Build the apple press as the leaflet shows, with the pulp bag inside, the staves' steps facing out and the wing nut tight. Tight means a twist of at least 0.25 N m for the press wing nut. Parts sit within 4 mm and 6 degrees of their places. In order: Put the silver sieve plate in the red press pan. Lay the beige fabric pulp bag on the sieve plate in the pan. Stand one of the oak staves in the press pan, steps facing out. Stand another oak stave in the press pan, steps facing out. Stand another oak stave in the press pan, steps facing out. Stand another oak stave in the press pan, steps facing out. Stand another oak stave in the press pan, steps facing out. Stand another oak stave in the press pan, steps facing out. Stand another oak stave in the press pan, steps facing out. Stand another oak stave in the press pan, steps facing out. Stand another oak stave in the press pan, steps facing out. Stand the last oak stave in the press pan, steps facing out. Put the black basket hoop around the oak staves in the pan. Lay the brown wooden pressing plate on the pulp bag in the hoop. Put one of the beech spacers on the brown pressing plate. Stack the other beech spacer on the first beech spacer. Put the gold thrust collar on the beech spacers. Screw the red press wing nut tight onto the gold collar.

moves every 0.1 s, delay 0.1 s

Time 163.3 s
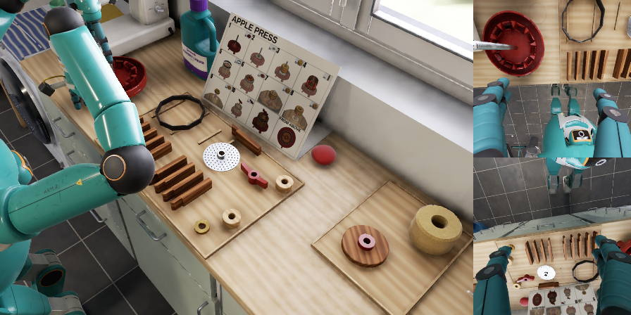C547 R424665433499600500442499582126t500425646i512574647m488574647e458643376 L410667510501600500557500418126t500575645i512426647m488426647e348643534

hold
R499496499 L499495500
R498487499501500499500e496488498 L498485499501500499500e498488497
R497478499e494478496 L498476498e496479495
R498474499e492474495 L498474498e495474493
R500481500e493479494 L500483500e496478493
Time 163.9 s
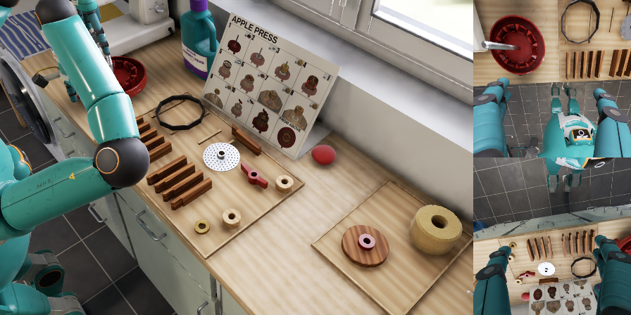C547 R423658432500600501442499581126t500425646i512574647m488574647e456638375 L409658509502600501557500418126t500575645i512426647m488426647e347638532

R503490501e495487496 L503491502e498486495
R504501502499500501500e499497499 L504502502499500501500
R503504502e501502502 L502506502
hold
hold
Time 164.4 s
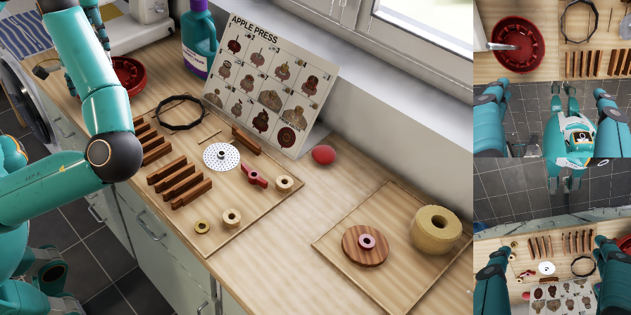C547 R424655433499600500442499582126t500425646i512574647m488574647e454632374 L410657510501600500557499418126t500575645i512426647m488426647e346632530

R499499499500500500500 L499498499500500500500
hold
B501498501
B503494503
B504490505
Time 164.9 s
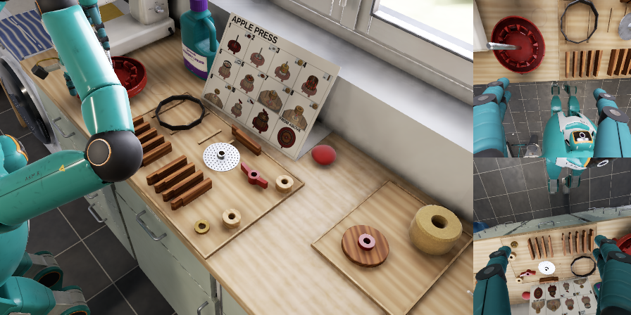C547 R424655433499600500442499581126t500425646i512574647m488574647e454632374 L410656510501600500557499418126t500575645i512426647m488426647e346632530

B506486508
B507482510
B509478511
B510476512
B512473514
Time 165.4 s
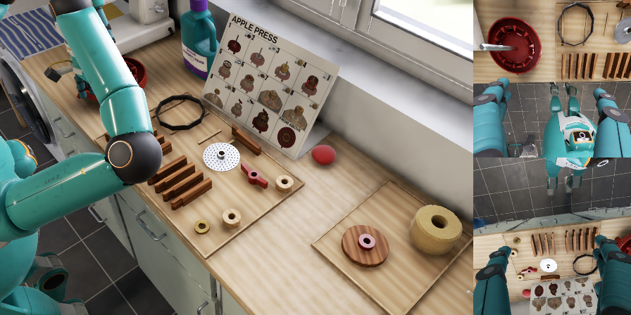C547 R433655430499600500439499579126t500425646i512574647m488574647e466632373 L416656507501600500561499420126t500575645i512426647m488426647e352632524

B513470516
B514467518
B515466518
B516464519
B516463519
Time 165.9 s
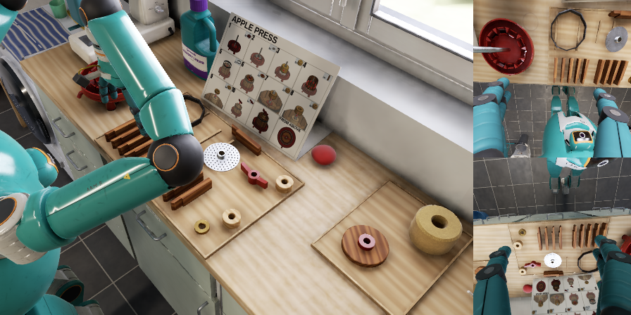C547 R447655427499600500434499575126t500425646i512574647m488574647e480632372 L425656502501600500565499424126t500575645i512426647m488426647e359632517

B516462520
B517462521
B517462521
B516462520
B516463519
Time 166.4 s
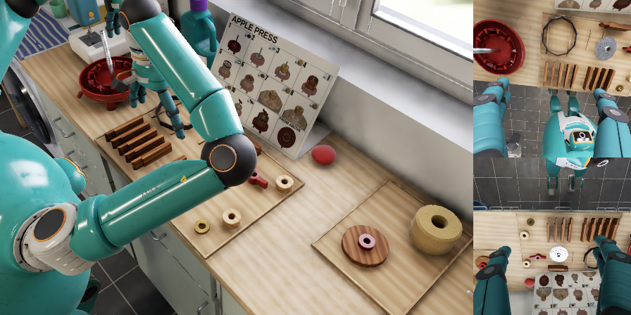C547 R464655424499600500429499570126t500425646i512574647m488574647e502632372 L437656498501600500571499429126t500575645i512426647m488426647e369632508

B515465518
B514466518
B513469517
B513471516
B512473514
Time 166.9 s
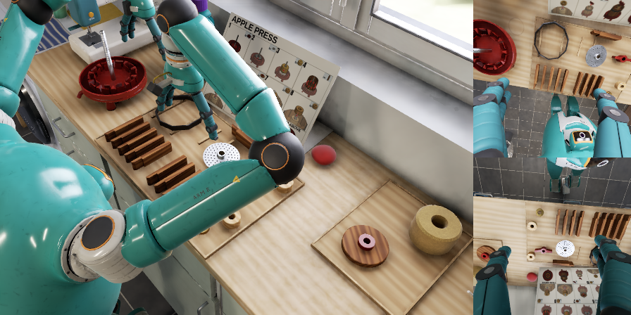C547 R481655423499600500424499565126t500425646i512574647m488574647e525632373 L449656494501600500576499435126t500575645i512426647m488426647e382632498

B510476512
B508480510
B507484509
B506487507
B504491505
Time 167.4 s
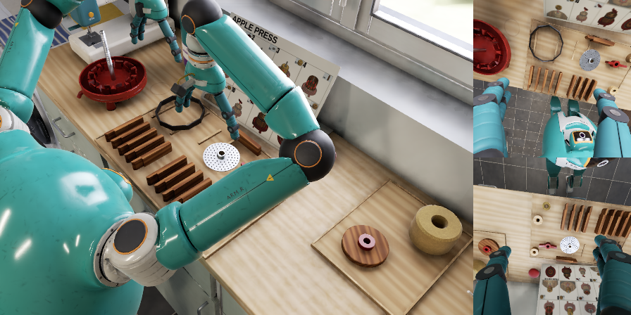C547 R491655422499600500421499562126t500425646i512574647m488574647e536632375 L455656493501600500578499438126t500575645i512426647m488426647e388632494

B502495502
L499500500
hold
hold
hold
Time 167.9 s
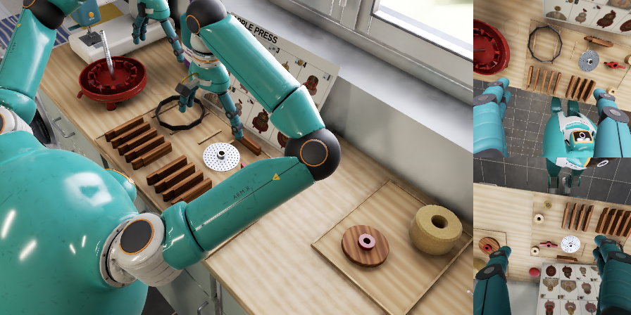C547 R491655422499600500421499562126t500425646i512574647m488574647e537632375 L456656492501600500578499438126t500575645i512426647m488426647e389632493

hold
hold
hold
R508501498e502498490 L504502497499495501500t500497500i500504500m500504500e503496498
R519502496501500499500e504495479 L511505494498489501500t500488500i500512500m500512500e506490495
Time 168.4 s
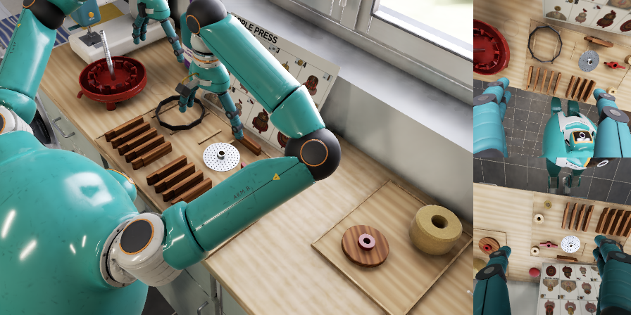C547 R493655422499600500421499561126t500425646i512574647m488574647e538632373 L457656492500600499580499440126t500574646i512427647m488427647e390631493

R534503493503500498500e506494466 L519510489497480502500t500488500i500512500m500512500e510485491
R546505491503500497500e506493455 L525516485495473502500t500490500i500511500m500511500e515485490
R553507489503500497500e506496452 L529524483494468502500t500493500i500511500m500511500e519495491
R556509489504500497500e506505457 L531531482494466502500t500494500i500511500m500511500e520504498
R557511489504500497500 L531538482493466501500t500495500i500511500m500511500
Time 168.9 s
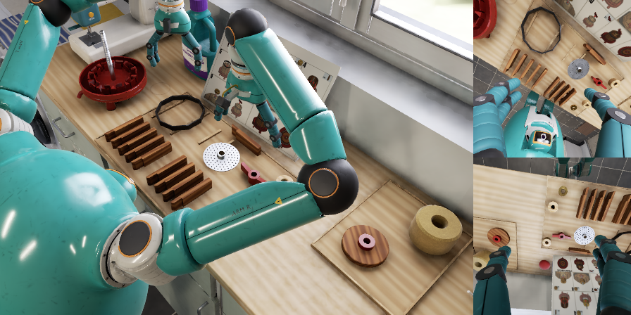C547 R514658418503600505421499562126t500425646i512574647m488574647e540630356 L468665485499600491598500480097t500559646i512445647m488445647e396627489

R557514489504500497500 L530545482493466500500t500494500i500511500m500511500
R556515489504500496500 L528548483494468498500t500493500i500511500m500511500
R555516489504500496500 L527550483494469498500t500491500i500511500m500511500
R554518489503500496500 L525551484494471498500t500491500i500512500m500512500
R555520490503500496500 L524552485495472497500t500491500i500505500m500505500
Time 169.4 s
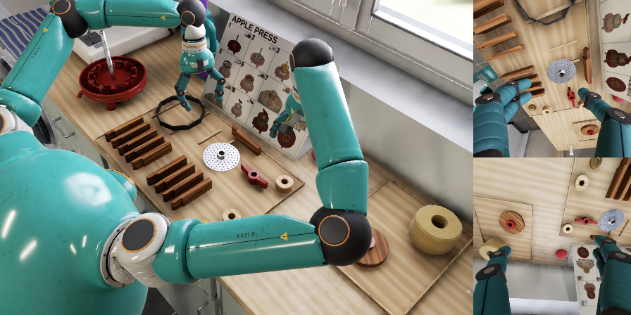C547 R545666413508599513421499561126t500425646i512574647m488574647e543638338 L484690475508598480592500540070t500549646i512461647m488461647e404635491

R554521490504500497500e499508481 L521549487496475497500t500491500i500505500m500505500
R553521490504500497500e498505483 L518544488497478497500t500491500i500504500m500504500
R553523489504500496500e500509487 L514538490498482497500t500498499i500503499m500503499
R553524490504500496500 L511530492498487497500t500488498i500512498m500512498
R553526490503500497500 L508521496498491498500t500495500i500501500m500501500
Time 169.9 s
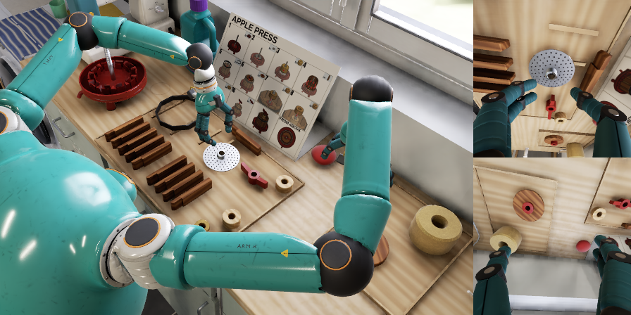C547 R574678407514597519421499561126t500425646i512574647m488574647e543643329 L494714468521596480569500573051t500538646i512469646m488469646e409645492

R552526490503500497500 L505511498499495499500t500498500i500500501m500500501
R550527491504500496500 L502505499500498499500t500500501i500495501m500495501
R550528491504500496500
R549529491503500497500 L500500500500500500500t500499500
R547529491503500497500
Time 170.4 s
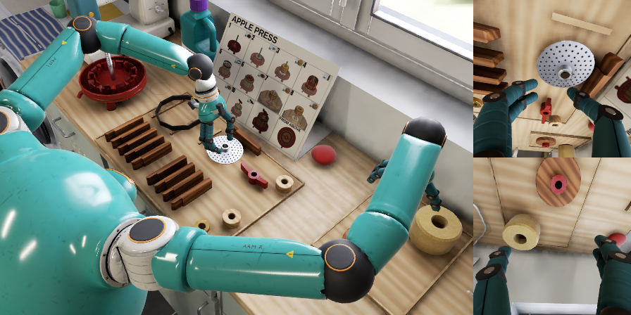C547 R603692402519595525421500561126t500425646i512574647m488574647e545649329 L496719467524595480563500577046t500532646i512469647m488469647e410648493

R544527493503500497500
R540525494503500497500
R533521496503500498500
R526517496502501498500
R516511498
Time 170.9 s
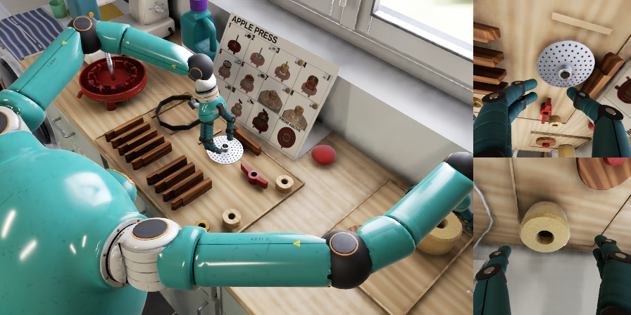C547 R626706398523593530421500561126t500425646i512574647m488574647e549658341 L497719467524595480564500577046t500532646i512469647m488469647e410648492

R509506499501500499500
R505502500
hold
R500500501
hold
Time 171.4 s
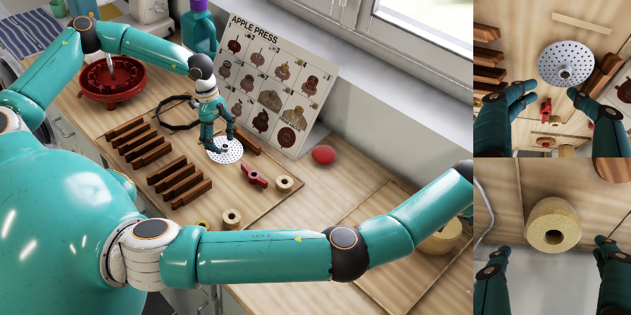C547 R628708397524592531421500561126t500425646i512574647m488574647e549660343 L496719467524595480564500577046t500532646i512469647m488469647e410648492

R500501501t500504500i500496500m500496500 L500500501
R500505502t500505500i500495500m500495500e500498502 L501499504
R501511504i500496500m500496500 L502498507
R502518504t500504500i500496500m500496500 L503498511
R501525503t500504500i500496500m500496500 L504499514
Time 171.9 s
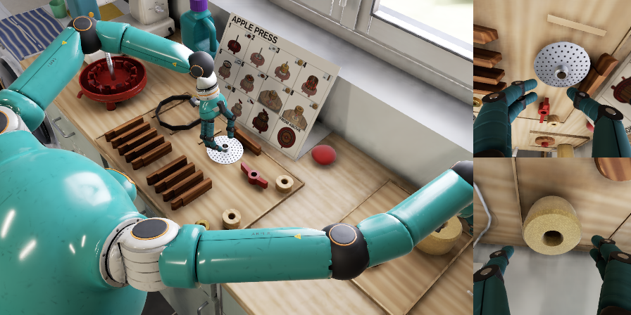C547 R629711399524592531421500561121t500430646i512568647m488568647e549659344 L497718470524595480564500577046t500532646i512469647m488469647e410648492

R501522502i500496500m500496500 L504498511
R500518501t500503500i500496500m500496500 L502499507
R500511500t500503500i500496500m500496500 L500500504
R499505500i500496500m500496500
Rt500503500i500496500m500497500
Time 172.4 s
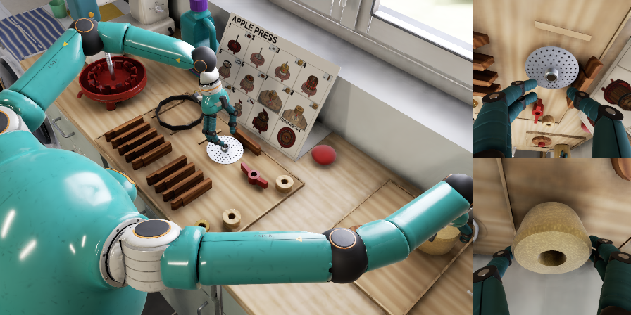C547 R629720399524592531421500561109t500436646i512562647m488561647e550664345 L498717474524595480564500577046t500532646i512469647m488469647e411649492

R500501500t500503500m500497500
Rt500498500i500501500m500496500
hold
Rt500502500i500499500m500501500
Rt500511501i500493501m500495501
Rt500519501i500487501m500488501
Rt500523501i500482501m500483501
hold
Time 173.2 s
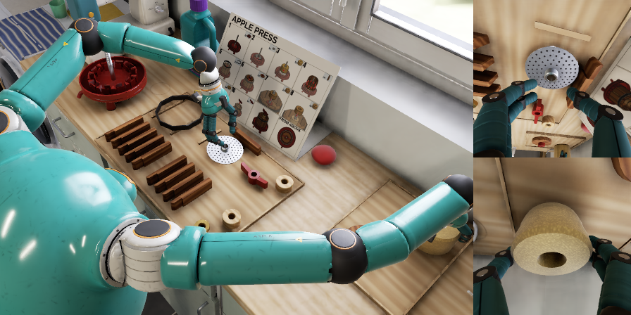C547 R629721399524592531421500561103t500439646i512560647m488558647e550664345 L498718474524595480564500577046t500532646i512469647m488469647e411649493

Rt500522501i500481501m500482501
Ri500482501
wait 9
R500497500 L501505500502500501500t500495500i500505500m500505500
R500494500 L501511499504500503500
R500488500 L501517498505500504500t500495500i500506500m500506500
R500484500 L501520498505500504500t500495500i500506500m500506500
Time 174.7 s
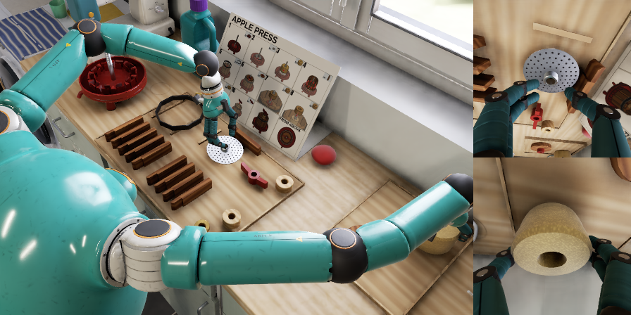C547 R629720399524592531421500561102t500439646i512559647m488557647e550664345 L499721474521596484564499577038t500528646i512473647m488473647e412649492

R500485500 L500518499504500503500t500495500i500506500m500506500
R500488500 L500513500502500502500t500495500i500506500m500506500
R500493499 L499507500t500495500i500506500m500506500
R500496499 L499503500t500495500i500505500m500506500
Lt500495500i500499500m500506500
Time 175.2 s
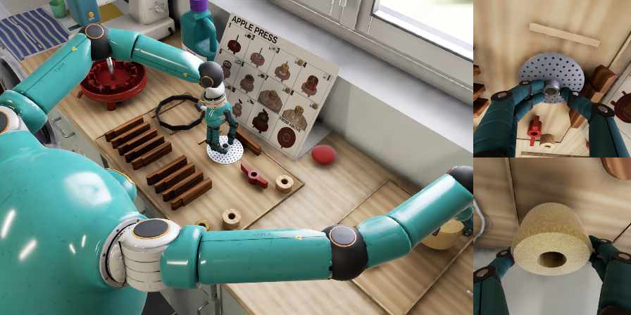C547 R629714399524592531421500561102t500439646i512559647m488557647e549662345 L499727473517598488564498577022t500520646i512480647m488482647e417651490

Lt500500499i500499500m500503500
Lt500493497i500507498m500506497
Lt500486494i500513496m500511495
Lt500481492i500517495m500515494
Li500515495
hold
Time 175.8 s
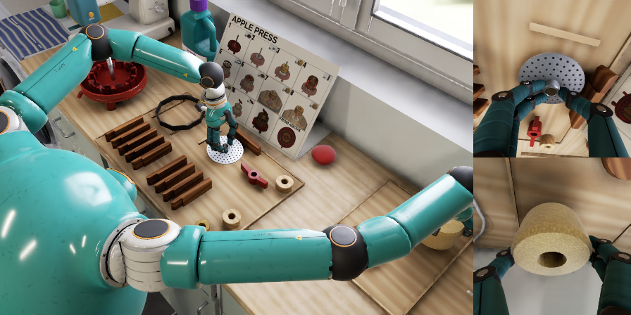C547 R629714399524592531421500561102t500439646i512559647m488557647e550662345 L499727473517598488564498577017t500517645i512482646m488485646e417651490

hold
L499499501
L498493502501499500500
L493482505500498499500t500485494i500512497m500511496
L487471509500497499500t500487495i500511497m500509496
L476464516499495499500
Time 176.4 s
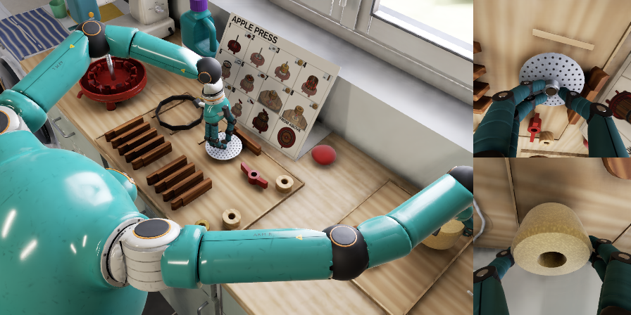C547 R629714399524592531421500561102t500439646i512559647m488557647e550662345 L497723475518598489562498578017t500518645i512482646m488485646e415649490

L466462522499493499500t500485494i500513496m500511496
L461461527499491499500t500483493i500514495m500513495
L458462528499490499500t500482493i500515495
L457464528498490499500
L456465529498490500500i500515494
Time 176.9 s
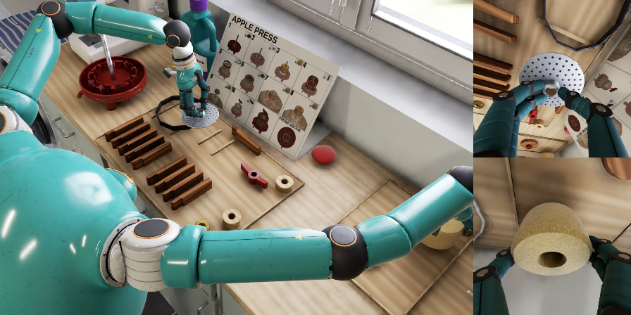C547 R629714399524592531421500561102t500439646i512559647m488557647e549662345 L475700490522597490548498588017t500517645i512482647m488485646e388638496

L456466530499490500500
L455467531499490499500
L455470530499490499500
L454471531499490499500
L453474532499490499500e462496491
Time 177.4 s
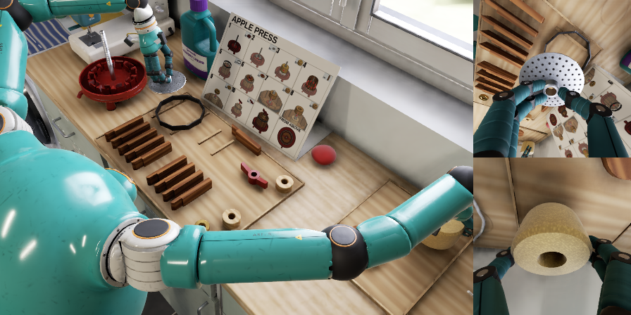C547 R629714399524592531421500561102t500439646i512559647m488557647e549662345 L451683507526596493530499595017t500517645i512482646m488485646e364634494

L452476532499489499500
L452478532499489499500
L452480532500489499500
L454485531500489499500
R499499500 L458489528500490499500
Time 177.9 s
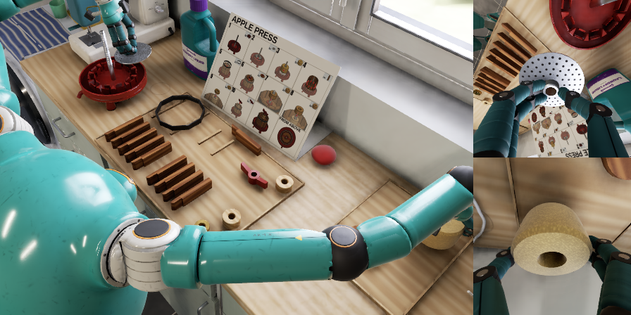C547 R629714399524592531421500561102t500439646i512559647m488557647e550662345 L428673523529596497512500599017t500517645i512482646m488485646e349635490

L465492524500492499500
L471494520500494499500
L480497513500496500500
L489498507500497500500
L495499503
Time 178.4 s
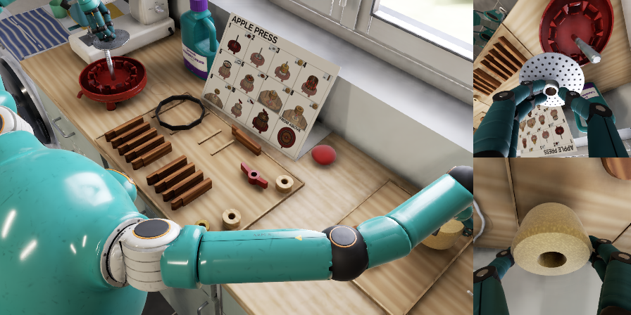C547 R629714399524592531421500561102t500439646i512559647m488557647e550662345 L413670533531595500500500600017t500517645i512482646m488485646e340637487

hold
hold
hold
L497499505500500501500
L493499511500500503500e507496502
L487499520499500504500e512495504
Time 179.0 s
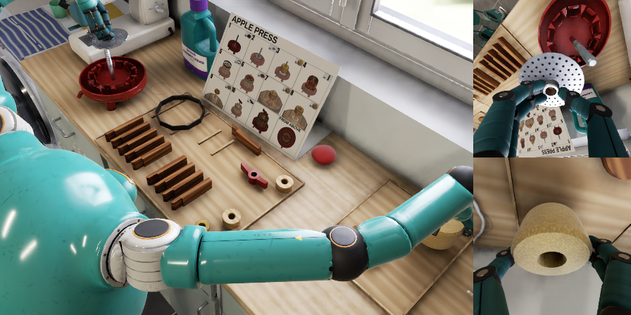C547 R629714399524592531421500561102t500439646i512559647m488557647e550662345 L411670535530595500499500600017t500517645i512482646m488485646e341637488

L483498528499500505500
L482501529499500506500
L484503524500500505500
L489506515501500504500
L494509507
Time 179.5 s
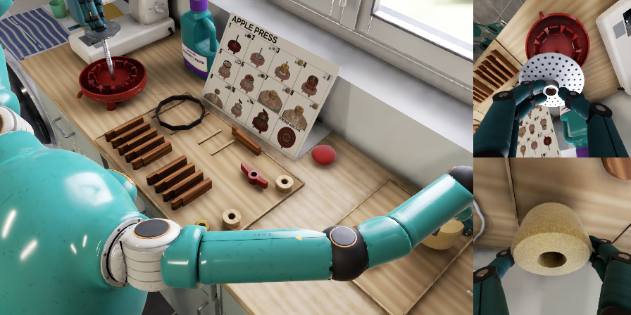C547 R629714399524592531421500561102t500439646i512559647m488557647e550662345 L404670548522598499499502600017t500517645i512482646m488485646e349636491

L498513502
L499517501500500499500
L499522500500500497500
L498527500500500495500
L498530500500500493500
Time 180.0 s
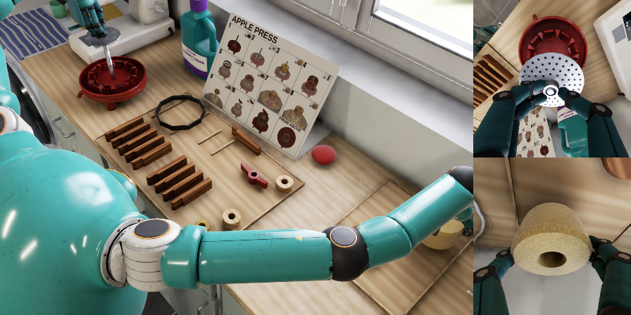C547 R629715399524592531421500561102t500439646i512559647m488557647e550662345 L402679550522598499499501600017t500517645i512482646m488485646e347639491

L497532500500500491500
L498533500500500492500
L498533500500500494500
L498533500
L499533500
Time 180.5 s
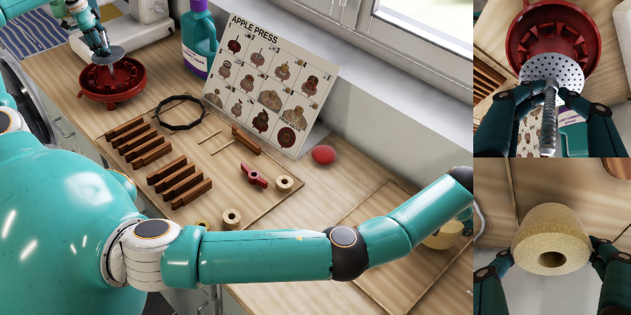C547 R629714399524592531421500561102t500439646i512559647m488557647e550662345 L402698550535594499499501600017t500517645i512482646m488485646e338645489

L499533500e499504500
L499532500e500504501
L499527500e500505501
L499523500e501505502
L499515500
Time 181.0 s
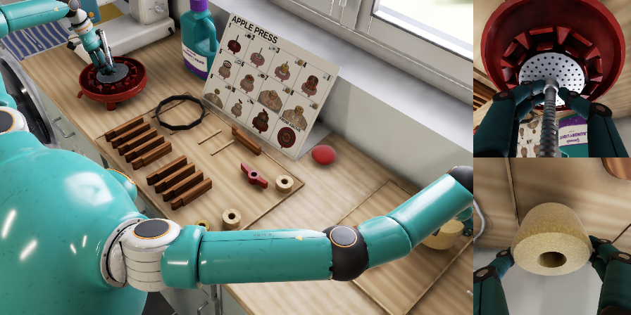C547 R629715399524592531421500561102t500439646i512559647m488557647e550662345 L402715550535594499499501600017t500517645i512482646m488485646e338648491

L499507500
L499503500
hold
hold
R497492496 L499500500t500487495i500512496m500510497
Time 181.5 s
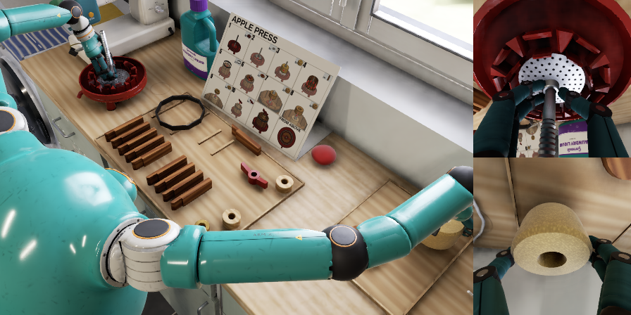C547 R629715399524592531421500561102t500439646i512559647m488557647e550662345 L402718550535594499499502600017t500517645i512482646m488485646e339649491

R493485491 Lt500496499i500504499m500503499
R488478485 L499500500501500499500t500501500i500499500m500499500
R485474481 L499499500t500502500i500498500m500498500
R484477480 L499498500t500503500i500497500m500497500
R485482482 L498496500t500504500i500496500m500496500
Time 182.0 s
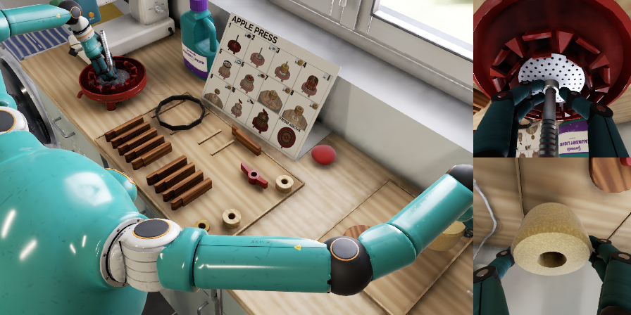C547 R625707394524592531421500562102t500439646i512559647m488557647e548657335 L402718550535594500499501600021t500519646i512480646m488482647e338649491

R489489487 L495489500t500510500i500490500m500489499
R493493491 L492480500i500493500
L487471500m500493500
L481467501
L471472502
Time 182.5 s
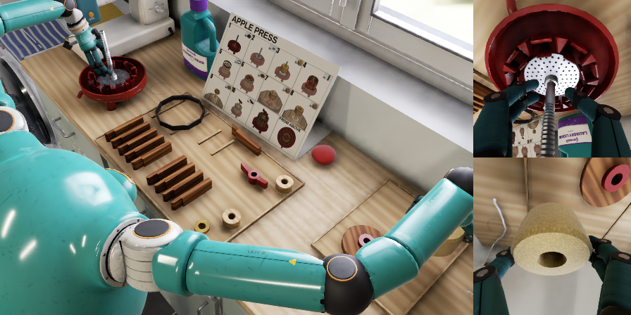C547 R620702387524592531421500561102t500439646i512559647m488557647e545653326 L398708550536593500499500600041t500530646i512471646m488472646e334646488

R499498500 L462480502
L457489502
L456497503
L460500503
L468500502
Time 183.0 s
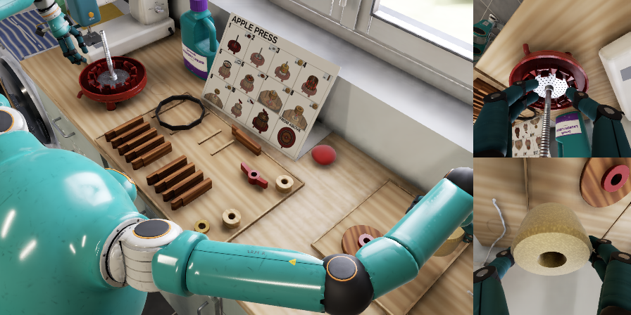C547 R620702387524592531421500561102t500439646i512559647m488557647e545653326 L377700551536593500499500600042t500530646i512471646m488471647e327646482

L479500501
L488500501
L495500500
hold
hold
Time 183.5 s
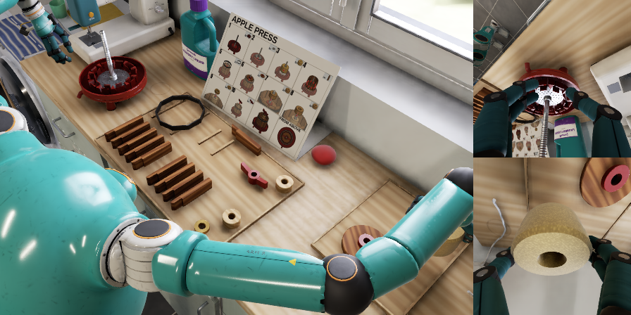C547 R620702387524592531421500561102t500439646i512559647m488557647e545653326 L368700552536593500499501600042t500530646i512471646m488471647e325646481

hold
B500502500
B501505500
B502509500
B502513500
B503516499
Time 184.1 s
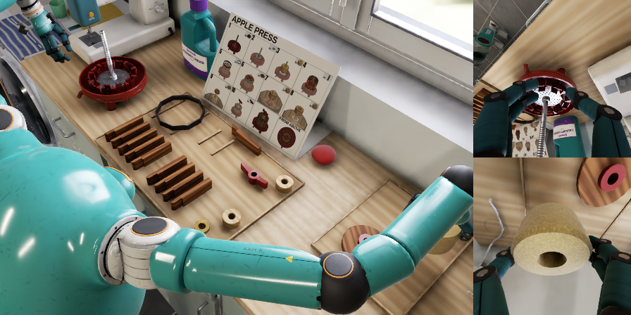C547 R618702389524592531421500561102t500439646i512559647m488557647e544653327 L367700554535594500499501600042t500530646i512471646m488471647e324646482

B503519499
B504522500
B505525500
B505528499
B505531499
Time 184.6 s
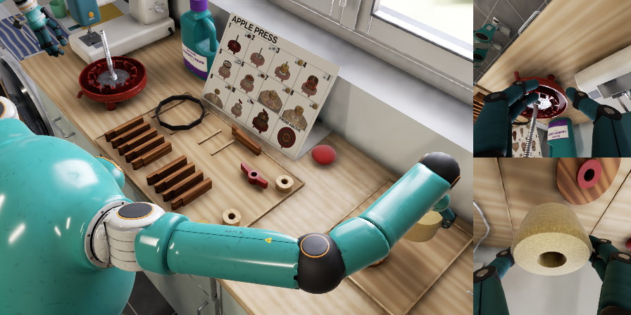C547 R610702398524592531421500562102t500439646i512559647m488557647e536653336 L359700563535594500499501600042t500530646i512471646m488471647e317646491

B506533499
B506535500
L499501501 B506536500
B507537499
B507538499
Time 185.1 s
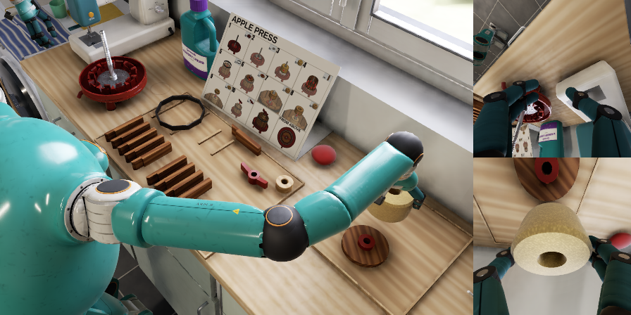C547 R596702413524592531421500562102t500439646i512559647m488557647e521653352 L346700579535594500500501600042t500530646i512471646m488471647e302646508

B507539499
B507539499
B507539499
B507538499
B507538499
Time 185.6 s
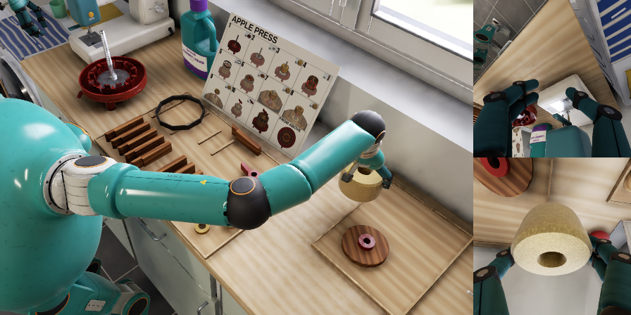C547 R583702427524592531422500562102t500439646i512559647m488557647e510653364 L333700593535594499500501600042t500530646i512471646m488471647e291646521

B506536500
B506535500
Ri500481502m500483501 B506533499
B506531499
B505528499
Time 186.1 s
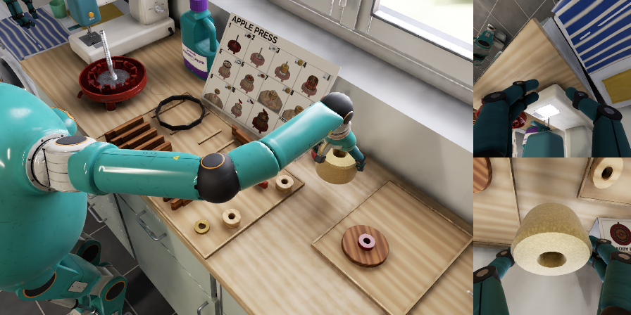C547 R571702441524592531422500562102t500439646i512559647m488557647e496653379 L321700608535593499500501600042t500530646i512471646m488471647e278646536

B504526500
B504523500
B504519500
B503516499
B502513499
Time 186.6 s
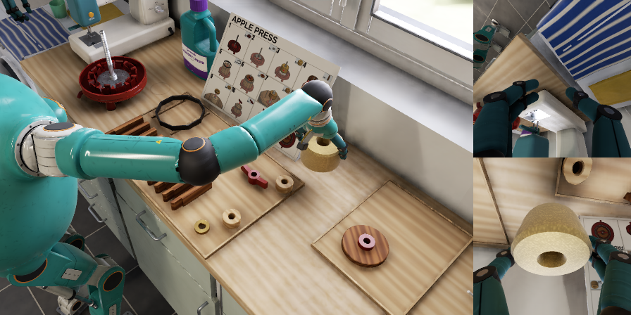C547 R562702451524592530422500562102t500439646i512559647m488557647e486653390 L313701619535593499500501600042t500530646i512471646m488471647e268646548

B501509500
B501506500
hold
hold
hold
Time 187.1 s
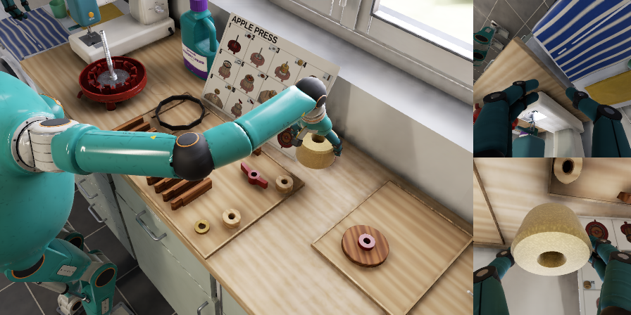C547 R560702453524592530422500562102t500439646i512559647m488557647e484653392 L311700621535593499500501600042t500530646i512471646m488471647e267646550

hold
hold
hold
hold
R498498500
R493495505500499500500
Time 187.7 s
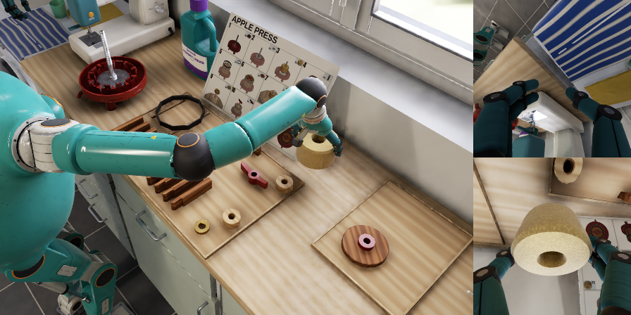C547 R560702453524592531422500562102t500439646i512559647m488557647e484653392 L311700621535594499500501600042t500530646i512471646m488471647e267646550

R485491511500497500500
R474485519500495500500
R463481526500494500500
R456478532500493500500
R455477534500492500500
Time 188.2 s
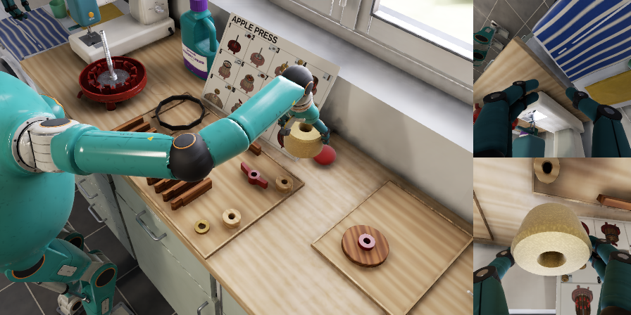C547 R547696462522592532417500556102t500439646i512559647m488557647e483650389 L311700620535593499500501600042t500530646i512471646m488471647e267646550

R454477535500492500500
R454479534500492500500
R454480534500491501500e501493511
R454480535500491501500e503493516
R453480535500492500500
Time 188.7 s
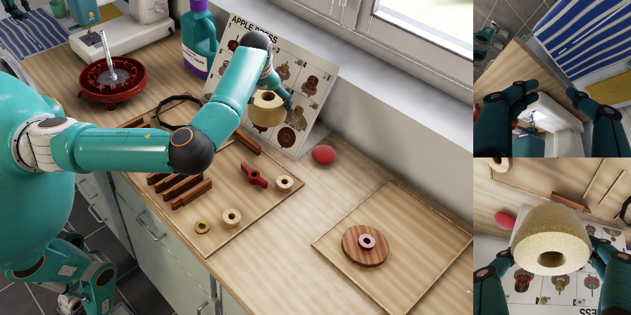C547 R522685481517592535410500543102t500439646i512559647m488557647e484647395 L311700620535594499500501600042t500530646i512471646m488471647e267646550

R452481536501492500500
R453481536501491500500
R454482535500491501500
R453483535500492501500
R452484535500492500500e501494536
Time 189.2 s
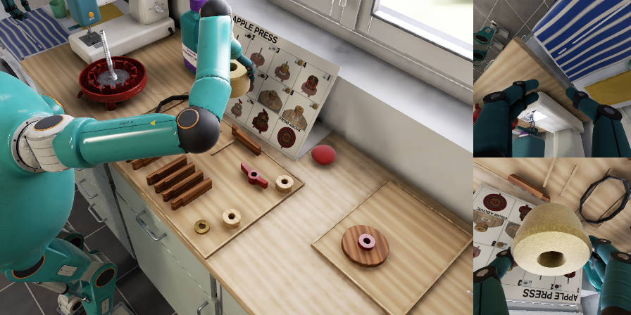C547 R496676500511592537404500528102t500439646i512559647m488557647e486646410 L311700621535594499500501600042t500530646i512471646m488471647e267646550

R452484535500491500500e498491539
R453485535500491500500e496492541
R452485536501492500500e493491543
R452488536500492500500e491493542
R452487536500491500500e487490543
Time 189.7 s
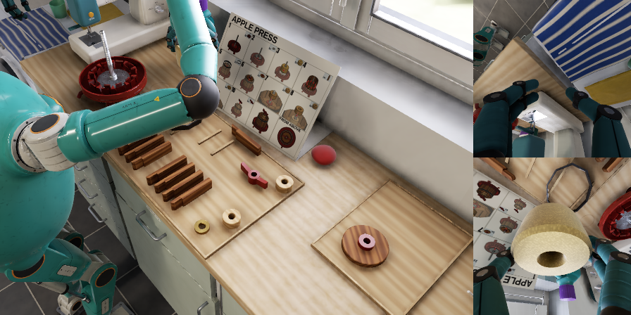C547 R473669518506592538401501514102t500439646i512559647m488557647e485643428 L311701621535594499500501600042t500530646i512471646m488471647e267646550

R452488536500491500500e484491543
R451488536501492500500e481492542
R452489535501492500500e477491542
R452491535500491500500e474492541
R453494535500491500500e472495540
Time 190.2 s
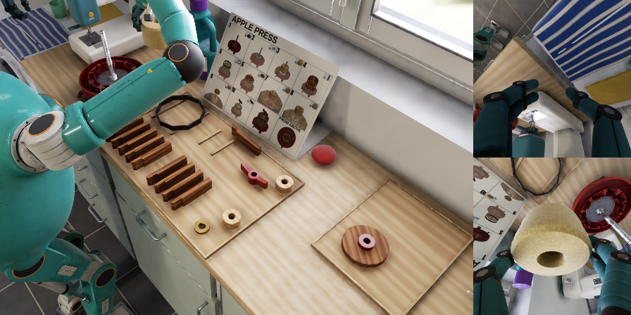C547 R446663537500592539400501498102t500439646i512559647m488557647e475638452 L311700621536593499500500600042t500530646i512471646m488471647e267646550

R456494533501492500500e471495536
R460494530501493500500e470493531
R467495524501495500500
R474497518501496500500
R482498512500497500500
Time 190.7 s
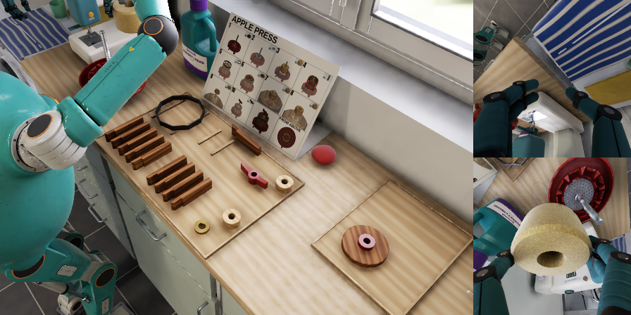C547 R422661555495592538401501484102t500439646i512559647m488557647e457635472 L311700621535593499500501600042t500530646i512471646m488471647e267646550

R489497507500498500500
R496497503
hold
R500499499
hold
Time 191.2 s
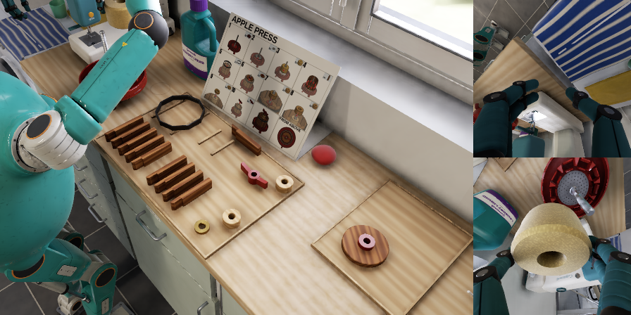C547 R418661558494592538402501481102t500439646i512559647m488557647e454635475 L311700621535593499500501600042t500530646i512471646m488471647e267646550

R499499499
R495498497
R488498493
R478498487
R470499483499500500500
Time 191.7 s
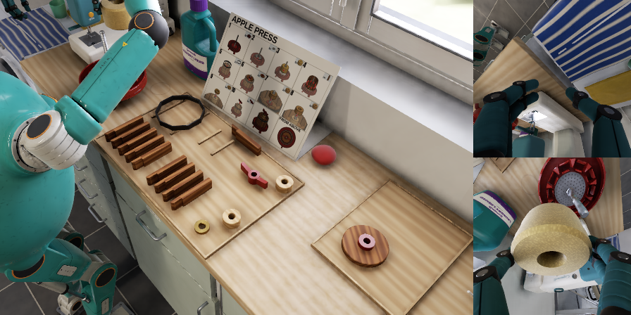C547 R415661556494592538402501482102t500439646i512559647m488557647e455635474 L311700621535593499500501600042t500530646i512471646m488471647e267646550

R468500483e494493501
R472501485499499500500e494493501
R481505489e497499502
R491509494499500500500e500502501
R497514497e503506501
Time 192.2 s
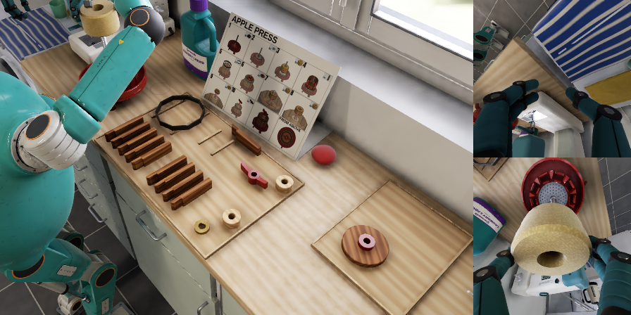C547 R401663549494593537402501481102t500439646i512559647m488557647e453633475 L311700621536593499500501600042t500530646i512471646m488471647e267646550

R499518499e505509501
R500525500e507513501
R500530500e508515501
R500533500e508516501
R500536499e508518501
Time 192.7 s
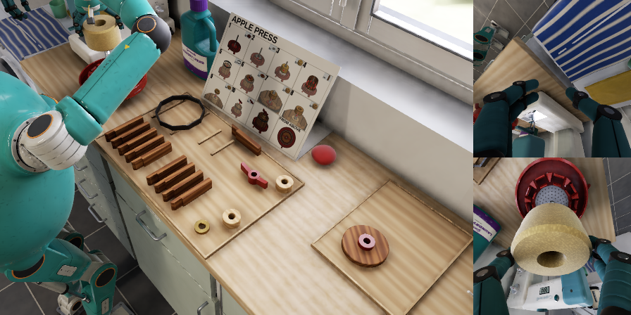C547 R401677549494593536402501481102t500439646i512559647m488557647e455638476 L311701621535594499500501600042t500530646i512471646m488471647e267646550

R499533499e507518501
R499534499e505517502
R499532499e505515501
R499527500e504513501
R500519500e503511501
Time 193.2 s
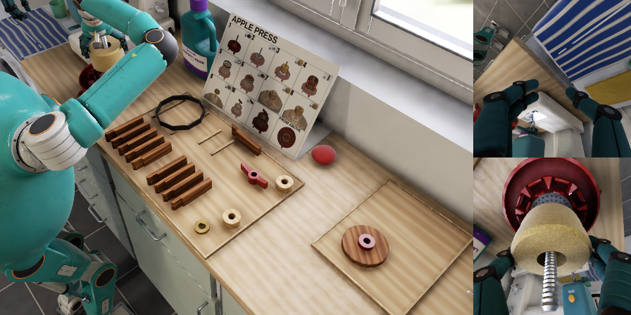C547 R401696549494593536402501481102t500439646i512559647m488557647e459648477 L311700621535593499500501600042t500530646i512471646m488471647e267646550

R500511499e502506500
Re501501499
R500500499
hold
hold
R500504500
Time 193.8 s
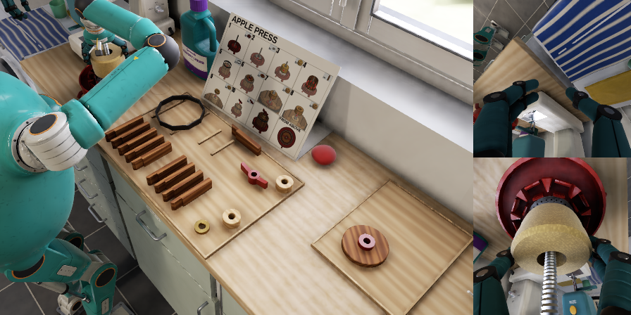C547 R401701549494593536402501481102t500439646i512559647m488557647e459651477 L311700621536593499500501600042t500530646i512471646m488471647e267646550

R500510499
R500517499
R501518499
R500514499
R500507500500499501500
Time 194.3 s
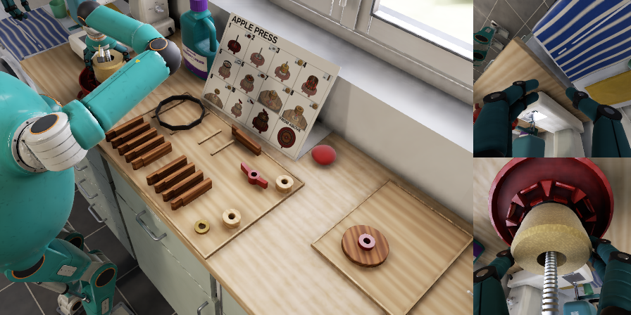C547 R401708549494593536402501481102t500439646i512559647m488557647e460655477 L311700621535593499500501600042t500530646i512471646m488471647e267646550

hold
R500500499500500500500
hold
R500499499
R500500500t500517501i500486501m500487501
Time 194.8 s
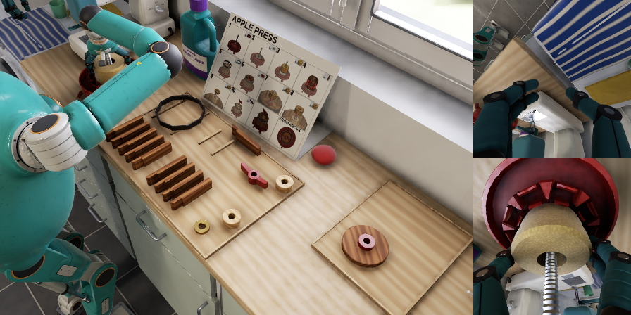C547 R401710549493593536402500481102t500439646i512559647m488557647e460657477 L311700621535593499500501600042t500530646i512471646m488471647e267646550

Rt500506501i500495501m500496501
R500499499t500499500i500501500m500501500
Rt500498500i500502500m500502500
Rt500497500i500503500m500503500
Rt500496500i500504500m500504500
Rt500492500i500511500m500511500
R500496498t500492500i500508500m500510500
R501490496m500507500
R502480493i500501500
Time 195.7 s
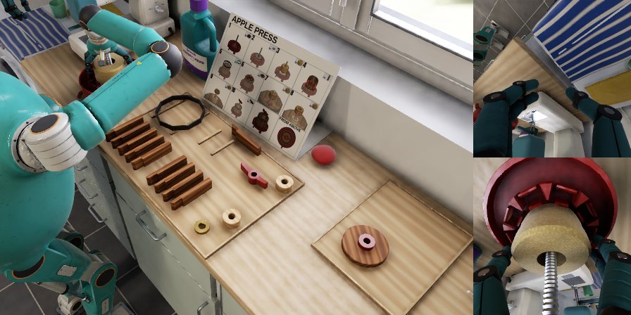C547 R401709548493593536402500481125t500429646i512571647m488569647e461656477 L311701621535593499500501600042t500530646i512471646m488471647e267646550

R502472490m500501500
R502470489e503480492
R502473489
R501480492
R501488496
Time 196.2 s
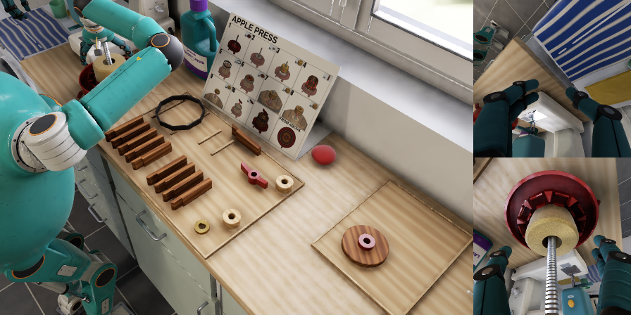C547 R402695543493593536402500481126t500426646i512572647m488572647e462648473 L311700620536593499500501600042t500530646i512471646m488471647e267646550

hold
R500499500
hold
hold
R502501493498505499500t500509500i500492500m500493500
R505502485497511498500t500512500i500489500m500489500
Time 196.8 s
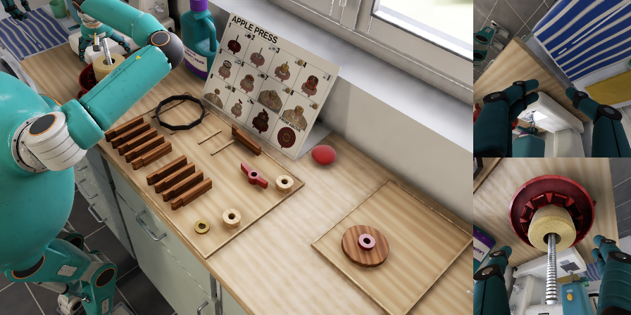C547 R402692542493593536402500481126t500426646i512572647m488572647e463647473 L311700620535593499500501600042t500530646i512471646m488471647e267646550

R509505473494518496500t500511499i500490499m500490499
R513510464492524495500t500508499i500490499m500490499
R515515458490528496500t500506500i500489500m500490500e502489493
R517519455488531497500t500505500i500488500m500488500e503494494
R517522455488531497500t500505500i500488500m500488500e506501494
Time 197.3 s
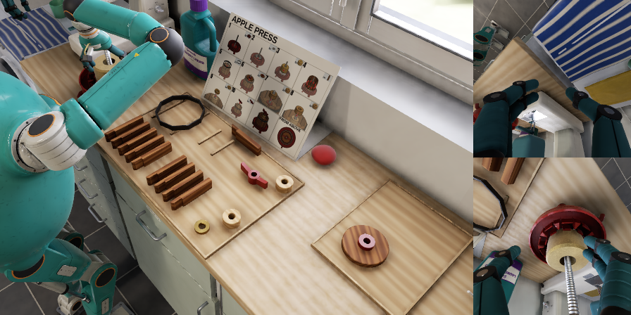C547 R408697526510597523402507516096t500442645i512555647m488556647e464642470 L311700620536593499500501600042t500530646i512471646m488471647e267646550

R516527456488530498500t500507500i500488500m500489500e509507494
R515527460489528500500t500508500i500488500m500488500e511510492
R515527464489525501500t500509500i500488500m500488500e513513490
R512522472491520501500t500509500i500488500m500488500
R508519478493516501500t500509500i500488500m500488500
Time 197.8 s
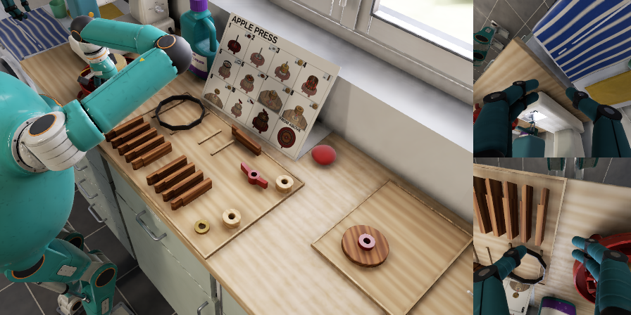C547 R417710503518598494423517562068t500452645i512537647m488538647e469646465 L311700621536593499500501600042t500530646i512471646m488471647e267646550

R505513485496510501500t500509500i500490500m500489500
R503507491498505501500t500512500i500495500m500494500
Rt500512500i500497500m500496500
R500501499499501500500t500512500i500498500
Rt500503499i500495499m500495499
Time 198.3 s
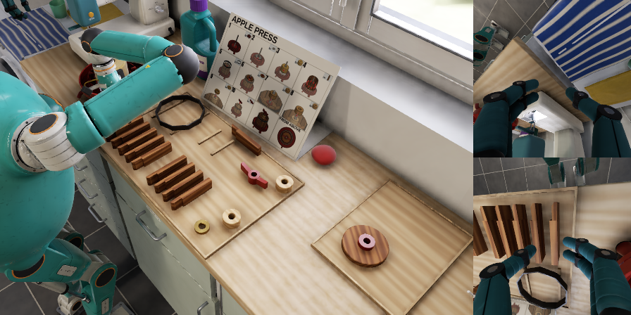C547 R419717495514598485435521573037t500470646i512524647m488524647e472649463 L311700620535593499500501600042t500530646i512471646m488471647e267646550

Rt500503500i500499500m500499500
R501500501t500504499i500497499m500497499
R504502503501500500500t500502500i500497500m500497500
R507505505t500504500
R510510507500501501500t500504501
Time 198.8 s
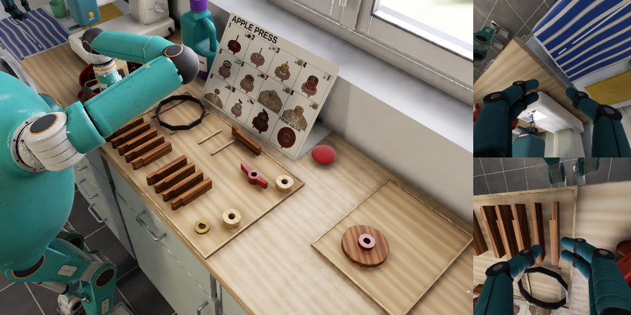C547 R420717496514598485435521573028t500476645i512520646m488520646e472650462 L311700620536593499500501600042t500530646i512471646m488471647e267646550

R511514508
R509516506t500504499i500496499m500496499
R504516503t500510496i500491498m500491498
R501512501t500501500i500500501m500501500
R500508500i500503501m500503501
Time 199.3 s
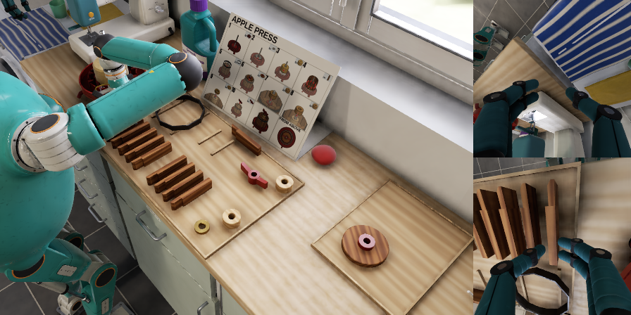C547 R424724499513598484436520574015t500483644i512515646m488515646e474654462 L311700621535593499500501600042t500530646i512471646m488471647e267646550

R500504500t500496502i500505501m500505501
Ri500502500m500502501
hold
hold
Rt500505500i500495500m500495500
Rm500494500
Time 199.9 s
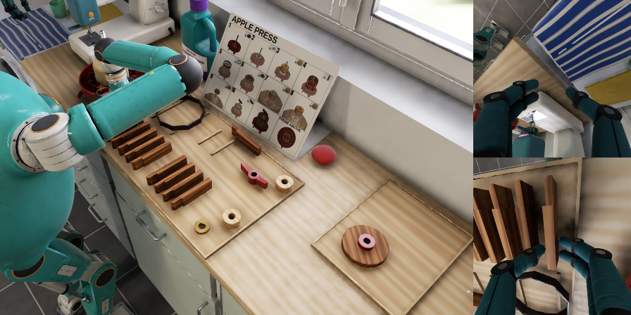C547 R424726499513598484436520574021t500481646i512518646m488519647e474656462 L311700620536593499500501600042t500530646i512471646m488471647e267646550

Rt500505500i500495500m500494500
Rt500505500i500495500m500494500
Rt500504498i500498499m500497498
Rt500511495i500493497m500492496
Rt500517491i500488494m500487494
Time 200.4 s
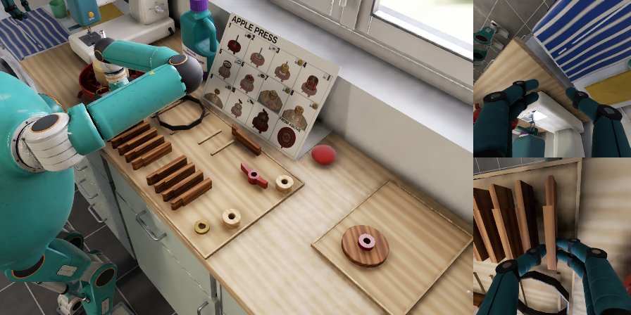C547 R424726499513598485436520574011t500485646i512514647m488513647e474656462 L311700620536593499500501600042t500530646i512471646m488471647e267646550

Rt500518491i500485494m500485494
hold
hold
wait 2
R500496500 L504496493500501500500t500495500i500505500m500505500
R500491500500501500500 L509492484500502500500
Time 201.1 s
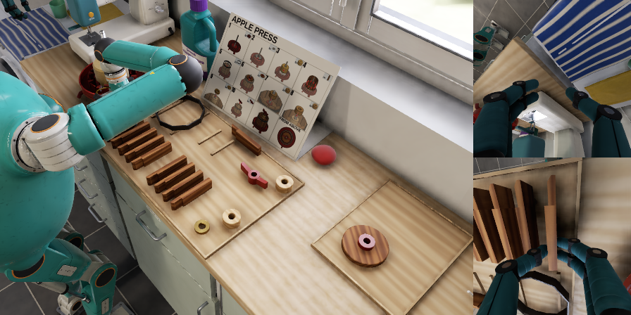C547 R424726499513598484436520574009t500487644i512513646m488513646e474656462 L311700620535594499501501600042t500530646i512471646m488471647e266646549

R501483501500502501500 L516485471500504500500t500495500i500505500m500505500
R503477503499504502500 L523480461500506500500t500495499i500503499m500504499
R507475507497509506500 L527478455500507501500t500499500i500501500m500501500
R510478511495515511500e506494489 L530478452500507501500
R514484514493521516500 L532479451499508500500
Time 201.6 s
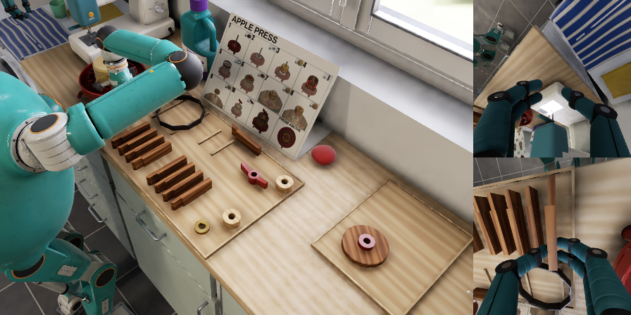C547 R425717500508598482440519578009t500487644i512513646m488513646e475652460 L320692604535594497509500600029t500523645i512477646m488477646e260644543

R517488516493525519500 L533481452499508500500
R518490517495527520500 L535482453499508500500
R518491517497527520500 L537482454499508500500
R517493516498526521500 L540484455499509500500
R517494516500526521500 L542485457499509500500
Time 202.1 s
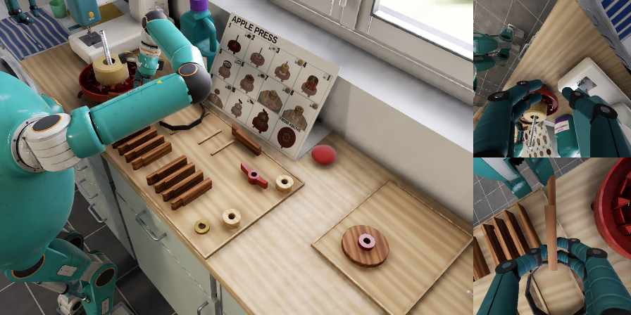C547 R433709509465591479475513596009t500487644i512513646m488513646e480656452 L338682578533594492523500597030t500524645i512477646m488477647e259643541

R517494516503527521500e512514474 L545486460500509500500
R517494515505527521500e512514470 L548486463500509500500
R516495514507527520500t500516493i500485493m500485493e511516468 L550488466499508500500e539489524
R515497515508526519500e510518466 L552490470499508500500e545486524
R514497515510526519500e508519464 L555491474500509500500e552486523
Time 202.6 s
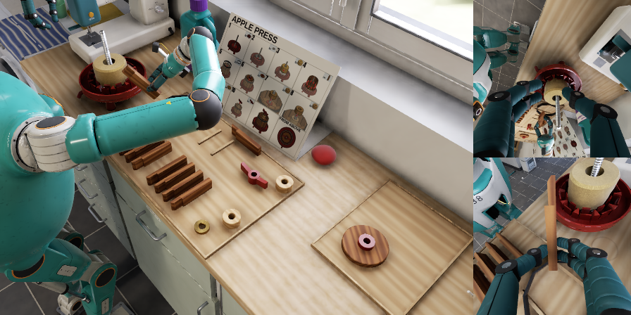C547 R441705518429570510520506598009t500487644i512513646m488513646e486665437 L362675556530594487538501593030t500524645i512477646m488477647e273639552

R514497514512526518500e506521463 L556492477500509500500e556487521
R513499513513526516500e503529463 L558494480500509500500e560489516
R511500512512523514500e500535468 L559496484500508500500e562491512
R508500509509517510500e499529478 L560498487500508500500e562494507
R505500507507511506500e498520486 L561499490501508499500e563495502
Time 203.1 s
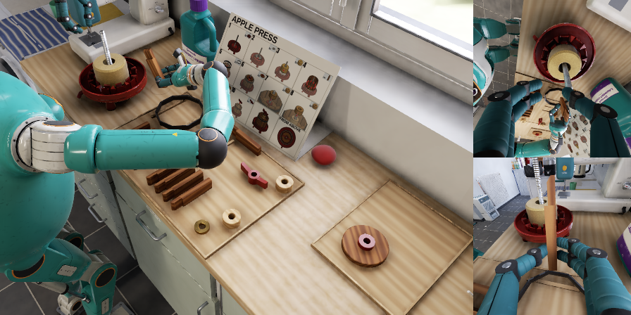C547 R449704527427539556562501579008t500487645i512513646m488513646e489679419 L393671544526595483553501585030t500524645i512477646m488477647e305632562

R503499503504506503500e498511493 L560500492501508499500
R501499501 L559502493500507499500
L556506495500507500500
L550507498501506500500
L541506499501505499500
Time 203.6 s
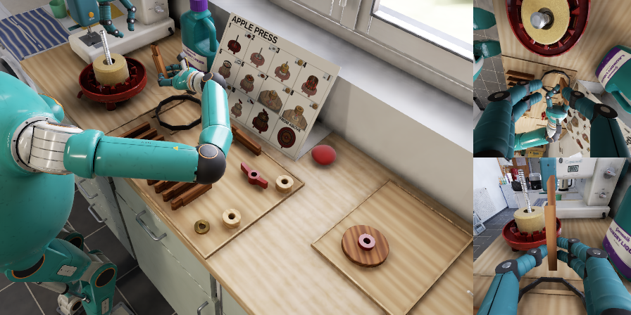C547 R450703529432531566570500572008t500487645i512513646m488513646e488684415 L425671539523595479565501576030t500524645i512477646m488477647e339632560

L533505498501504499500
L522504499
L513502500500501499500
L505500501500501499500
L501500500
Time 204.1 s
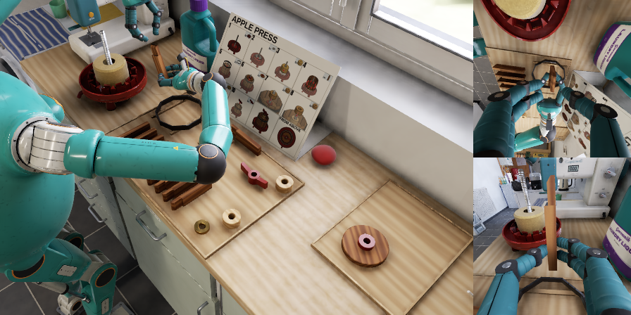C547 R450703529432531566570500572008t500487645i512513646m488513646e488684415 L441674538522595478569500572030t500524645i512477646m488477647e355635554

hold
hold
L501503500t500496500i500504500m500504500
L502508499500501499500t500495500m500505500
L503514497500503499500t500495500i500505500m500505500
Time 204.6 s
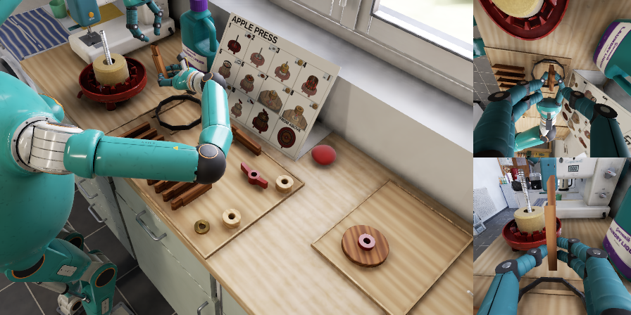C547 R450703529432531566570500572008t500487645i512513646m488513646e488684415 L441674538522595478570500572029t500523646i512477646m488477647e355635554

L503518496500504499500t500495500i500505500m500505500
L503518495500503499500t500495500i500505500m500505500
L504515496t500495500i500505500m500505500
L502510498500501499500t500495500i500505500m500505500
L501506499t500495500i500505500m500505500
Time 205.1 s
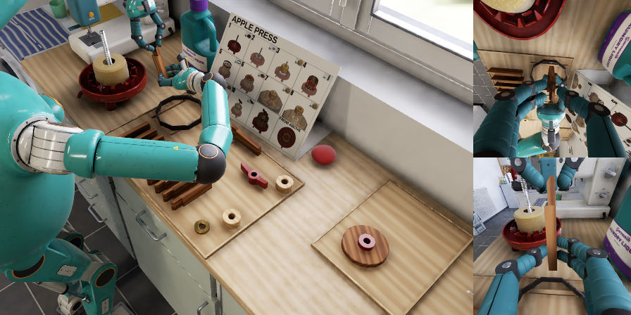C547 R450703529432531566570500572008t500487645i512513646m488513646e488684415 L443683536523595477573499568012t500514645i512486646m488486647e356640555

L501502499t500495500i500505500m500505500
Lt500500499i500505500m500502500
Lt500493497i500505498m500505498
Lt500486493i500509495m500510495
Lt500480490i500513493m500514493
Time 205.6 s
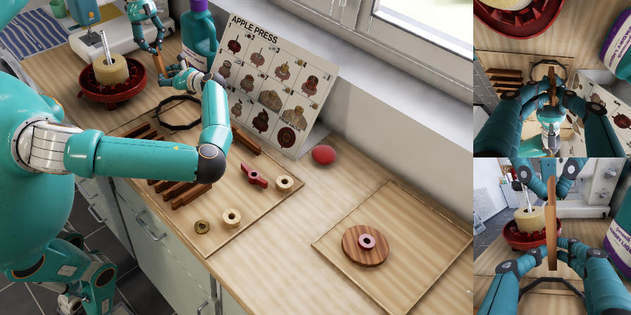C547 R450703529432531566570500572008t500487645i512513646m488513646e488684415 L444684536524594477573498568005t500512645i512490647m488489647e356640555

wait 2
Rt500508497i500492497m500492497 L500500501t500482491
Rt500499500i500499500m500499500
R501500499t500499500i500501500m500502500 L499500501
R502499497t500498500i500503500m500503500 L499499502
R506497492499499499500t500497500i500504500m500504500 L499499508500501500500
R509495487498496498500t500492500i500508500m500507500 L498498518501504501500
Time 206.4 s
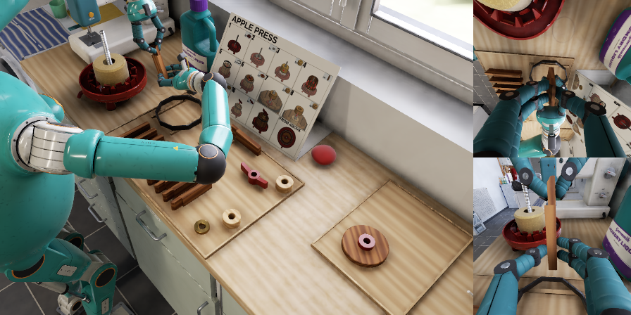C547 R451703528432531566570500572013t500485645i512515647m488515647e488684415 L443684536524594477573498568003t500510645i512490646m488490646e356640556

R507495482495491495500i500508500m500507500 L494498532502508502500
R501496480492485492500t500495500i500505500m500505500 L489498544502511502500
R492498480489479488500 L481498551503513502500
R486502481487475485500t500499500 L472498551504515503500
R483503481487473482500 L463497546504516503500
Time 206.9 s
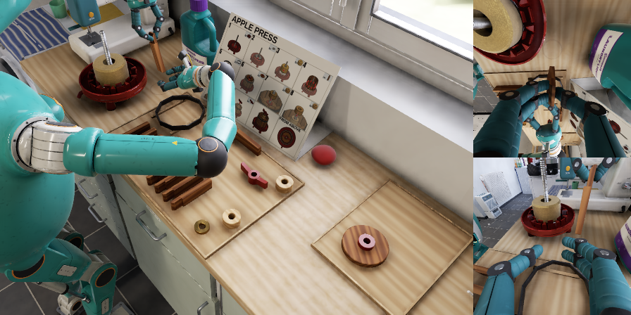C547 R452701519424546547553501585029t500477645i512523647m488523647e489678417 L439683555517596477583498556003t500510645i512490646m488490646e356642556

R482504481488472480500e497479536 L456498539505517502500
R481505481491472479500e496480534 L449498530505519502500
R480506481493473480500e494483530 L445499522505520502500e457495514
R480507480495472479500 L442499514506521502500
R480507480497472478500 L442498506507521502500
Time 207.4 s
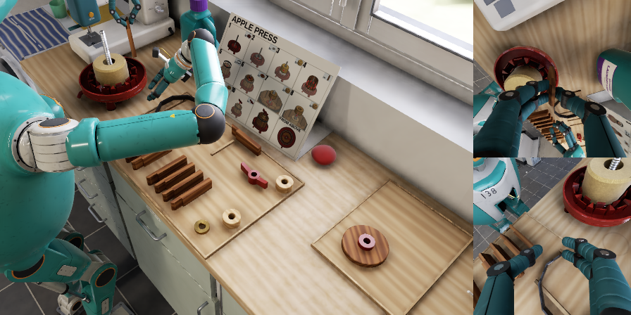C547 R441705506439579494502509600030t500476645i512523647m488523647e487666437 L411682575506598483598498521003t500510645i512490646m488490646e335640564

R479511479499473478500 L443502494506522502500
R479510479501473479500 L448501483506522501500
R479511478503473479500 L457501473506521500500
R480511478505473479500 L468501468505519500500
R481511480506475481500 L483502470504518500500
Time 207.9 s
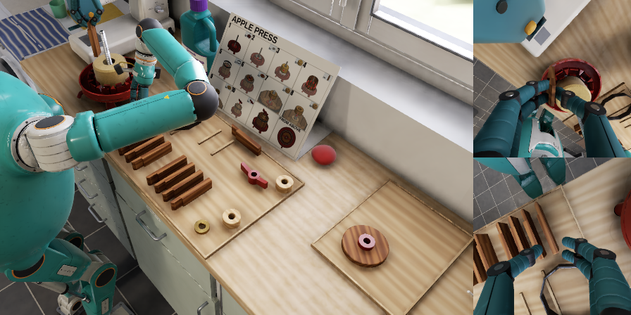C547 R432711495480595476461515591030t500476645i512523647m488523647e483662446 L385683570500600494599499485003t500510645i512490646m488490646e312640566

R483511482506478484500 L497502475503516499500
R488509487505484489500 L505503484503512499500
R493505492503490494500 L506502492502508500500
R497502496501495497500 L504501496e504498500
Re500496501 Le501496499
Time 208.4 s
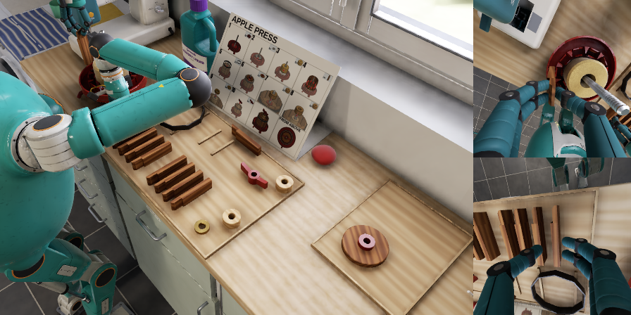C547 R425716487513598484436521574030t500476645i512523647m488523647e479660454 L382684559500600501592500460003t500510645i512490646m488490646e308639566

hold
hold
R503503503t500503500i500495500m500496500 L502500499
R507505506t500502499i500497499m500497499 L505501498
R511510510t500508498i500493498m500493498 L508502496
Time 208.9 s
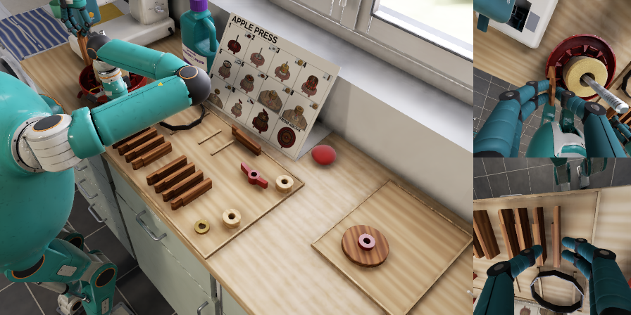C547 R426717487514598484436521573026t500478645i512521647m488521647e479659454 L383684558500600500591500459003t500510645i512490646m488490646e309638565

R514514512t500501500i500499500m500499500 L509503494500501501500
R511517509500500501500t500506499i500494499m500495499 L509503494
R506517505t500499502i500500501m500501501 L508503495
R502513502t500504499i500497499m500496499 L505504497
R500509501t500497501i500502501m500502501 L502506499
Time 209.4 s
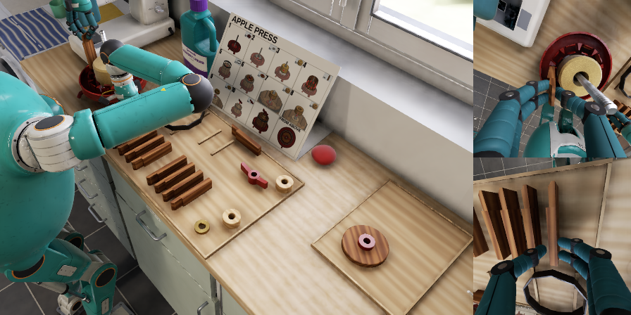C547 R431724491513598484435521574016t500483644i512516646m488517646e480664453 L387686556499600500591501458003t500510645i512490646m488490646e314639566

L500508499499500500500
Rt500497501 L500509499
L500511500
L500512500
L500509500
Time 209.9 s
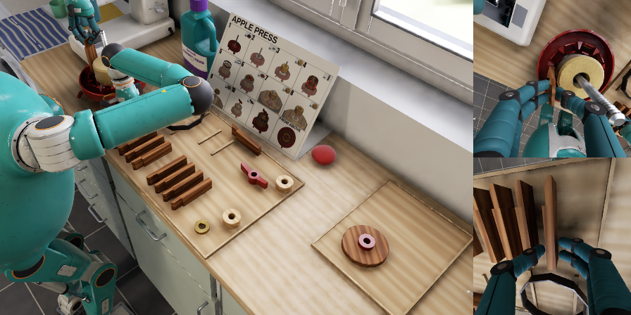C547 R431726492513598484435521574020t500481645i512518647m488518647e480665453 L387691555499600500591501458003t500510645i512490646m488490646e314641567

L500506500
L500503500
hold
L500500500
hold
Rt500504500i500496500m500496500 Lt500487494i500510496m500511496
Ri500495500m500495500 Lt500495498i500504499m500504499
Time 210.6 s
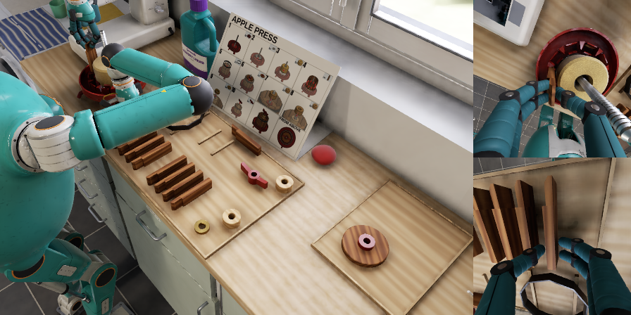C547 R431726492513598484435521574020t500481645i512518647m488518647e480665453 L387693555499600500591501458003t500510645i512490646m488490646e314642567

Rt500505500i500495500m500495500 L500499500t500501500i500499500m500499500
Rt500505500i500495500m500495500 Lt500502500i500498500m500498500
Rt500499500i500499500m500495500 L500499500t500503500i500497500m500497500
Rt500504498i500496498m500497498 L500494500t500504500i500496500m500496500
Rt500512495i500491496m500492496 L500488500t500510500i500491500m500490500
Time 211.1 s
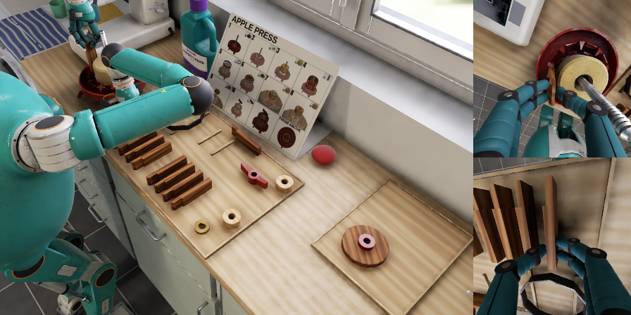C547 R431726492513598484435521574013t500483646i512513647m488513647e480665453 L387693555499600500591501458010t500514645i512487646m488487647e314642567

Rt500519491i500487494m500488494 L500483500t500509500i500491500
Rt500519491i500486494m500487494 L501481500t500508500
Rm500486494 L502484499t500506500
Ri500485494 L501490499
Lt500501500
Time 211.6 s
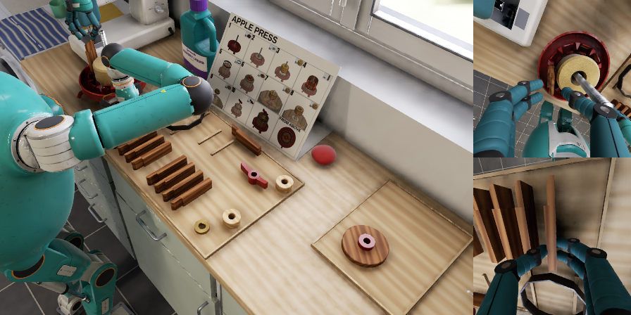C547 R431726492513598484435521574009t500487644i512513646m488512646e480665453 L387685555499600500591500458029t500524645i512478646m488478647e314639566

Lt500499500
hold
hold
R500496500 L504492499500497501500
R500491500 L510482498499494501500
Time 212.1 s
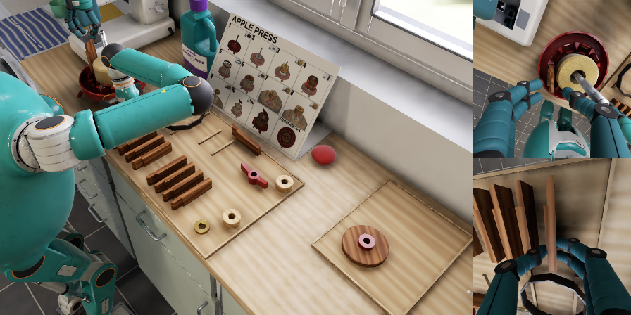C547 R431726492513598484435521574009t500487644i512512646m488512646e480665453 L388684555499600500591501459030t500524645i512477646m488477647e315639566

R501483501500502501500 L519470495497488501500e523483493
R502477503499504503500 L528461492495482501500
R505476508497510507500 L537459489494476501500
R509479513494516511500 L544464487493472501500
R512483518493521515500 L548473486493469500500
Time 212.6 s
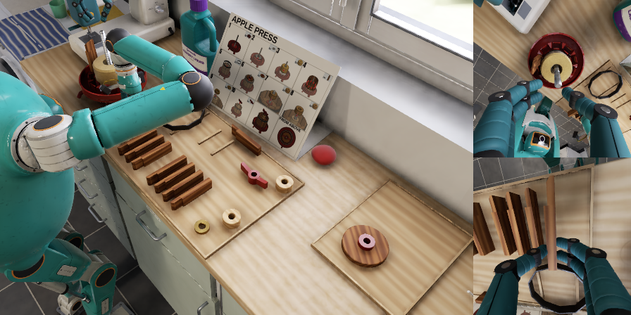C547 R432716494504598480442518580009t500487644i512512646m488512646e481661452 L402665551498600491599501490030t500524645i512477646m488477647e329631561

R513488521494524518500 L550483485493467499500
R514491522495526520500 L551495484493466497500
R514492521496527521500 L550506485493467496500
R514492520499527521500t500516493 L544517486493471496500
R514493520501527520500e508510481 L537525488495475496500
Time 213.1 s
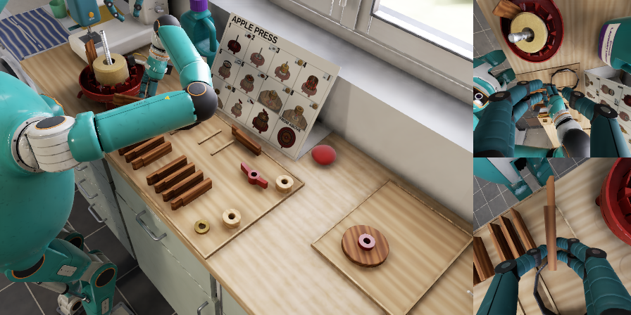C547 R438709505459589479479513597009t500487644i512512646m488512646e483665447 L429661542511597479587501549030t500524645i512477646m488477647e350628553

R513494519502526520500e508511479 L528527491497480496500e507508501
R512494519504526520500e508515476 L519525494497486497500e503507501
R512495519507527520500e507517472 L512517496498492498500
R512496519509527519500 L507511498499495499500
R511497518510527519500 L503505499
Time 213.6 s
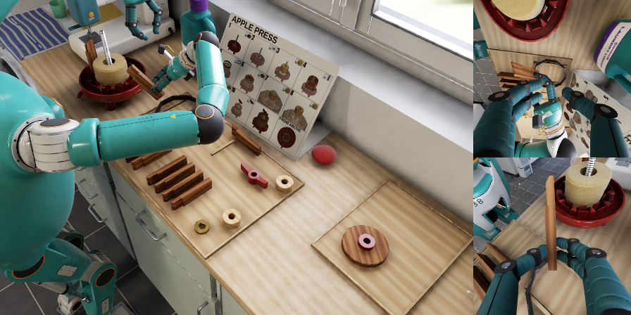C547 R444705517427566515525506597009t500487644i512512646m488512646e487672435 L441673538521595478571501571030t500524645i512477646m488477647e355632552

R510499518512526518500
R510499517513525516500
R508499516512523513500
R506499512509517510500
R504500507507511506500e499508488
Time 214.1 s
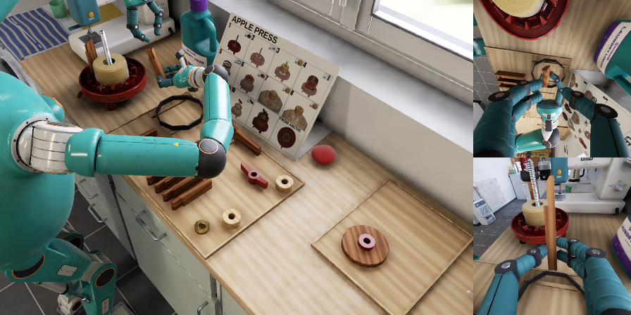C547 R450703528429535562566501575009t500487644i512512646m488512646e488685417 L442674538522595478570501572030t500524645i512477646m488477647e355632553

R502500504
hold
hold
hold
L500504499500500499500t500496500i500505500m500505500
L501509498500501498500
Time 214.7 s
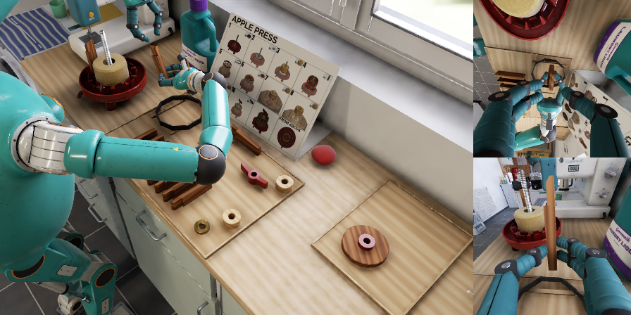C547 R451703529432531566569500572009t500487644i512512646m488512646e488685416 L442674538522595478570501572030t500524645i512477646m488477647e355632553

L502514497500502498500t500496500i500505500m500505500
L502517496500503498500t500496500i500505500m500505500
L503518496500502498500t500496500i500505500m500505500
L503516496500501498500t500496500i500505500m500505500
L502511497t500496500i500505500m500505500
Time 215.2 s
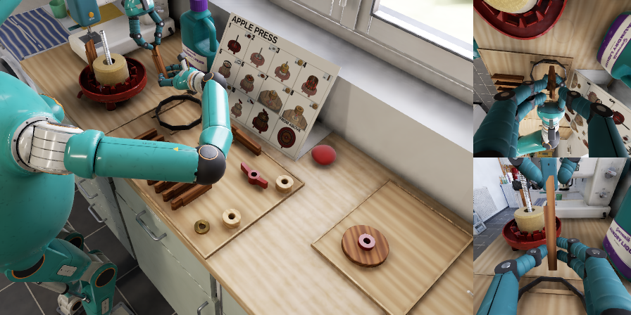C547 R451703529432532566569500572009t500487644i512512646m488512646e488685416 L443682536525594477572498569015t500517645i512485647m488485647e354637555

L501506499t500496500i500505500m500505500
L501502500t500496500i500505500m500505500
Lt500496500i500505500m500506500
Lt500497499i500503499m500503499
Lt500490495i500507496m500508496
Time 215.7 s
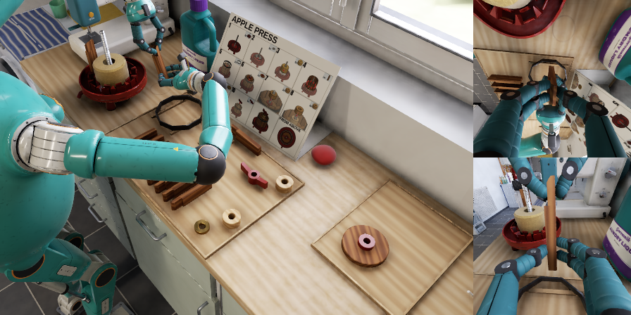C547 R451703529432532566569500572009t500487644i512513646m488512646e488685416 L443684536525594477572497569006t500513646i512490647m488490648e354637555

Lt500483491i500512493m500513493
Lt500482491i500514494m500514493
Li500514494m500515493
Ri500484493
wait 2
Rt500508497i500492497m500493497 L500500499
Rt500501500i500499500m500499500 L499500499
R501500499t500499500i500502500m500501500
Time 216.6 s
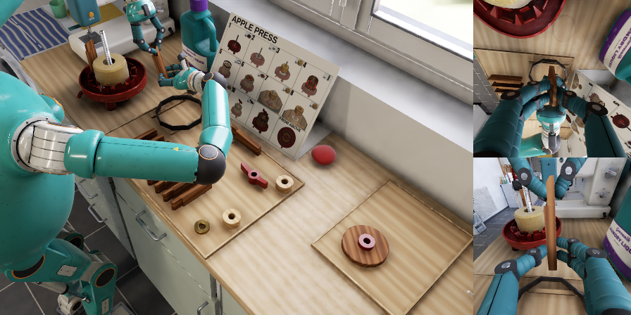C547 R451703529432531566569500572010t500486645i512513647m488513646e488685416 L443685536525594477572497569003t500512645i512491646m488491646e354637555

R504499496t500497500i500503500m500502500 L499500499
R511496490499501499500t500497499i500503499m500503499 L495499494500501501500
R519495483497501497500t500492500i500508500m500509500 L488498488501503501500
R530495475492501491500t500490500i500510500m500510500 L476497478502504502500
R539498469486501486500t500493501 L465496472502506503500
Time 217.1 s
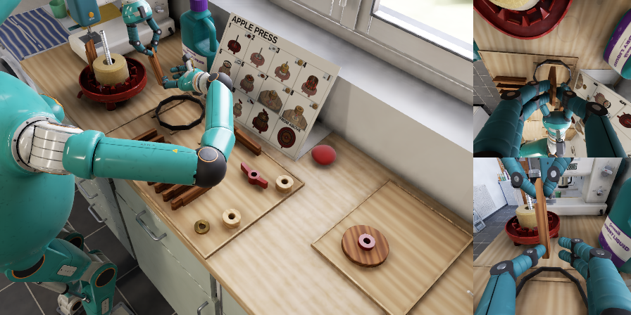C547 R457702523433536565570500571023t500479645i512519647m488519646e488683412 L439684532524595478574497567003t500512645i512491646m488491646e353636556

R545501466481502482500t500496501m500504500 L455496472503508503500
R548505465478502479500e500463492 L448497477504509503500
R549508465477502477500e499468497 L443497487504509504500
R547510466477502478500e499477502 L441498496504510505500
R547512466477502478500e499483504 L441498504505511505500
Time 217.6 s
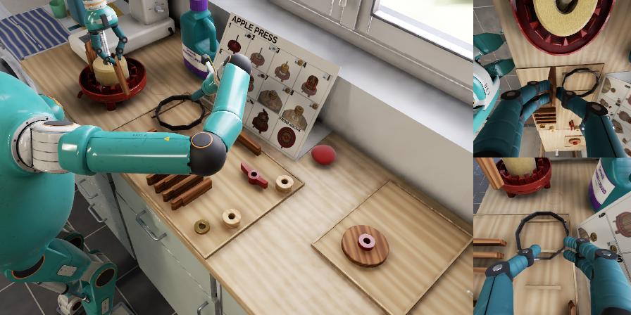C547 R482705504456577546572500569034t500474646i512525647m488525646e489665405 L412683521515597482583497555003t500512645i512491646m488491646e337631560

R546516466476502478500e500488508 L442500511506512505500
R543515470478502480500 L446499520506512504500
R538516473480502482500 L451500527506512504500
R532514477483502485500 L462501534506512504500
R525512482487501488500 L475502536506511504500e475505500
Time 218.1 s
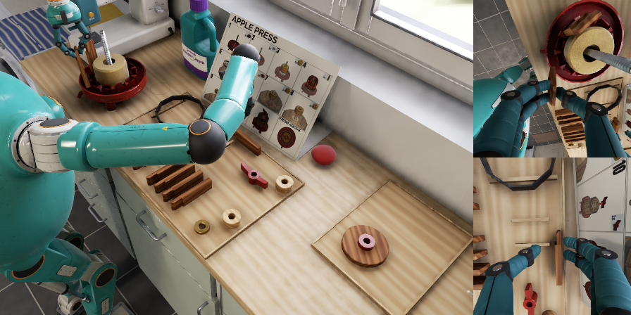C547 R505714487490599512575500566035t500474646i512525647m488525646e489659408 L384683531506599491593498536003t500512645i512491646m488491646e312631562

R517509489491500492500 L490503532505510504500e490502500
R510505494495500495500 L502503524505508503500
R504503497 L508503514504506502500
R501501499499500499500 L508502507503504501500
R500500500
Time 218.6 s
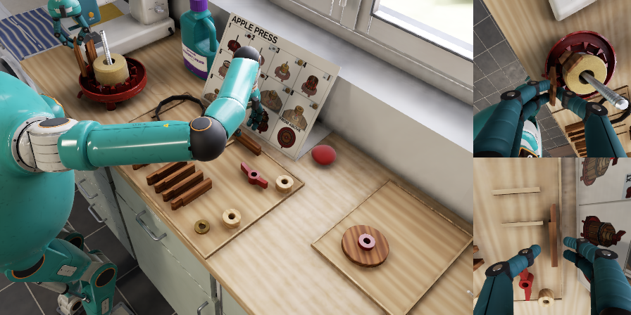C547 R512717482500600500576500565035t500474646i512525647m488525646e489659411 L382684544500600499598500520003t500512645i512491646m488491646e309633563

hold
hold
R503503497t500506500i500495500m500495500 L502501500
R507506493 L505501501501501500500
R511511490t500506500i500495500m500495500 L508502503501501501500
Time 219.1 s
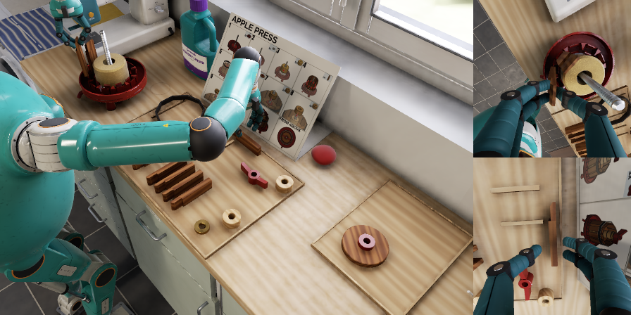C547 R513718481500600500576500565029t500477646i512523647m488523646e489659410 L382685544500600500598500520003t500512645i512491646m488491646e310633563

R511516489t500506500i500495500m500495500 L509503503500501502500
R508518492t500506500i500495500m500495500 L509505503500501502500
R504517496t500506500i500495500m500495500 L507505503
R501512499500499500500t500506500i500495500m500495500 L504505502501500501500
R500507500t500506500i500495500m500495500 L501505500
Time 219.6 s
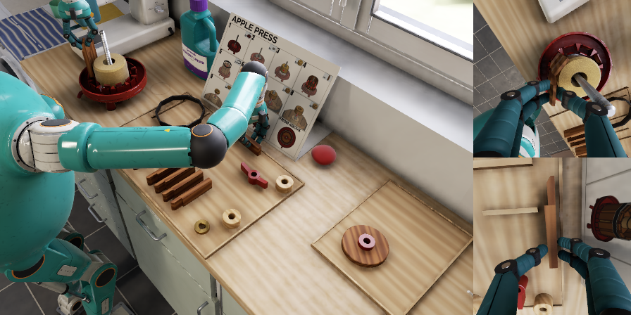C547 R517726477500600500576500566012t500486646i512515647m488515647e489662408 L387687546497600501598502518003t500512645i512491646m488491646e316634564

Rt500501500i500498500m500499500 L500507500500500500500
Rt500508496i500495498m500495498 L500509500
R500501500t500515492i500490495m500490495 L500511500
Rt500520490i500486494m500486494 L500511500
Rm500486494 L500509500
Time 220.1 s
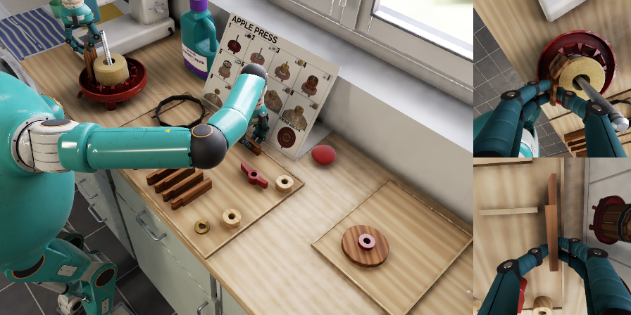C547 R517727477500600500575500566009t500488645i512514646m488514646e489663408 L387691546497600501598502518003t500512645i512491646m488491646e316635564

Ri500486494 L501506500
hold
Rt500518491
L500501501
hold
R500499500 Lt500487494i500510495m500511495
R500496500 Lt500495499i500504499m500504499
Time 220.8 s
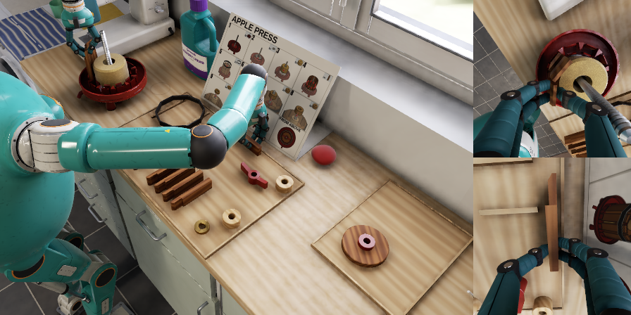C547 R517727477500600500575500566008t500488645i512514646m488514646e489663408 L387693546498600501598502518003t500512645i512491646m488491646e316636565

R500490501 Lt500501500i500499500m500499500
R497481502501500502500 L500500500t500502500i500498500m500498500
R491475504503500503500 L500498500t500503500i500497500m500497500
R479474510508499507500 L501490500t500504500i500496500m500496500
R466477517512498511500e498491491 L503481500500499500500t500512500i500489500m500488500
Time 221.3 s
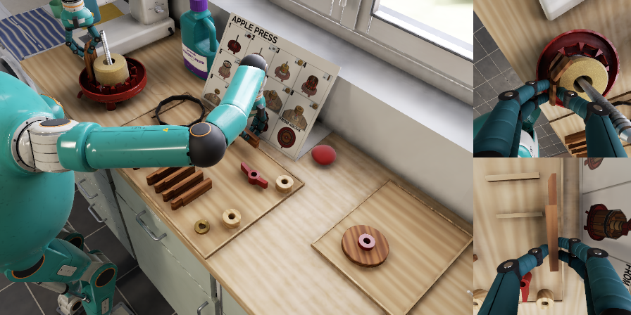C547 R514718478497600503575500566008t500488645i512514646m488514646e489660407 L386693546497600501598502518009t500514645i512488647m488488647e316636565

R457483521516497515500e498494489 L509469497499497499500t500515500
R451487524518496517500 L518460494497494499500t500516500
R449490525519496519500 L529457489495489499500m500497500e526481490
R448491526519497519500 L535462484493485498500t500499500e530482489
R446491526519497519500 L540467480493482496500t500495501e532484488
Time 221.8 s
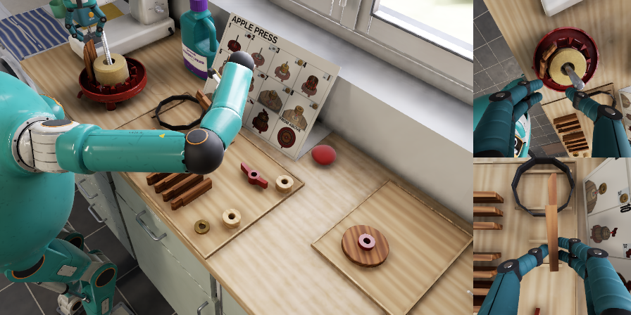C547 R488710491468589532571500571008t500488645i512514646m488514646e488659401 L395675542500600495595502530035t500530645i512478647m488477647e321630562

R446491526518496519500 L544474478492480495500
R446495526518496520500 L547487477492479495500
R447496527518496520500 L549496477492479494500t500499500
R450497525517497519500 L545505478493480493500
R455498523515497518500e502527509 L538512482494483494500
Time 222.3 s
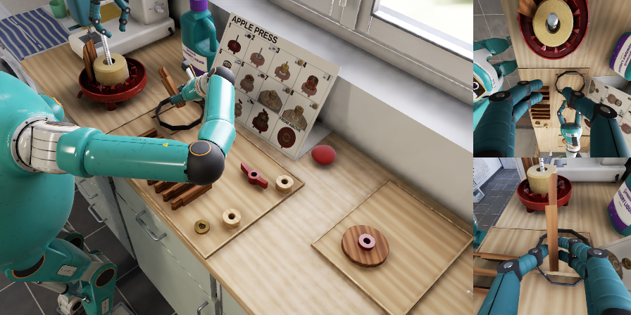C547 R459705506439559553566500575008t500488645i512514646m488514646e488666400 L420666529513598483578501563030t500525646i512477647m488477647e339625556

R461499519513497515500 L529517486496486495500
R469500516510498512500 L521518490497490496500
R479500511507499508500e499526506 L513514493498494497500
R489500506504500505500e498520503 L507509496499497498500e502500499
R495500502 L503504498
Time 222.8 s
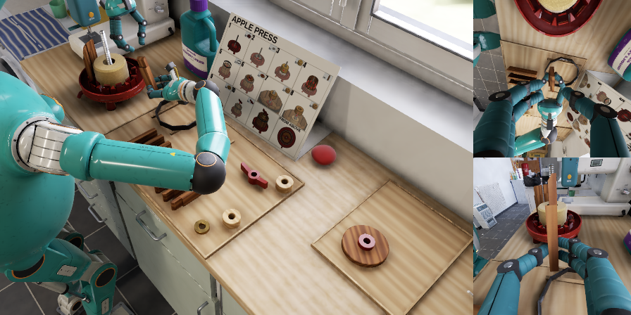C547 R443704514427533560563500578008t500488645i512514646m488514646e488680405 L433674523523595480564501577030t500524646i512477647m488477647e347628554

hold
hold
R500501500
L500500500t500495500i500504500m500505500
L500503499500499500500i500505500
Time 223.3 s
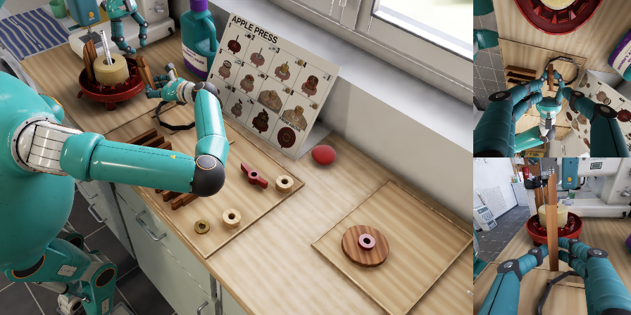C547 R442704515427532560563500577008t500488645i512514646m488514646e488682405 L433674523524595480563500577028t500523646i512478647m488478647e347627554

L501508498t500494500i500505500m500505500
L502514498499498500500t500494500i500505500m500505500
L504517497499498499500t500494500i500505500m500505500
L503518496499498499500t500494500i500505500m500505500
L503515496t500494500i500505500m500506500
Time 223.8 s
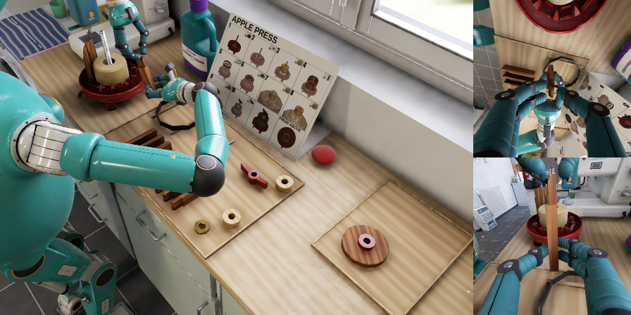C547 R442704515427532560563500577008t500488645i512514646m488514646e488682405 L434680521525595480561501579012t500515646i512485647m488485647e348629555

L502510498t500494500i500505500m500506500
L501505499t500499500i500505500m500506500
Lt500495497i500503498m500504498
Lt500488494i500508496m500508496
L500501500t500481490i500512494m500513493
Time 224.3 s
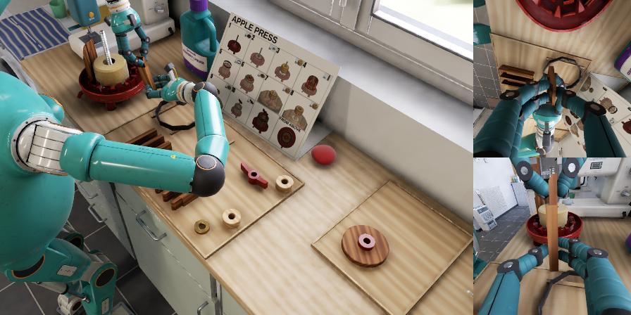C547 R442704515427532560563500577008t500488645i512514646m488514646e488682405 L435684521525595480560501580005t500511646i512489647m488489647e349631555

Lt500480490i500514494m500514493
hold
Lt500482491
Lm500515494
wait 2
Rt500509496i500492497m500492497
Rt500499500i500499500m500499500
R501500499t500499500i500501500m500501500 L499500499
R502499498t500498500i500503500m500503500 L498500499
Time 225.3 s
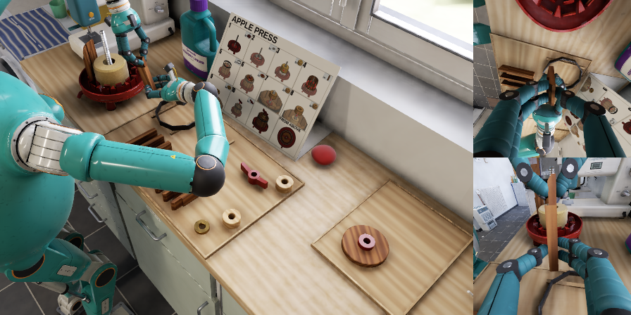C547 R442704515427532560563500577011t500487645i512515647m488515646e488682405 L435684521525595480560501580003t500510645i512489646m488490647e349631555

R507497494500499499500t500497500i500504500m500504500e499502496 L491499499501500502500
R510495490499497498500t500491500i500508500m500508500e499503494 L481499498502501503500
R510495486496493496500t500491500i500506500m500506500 L465500497505502505500
R507496484493487492500 L451500498507503507500
R500497484490481487500 L444499503507504508500
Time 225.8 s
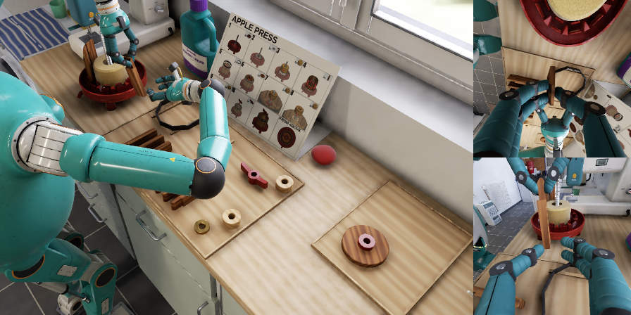C547 R446702509424537553557500582027t500478646i512522646m488522646e488682403 L423684520520597484562500578003t500510645i512489646m488489647e344629556

R494501484488476484500 L443500511507504509500
R491503486489474482500 L449500519507504509500
R491504486490474481500 L455501523507503508500e469495502
R490504485491474480500 L464501523506503507500
R489505484493474479500 L472500520505502506500
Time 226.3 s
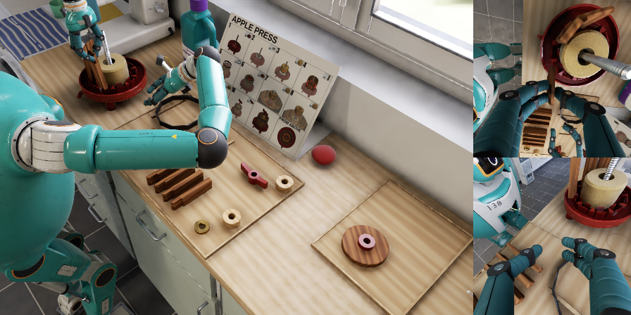C547 R441704499429571504512507599030t500476645i512523646m488523646e489673423 L394684529504600498567499574003t500510645i512489646m488489647e322625559

R489507484496474478500e497481530 L482501514503501504500
R489508484498474478500e496481527 L490500509502501502500
R488508483499473478500e495486525
R487509483501474478500e494489523 L499499501
R488511483504474479500
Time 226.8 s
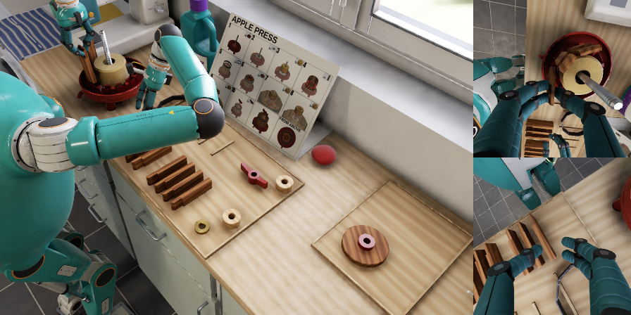C547 R437708490465591477472513595030t500476645i512523646m488523646e487667434 L389685534501600501569499573003t500510645i512489646m488489647e318626560

R488511483505474480500
R488511483506476481500e494488516
R489510485507478483500e494482513
R492508488506483488500e495482509
R495505492504490493500e497489505
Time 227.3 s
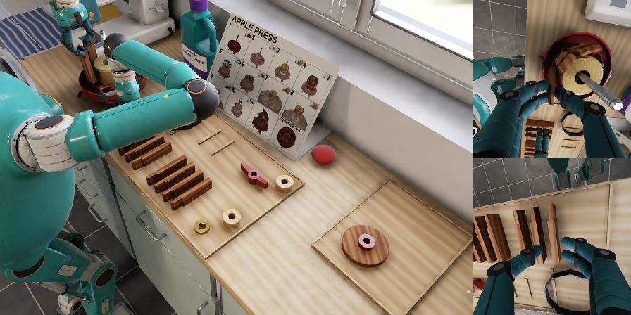C547 R431715481511598483438520576030t500476645i512523646m488523646e484658444 L389685534501600501569499573003t500510645i512489646m488489647e318625560

Re499496502
hold
R500501500500500500500
R500500500500499500500
hold
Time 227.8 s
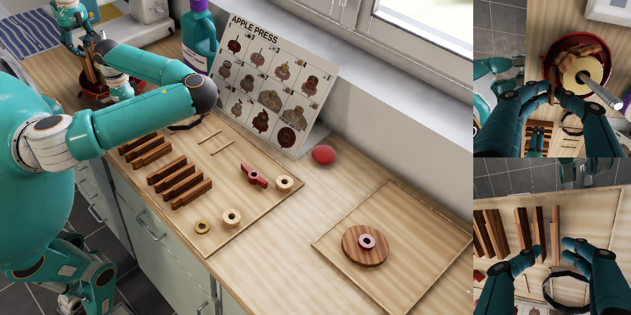C547 R431716480514598485435521573030t500476645i512523646m488523646e483657445 L389685534501600501569499573003t500510645i512489646m488489647e318625560

hold
R503503503t500504500i500496500m500496500 L501500502499500501500
R507506506t500503499i500498499m500498499 L503501503
R512511509t500509497i500493498m500493498 L504502504498500501500m500515493
R514515510t500502500i500499500m500499500 L505503505497500501500
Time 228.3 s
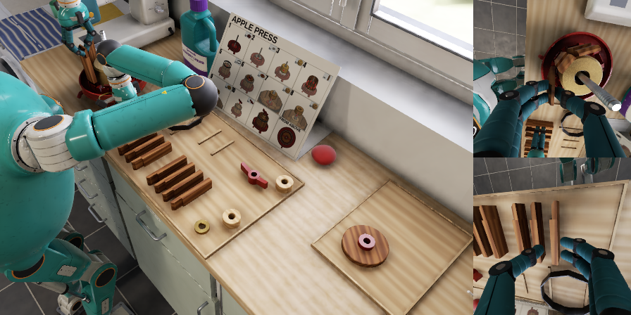C547 R433717482514598485435521573024t500479645i512520646m488520646e484658445 L390685535500600500569500573003t500510645i512489646m488489647e319626560

R510518508t500507498i500495499m500495499 L504504505497500502500
R505518505500500500500t500498501i500501501m500500501 L503504504
R502514502t500504499i500497499m500497499 L502505502
R501508500t500496502i500502501m500502501 L501506500
R500503500 L500507499
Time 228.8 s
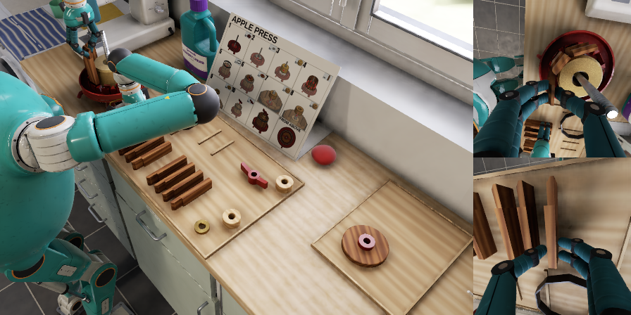C547 R437726485514598484435521573016t500484644i512517645m488517645e484664444 L391688537498600497568504573003t500510645i512489646m488490647e321628561

L500509500
L499510500
L499510500
L500508500
L500505500
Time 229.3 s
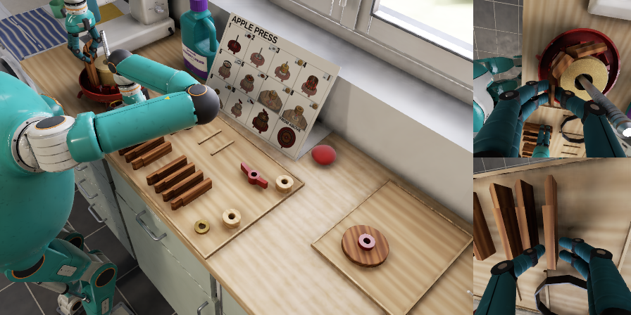C547 R437726485514598484435521573021t500480646i512519646m488518646e484664444 L391693536498600497568504573003t500510645i512489646m488490647e321630562

L500503500
hold
L500500500
hold
Rt500505500i500496500m500497500 Lt500487494i500511495m500512494
Rm500496500 L500499500t500496498i500504498m500504498
Rt500505500i500496500m500496500 Lt500501500i500499500m500499500
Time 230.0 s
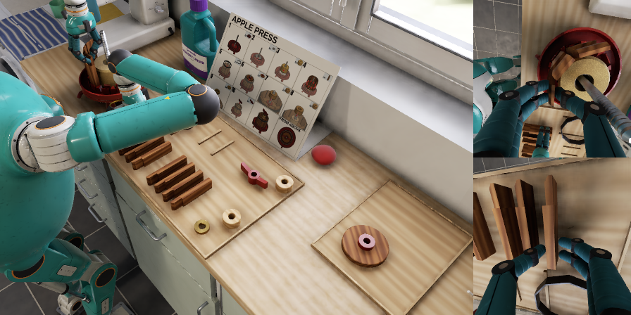C547 R437726485514598484435521573015t500484646i512516646m488516646e484664444 L391693536498600497568504573004t500510645i512489646m488489647e322630562

Rt500505500i500496500m500496500 Lt500502500i500498500m500498500
Rt500501500i500495500m500496500 L500498500t500503500i500497500m500497500
Rt500502499i500499500m500499500 L500494500t500504500i500496500m500496500
Rt500509496i500495498m500495498 L500488500t500511500i500490500m500490500
Rt500517493i500490496m500490496 L500483500e498492496
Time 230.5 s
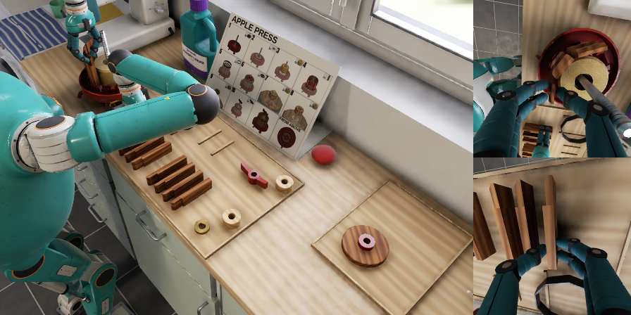C547 R437726485514598484435521573012t500485646i512514647m488514647e484664444 L391691536498600497568504573013t500515645i512485646m488485647e321630562

Rt500520491i500486494m500486494 L501481501t500508500i500494500e498490495
Rt500518491i500485493 L502484502t500507500
Rt500518491i500484493m500484493 L501491501t500503500
L500495500
Lt500499500
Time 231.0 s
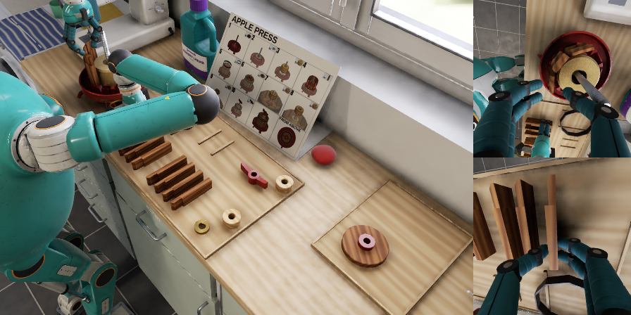C547 R437726485514598484435521573008t500488645i512514647m488514646e484664444 L391684537498600497568504573031t500525645i512477646m488477647e321626560

hold
hold
R500497500 L506495500499500499500
R500491500 L513489501498500498500
R501483502499502501500 L524481501497500497500
R501477504498504503500 L535477501497500495500
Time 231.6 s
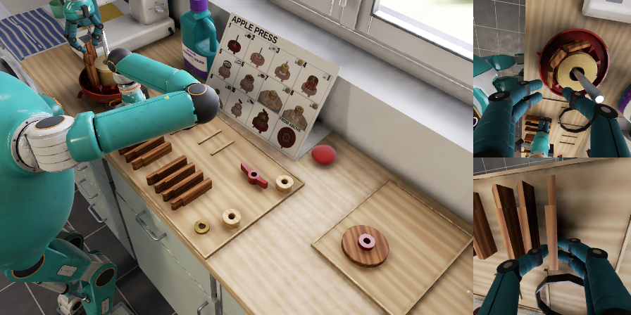C547 R437724485514598484435521573008t500488645i512514647m488514646e484662444 L395680537500600495568504573030t500524645i512477646m488477647e324625559

R504475510497510507500 L545476502496500493500
R507478516495516511500 L550480502495500493500
R509484521493522516500 L552487502494500492500
R510488524493525519500 L552493502495500492500
R510491525495526520500 L548500502495500492500
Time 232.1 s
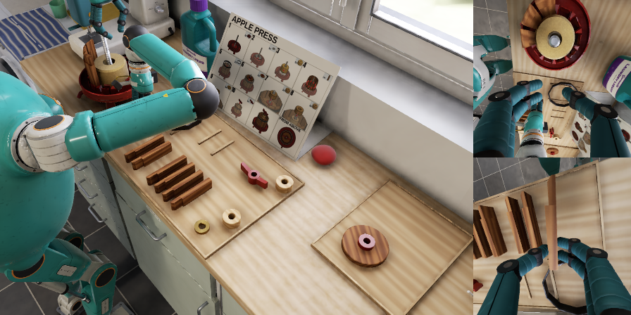C547 R439712492488596475454517587008t500488645i512514647m488514646e485661443 L421670537512598485569503572030t500524645i512477646m488477647e343626555

R510492525497527520500 L543505501496500493500
R510493524499527521500 L534509501497500494500
R510493524501527521500e505510487 L526510501498500495500
R509494523502527520500 L517508501498500497500e509505497
R508494523504527520500 L509506501
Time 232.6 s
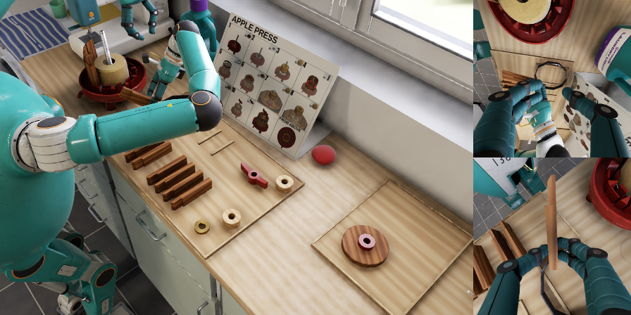C547 R444707506443581490497510599008t500488645i512514647m488514646e487667437 L440673538521595479569501572030t500524645i512477646m488477647e355632553

R508495522507527520500t500517492 L504502500500500499500
R508497522509526519500
R508497522511526518500
R507498523512527518500
R506498521513525516500e501518471
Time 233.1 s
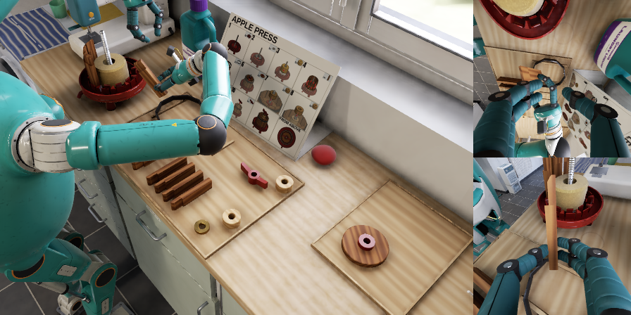C547 R447704519424557530539504592008t500488645i512514647m488514646e489675427 L442674538522595478569500572030t500524645i512477646m488477647e355632552

R504499519512523514500
R503500514510517509500
R501501508506511506500
R501499504503505503500 L500500500
hold
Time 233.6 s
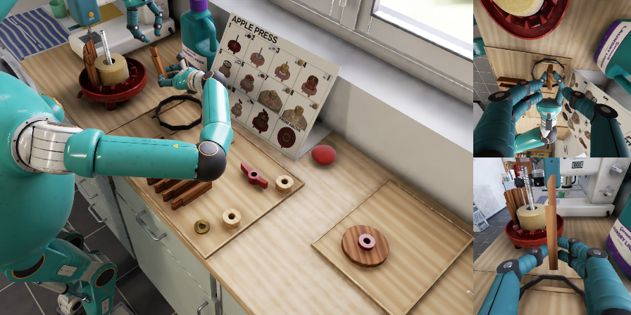C547 R450703528431533565569500573008t500488645i512514647m488514646e488683416 L442674538522595478569500572030t500524645i512477646m488477647e355632552

R500500500501500500500
hold
R499500500
hold
hold
L500504499t500496500i500505500m500505500
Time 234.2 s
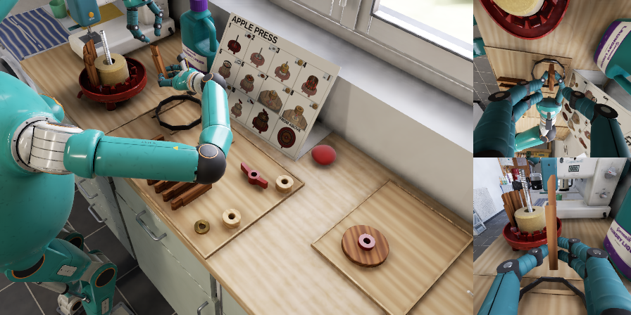C547 R450703529432531566570500572008t500488645i512514647m488514646e488684415 L442674538522595478569500572030t500524645i512477646m488477647e355632552

L501508498500501499500
L502514498500502499500t500496500i500505500m500505500
L503517497500502499500t500496500i500505500m500505500
L504518496500502499500t500496500i500505500m500505500
L503515497t500496500i500505500m500505500
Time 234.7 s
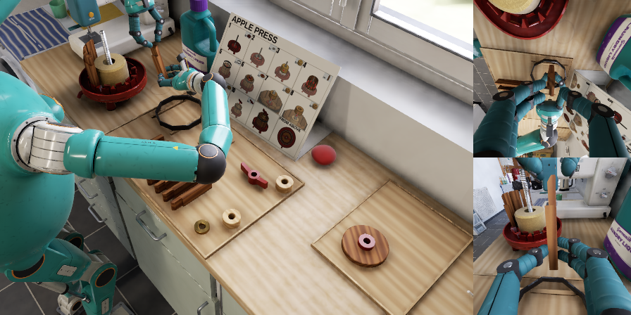C547 R450703529432531566569500572008t500488645i512514647m488514646e488684415 L443680537523595478571499570019t500519645i512483647m488483647e355634554

L502510498t500496500i500505500m500506500
L501505499t500496500i500505500m500506500
Lt500496500i500505500m500506500
Lt500496500i500505500m500501499
Rt500516493i500483493 Lt500497499i500502499m500504498
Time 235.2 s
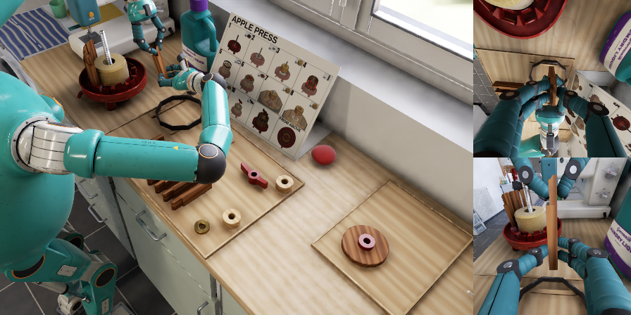C547 R450703529432531566569500572008t500488645i512514647m488514646e488684415 L444684536523595478572499570007t500514646i512490647m488490647e356636554

Lt500490495i500507496m500509496
Lt500484492i500513494m500515494
Lt500483491i500514493m500516493
R500500500
L500500500t500483492i500514494
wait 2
Rt500508497i500491497m500492497 L500500500
Rt500501500i500499500m500499500
R501500499t500499500i500501500m500501500 L499500499
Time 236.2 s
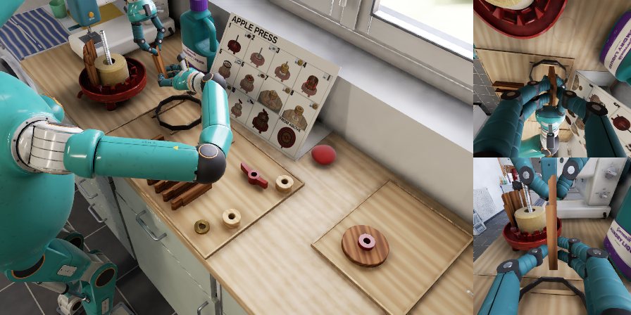C547 R450703529432531566569500572009t500488645i512514647m488514646e488684415 L444684536523595478572499570003t500512645i512491646m488491646e356637554

R502499498t500498500i500503500m500503500 L498500499
R506497493t500497499i500503499m500503499 L494500495501497501500
R510495487499498499500t500491499i500507499m500508499 L487500490502493503500
R509495481496492496500t500491500i500506500m500507500 L473499482504487505500
R506496476493486494500m500504500 L460498477505481507500
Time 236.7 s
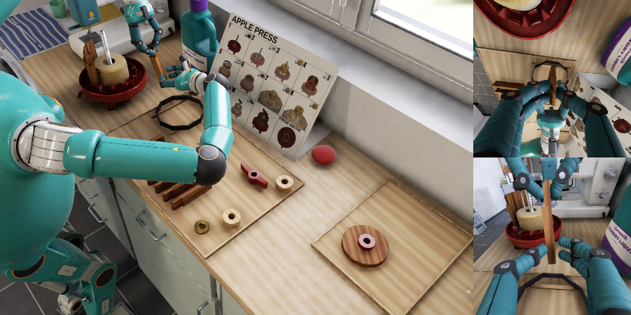C547 R453702526431532565569500573019t500483645i512518646m488518646e488683413 L441685533522595480568499573003t500512645i512491646m488491646e353635555

R499499474490480490500 L451498479505477509500
R493502472488475487500 L447499484505475511500
R490503472488472486500 L449499493504477511500e473478496
R490505472489471485500 L452500501502479511500e474483497
R489506472491471483500 L460500505501483509500
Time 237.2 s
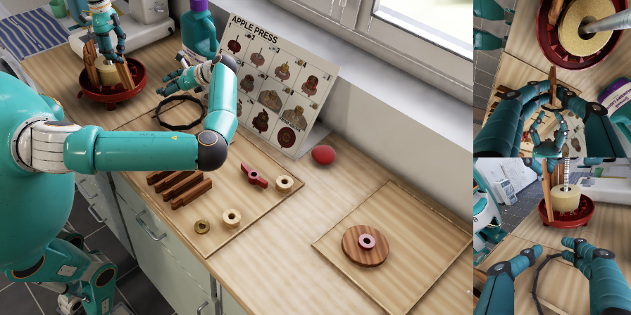C547 R451703509421557523532505595029t500476645i512522647m488522646e489674422 L412684525510599497530500595003t500512645i512491646m488491646e336620554

R488507472493471482500 L469499507501487507500
R488508472495471482500 L480499505500491505500
R488509472497472482500 L489500503500495503500
R487510471499472482500 L495500502
R487511470500471481500
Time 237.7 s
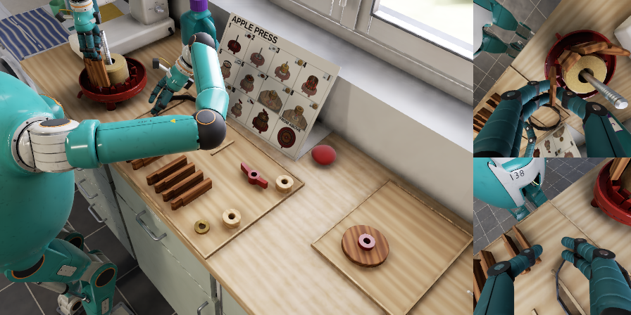C547 R445707494441579483487511599029t500476645i512522647m488522646e488670430 L400684528501600499512501599003t500512645i512491646m488491646e330619554

R487512470502472482500e498490506
R487512471504473483500
R489512473505475485500
R490512477504479487500e500493503
R493508484503485491500e500489502
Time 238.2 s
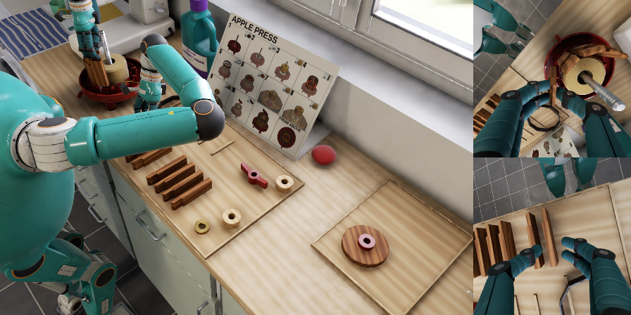C547 R439714478483593468445518582029t500476645i512522647m488522646e488666432 L400684528501600499512501599003t500512645i512491646m488491646e329618554

R496504491502492495500e499491501 L500499500
R498501496501496498500e500495500
hold
hold
hold
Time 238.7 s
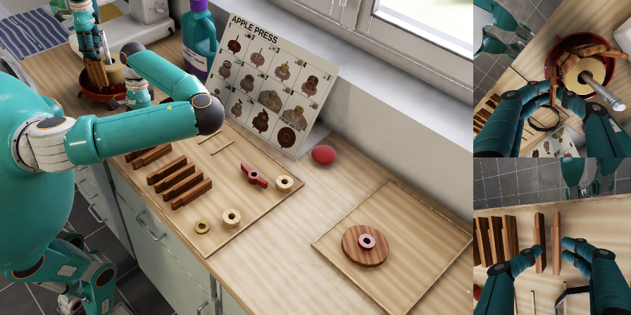C547 R438717473497595470435521573029t500476645i512522647m488522646e487662433 L400684528501600499512501599003t500512645i512491646m488491646e329619554

R503502503t500504500i500496500m500497501 L500501501
R507506506t500503499i500497499m500499500 L501502504499499501500
R511511509500501501500t500509497i500493498m500494498 L502503507
R512515511t500502499i500498499m500498499 L502504508498500500500
R510517509t500508498i500494499m500493499 L501505508
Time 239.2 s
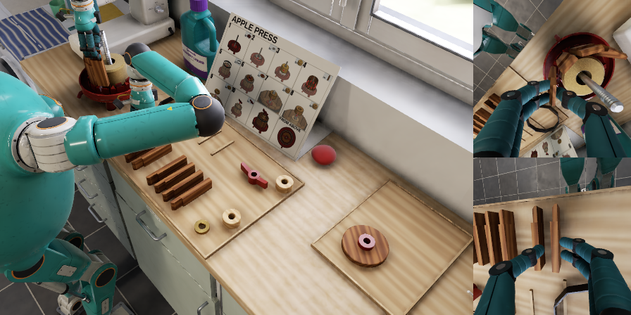C547 R440719475496595470435521573021t500481644i512519646m488520646e488664433 L400685529500600498511502599003t500512645i512491646m488491646e330619555

R505517506t500499501i500500501m500501501 L500505506499500500500
R502513503t500506499i500495499m500496499 L500505503
R501509500t500495502i500503501m500502501 L501506501
L501508500
Rt500494502i500504501 L500510500
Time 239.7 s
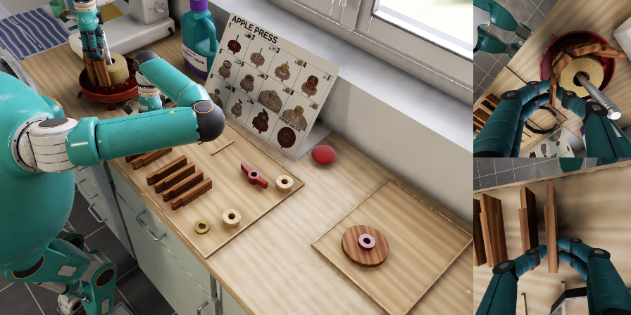C547 R443727478496595470435520573014t500485644i512515645m488516645e488668434 L400688532500600496511504599003t500512645i512491646m488491646e329622556

Rt500498501 L500511500
L500510500
L500508500
L500505500
L500503500
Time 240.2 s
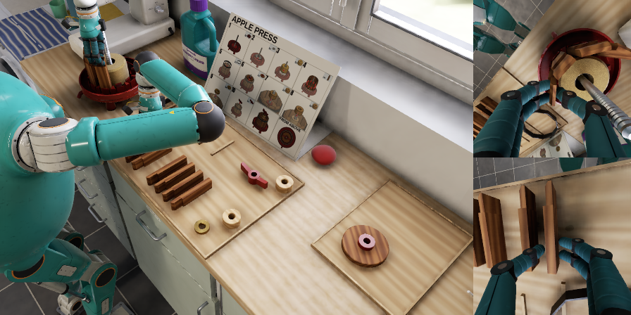C547 R443727478496595470435520573021t500480646i512519646m488518646e488668434 L401693532500600497511503599003t500512645i512491646m488491646e330624557

hold
hold
Rt500506499i500496500m500496500 L500500500t500491496i500507497m500507497
Lt500501500i500501500m500501500
Rt500505500i500495500m500495500 Lt500501500i500499500m500499500
Rt500504500i500495500m500495500 L500499500t500502500i500497500m500497500
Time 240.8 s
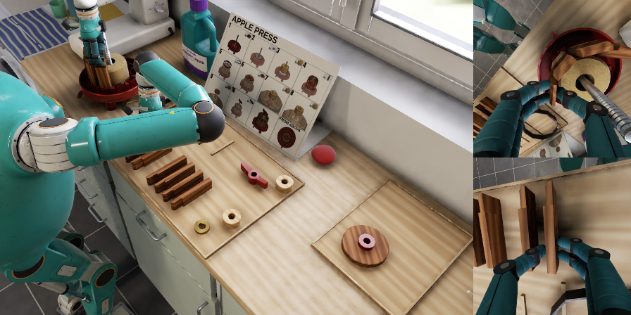C547 R443727478496595470435520573014t500485645i512516646m488515647e488668434 L401693532500600497511503599006t500513645i512491647m488491647e330624557

Rt500499500i500495500m500501500 L500494500t500503500i500496500m500496500
Rt500501500i500499500m500499500 L500488500t500508500i500490500m500490500
Rt500509497i500496498m500493498 L500483500t500509500i500489500m500489500
Rt500517493i500491496m500488495 L500482500
Rt500520490i500486493m500484493 L500485501t500505501
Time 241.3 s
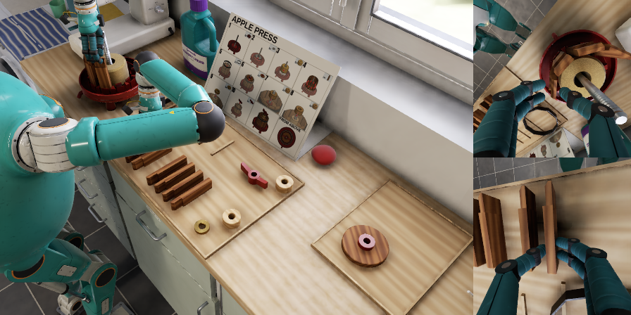C547 R443727478496595470435520573010t500487645i512513647m488514647e488668434 L400687532500600497511503599026t500522645i512479647m488479647e329622556

Rt500518491 L500490501
Ri500485494 L500495500t500501500
Ri500485494
hold
hold
R500496500 L507497500500501499500
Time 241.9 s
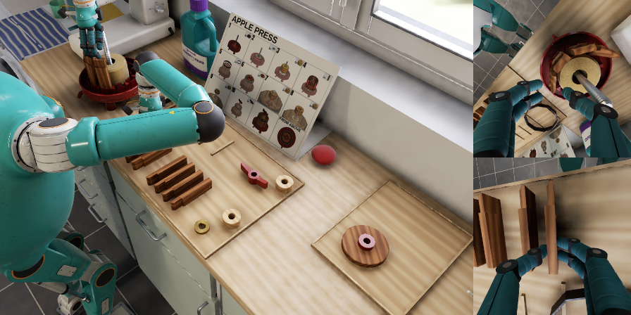C547 R443727478496595470435520573009t500488645i512513646m488514647e488668434 L400684532500600497511503599030t500524645i512477647m488477647e329621556

R500491501 L516494501500502497500
R500483502499502501500 L528490503500504494500e513498496
R501477505498504503500 L537488504499506491500e517500496
R503475514496508508500 L544486504499507489500e520502496
R505477522493513513500 L547487504499508489500e524505496
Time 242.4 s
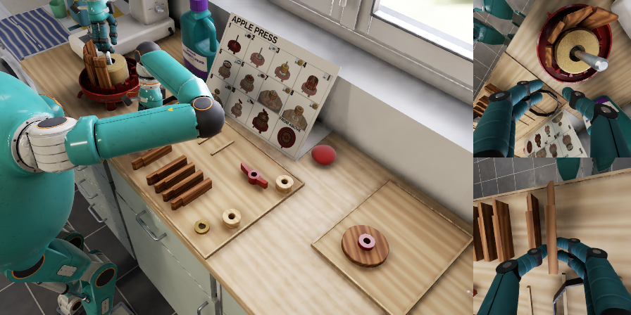C547 R443719480492595469438520576009t500488645i512513646m488514647e487665434 L414679533510599495519503598030t500524645i512477647m488477647e334621554

R507482529491518518500 L546489505499507489500
R507487534491522522500 L541493505499506490500
R507490536493523524500 L533495503499505491500
R507491536494523524500 L525497502499504493500
R507492535496523524500 L517498501499503495500
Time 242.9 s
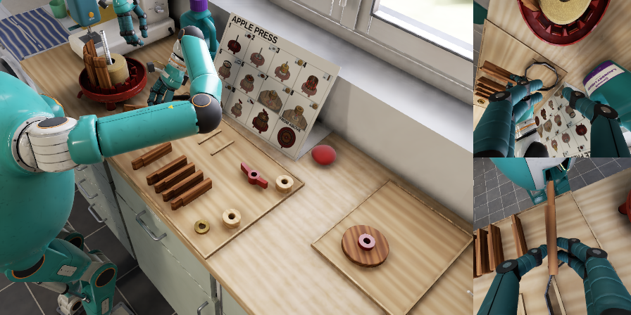C547 R446710497446577467462513592009t500488645i512513646m488514647e486668441 L436675535526596491530501595030t500524645i512477647m488477647e346624552

R507493535498524524500 L510500501
R507494534500524524500 L505500501
R506495534502523525500e498521501 L502500500500500499500
R505497534504523524500e497524498
R505498533506523523500e495534495 L499500500
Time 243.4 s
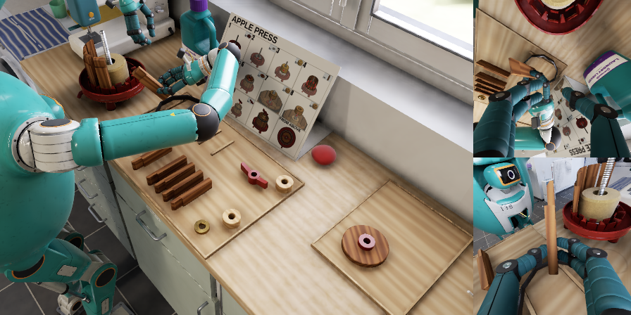C547 R449705516409542498501505600009t500488645i512513646m488514647e484679445 L440675535529595489533501595030t500524645i512477647m488477647e349626552

R504498530507521521500e493540494
R503501525506517518500e492539494
R502500518505512512500e493529495
R501499510503508507500e494517496
R500500504e496508498
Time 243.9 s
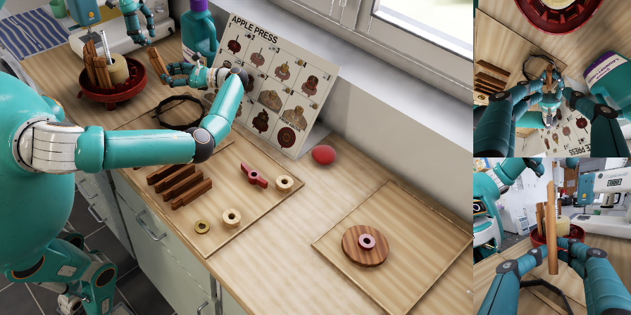C547 R451704531405511530530500595009t500488645i512513646m488514647e480697443 L440674535529595489532500595030t500524645i512477647m488477647e349626552

hold
R500501500500500500500
R500500500t500516493i500484493m500484493
Lt500496500i500504500m500505500
L500503500501501500500i500505500
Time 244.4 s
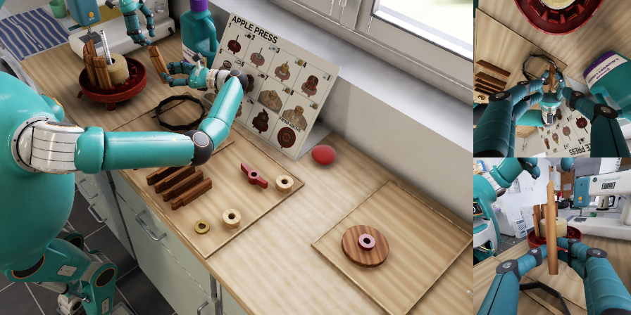C547 R451704531406509532533500595009t500488645i512513646m488514647e479699442 L440674535529595489532501595030t500524645i512477647m488477647e349626552

L501508500501502500500t500496500i500505500m500506500
L503514499501503499500t500496500i500505500m500506500
L503518498501503498500t500496500i500505500m500506500
L503518498501503499500t500496500i500505500m500506500
L503515499t500496500i500505500m500506500
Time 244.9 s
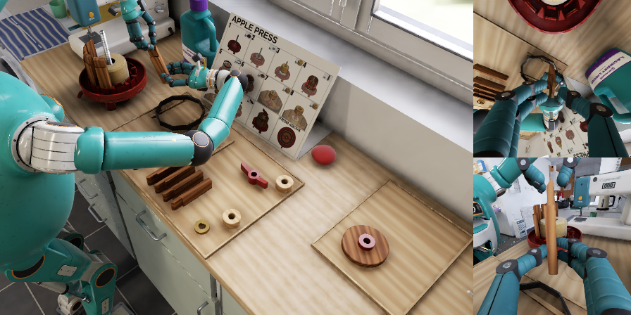C547 R451704531406509532533500595009t500488645i512513646m488513647e479699442 L441681534530595490536498593015t500518645i512485647m488486647e349628553

L503510499t500496500i500505500m500506500
L502506500t500496500i500505500m500506500
Lt500495500i500505500m500501499
L500501500t500501500i500506500
Lt500496498i500503498m500507497
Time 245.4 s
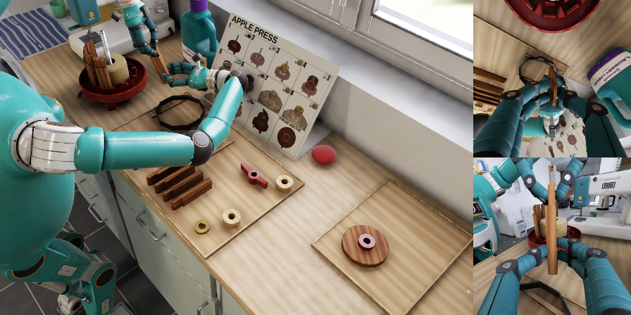C547 R451704531406509532533500595009t500487645i512513646m488513646e479699442 L442684534530595490537498593006t500513646i512491647m488490648e351630554

Lt500489495i500508496m500513496
Lt500481491i500512493m500516493
Lt500480490i500513493m500516493
Lt500481491
Li500513494
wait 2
Rt500509497i500492497m500492497
Rt500499500i500499500m500499500 L499500500
Rt500499500i500501500m500501500e497506501
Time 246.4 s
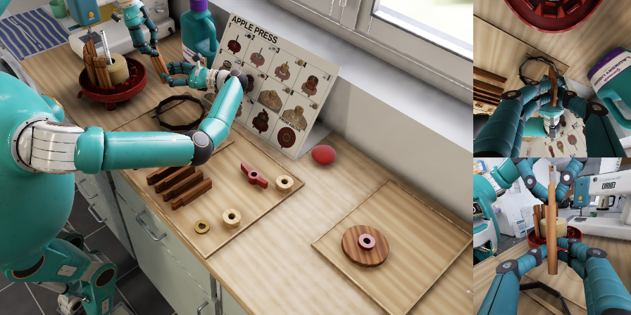C547 R451704531406509532532500595009t500487645i512513646m488513646e479699442 L442685534530595490537498593003t500513645i512492646m488492647e351630554

R502500499t500498500i500502500m500503500 L499500500
R509499496t500497499i500504499m500504499 L497500500500497501500
R514498491500499497500t500492500i500508500m500508500 L494499499501493502500
R514498482500494492500t500489500i500510500m500510500 L486499497501486505500
R509499472499490487500 L477499496501480507500
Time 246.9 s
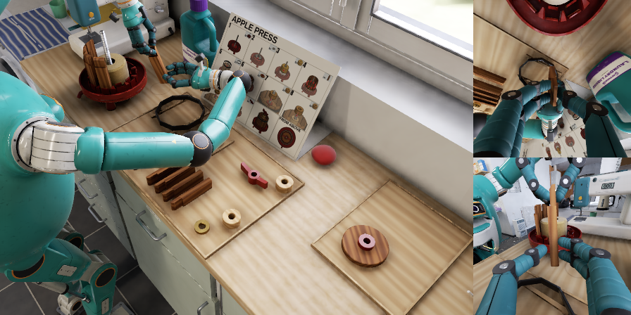C547 R454704529406510532532500595019t500482645i512518646m488519646e479699442 L440685534529595492533498594003t500513645i512492646m488492647e350629554

R501500464499486481500t500495500m500504500 L470499495500475509500
R494502458500482475500 L467499495500471511500e491479490
R491504455502480473500e514474478 L467499495499470512500e492480490
R490506454504480473500e512474474 L468499495497470511500
R489507454506480474500 L471499496496473510500
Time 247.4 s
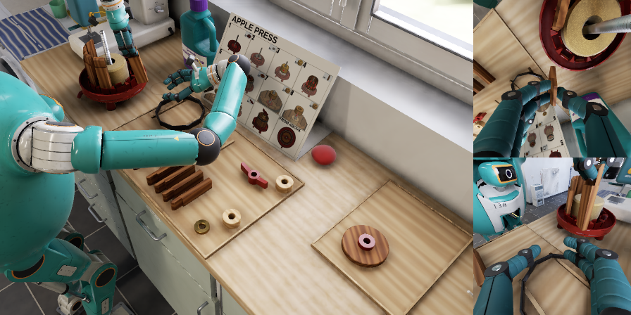C547 R454705509411546507503492600035t500473645i512526647m488526647e485689434 L425684532514599502486500599003t500513645i512492646m488492647e345619550

R488508453508480475500 L475499497497477508500
R489510453510480475500 L482501497498484506500
R489510453513480476500 L490499498498491504500
R489512455514480479500 L495500499499496502500
R489512458513482482500
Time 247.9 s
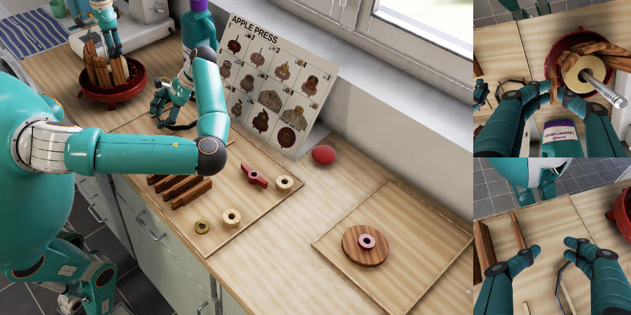C547 R449711483444582491462484591036t500473645i512526647m488526647e489679415 L413684530500600500452501588003t500513645i512492646m488492647e341616549

R490510465512485486500 L500500500500500500500
R492509472511488489500
R495506481507492493500
R497503489504495496500
hold
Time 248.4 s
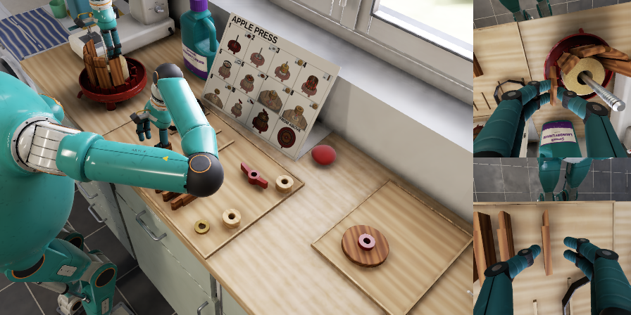C547 R444717465469595500436479574036t500473645i512526647m488526647e487671395 L412684530500600499451500587003t500513645i512492646m488492647e340616549

R500501499
hold
hold
R504502504t500504500i500496500m500496500 L499500502
R509505508500501500500i500495500m500495500 L498501503500500499500
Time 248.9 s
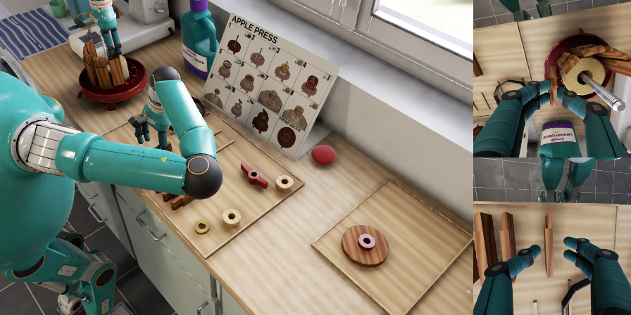C547 R444718465470595500435479573035t500473645i512526647m488526647e487672395 L412684530500600499451500587003t500513645i512492646m488492647e340616549

R513511511t500504500i500495500m500495500 L497503506
R514515511500501499500t500504500i500495500m500495500 L497503507499500499500
R510518508t500504500i500495500m500495500 L497504506
R505517505t500504500i500495500m500495500 L497504505500500499500
R501512502t500504500i500495500m500495500 L498505503
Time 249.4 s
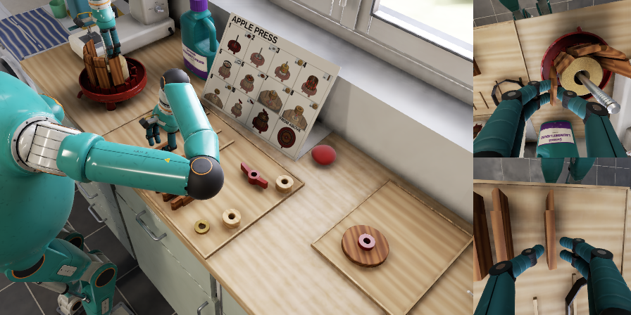C547 R450724470470595500436479574022t500479645i512519647m488519647e487676398 L411686533501600498451502587003t500513645i512492646m488492647e338617551

R500506500t500504500i500495500m500495500 L499506500
Rt500504500i500495500m500495500 L500508500
R500501500t500504500i500495500m500495500 L501509500
Rt500499500i500499500m500497500 L500510500
Rt500506497i500494497m500495497 L500510500
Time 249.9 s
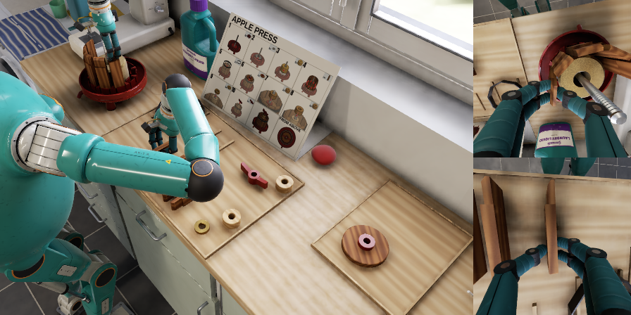C547 R450727470470595501436480574011t500484646i512513647m488513647e487678398 L411690534502600499451502587003t500513645i512492646m488492647e338618552

Rt500514494i500489495m500490495 L500508500
Rt500519491i500486493m500486493 L500506500
Ri500487494m500487494
hold
hold
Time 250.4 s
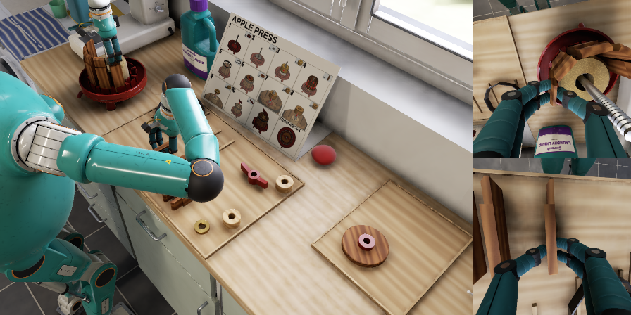C547 R450727470470595501436480574008t500486645i512511646m488511646e487678398 L411693534502600499451502587003t500513645i512492646m488492647e338619552

R500496500 Lt500490496i500507497m500508497
R500491500 Lt500501500i500501500m500501500
R500482502499502501500 L500499500t500502500i500499500m500499500
R499476505497504503500 L500497500t500502500i500497500m500497500
R499475512494509507500 L501490500500501499500t500503500i500496500m500496500
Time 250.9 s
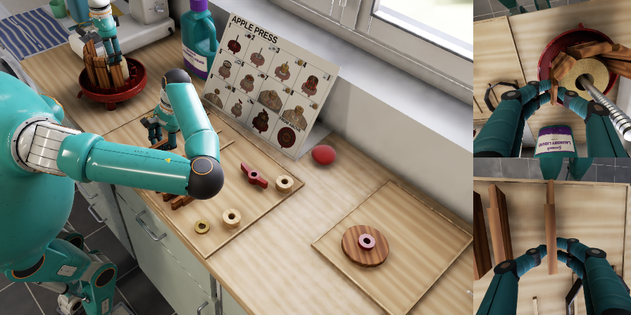C547 R450722471469595500437480575008t500486645i512511646m488511646e488676398 L411693534502600499451502587007t500515645i512491647m488491647e338619552

R498478518491514511500 L502483499500503499500t500507500i500491500m500489500
R496483525488519516500 L505477497501508498500t500509500i500488500m500487499
R496487529487523519500 L509475495502515497500t500506500m500490499
R496489530488524521500 L515478493502523495500
R496491529490524522500 L519484491502529493500m500498500
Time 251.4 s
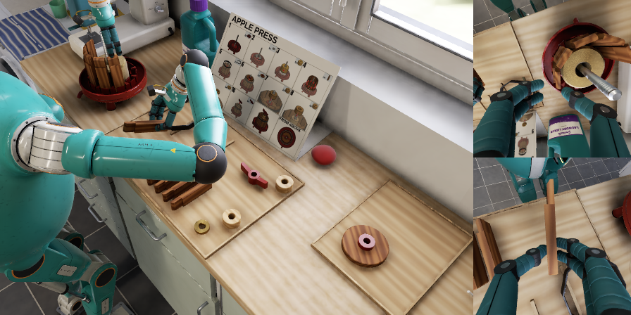C547 R448711483444583497470484594008t500486645i512511646m488511646e489679411 L414682532506600500466502594029t500524645i512479646m488478646e338617551

R495492529493524523500 L521488489501532492500
R495493529495524523500 L522489489501533491500
R495494529498525524500 L522490490500534491500
R494495528501525524500 L521493490498533492500e509511504
R494497527503524524500 L520495491497532492500e511512504
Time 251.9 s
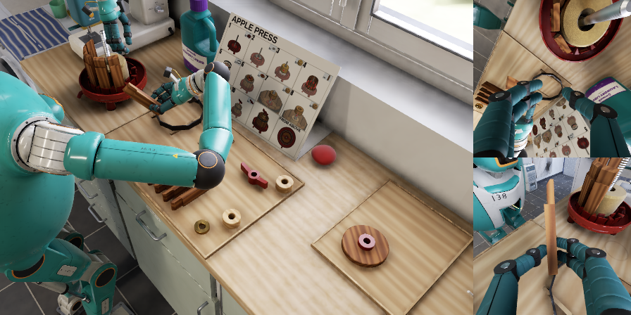C547 R445706499417552521520492598008t500486645i512511646m488511646e488687414 L425676527520598493526501596030t500524646i512477647m488477646e342620552

R493498527505523523500 L519496491497529492500
R493497526507523522500 L514497493498522494500
R494500522507520519500 L509501496499513497500
R496500515506515513500 L504499498499507498500
R497500509504509508500
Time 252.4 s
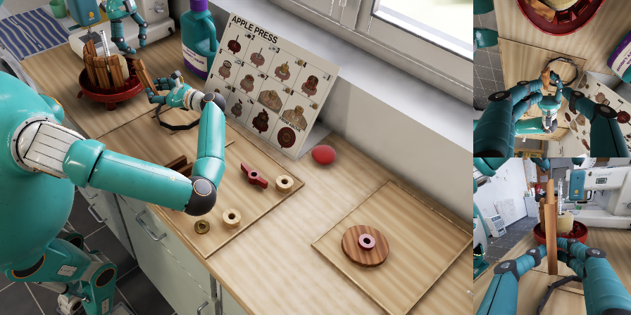C547 R442704514421513559560499580008t500486645i512511646m488511646e481704405 L433674522524595480563500578030t500524646i512477647m488477646e347627554

R498500505502504504500e498505497
hold
hold
hold
L500504499500498500500t500495500i500505500m500505500
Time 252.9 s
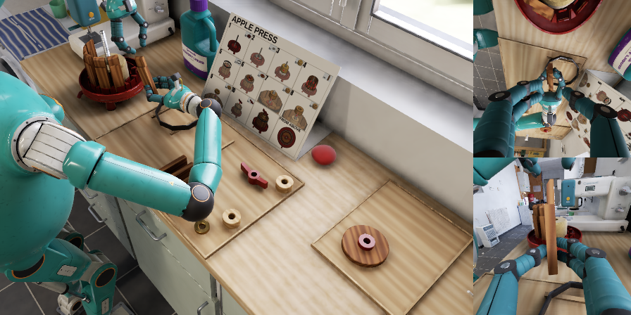C547 R442704515423509563563500578008t500486645i512511646m488511646e481706404 L433674523524595480563500577030t500524646i512477647m488477646e347627554

L501508498499496500500
L501514497498495500500t500495500i500505500m500505500
L501518496498494500500t500495500i500505500m500505500
L501518496499495500500t500495500i500505500m500505500
L502515496499496500500t500495500i500505500m500505500
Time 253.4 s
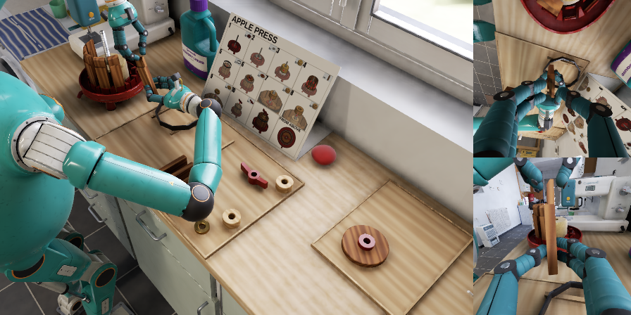C547 R442704515422509562563500578008t500486645i512511646m488511646e481706404 L434681521526594480557502582016t500517645i512484647m488483647e347629555

L502510497t500495500i500505500m500505500
L501506499t500495500i500505500m500505500
Lt500495500i500505500m500505500
Lt500499500i500501500m500501500
Lt500492496i500506497m500505497
Lt500485492i500511495m500511495
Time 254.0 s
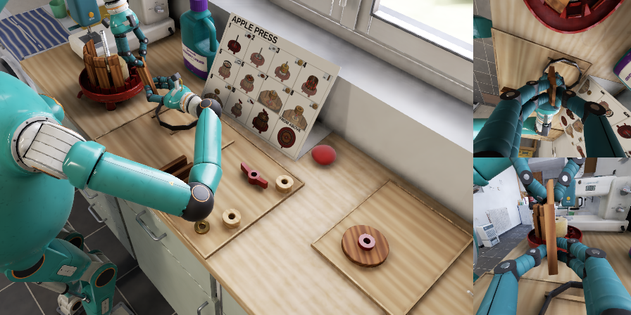C547 R442704515422509562563500578008t500486645i512511646m488511646e481706404 L434685520526594480555503584006t500512646i512489647m488489647e348630555

Lt500481490i500514493m500514493
hold
Li500514494m500514494
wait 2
Rt500509497i500494498m500493498 L501500500
Rt500499500i500499500m500499500 L501500501
R501500499t500499500i500501500m500501500
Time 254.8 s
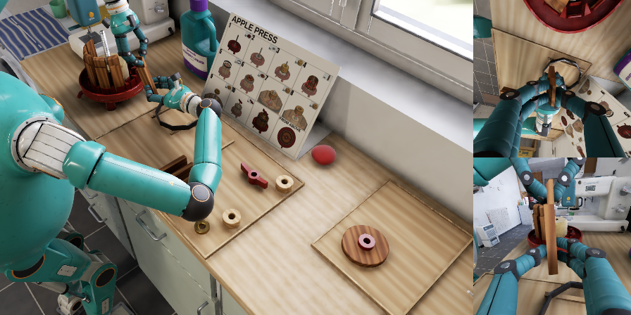C547 R442704515422509562563500578009t500485645i512512646m488511646e481706404 L434685520526594480555503584003t500510645i512490646m488490646e348630555

R503500497t500498500i500503500m500503500 L500500502500501500500
R509499491500499499500t500497500i500504500m500504500 L502499507500504500500
R515498484499498497500t500493500i500509500m500510500 L504499516501507501500
R520498473496493492500t500494500i500509500m500508500 L507498532502514502500
R522499464493487486500i500506500m500506500 L507497546503521502500
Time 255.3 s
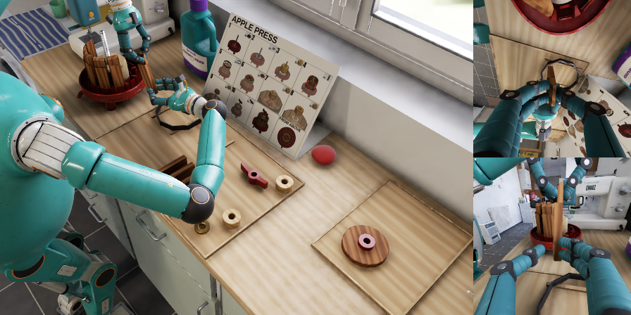C547 R446704510421513560561499579023t500479645i512519647m488519647e481704402 L436684525523595479561503579003t500510645i512490646m488490646e349632556

R522499457492482480500 L502497554503527503500
R520501453492479476500m500501500 L494498557504530503500
R518502451493477474500t500499500e508462495 L484498554505531502500
R518503450495477473500e505464493 L475498550506533501500
R518504449497477473500e502467488 L468498545506534501500
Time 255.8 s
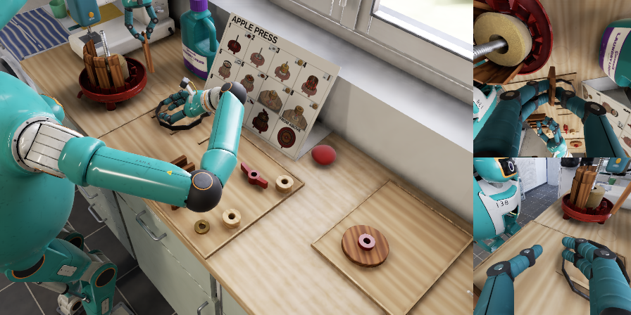C547 R457705485419552528528492596030t500476645i512523647m488523647e486686397 L432683554507597477593502538003t500510645i512490646m488490646e355639556

R517505450500476473500 L466499539506535500500
R516507449503476473500 L463500533507535500500
R516506451505477474500 L462498527507534499500e470493510
R512506460505482479500 L467500516505527499500e472494509
R509505470505487485500 L474500508503520499500
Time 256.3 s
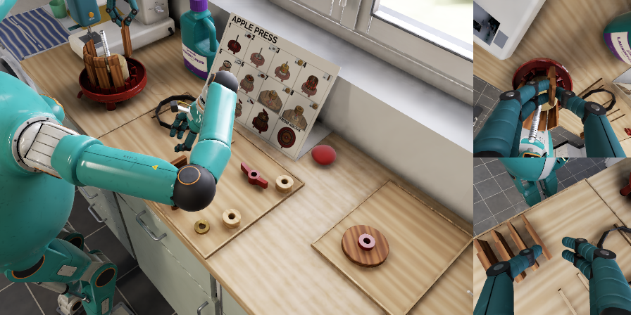C547 R466709458448585504482485597030t500476645i512523647m488523647e484668385 L413683573497599488597500476003t500510645i512490646m488490646e346639560

R508505476505489489500 L478501505502517499500
R507505476505489489500 L479501504502517499500
R506505474506488488500e461418495 L477501500503518499500
R508505470508486487500e456429497 L473501495503521498500
R510505468509486487500e456448493 L472501492502523498500
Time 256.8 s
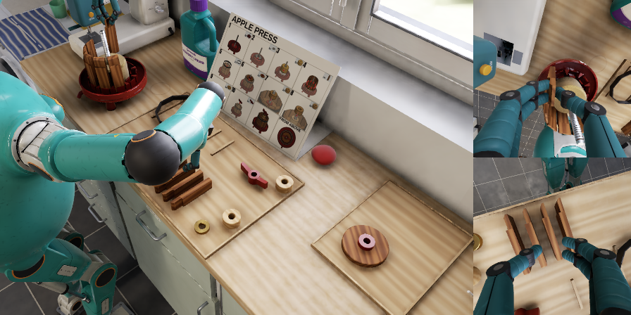C547 R471713444468595504457482589030t500476645i512523647m488523647e470636375 L400683575496600494584500445003t500510645i512490646m488490646e332639564

R510506468510487488500 L478501487502525497500
R509506471510487489500 L486503483502526497500
R507505478507490491500e477493484 L495502485502522497500
R504503486504494495500e488501487 L500502490501515498500
R502502494502497498500 L501501495500507499500
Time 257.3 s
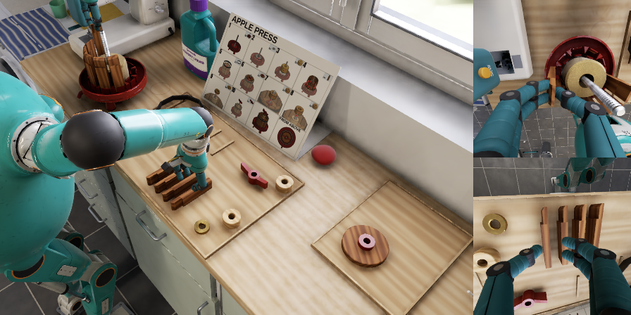C547 R475716430486598515436479574030t500476645i512523647m488523647e450619369 L392684568500600500553500415003t500510645i512490646m488490646e318639566

R501501498
hold
hold
R503502503t500503500i500497500m500496500 L501501498
R507505507t500504500i500495500 L502502496501500501500
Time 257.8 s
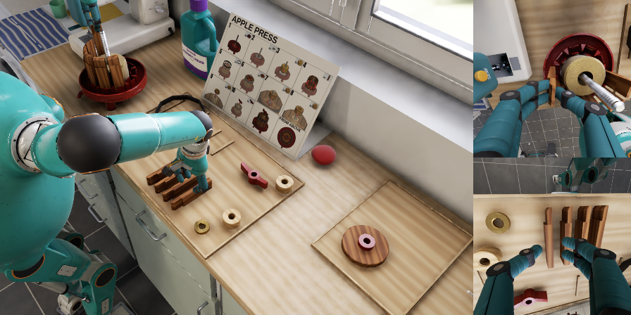C547 R476716429487598516435479573030t500476645i512523647m488523647e449619367 L392684567501600500550499413003t500510645i512490646m488490646e318639566

R512510511500501500500t500502500i500499500m500499500 L504502494
R515514513t500504499i500496499m500496499 L505502493501500501500
R511517510500501500500t500502500i500498500m500499500 L504504493501499501500
R506518505t500506499i500495499m500495499 L502505495
R502514502t500512496i500490497m500490497 L501505497501500500500
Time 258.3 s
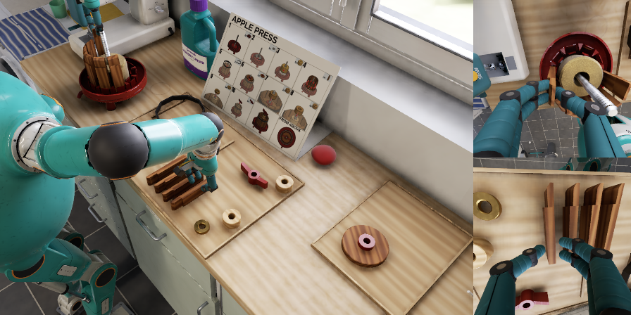C547 R482723434486598516436479574020t500481645i512518646m488518646e458625370 L394686564499600502550502413003t500510645i512490646m488490646e320639566

R500508501t500499501i500501501m500501501 L500506499
R500504500t500495502i500504501m500504501 L500507500
Rt500493502m500505501 L500509500
Rt500497501m500502500 L500510500
L500510500
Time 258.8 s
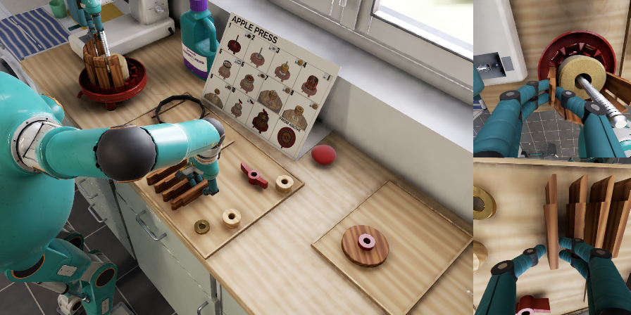C547 R482726435487598516436479574022t500480645i512519646m488519647e461628370 L394691563499600502550502413003t500510645i512490646m488490646e320641567

L500508500
L500506500
L500503500
Li500515493
hold
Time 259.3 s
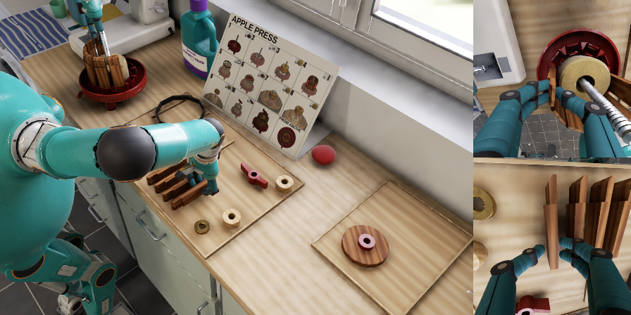C547 R482726435487598516436479574022t500480646i512519646m488519646e461628370 L394693563499600502550502413003t500510645i512490646m488490646e320642567

hold
Rt500506500i500496500m500495500 Lt500491496i500508497m500507497
L500499500t500499500i500501500m500501500
Rt500506500i500495500m500495500 Lt500501500i500498500m500499500
Rt500506500i500495500m500495500 L500498500t500502500i500497500m500497500
Rt500501500i500495500m500499500 L500494500t500503499i500497499m500496499
Rt500507497i500496498m500495498 L500488500t500508500i500492500m500492500
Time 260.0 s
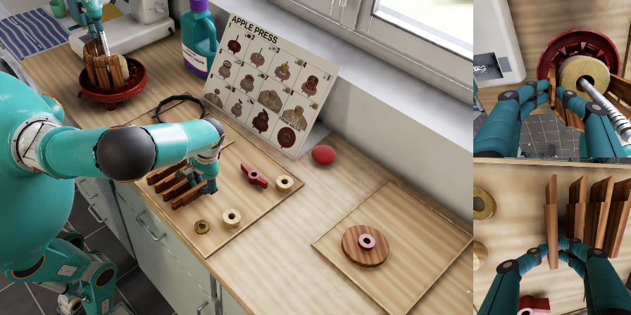C547 R482726435487598516436479574011t500486647i512515647m488514647e461628370 L394693563499600502550502413009t500513645i512487647m488487646e320642567

Rt500514493i500491496m500489496 L500484500t500510500i500490500m500491500
Rt500520490i500487494m500485494 L500482500t500508500
Ri500487494m500486494 L501484499t500506500
Rt500519491i500486494m500485494 L501489499
hold
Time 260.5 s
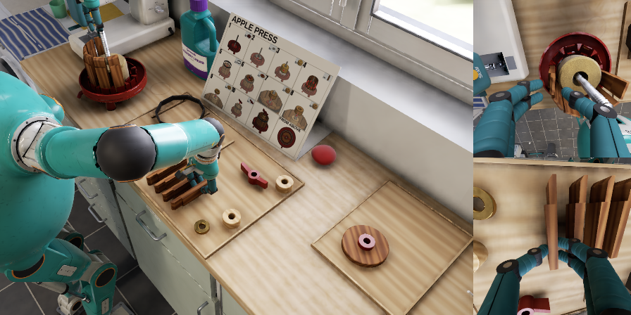C547 R482726435487598516436479574009t500487645i512513646m488513646e461628370 L394685563499600502550502413029t500524645i512477646m488478646e321639566

Lm500499500
hold
hold
R500496500 L504493496500494501500e505493497
R500491500499500501500 L509485491499487502500e513487494
R499483502499502501500 L516475484497479502500
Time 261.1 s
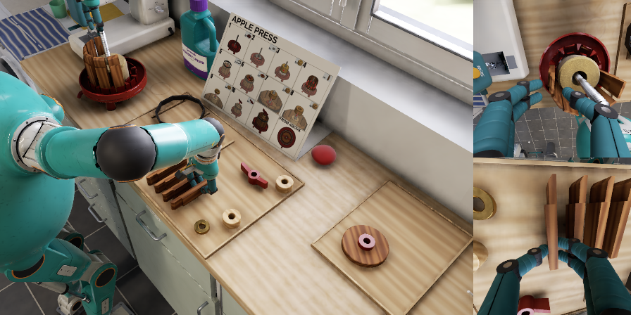C547 R482726435487598516436479574009t500487645i512513646m488513646e460628370 L395683563499600502553503415030t500525645i512477646m488477646e322638565

R497477507498504502500 L521471479496471503500
R492475519495508506500 L524472476496466504500
R487478530492512510500 L525477476495465503500
R485485537490516512500 L524484477495467502500
R483489539490518514500 L521488479495470501500
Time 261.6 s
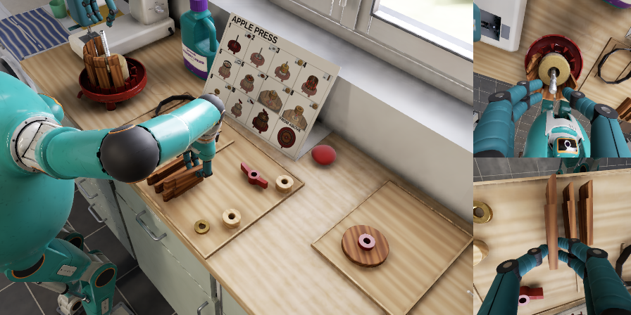C547 R478715442479597510446480582009t500487645i512513646m488513646e464631372 L405669551495600493588501453030t500525645i512477646m488477646e336630559

R481492541490519516500e545577529 L521491479495470501500
R479491547490521518500e537570541 L522493477495467500500e509496496
R477491551491523520500 L524497475495465499500e510492492
R475493552493524522500 L524501475494464499500e506492493
R475494551495524523500e511535535 L524505474494464498500e504492495
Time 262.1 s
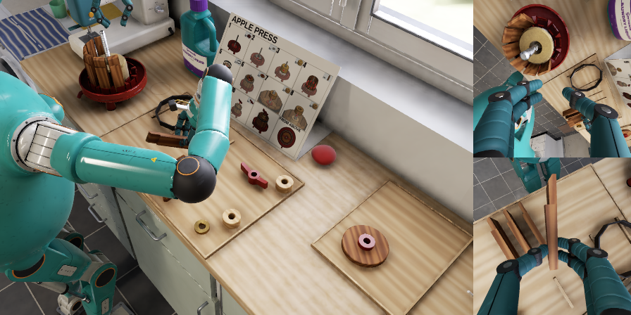C547 R467709466452588505486486598009t500487645i512513646m488513646e485665389 L418665538501598482599501512030t500525645i512477646m488477646e344626554

R475495550498523524500 L523511475495465497500
R475496549500523524500 L522515476496467497500
R475494549503523522500 L519515479496471496500
R476497547505523522500 L514517484497477497500
R478498543506522520500 L509513490498485498500
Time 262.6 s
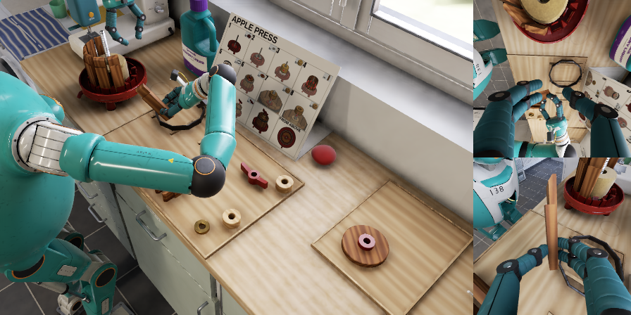C547 R453705493426561529532494595009t500487645i512513646m488513646e488681403 L430671525519596479574500567030t500525645i512477646m488477646e346623552

R481499537506519517500 L505506494499492499500
R484500530506515513500e496518500 L502503498
R488500522506511509500e496513499
R492500513504508506500
R496500507502505503500
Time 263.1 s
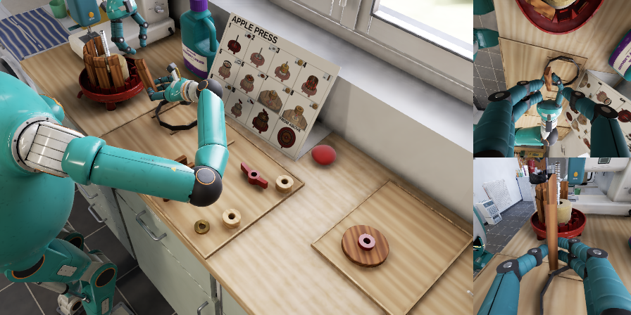C547 R443704513425534556560500580009t500487645i512513646m488513646e486693405 L433674522524595480563501578030t500525645i512477646m488477646e347623552

R499501502501502501500
hold
hold
R500500500
L500501500500499500500t500495500i500505500m500504500
L500505499499497500500
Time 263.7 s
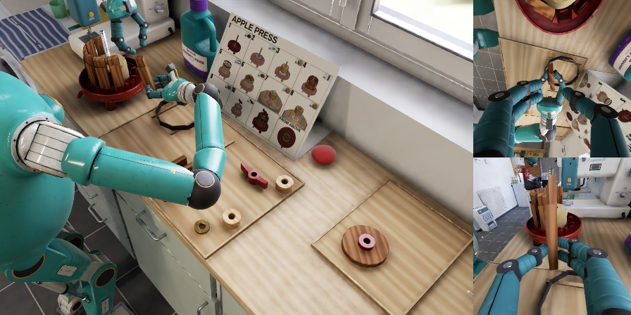C547 R442704515426531560563500578009t500487645i512513646m488513646e485694405 L433674522524595480563501578030t500525645i512477646m488477646e347623552

L500510499498495500500i500505500m500504500
L501516498497493500500t500495500i500505500m500504500
L502518498497493501500i500505500m500504500
L503516498498495501500t500496500i500505500m500504500
L503513498499497500500t500496500i500505500m500504500
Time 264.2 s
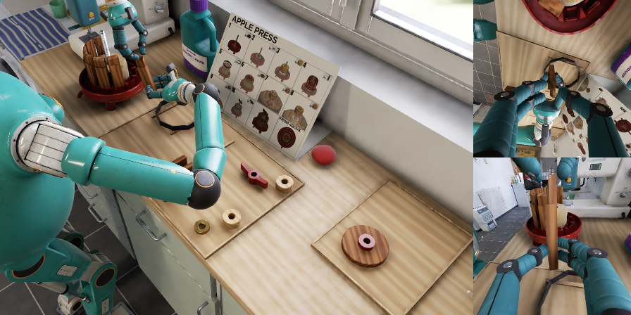C547 R442704515426531560563500578009t500487645i512513646m488513646e485694405 L433681522525595479555504583017t500517645i512484647m488483646e346625553

L501508498t500496500i500505500m500504500
L500504499t500496500i500505500m500504500
Lt500495500i500505500m500504500
Lt500501500i500500499m500504500
Li500500499m500504500
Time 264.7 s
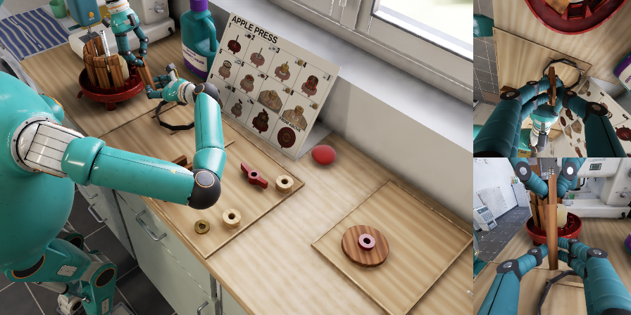C547 R442704515426531560563500578008t500487645i512513646m488513646e485694405 L434684521525594479553505585007t500513646i512490647m488488646e347626553

Lt500493497i500507498m500503499
Lt500484494i500512496m500507497
Lt500479490i500516493m500512494
Li500516493m500513494
hold
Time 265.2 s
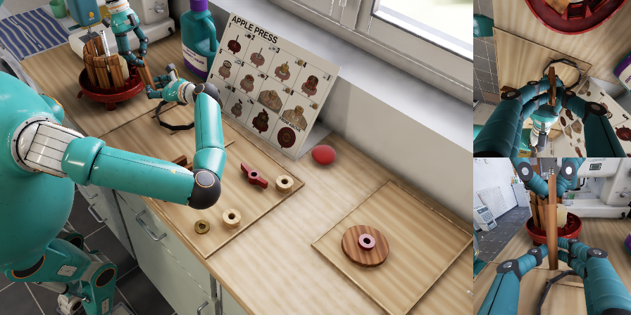C547 R442704515426531560563500578008t500487645i512513646m488513646e485694405 L434685521525594479553505585003t500511645i512491647m488490646e347626553

hold
Rt500511496i500492498m500492497
Rt500501500i500499500m500499500 L501500501
R501499499t500499500i500501500m500501500
R504499497t500498500i500503500m500503500 L501500501500501500500
R509497491499498499500t500497499i500503499m500504499 L501499505500504500500
R514495484498495498500t500492500i500507500m500507500 L502499512501510501500
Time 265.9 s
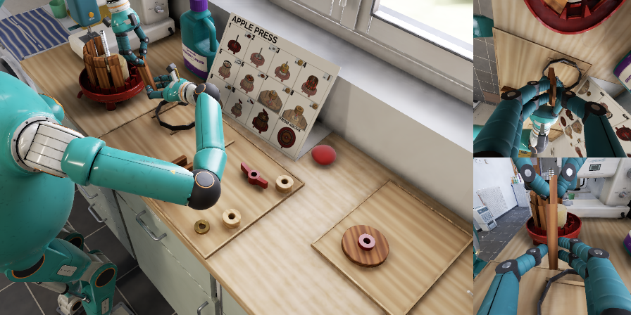C547 R444703513426532559562500578015t500484646i512517646m488516646e485693404 L435684522525594478555505583003t500511645i512491647m488490646e348627554

R515495477495489495500t500492500i500509500m500507500 L504498524502518502500
R514498471491482491500t500494500i500505500 L505497534503526502500
R510500467489476487500 L503497540503532502500
R507503465489472484500 L499498540504534502500
R506505464490470481500 L493498538504534501500
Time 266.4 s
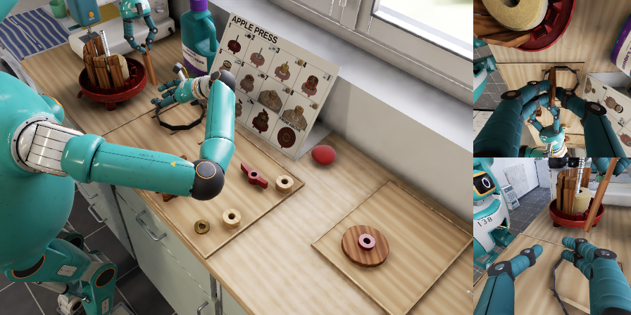C547 R450703498419550531537503593030t500476646i512523646m488523646e487687406 L436683537511596474584504553003t500511645i512491647m488490646e354633554

R506507463491470480500 L489498536504535500500
R505509464493470480500 L486498533505535500500
R504510463495469479500e502484511 L485499530505535500500
R503511463497469479500e503475502 L485499527505535499500t500482491i500517492
R504512462499470479500e502467494 L485499526505535498500
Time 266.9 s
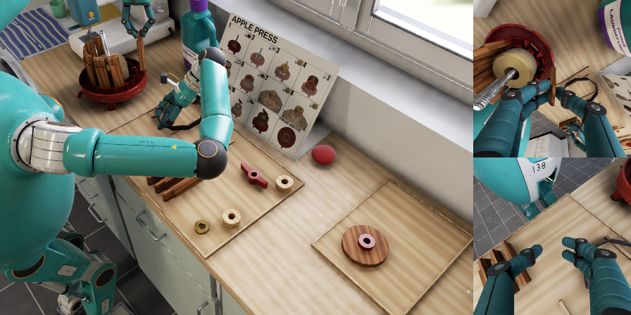C547 R453708477440578482485511598030t500476646i512523646m488523646e489678414 L429682556496598480600503492003t500511645i512491647m488490646e359638553

R503513462502471479500e500468487 L485499524504535498500
R503513463504471480500e498475484 L484499522504535498500
R502514467504474483500 L482502520503535498500
R502512472505478486500 L480500519503535497500
R501509480504484491500 L477501516503535496500
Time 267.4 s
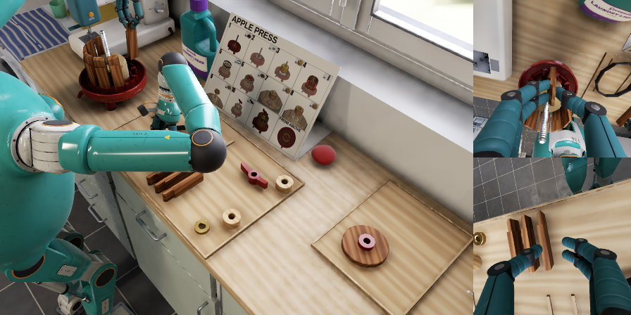C547 R456716456489594468441520578030t500476646i512523646m488523646e489664405 L419682569491599493570501428003t500511645i512491647m488490646e352638557

R501504488503491495500 L475501513502535496500
R500502495501496498500 L475501508501534496500e467497512
R500501499500499499500 L477502502500534496500
L482502495500533496500
L487502490500530496500
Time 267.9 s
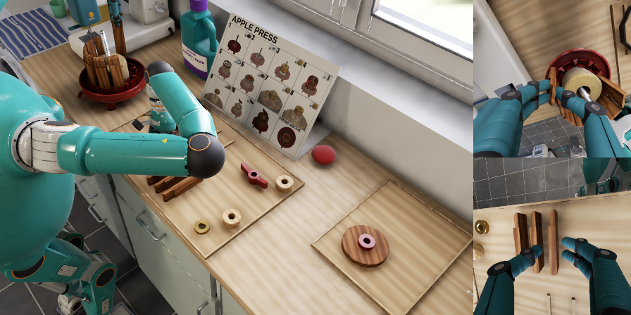C547 R456718453497595470435521573030t500476646i512523646m488523646e488663402 L407683573496600499519500402003t500511645i512491647m488490646e338638563

L492502490499523497500
L497502492499515498500
L500501496499507499500
hold
hold
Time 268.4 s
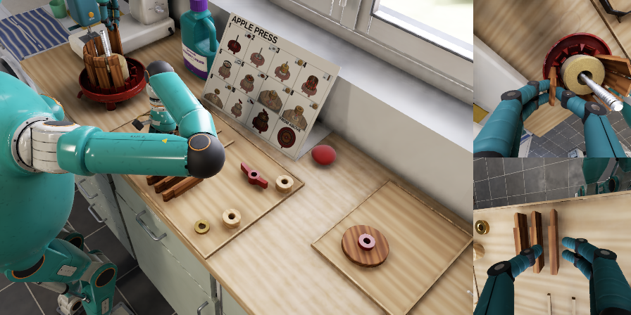C547 R456718453497595470435521573030t500476646i512523646m488523646e488663402 L405684569501600500488500401003t500511645i512491647m488490646e331639565

hold
R504502502t500504500i500496500m500495500 L499501498
R509504505 L499501496501500500500
R512509507i500496500 L499502494502500500500
R513513508t500505498i500497499m500497499 L499503492503499499500t500483492m500513494
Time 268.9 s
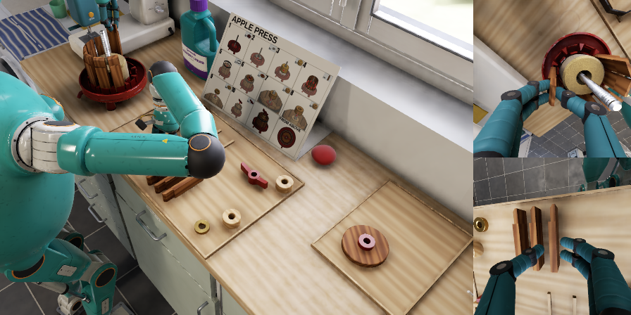C547 R459720455497595470435521573022t500480646i512520646m488519646e488664403 L404685568501600501488501401003t500511645i512491647m488490646e330639565

R510516506t500501500i500499500m500499500 L499504492
R506516503 L499504494502500500500
R503512502i500500501m500501501 L500505497
R501508501 L500506499
R500504500 L500508500
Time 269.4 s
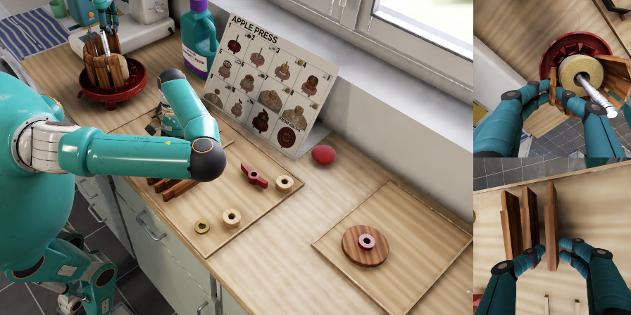C547 R463726457497595470435521573021t500481646i512519646m488518647e489668404 L404687565501600504489504401003t500511645i512491647m488490646e329639565

L500509500
L500510500
L500511500
L500509500
L500505500
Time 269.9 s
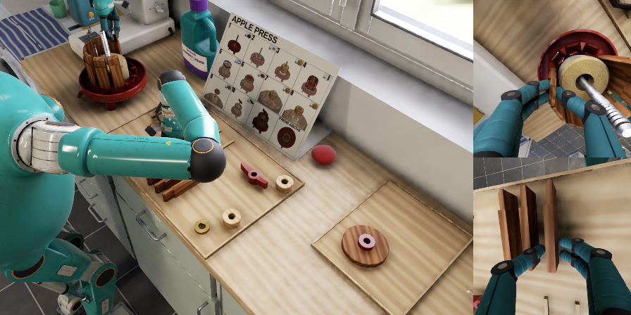C547 R462727457497595470435521573021t500481646i512519647m488519647e489668404 L404693565501600504489504401003t500511645i512491647m488490646e329642566

L500502500
hold
hold
Rt500505500i500495500m500494500 Lt500491497i500509496m500507497
L500499500t500499500i500501500m500501500
Rt500505500i500495500m500494500 Lt500501500i500499500m500499500
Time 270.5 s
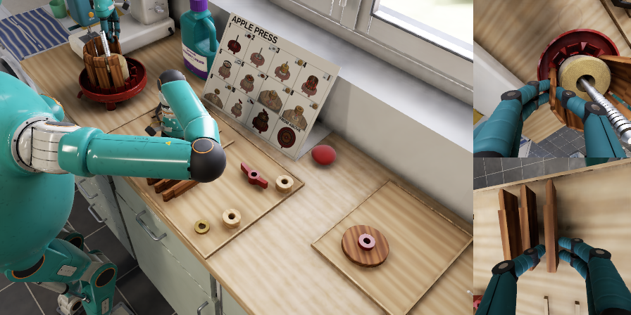C547 R462727457497595470435521573016t500483646i512516647m488516647e489668404 L404693565501600504489504401004t500512646i512491647m488490646e329642566

Rt500501500i500495500 L500499500t500502500i500497500m500497500
Ri500494500m500499499 L500494500t500503499i500496499m500496499
Rt500505498i500497499m500495498 L500488500t500508499i500491499m500492499
Rt500513494i500493496m500490496 L500483500t500510500i500489500m500490500
Rt500520491i500488494m500485494 L500482500
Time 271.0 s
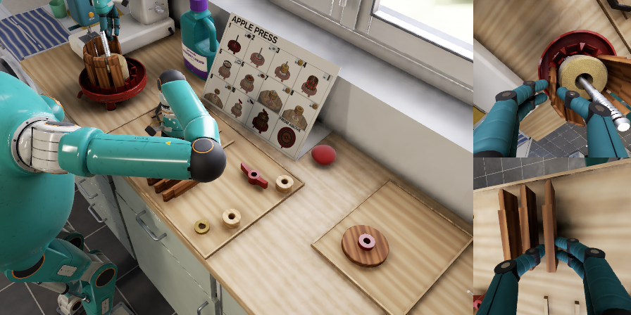C547 R462727457497595470435521573011t500485646i512512647m488513647e489668404 L404689565501600504489504401017t500517645i512484646m488483646e329641566

Rt500520491i500486494m500484494 L500484498t500507500
Rt500518492i500485493m500484493 L500489499t500503500
Lt500501500e500495498
hold
L500500500
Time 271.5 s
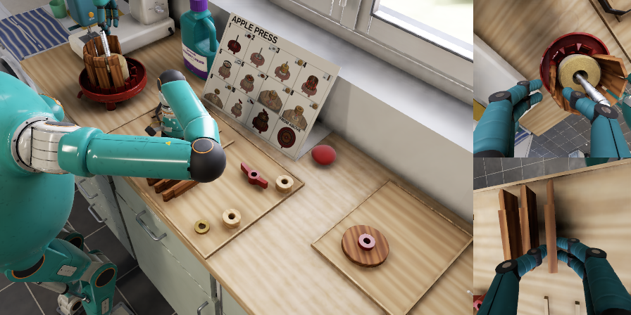C547 R462727457497595470435521573008t500487645i512513647m488513647e489668403 L404684565501600504489504401030t500525645i512477647m488477646e330638565

hold
L501499499
R500496500 L506495495500503498500
R500491500500501501500 L514490490499507497500
R499482503499502502500 L525484482498513494500
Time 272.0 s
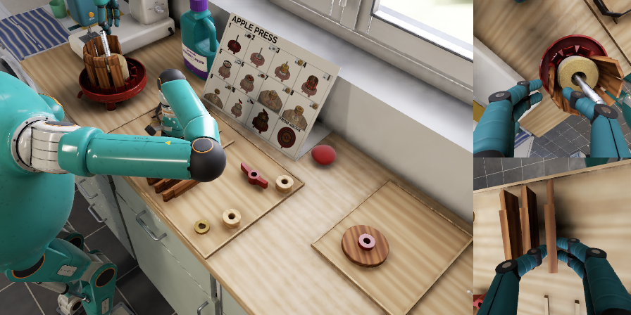C547 R462726457497595470435521573008t500487645i512513647m488513647e489668403 L406682564503600503486504401030t500525645i512477647m488477646e330638564

R499476507498504503500 L535480475497518492500
R498475518496511507500e502490517 L541482470495521491500
R498479527494518512500e502493525 L544486468494523491500
R497485536494523516500 L543492470494522491500
R496489541494526519500 L540496471494520492500
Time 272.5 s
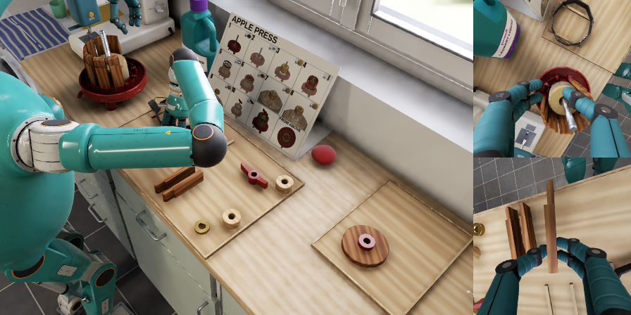C547 R461714466477591467449518584008t500487645i512513647m488513647e489664410 L426673549517598492452501412030t500525645i512477647m488477646e343637560

R495491542495527521500 L534501476495517494500
R494492542497527521500 L526504481496514495500
R494493541500527521500 L517504488497509496500
R494493541502528521500 L509503493498505498500
R494494541504528521500 L504502497499502499500
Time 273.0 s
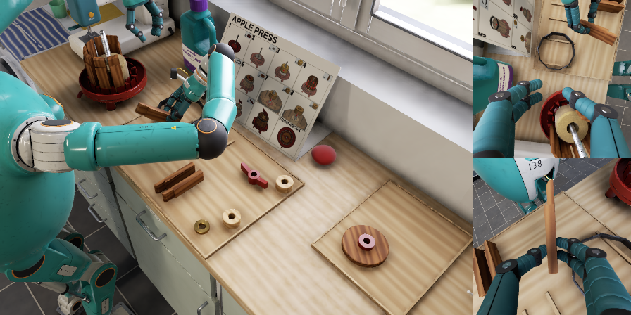C547 R457709489431571485490511599008t500487645i512513647m488513647e489672423 L441674538522595479431500428030t500525645i512477647m488477646e357641556

R493496541506528521500
R492497540508528521500 L500500500
R491497540510528520500
R491498539512527518500e495536484
R491498539513527517500e490547485 Le499497500
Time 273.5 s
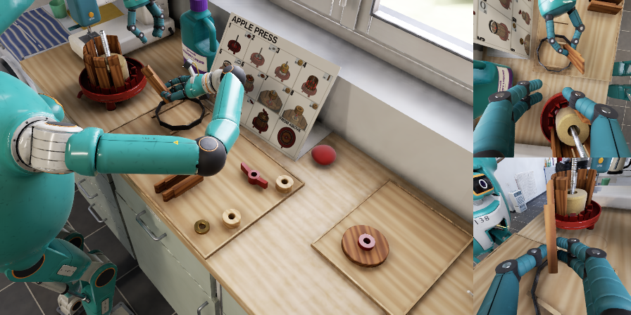C547 R452705515414534539542503590008t500487645i512513647m488513647e488687419 L442674537522595478430500428030t500525645i512477647m488477646e357642555

R492499534512524514500e487547487
R493499528511520511500
R494500520509514508500
R496500512506509504500
R499499505503505502500
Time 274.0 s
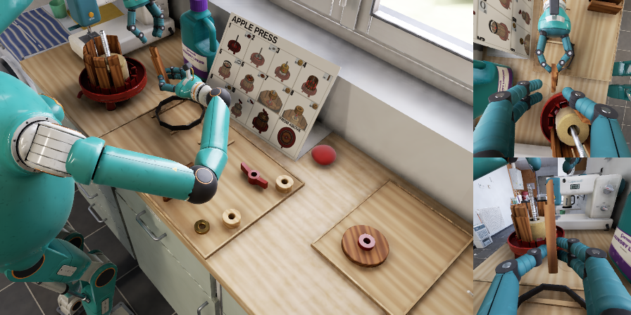C547 R450704529428510568569500573008t500487645i512513647m488513647e482704415 L442674537522595478430500428030t500525645i512477647m488477646e357641555

hold
hold
Rt500516492i500484492 L500504500t500496500i500505500m500504500
L501508499500501499500t500495500
L502513498501501498500i500506500m500504500
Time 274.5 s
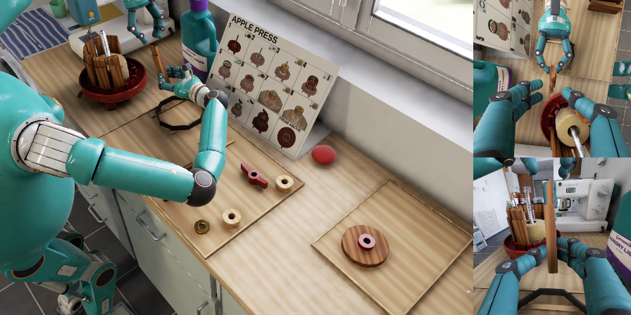C547 R450704529429509570570500572008t500487645i512512646m488513647e482705415 L442676537522595478430500428027t500523645i512479647m488479646e357641555

L502517496501502498500t500495500i500506500m500504500
L502518496t500495500i500506500m500504500
L503515497500501499500t500495500i500506500m500504500
L502510498t500495500i500506500m500504500
L501506499t500495500i500506499m500504500
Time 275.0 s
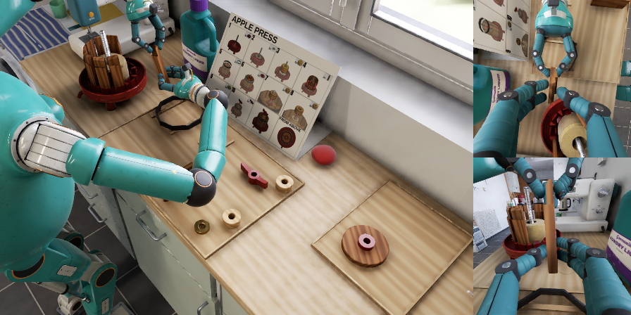C547 R450704529429509569570500572008t500487645i512512646m488513647e482705415 L443683536524595478428503430012t500515645i512488647m488485646e356646557

Lt500495500i500506499m500505500
Lt500501500i500500499m500505500
Lt500501500m500505500
Lt500494498i500505498m500502499
Lt500486494i500510496m500506496
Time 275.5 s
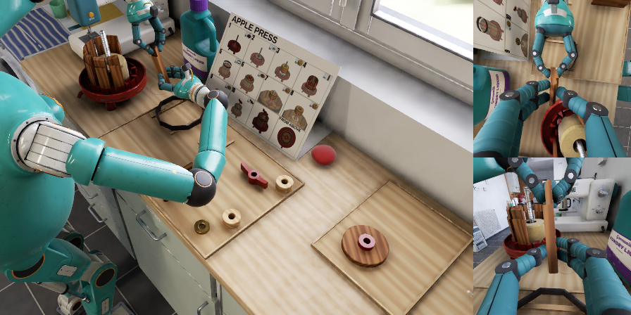C547 R450704529429509569570500572008t500487644i512512646m488513647e482705415 L443684535525595478429503430007t500514646i512490646m488490647e357646557

Lt500480490i500515494m500511494
Li500516494m500514494
Lt500482491i500516493
hold
Lm500513494
Rt500512495i500488495m500488495
Rt500504499i500496499m500496499
Rt500499500i500501500m500501500 L499500501
R501500499t500498500i500502500m500502500
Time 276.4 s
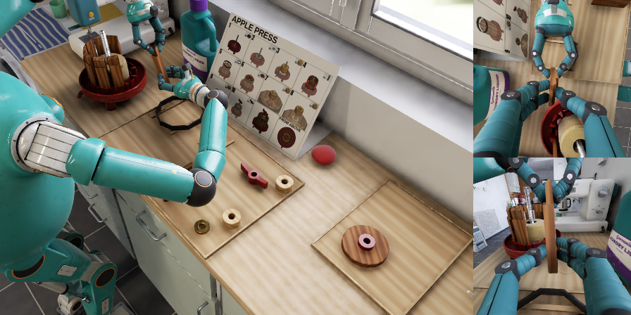C547 R450704529429509569570500572010t500486645i512513647m488513647e482705415 L443684535525595478429503430003t500511645i512491646m488490646e356646558

R503500496t500497500i500503500m500503500 L499500500500499500500
R509499489499498499500t500497500i500504500m500504500 L499500500501496500500
R513498482498496497500t500492500i500508500m500508500e501498492 L498500502501491501500
R515499472494490494500t500494500e504490494 L495499504501482502500
R513500464490483491500i500505500e509478498 L492499507501475503500
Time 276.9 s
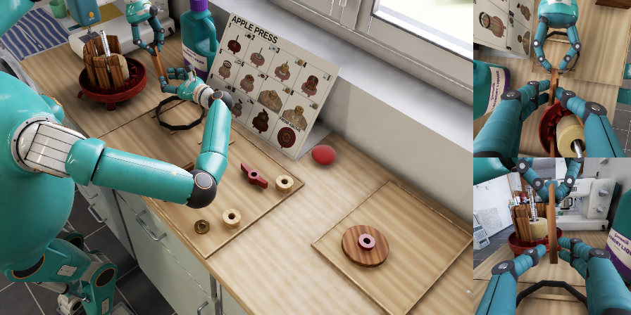C547 R453704525427511567568500574020t500481645i512518647m488518647e482704412 L443684536525595481433503425003t500511645i512491646m488490646e355646558

R510499459488477486500e512469505 L491499509501470503500
R506502456487473483500t500499500e511468511 L490501509501467503500
R505502454487471481500e509469513 L490499510501465503500
R505503453489471480500e507470512 L489499509500465504500
R505505453491471479500e506470508 L489500510500465504500
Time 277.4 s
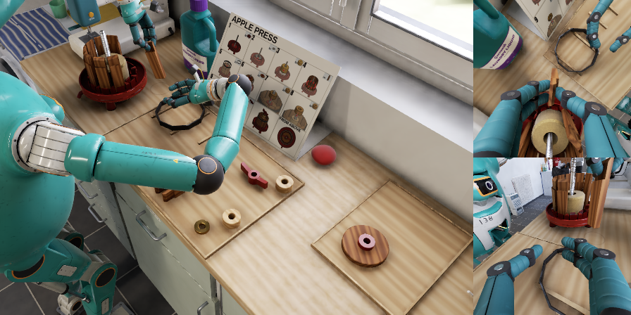C547 R457705502414542528533504594030t500476645i512523647m488523647e487690414 L438684541526596497483502402003t500511645i512491646m488490646e350640559

R504505454493471478500 L490499509499466504500
R504506453495470478500 L491500509499466504500
R503507454497471478500e502473492 L491499510499466503500e500489495
R503508454499471477500e502463483 L490499510498466503500e499490495
R502508453502471478500e499464477 L489499510497466503500
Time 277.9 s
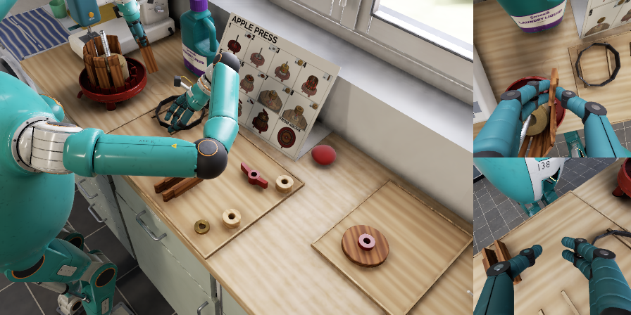C547 R460709476436575481484511598030t500476645i512523647m488523647e489676413 L432684547517598510546501411003t500511645i512491646m488490646e349635557

R501511453504472479500 L490501510497465502500
R502509455505473480500 L491498510498465502500
R501510460505477483500 L490501510497465502500
R501507468506481487500 L490500510497466501500
R501505478504487491500 L490499511497466501500
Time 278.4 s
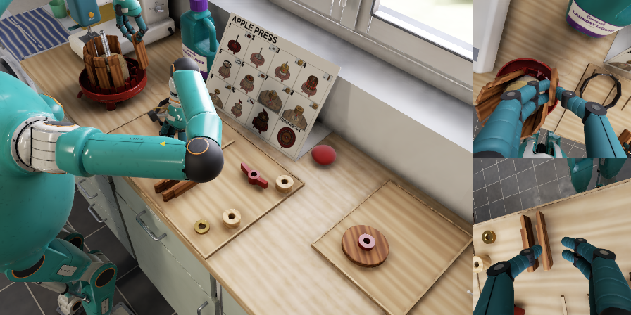C547 R462715451483593467444519581030t500476645i512523647m488523647e487662397 L427684552505599511590500456003t500511645i512491646m488490646e349632555

R500503487502492495500 L490500511497466501500
R500502495501496498500 L490500511496466500500
L490500511496465499500
L490500511497466499500
L490500511497467499500t500483492i500517492
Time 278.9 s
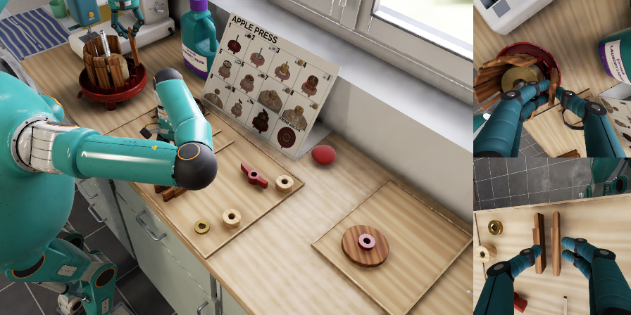C547 R463717444497595470435521573030t500476645i512523647m488523647e485658390 L421684558499600505598499520003t500511645i512491646m488490646e346631557

L490500510498468498500e487494502
L490500509498470498500e489495502
L493499507498477499500
L496498504499485499500
R500501500 L498503502
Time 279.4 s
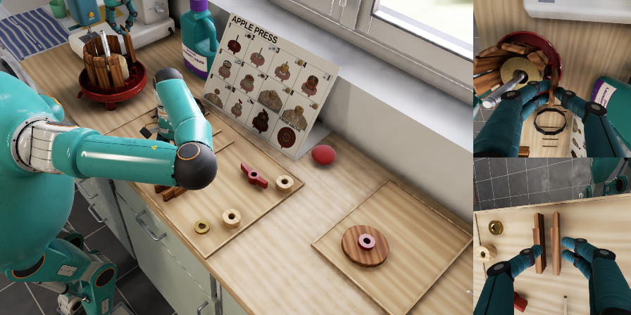C547 R463717445497595470435521573030t500476645i512523647m488523647e485658390 L416684563501600501573499568003t500511645i512491646m488490646e341630558

L499500501500498500500
hold
hold
R504502503t500504500i500496500m500495499 L499501498500499500500
R508505506500501500500t500503499i500498499m500496499 L498502496500498501500
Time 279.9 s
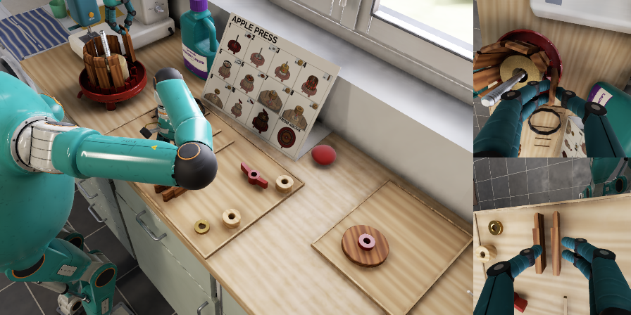C547 R462717445497595470435521573030t500476645i512523647m488523647e485658390 L415684563501600500568499573003t500511645i512491646m488490646e340630558

R511510509t500509498i500493498m500492498 L497503495501497503500
R513514511t500501500i500499500m500499500 L496504494501497503500
R511517509t500507498i500494499m500495499 L497505496500498502500
R506517505501500500500t500498501i500501501m500501501 L499506499
R502513503t500503499i500498499m500497499 L500508499500499500500
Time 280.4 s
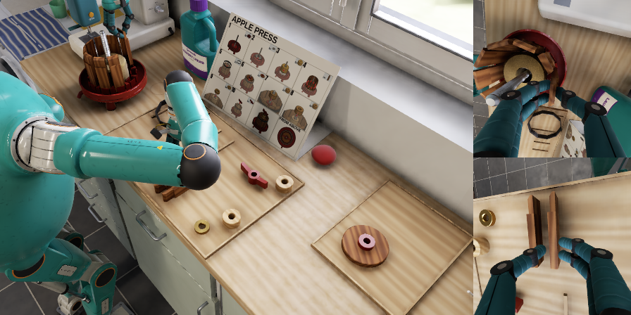C547 R468723449496595470436521574018t500483644i512518646m488517646e486663394 L414686561497600501565501576003t500511645i512491646m488490646e340630558

R501508501t500497502i500502501m500502501 L500509499
R500504500 L499511500
Rt500497501 L499512501
L500510500
Rm500501500 L500506500
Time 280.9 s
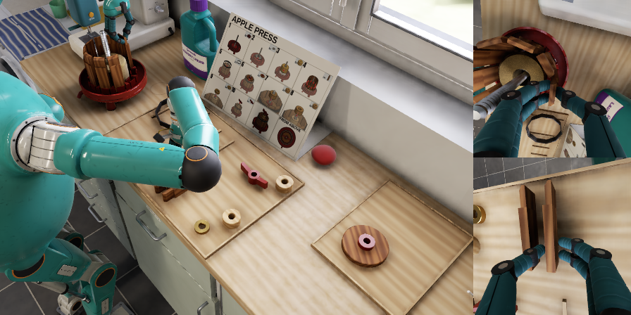C547 R469727450496595470436520574020t500481645i512518646m488518647e486665394 L413692561497600501564501577003t500511645i512491646m488490646e340632559

L500503500
L500501500
hold
hold
Rt500505500i500495500m500495500 L500499500t500491496i500509496m500506497
Lt500501500i500501500m500501500
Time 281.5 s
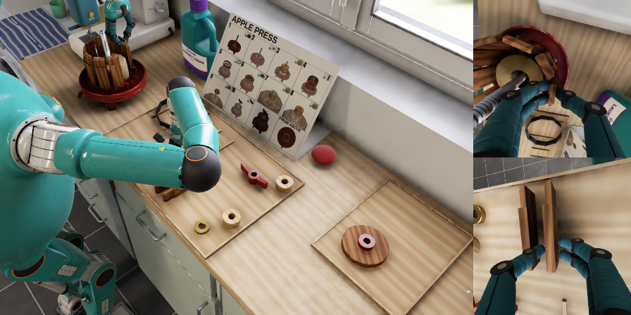C547 R469727450496595471436520574021t500480645i512518646m488518647e486664394 L413693561497600501564501577003t500511645i512491646m488490646e340633559

Rt500505500i500495500m500495500 Lt500501500i500499500m500499500
Rt500505500i500495500m500495500 L500498500t500502500i500497500m500497500
Rt500499500i500495500m500499500 L500494500t500503500i500496500m500496500
Rt500507497i500495498m500494498 L500488500t500508500i500491500m500492500
Rt500514493i500491495m500489495 L500483500t500509500i500489500m500491500
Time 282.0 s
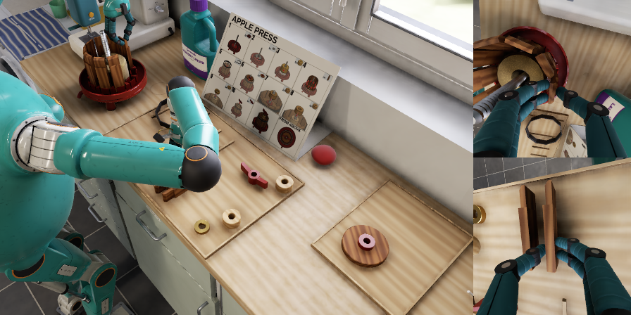C547 R469727450496595471436520574012t500484646i512512647m488514647e486664394 L413690561497600501564501577014t500517646i512486647m488485646e340632559

Rt500520490i500487493m500485493 L500481500t500507500m500492500
Rt500518492 L500485500
L501490500
Ri500486494
L500499500
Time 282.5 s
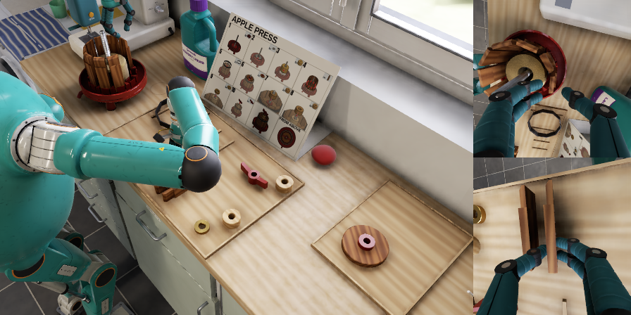C547 R469727450496595470436520574009t500487644i512512646m488513646e486664394 L414684561497600501564501577029t500524646i512477647m488477646e340629558

hold
hold
R500495500 L501499498500505501500
R500490500 L503498497501511501500
R500482503499502501500 L507497495501519501500
R498476508498505503500 L509496493502527501500
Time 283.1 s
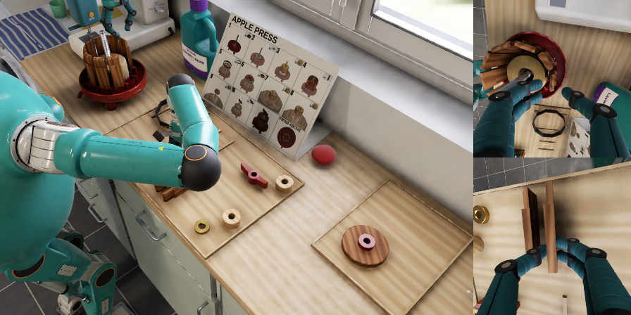C547 R469724450496595470436520574009t500487644i512512646m488513646e486664394 L414683560497600502572501569029t500524646i512477647m488477646e341629557

R496475520496511508500 L510495492502532501500e509497495
R495480531494518513500e507504533 L510495491503533501500
R493485541493523517500e506503539 L510495491503534501500
R492488546494526519500 L510494491503534500500
R491492547495528521500 L510496491503534500500
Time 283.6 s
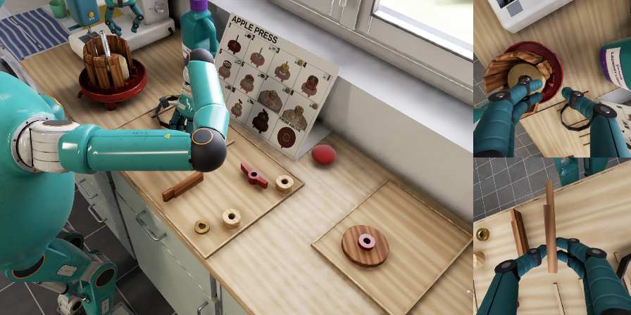C547 R465712465467588467456516589009t500487644i512512646m488513646e489664407 L420680556498600509599501516029t500524646i512477647m488477646e346628555

R491493547497528522500 L510496491503535500500
R491493546500528522500 L510495491503535499500
R490494545502528521500 L510496491502534499500
R489494545504528521500 L509497491502534499500
R489495546507528521500 L509497491502534498500
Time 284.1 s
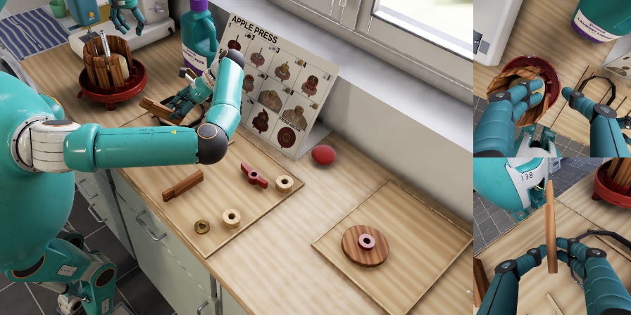C547 R459708491424564495502510600008t500487644i512512646m488513646e489673420 L425678551506599513588501453029t500524646i512477647m488477646e348629555

R489496545509528520500 L510496492502534497500
R488497545510528519500 L510496492502534497500
R487498544512528518500e495537486 L510497492501534497500
R488499542513527516500e490549487 L510497492501534497500e499504503
R490500535512523514500e487548490 L509498492501534497500
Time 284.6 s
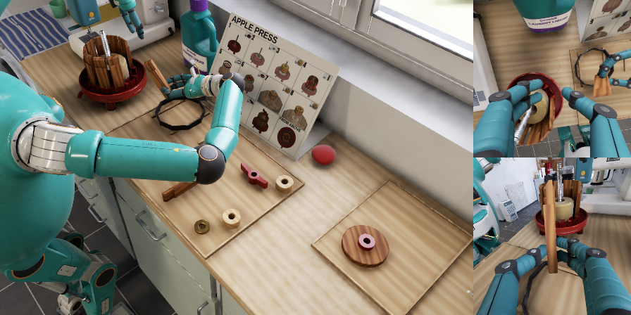C547 R453705517416530545548503588008t500487644i512512646m488513646e488687418 L431676546519598508542499409029t500524646i512477647m488477646e348632556

R491498529511519510500 L510496492501535497500
R493500520508514506500 L510499492500535497500
R496500512506509504500 L510499492499535497500
R499499505 L510498492499535497500
R500500501 L511499492499534497500
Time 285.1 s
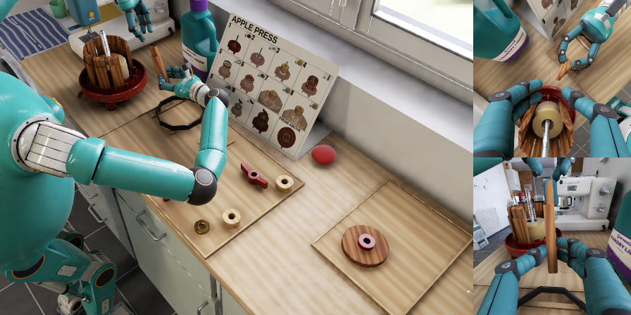C547 R450704529429510569570500572008t500487644i512512646m488513646e482704415 L437675541526596492472499404030t500524646i512477647m488477646e351638557

L510499493499532497500
L509500494498530498500
L507500495499522498500
L505500496499514499500
L502499498500508499500
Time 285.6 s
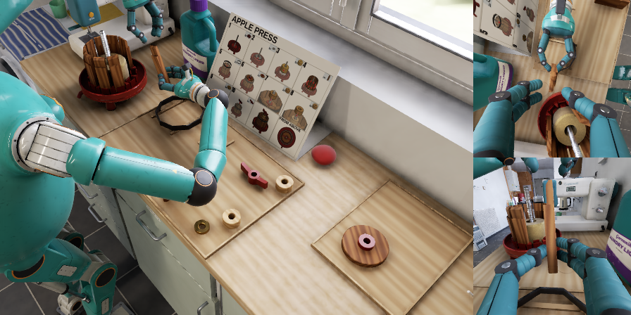C547 R450704529429510569570500572008t500487644i512512646m488513646e482704415 L441674537522595479432500427030t500524646i512477647m488477646e357642556

hold
L500500501500500500500
hold
hold
L500504499500500499500t500496500i500504500m500503500
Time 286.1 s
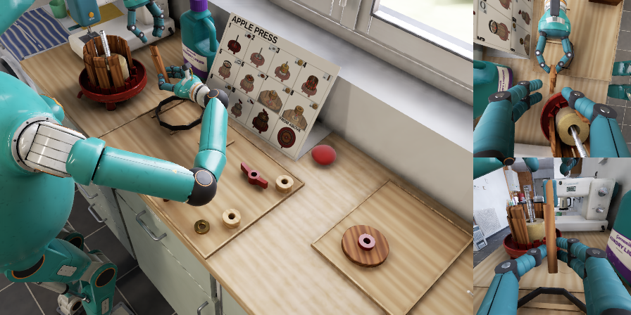C547 R450704529429510569570500572008t500487644i512512646m488513646e482704415 L442674537522595478430500429030t500524646i512477647m488477646e357642556

L500508498501501499500t500495500i500505500m500504500
L501514498501502498500t500495500i500505500m500504500
L503517498501502497500t500495500i500505500m500504500
L503518498t500495500i500505500m500504500
L502515497500501499500t500495500i500505500m500504500
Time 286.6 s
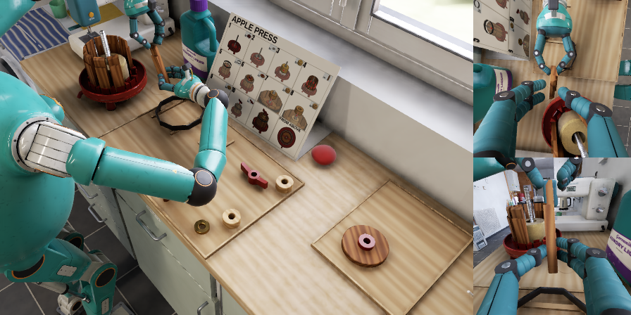C547 R450704529429510569570500572008t500487644i512512646m488513646e482704415 L442681537525595479428503430017t500517646i512483647m488482646e356645557

L502510497t500495500i500505500m500504500
L501505499t500495500i500505500m500504500
Lt500495500i500505500m500504500
L500501500t500500499i500501500m500504500
L500501500t500501499m500504500
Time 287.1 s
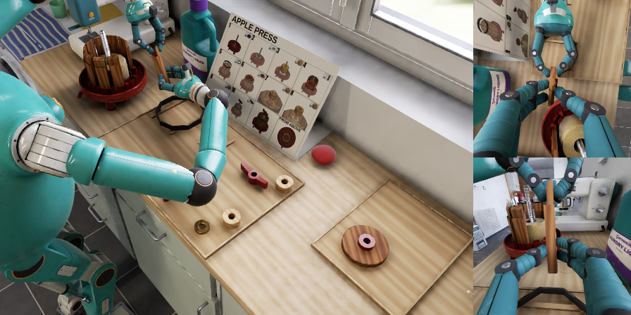C547 R450704529429510569570500572009t500487644i512512646m488513646e482704415 L443684536525594478428503431006t500511646i512488647m488487646e356648558

Lt500495498i500505498m500502499
Lt500486495i500510496m500506497
Lt500480491i500515494m500511495
Lt500480490i500516493m500513494
Li500517493m500514494
Lt500482491
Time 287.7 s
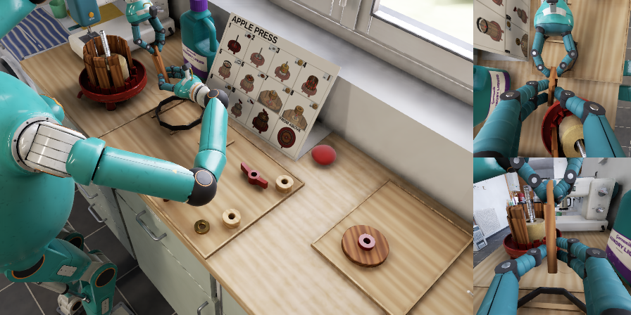C547 R450704529429510569570500572009t500487644i512512646m488513646e482704415 L443684536525594478428503431003t500509645i512489647m488489646e356648558

hold
Rt500512495i500489495m500489495
Rt500504499i500496499m500496499
Rt500499500i500501500m500501500 L499500501
Rt500498500i500502500m500502500
R502500498t500497500i500503500m500503500 L500500500500499500500
R507499492499499499500t500497500i500504500m500504500 L499500500501494501500
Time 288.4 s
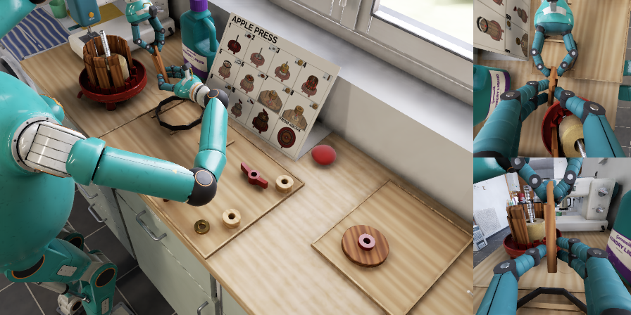C547 R450704529428510569570500572013t500484645i512514646m488514647e482704415 L443685536525594478428503431003t500509645i512489647m488489646e356648558

R512499485498498498500t500490500i500510500m500510500 L497499502501488501500e494491501
R515498475496494495500i500509500m500509500 L495499504501479502500
R516499466493488491500i500507500 L492499505501471503500
R513499460490482486500m500503500 L491499506501467504500
R510501456488478482500 L490499508501464505500
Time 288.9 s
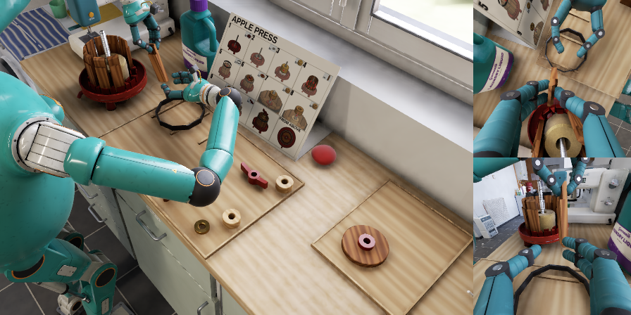C547 R457704516422523558560499580033t500474645i512524647m488524647e485698410 L440684538527596490457502410003t500509645i512489647m488489646e353644559

R509502453489476479500 L490499508501463505500
R509502453490475478500e506467501 L491499508500464505500
R508503453492475477500 L490499507499464505500
R507504453494476476500 L490499507499464505500
R507507453496476476500 L491501508498464504500
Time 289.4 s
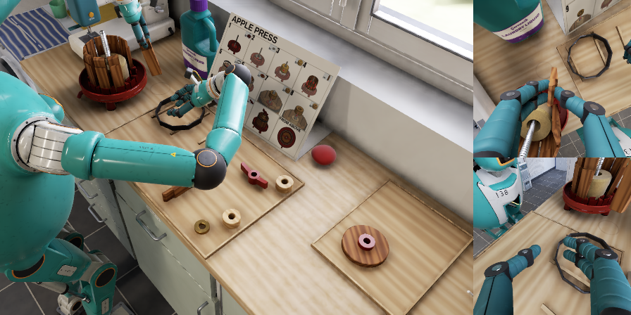C547 R461706490423561517520498598034t500474645i512525647m488525647e488681409 L435684543519598506523501403003t500509645i512489647m488489646e351637557

R507506453498475475500 L491499508497464504500
R506506452500475475500 L491499508497464504500
R505507452503475476500 L491500508497464503500e500492496
R505508451505475477500 L490499508496464503500
R505509452506476478500 L490499509496464502500
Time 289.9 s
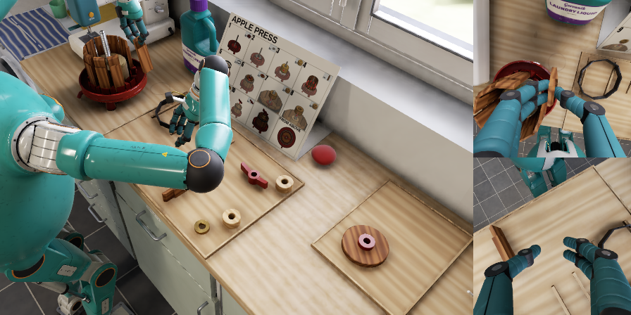C547 R465711464458590490474498597034t500474645i512525647m488525647e488669397 L429684547507599509579500438003t500509645i512489647m488489646e352634555

R505509455508478480500 L491500508496465501500
R504509459508480483500 L491499508496466501500
R503507464508482486500 L490499508496467501500
R503506469508485488500e450431475 L491500509496468500500
R503504478506490492500e460454485 L493500507497474499500
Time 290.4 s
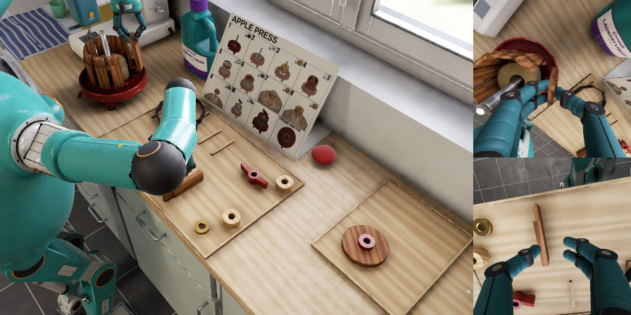C547 R468716442493600495440500580034t500474645i512525647m488525647e472641374 L424684551501600503600499498003t500509645i512489647m488489646e350632556

R502502487504494495500 L495500504498482500500
R501502494502497498500 L498500502499490500500
R501500498 L500499501
R500500500500500500500
hold
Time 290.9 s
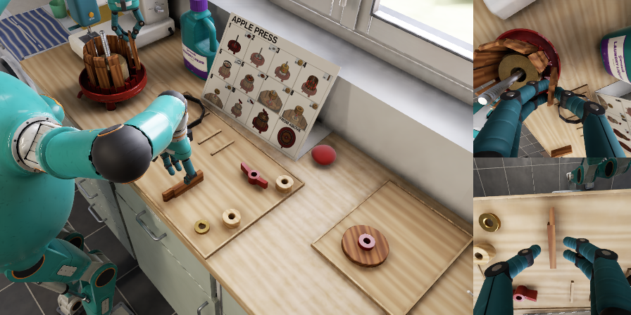C547 R469717437500600500434500575034t500474645i512525647m488525647e459627369 L422684553501600500598499521003t500509645i512489647m488489646e347632557

Rt500502500i500498500m500497500
R504502503t500504500i500495500m500495500 L499500499
R508505506t500504500m500495500 L497501499500500501500
R511510510t500504500i500495500m500495500 L495503499499499502500
R514515512t500504500i500495500m500495500 L493504498499499502500
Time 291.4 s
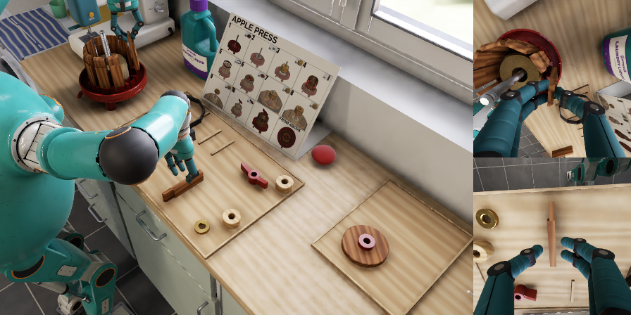C547 R471718439500600500434500575026t500477645i512521647m488521647e462629370 L421684553500600500598500521003t500509645i512489647m488489646e347632557

R511518509t500504500i500495500m500495500 L493504498500499502500
R506517505t500504500i500495500m500495500 L495504499
R503514502t500504500i500495500m500495500 L497505499500500501500t500483492i500517492
R501509501t500504500i500495500m500495500 L499506500
R500504500t500504500i500495500m500495500 L500507500
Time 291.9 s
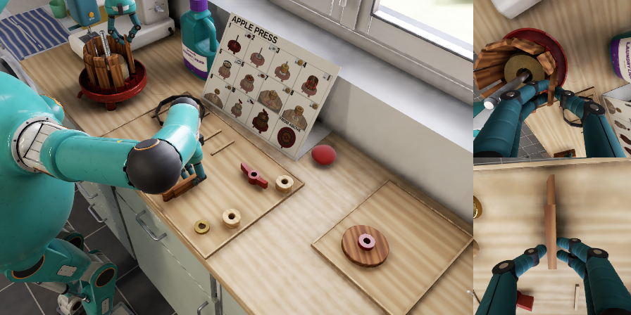C547 R475727442500600500434500575013t500483645i512514647m488513647e470639373 L419687552498600500597502522003t500510645i512490647m488489646e345633558

Rt500501500i500499500m500498500 L500509500
Rt500508497i500494497m500494497 L500510500
Rt500515493i500488494m500488494 L500511500e500502501
Rt500518491i500486493m500486493 L500509500e500500500
Ri500487494 L500506500
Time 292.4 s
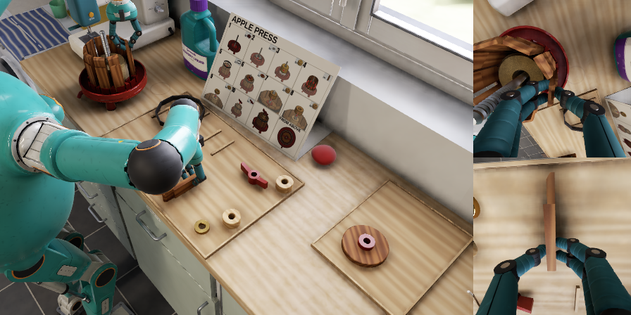C547 R475727442500600500434500575009t500485645i512511646m488511646e470640373 L419692552497600500597503522003t500510645i512490647m488489646e346634558

Rt500518492i500486495m500486494
hold
hold
R500496500 Lt500489495i500510495m500509496
R500491501 Lt500498499i500502499m500502499
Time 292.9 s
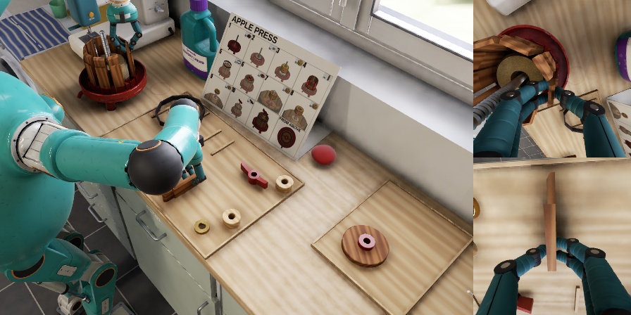C547 R475727442500600500434500575008t500486645i512511646m488511646e471640373 L419693552498600500597502522003t500510645i512490647m488489646e346635559

R499483503499501501500 L500499500t500501500i500499500m500499500
R497477507498504503500 L500497500t500502500i500498500m500498500
R494476517496509507500 L500490500t500503500i500497500m500497500
R490478527493515511500 L500483499500502500500t500507500i500494500m500494500
R486483537491520515500e540563542 L502479497501508500500t500512500i500490500m500490500
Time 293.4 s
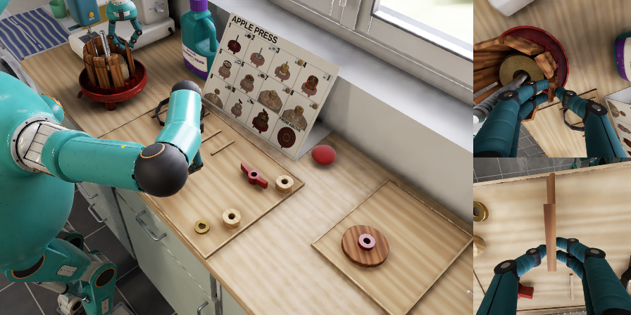C547 R473717447493600496442499581008t500486645i512511647m488511646e473643374 L419690552498600500597502522010t500513645i512486647m488485646e346634558

R483487544490523518500e533554553 L504479494502514500500m500493500
R481490547491524520500e523541554 L505483490503522500500
R480491546493525522500 L505488487503529499500t500502500
R480493545495526523500 L505495486504533500500m500499500
R481491545497526522500 L507491485504534498500
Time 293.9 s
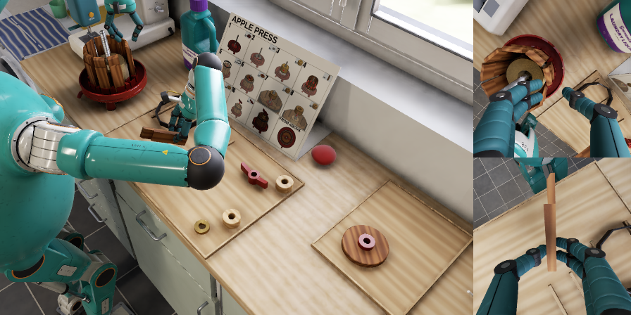C547 R462710470454588492482499598008t500486645i512511647m488511646e488669399 L421682548499600505599502484030t500524646i512477647m488478646e347631556

R481494544500525522500 L507494485504534498500
R480495544503525522500 L506495486503534498500
R480496544505525522500 L506494486503534497500
R480497543506525522500 L506495486503534497500e498498500
R481497541508524520500 L506495486502534496500
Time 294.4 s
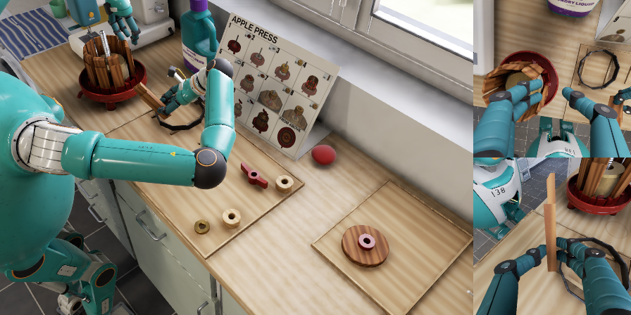C547 R451706495425562522528500596008t500486645i512511647m488511646e489680408 L425678540509599510570501428030t500524646i512477647m488477646e348630555

R481498538509523518500 L506495486501534496500
R484499532509519514500 L506496487501534496500
R487500526508516511500 L506497487501534496500
R492500517506511508500 L506497486500534496500
R495501509504507505500 L506497486499534495500
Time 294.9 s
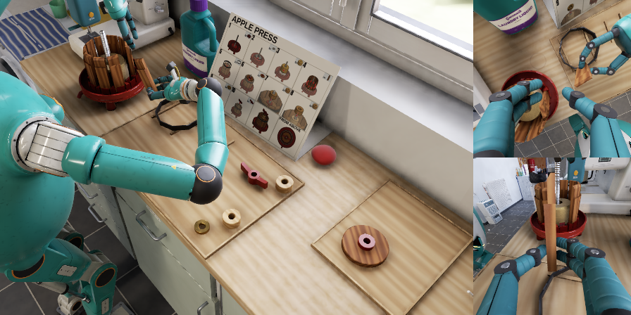C547 R443704514425535556560501580008t500486645i512511647m488511646e486692407 L428676532521598503512500401030t500524646i512477647m488477646e347632557

R498500504t500517492i500485493 L506497487499534495500
L506498488499534496500
R500500500501500500500 L507499487498533496500
L507499489498529497500e507508500
L505500492499522498500
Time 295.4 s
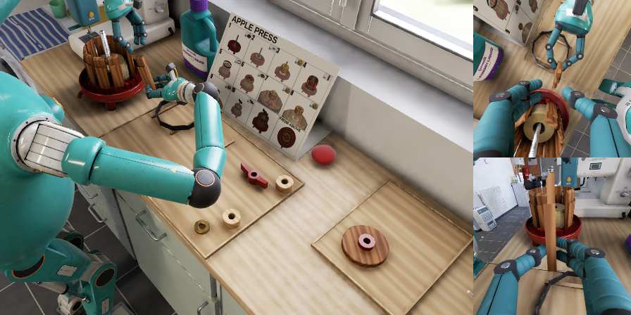C547 R442704515426531560563500578008t500486645i512511646m488511646e485695406 L432674524525596484448500415030t500524646i512477647m488477646e350639559

L503499494499515498500
L501500497499507499500
hold
hold
L500504499499500500500t500495500i500506499m500505500
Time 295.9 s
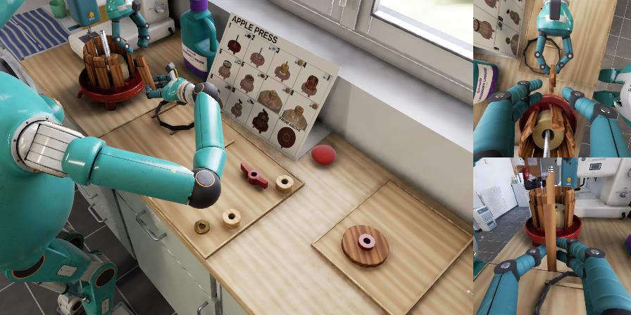C547 R442704515426531560563500578008t500486645i512511646m488511646e485695406 L433674523524595480437500423030t500524646i512477647m488477646e351640558

L501508498499501500500
L502514498499501499500t500495500i500506500m500505500
L503517497498501499500t500495500i500505500m500505500
L503518497498501499500t500495500i500505500m500505500
L504516497499501499500t500495500i500505500m500505500
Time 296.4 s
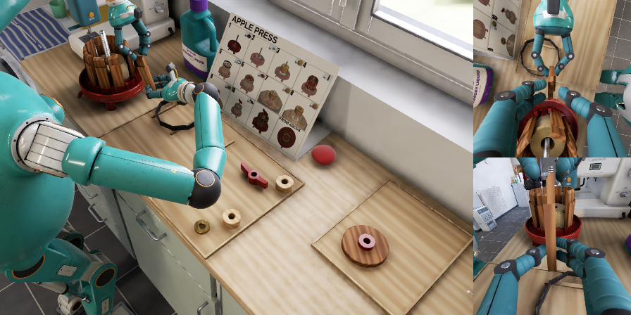C547 R442704515426531560563500578008t500486645i512511646m488511646e485695406 L434681521525594477436498424016t500517646i512484647m488484647e351644560

L503510498t500495500i500505500m500505500
L501505499t500495500i500505500m500505500
L500502499t500495500i500501500m500505500
Lt500499500i500502500m500501500
Lt500493496i500507497m500505497
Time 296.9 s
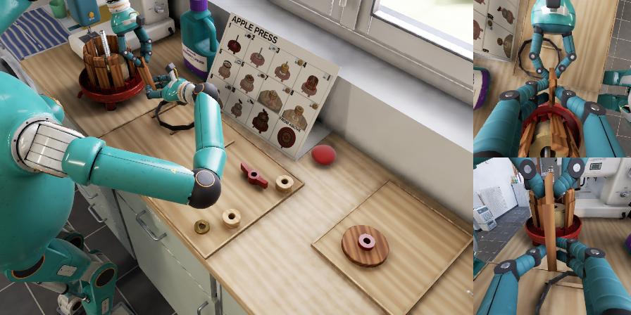C547 R442704515426531560563500578008t500486645i512511646m488511646e485695406 L435684520525594477435499424006t500512646i512488647m488489647e352647560

Lt500486493i500513495m500511495
Lt500481490i500516492m500515493
Li500516493m500514494
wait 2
Rt500509497i500493497m500493498 L500500501
Rt500501500i500499500m500499500 L499500501
R501499499t500499500i500501500m500501500
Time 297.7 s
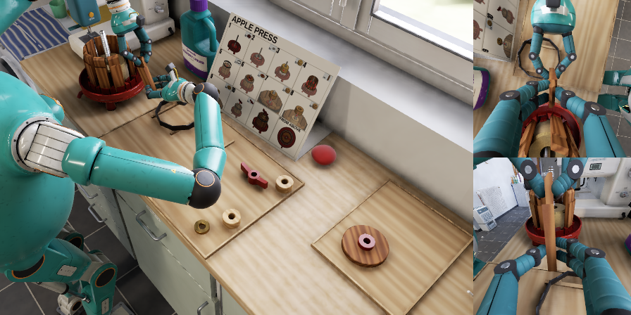C547 R442704515426531560563500578009t500485645i512511646m488511646e485695406 L435684521525594477435499424003t500510645i512489646m488490646e352647560

R504498497t500498500i500503500m500503500
R509497492t500497499i500504499m500504499 L499500501500496501500
R513495489t500495500i500507500m500507500 L498500502501491502500
R512495490t500495500 L496499505502483503500
R508497493t500498500 L494499508502476504500
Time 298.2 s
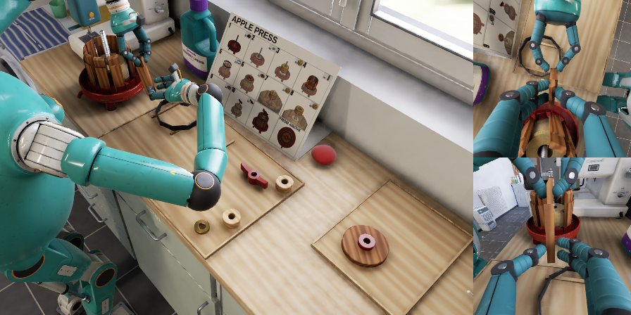C547 R445703512426531560563500577018t500481645i512516646m488516646e485693403 L434685521525594479440498420003t500510645i512490646m488490646e351646560

R504498497i500502500m500502500 L492499510502470505500
L492499511502468505500
R500500500 L492499512502467506500e497483495
L492499512501466506500e499483494
L492499511500466506500
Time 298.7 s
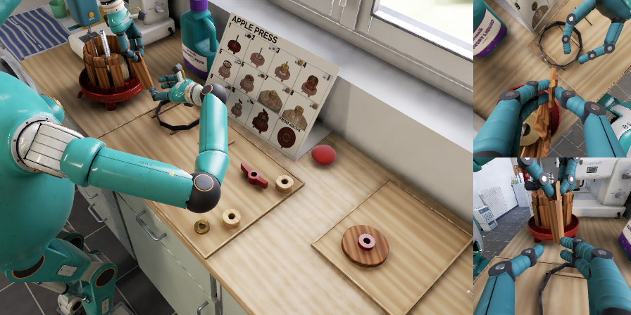C547 R448702511426531560563500578024t500479645i512520647m488520647e485693401 L430684527523597496490498401003t500510645i512490646m488490646e349639559

L492500511499466507500
L492499512498466506500
L492500512498466506500
L492499512497467506500
L492499512496467505500
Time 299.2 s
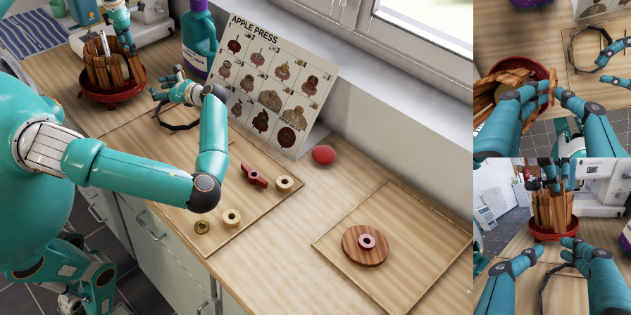C547 R448702511426531560563500578025t500479645i512520647m488520647e485693401 L425684534511599505552498414003t500510645i512490646m488490646e349634557

L492500512496468504500e497495499
L493500511496471504500
L495500508497479503500
L497501506498486502500
L498500503499493501500
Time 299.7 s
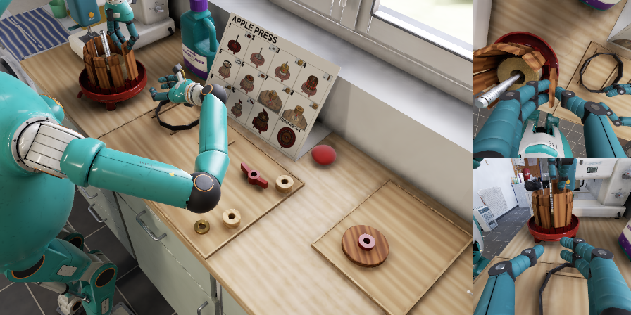C547 R448702511426531560563500578025t500479645i512520647m488520647e485693401 L422684539501600501588499453003t500510645i512490646m488490646e348632556

L499499501500498500500
hold
hold
L499501500
L497502502
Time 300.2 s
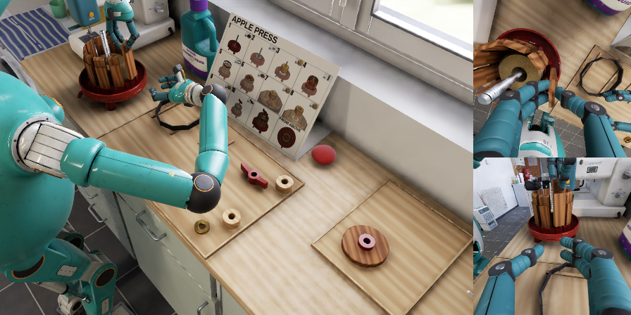C547 R448702511426531560563500578025t500479645i512520647m488520647e485693401 L421684540501600500591499459003t500510645i512490646m488490646e348632557

L494502504501501500500
L493503504
L493504504500501500500
L495505503500501500500
L497506501
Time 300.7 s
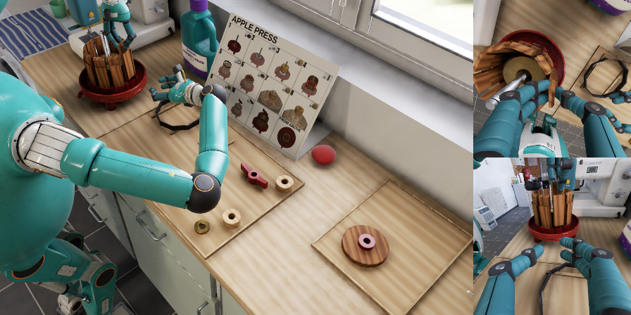C547 R448702511426531560563500578025t500479645i512520647m488520647e485693401 L418686542501600501591499458003t500510645i512490646m488490646e345633558

L499506500
L500507501
L500509500
L500511500
L500511500
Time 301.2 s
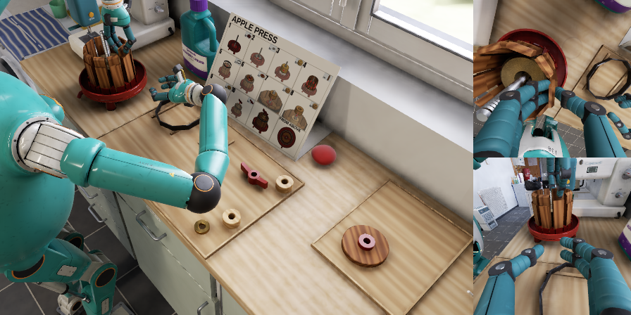C547 R448702511426531560563500578025t500479645i512520647m488520647e485693401 L417690542501600501590499457003t500510645i512490646m488490646e344635559

L500508500
L500505500
hold
L500501500
hold
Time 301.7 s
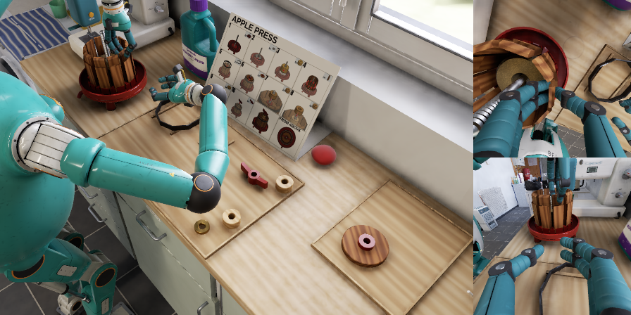C547 R448702511426531560563500578025t500479645i512520647m488520647e485693401 L417693542501600501590500457004t500511645i512489647m488490646e344636560

hold
L500499500t500491496i500508497m500507497
Lt500501500i500501500m500501500
L500498500t500501500i500499500m500499500
L500497500t500502500i500497500m500497500
L500490500t500503500i500496500m500496500
L500481500t500508500i500492500m500492500
L500471500t500510500i500491500m500491500
L500465500m500492500
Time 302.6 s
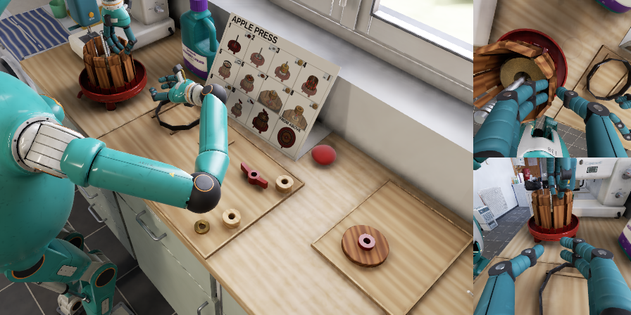C547 R448702511426531560563500578025t500479645i512520647m488520647e485693401 L417689542501600501591499457014t500516645i512484647m488485646e344635559

L500465500i500496500e499482491
L500470500t500502500
L500480500
L500489500
L500495500
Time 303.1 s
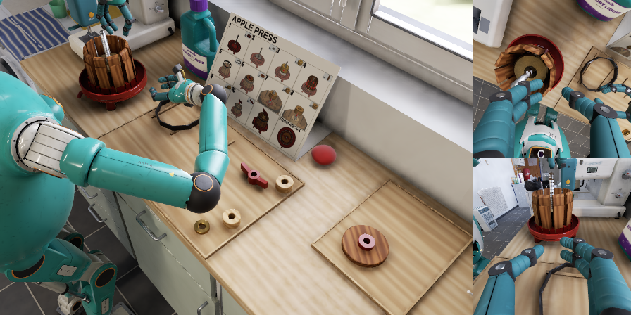C547 R448702510426531560563500578025t500479645i512520647m488520647e485693401 L417673542501600501590499457030t500524645i512477647m488477646e344627555

hold
hold
hold
B499497500
B499492500
B498486501
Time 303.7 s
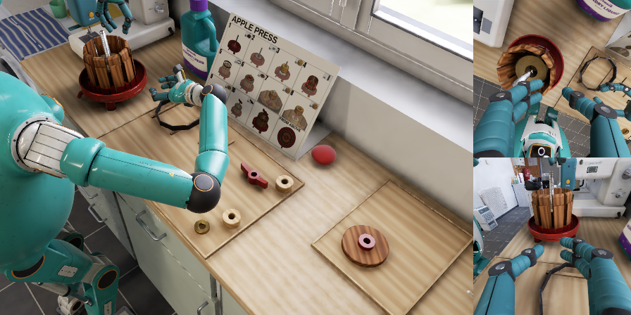C547 R448702510426531560563500578025t500479645i512520647m488520647e485693401 L417671542501600501590499457030t500524645i512477647m488477646e345627555

B497481501
B496477501
B495473501
B494469502
R501500499 B494466502
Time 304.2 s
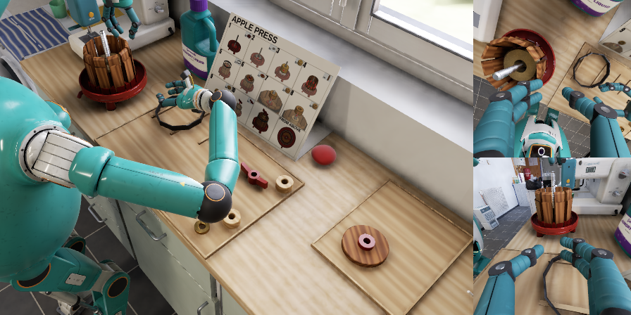C547 R455702503426531560563500578025t500479645i512520647m488520647e493693393 L424671534501600501591499458030t500524645i512477647m488477646e351627546

B494465502
B494464502
B494464502
B494465501
B494466501
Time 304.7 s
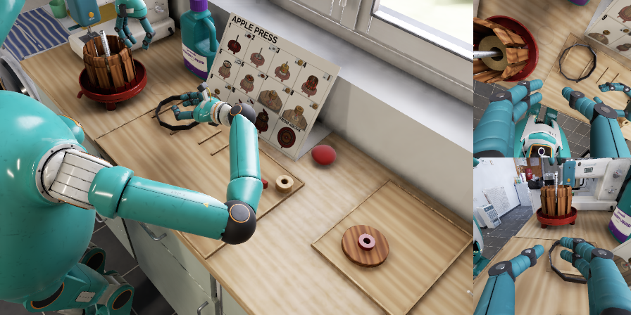C547 R467702489426531559562500578025t500479645i512520647m488520647e506693380 L437671520501600501591499458030t500524645i512477647m488477646e363627532

B495469502
B495473502
B496477501
B497482501
B498487501
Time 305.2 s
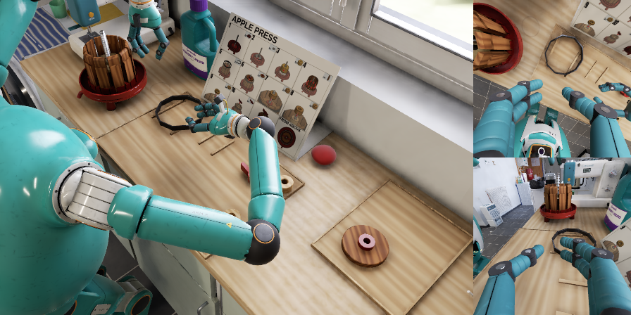C547 R478702477425531559562500579025t500479645i512520647m488520647e517693368 L447671508501600501591500459030t500524645i512477647m488477646e374627520

B499492500
hold
hold
hold
hold
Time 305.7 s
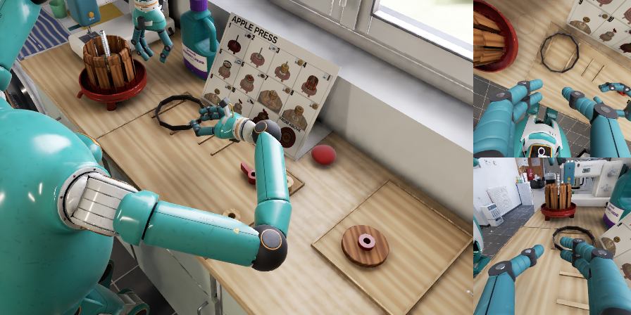C547 R480702474425531559562500579025t500479645i512520647m488520647e520693366 L450671506501600501591500459030t500524645i512477647m488477646e376627517

hold
hold
hold
R506500495499501498500t500498500i500502500m500502500 L504507503501498500500t500502500i500498500m500499500
R514500488497501496500t500489500i500511500m500511500 L509517507502496499500t500510500i500490500m500490500
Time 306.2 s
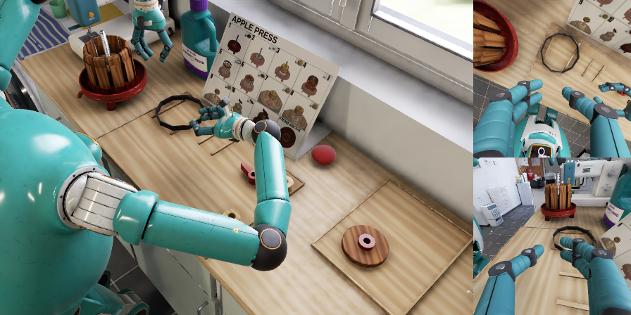C547 R481702474425531559562500579025t500478645i512520647m488520647e520692365 L450671506501600501591499459030t500524645i512477647m488477647e377627517

R526500479494502493500t500483500i500517500m500517500 L513532510504493499500t500518500i500482500m500482500
R536500472492504491500i500515500m500515500 L516545512505492498500t500517500i500483500m500483500
R542500467490505489500t500492500 L515554511505493498500
R544501465489504488500e497463475 L513556510504494499500
R545502464489504488500e496464480 L511555509503494499500
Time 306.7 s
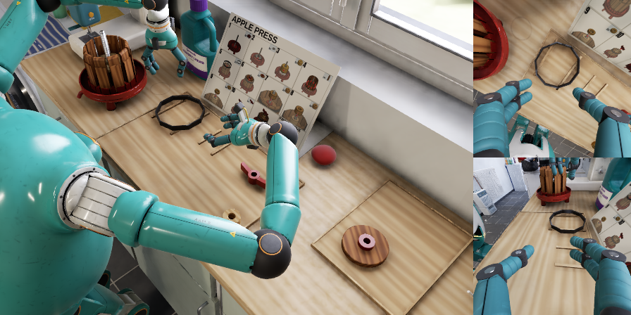C547 R496702462434547558566500575057t500462645i512537647m488537647e520681355 L456690511503600508595500470066t500543646i512459647m488459647e381635519

R545503464489504489500e494469482 L510550507503495499500
R545503465489504489500e493472484 L507542505503497499500m500499500
R545502464488505488500 L506534504502497499500
R544505464488505489500 L503523502
R545504465488504489500 L502512501501499500500
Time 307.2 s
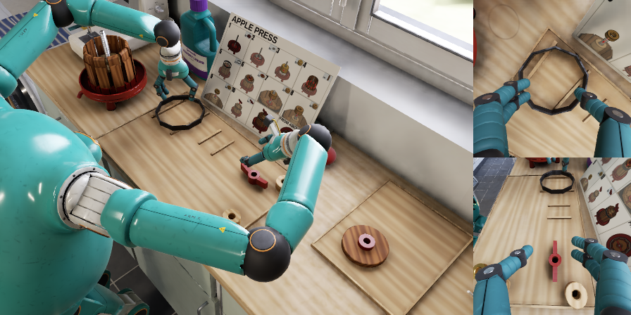C547 R520704443452571551572500569060t500461645i512538647m488538647e517664345 L461715514503599513598500478069t500544646i512458647m488458647e387646520

R545505465488504490500 L501505501
R545505465488505490500
R544506465487505490500
R544506465487504489500
R544507466487504490500
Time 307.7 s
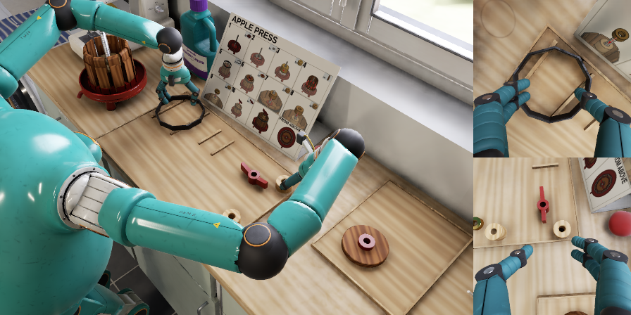C547 R548707421473590534579500562060t500461645i512538647m488538647e515659344 L462719515503599514598500479069t500544646i512458647m488457647e388648520

R544508466487505490500
R543509467487505490500
R543508467487504491500
R539508471488503492500
R535508474489503493500
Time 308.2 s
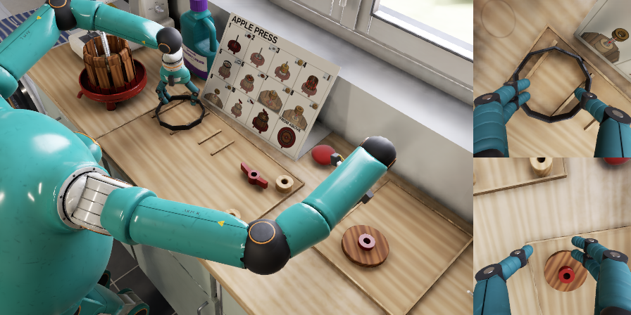C547 R572712402490599514583500555060t500461645i512538647m488538647e518663350 L462719515503599514598500479069t500544646i512458647m488457647e388648520

R530507478490503494500
R524505483492503495500
R516504489495502496500
R509502495497500497500
R504501498
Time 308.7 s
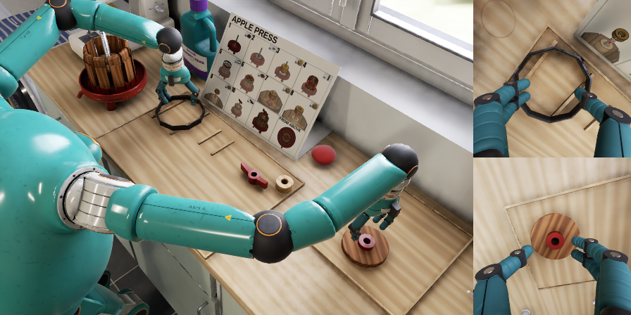C547 R584714392499600501586501551060t500461645i512538647m488538647e520665355 L462719515503599514598500479069t500544646i512458647m488457647e388648520

hold
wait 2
Lt500503500i500496500m500496500
Lt500519500i500481500m500481500
Lt500539493i500465495m500465495
Lt500548483i500451485m500452485
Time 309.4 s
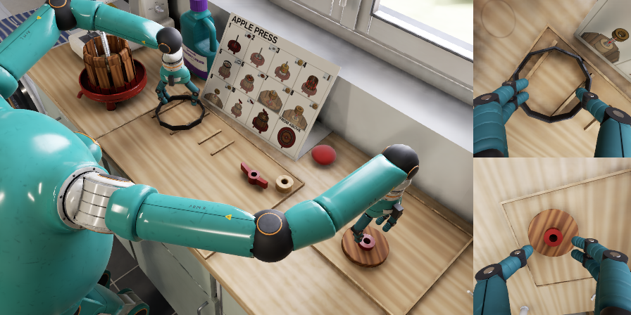C547 R585715392500600500586500551060t500461645i512538647m488538647e520666355 L462719515503599514598500479093t500556646i512446648m488446647e388648520

Lt500537482i500459482m500459482
Lt500521486i500475485
hold
Lt500506494i500496497
hold
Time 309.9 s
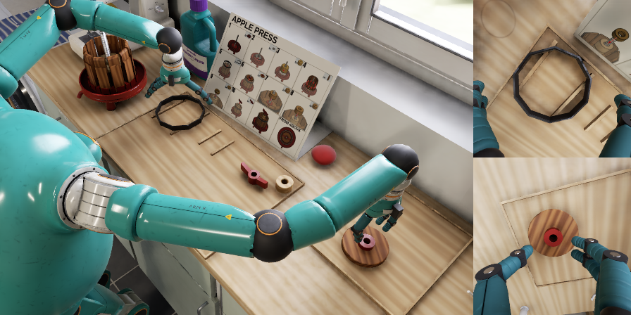C547 R585715392500600500586500551060t500461645i512538647m488538647e520666355 L462719515503599514598500479126t500601627i512400630m488399629e388648520

R500503500t500505500i500495500m500495500 L500503499t500496504i500506504m500506504
R500507500 L500508498i500506503
R501512501t500505500i500495500m500495500 L499514497500501500500t500495504i500505503m500506503
R501518501t500505500i500495500m500495500 L499520497t500494505i500505503m500505503
R501521501t500505500i500495500m500495500e499504499 L500521497500501499500t500494505i500505504m500505503
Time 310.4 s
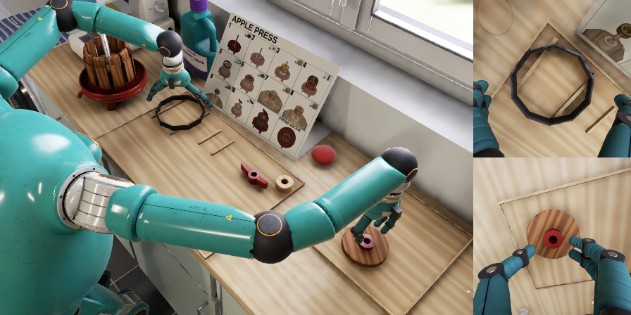C547 R585719392500600500586500551050t500466645i512533647m488533647e520668356 L462723514503599514598500478126t500597630i512405633m488405633e388651521

R501519501t500505500i500495500m500495500 L500518498i500505503m500505503
R500513500500501499500t500505500i500495500m500495500 L500511499t500495504m500504503
R500508500t500505500i500495500m500495500 Lt500495504i500504503m500506504
R500503500500500500500t500505500i500495500m500495500 L499501500t500495504i500506504m500505504
Rt500499500i500495500m500495500 Lt500494504i500506504m500505504
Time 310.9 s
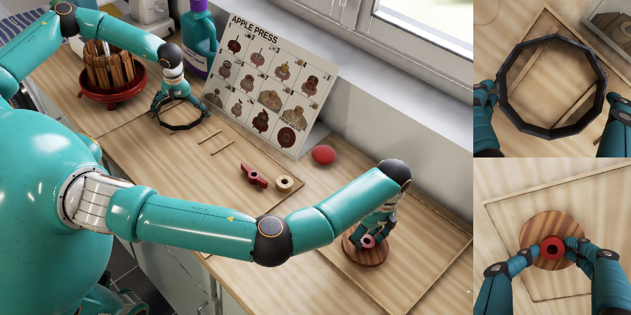C547 R586726392501600500586500551037t500473645i512526647m488526647e520669355 L462730513504599514597500477126t500589637i512410637m488411637e389653521

Rt500501500i500499500m500499500 Lt500494504i500506504m500505504
Rt500508498i500495498m500494498 Lt500499500i500505503m500503502
Rt500517495i500490497m500489497 Lt500497502i500502501m500505502
Rt500521492i500486495m500485495 Lt500489505i500507503m500510504
Lt500481508i500512505m500515506
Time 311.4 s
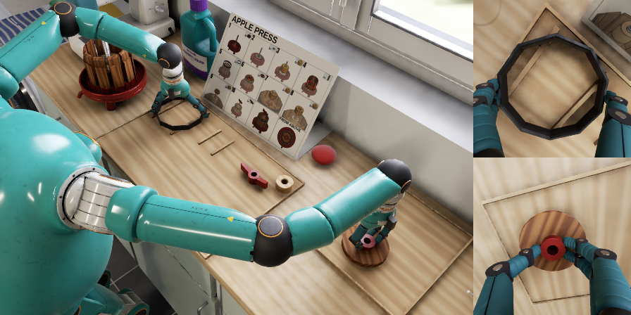C547 R585726392500600500586500551032t500475645i512524646m488524647e520669355 L461730513503599514597500477126t500586639i512416641m488416641e388653521

Rt500519493i500485495m500484495 Lt500478509i500514506m500517507
Lt500480508i500514506
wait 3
R500497500 L500497500
R500494500 L500492500e499493499
R500489500 L496479503e494485500
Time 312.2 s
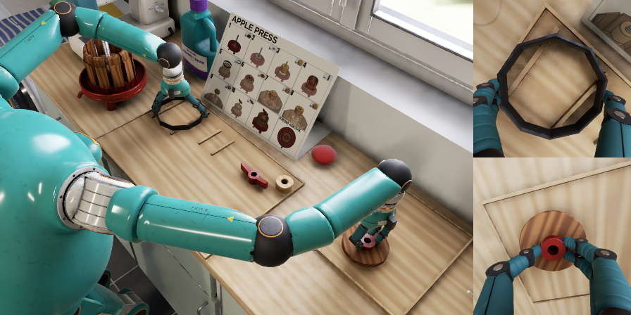C547 R586726392500600500586500551031t500476645i512523646m488524646e520669355 L461729513503599513597500477126t500584640i512417641m488416641e388653521

R500486500 L491466506500501500500
R500487499 L483455509500502500500
R500490500 L477450513500502500500
L472447517500502500500
R499498500 L469449518499503501500
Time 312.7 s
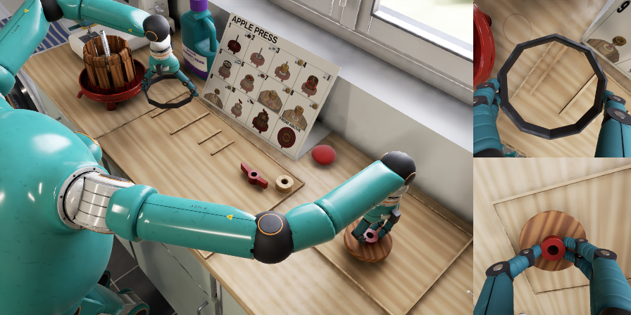C547 R586720392500600500586500551031t500476645i512523646m488524646e520667356 L453708518504599514597499475126t500584640i512417641m488417641e379643523

L466451520499503501500
L464453521500504500500
R500500500 L461455522500504500500e460483500
L459459523500504501500e462485497
L456464525500504501500e462490497
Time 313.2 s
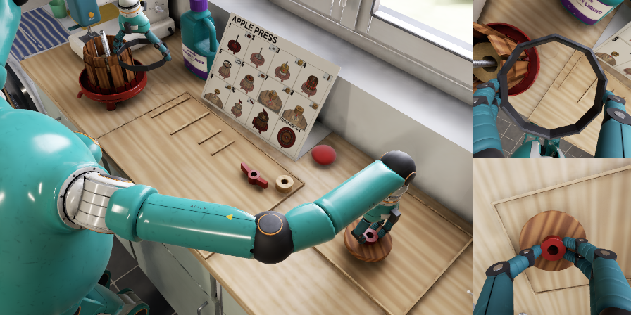C547 R586720392500600500586500551031t500476645i512523646m488524646e520667356 L431680531505599513594500467126t500583640i512417641m488417641e354631524

L454469527500504500500e460495497
L451479529500504500500
L452488528500504501500
L460505523500503501500
L470518518500503501500
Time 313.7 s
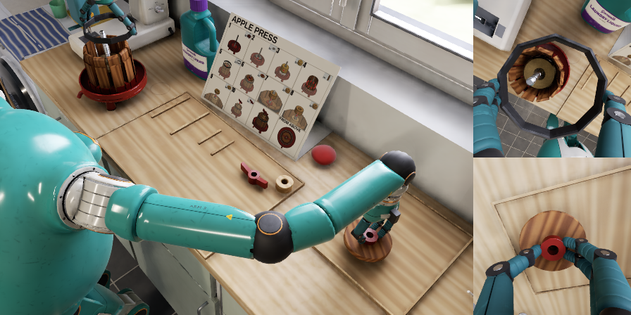C547 R585720392500600500586500551031t500476645i512523646m488524646e520667356 L409671545506599513592500461126t500583640i512417641m488416641e336631523

L483526510
L493527504
L498521501
L500512500
L500505500
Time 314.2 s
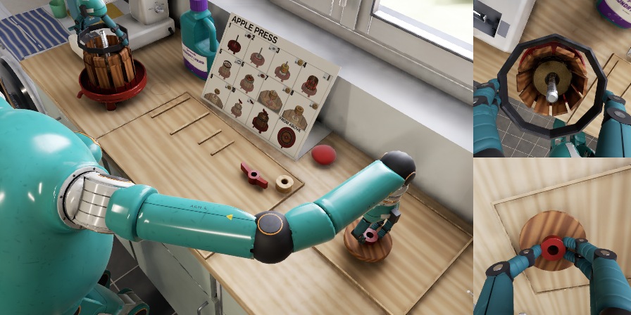C547 R586720392500600500586500551031t500476645i512523646m488524646e520667355 L402683549505599512591500459126t500583640i512417641m488417641e327637523

hold
hold
hold
L500501499501500499500
L500503499
L499506500
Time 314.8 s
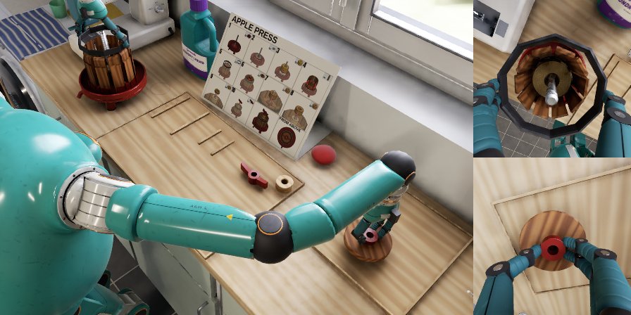C547 R586720392500600500586500551031t500476645i512523646m488524646e520667355 L402685548506599513591500459126t500583640i512417641m488417641e327637523

L500509500
L500510500501500499500
L500510500e496501499
L499511500e497500499
L500512500
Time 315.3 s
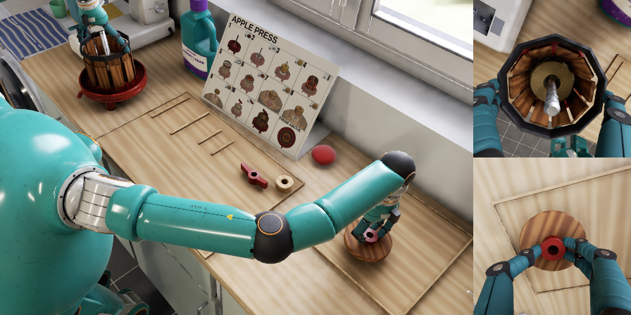C547 R586720392500600500586500551031t500476645i512523646m488524646e520667356 L402690549507599514591499459126t500583640i512417641m488417641e325638523

L500512500
L500511500
L500507500
L500504500
Lm500518507
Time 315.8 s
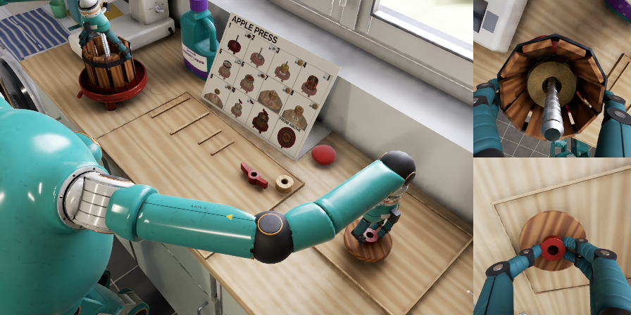C547 R586720392500600500586500551031t500476645i512523646m488524646e520667356 L402696549507599514591499459126t500583640i512417641m488416641e325640524

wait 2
R500496500 L499502500t500490504i500507503m500509504
R500492500 Lt500499500i500500501m500500501
R500488500 Lt500501499i500498499m500498499
R500486500 L500500500t500502498i500498498m500498498
R500488501 L500495500t500503498i500497497m500497497
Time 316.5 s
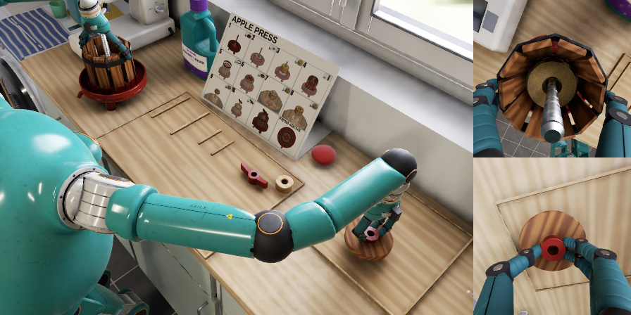C547 R586717392500600500586500551031t500476645i512523646m488524646e520665356 L402696549507599514591500459126t500586639i512415640m488414640e325640524

R500492500 L499487499t500506496i500495496m500495496
R500496500 L496477495
L492469489i500497498
L483468477
L474470466
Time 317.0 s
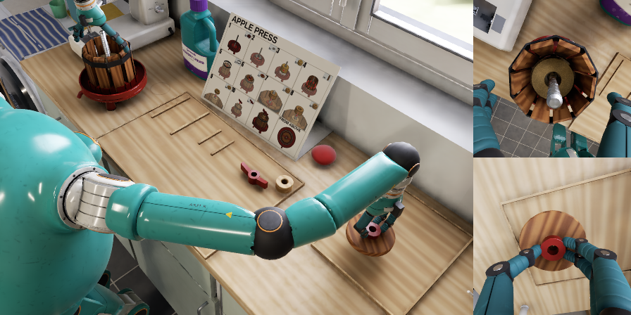C547 R586714392500600500586500551031t500476645i512523646m488524646e521665356 L400687546507599514591499459126t500591635i512410636m488409636e323638522

R499499500 L467475458
L465481455
L465485455
L468488458
L473492464
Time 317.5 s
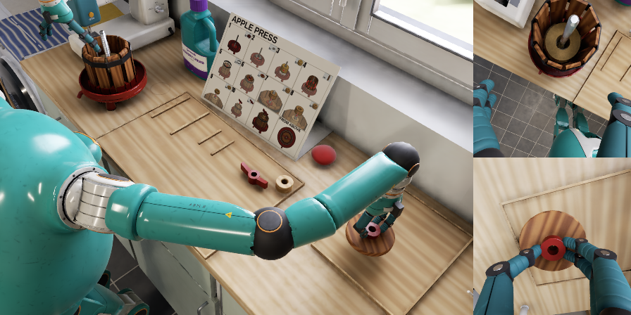C547 R585714392500600500586500551031t500476645i512523646m488524646e520665356 L382674523507599515591499459126t500592635i512410636m488409636e304637511

L478496471
L485498481
L491499489
hold
L499500499
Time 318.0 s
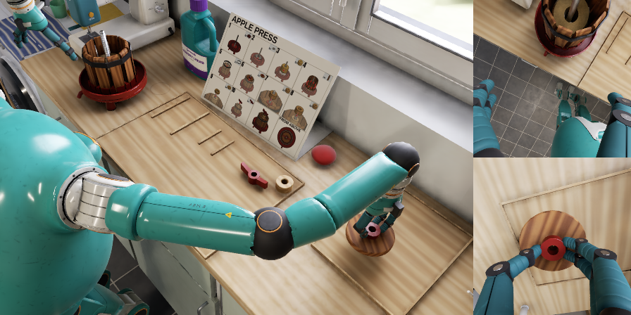C547 R586714392500600500586500551031t500476645i512523646m488524646e520665356 L373672511507599515591500459126t500592635i512410636m488409636e298638507

hold
hold
B500501500
B501504499
B501508497
B502512495
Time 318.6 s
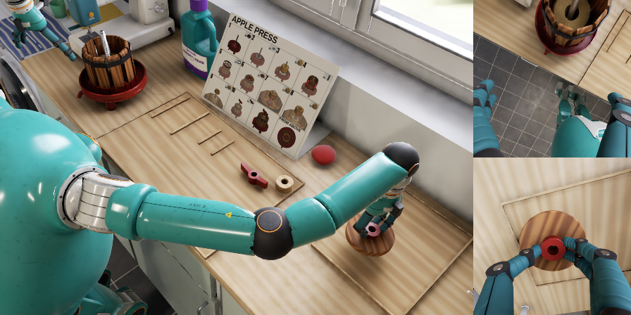C547 R585714392500600500586500551031t500476645i512523646m488524646e520665357 L373672511507599514591500459126t500592635i512410636m488409636e298638507

B503516494
B504520492
B504524491
B505527490
B505530489
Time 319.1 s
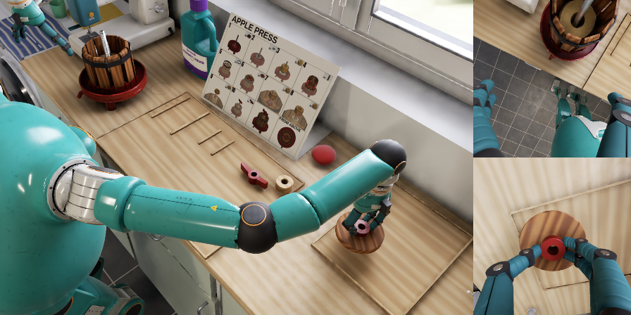C547 R579714394500600500587500549031t500476645i512523646m488524646e512665360 L369672519507599514590500456126t500592635i512410636m488409636e294638517

B506533488
B506535487
B507536486
B507536486
B507537486
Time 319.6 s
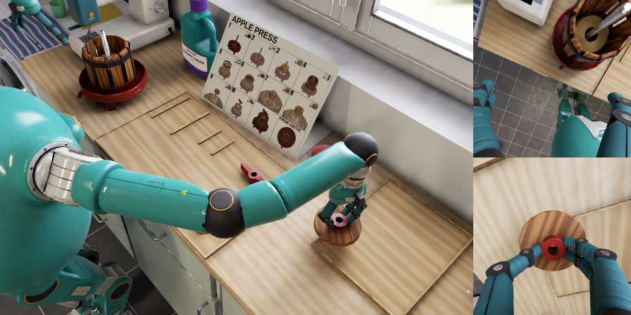C547 R566714399500600500590500545031t500476645i512523646m488524646e498665368 L362672534508599514588500452126t500592635i512410636m488409636e287638535

B507538485
L499500500 B507538485
B506538486
B506536487
B506534487
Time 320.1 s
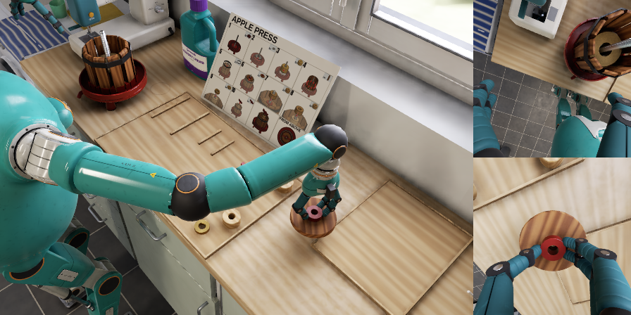C547 R552714405500600500592500540031t500476645i512523646m488524646e482665378 L356672550509599513585500448126t500592635i512410636m488409636e281638555

B506533487
B506530488
B505527490
B504524491
B504521492
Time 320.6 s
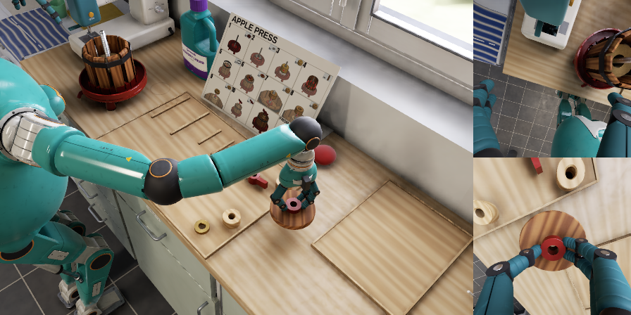C547 R540714411500600500594500535031t500476645i512523646m488524646e470665387 L351672565509599513583500444126t500592635i512410636m488409636e277638573

B503517494
B502513495
B501509497
B501505498
hold
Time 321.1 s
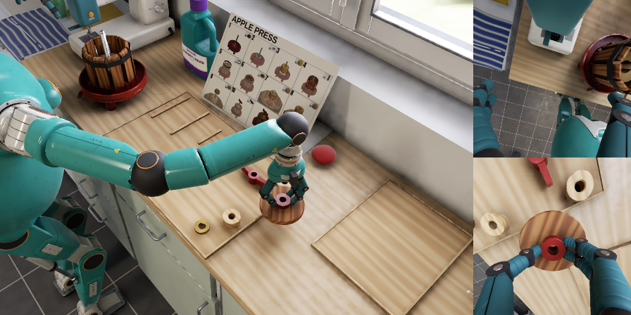C547 R534714414500600500594500533031t500476645i512523646m488524646e463665392 L349672572510599513581500442126t500592635i512410636m488409636e274638582

hold
hold
hold
hold
hold
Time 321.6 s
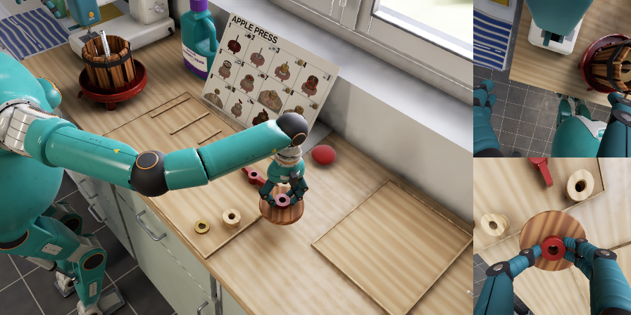C547 R534714414500600500594500533031t500476645i512523646m488524646e463665391 L349672572510599513581500442126t500592635i512410636m488409636e275638582

hold
R494496506 L491502504499500501500
R487491513 L481505509497500502500
R478484523500501500500 L469509515494500504500
R470480533 L461513519493500505500
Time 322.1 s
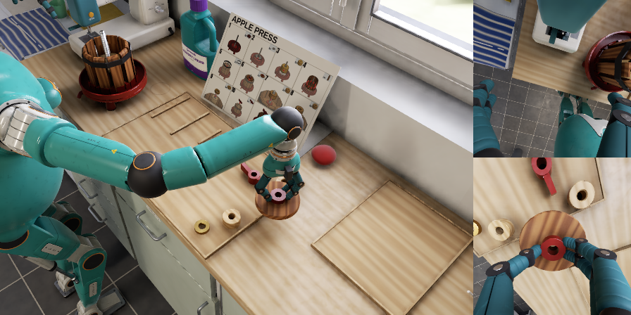C547 R529710419500600500595500533031t500476645i512523646m488524646e462662389 L342674576506599508581500442126t500592635i512410636m488409636e268642579

R465477539500501500500 L462516518494500505500
R463476540500502500500 L469516515495500504500
R463476541 L480512510497500503500
R462477542501502500500 L488507505
R462478543 L495503502500500501500
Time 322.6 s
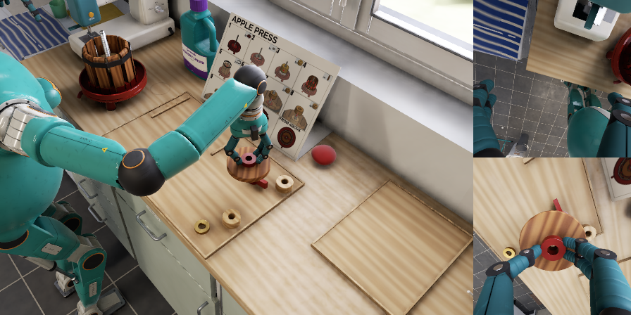C547 R511699439501600499595500531031t500476645i512523646m488524646e460658387 L327681582500600500581500442126t500592635i512410636m488409636e257646571

R462478543500501501500e509500516
R462479543500501501500e509493519
R462480543501502501500e508489520
R462479543e508484524 L500500500
R461481543500501501500e508483527
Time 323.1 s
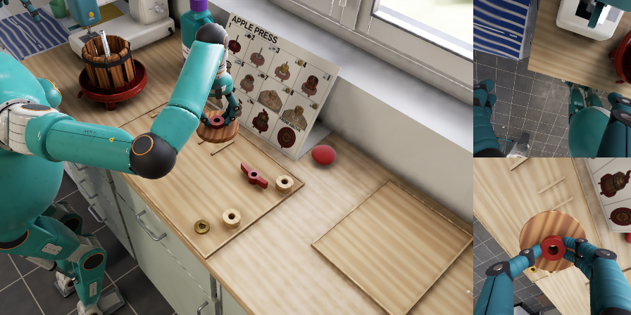C547 R490688462501600500596500528031t500476645i512523646m488524646e464656395 L327681583500600500581500442126t500592635i512410636m488409636e257646571

R460482543500501500500e507481530
R461482543500502500500e506481533
R461483543e504479536
R461484544501501501500e502479539 Le500503501
R460484544501502500500e500480541
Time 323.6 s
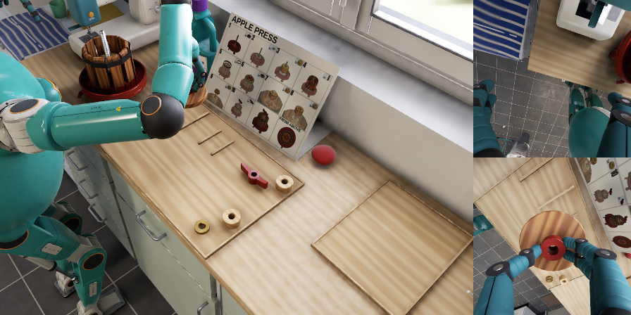C547 R469678485500600499597500526031t500476645i512523646m488524646e468645413 L327681583500600500581500442126t500592635i512410636m488409636e257646571

R460487544e497480544
R460486544501501500500e493478545
R460487544501501500500e491483546
R460490544500502501500e489488549
R459489545e484486549
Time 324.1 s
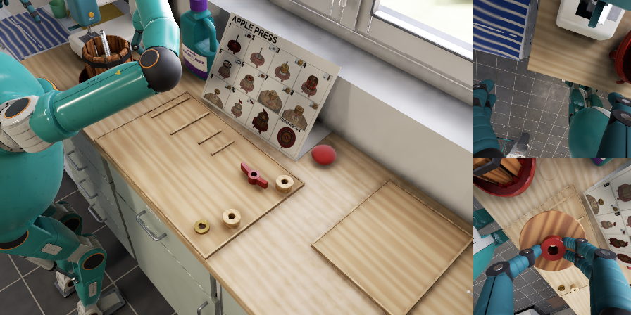C547 R445671511500600499598500522031t500476645i512523646m488524646e464633443 L327681583500600500581500442126t500592635i512410636m488409636e257647571

R460492544501501500500
R460493543501501500500
R463494540500501500500
R466495536500501500500
R472497530501501500500
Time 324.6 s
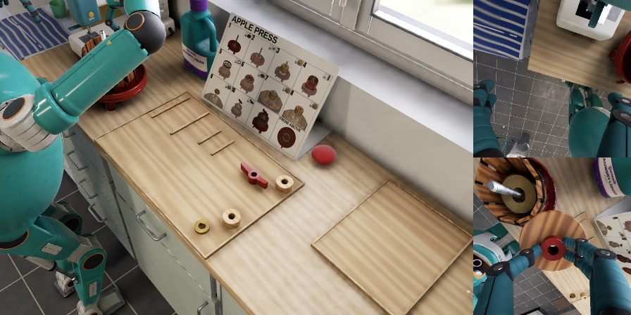C547 R426668532500600498598500520031t500476645i512523646m488524646e454629464 L327682583500600500581501442126t500592635i512410636m488409636e257646571

R478497524501501500500
R486498516
R492499509
R496499504
hold
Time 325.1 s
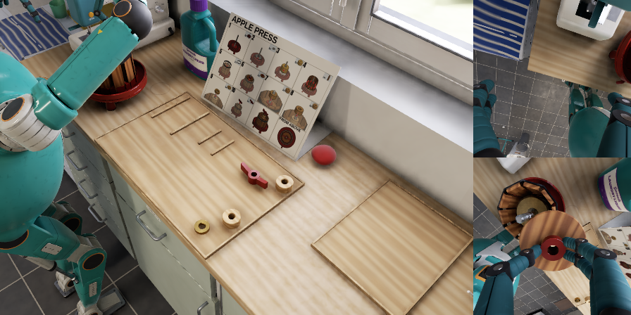C547 R417667542500600498598500519031t500476645i512523646m488524646e446628476 L327682583500600500581500442126t500592635i512410636m488409636e257646571

hold
hold
R494500503
R487500506
R476499511499501499500
R468499515e475493520
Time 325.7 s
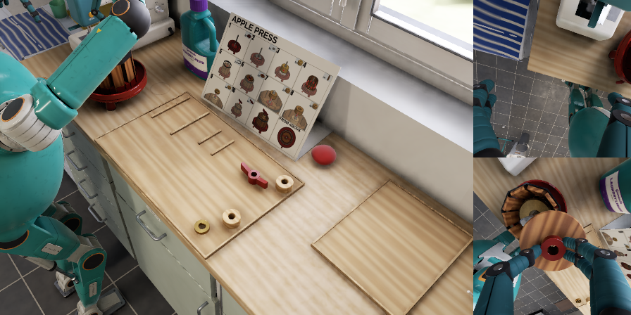C547 R413667543500600499598500519031t500476645i512523646m488524646e442628480 L327682583500600500581500442126t500592635i512410636m488409636e257646571

R468501515499500499500
R475504512499500499500
R485508507
R494512503
R499518501
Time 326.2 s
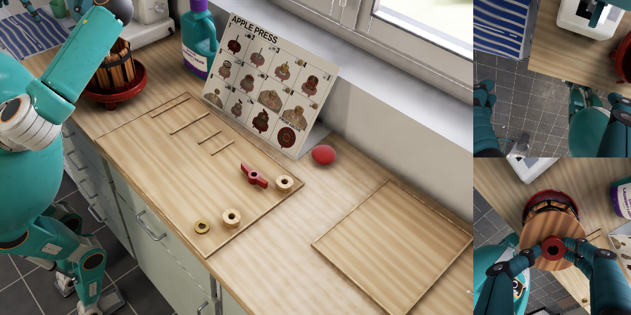C547 R400669550502600496598499518031t500476645i512523646m488524646e433628487 L327682583500600500581500442126t500592635i512410636m488409636e257647571

R500523500
R499529500
R499533500
R499535501e508515502
R499533501e506513502
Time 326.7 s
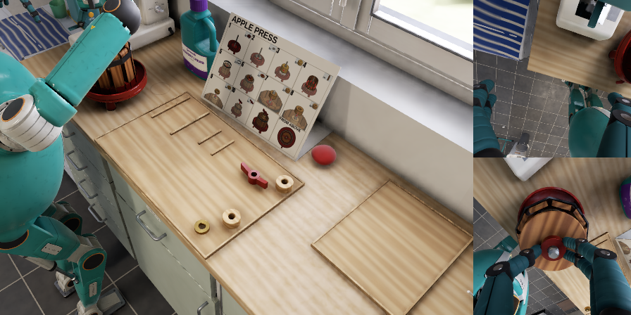C547 R400682549502600496598499518031t500476645i512523646m488524646e437634488 L327682583500600500581500442126t500592635i512410636m488409636e257647571

R498529501i500486496m500483494e504512503
R498523501
R499515501
R499508501
hold
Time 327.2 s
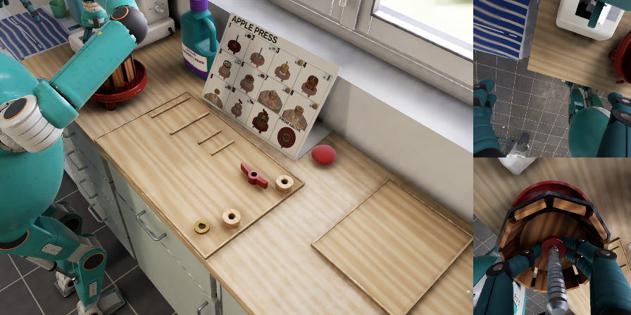C547 R400696549502600496598499518031t500476645i512523646m488524646e440640489 L327682583500600500581500442126t500592635i512410636m488409636e257647571

hold
hold
Rt500509497i500493498m500491497
Rt500501500i500499500m500499500
Rt500499500i500501500m500501500
R499498501t500497500i500502500m500502500
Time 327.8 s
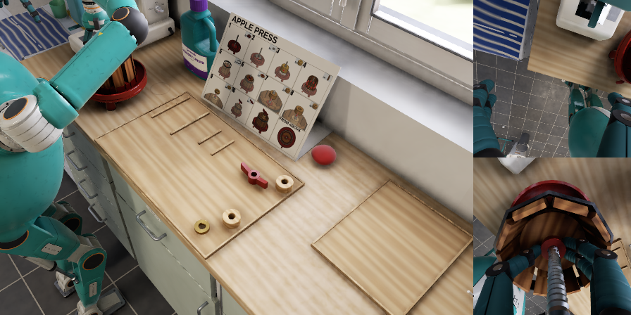C547 R400697549502600497598499518033t500475645i512525647m488525647e440640489 L327682583500600500581500442126t500592635i512410636m488409636e257647571

R499496501t500496500i500504500m500503500
R499492500t500494500i500506500m500505500
R500483500
R500473500
R500465500
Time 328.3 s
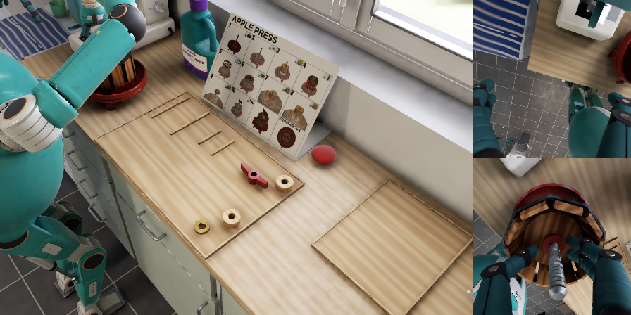C547 R400692550501600497598499518045t500469645i512531647m488531647e439638489 L327682583500600500581500442126t500592635i512410636m488409636e257647571

R500461500
R500464500
R500471500
R500480500e493488498
R500489500
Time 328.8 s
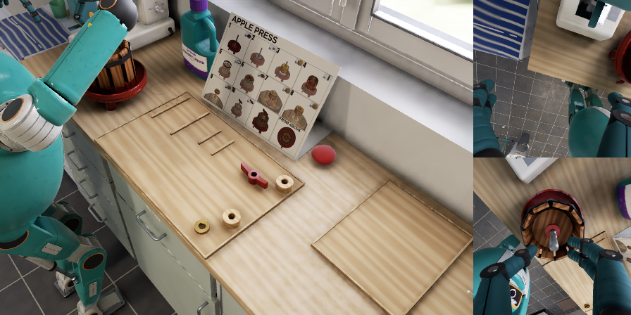C547 R400674550501600497598499518046t500468645i512531647m488532647e435630487 L327682583500600500581500442126t500592635i512410636m488409636e257647571

R500495500
hold
hold
hold
R505500493t500491501i500508500m500508500
R512501484501501500500t500489501i500511500m500510500
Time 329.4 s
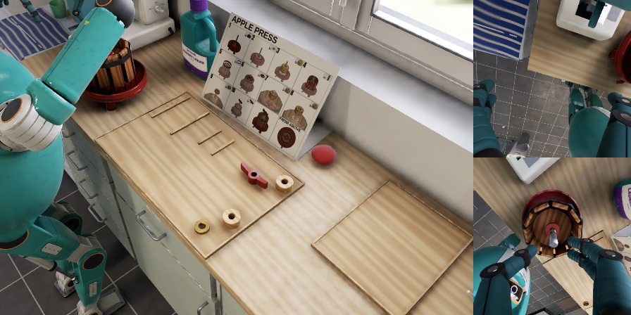C547 R400672550501600497598499518046t500468645i512531647m488532647e434628487 L327682583500600500581500442126t500592635i512410636m488409636e257647571

R522502472501502501500t500491500i500509500
R530503462501503501500
R535505455502503500500
R535506452502503500500e537502448
R535507451501503501500e532503445
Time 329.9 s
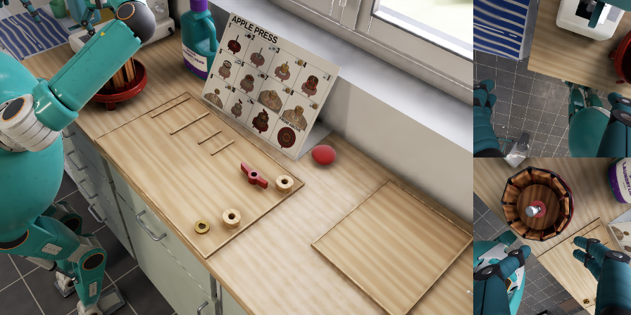C547 R414674531501600500599499514067t500457645i512541647m488541647e454629465 L327682583500600500581500442126t500592635i512410636m488409636e257647571

R536508451501504501500
R536509452501504501500
R536512452501503500500
R535511453501503500500
R535512452501503500500
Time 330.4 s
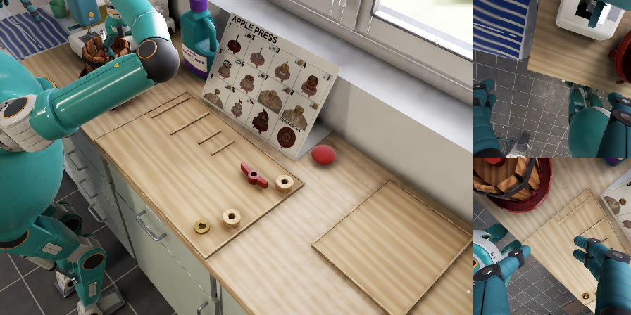C547 R432678507500600503600499508067t500457645i512542647m488541647e464634439 L327682583500600500581500442126t500592635i512410636m488409636e257646571

R536514452501503500500
R536514452501504500500
R535515452501504500500
R534516453502503500500
R534517453502503500500
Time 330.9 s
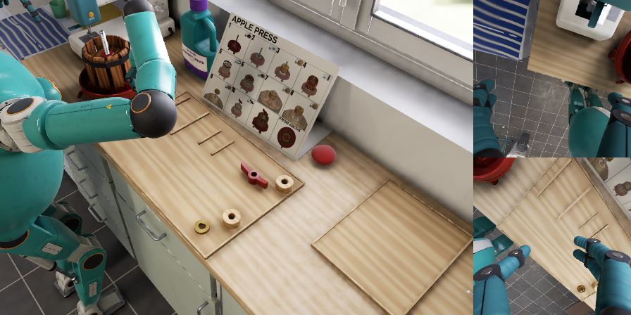C547 R451685481500600507600500502067t500457645i512542647m488541647e464641405 L327682583500600500581500442126t500592635i512410636m488409636e256646571

R535518453501503500500
R535518453501503500500
R534519454501503500500
R534520454501504500500
R534520454502504499500e473501473
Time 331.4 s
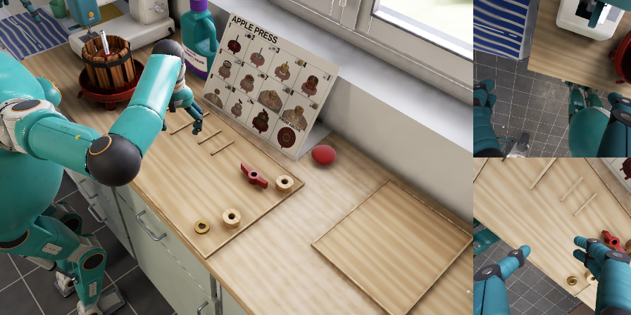C547 R470695456500599510600500496067t500457645i512542647m488541647e449643378 L327682583500600500581500442126t500592635i512410636m488409636e257646571

R533521454502503499500
R533521454502503500500
R533522455501503500500
R532522456501503499500
R530521459501503499500
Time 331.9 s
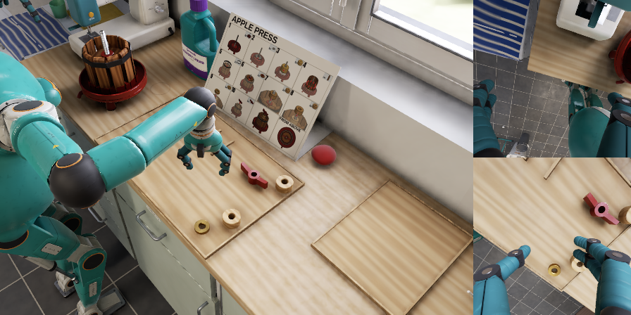C547 R490708429501599514599500489067t500457645i512542647m488541647e437642367 L327682583500600500581500442126t500592635i512410636m488409636e257647571

R527519463501503499500
R522516470501502500500
R517513476501502500500
R512509484
R507505491
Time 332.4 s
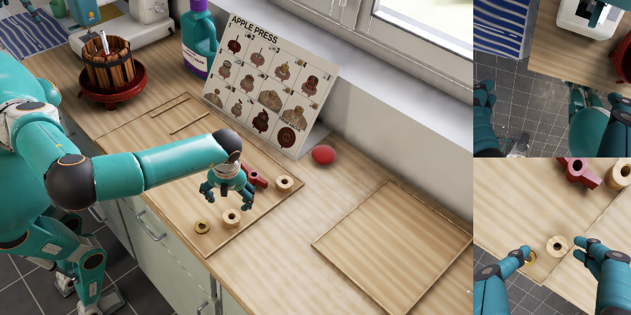C547 R502717412502599517599500484067t500457645i512542647m488541647e437643367 L327682583500600500581500442126t500592635i512410636m488409636e257647571

R503502496
hold
hold
R500504500t500505500i500495500m500495500
R500509499
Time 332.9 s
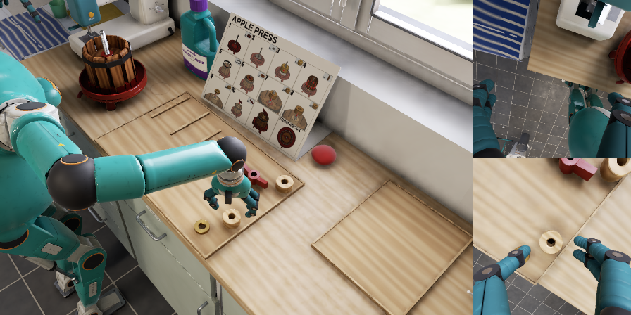C547 R504718411503599517599500484067t500457645i512541647m488541647e437643367 L327682583500600500581500442126t500592635i512410636m488409636e257647571

R500516499t500505500i500495500m500495500
R500520499t500505500i500495500m500495500
R499519499t500505500i500495500m500495500
R499516499t500505500i500495500m500495500
R500510500t500505500i500495500m500494500
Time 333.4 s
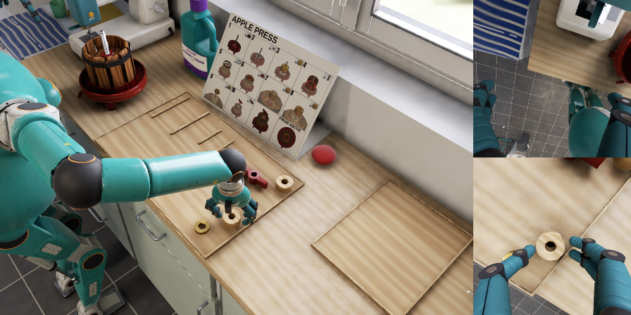C547 R503727410503599516599500484051t500465646i512534647m488534647e439643368 L327682583500600500581500442126t500592635i512410636m488409636e257647571

R500505500t500505500i500495500m500494500
Rt500505500i500495500m500494500
Rt500501500i500495500m500494500
Ri500499500m500494500
R500501500t500505499i500497499m500497499
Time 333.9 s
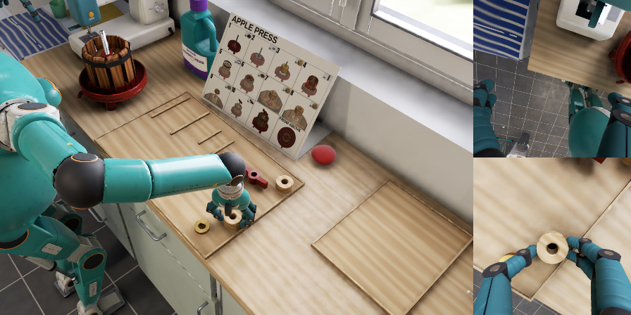C547 R503729410503599516599500484042t500469646i512529647m488526647e440644369 L327682583500600500581500442126t500592635i512410636m488409636e257647571

Rt500514497i500492498m500493498
Rt500521494i500486496m500488496
Rt500521493i500485496m500486496
Rt500521493i500483495m500485495
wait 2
R500497500i500483496
R499492501
R495483507
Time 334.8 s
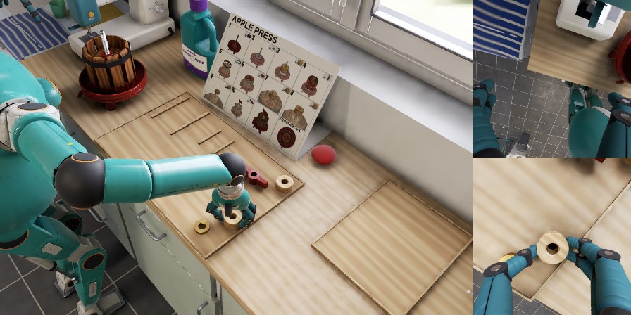C547 R503728410503599516599500484038t500472645i512529647m488526646e439643369 L327682583500600500581500442126t500592635i512410636m488409636e257647571

R490475515e491499494
R481471527e490499493
R474470537
R470470542500500500500
R468472544
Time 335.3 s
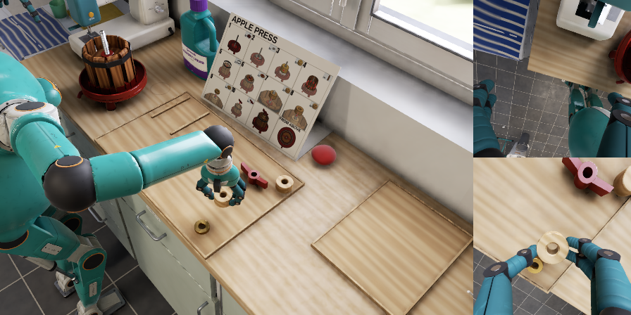C547 R496716421503599516599500484038t500472645i512529647m488526646e436643367 L327681583500600500581500442126t500592635i512410636m488409636e257647571

R467472545501500500500
R467473546
R467474546
R467475546
R467475546
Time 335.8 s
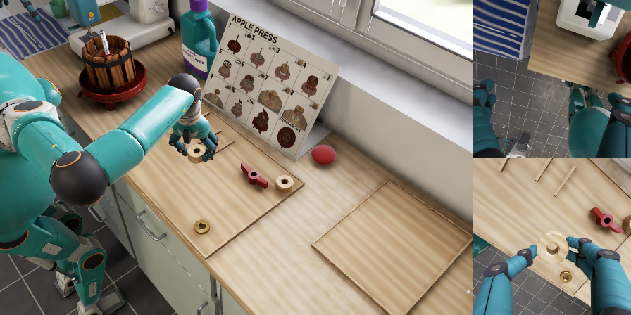C547 R476699448504599517599499484038t500472645i512529647m488526646e442642372 L327682583500600500581500442126t500592635i512410636m488409636e257647571

R466476547
R466477548
R466478547e530496542
R465479547501501500500
R464480548
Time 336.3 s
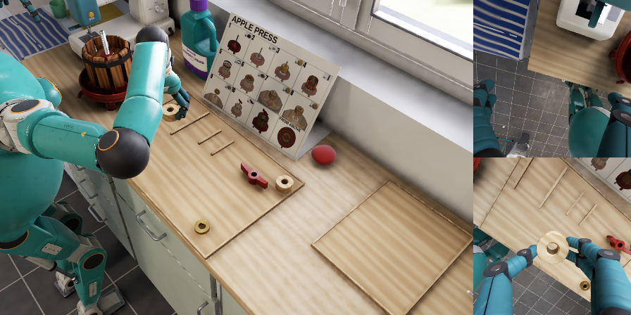C547 R457687473503599516599499485038t500472645i512529647m488526646e459641392 L327682583500600500581501442126t500592635i512410636m488409636e257647571

R465482548
R465482549
R464483550e508485564
R464484549e501483562
R464485549e495484562
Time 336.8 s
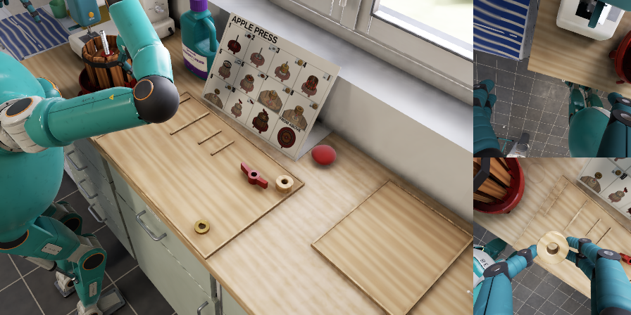C547 R440678496503599516599499484038t500472645i512529647m488526646e466636419 L327682583500600500581501442126t500592635i512410636m488409636e257647571

R464487549e490485560
R464490549e485487558
R465491548
R466492546
R469494541
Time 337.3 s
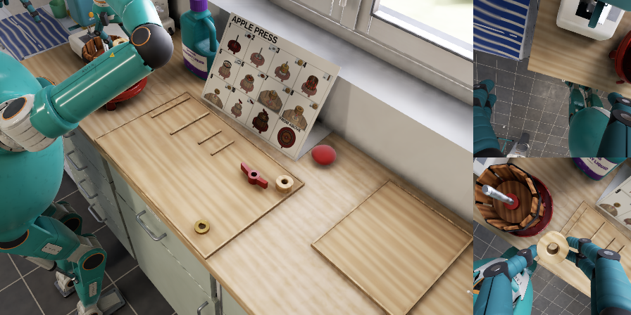C547 R420671523503599516599499484038t500472645i512529647m488526646e459628453 L327682583500600500581501442126t500592635i512410636m488409636e257646571

R475496534
R480498527
R486498518
R492499511
hold
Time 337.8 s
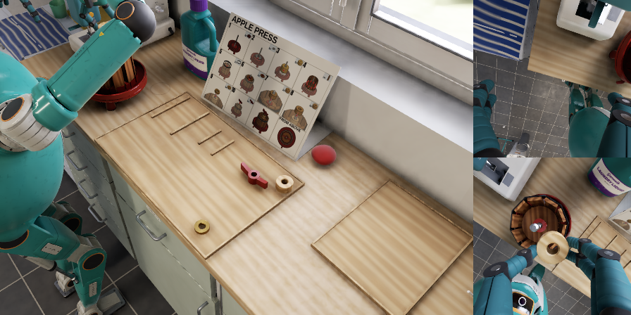C547 R407669540503599516599499484038t500472645i512529647m488526646e448626471 L327682583500600500581500442126t500592635i512410636m488409636e257646571

R499500501
hold
hold
R496500505
R491501511
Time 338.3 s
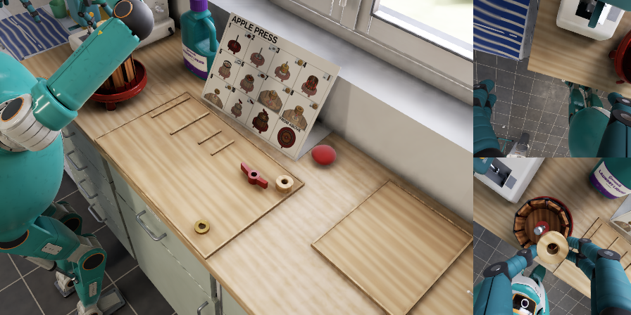C547 R406669541503599516599500484038t500472645i512529647m488526646e447626472 L327682583500600500581500442126t500592635i512410636m488409636e257646571

R487504515500499500500
R487507516e488500514
R491510511
R496513505
R499518501
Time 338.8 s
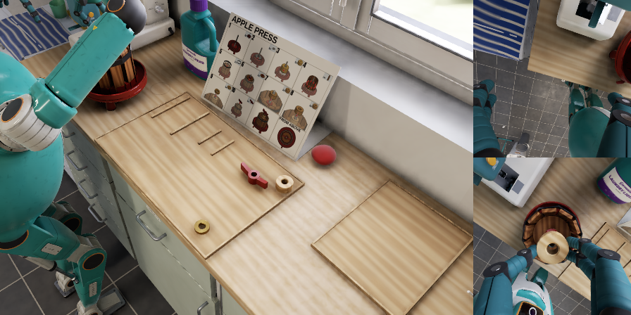C547 R401673548503599516599499485038t500472645i512529647m488526646e442627479 L327682583500600500581500442126t500592635i512410636m488409636e257647571

R500524500
R500529500
R499531500
R500529500
R500524500
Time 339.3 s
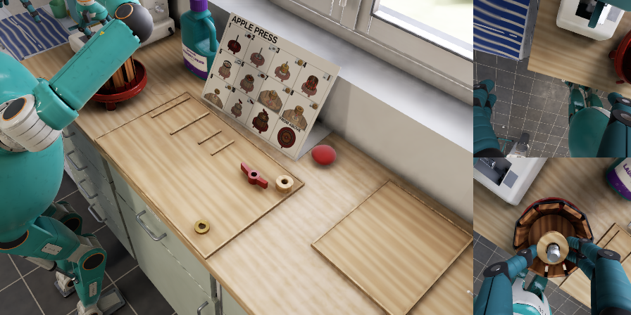C547 R400687548503599516599500485038t500472645i512529647m488526646e445633480 L327682583500600500581500442126t500592635i512410636m488409636e257647571

R499516500
R499508500
R500503500
hold
hold
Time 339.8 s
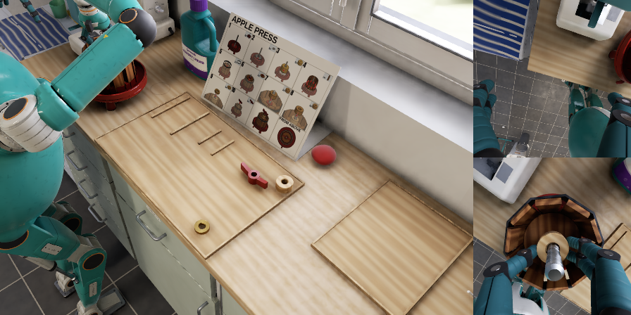C547 R401693548503599517599500485038t500472645i512529647m488526646e446637481 L327682583500600500581500442126t500592635i512410636m488409636e257647571

hold
Rt500510497i500491498m500492498
R500499500t500501500i500499500m500499500
Rt500499500i500501500m500501500e499496499
Rt500498500i500503500m500503500
R500496500t500497500i500504500m500504500
R500489500t500492500i500507500m500509500
R500477500t500488500i500510500m500513500
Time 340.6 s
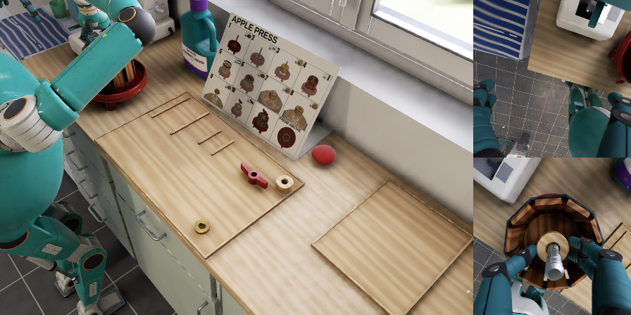C547 R400692548503599516599500485045t500469646i512532647m488529647e446636481 L327682583500600500581500442126t500592635i512410636m488409636e257647571

R501467499
R505463496500501500500
R512466491499502500500
R525477481499503500500
R537490472499505500500e522496468
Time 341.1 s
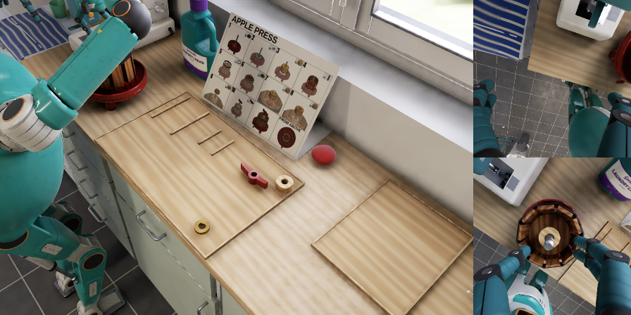C547 R403676546503599516599500483067t500457645i512542647m488542647e445629477 L327682583500600500581500442126t500592635i512410636m488409636e257647571

R545500466498507501500e528502460
R547504463498507501500e528506457
R549508462498507500500e526509455
R549507463498507500500e521507454
R548509463498507500500
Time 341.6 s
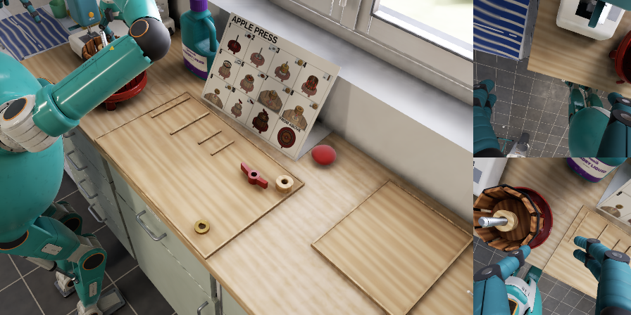C547 R426675528504599514596500472068t500457645i512542647m488542647e459630455 L327682583500600500581500442126t500592635i512410636m488409636e257647571

R548512462497507501500
R547511463498507501500
R548512463498507500500
R548514463498507500500
R547515463498507500500
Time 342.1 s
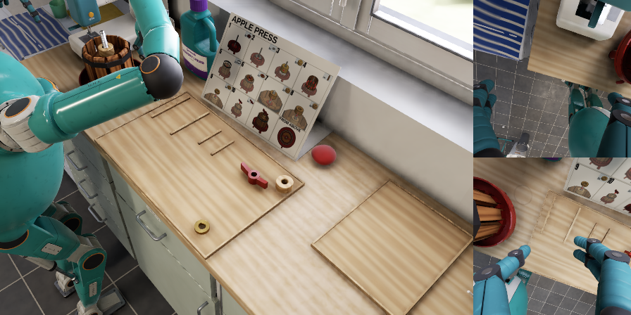C547 R452681508504599510592500460068t500457645i512542647m488542647e466637431 L327682583500600500581500442126t500592635i512410636m488409636e257647571

R547515464498507500500e500507464
R547516464498507501500
R547517463498507501500
R547518463498507500500
R547518464498507500500
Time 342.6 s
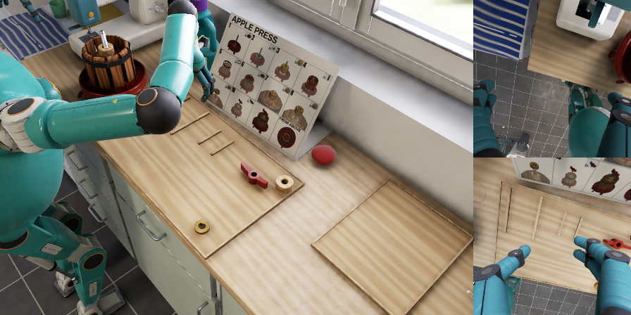C547 R478689488503600507585501448068t500457645i512542647m488542647e466642411 L327682583500600500581500442126t500592635i512410636m488409636e257647571

R546519464498506501500
R546520464498506501500
R546520464498507500500e497506490
R546521464499507500500e499505494
R546522464499507500500e501506499
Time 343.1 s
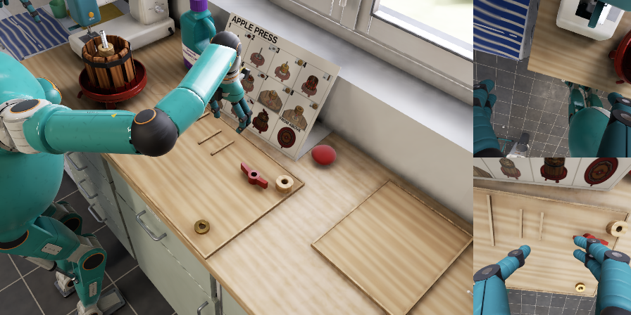C547 R506701466502600503577500437068t500457645i512542647m488542647e465647401 L327681583500600500581500442126t500592635i512410636m488409636e257647571

R545522465498507500500
R544522466498506500500
R541522468499506501500
R537520471499505501500
R531517476499504500500
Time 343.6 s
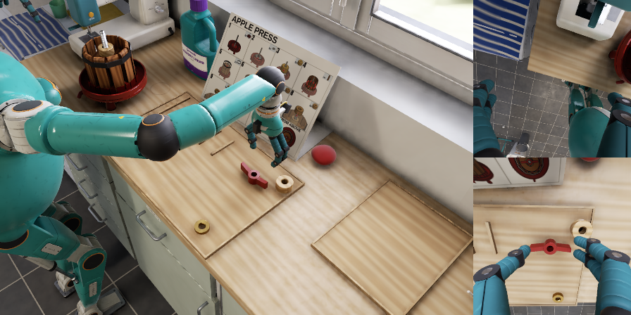C547 R529713448500600501569501428068t500457645i512542647m488542647e468654406 L327682583500600500581500442126t500592635i512410636m488409636e257647571

R525513482499504500500
R516508488
R509505494499501499500
R505503497
hold
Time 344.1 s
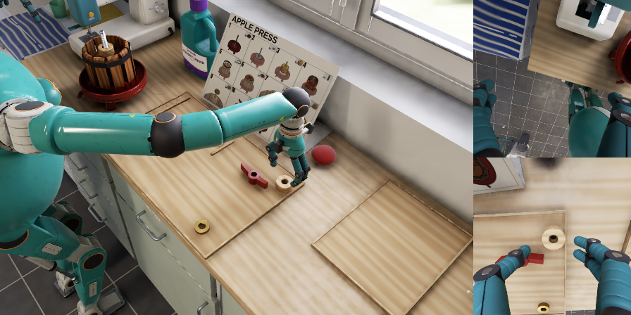C547 R539718441500600500566500425068t500457645i512542647m488542647e470658412 L327682583500600500581500442126t500592635i512410636m488409636e257647571

R500500500
hold
R500500500t500504500i500496500m500496500
R500505500t500505500i500495500m500495500
R500511500t500505500m500495500
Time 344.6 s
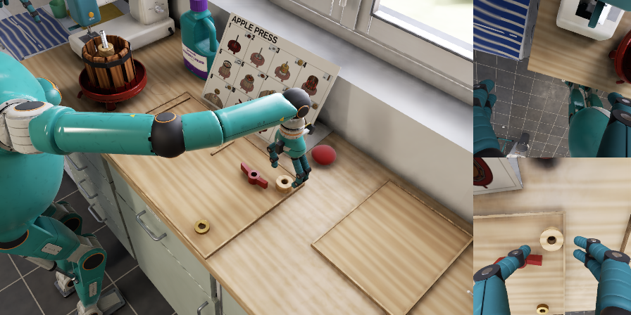C547 R539718440500600499566499425066t500458646i512541647m488541647e470658412 L327682583500600500581500442126t500592635i512410636m488409636e257647571

R500518501t500505500i500495500m500495500
R500521501501501501500t500505500i500495500m500495500
R500518500t500505500i500495500m500495500
R500512500500500500500t500505500i500495500m500495500
R500506500t500505500i500494500m500495500
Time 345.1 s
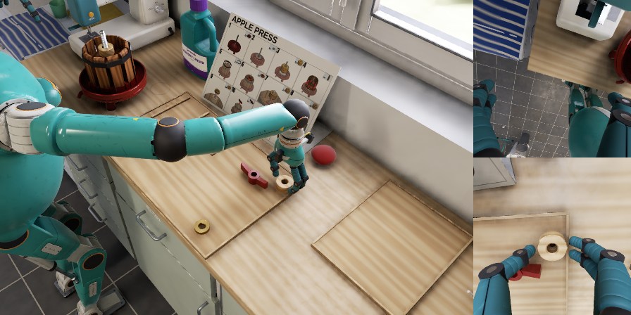C547 R540727440499600500565500424051t500466646i512534647m488534647e471662413 L327682583500600500581500442126t500592635i512410636m488409636e257647571

Rt500505500i500494500m500495500
R500500500t500505500i500494500m500495500
Rt500501500i500498500m500499500
Rt500508498i500494498m500494498
Rt500516495i500488496m500488497
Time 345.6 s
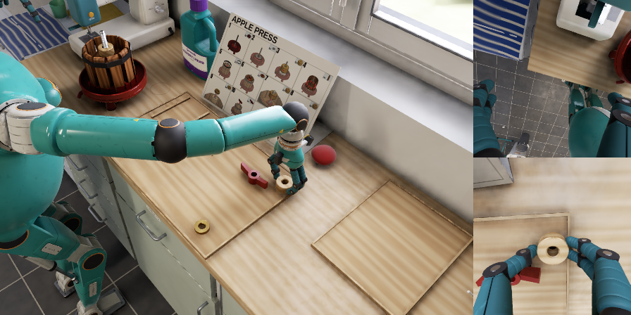C547 R539728440500600500565500424042t500470646i512528647m488529647e471663413 L327682583500600500581500442126t500592635i512410636m488409636e257647571

Rt500521493i500484495m500484496
Ri500485496m500485496
Ri500485496m500484496
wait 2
R500496500
R499492501
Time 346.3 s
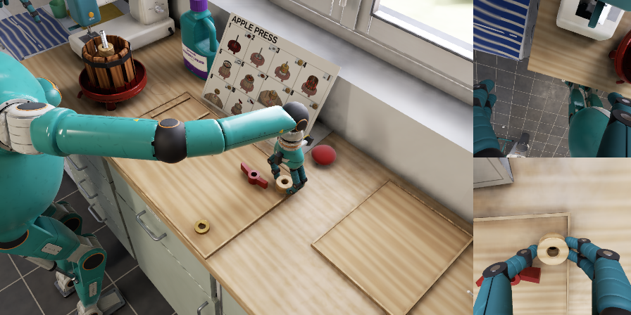C547 R539728440500600500565500424039t500471645i512527646m488528646e471663413 L327682583500600500581500442126t500592635i512410636m488409636e257647571

R494484505
R486478510500499500500e496482489
R475473518500498500500
R466472526500497500500
R460472531500497500500
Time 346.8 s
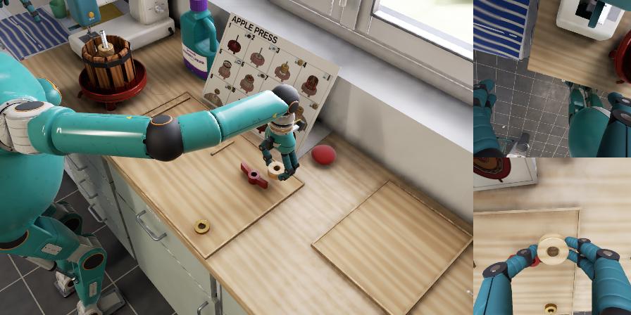C547 R529716448500600500567500426039t500471645i512527646m488528646e468654406 L327682583500600500581500442126t500592635i512410636m488409636e257647571

R457473533500497500500
R457474533501497500500
R457475533501497501500
R455475534500497501500e499488503
R455476534500497501500e500488508
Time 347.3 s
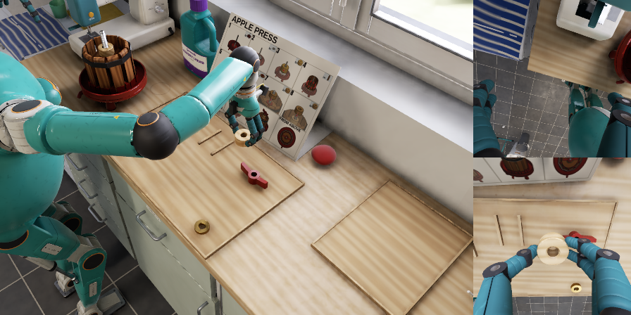C547 R508703464501600500571499430039t500471645i512527646m488528646e465649402 L327682583500600500581500442126t500592635i512410636m488409636e257647571

R455476534500496501500e502491512
R455478534500496501500e503491515
R455479534500497501500e503490519
R455478535500497501500
R454480535500497501500
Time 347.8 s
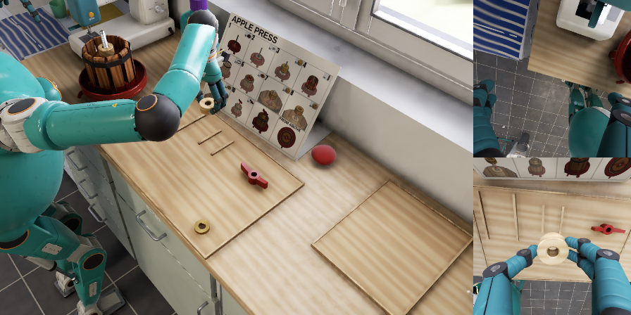C547 R481690484500600499576499435039t500471645i512527646m488528646e466642412 L327682583500600500581500442126t500592635i512410636m488409636e257646571

R454481535500496500500
R454481535501496500500
R453482535501497501500e498485535
R453483535500497501500
R453484535500496500500
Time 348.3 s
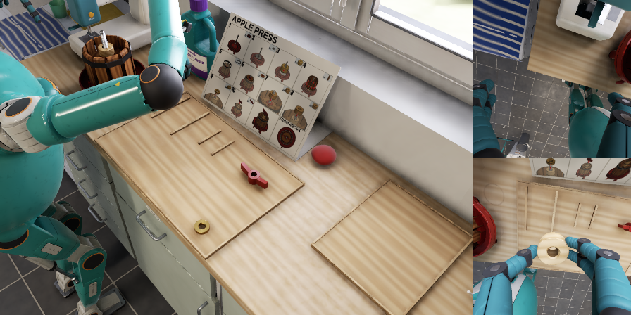C547 R458681501500600500579500439039t500471645i512527646m488528646e467637426 L327682583500600500581501442126t500592635i512410636m488409636e257646571

R453485536500496500500
R453487536500497500500
R452488536501497501500
R453489535501496501500e480487544
R453490535500496500500e476487543
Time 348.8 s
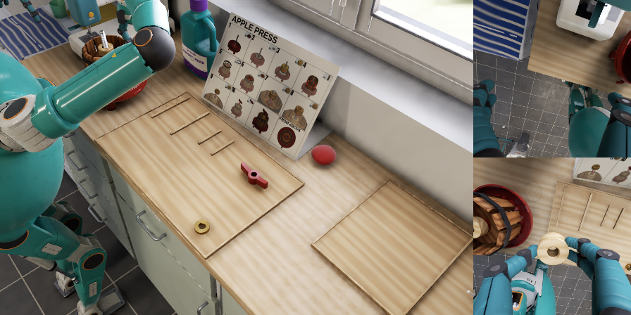C547 R430673522500600499584500445039t500471645i512527646m488528646e459629455 L327682583500600500581501442126t500592635i512410636m488409636e257647571

R453492535500497500500e473489543
R456494532501497500500
R460496529501497500500
R467496525501498500500
R474497520500498500500
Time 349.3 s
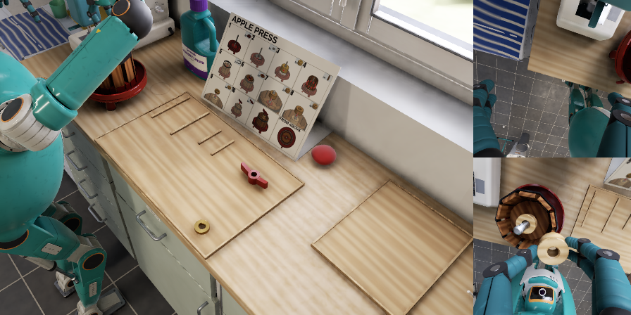C547 R409670537501600499586499450039t500471645i512527646m488528646e447626472 L327682583500600500581500442126t500592635i512410636m488409636e257647571

R483499513
R490499507501499501500
R496499503
hold
hold
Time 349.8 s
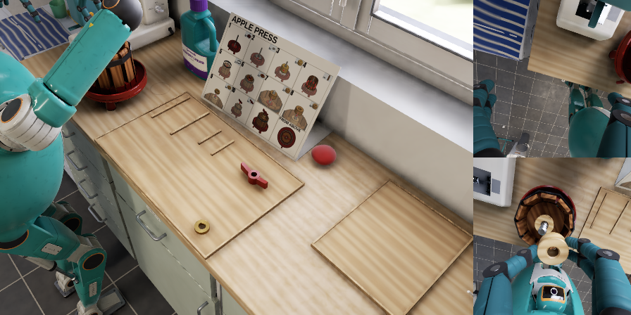C547 R402669542500600500587500451039t500471645i512527646m488528646e440625480 L327682583500600500581500442126t500592635i512410636m488409636e257647571

hold
R499500506499500500500
R498501512
R496504516498500500500
R496507516
R497510511499500500500
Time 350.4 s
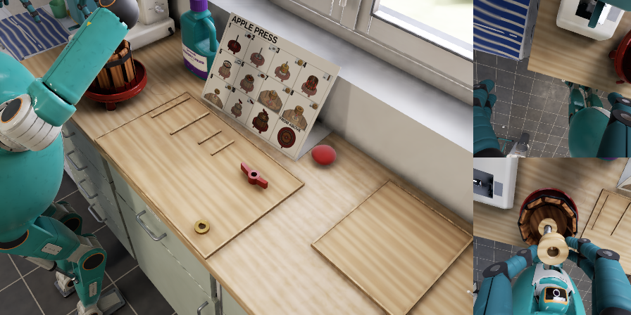C547 R401670548500600497587499451039t500471645i512527646m488528646e435627485 L327682583500600500581500442126t500592635i512410636m488409636e257647571

R499514504
R500520500
R500525500
R500526500e506509501
R499522500e503506502
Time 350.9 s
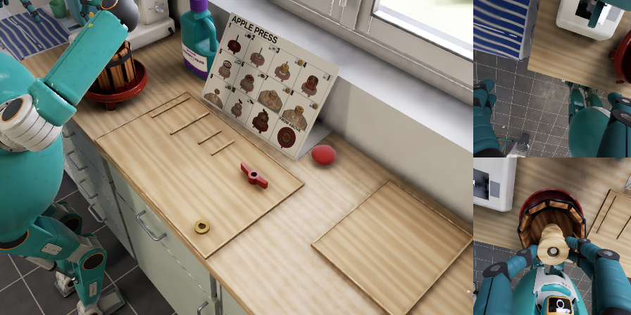C547 R401679550500600497587499451039t500472645i512527646m488528647e437631487 L327682583500600500581500442126t500592635i512410636m488409636e257647571

R499515500
R499509500
hold
hold
hold
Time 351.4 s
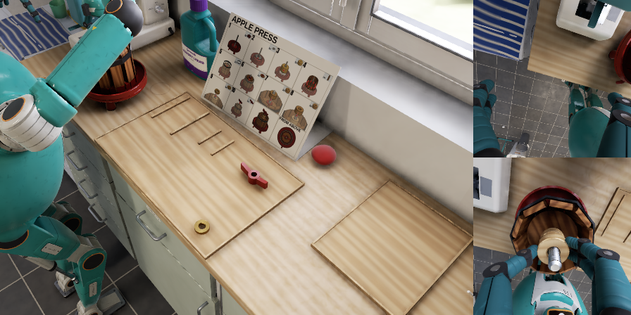C547 R401686550499600497587499451041t500471645i512528647m488529647e438633487 L327682583500600500581500442126t500592635i512410636m488409636e257646571

Rt500510497i500492498m500492498
R500499500t500499500i500499500m500499500
Rt500498500i500501500m500501500
Rt500498500i500502500m500502500
R499498500t500497500i500504500m500504500
R500494500t500492500i500508500m500508500
R500486501t500489500i500512500m500511500
R500478501t500491500i500509500
R500475500
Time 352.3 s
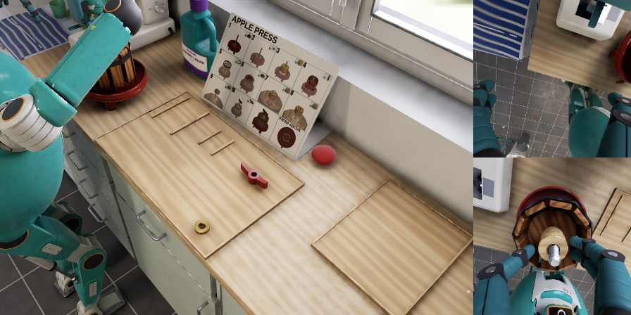C547 R401683550499600497587499451057t500462645i512537647m488537647e437632487 L327682583500600500581500442126t500592635i512410636m488409636e257647571

R500476500
R500481500
R500488500
R500495500
hold
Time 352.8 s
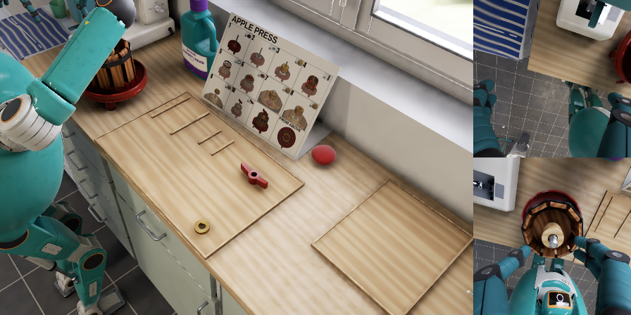C547 R400672550499600497587499451067t500458645i512541647m488542647e434628486 L327682583500600500581500442126t500592635i512410636m488409636e257646571

hold
Rt500499500i500501500
Rt500495502i500505501m500505501
Rt500487503i500516502m500515502
Rt500475501i500525501m500520501
Rt500477500i500525499m500525499
Rt500482498i500517498m500518498
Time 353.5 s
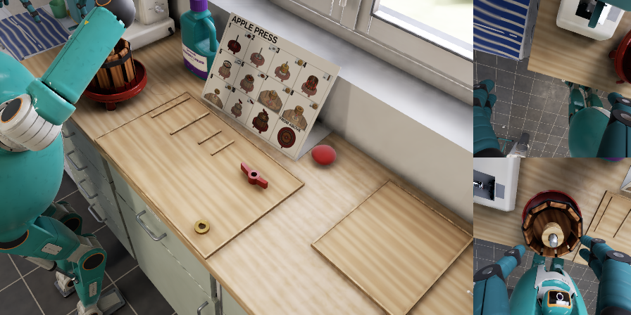C547 R400672550500600497587499451105t500438648i512562649m488559649e434628486 L327682583500600500581500442126t500592635i512410636m488409636e257646571

Rt500491498i500508498
hold
hold
R505501492t500504500i500496500m500497500
R510501483t500512500i500488500m500489500
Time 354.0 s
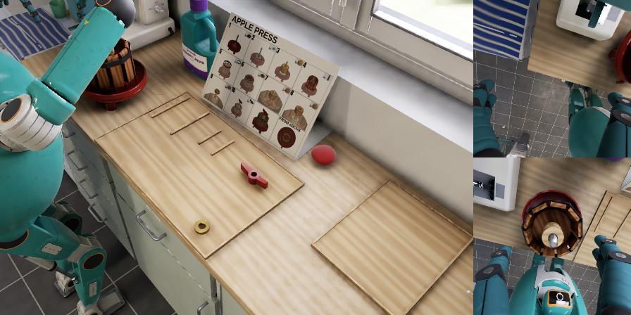C547 R400672550500600497587499451126t500425646i512574647m488573647e434628486 L327682583500600500581500442126t500592635i512410636m488409636e257646571

R518502471i500488500m500489500
R524504460t500509499i500490499m500490499e533497464
R528506452t500507499i500489499m500490499
R529507450t500506500i500489500m500489500
R530508449t500506500i500488500m500488500
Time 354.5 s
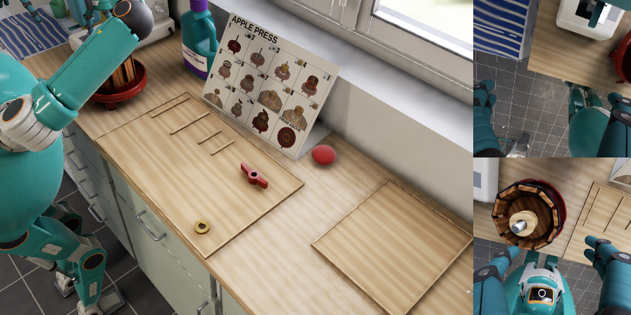C547 R411674533500600497587499451100t500440646i512557646m488557647e449627471 L327682583500600500581500442126t500592635i512410636m488409636e257647571

R530511450500500500500t500507500i500487495m500488497
R530512450t500508500i500488491m500488493
R530513449t500508500i500487485m500487486
R530514449t500508497i500496493m500493491e514510442
R530516450t500509493i500496493m500496493e508509439
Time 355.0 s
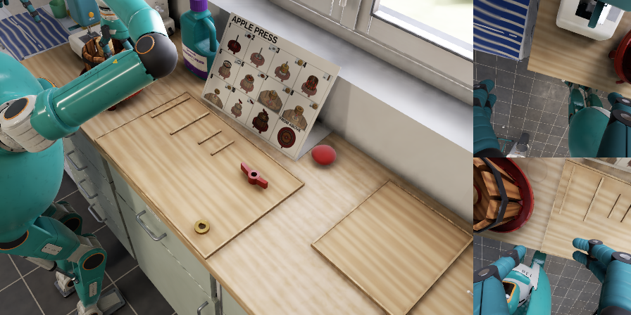C547 R427680505500600498587499451068t500451646i512536637m488537639e464632442 L327682583500600500581500442126t500592635i512410636m488409636e257647571

R529517451t500509490m500498496e503511440
R528518451t500508491
R529518451t500504494
R529519452t500503495
R529521451t500503497
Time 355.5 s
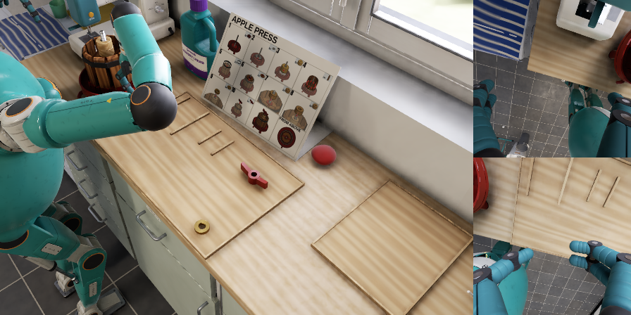C547 R443689478500600499587500451050t500464634i512532630m488532631e464639408 L327682583500600500581500442126t500592635i512410636m488409636e257647571

R528521452t500502502i500498500m500497499
R528522451t500499501i500501500m500500499
R528523452t500500499i500500501
R527524453t500501497i500501500m500502500
R527524453500499500500t500501497
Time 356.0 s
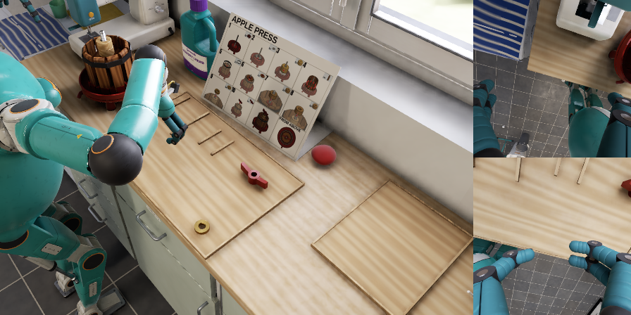C547 R458701452500600499587500451048t500466632i512531630m488531630e450643379 L327682583500600500581500442126t500592635i512410636m488409636e257647571

R527525453
R527525453e473500478
R527526454e478501483
R526526456e482499488
R524525458e487499493
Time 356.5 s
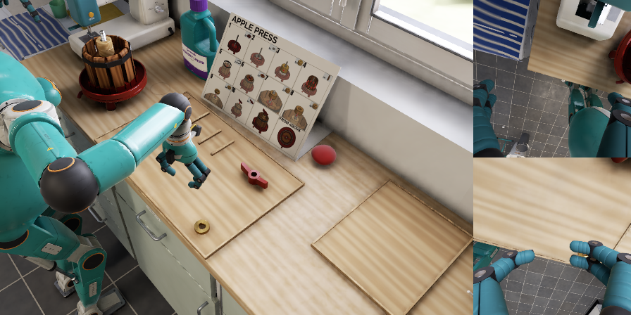C547 R473715427500600499588500452048t500467629i512532630m488532630e434643365 L327681583500600500581500442126t500592635i512410636m488409636e257646571

R522522463
R518519470
R514515476
R509510484
R505506491
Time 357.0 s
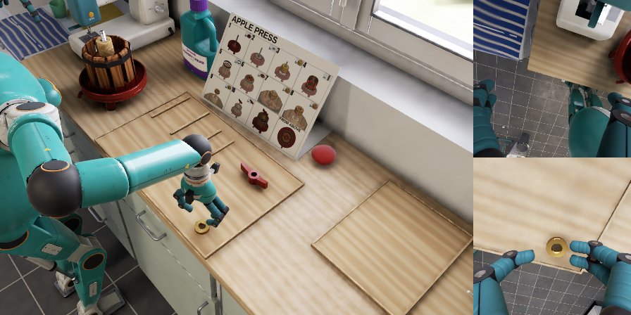C547 R484726408500600499588500452048t500467629i512532630m488532630e431642363 L327682583500600500581500442126t500592635i512410636m488409636e257647571

R502503496
hold
hold
hold
R499503501501500500500
R498506501
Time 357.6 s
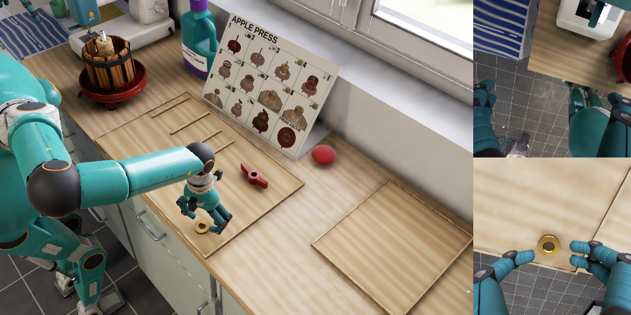C547 R485728406500600500588500452048t500467629i512532630m488532630e431642363 L327682583500600500581500442126t500592635i512410636m488409636e257647571

R497510500
R497512500
R498510500
R499507500
hold
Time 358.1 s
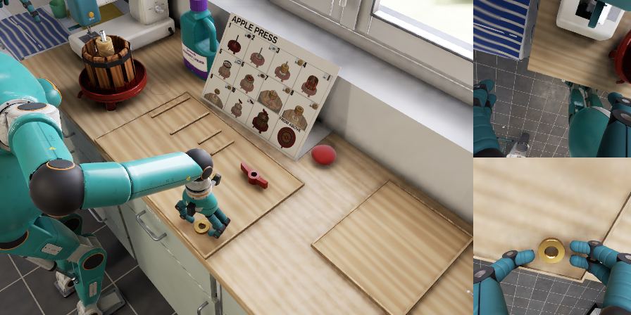C547 R484733406500600500587500452048t500467629i512532630m488532630e431642364 L327682583500600500581500442126t500592635i512410636m488409636e257647571

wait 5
R500501500
hold
R500500500
hold
hold
hold
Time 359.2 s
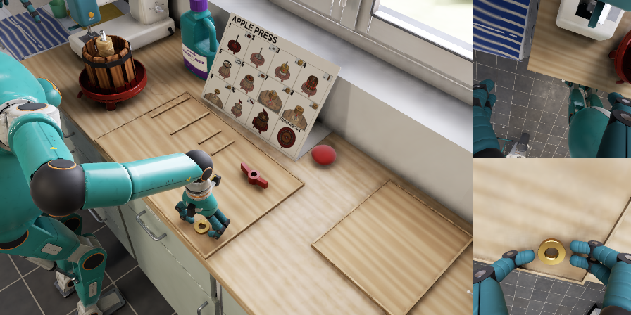C547 R484734406500600500588500452048t500467629i512532630m488532630e432642364 L327682583500600500581500442126t500592635i512410636m488409636e257647571

Rt500504500i500495500m500495500
hold
Ri500495500m500495500
Rt500506500i500495500m500495500
Ri500495500m500495500
Ri500495500m500495500
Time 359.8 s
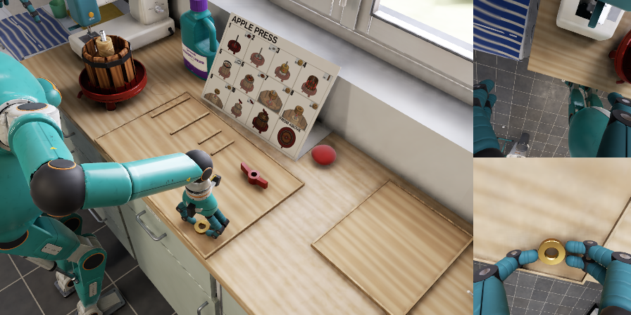C547 R484734406500600500587500452035t500473629i512525630m488526630e432642364 L327682583500600500581500442126t500592635i512410636m488409636e257647571

Rt500497500i500495500m500495500
Rt500499500i500499500m500499500
Rt500502498i500499499m500499499
Rt500505498m500499499
Ri500499499
Rt500505499i500496499m500496499
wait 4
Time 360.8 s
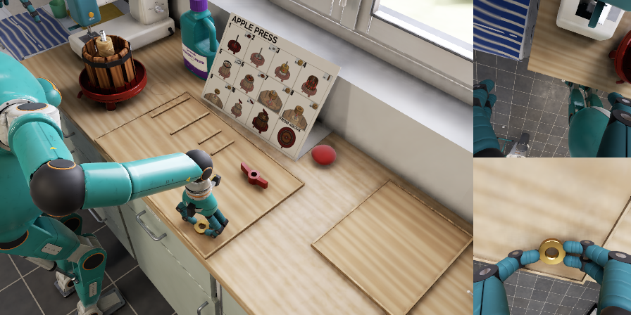C547 R484733406500600500587500452032t500474629i512522631m488523631e432642364 L327682583500600500581500442126t500592635i512410636m488409636e257647571

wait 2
R500497500
R500492501
R497484507
R492476514500499500500
R485471526500498500500
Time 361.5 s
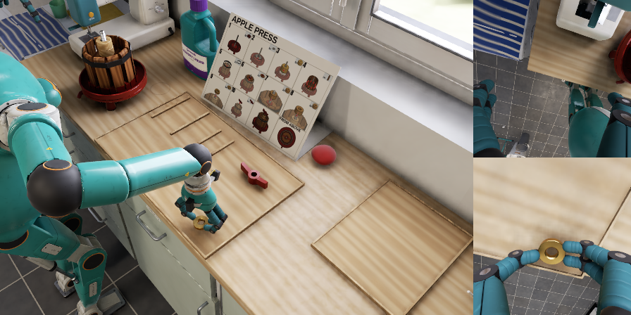C547 R483729408500600500588500452031t500474629i512522631m488523631e431642363 L327682583500600500581500442126t500592635i512410636m488409636e257647571

R479470538500497500500
R475470544500497500500
R474471546500497500500
R473472548500497501500
R473473548501497501500
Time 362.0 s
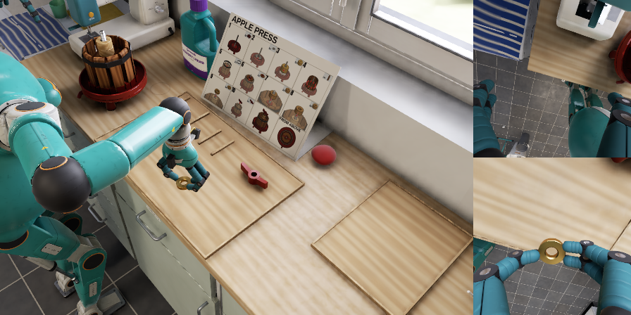C547 R471712429501600500590499457031t500474629i512522631m488523631e432641365 L327682583500600500581500442126t500592635i512410636m488409636e257647571

R473474548501497500500
R473474548500496500500
R472475549500496501500
R472476550501497501500
R472477550501497501500e534496550
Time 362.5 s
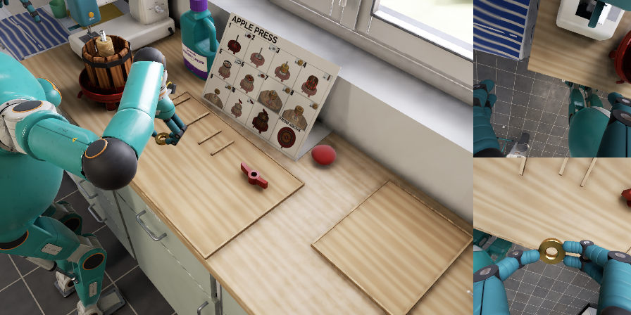C547 R455698455500600500593500463031t500474629i512522631m488523631e449643378 L327682583500600500581501442126t500592635i512410636m488409636e257647571

R472478550500496500500
R471478551500496500500
R471480550500497501500
R471480550501497500500
R471482550501496500500e505486563
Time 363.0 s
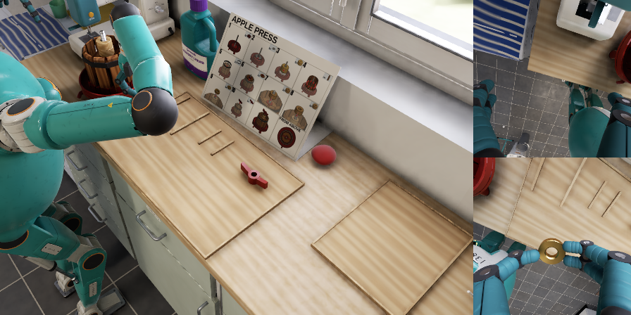C547 R440687482500600500595500469031t500474629i512522631m488523631e465640410 L327682583500600500581501442126t500592635i512410636m488409636e257647571

R470483552500496500500e498484565
R470484552500496501500
R470486551501496501500
R470486552501496500500
R470488551501496500500
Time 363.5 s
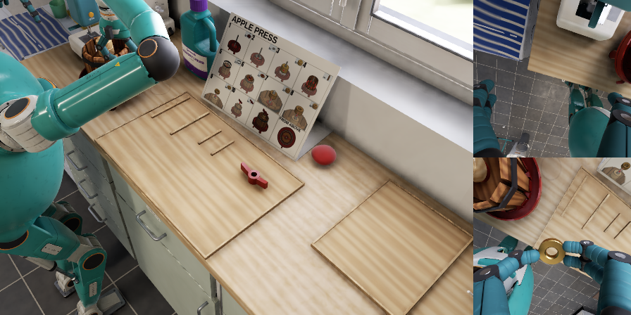C547 R424678510500600499597500476031t500474629i512522631m488523631e464633445 L327682583500600500581501442126t500592635i512410636m488409636e257647571

R471490550501496500500
R473493548501497500500
R475495543501497500500
R480496536501497500500
R484496529e478496524
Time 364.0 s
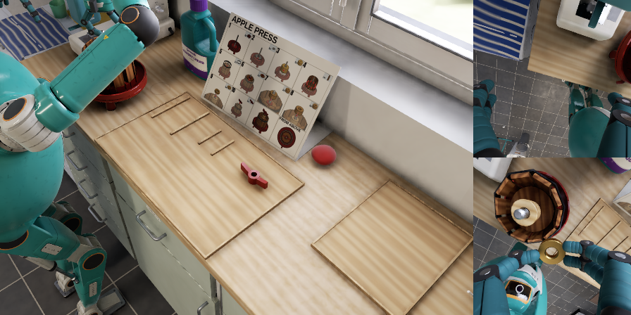C547 R409674536500600499598500483031t500474629i512522631m488523631e450630472 L327682583500600500581501442126t500592635i512410636m488409636e257647571

R489498518501499500500e485496514
R494499511
R498499505
hold
hold
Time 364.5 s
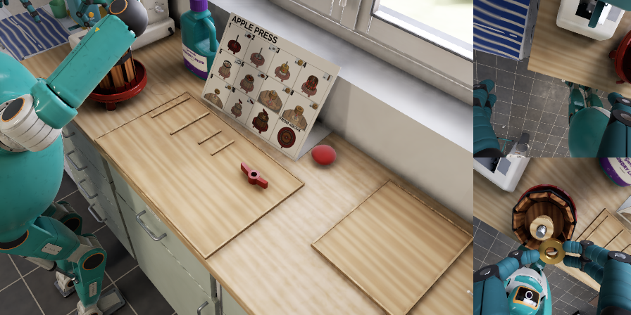C547 R405673543500600500599500484031t500474629i512522631m488523631e442629480 L327682583500600500581500442126t500592635i512410636m488409636e257647571

R497500504
R494501509501499501500
R492504513501499502500
R492506515501500503500
R494509511
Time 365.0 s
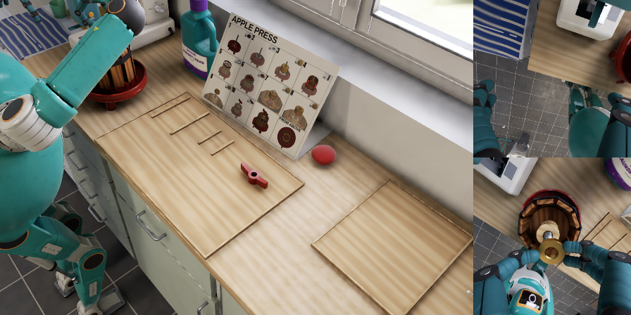C547 R402674547498600501599502485031t500474629i512522631m488523631e441630483 L327682583500600500581500442126t500592635i512410636m488409636e257647571

R497510506
R499512502
R499515501
R500516500
R499516501
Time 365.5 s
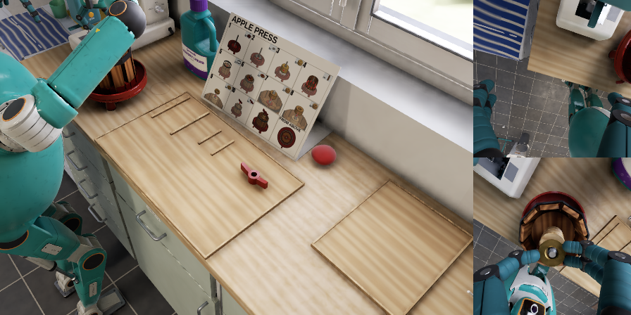C547 R401680550497600501599503484032t500475629i512522631m488524631e440634485 L327681582500600500581500442126t500592635i512410636m488409636e257647571

R499511501t500504499m500494497
R499506501
hold
R499502501
hold
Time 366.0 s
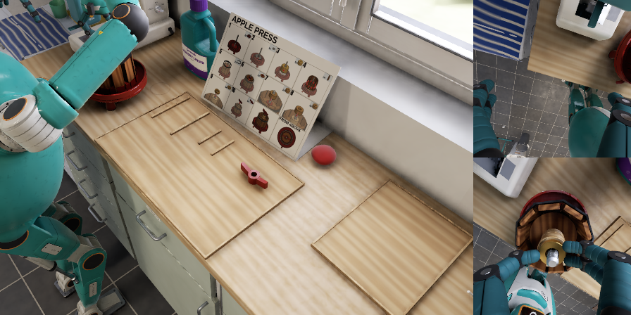C547 R401684550497600502599504484031t500475629i512522630m488524631e441636486 L327682583500600500581500442126t500592635i512410636m488409636e257647571

hold
Rt500502500i500498500m500497499
R499500501t500500501i500499500m500499500
Rt500498500i500502500m500502500
Rt500497500i500503500m500503500
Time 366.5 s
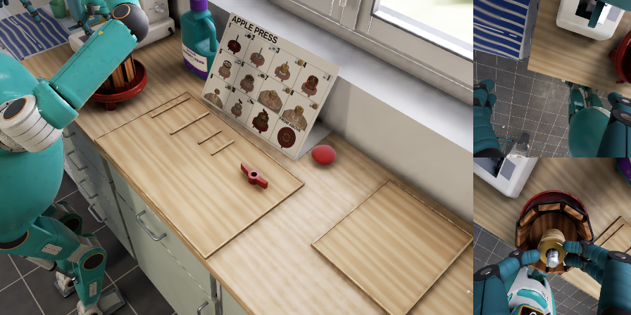C547 R401684550497600502599504484032t500475630i512522631m488525631e441636486 L327682583500600500581500442126t500592635i512410636m488409636e257647571

R500498500t500495500i500504500m500504500
R500494500t500493501i500509501m500508502
R501487500i500508501m500506501
R500481499
R500476499
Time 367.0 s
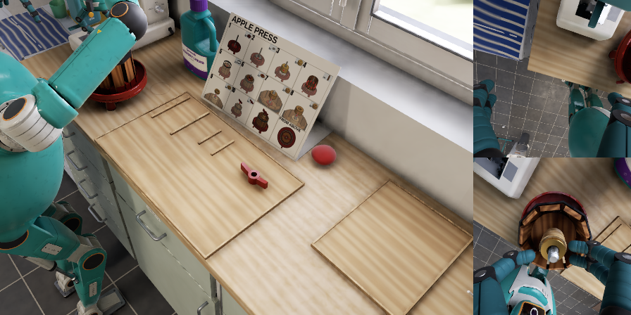C547 R401680550497600502599504484048t500467630i512531632m488532632e440635486 L327682583500600500581500442126t500592635i512410636m488409636e257647571

R500476500
R500482500e494489498
R500489500
hold
hold
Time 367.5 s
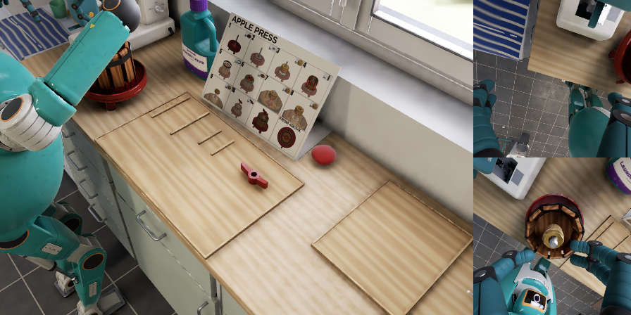C547 R401671550497600502599504485050t500466630i512532632m488533632e437629485 L327682583500600500581500442126t500592635i512410636m488409636e257646571

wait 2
Rt500500501i500501501
Rt500495506i500506506m500505505
Rt500484513i500518513m500518513
Rt500471514i500526514m500526514
Rt500467509i500529509m500529509
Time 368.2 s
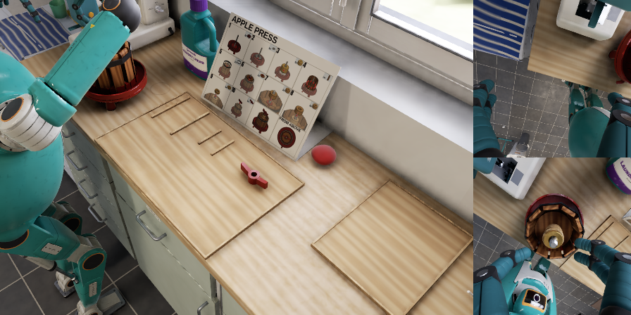C547 R401671550497600502599504484074t500455641i512546642m488546642e437630485 L327682583500600500581500442126t500592635i512410636m488409636e257646571

Rt500477502
Rt500488498i500513499m500512499
Rt500496499m500506499
hold
hold
R507500495500498500500t500505500i500496500m500495500
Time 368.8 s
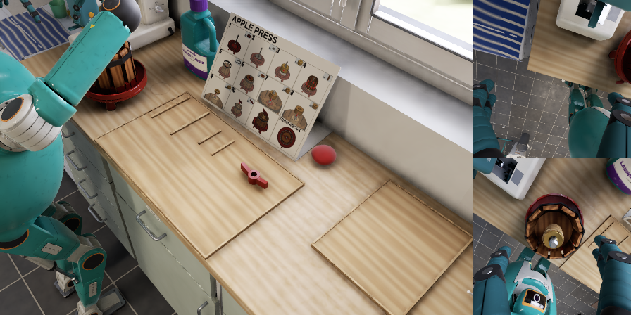C547 R401671550497600502599504484126t500425646i512573647m488574646e437630485 L327682583500600500581500442126t500592635i512410636m488409636e257646571

R515501488500497500500t500512500i500488500m500488500
R526502477500495500500t500511500i500488500m500488500
R535504469500492500500t500509500i500489500m500489500
R541505463499491500500t500507500i500489500m500489500
R544507461499491500500t500506500i500489500m500489500e533507458
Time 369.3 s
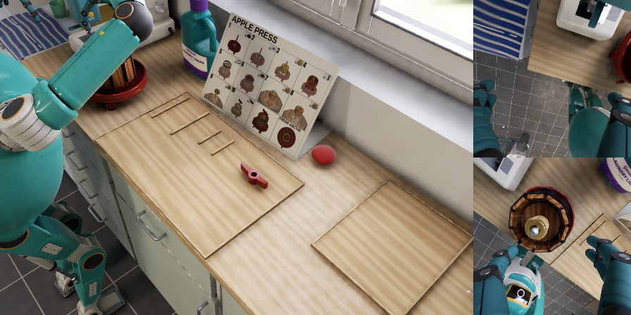C547 R411672541497600502600503492106t500438646i512560647m488560647e447631476 L327682583500600500581500442126t500592635i512410636m488409636e257646571

R544508461499491500500t500506500i500489500m500489500
R544510461499490499500t500507499i500489500m500489500
R543510461500490499500t500507499i500489500m500489500
R544512461499491500500t500508500i500489500m500489500
R544513461499491500500t500509500i500495500m500495500
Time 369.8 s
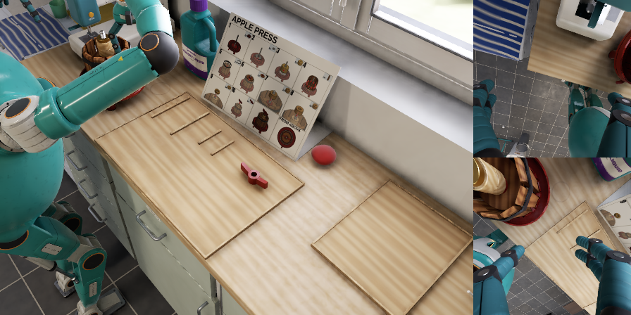C547 R437677518497600501599503512075t500449646i512542647m488541647e465639447 L327682583500600500581500442126t500592635i512410636m488409636e257647571

R543514462499491499500t500509500i500495500m500495500
R543515462499491499500t500509500
R543517462499490500500t500500499i500498500m500499500e504509454
R542517462500490500500t500503499i500495499m500496499
R542518462500491499500t500503500i500499500m500499500
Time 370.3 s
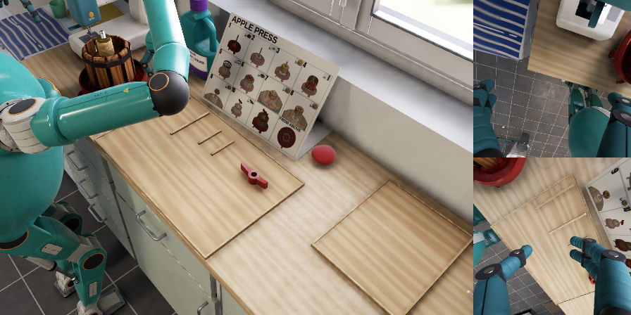C547 R461686497498600500596502529060t500459645i512536647m488536647e469645422 L327682583500600500581500442126t500592635i512410636m488409636e257647571

R542519462499491499500t500503500i500498500m500498500
R542520463499491499500t500506500i500497500m500496500
R542520463500491500500t500502500i500501500m500501500
R542521463500491500500
R542522463500491499500
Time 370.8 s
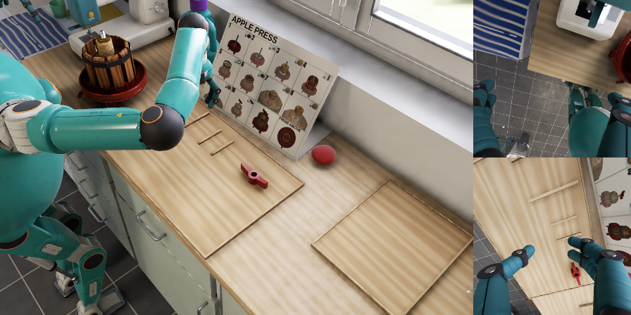C547 R481695479498600500590502543051t500464645i512532647m488532647e467650407 L327682583500600500581500442126t500592635i512410636m488409636e257647571

R541522463500491499500
R540522463499491499500
R539523465499491499500e496502488
R536522468500492499500
R533520471500493499500
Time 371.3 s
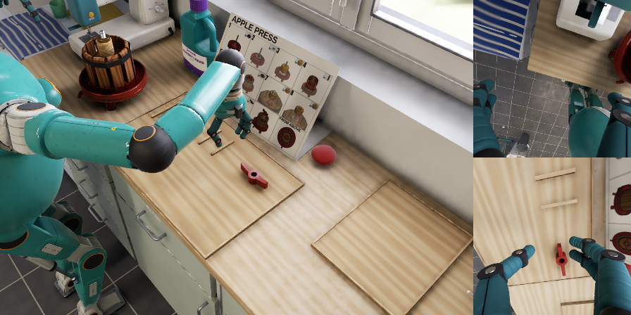C547 R505708457499600500581501559053t500464645i512534647m488535647e464653395 L327682583500600500581500442126t500592635i512410636m488409636e257647571

R527517476500494500500
R521514481500495500500
R514509488500497499500
R508505493500498499500
R504502497
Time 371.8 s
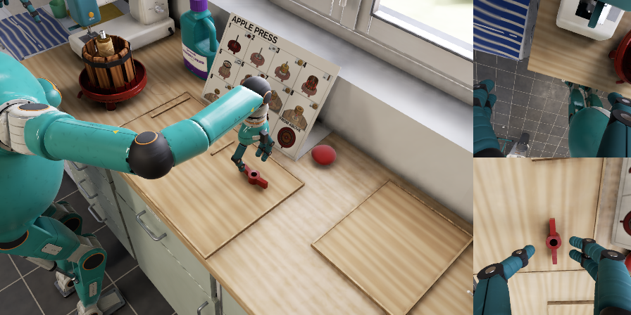C547 R517716447499600500576500565053t500464645i512535647m488535647e464655395 L327682583500600500581500442126t500592635i512410636m488409636e257647571

R501500499
hold
hold
R500504500t500504500i500496500m500496500
R500510500t500505500i500495500m500495500
R500517500499500500500i500495500m500495500
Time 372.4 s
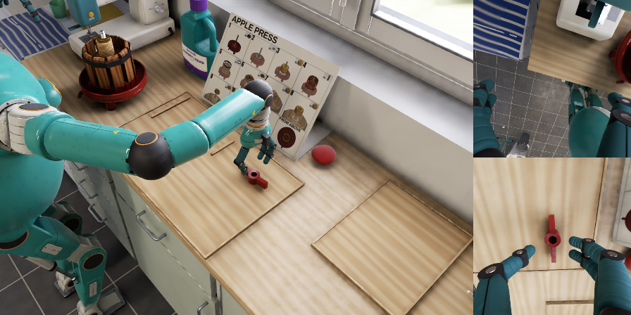C547 R518718446500600501575500566048t500467645i512532647m488532647e464656395 L327682583500600500581500442126t500592635i512410636m488409636e257647571

R500521500t500505500i500495500m500495500
R500521500t500504500i500495500m500495500
R500518500t500505500i500495500m500495500
R500511500t500504500i500495500m500495500
R500506500t500504500i500495500m500495500
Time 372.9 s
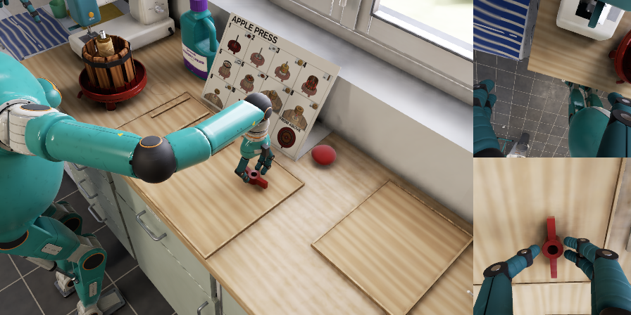C547 R518727446500600500575500566036t500473645i512525647m488526647e465659395 L327682583500600500581500442126t500592635i512410636m488409636e257647571

Rt500504500i500495500m500495500
Rt500504500i500495500m500495500
Rt500499500i500495500m500499500
Rt500506498i500495498m500495498
Rt500518493i500487495m500486495
Rt500528488i500480492m500479492
Rt500522491i500485494m500483494
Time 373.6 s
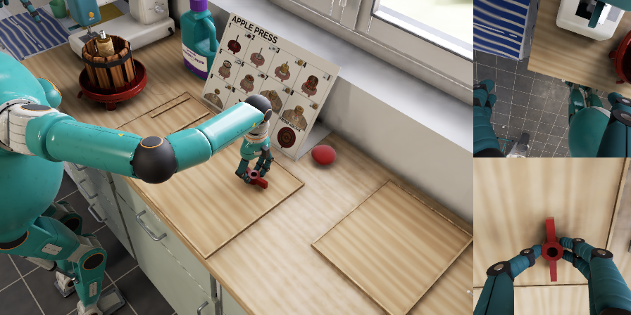C547 R518728446500600500575500566025t500478645i512519646m488521646e465659395 L327682583500600500581500442126t500592635i512410636m488409636e257647571

hold
Ri500485495m500482494
hold
R500499500
R500496500
R499491501
R494482506500497500500
R487474513500494500500
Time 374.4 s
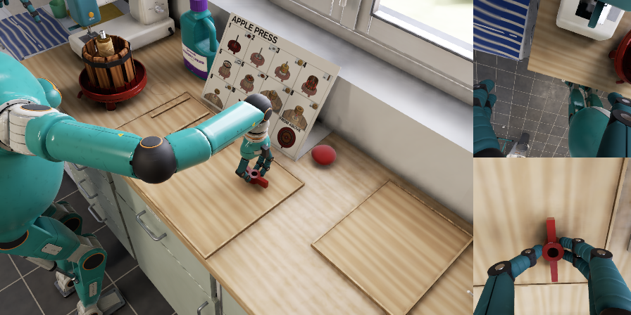C547 R518727447500600500575500566024t500478645i512519646m488521646e465659395 L327682583500600500581500442126t500592635i512410636m488409636e257647571

R477468523500491500500t500524490i500482493m500480492
R467466531500487500500t500526488i500480492m500477491e500487504
R462468535500484500500t500529486i500478490m500475490e501488507
R460469538500484500500e503491511
R460470539500484500500
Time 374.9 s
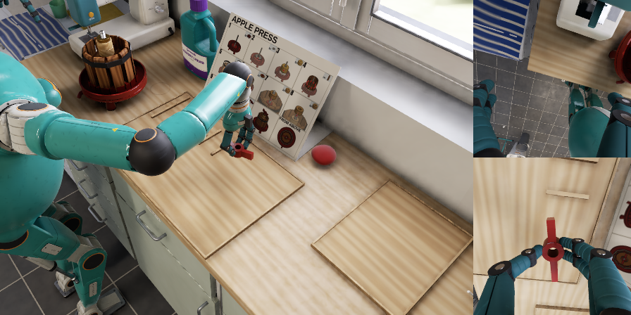C547 R502709461501600500558500581024t500479644i512518646m488521646e464652398 L327682583500600500581500442126t500592635i512410636m488409636e257647571

R460470539500483501500
R460472538500483501500
R459472540500483501500
R458474540500483501500
R458474540501483500500e506492538
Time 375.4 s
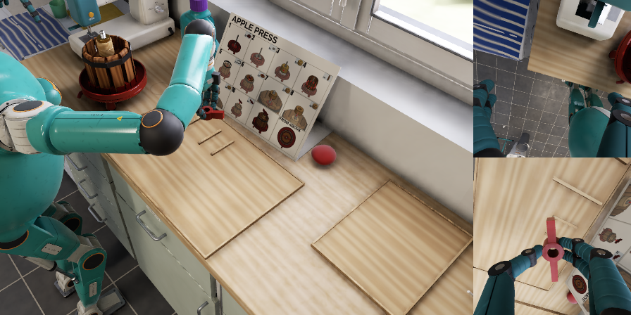C547 R482695480501600500533500594024t500479644i512518646m488521646e468651408 L327682583500600500581500442126t500592635i512410636m488409636e257647571

R458475541501483500500e504490540
R457476541500482501500e501487545
R456478541500482501500e497484547
R457478541500483500500e492479545
R457481541500482500500e489481548
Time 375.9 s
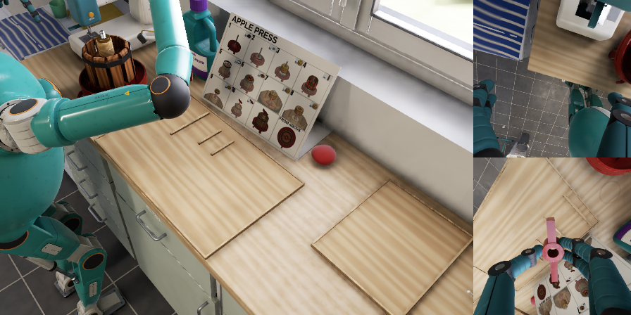C547 R457681504500600500497500600024t500479644i512518646m488521646e468642436 L327681583500600500581500442126t500592635i512410636m488409636e257647571

R456481542501482500500e485480547
R456483542500482501500e481481547
R456483542500482500500e478485547
R456486542501482500500e475490549
R456488541501482500500e471487543
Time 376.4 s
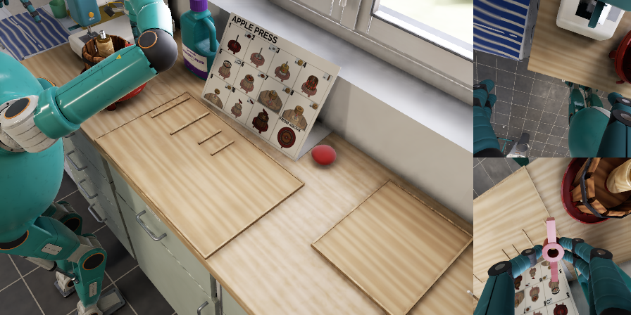C547 R433672527500600500464500593024t500479644i512518646m488521646e457633463 L327682583500600500581501442126t500592635i512410636m488409636e257647571

R459491538500483500500e467483538
R462492536500484500500e466487536
R469495530501487500500
R474495524501490500500
R483497516501493500500
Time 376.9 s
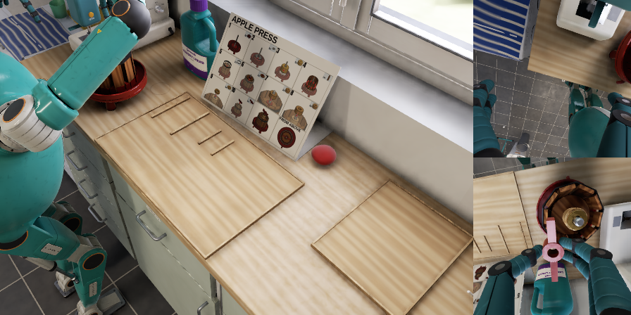C547 R414668545500600500440500580024t500479644i512518646m488521646e443629479 L327682583500600500581500442126t500592635i512410636m488409636e257647571

R490499509500496500500
R496499503
hold
R500499500501500500500
hold
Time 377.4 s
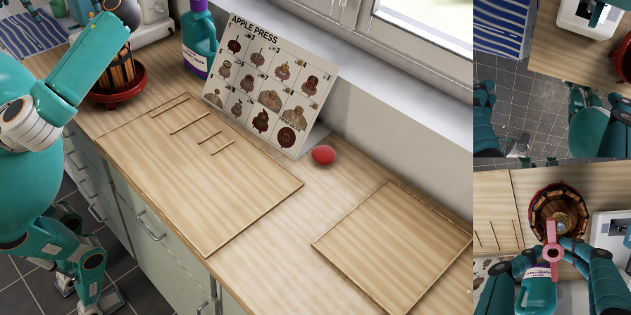C547 R409668550500600500435500576024t500479644i512518646m488521646e438629484 L327682583500600500581500442126t500592635i512410636m488409636e257647571

R499500500
R494501499
R489501498
R484503498500499501500
R482506498
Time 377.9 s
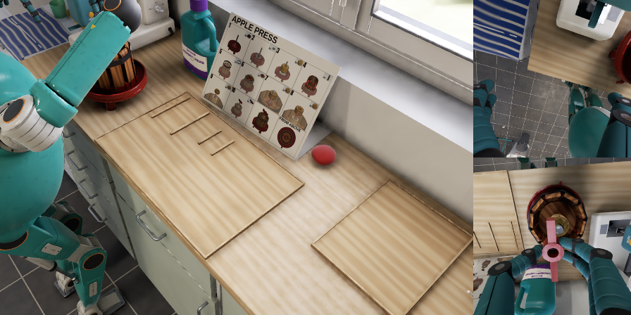C547 R406668549500600500435500576024t500479644i512518646m488521646e438629484 L327682583500600500581500442126t500592635i512410636m488409636e257647571

R487508498
R494508499
R499506500
R500504500
hold
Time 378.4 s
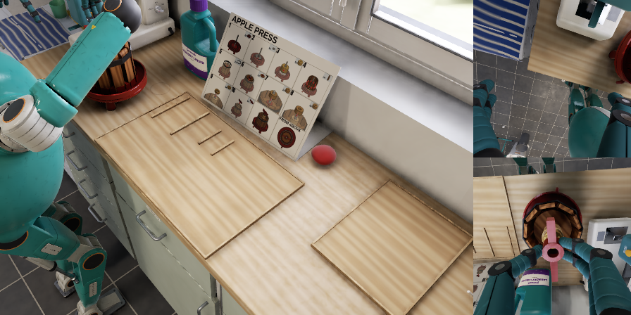C547 R401672549500600500434499575024t500479644i512518646m488521646e438631485 L327682583500600500581500442126t500592635i512410636m488409636e257647571

hold
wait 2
R500500500
hold
R500501500
R500501500500510500500i500479491m500474489
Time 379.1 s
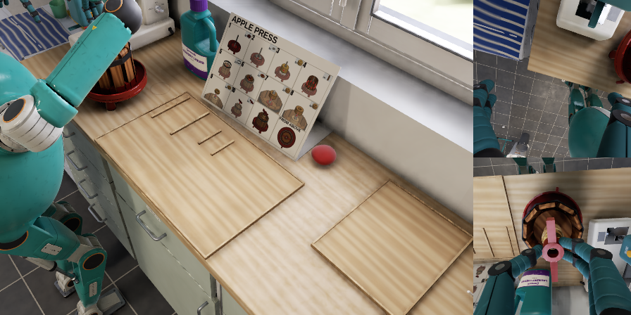C547 R401673549500600500434499575024t500479645i512518646m488521646e438631485 L327682583500600500581500442126t500592635i512410636m488409636e257647571

R500500501500528500500
R500501501500541500500
R500500500500545500500
R500500500500546500500
R500500501500546500500
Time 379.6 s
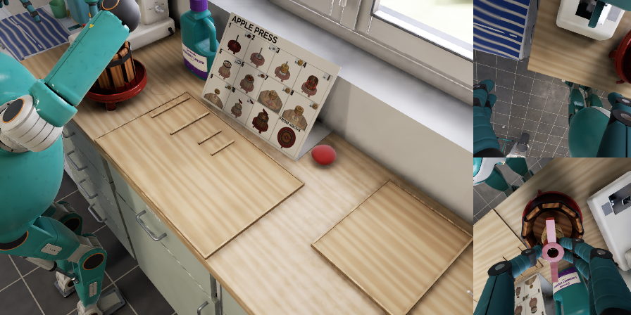C547 R401673549500600500489500599023t500479644i512518646m488521646e437629485 L327682583500600500581500442126t500592635i512410636m488409636e257647571

R500500500501546500500
R500500500501546501500
R500500500500545501500
R500500500500545500500
R500499500500545500500
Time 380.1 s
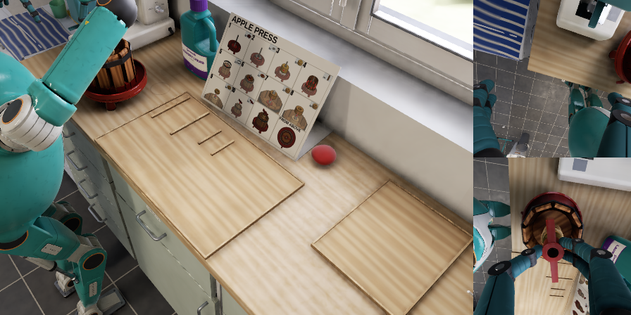C547 R400673549500600501574500568023t500479644i512518646m488521646e436625484 L327682583500600500581500442126t500592635i512410636m488409636e257647571

R500499500500546500500
R500500500500536500500
R500500499501517500500
R500499499
R500499499500500500500
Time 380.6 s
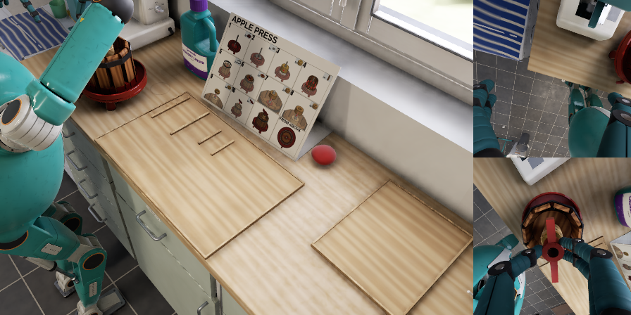C547 R401673549500600501597500525023t500479644i512518646m488521646e434623483 L327682583500600500581500442126t500592635i512410636m488409636e257647571

hold
R500499500
R500498500
R500497499
R499496499
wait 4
R500498500t500515494i500489496m500486495
Rt500499500i500499500m500499500
Rt500499500i500501500m500501500
R501499501t500498500i500502500m500502500
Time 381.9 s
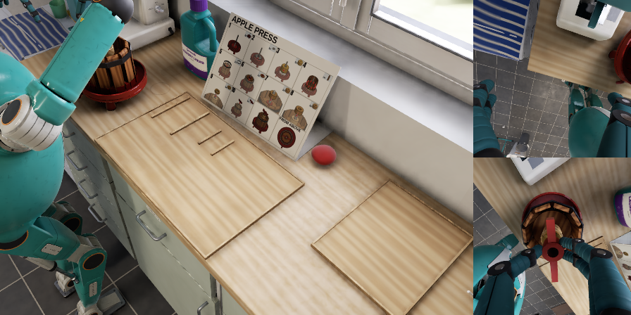C547 R401673550500600501597500525026t500478645i512519646m488522647e434623483 L327682583500600500581500442126t500592635i512410636m488409636e257647571

R506500506500497500500t500497500i500503500m500503500
R512500512500493500500t500492500i500510500m500508500
R511501518499491500500t500483500i500518500m500516500
R507501523499491500500t500476499i500524500m500522500
R510501528500491500500t500472498i500523500m500522500
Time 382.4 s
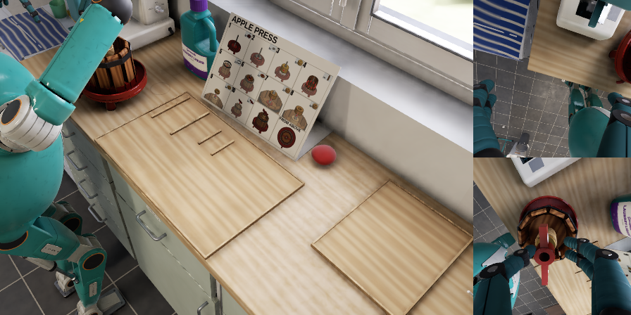C547 R404672554499600500594500533049t500463646i512529647m488531647e433625486 L327682583500600500581500442126t500592635i512410636m488409636e257647571

R517500528501491499500t500486499
R526501520500491499500t500498500
R532501509500491500500t500505501
R532501495500492500500
R527500484501492499500t500505501i500501500e525495482
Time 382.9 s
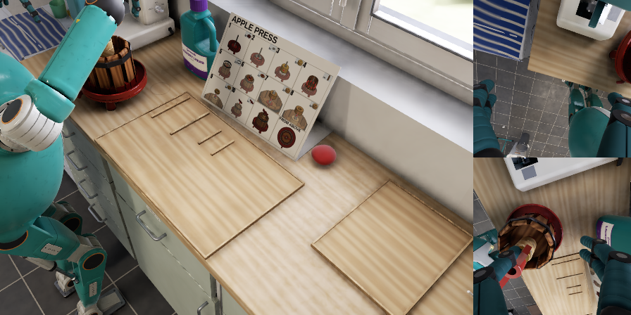C547 R416673565499600500587501550092t500443645i512552647m488552647e429632492 L327682583500600500581500442126t500592635i512410636m488409636e257647571

R516500475501491499500t500504501e530493475
R504500469500491500500e528491473
R490500470500491500500t500501500
R479500474500491500500
R469500484499491501500t500499500
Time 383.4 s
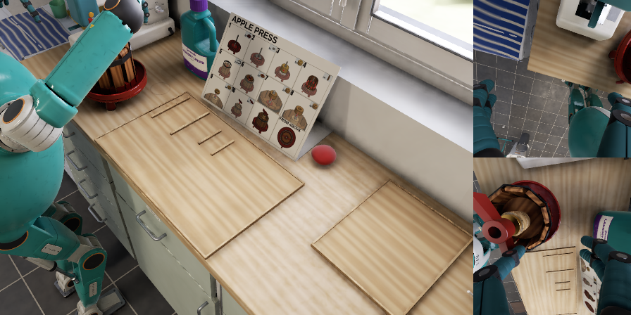C547 R419673551500600501577499563086t500449646i512552647m488552647e442628480 L327682583500600500581500442126t500592635i512410636m488409636e257648571

R463501495499491501500t500497500
R462501509500491500500
R466500521500491500500t500497500
R476500530499491500500t500497499
R487500536500492500500t500497499
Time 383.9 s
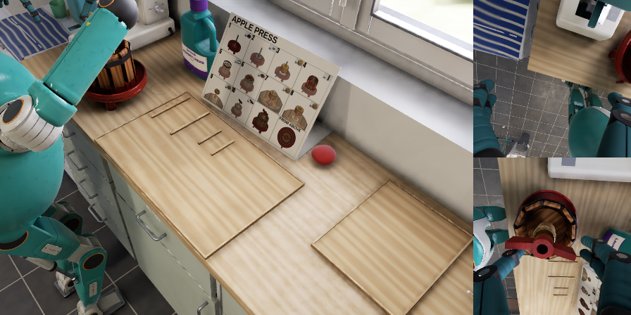C547 R402673553500600501567500574088t500447646i512552647m488552647e435628486 L327682583500600500581500442126t500592635i512410636m488409636e257648571

R501501537500492500500
R513501533500491500500
R524501524501491500500t500502500
R530500513501492500500
R532500499500492499500t500504501e510500494
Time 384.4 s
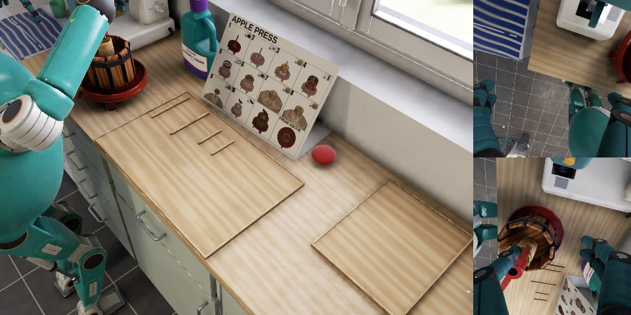C547 R406674570499600500552500585092t500443645i512552647m488552647e419635499 L327682583500600500581500442126t500592635i512410636m488409636e257648571

R528501487500491499500e526495486
R520501477501491500500e538492478
R509502469500491500500t500501500
R495499467500491500500
R482499470500491500500
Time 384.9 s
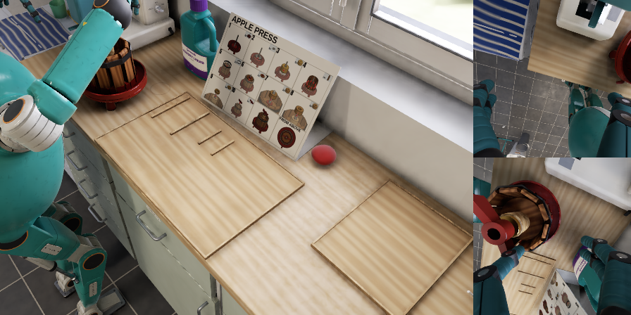C547 R416674560500600500538500593087t500448646i512552647m488552647e435631488 L327682583500600500581500442126t500592635i512410636m488409636e257648571

R471500478500491500500
R464501488499491501500t500498500
R461501501499491501500t500497500
R462500514500492500500e474499518
R471500525500492500500e466500523
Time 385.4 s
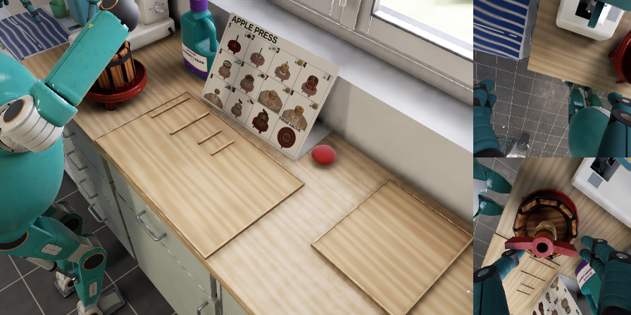C547 R401674553500600500523500597088t500447646i512552647m488552647e435630487 L327682583500600500581500442126t500592635i512410636m488409636e257648571

R480500532500491500500
R495501535500491500500
R507501534500491500500
R519501526500492500500t500502500
R527501515501492500500
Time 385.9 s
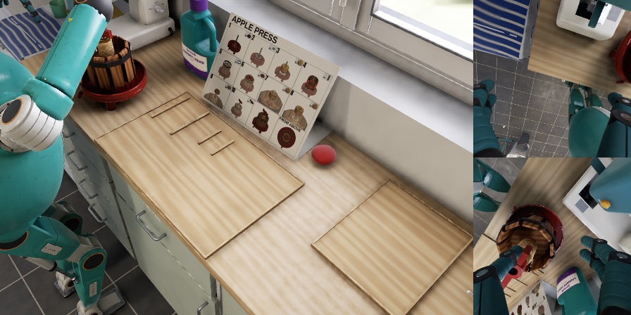C547 R394674569499600500507500600091t500444646i512552647m488552647e416633500 L327682583500600500581500442126t500592635i512410636m488409636e257647571

R531500502501492500500
R531501491500491500500t500502500
R523500479500491499500e538493481
R513501470500491500500e543491475
R500500465500491500500
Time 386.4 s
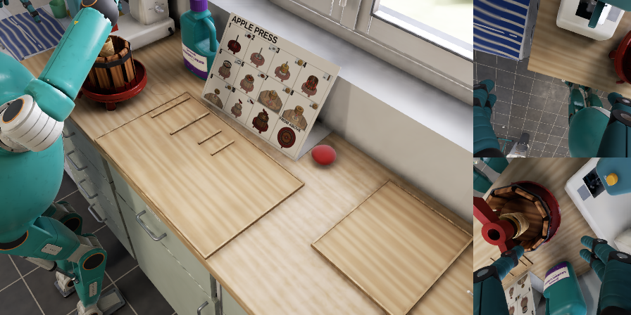C547 R408675568499600500491500600088t500447646i512552647m488552647e423635497 L327682583500600500581500442126t500592635i512410636m488409636e257647571

R488501465500491500500
R475500472500491500500
R466501480499491501500t500498500
R461500493499491501500
R461500506500491500500
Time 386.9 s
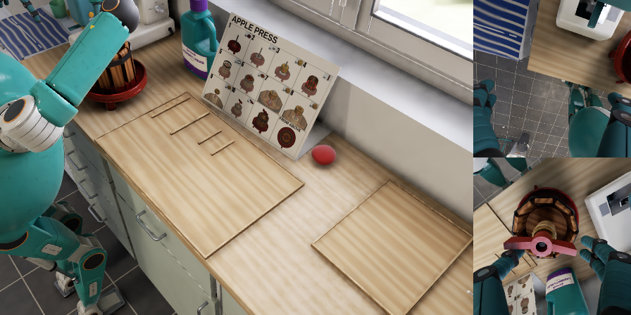C547 R400675552500600500474499597088t500447646i512552647m488552647e435632488 L327682583500600500581500442126t500592635i512410636m488409636e257648571

R467500519500492500500t500499500e468499520
R476501527500492500500t500500499e465501520
R489501532500491500500
R502501532500491500500
R515501527500492500500
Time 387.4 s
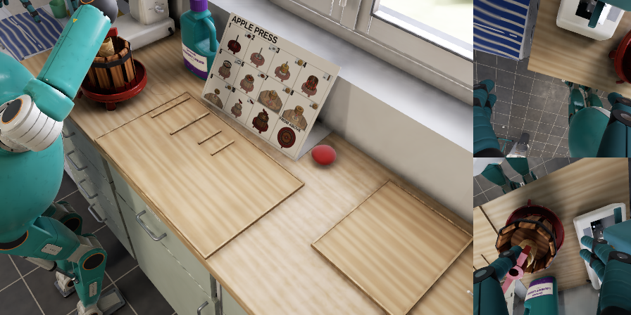C547 R385676564500600500457500590092t500444645i512552647m488552647e416634500 L327682583500600500581500442126t500592635i512410636m488409636e257647571

R524500519500491500500t500503501
R530500506501491500500
R532501494501491500500
R528501480500491500500
R519501471500491500500e541494478
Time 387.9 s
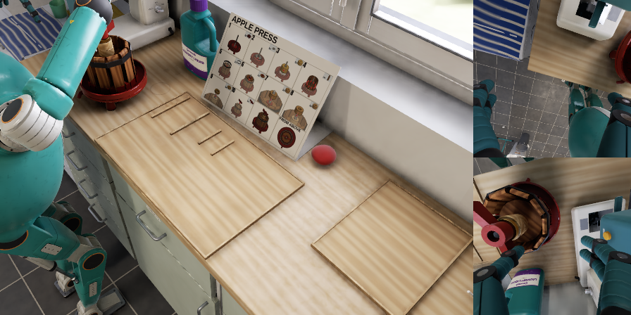C547 R397676569499600500444499583088t500447645i512552647m488552647e418636500 L327682583500600500581500442126t500592635i512410636m488409636e257647571

R507500464500491500500
R495500463500491500500t500498500
R487500471500491500500
R485501481499492500500t500498500
R489500491t500498500
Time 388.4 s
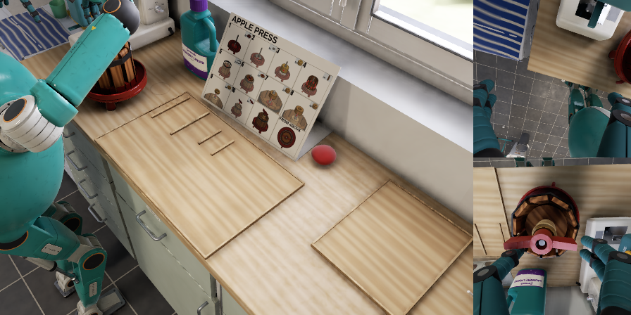C547 R400676553500600501431499572088t500447646i512552647m488552647e436634489 L327681583500600500581500442126t500592635i512410636m488409636e257647571

hold
hold
hold
R501500498t500501500i500492500m500493500
R502500497i500489500m500489500
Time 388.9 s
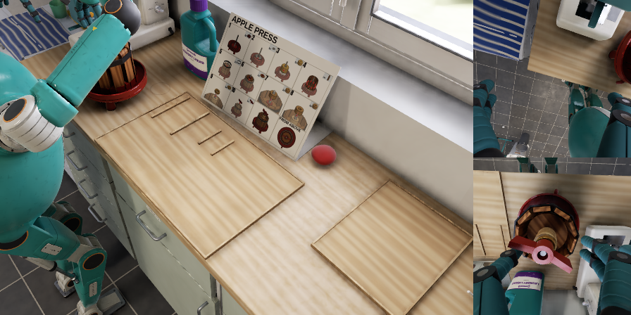C547 R397676550500600500428500569090t500445646i512552647m488552647e437634488 L327682583500600500581500442126t500592635i512410636m488409636e257647571

R503500496i500489500m500489500
R504500496i500489500m500489500
R504500496t500506500i500498500m500498500
R503500496500502500500t500519500i500491499m500491499
R502500498500514500500t500508500i500496500m500496500
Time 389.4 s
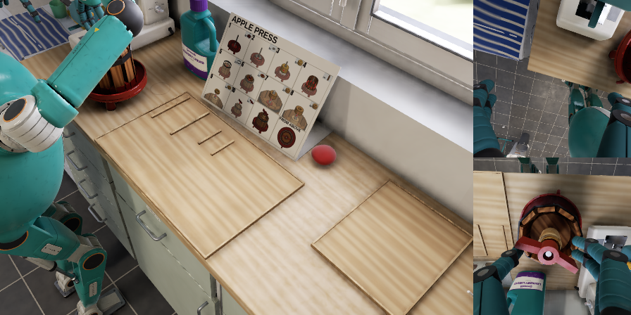C547 R399676548500600500428500570074t500447646i512539647m488539647e438634487 L327682583500600500581500442126t500592635i512410636m488409636e257647571

R500500501500527500500t500505500e498494498
R499499502500534500500t500508499i500493499m500493499
R498499502500534500500t500521496i500483496m500483496
R499500502500535500500t500530493i500478494m500478494e496492498
R499500502501535500500t500500501i500507501m500507501
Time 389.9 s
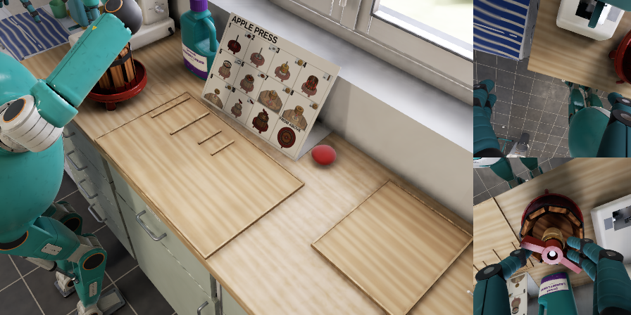C547 R399676548500600500467500594046t500464645i512528645m488528645e438631486 L327682583500600500581500442126t500592635i512410636m488409636e257647571

R499500502501535500500t500490502m500513502
R500500501500534500500t500485503m500515502
R501500502500534500500t500494501m500506501e497492498
R501500502500534500500t500499500m500501500
R501500501500530500500m500498500
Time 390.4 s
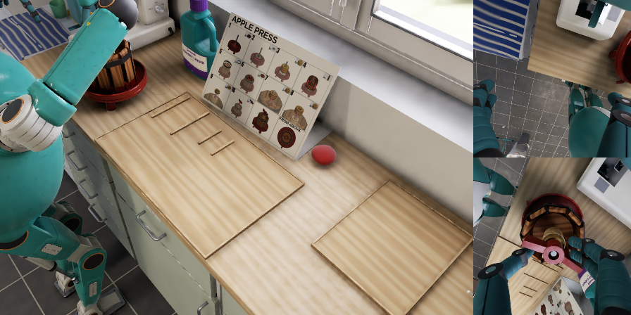C547 R399676549500600500531500595055t500463646i512534646m488536647e436627485 L327682583500600500581500442126t500592635i512410636m488409636e257647571

R500500501500525500500t500502499
R500499501501520500500
R500500501501517500500t500502500e498495498
R501500501500515500500t500504500i500498500m500497500
R500499501500513500500t500508499i500495499m500494499
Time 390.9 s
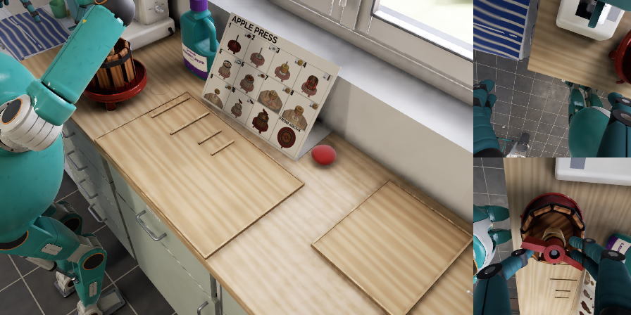C547 R399676550500600500569500573055t500463645i512534646m488536647e435625484 L327682583500600500581500442126t500592635i512410636m488409636e257647571

R500500500500511500500t500512498i500492499m500491499
R501500500500509500500t500511498i500494499
R501499501500506500500t500508499i500499500m500492499
Rt500505499i500502500m500493499
Rt500504500i500504501m500494500
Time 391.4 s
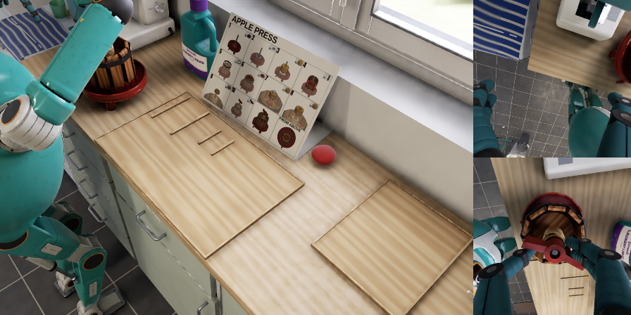C547 R399676550500600500580500560050t500465645i512527645m488537647e434624484 L327682583500600500581500442126t500592635i512410636m488409636e257647571

Rt500503500i500504501m500495500
hold
Rt500503499i500502500m500496499
R500500500500502500500t500502499i500502500m500497499
R500500500500506500500
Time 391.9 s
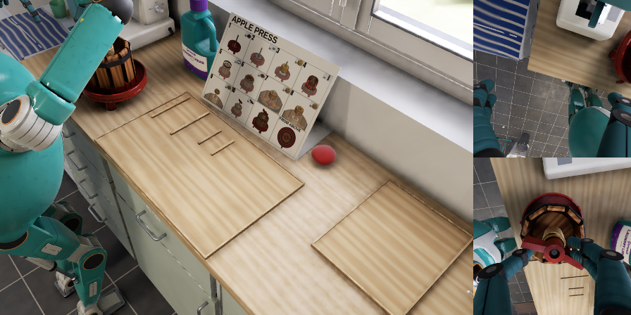C547 R399676550500600500580500560054t500463646i512532646m488536647e434624484 L327682583500600500581500442126t500592635i512410636m488409636e257647571

R501500500500510500500t500504499m500496499
R501500500500512500500t500507499i500498500m500494499
R501499500500512500500t500510499i500495500m500491499e498495497
Rt500511498i500495499
R501500500500505500500t500509498
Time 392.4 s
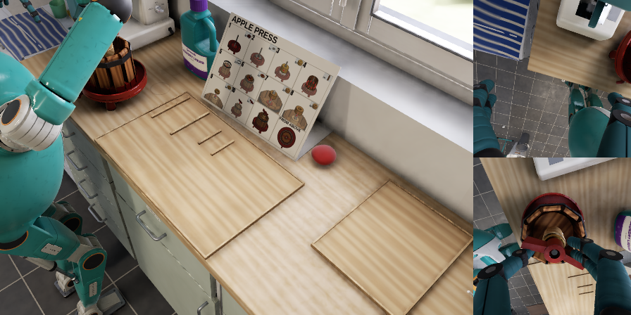C547 R399676550500600500587500549052t500464645i512529646m488537647e433623483 L327682583500600500581500442126t500592635i512410636m488409636e257648571

Rt500507499i500501500m500492499
Rt500505499m500494499
Rt500504500i500503501
Rt500503500i500503501m500495500
Ri500503500
R500499500500501500500t500501500i500504500m500498500
R500498499500499500500t500497500i500507500m500502500
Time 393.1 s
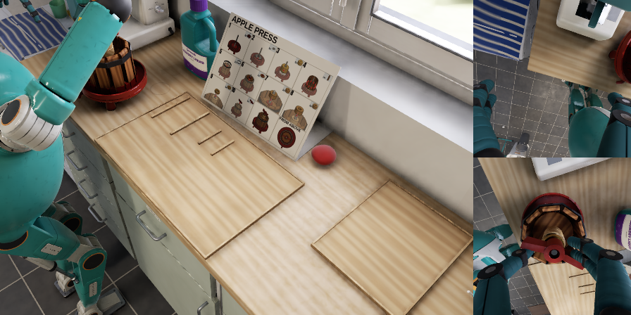C547 R400676550500600500588500548054t500463646i512532647m488537647e433623483 L327682583500600500581500442126t500592635i512410636m488409636e257648571

R500497499500497500500t500494500i500509500m500505500
R500494499500496500500t500494500i500508500m500506500
R500485498499497500500t500495499m500505499
R501476494499498500500t500498500m500502500
R504471483
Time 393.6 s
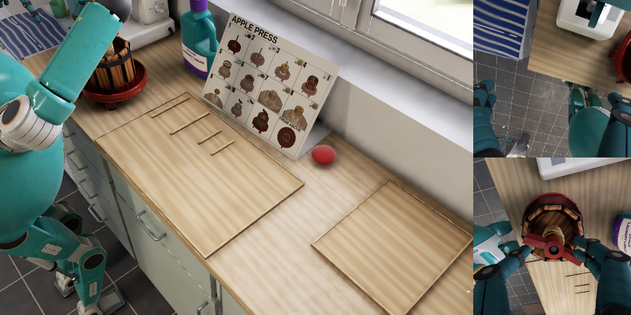C547 R400673550500600500585500553068t500457646i512542647m488542647e433622483 L327682583500600500581500442126t500592635i512410636m488409636e257648571

R508471469
R512475456e520482462
R514480448500500500500e524484454
R513482447e523489454
R512485451e519494459
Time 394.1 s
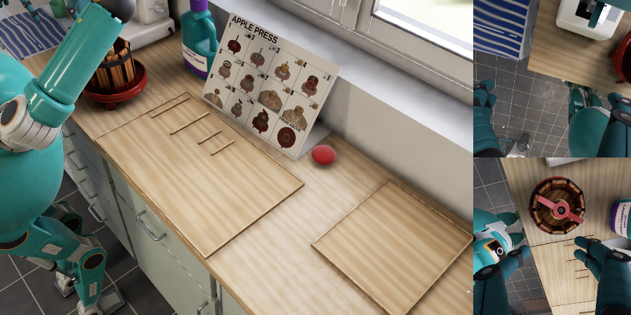C547 R404659532500600501584500554070t500456646i512542646m488543647e441614467 L327681583500600500581500442126t500592635i512410636m488409636e257647571

R511487459e515496464
R508490468e510497472
R505493479
R503496488
R501498495
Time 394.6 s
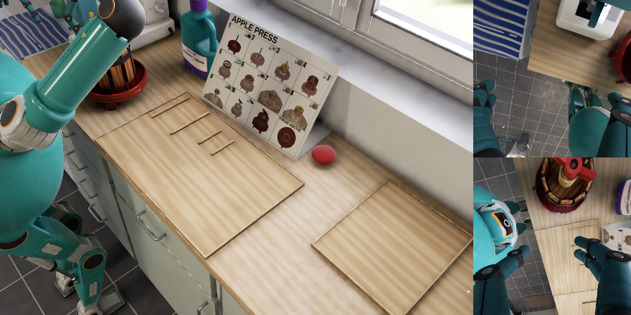C547 R409653511500600501584500554070t500456646i512542646m488543647e448612450 L327682583500600500581500442126t500592635i512410636m488409636e257647571

hold
R500500500
hold
hold
hold
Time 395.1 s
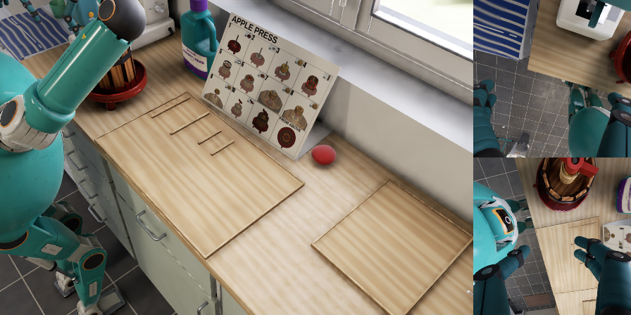C547 R410652510500600500584500554070t500456646i512542646m488543647e448612448 L327682583500600500581500442126t500592635i512410636m488409636e257647571

hold
hold
hold
hold
hold
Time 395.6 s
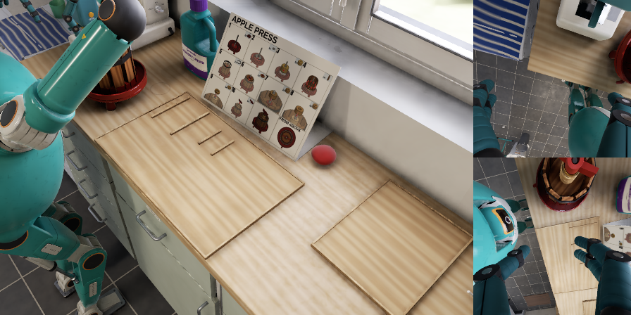C547 R410652510500600500584500554070t500456646i512542646m488543647e448612448 L327682583500600500581500442126t500592635i512410636m488409636e257647571

done
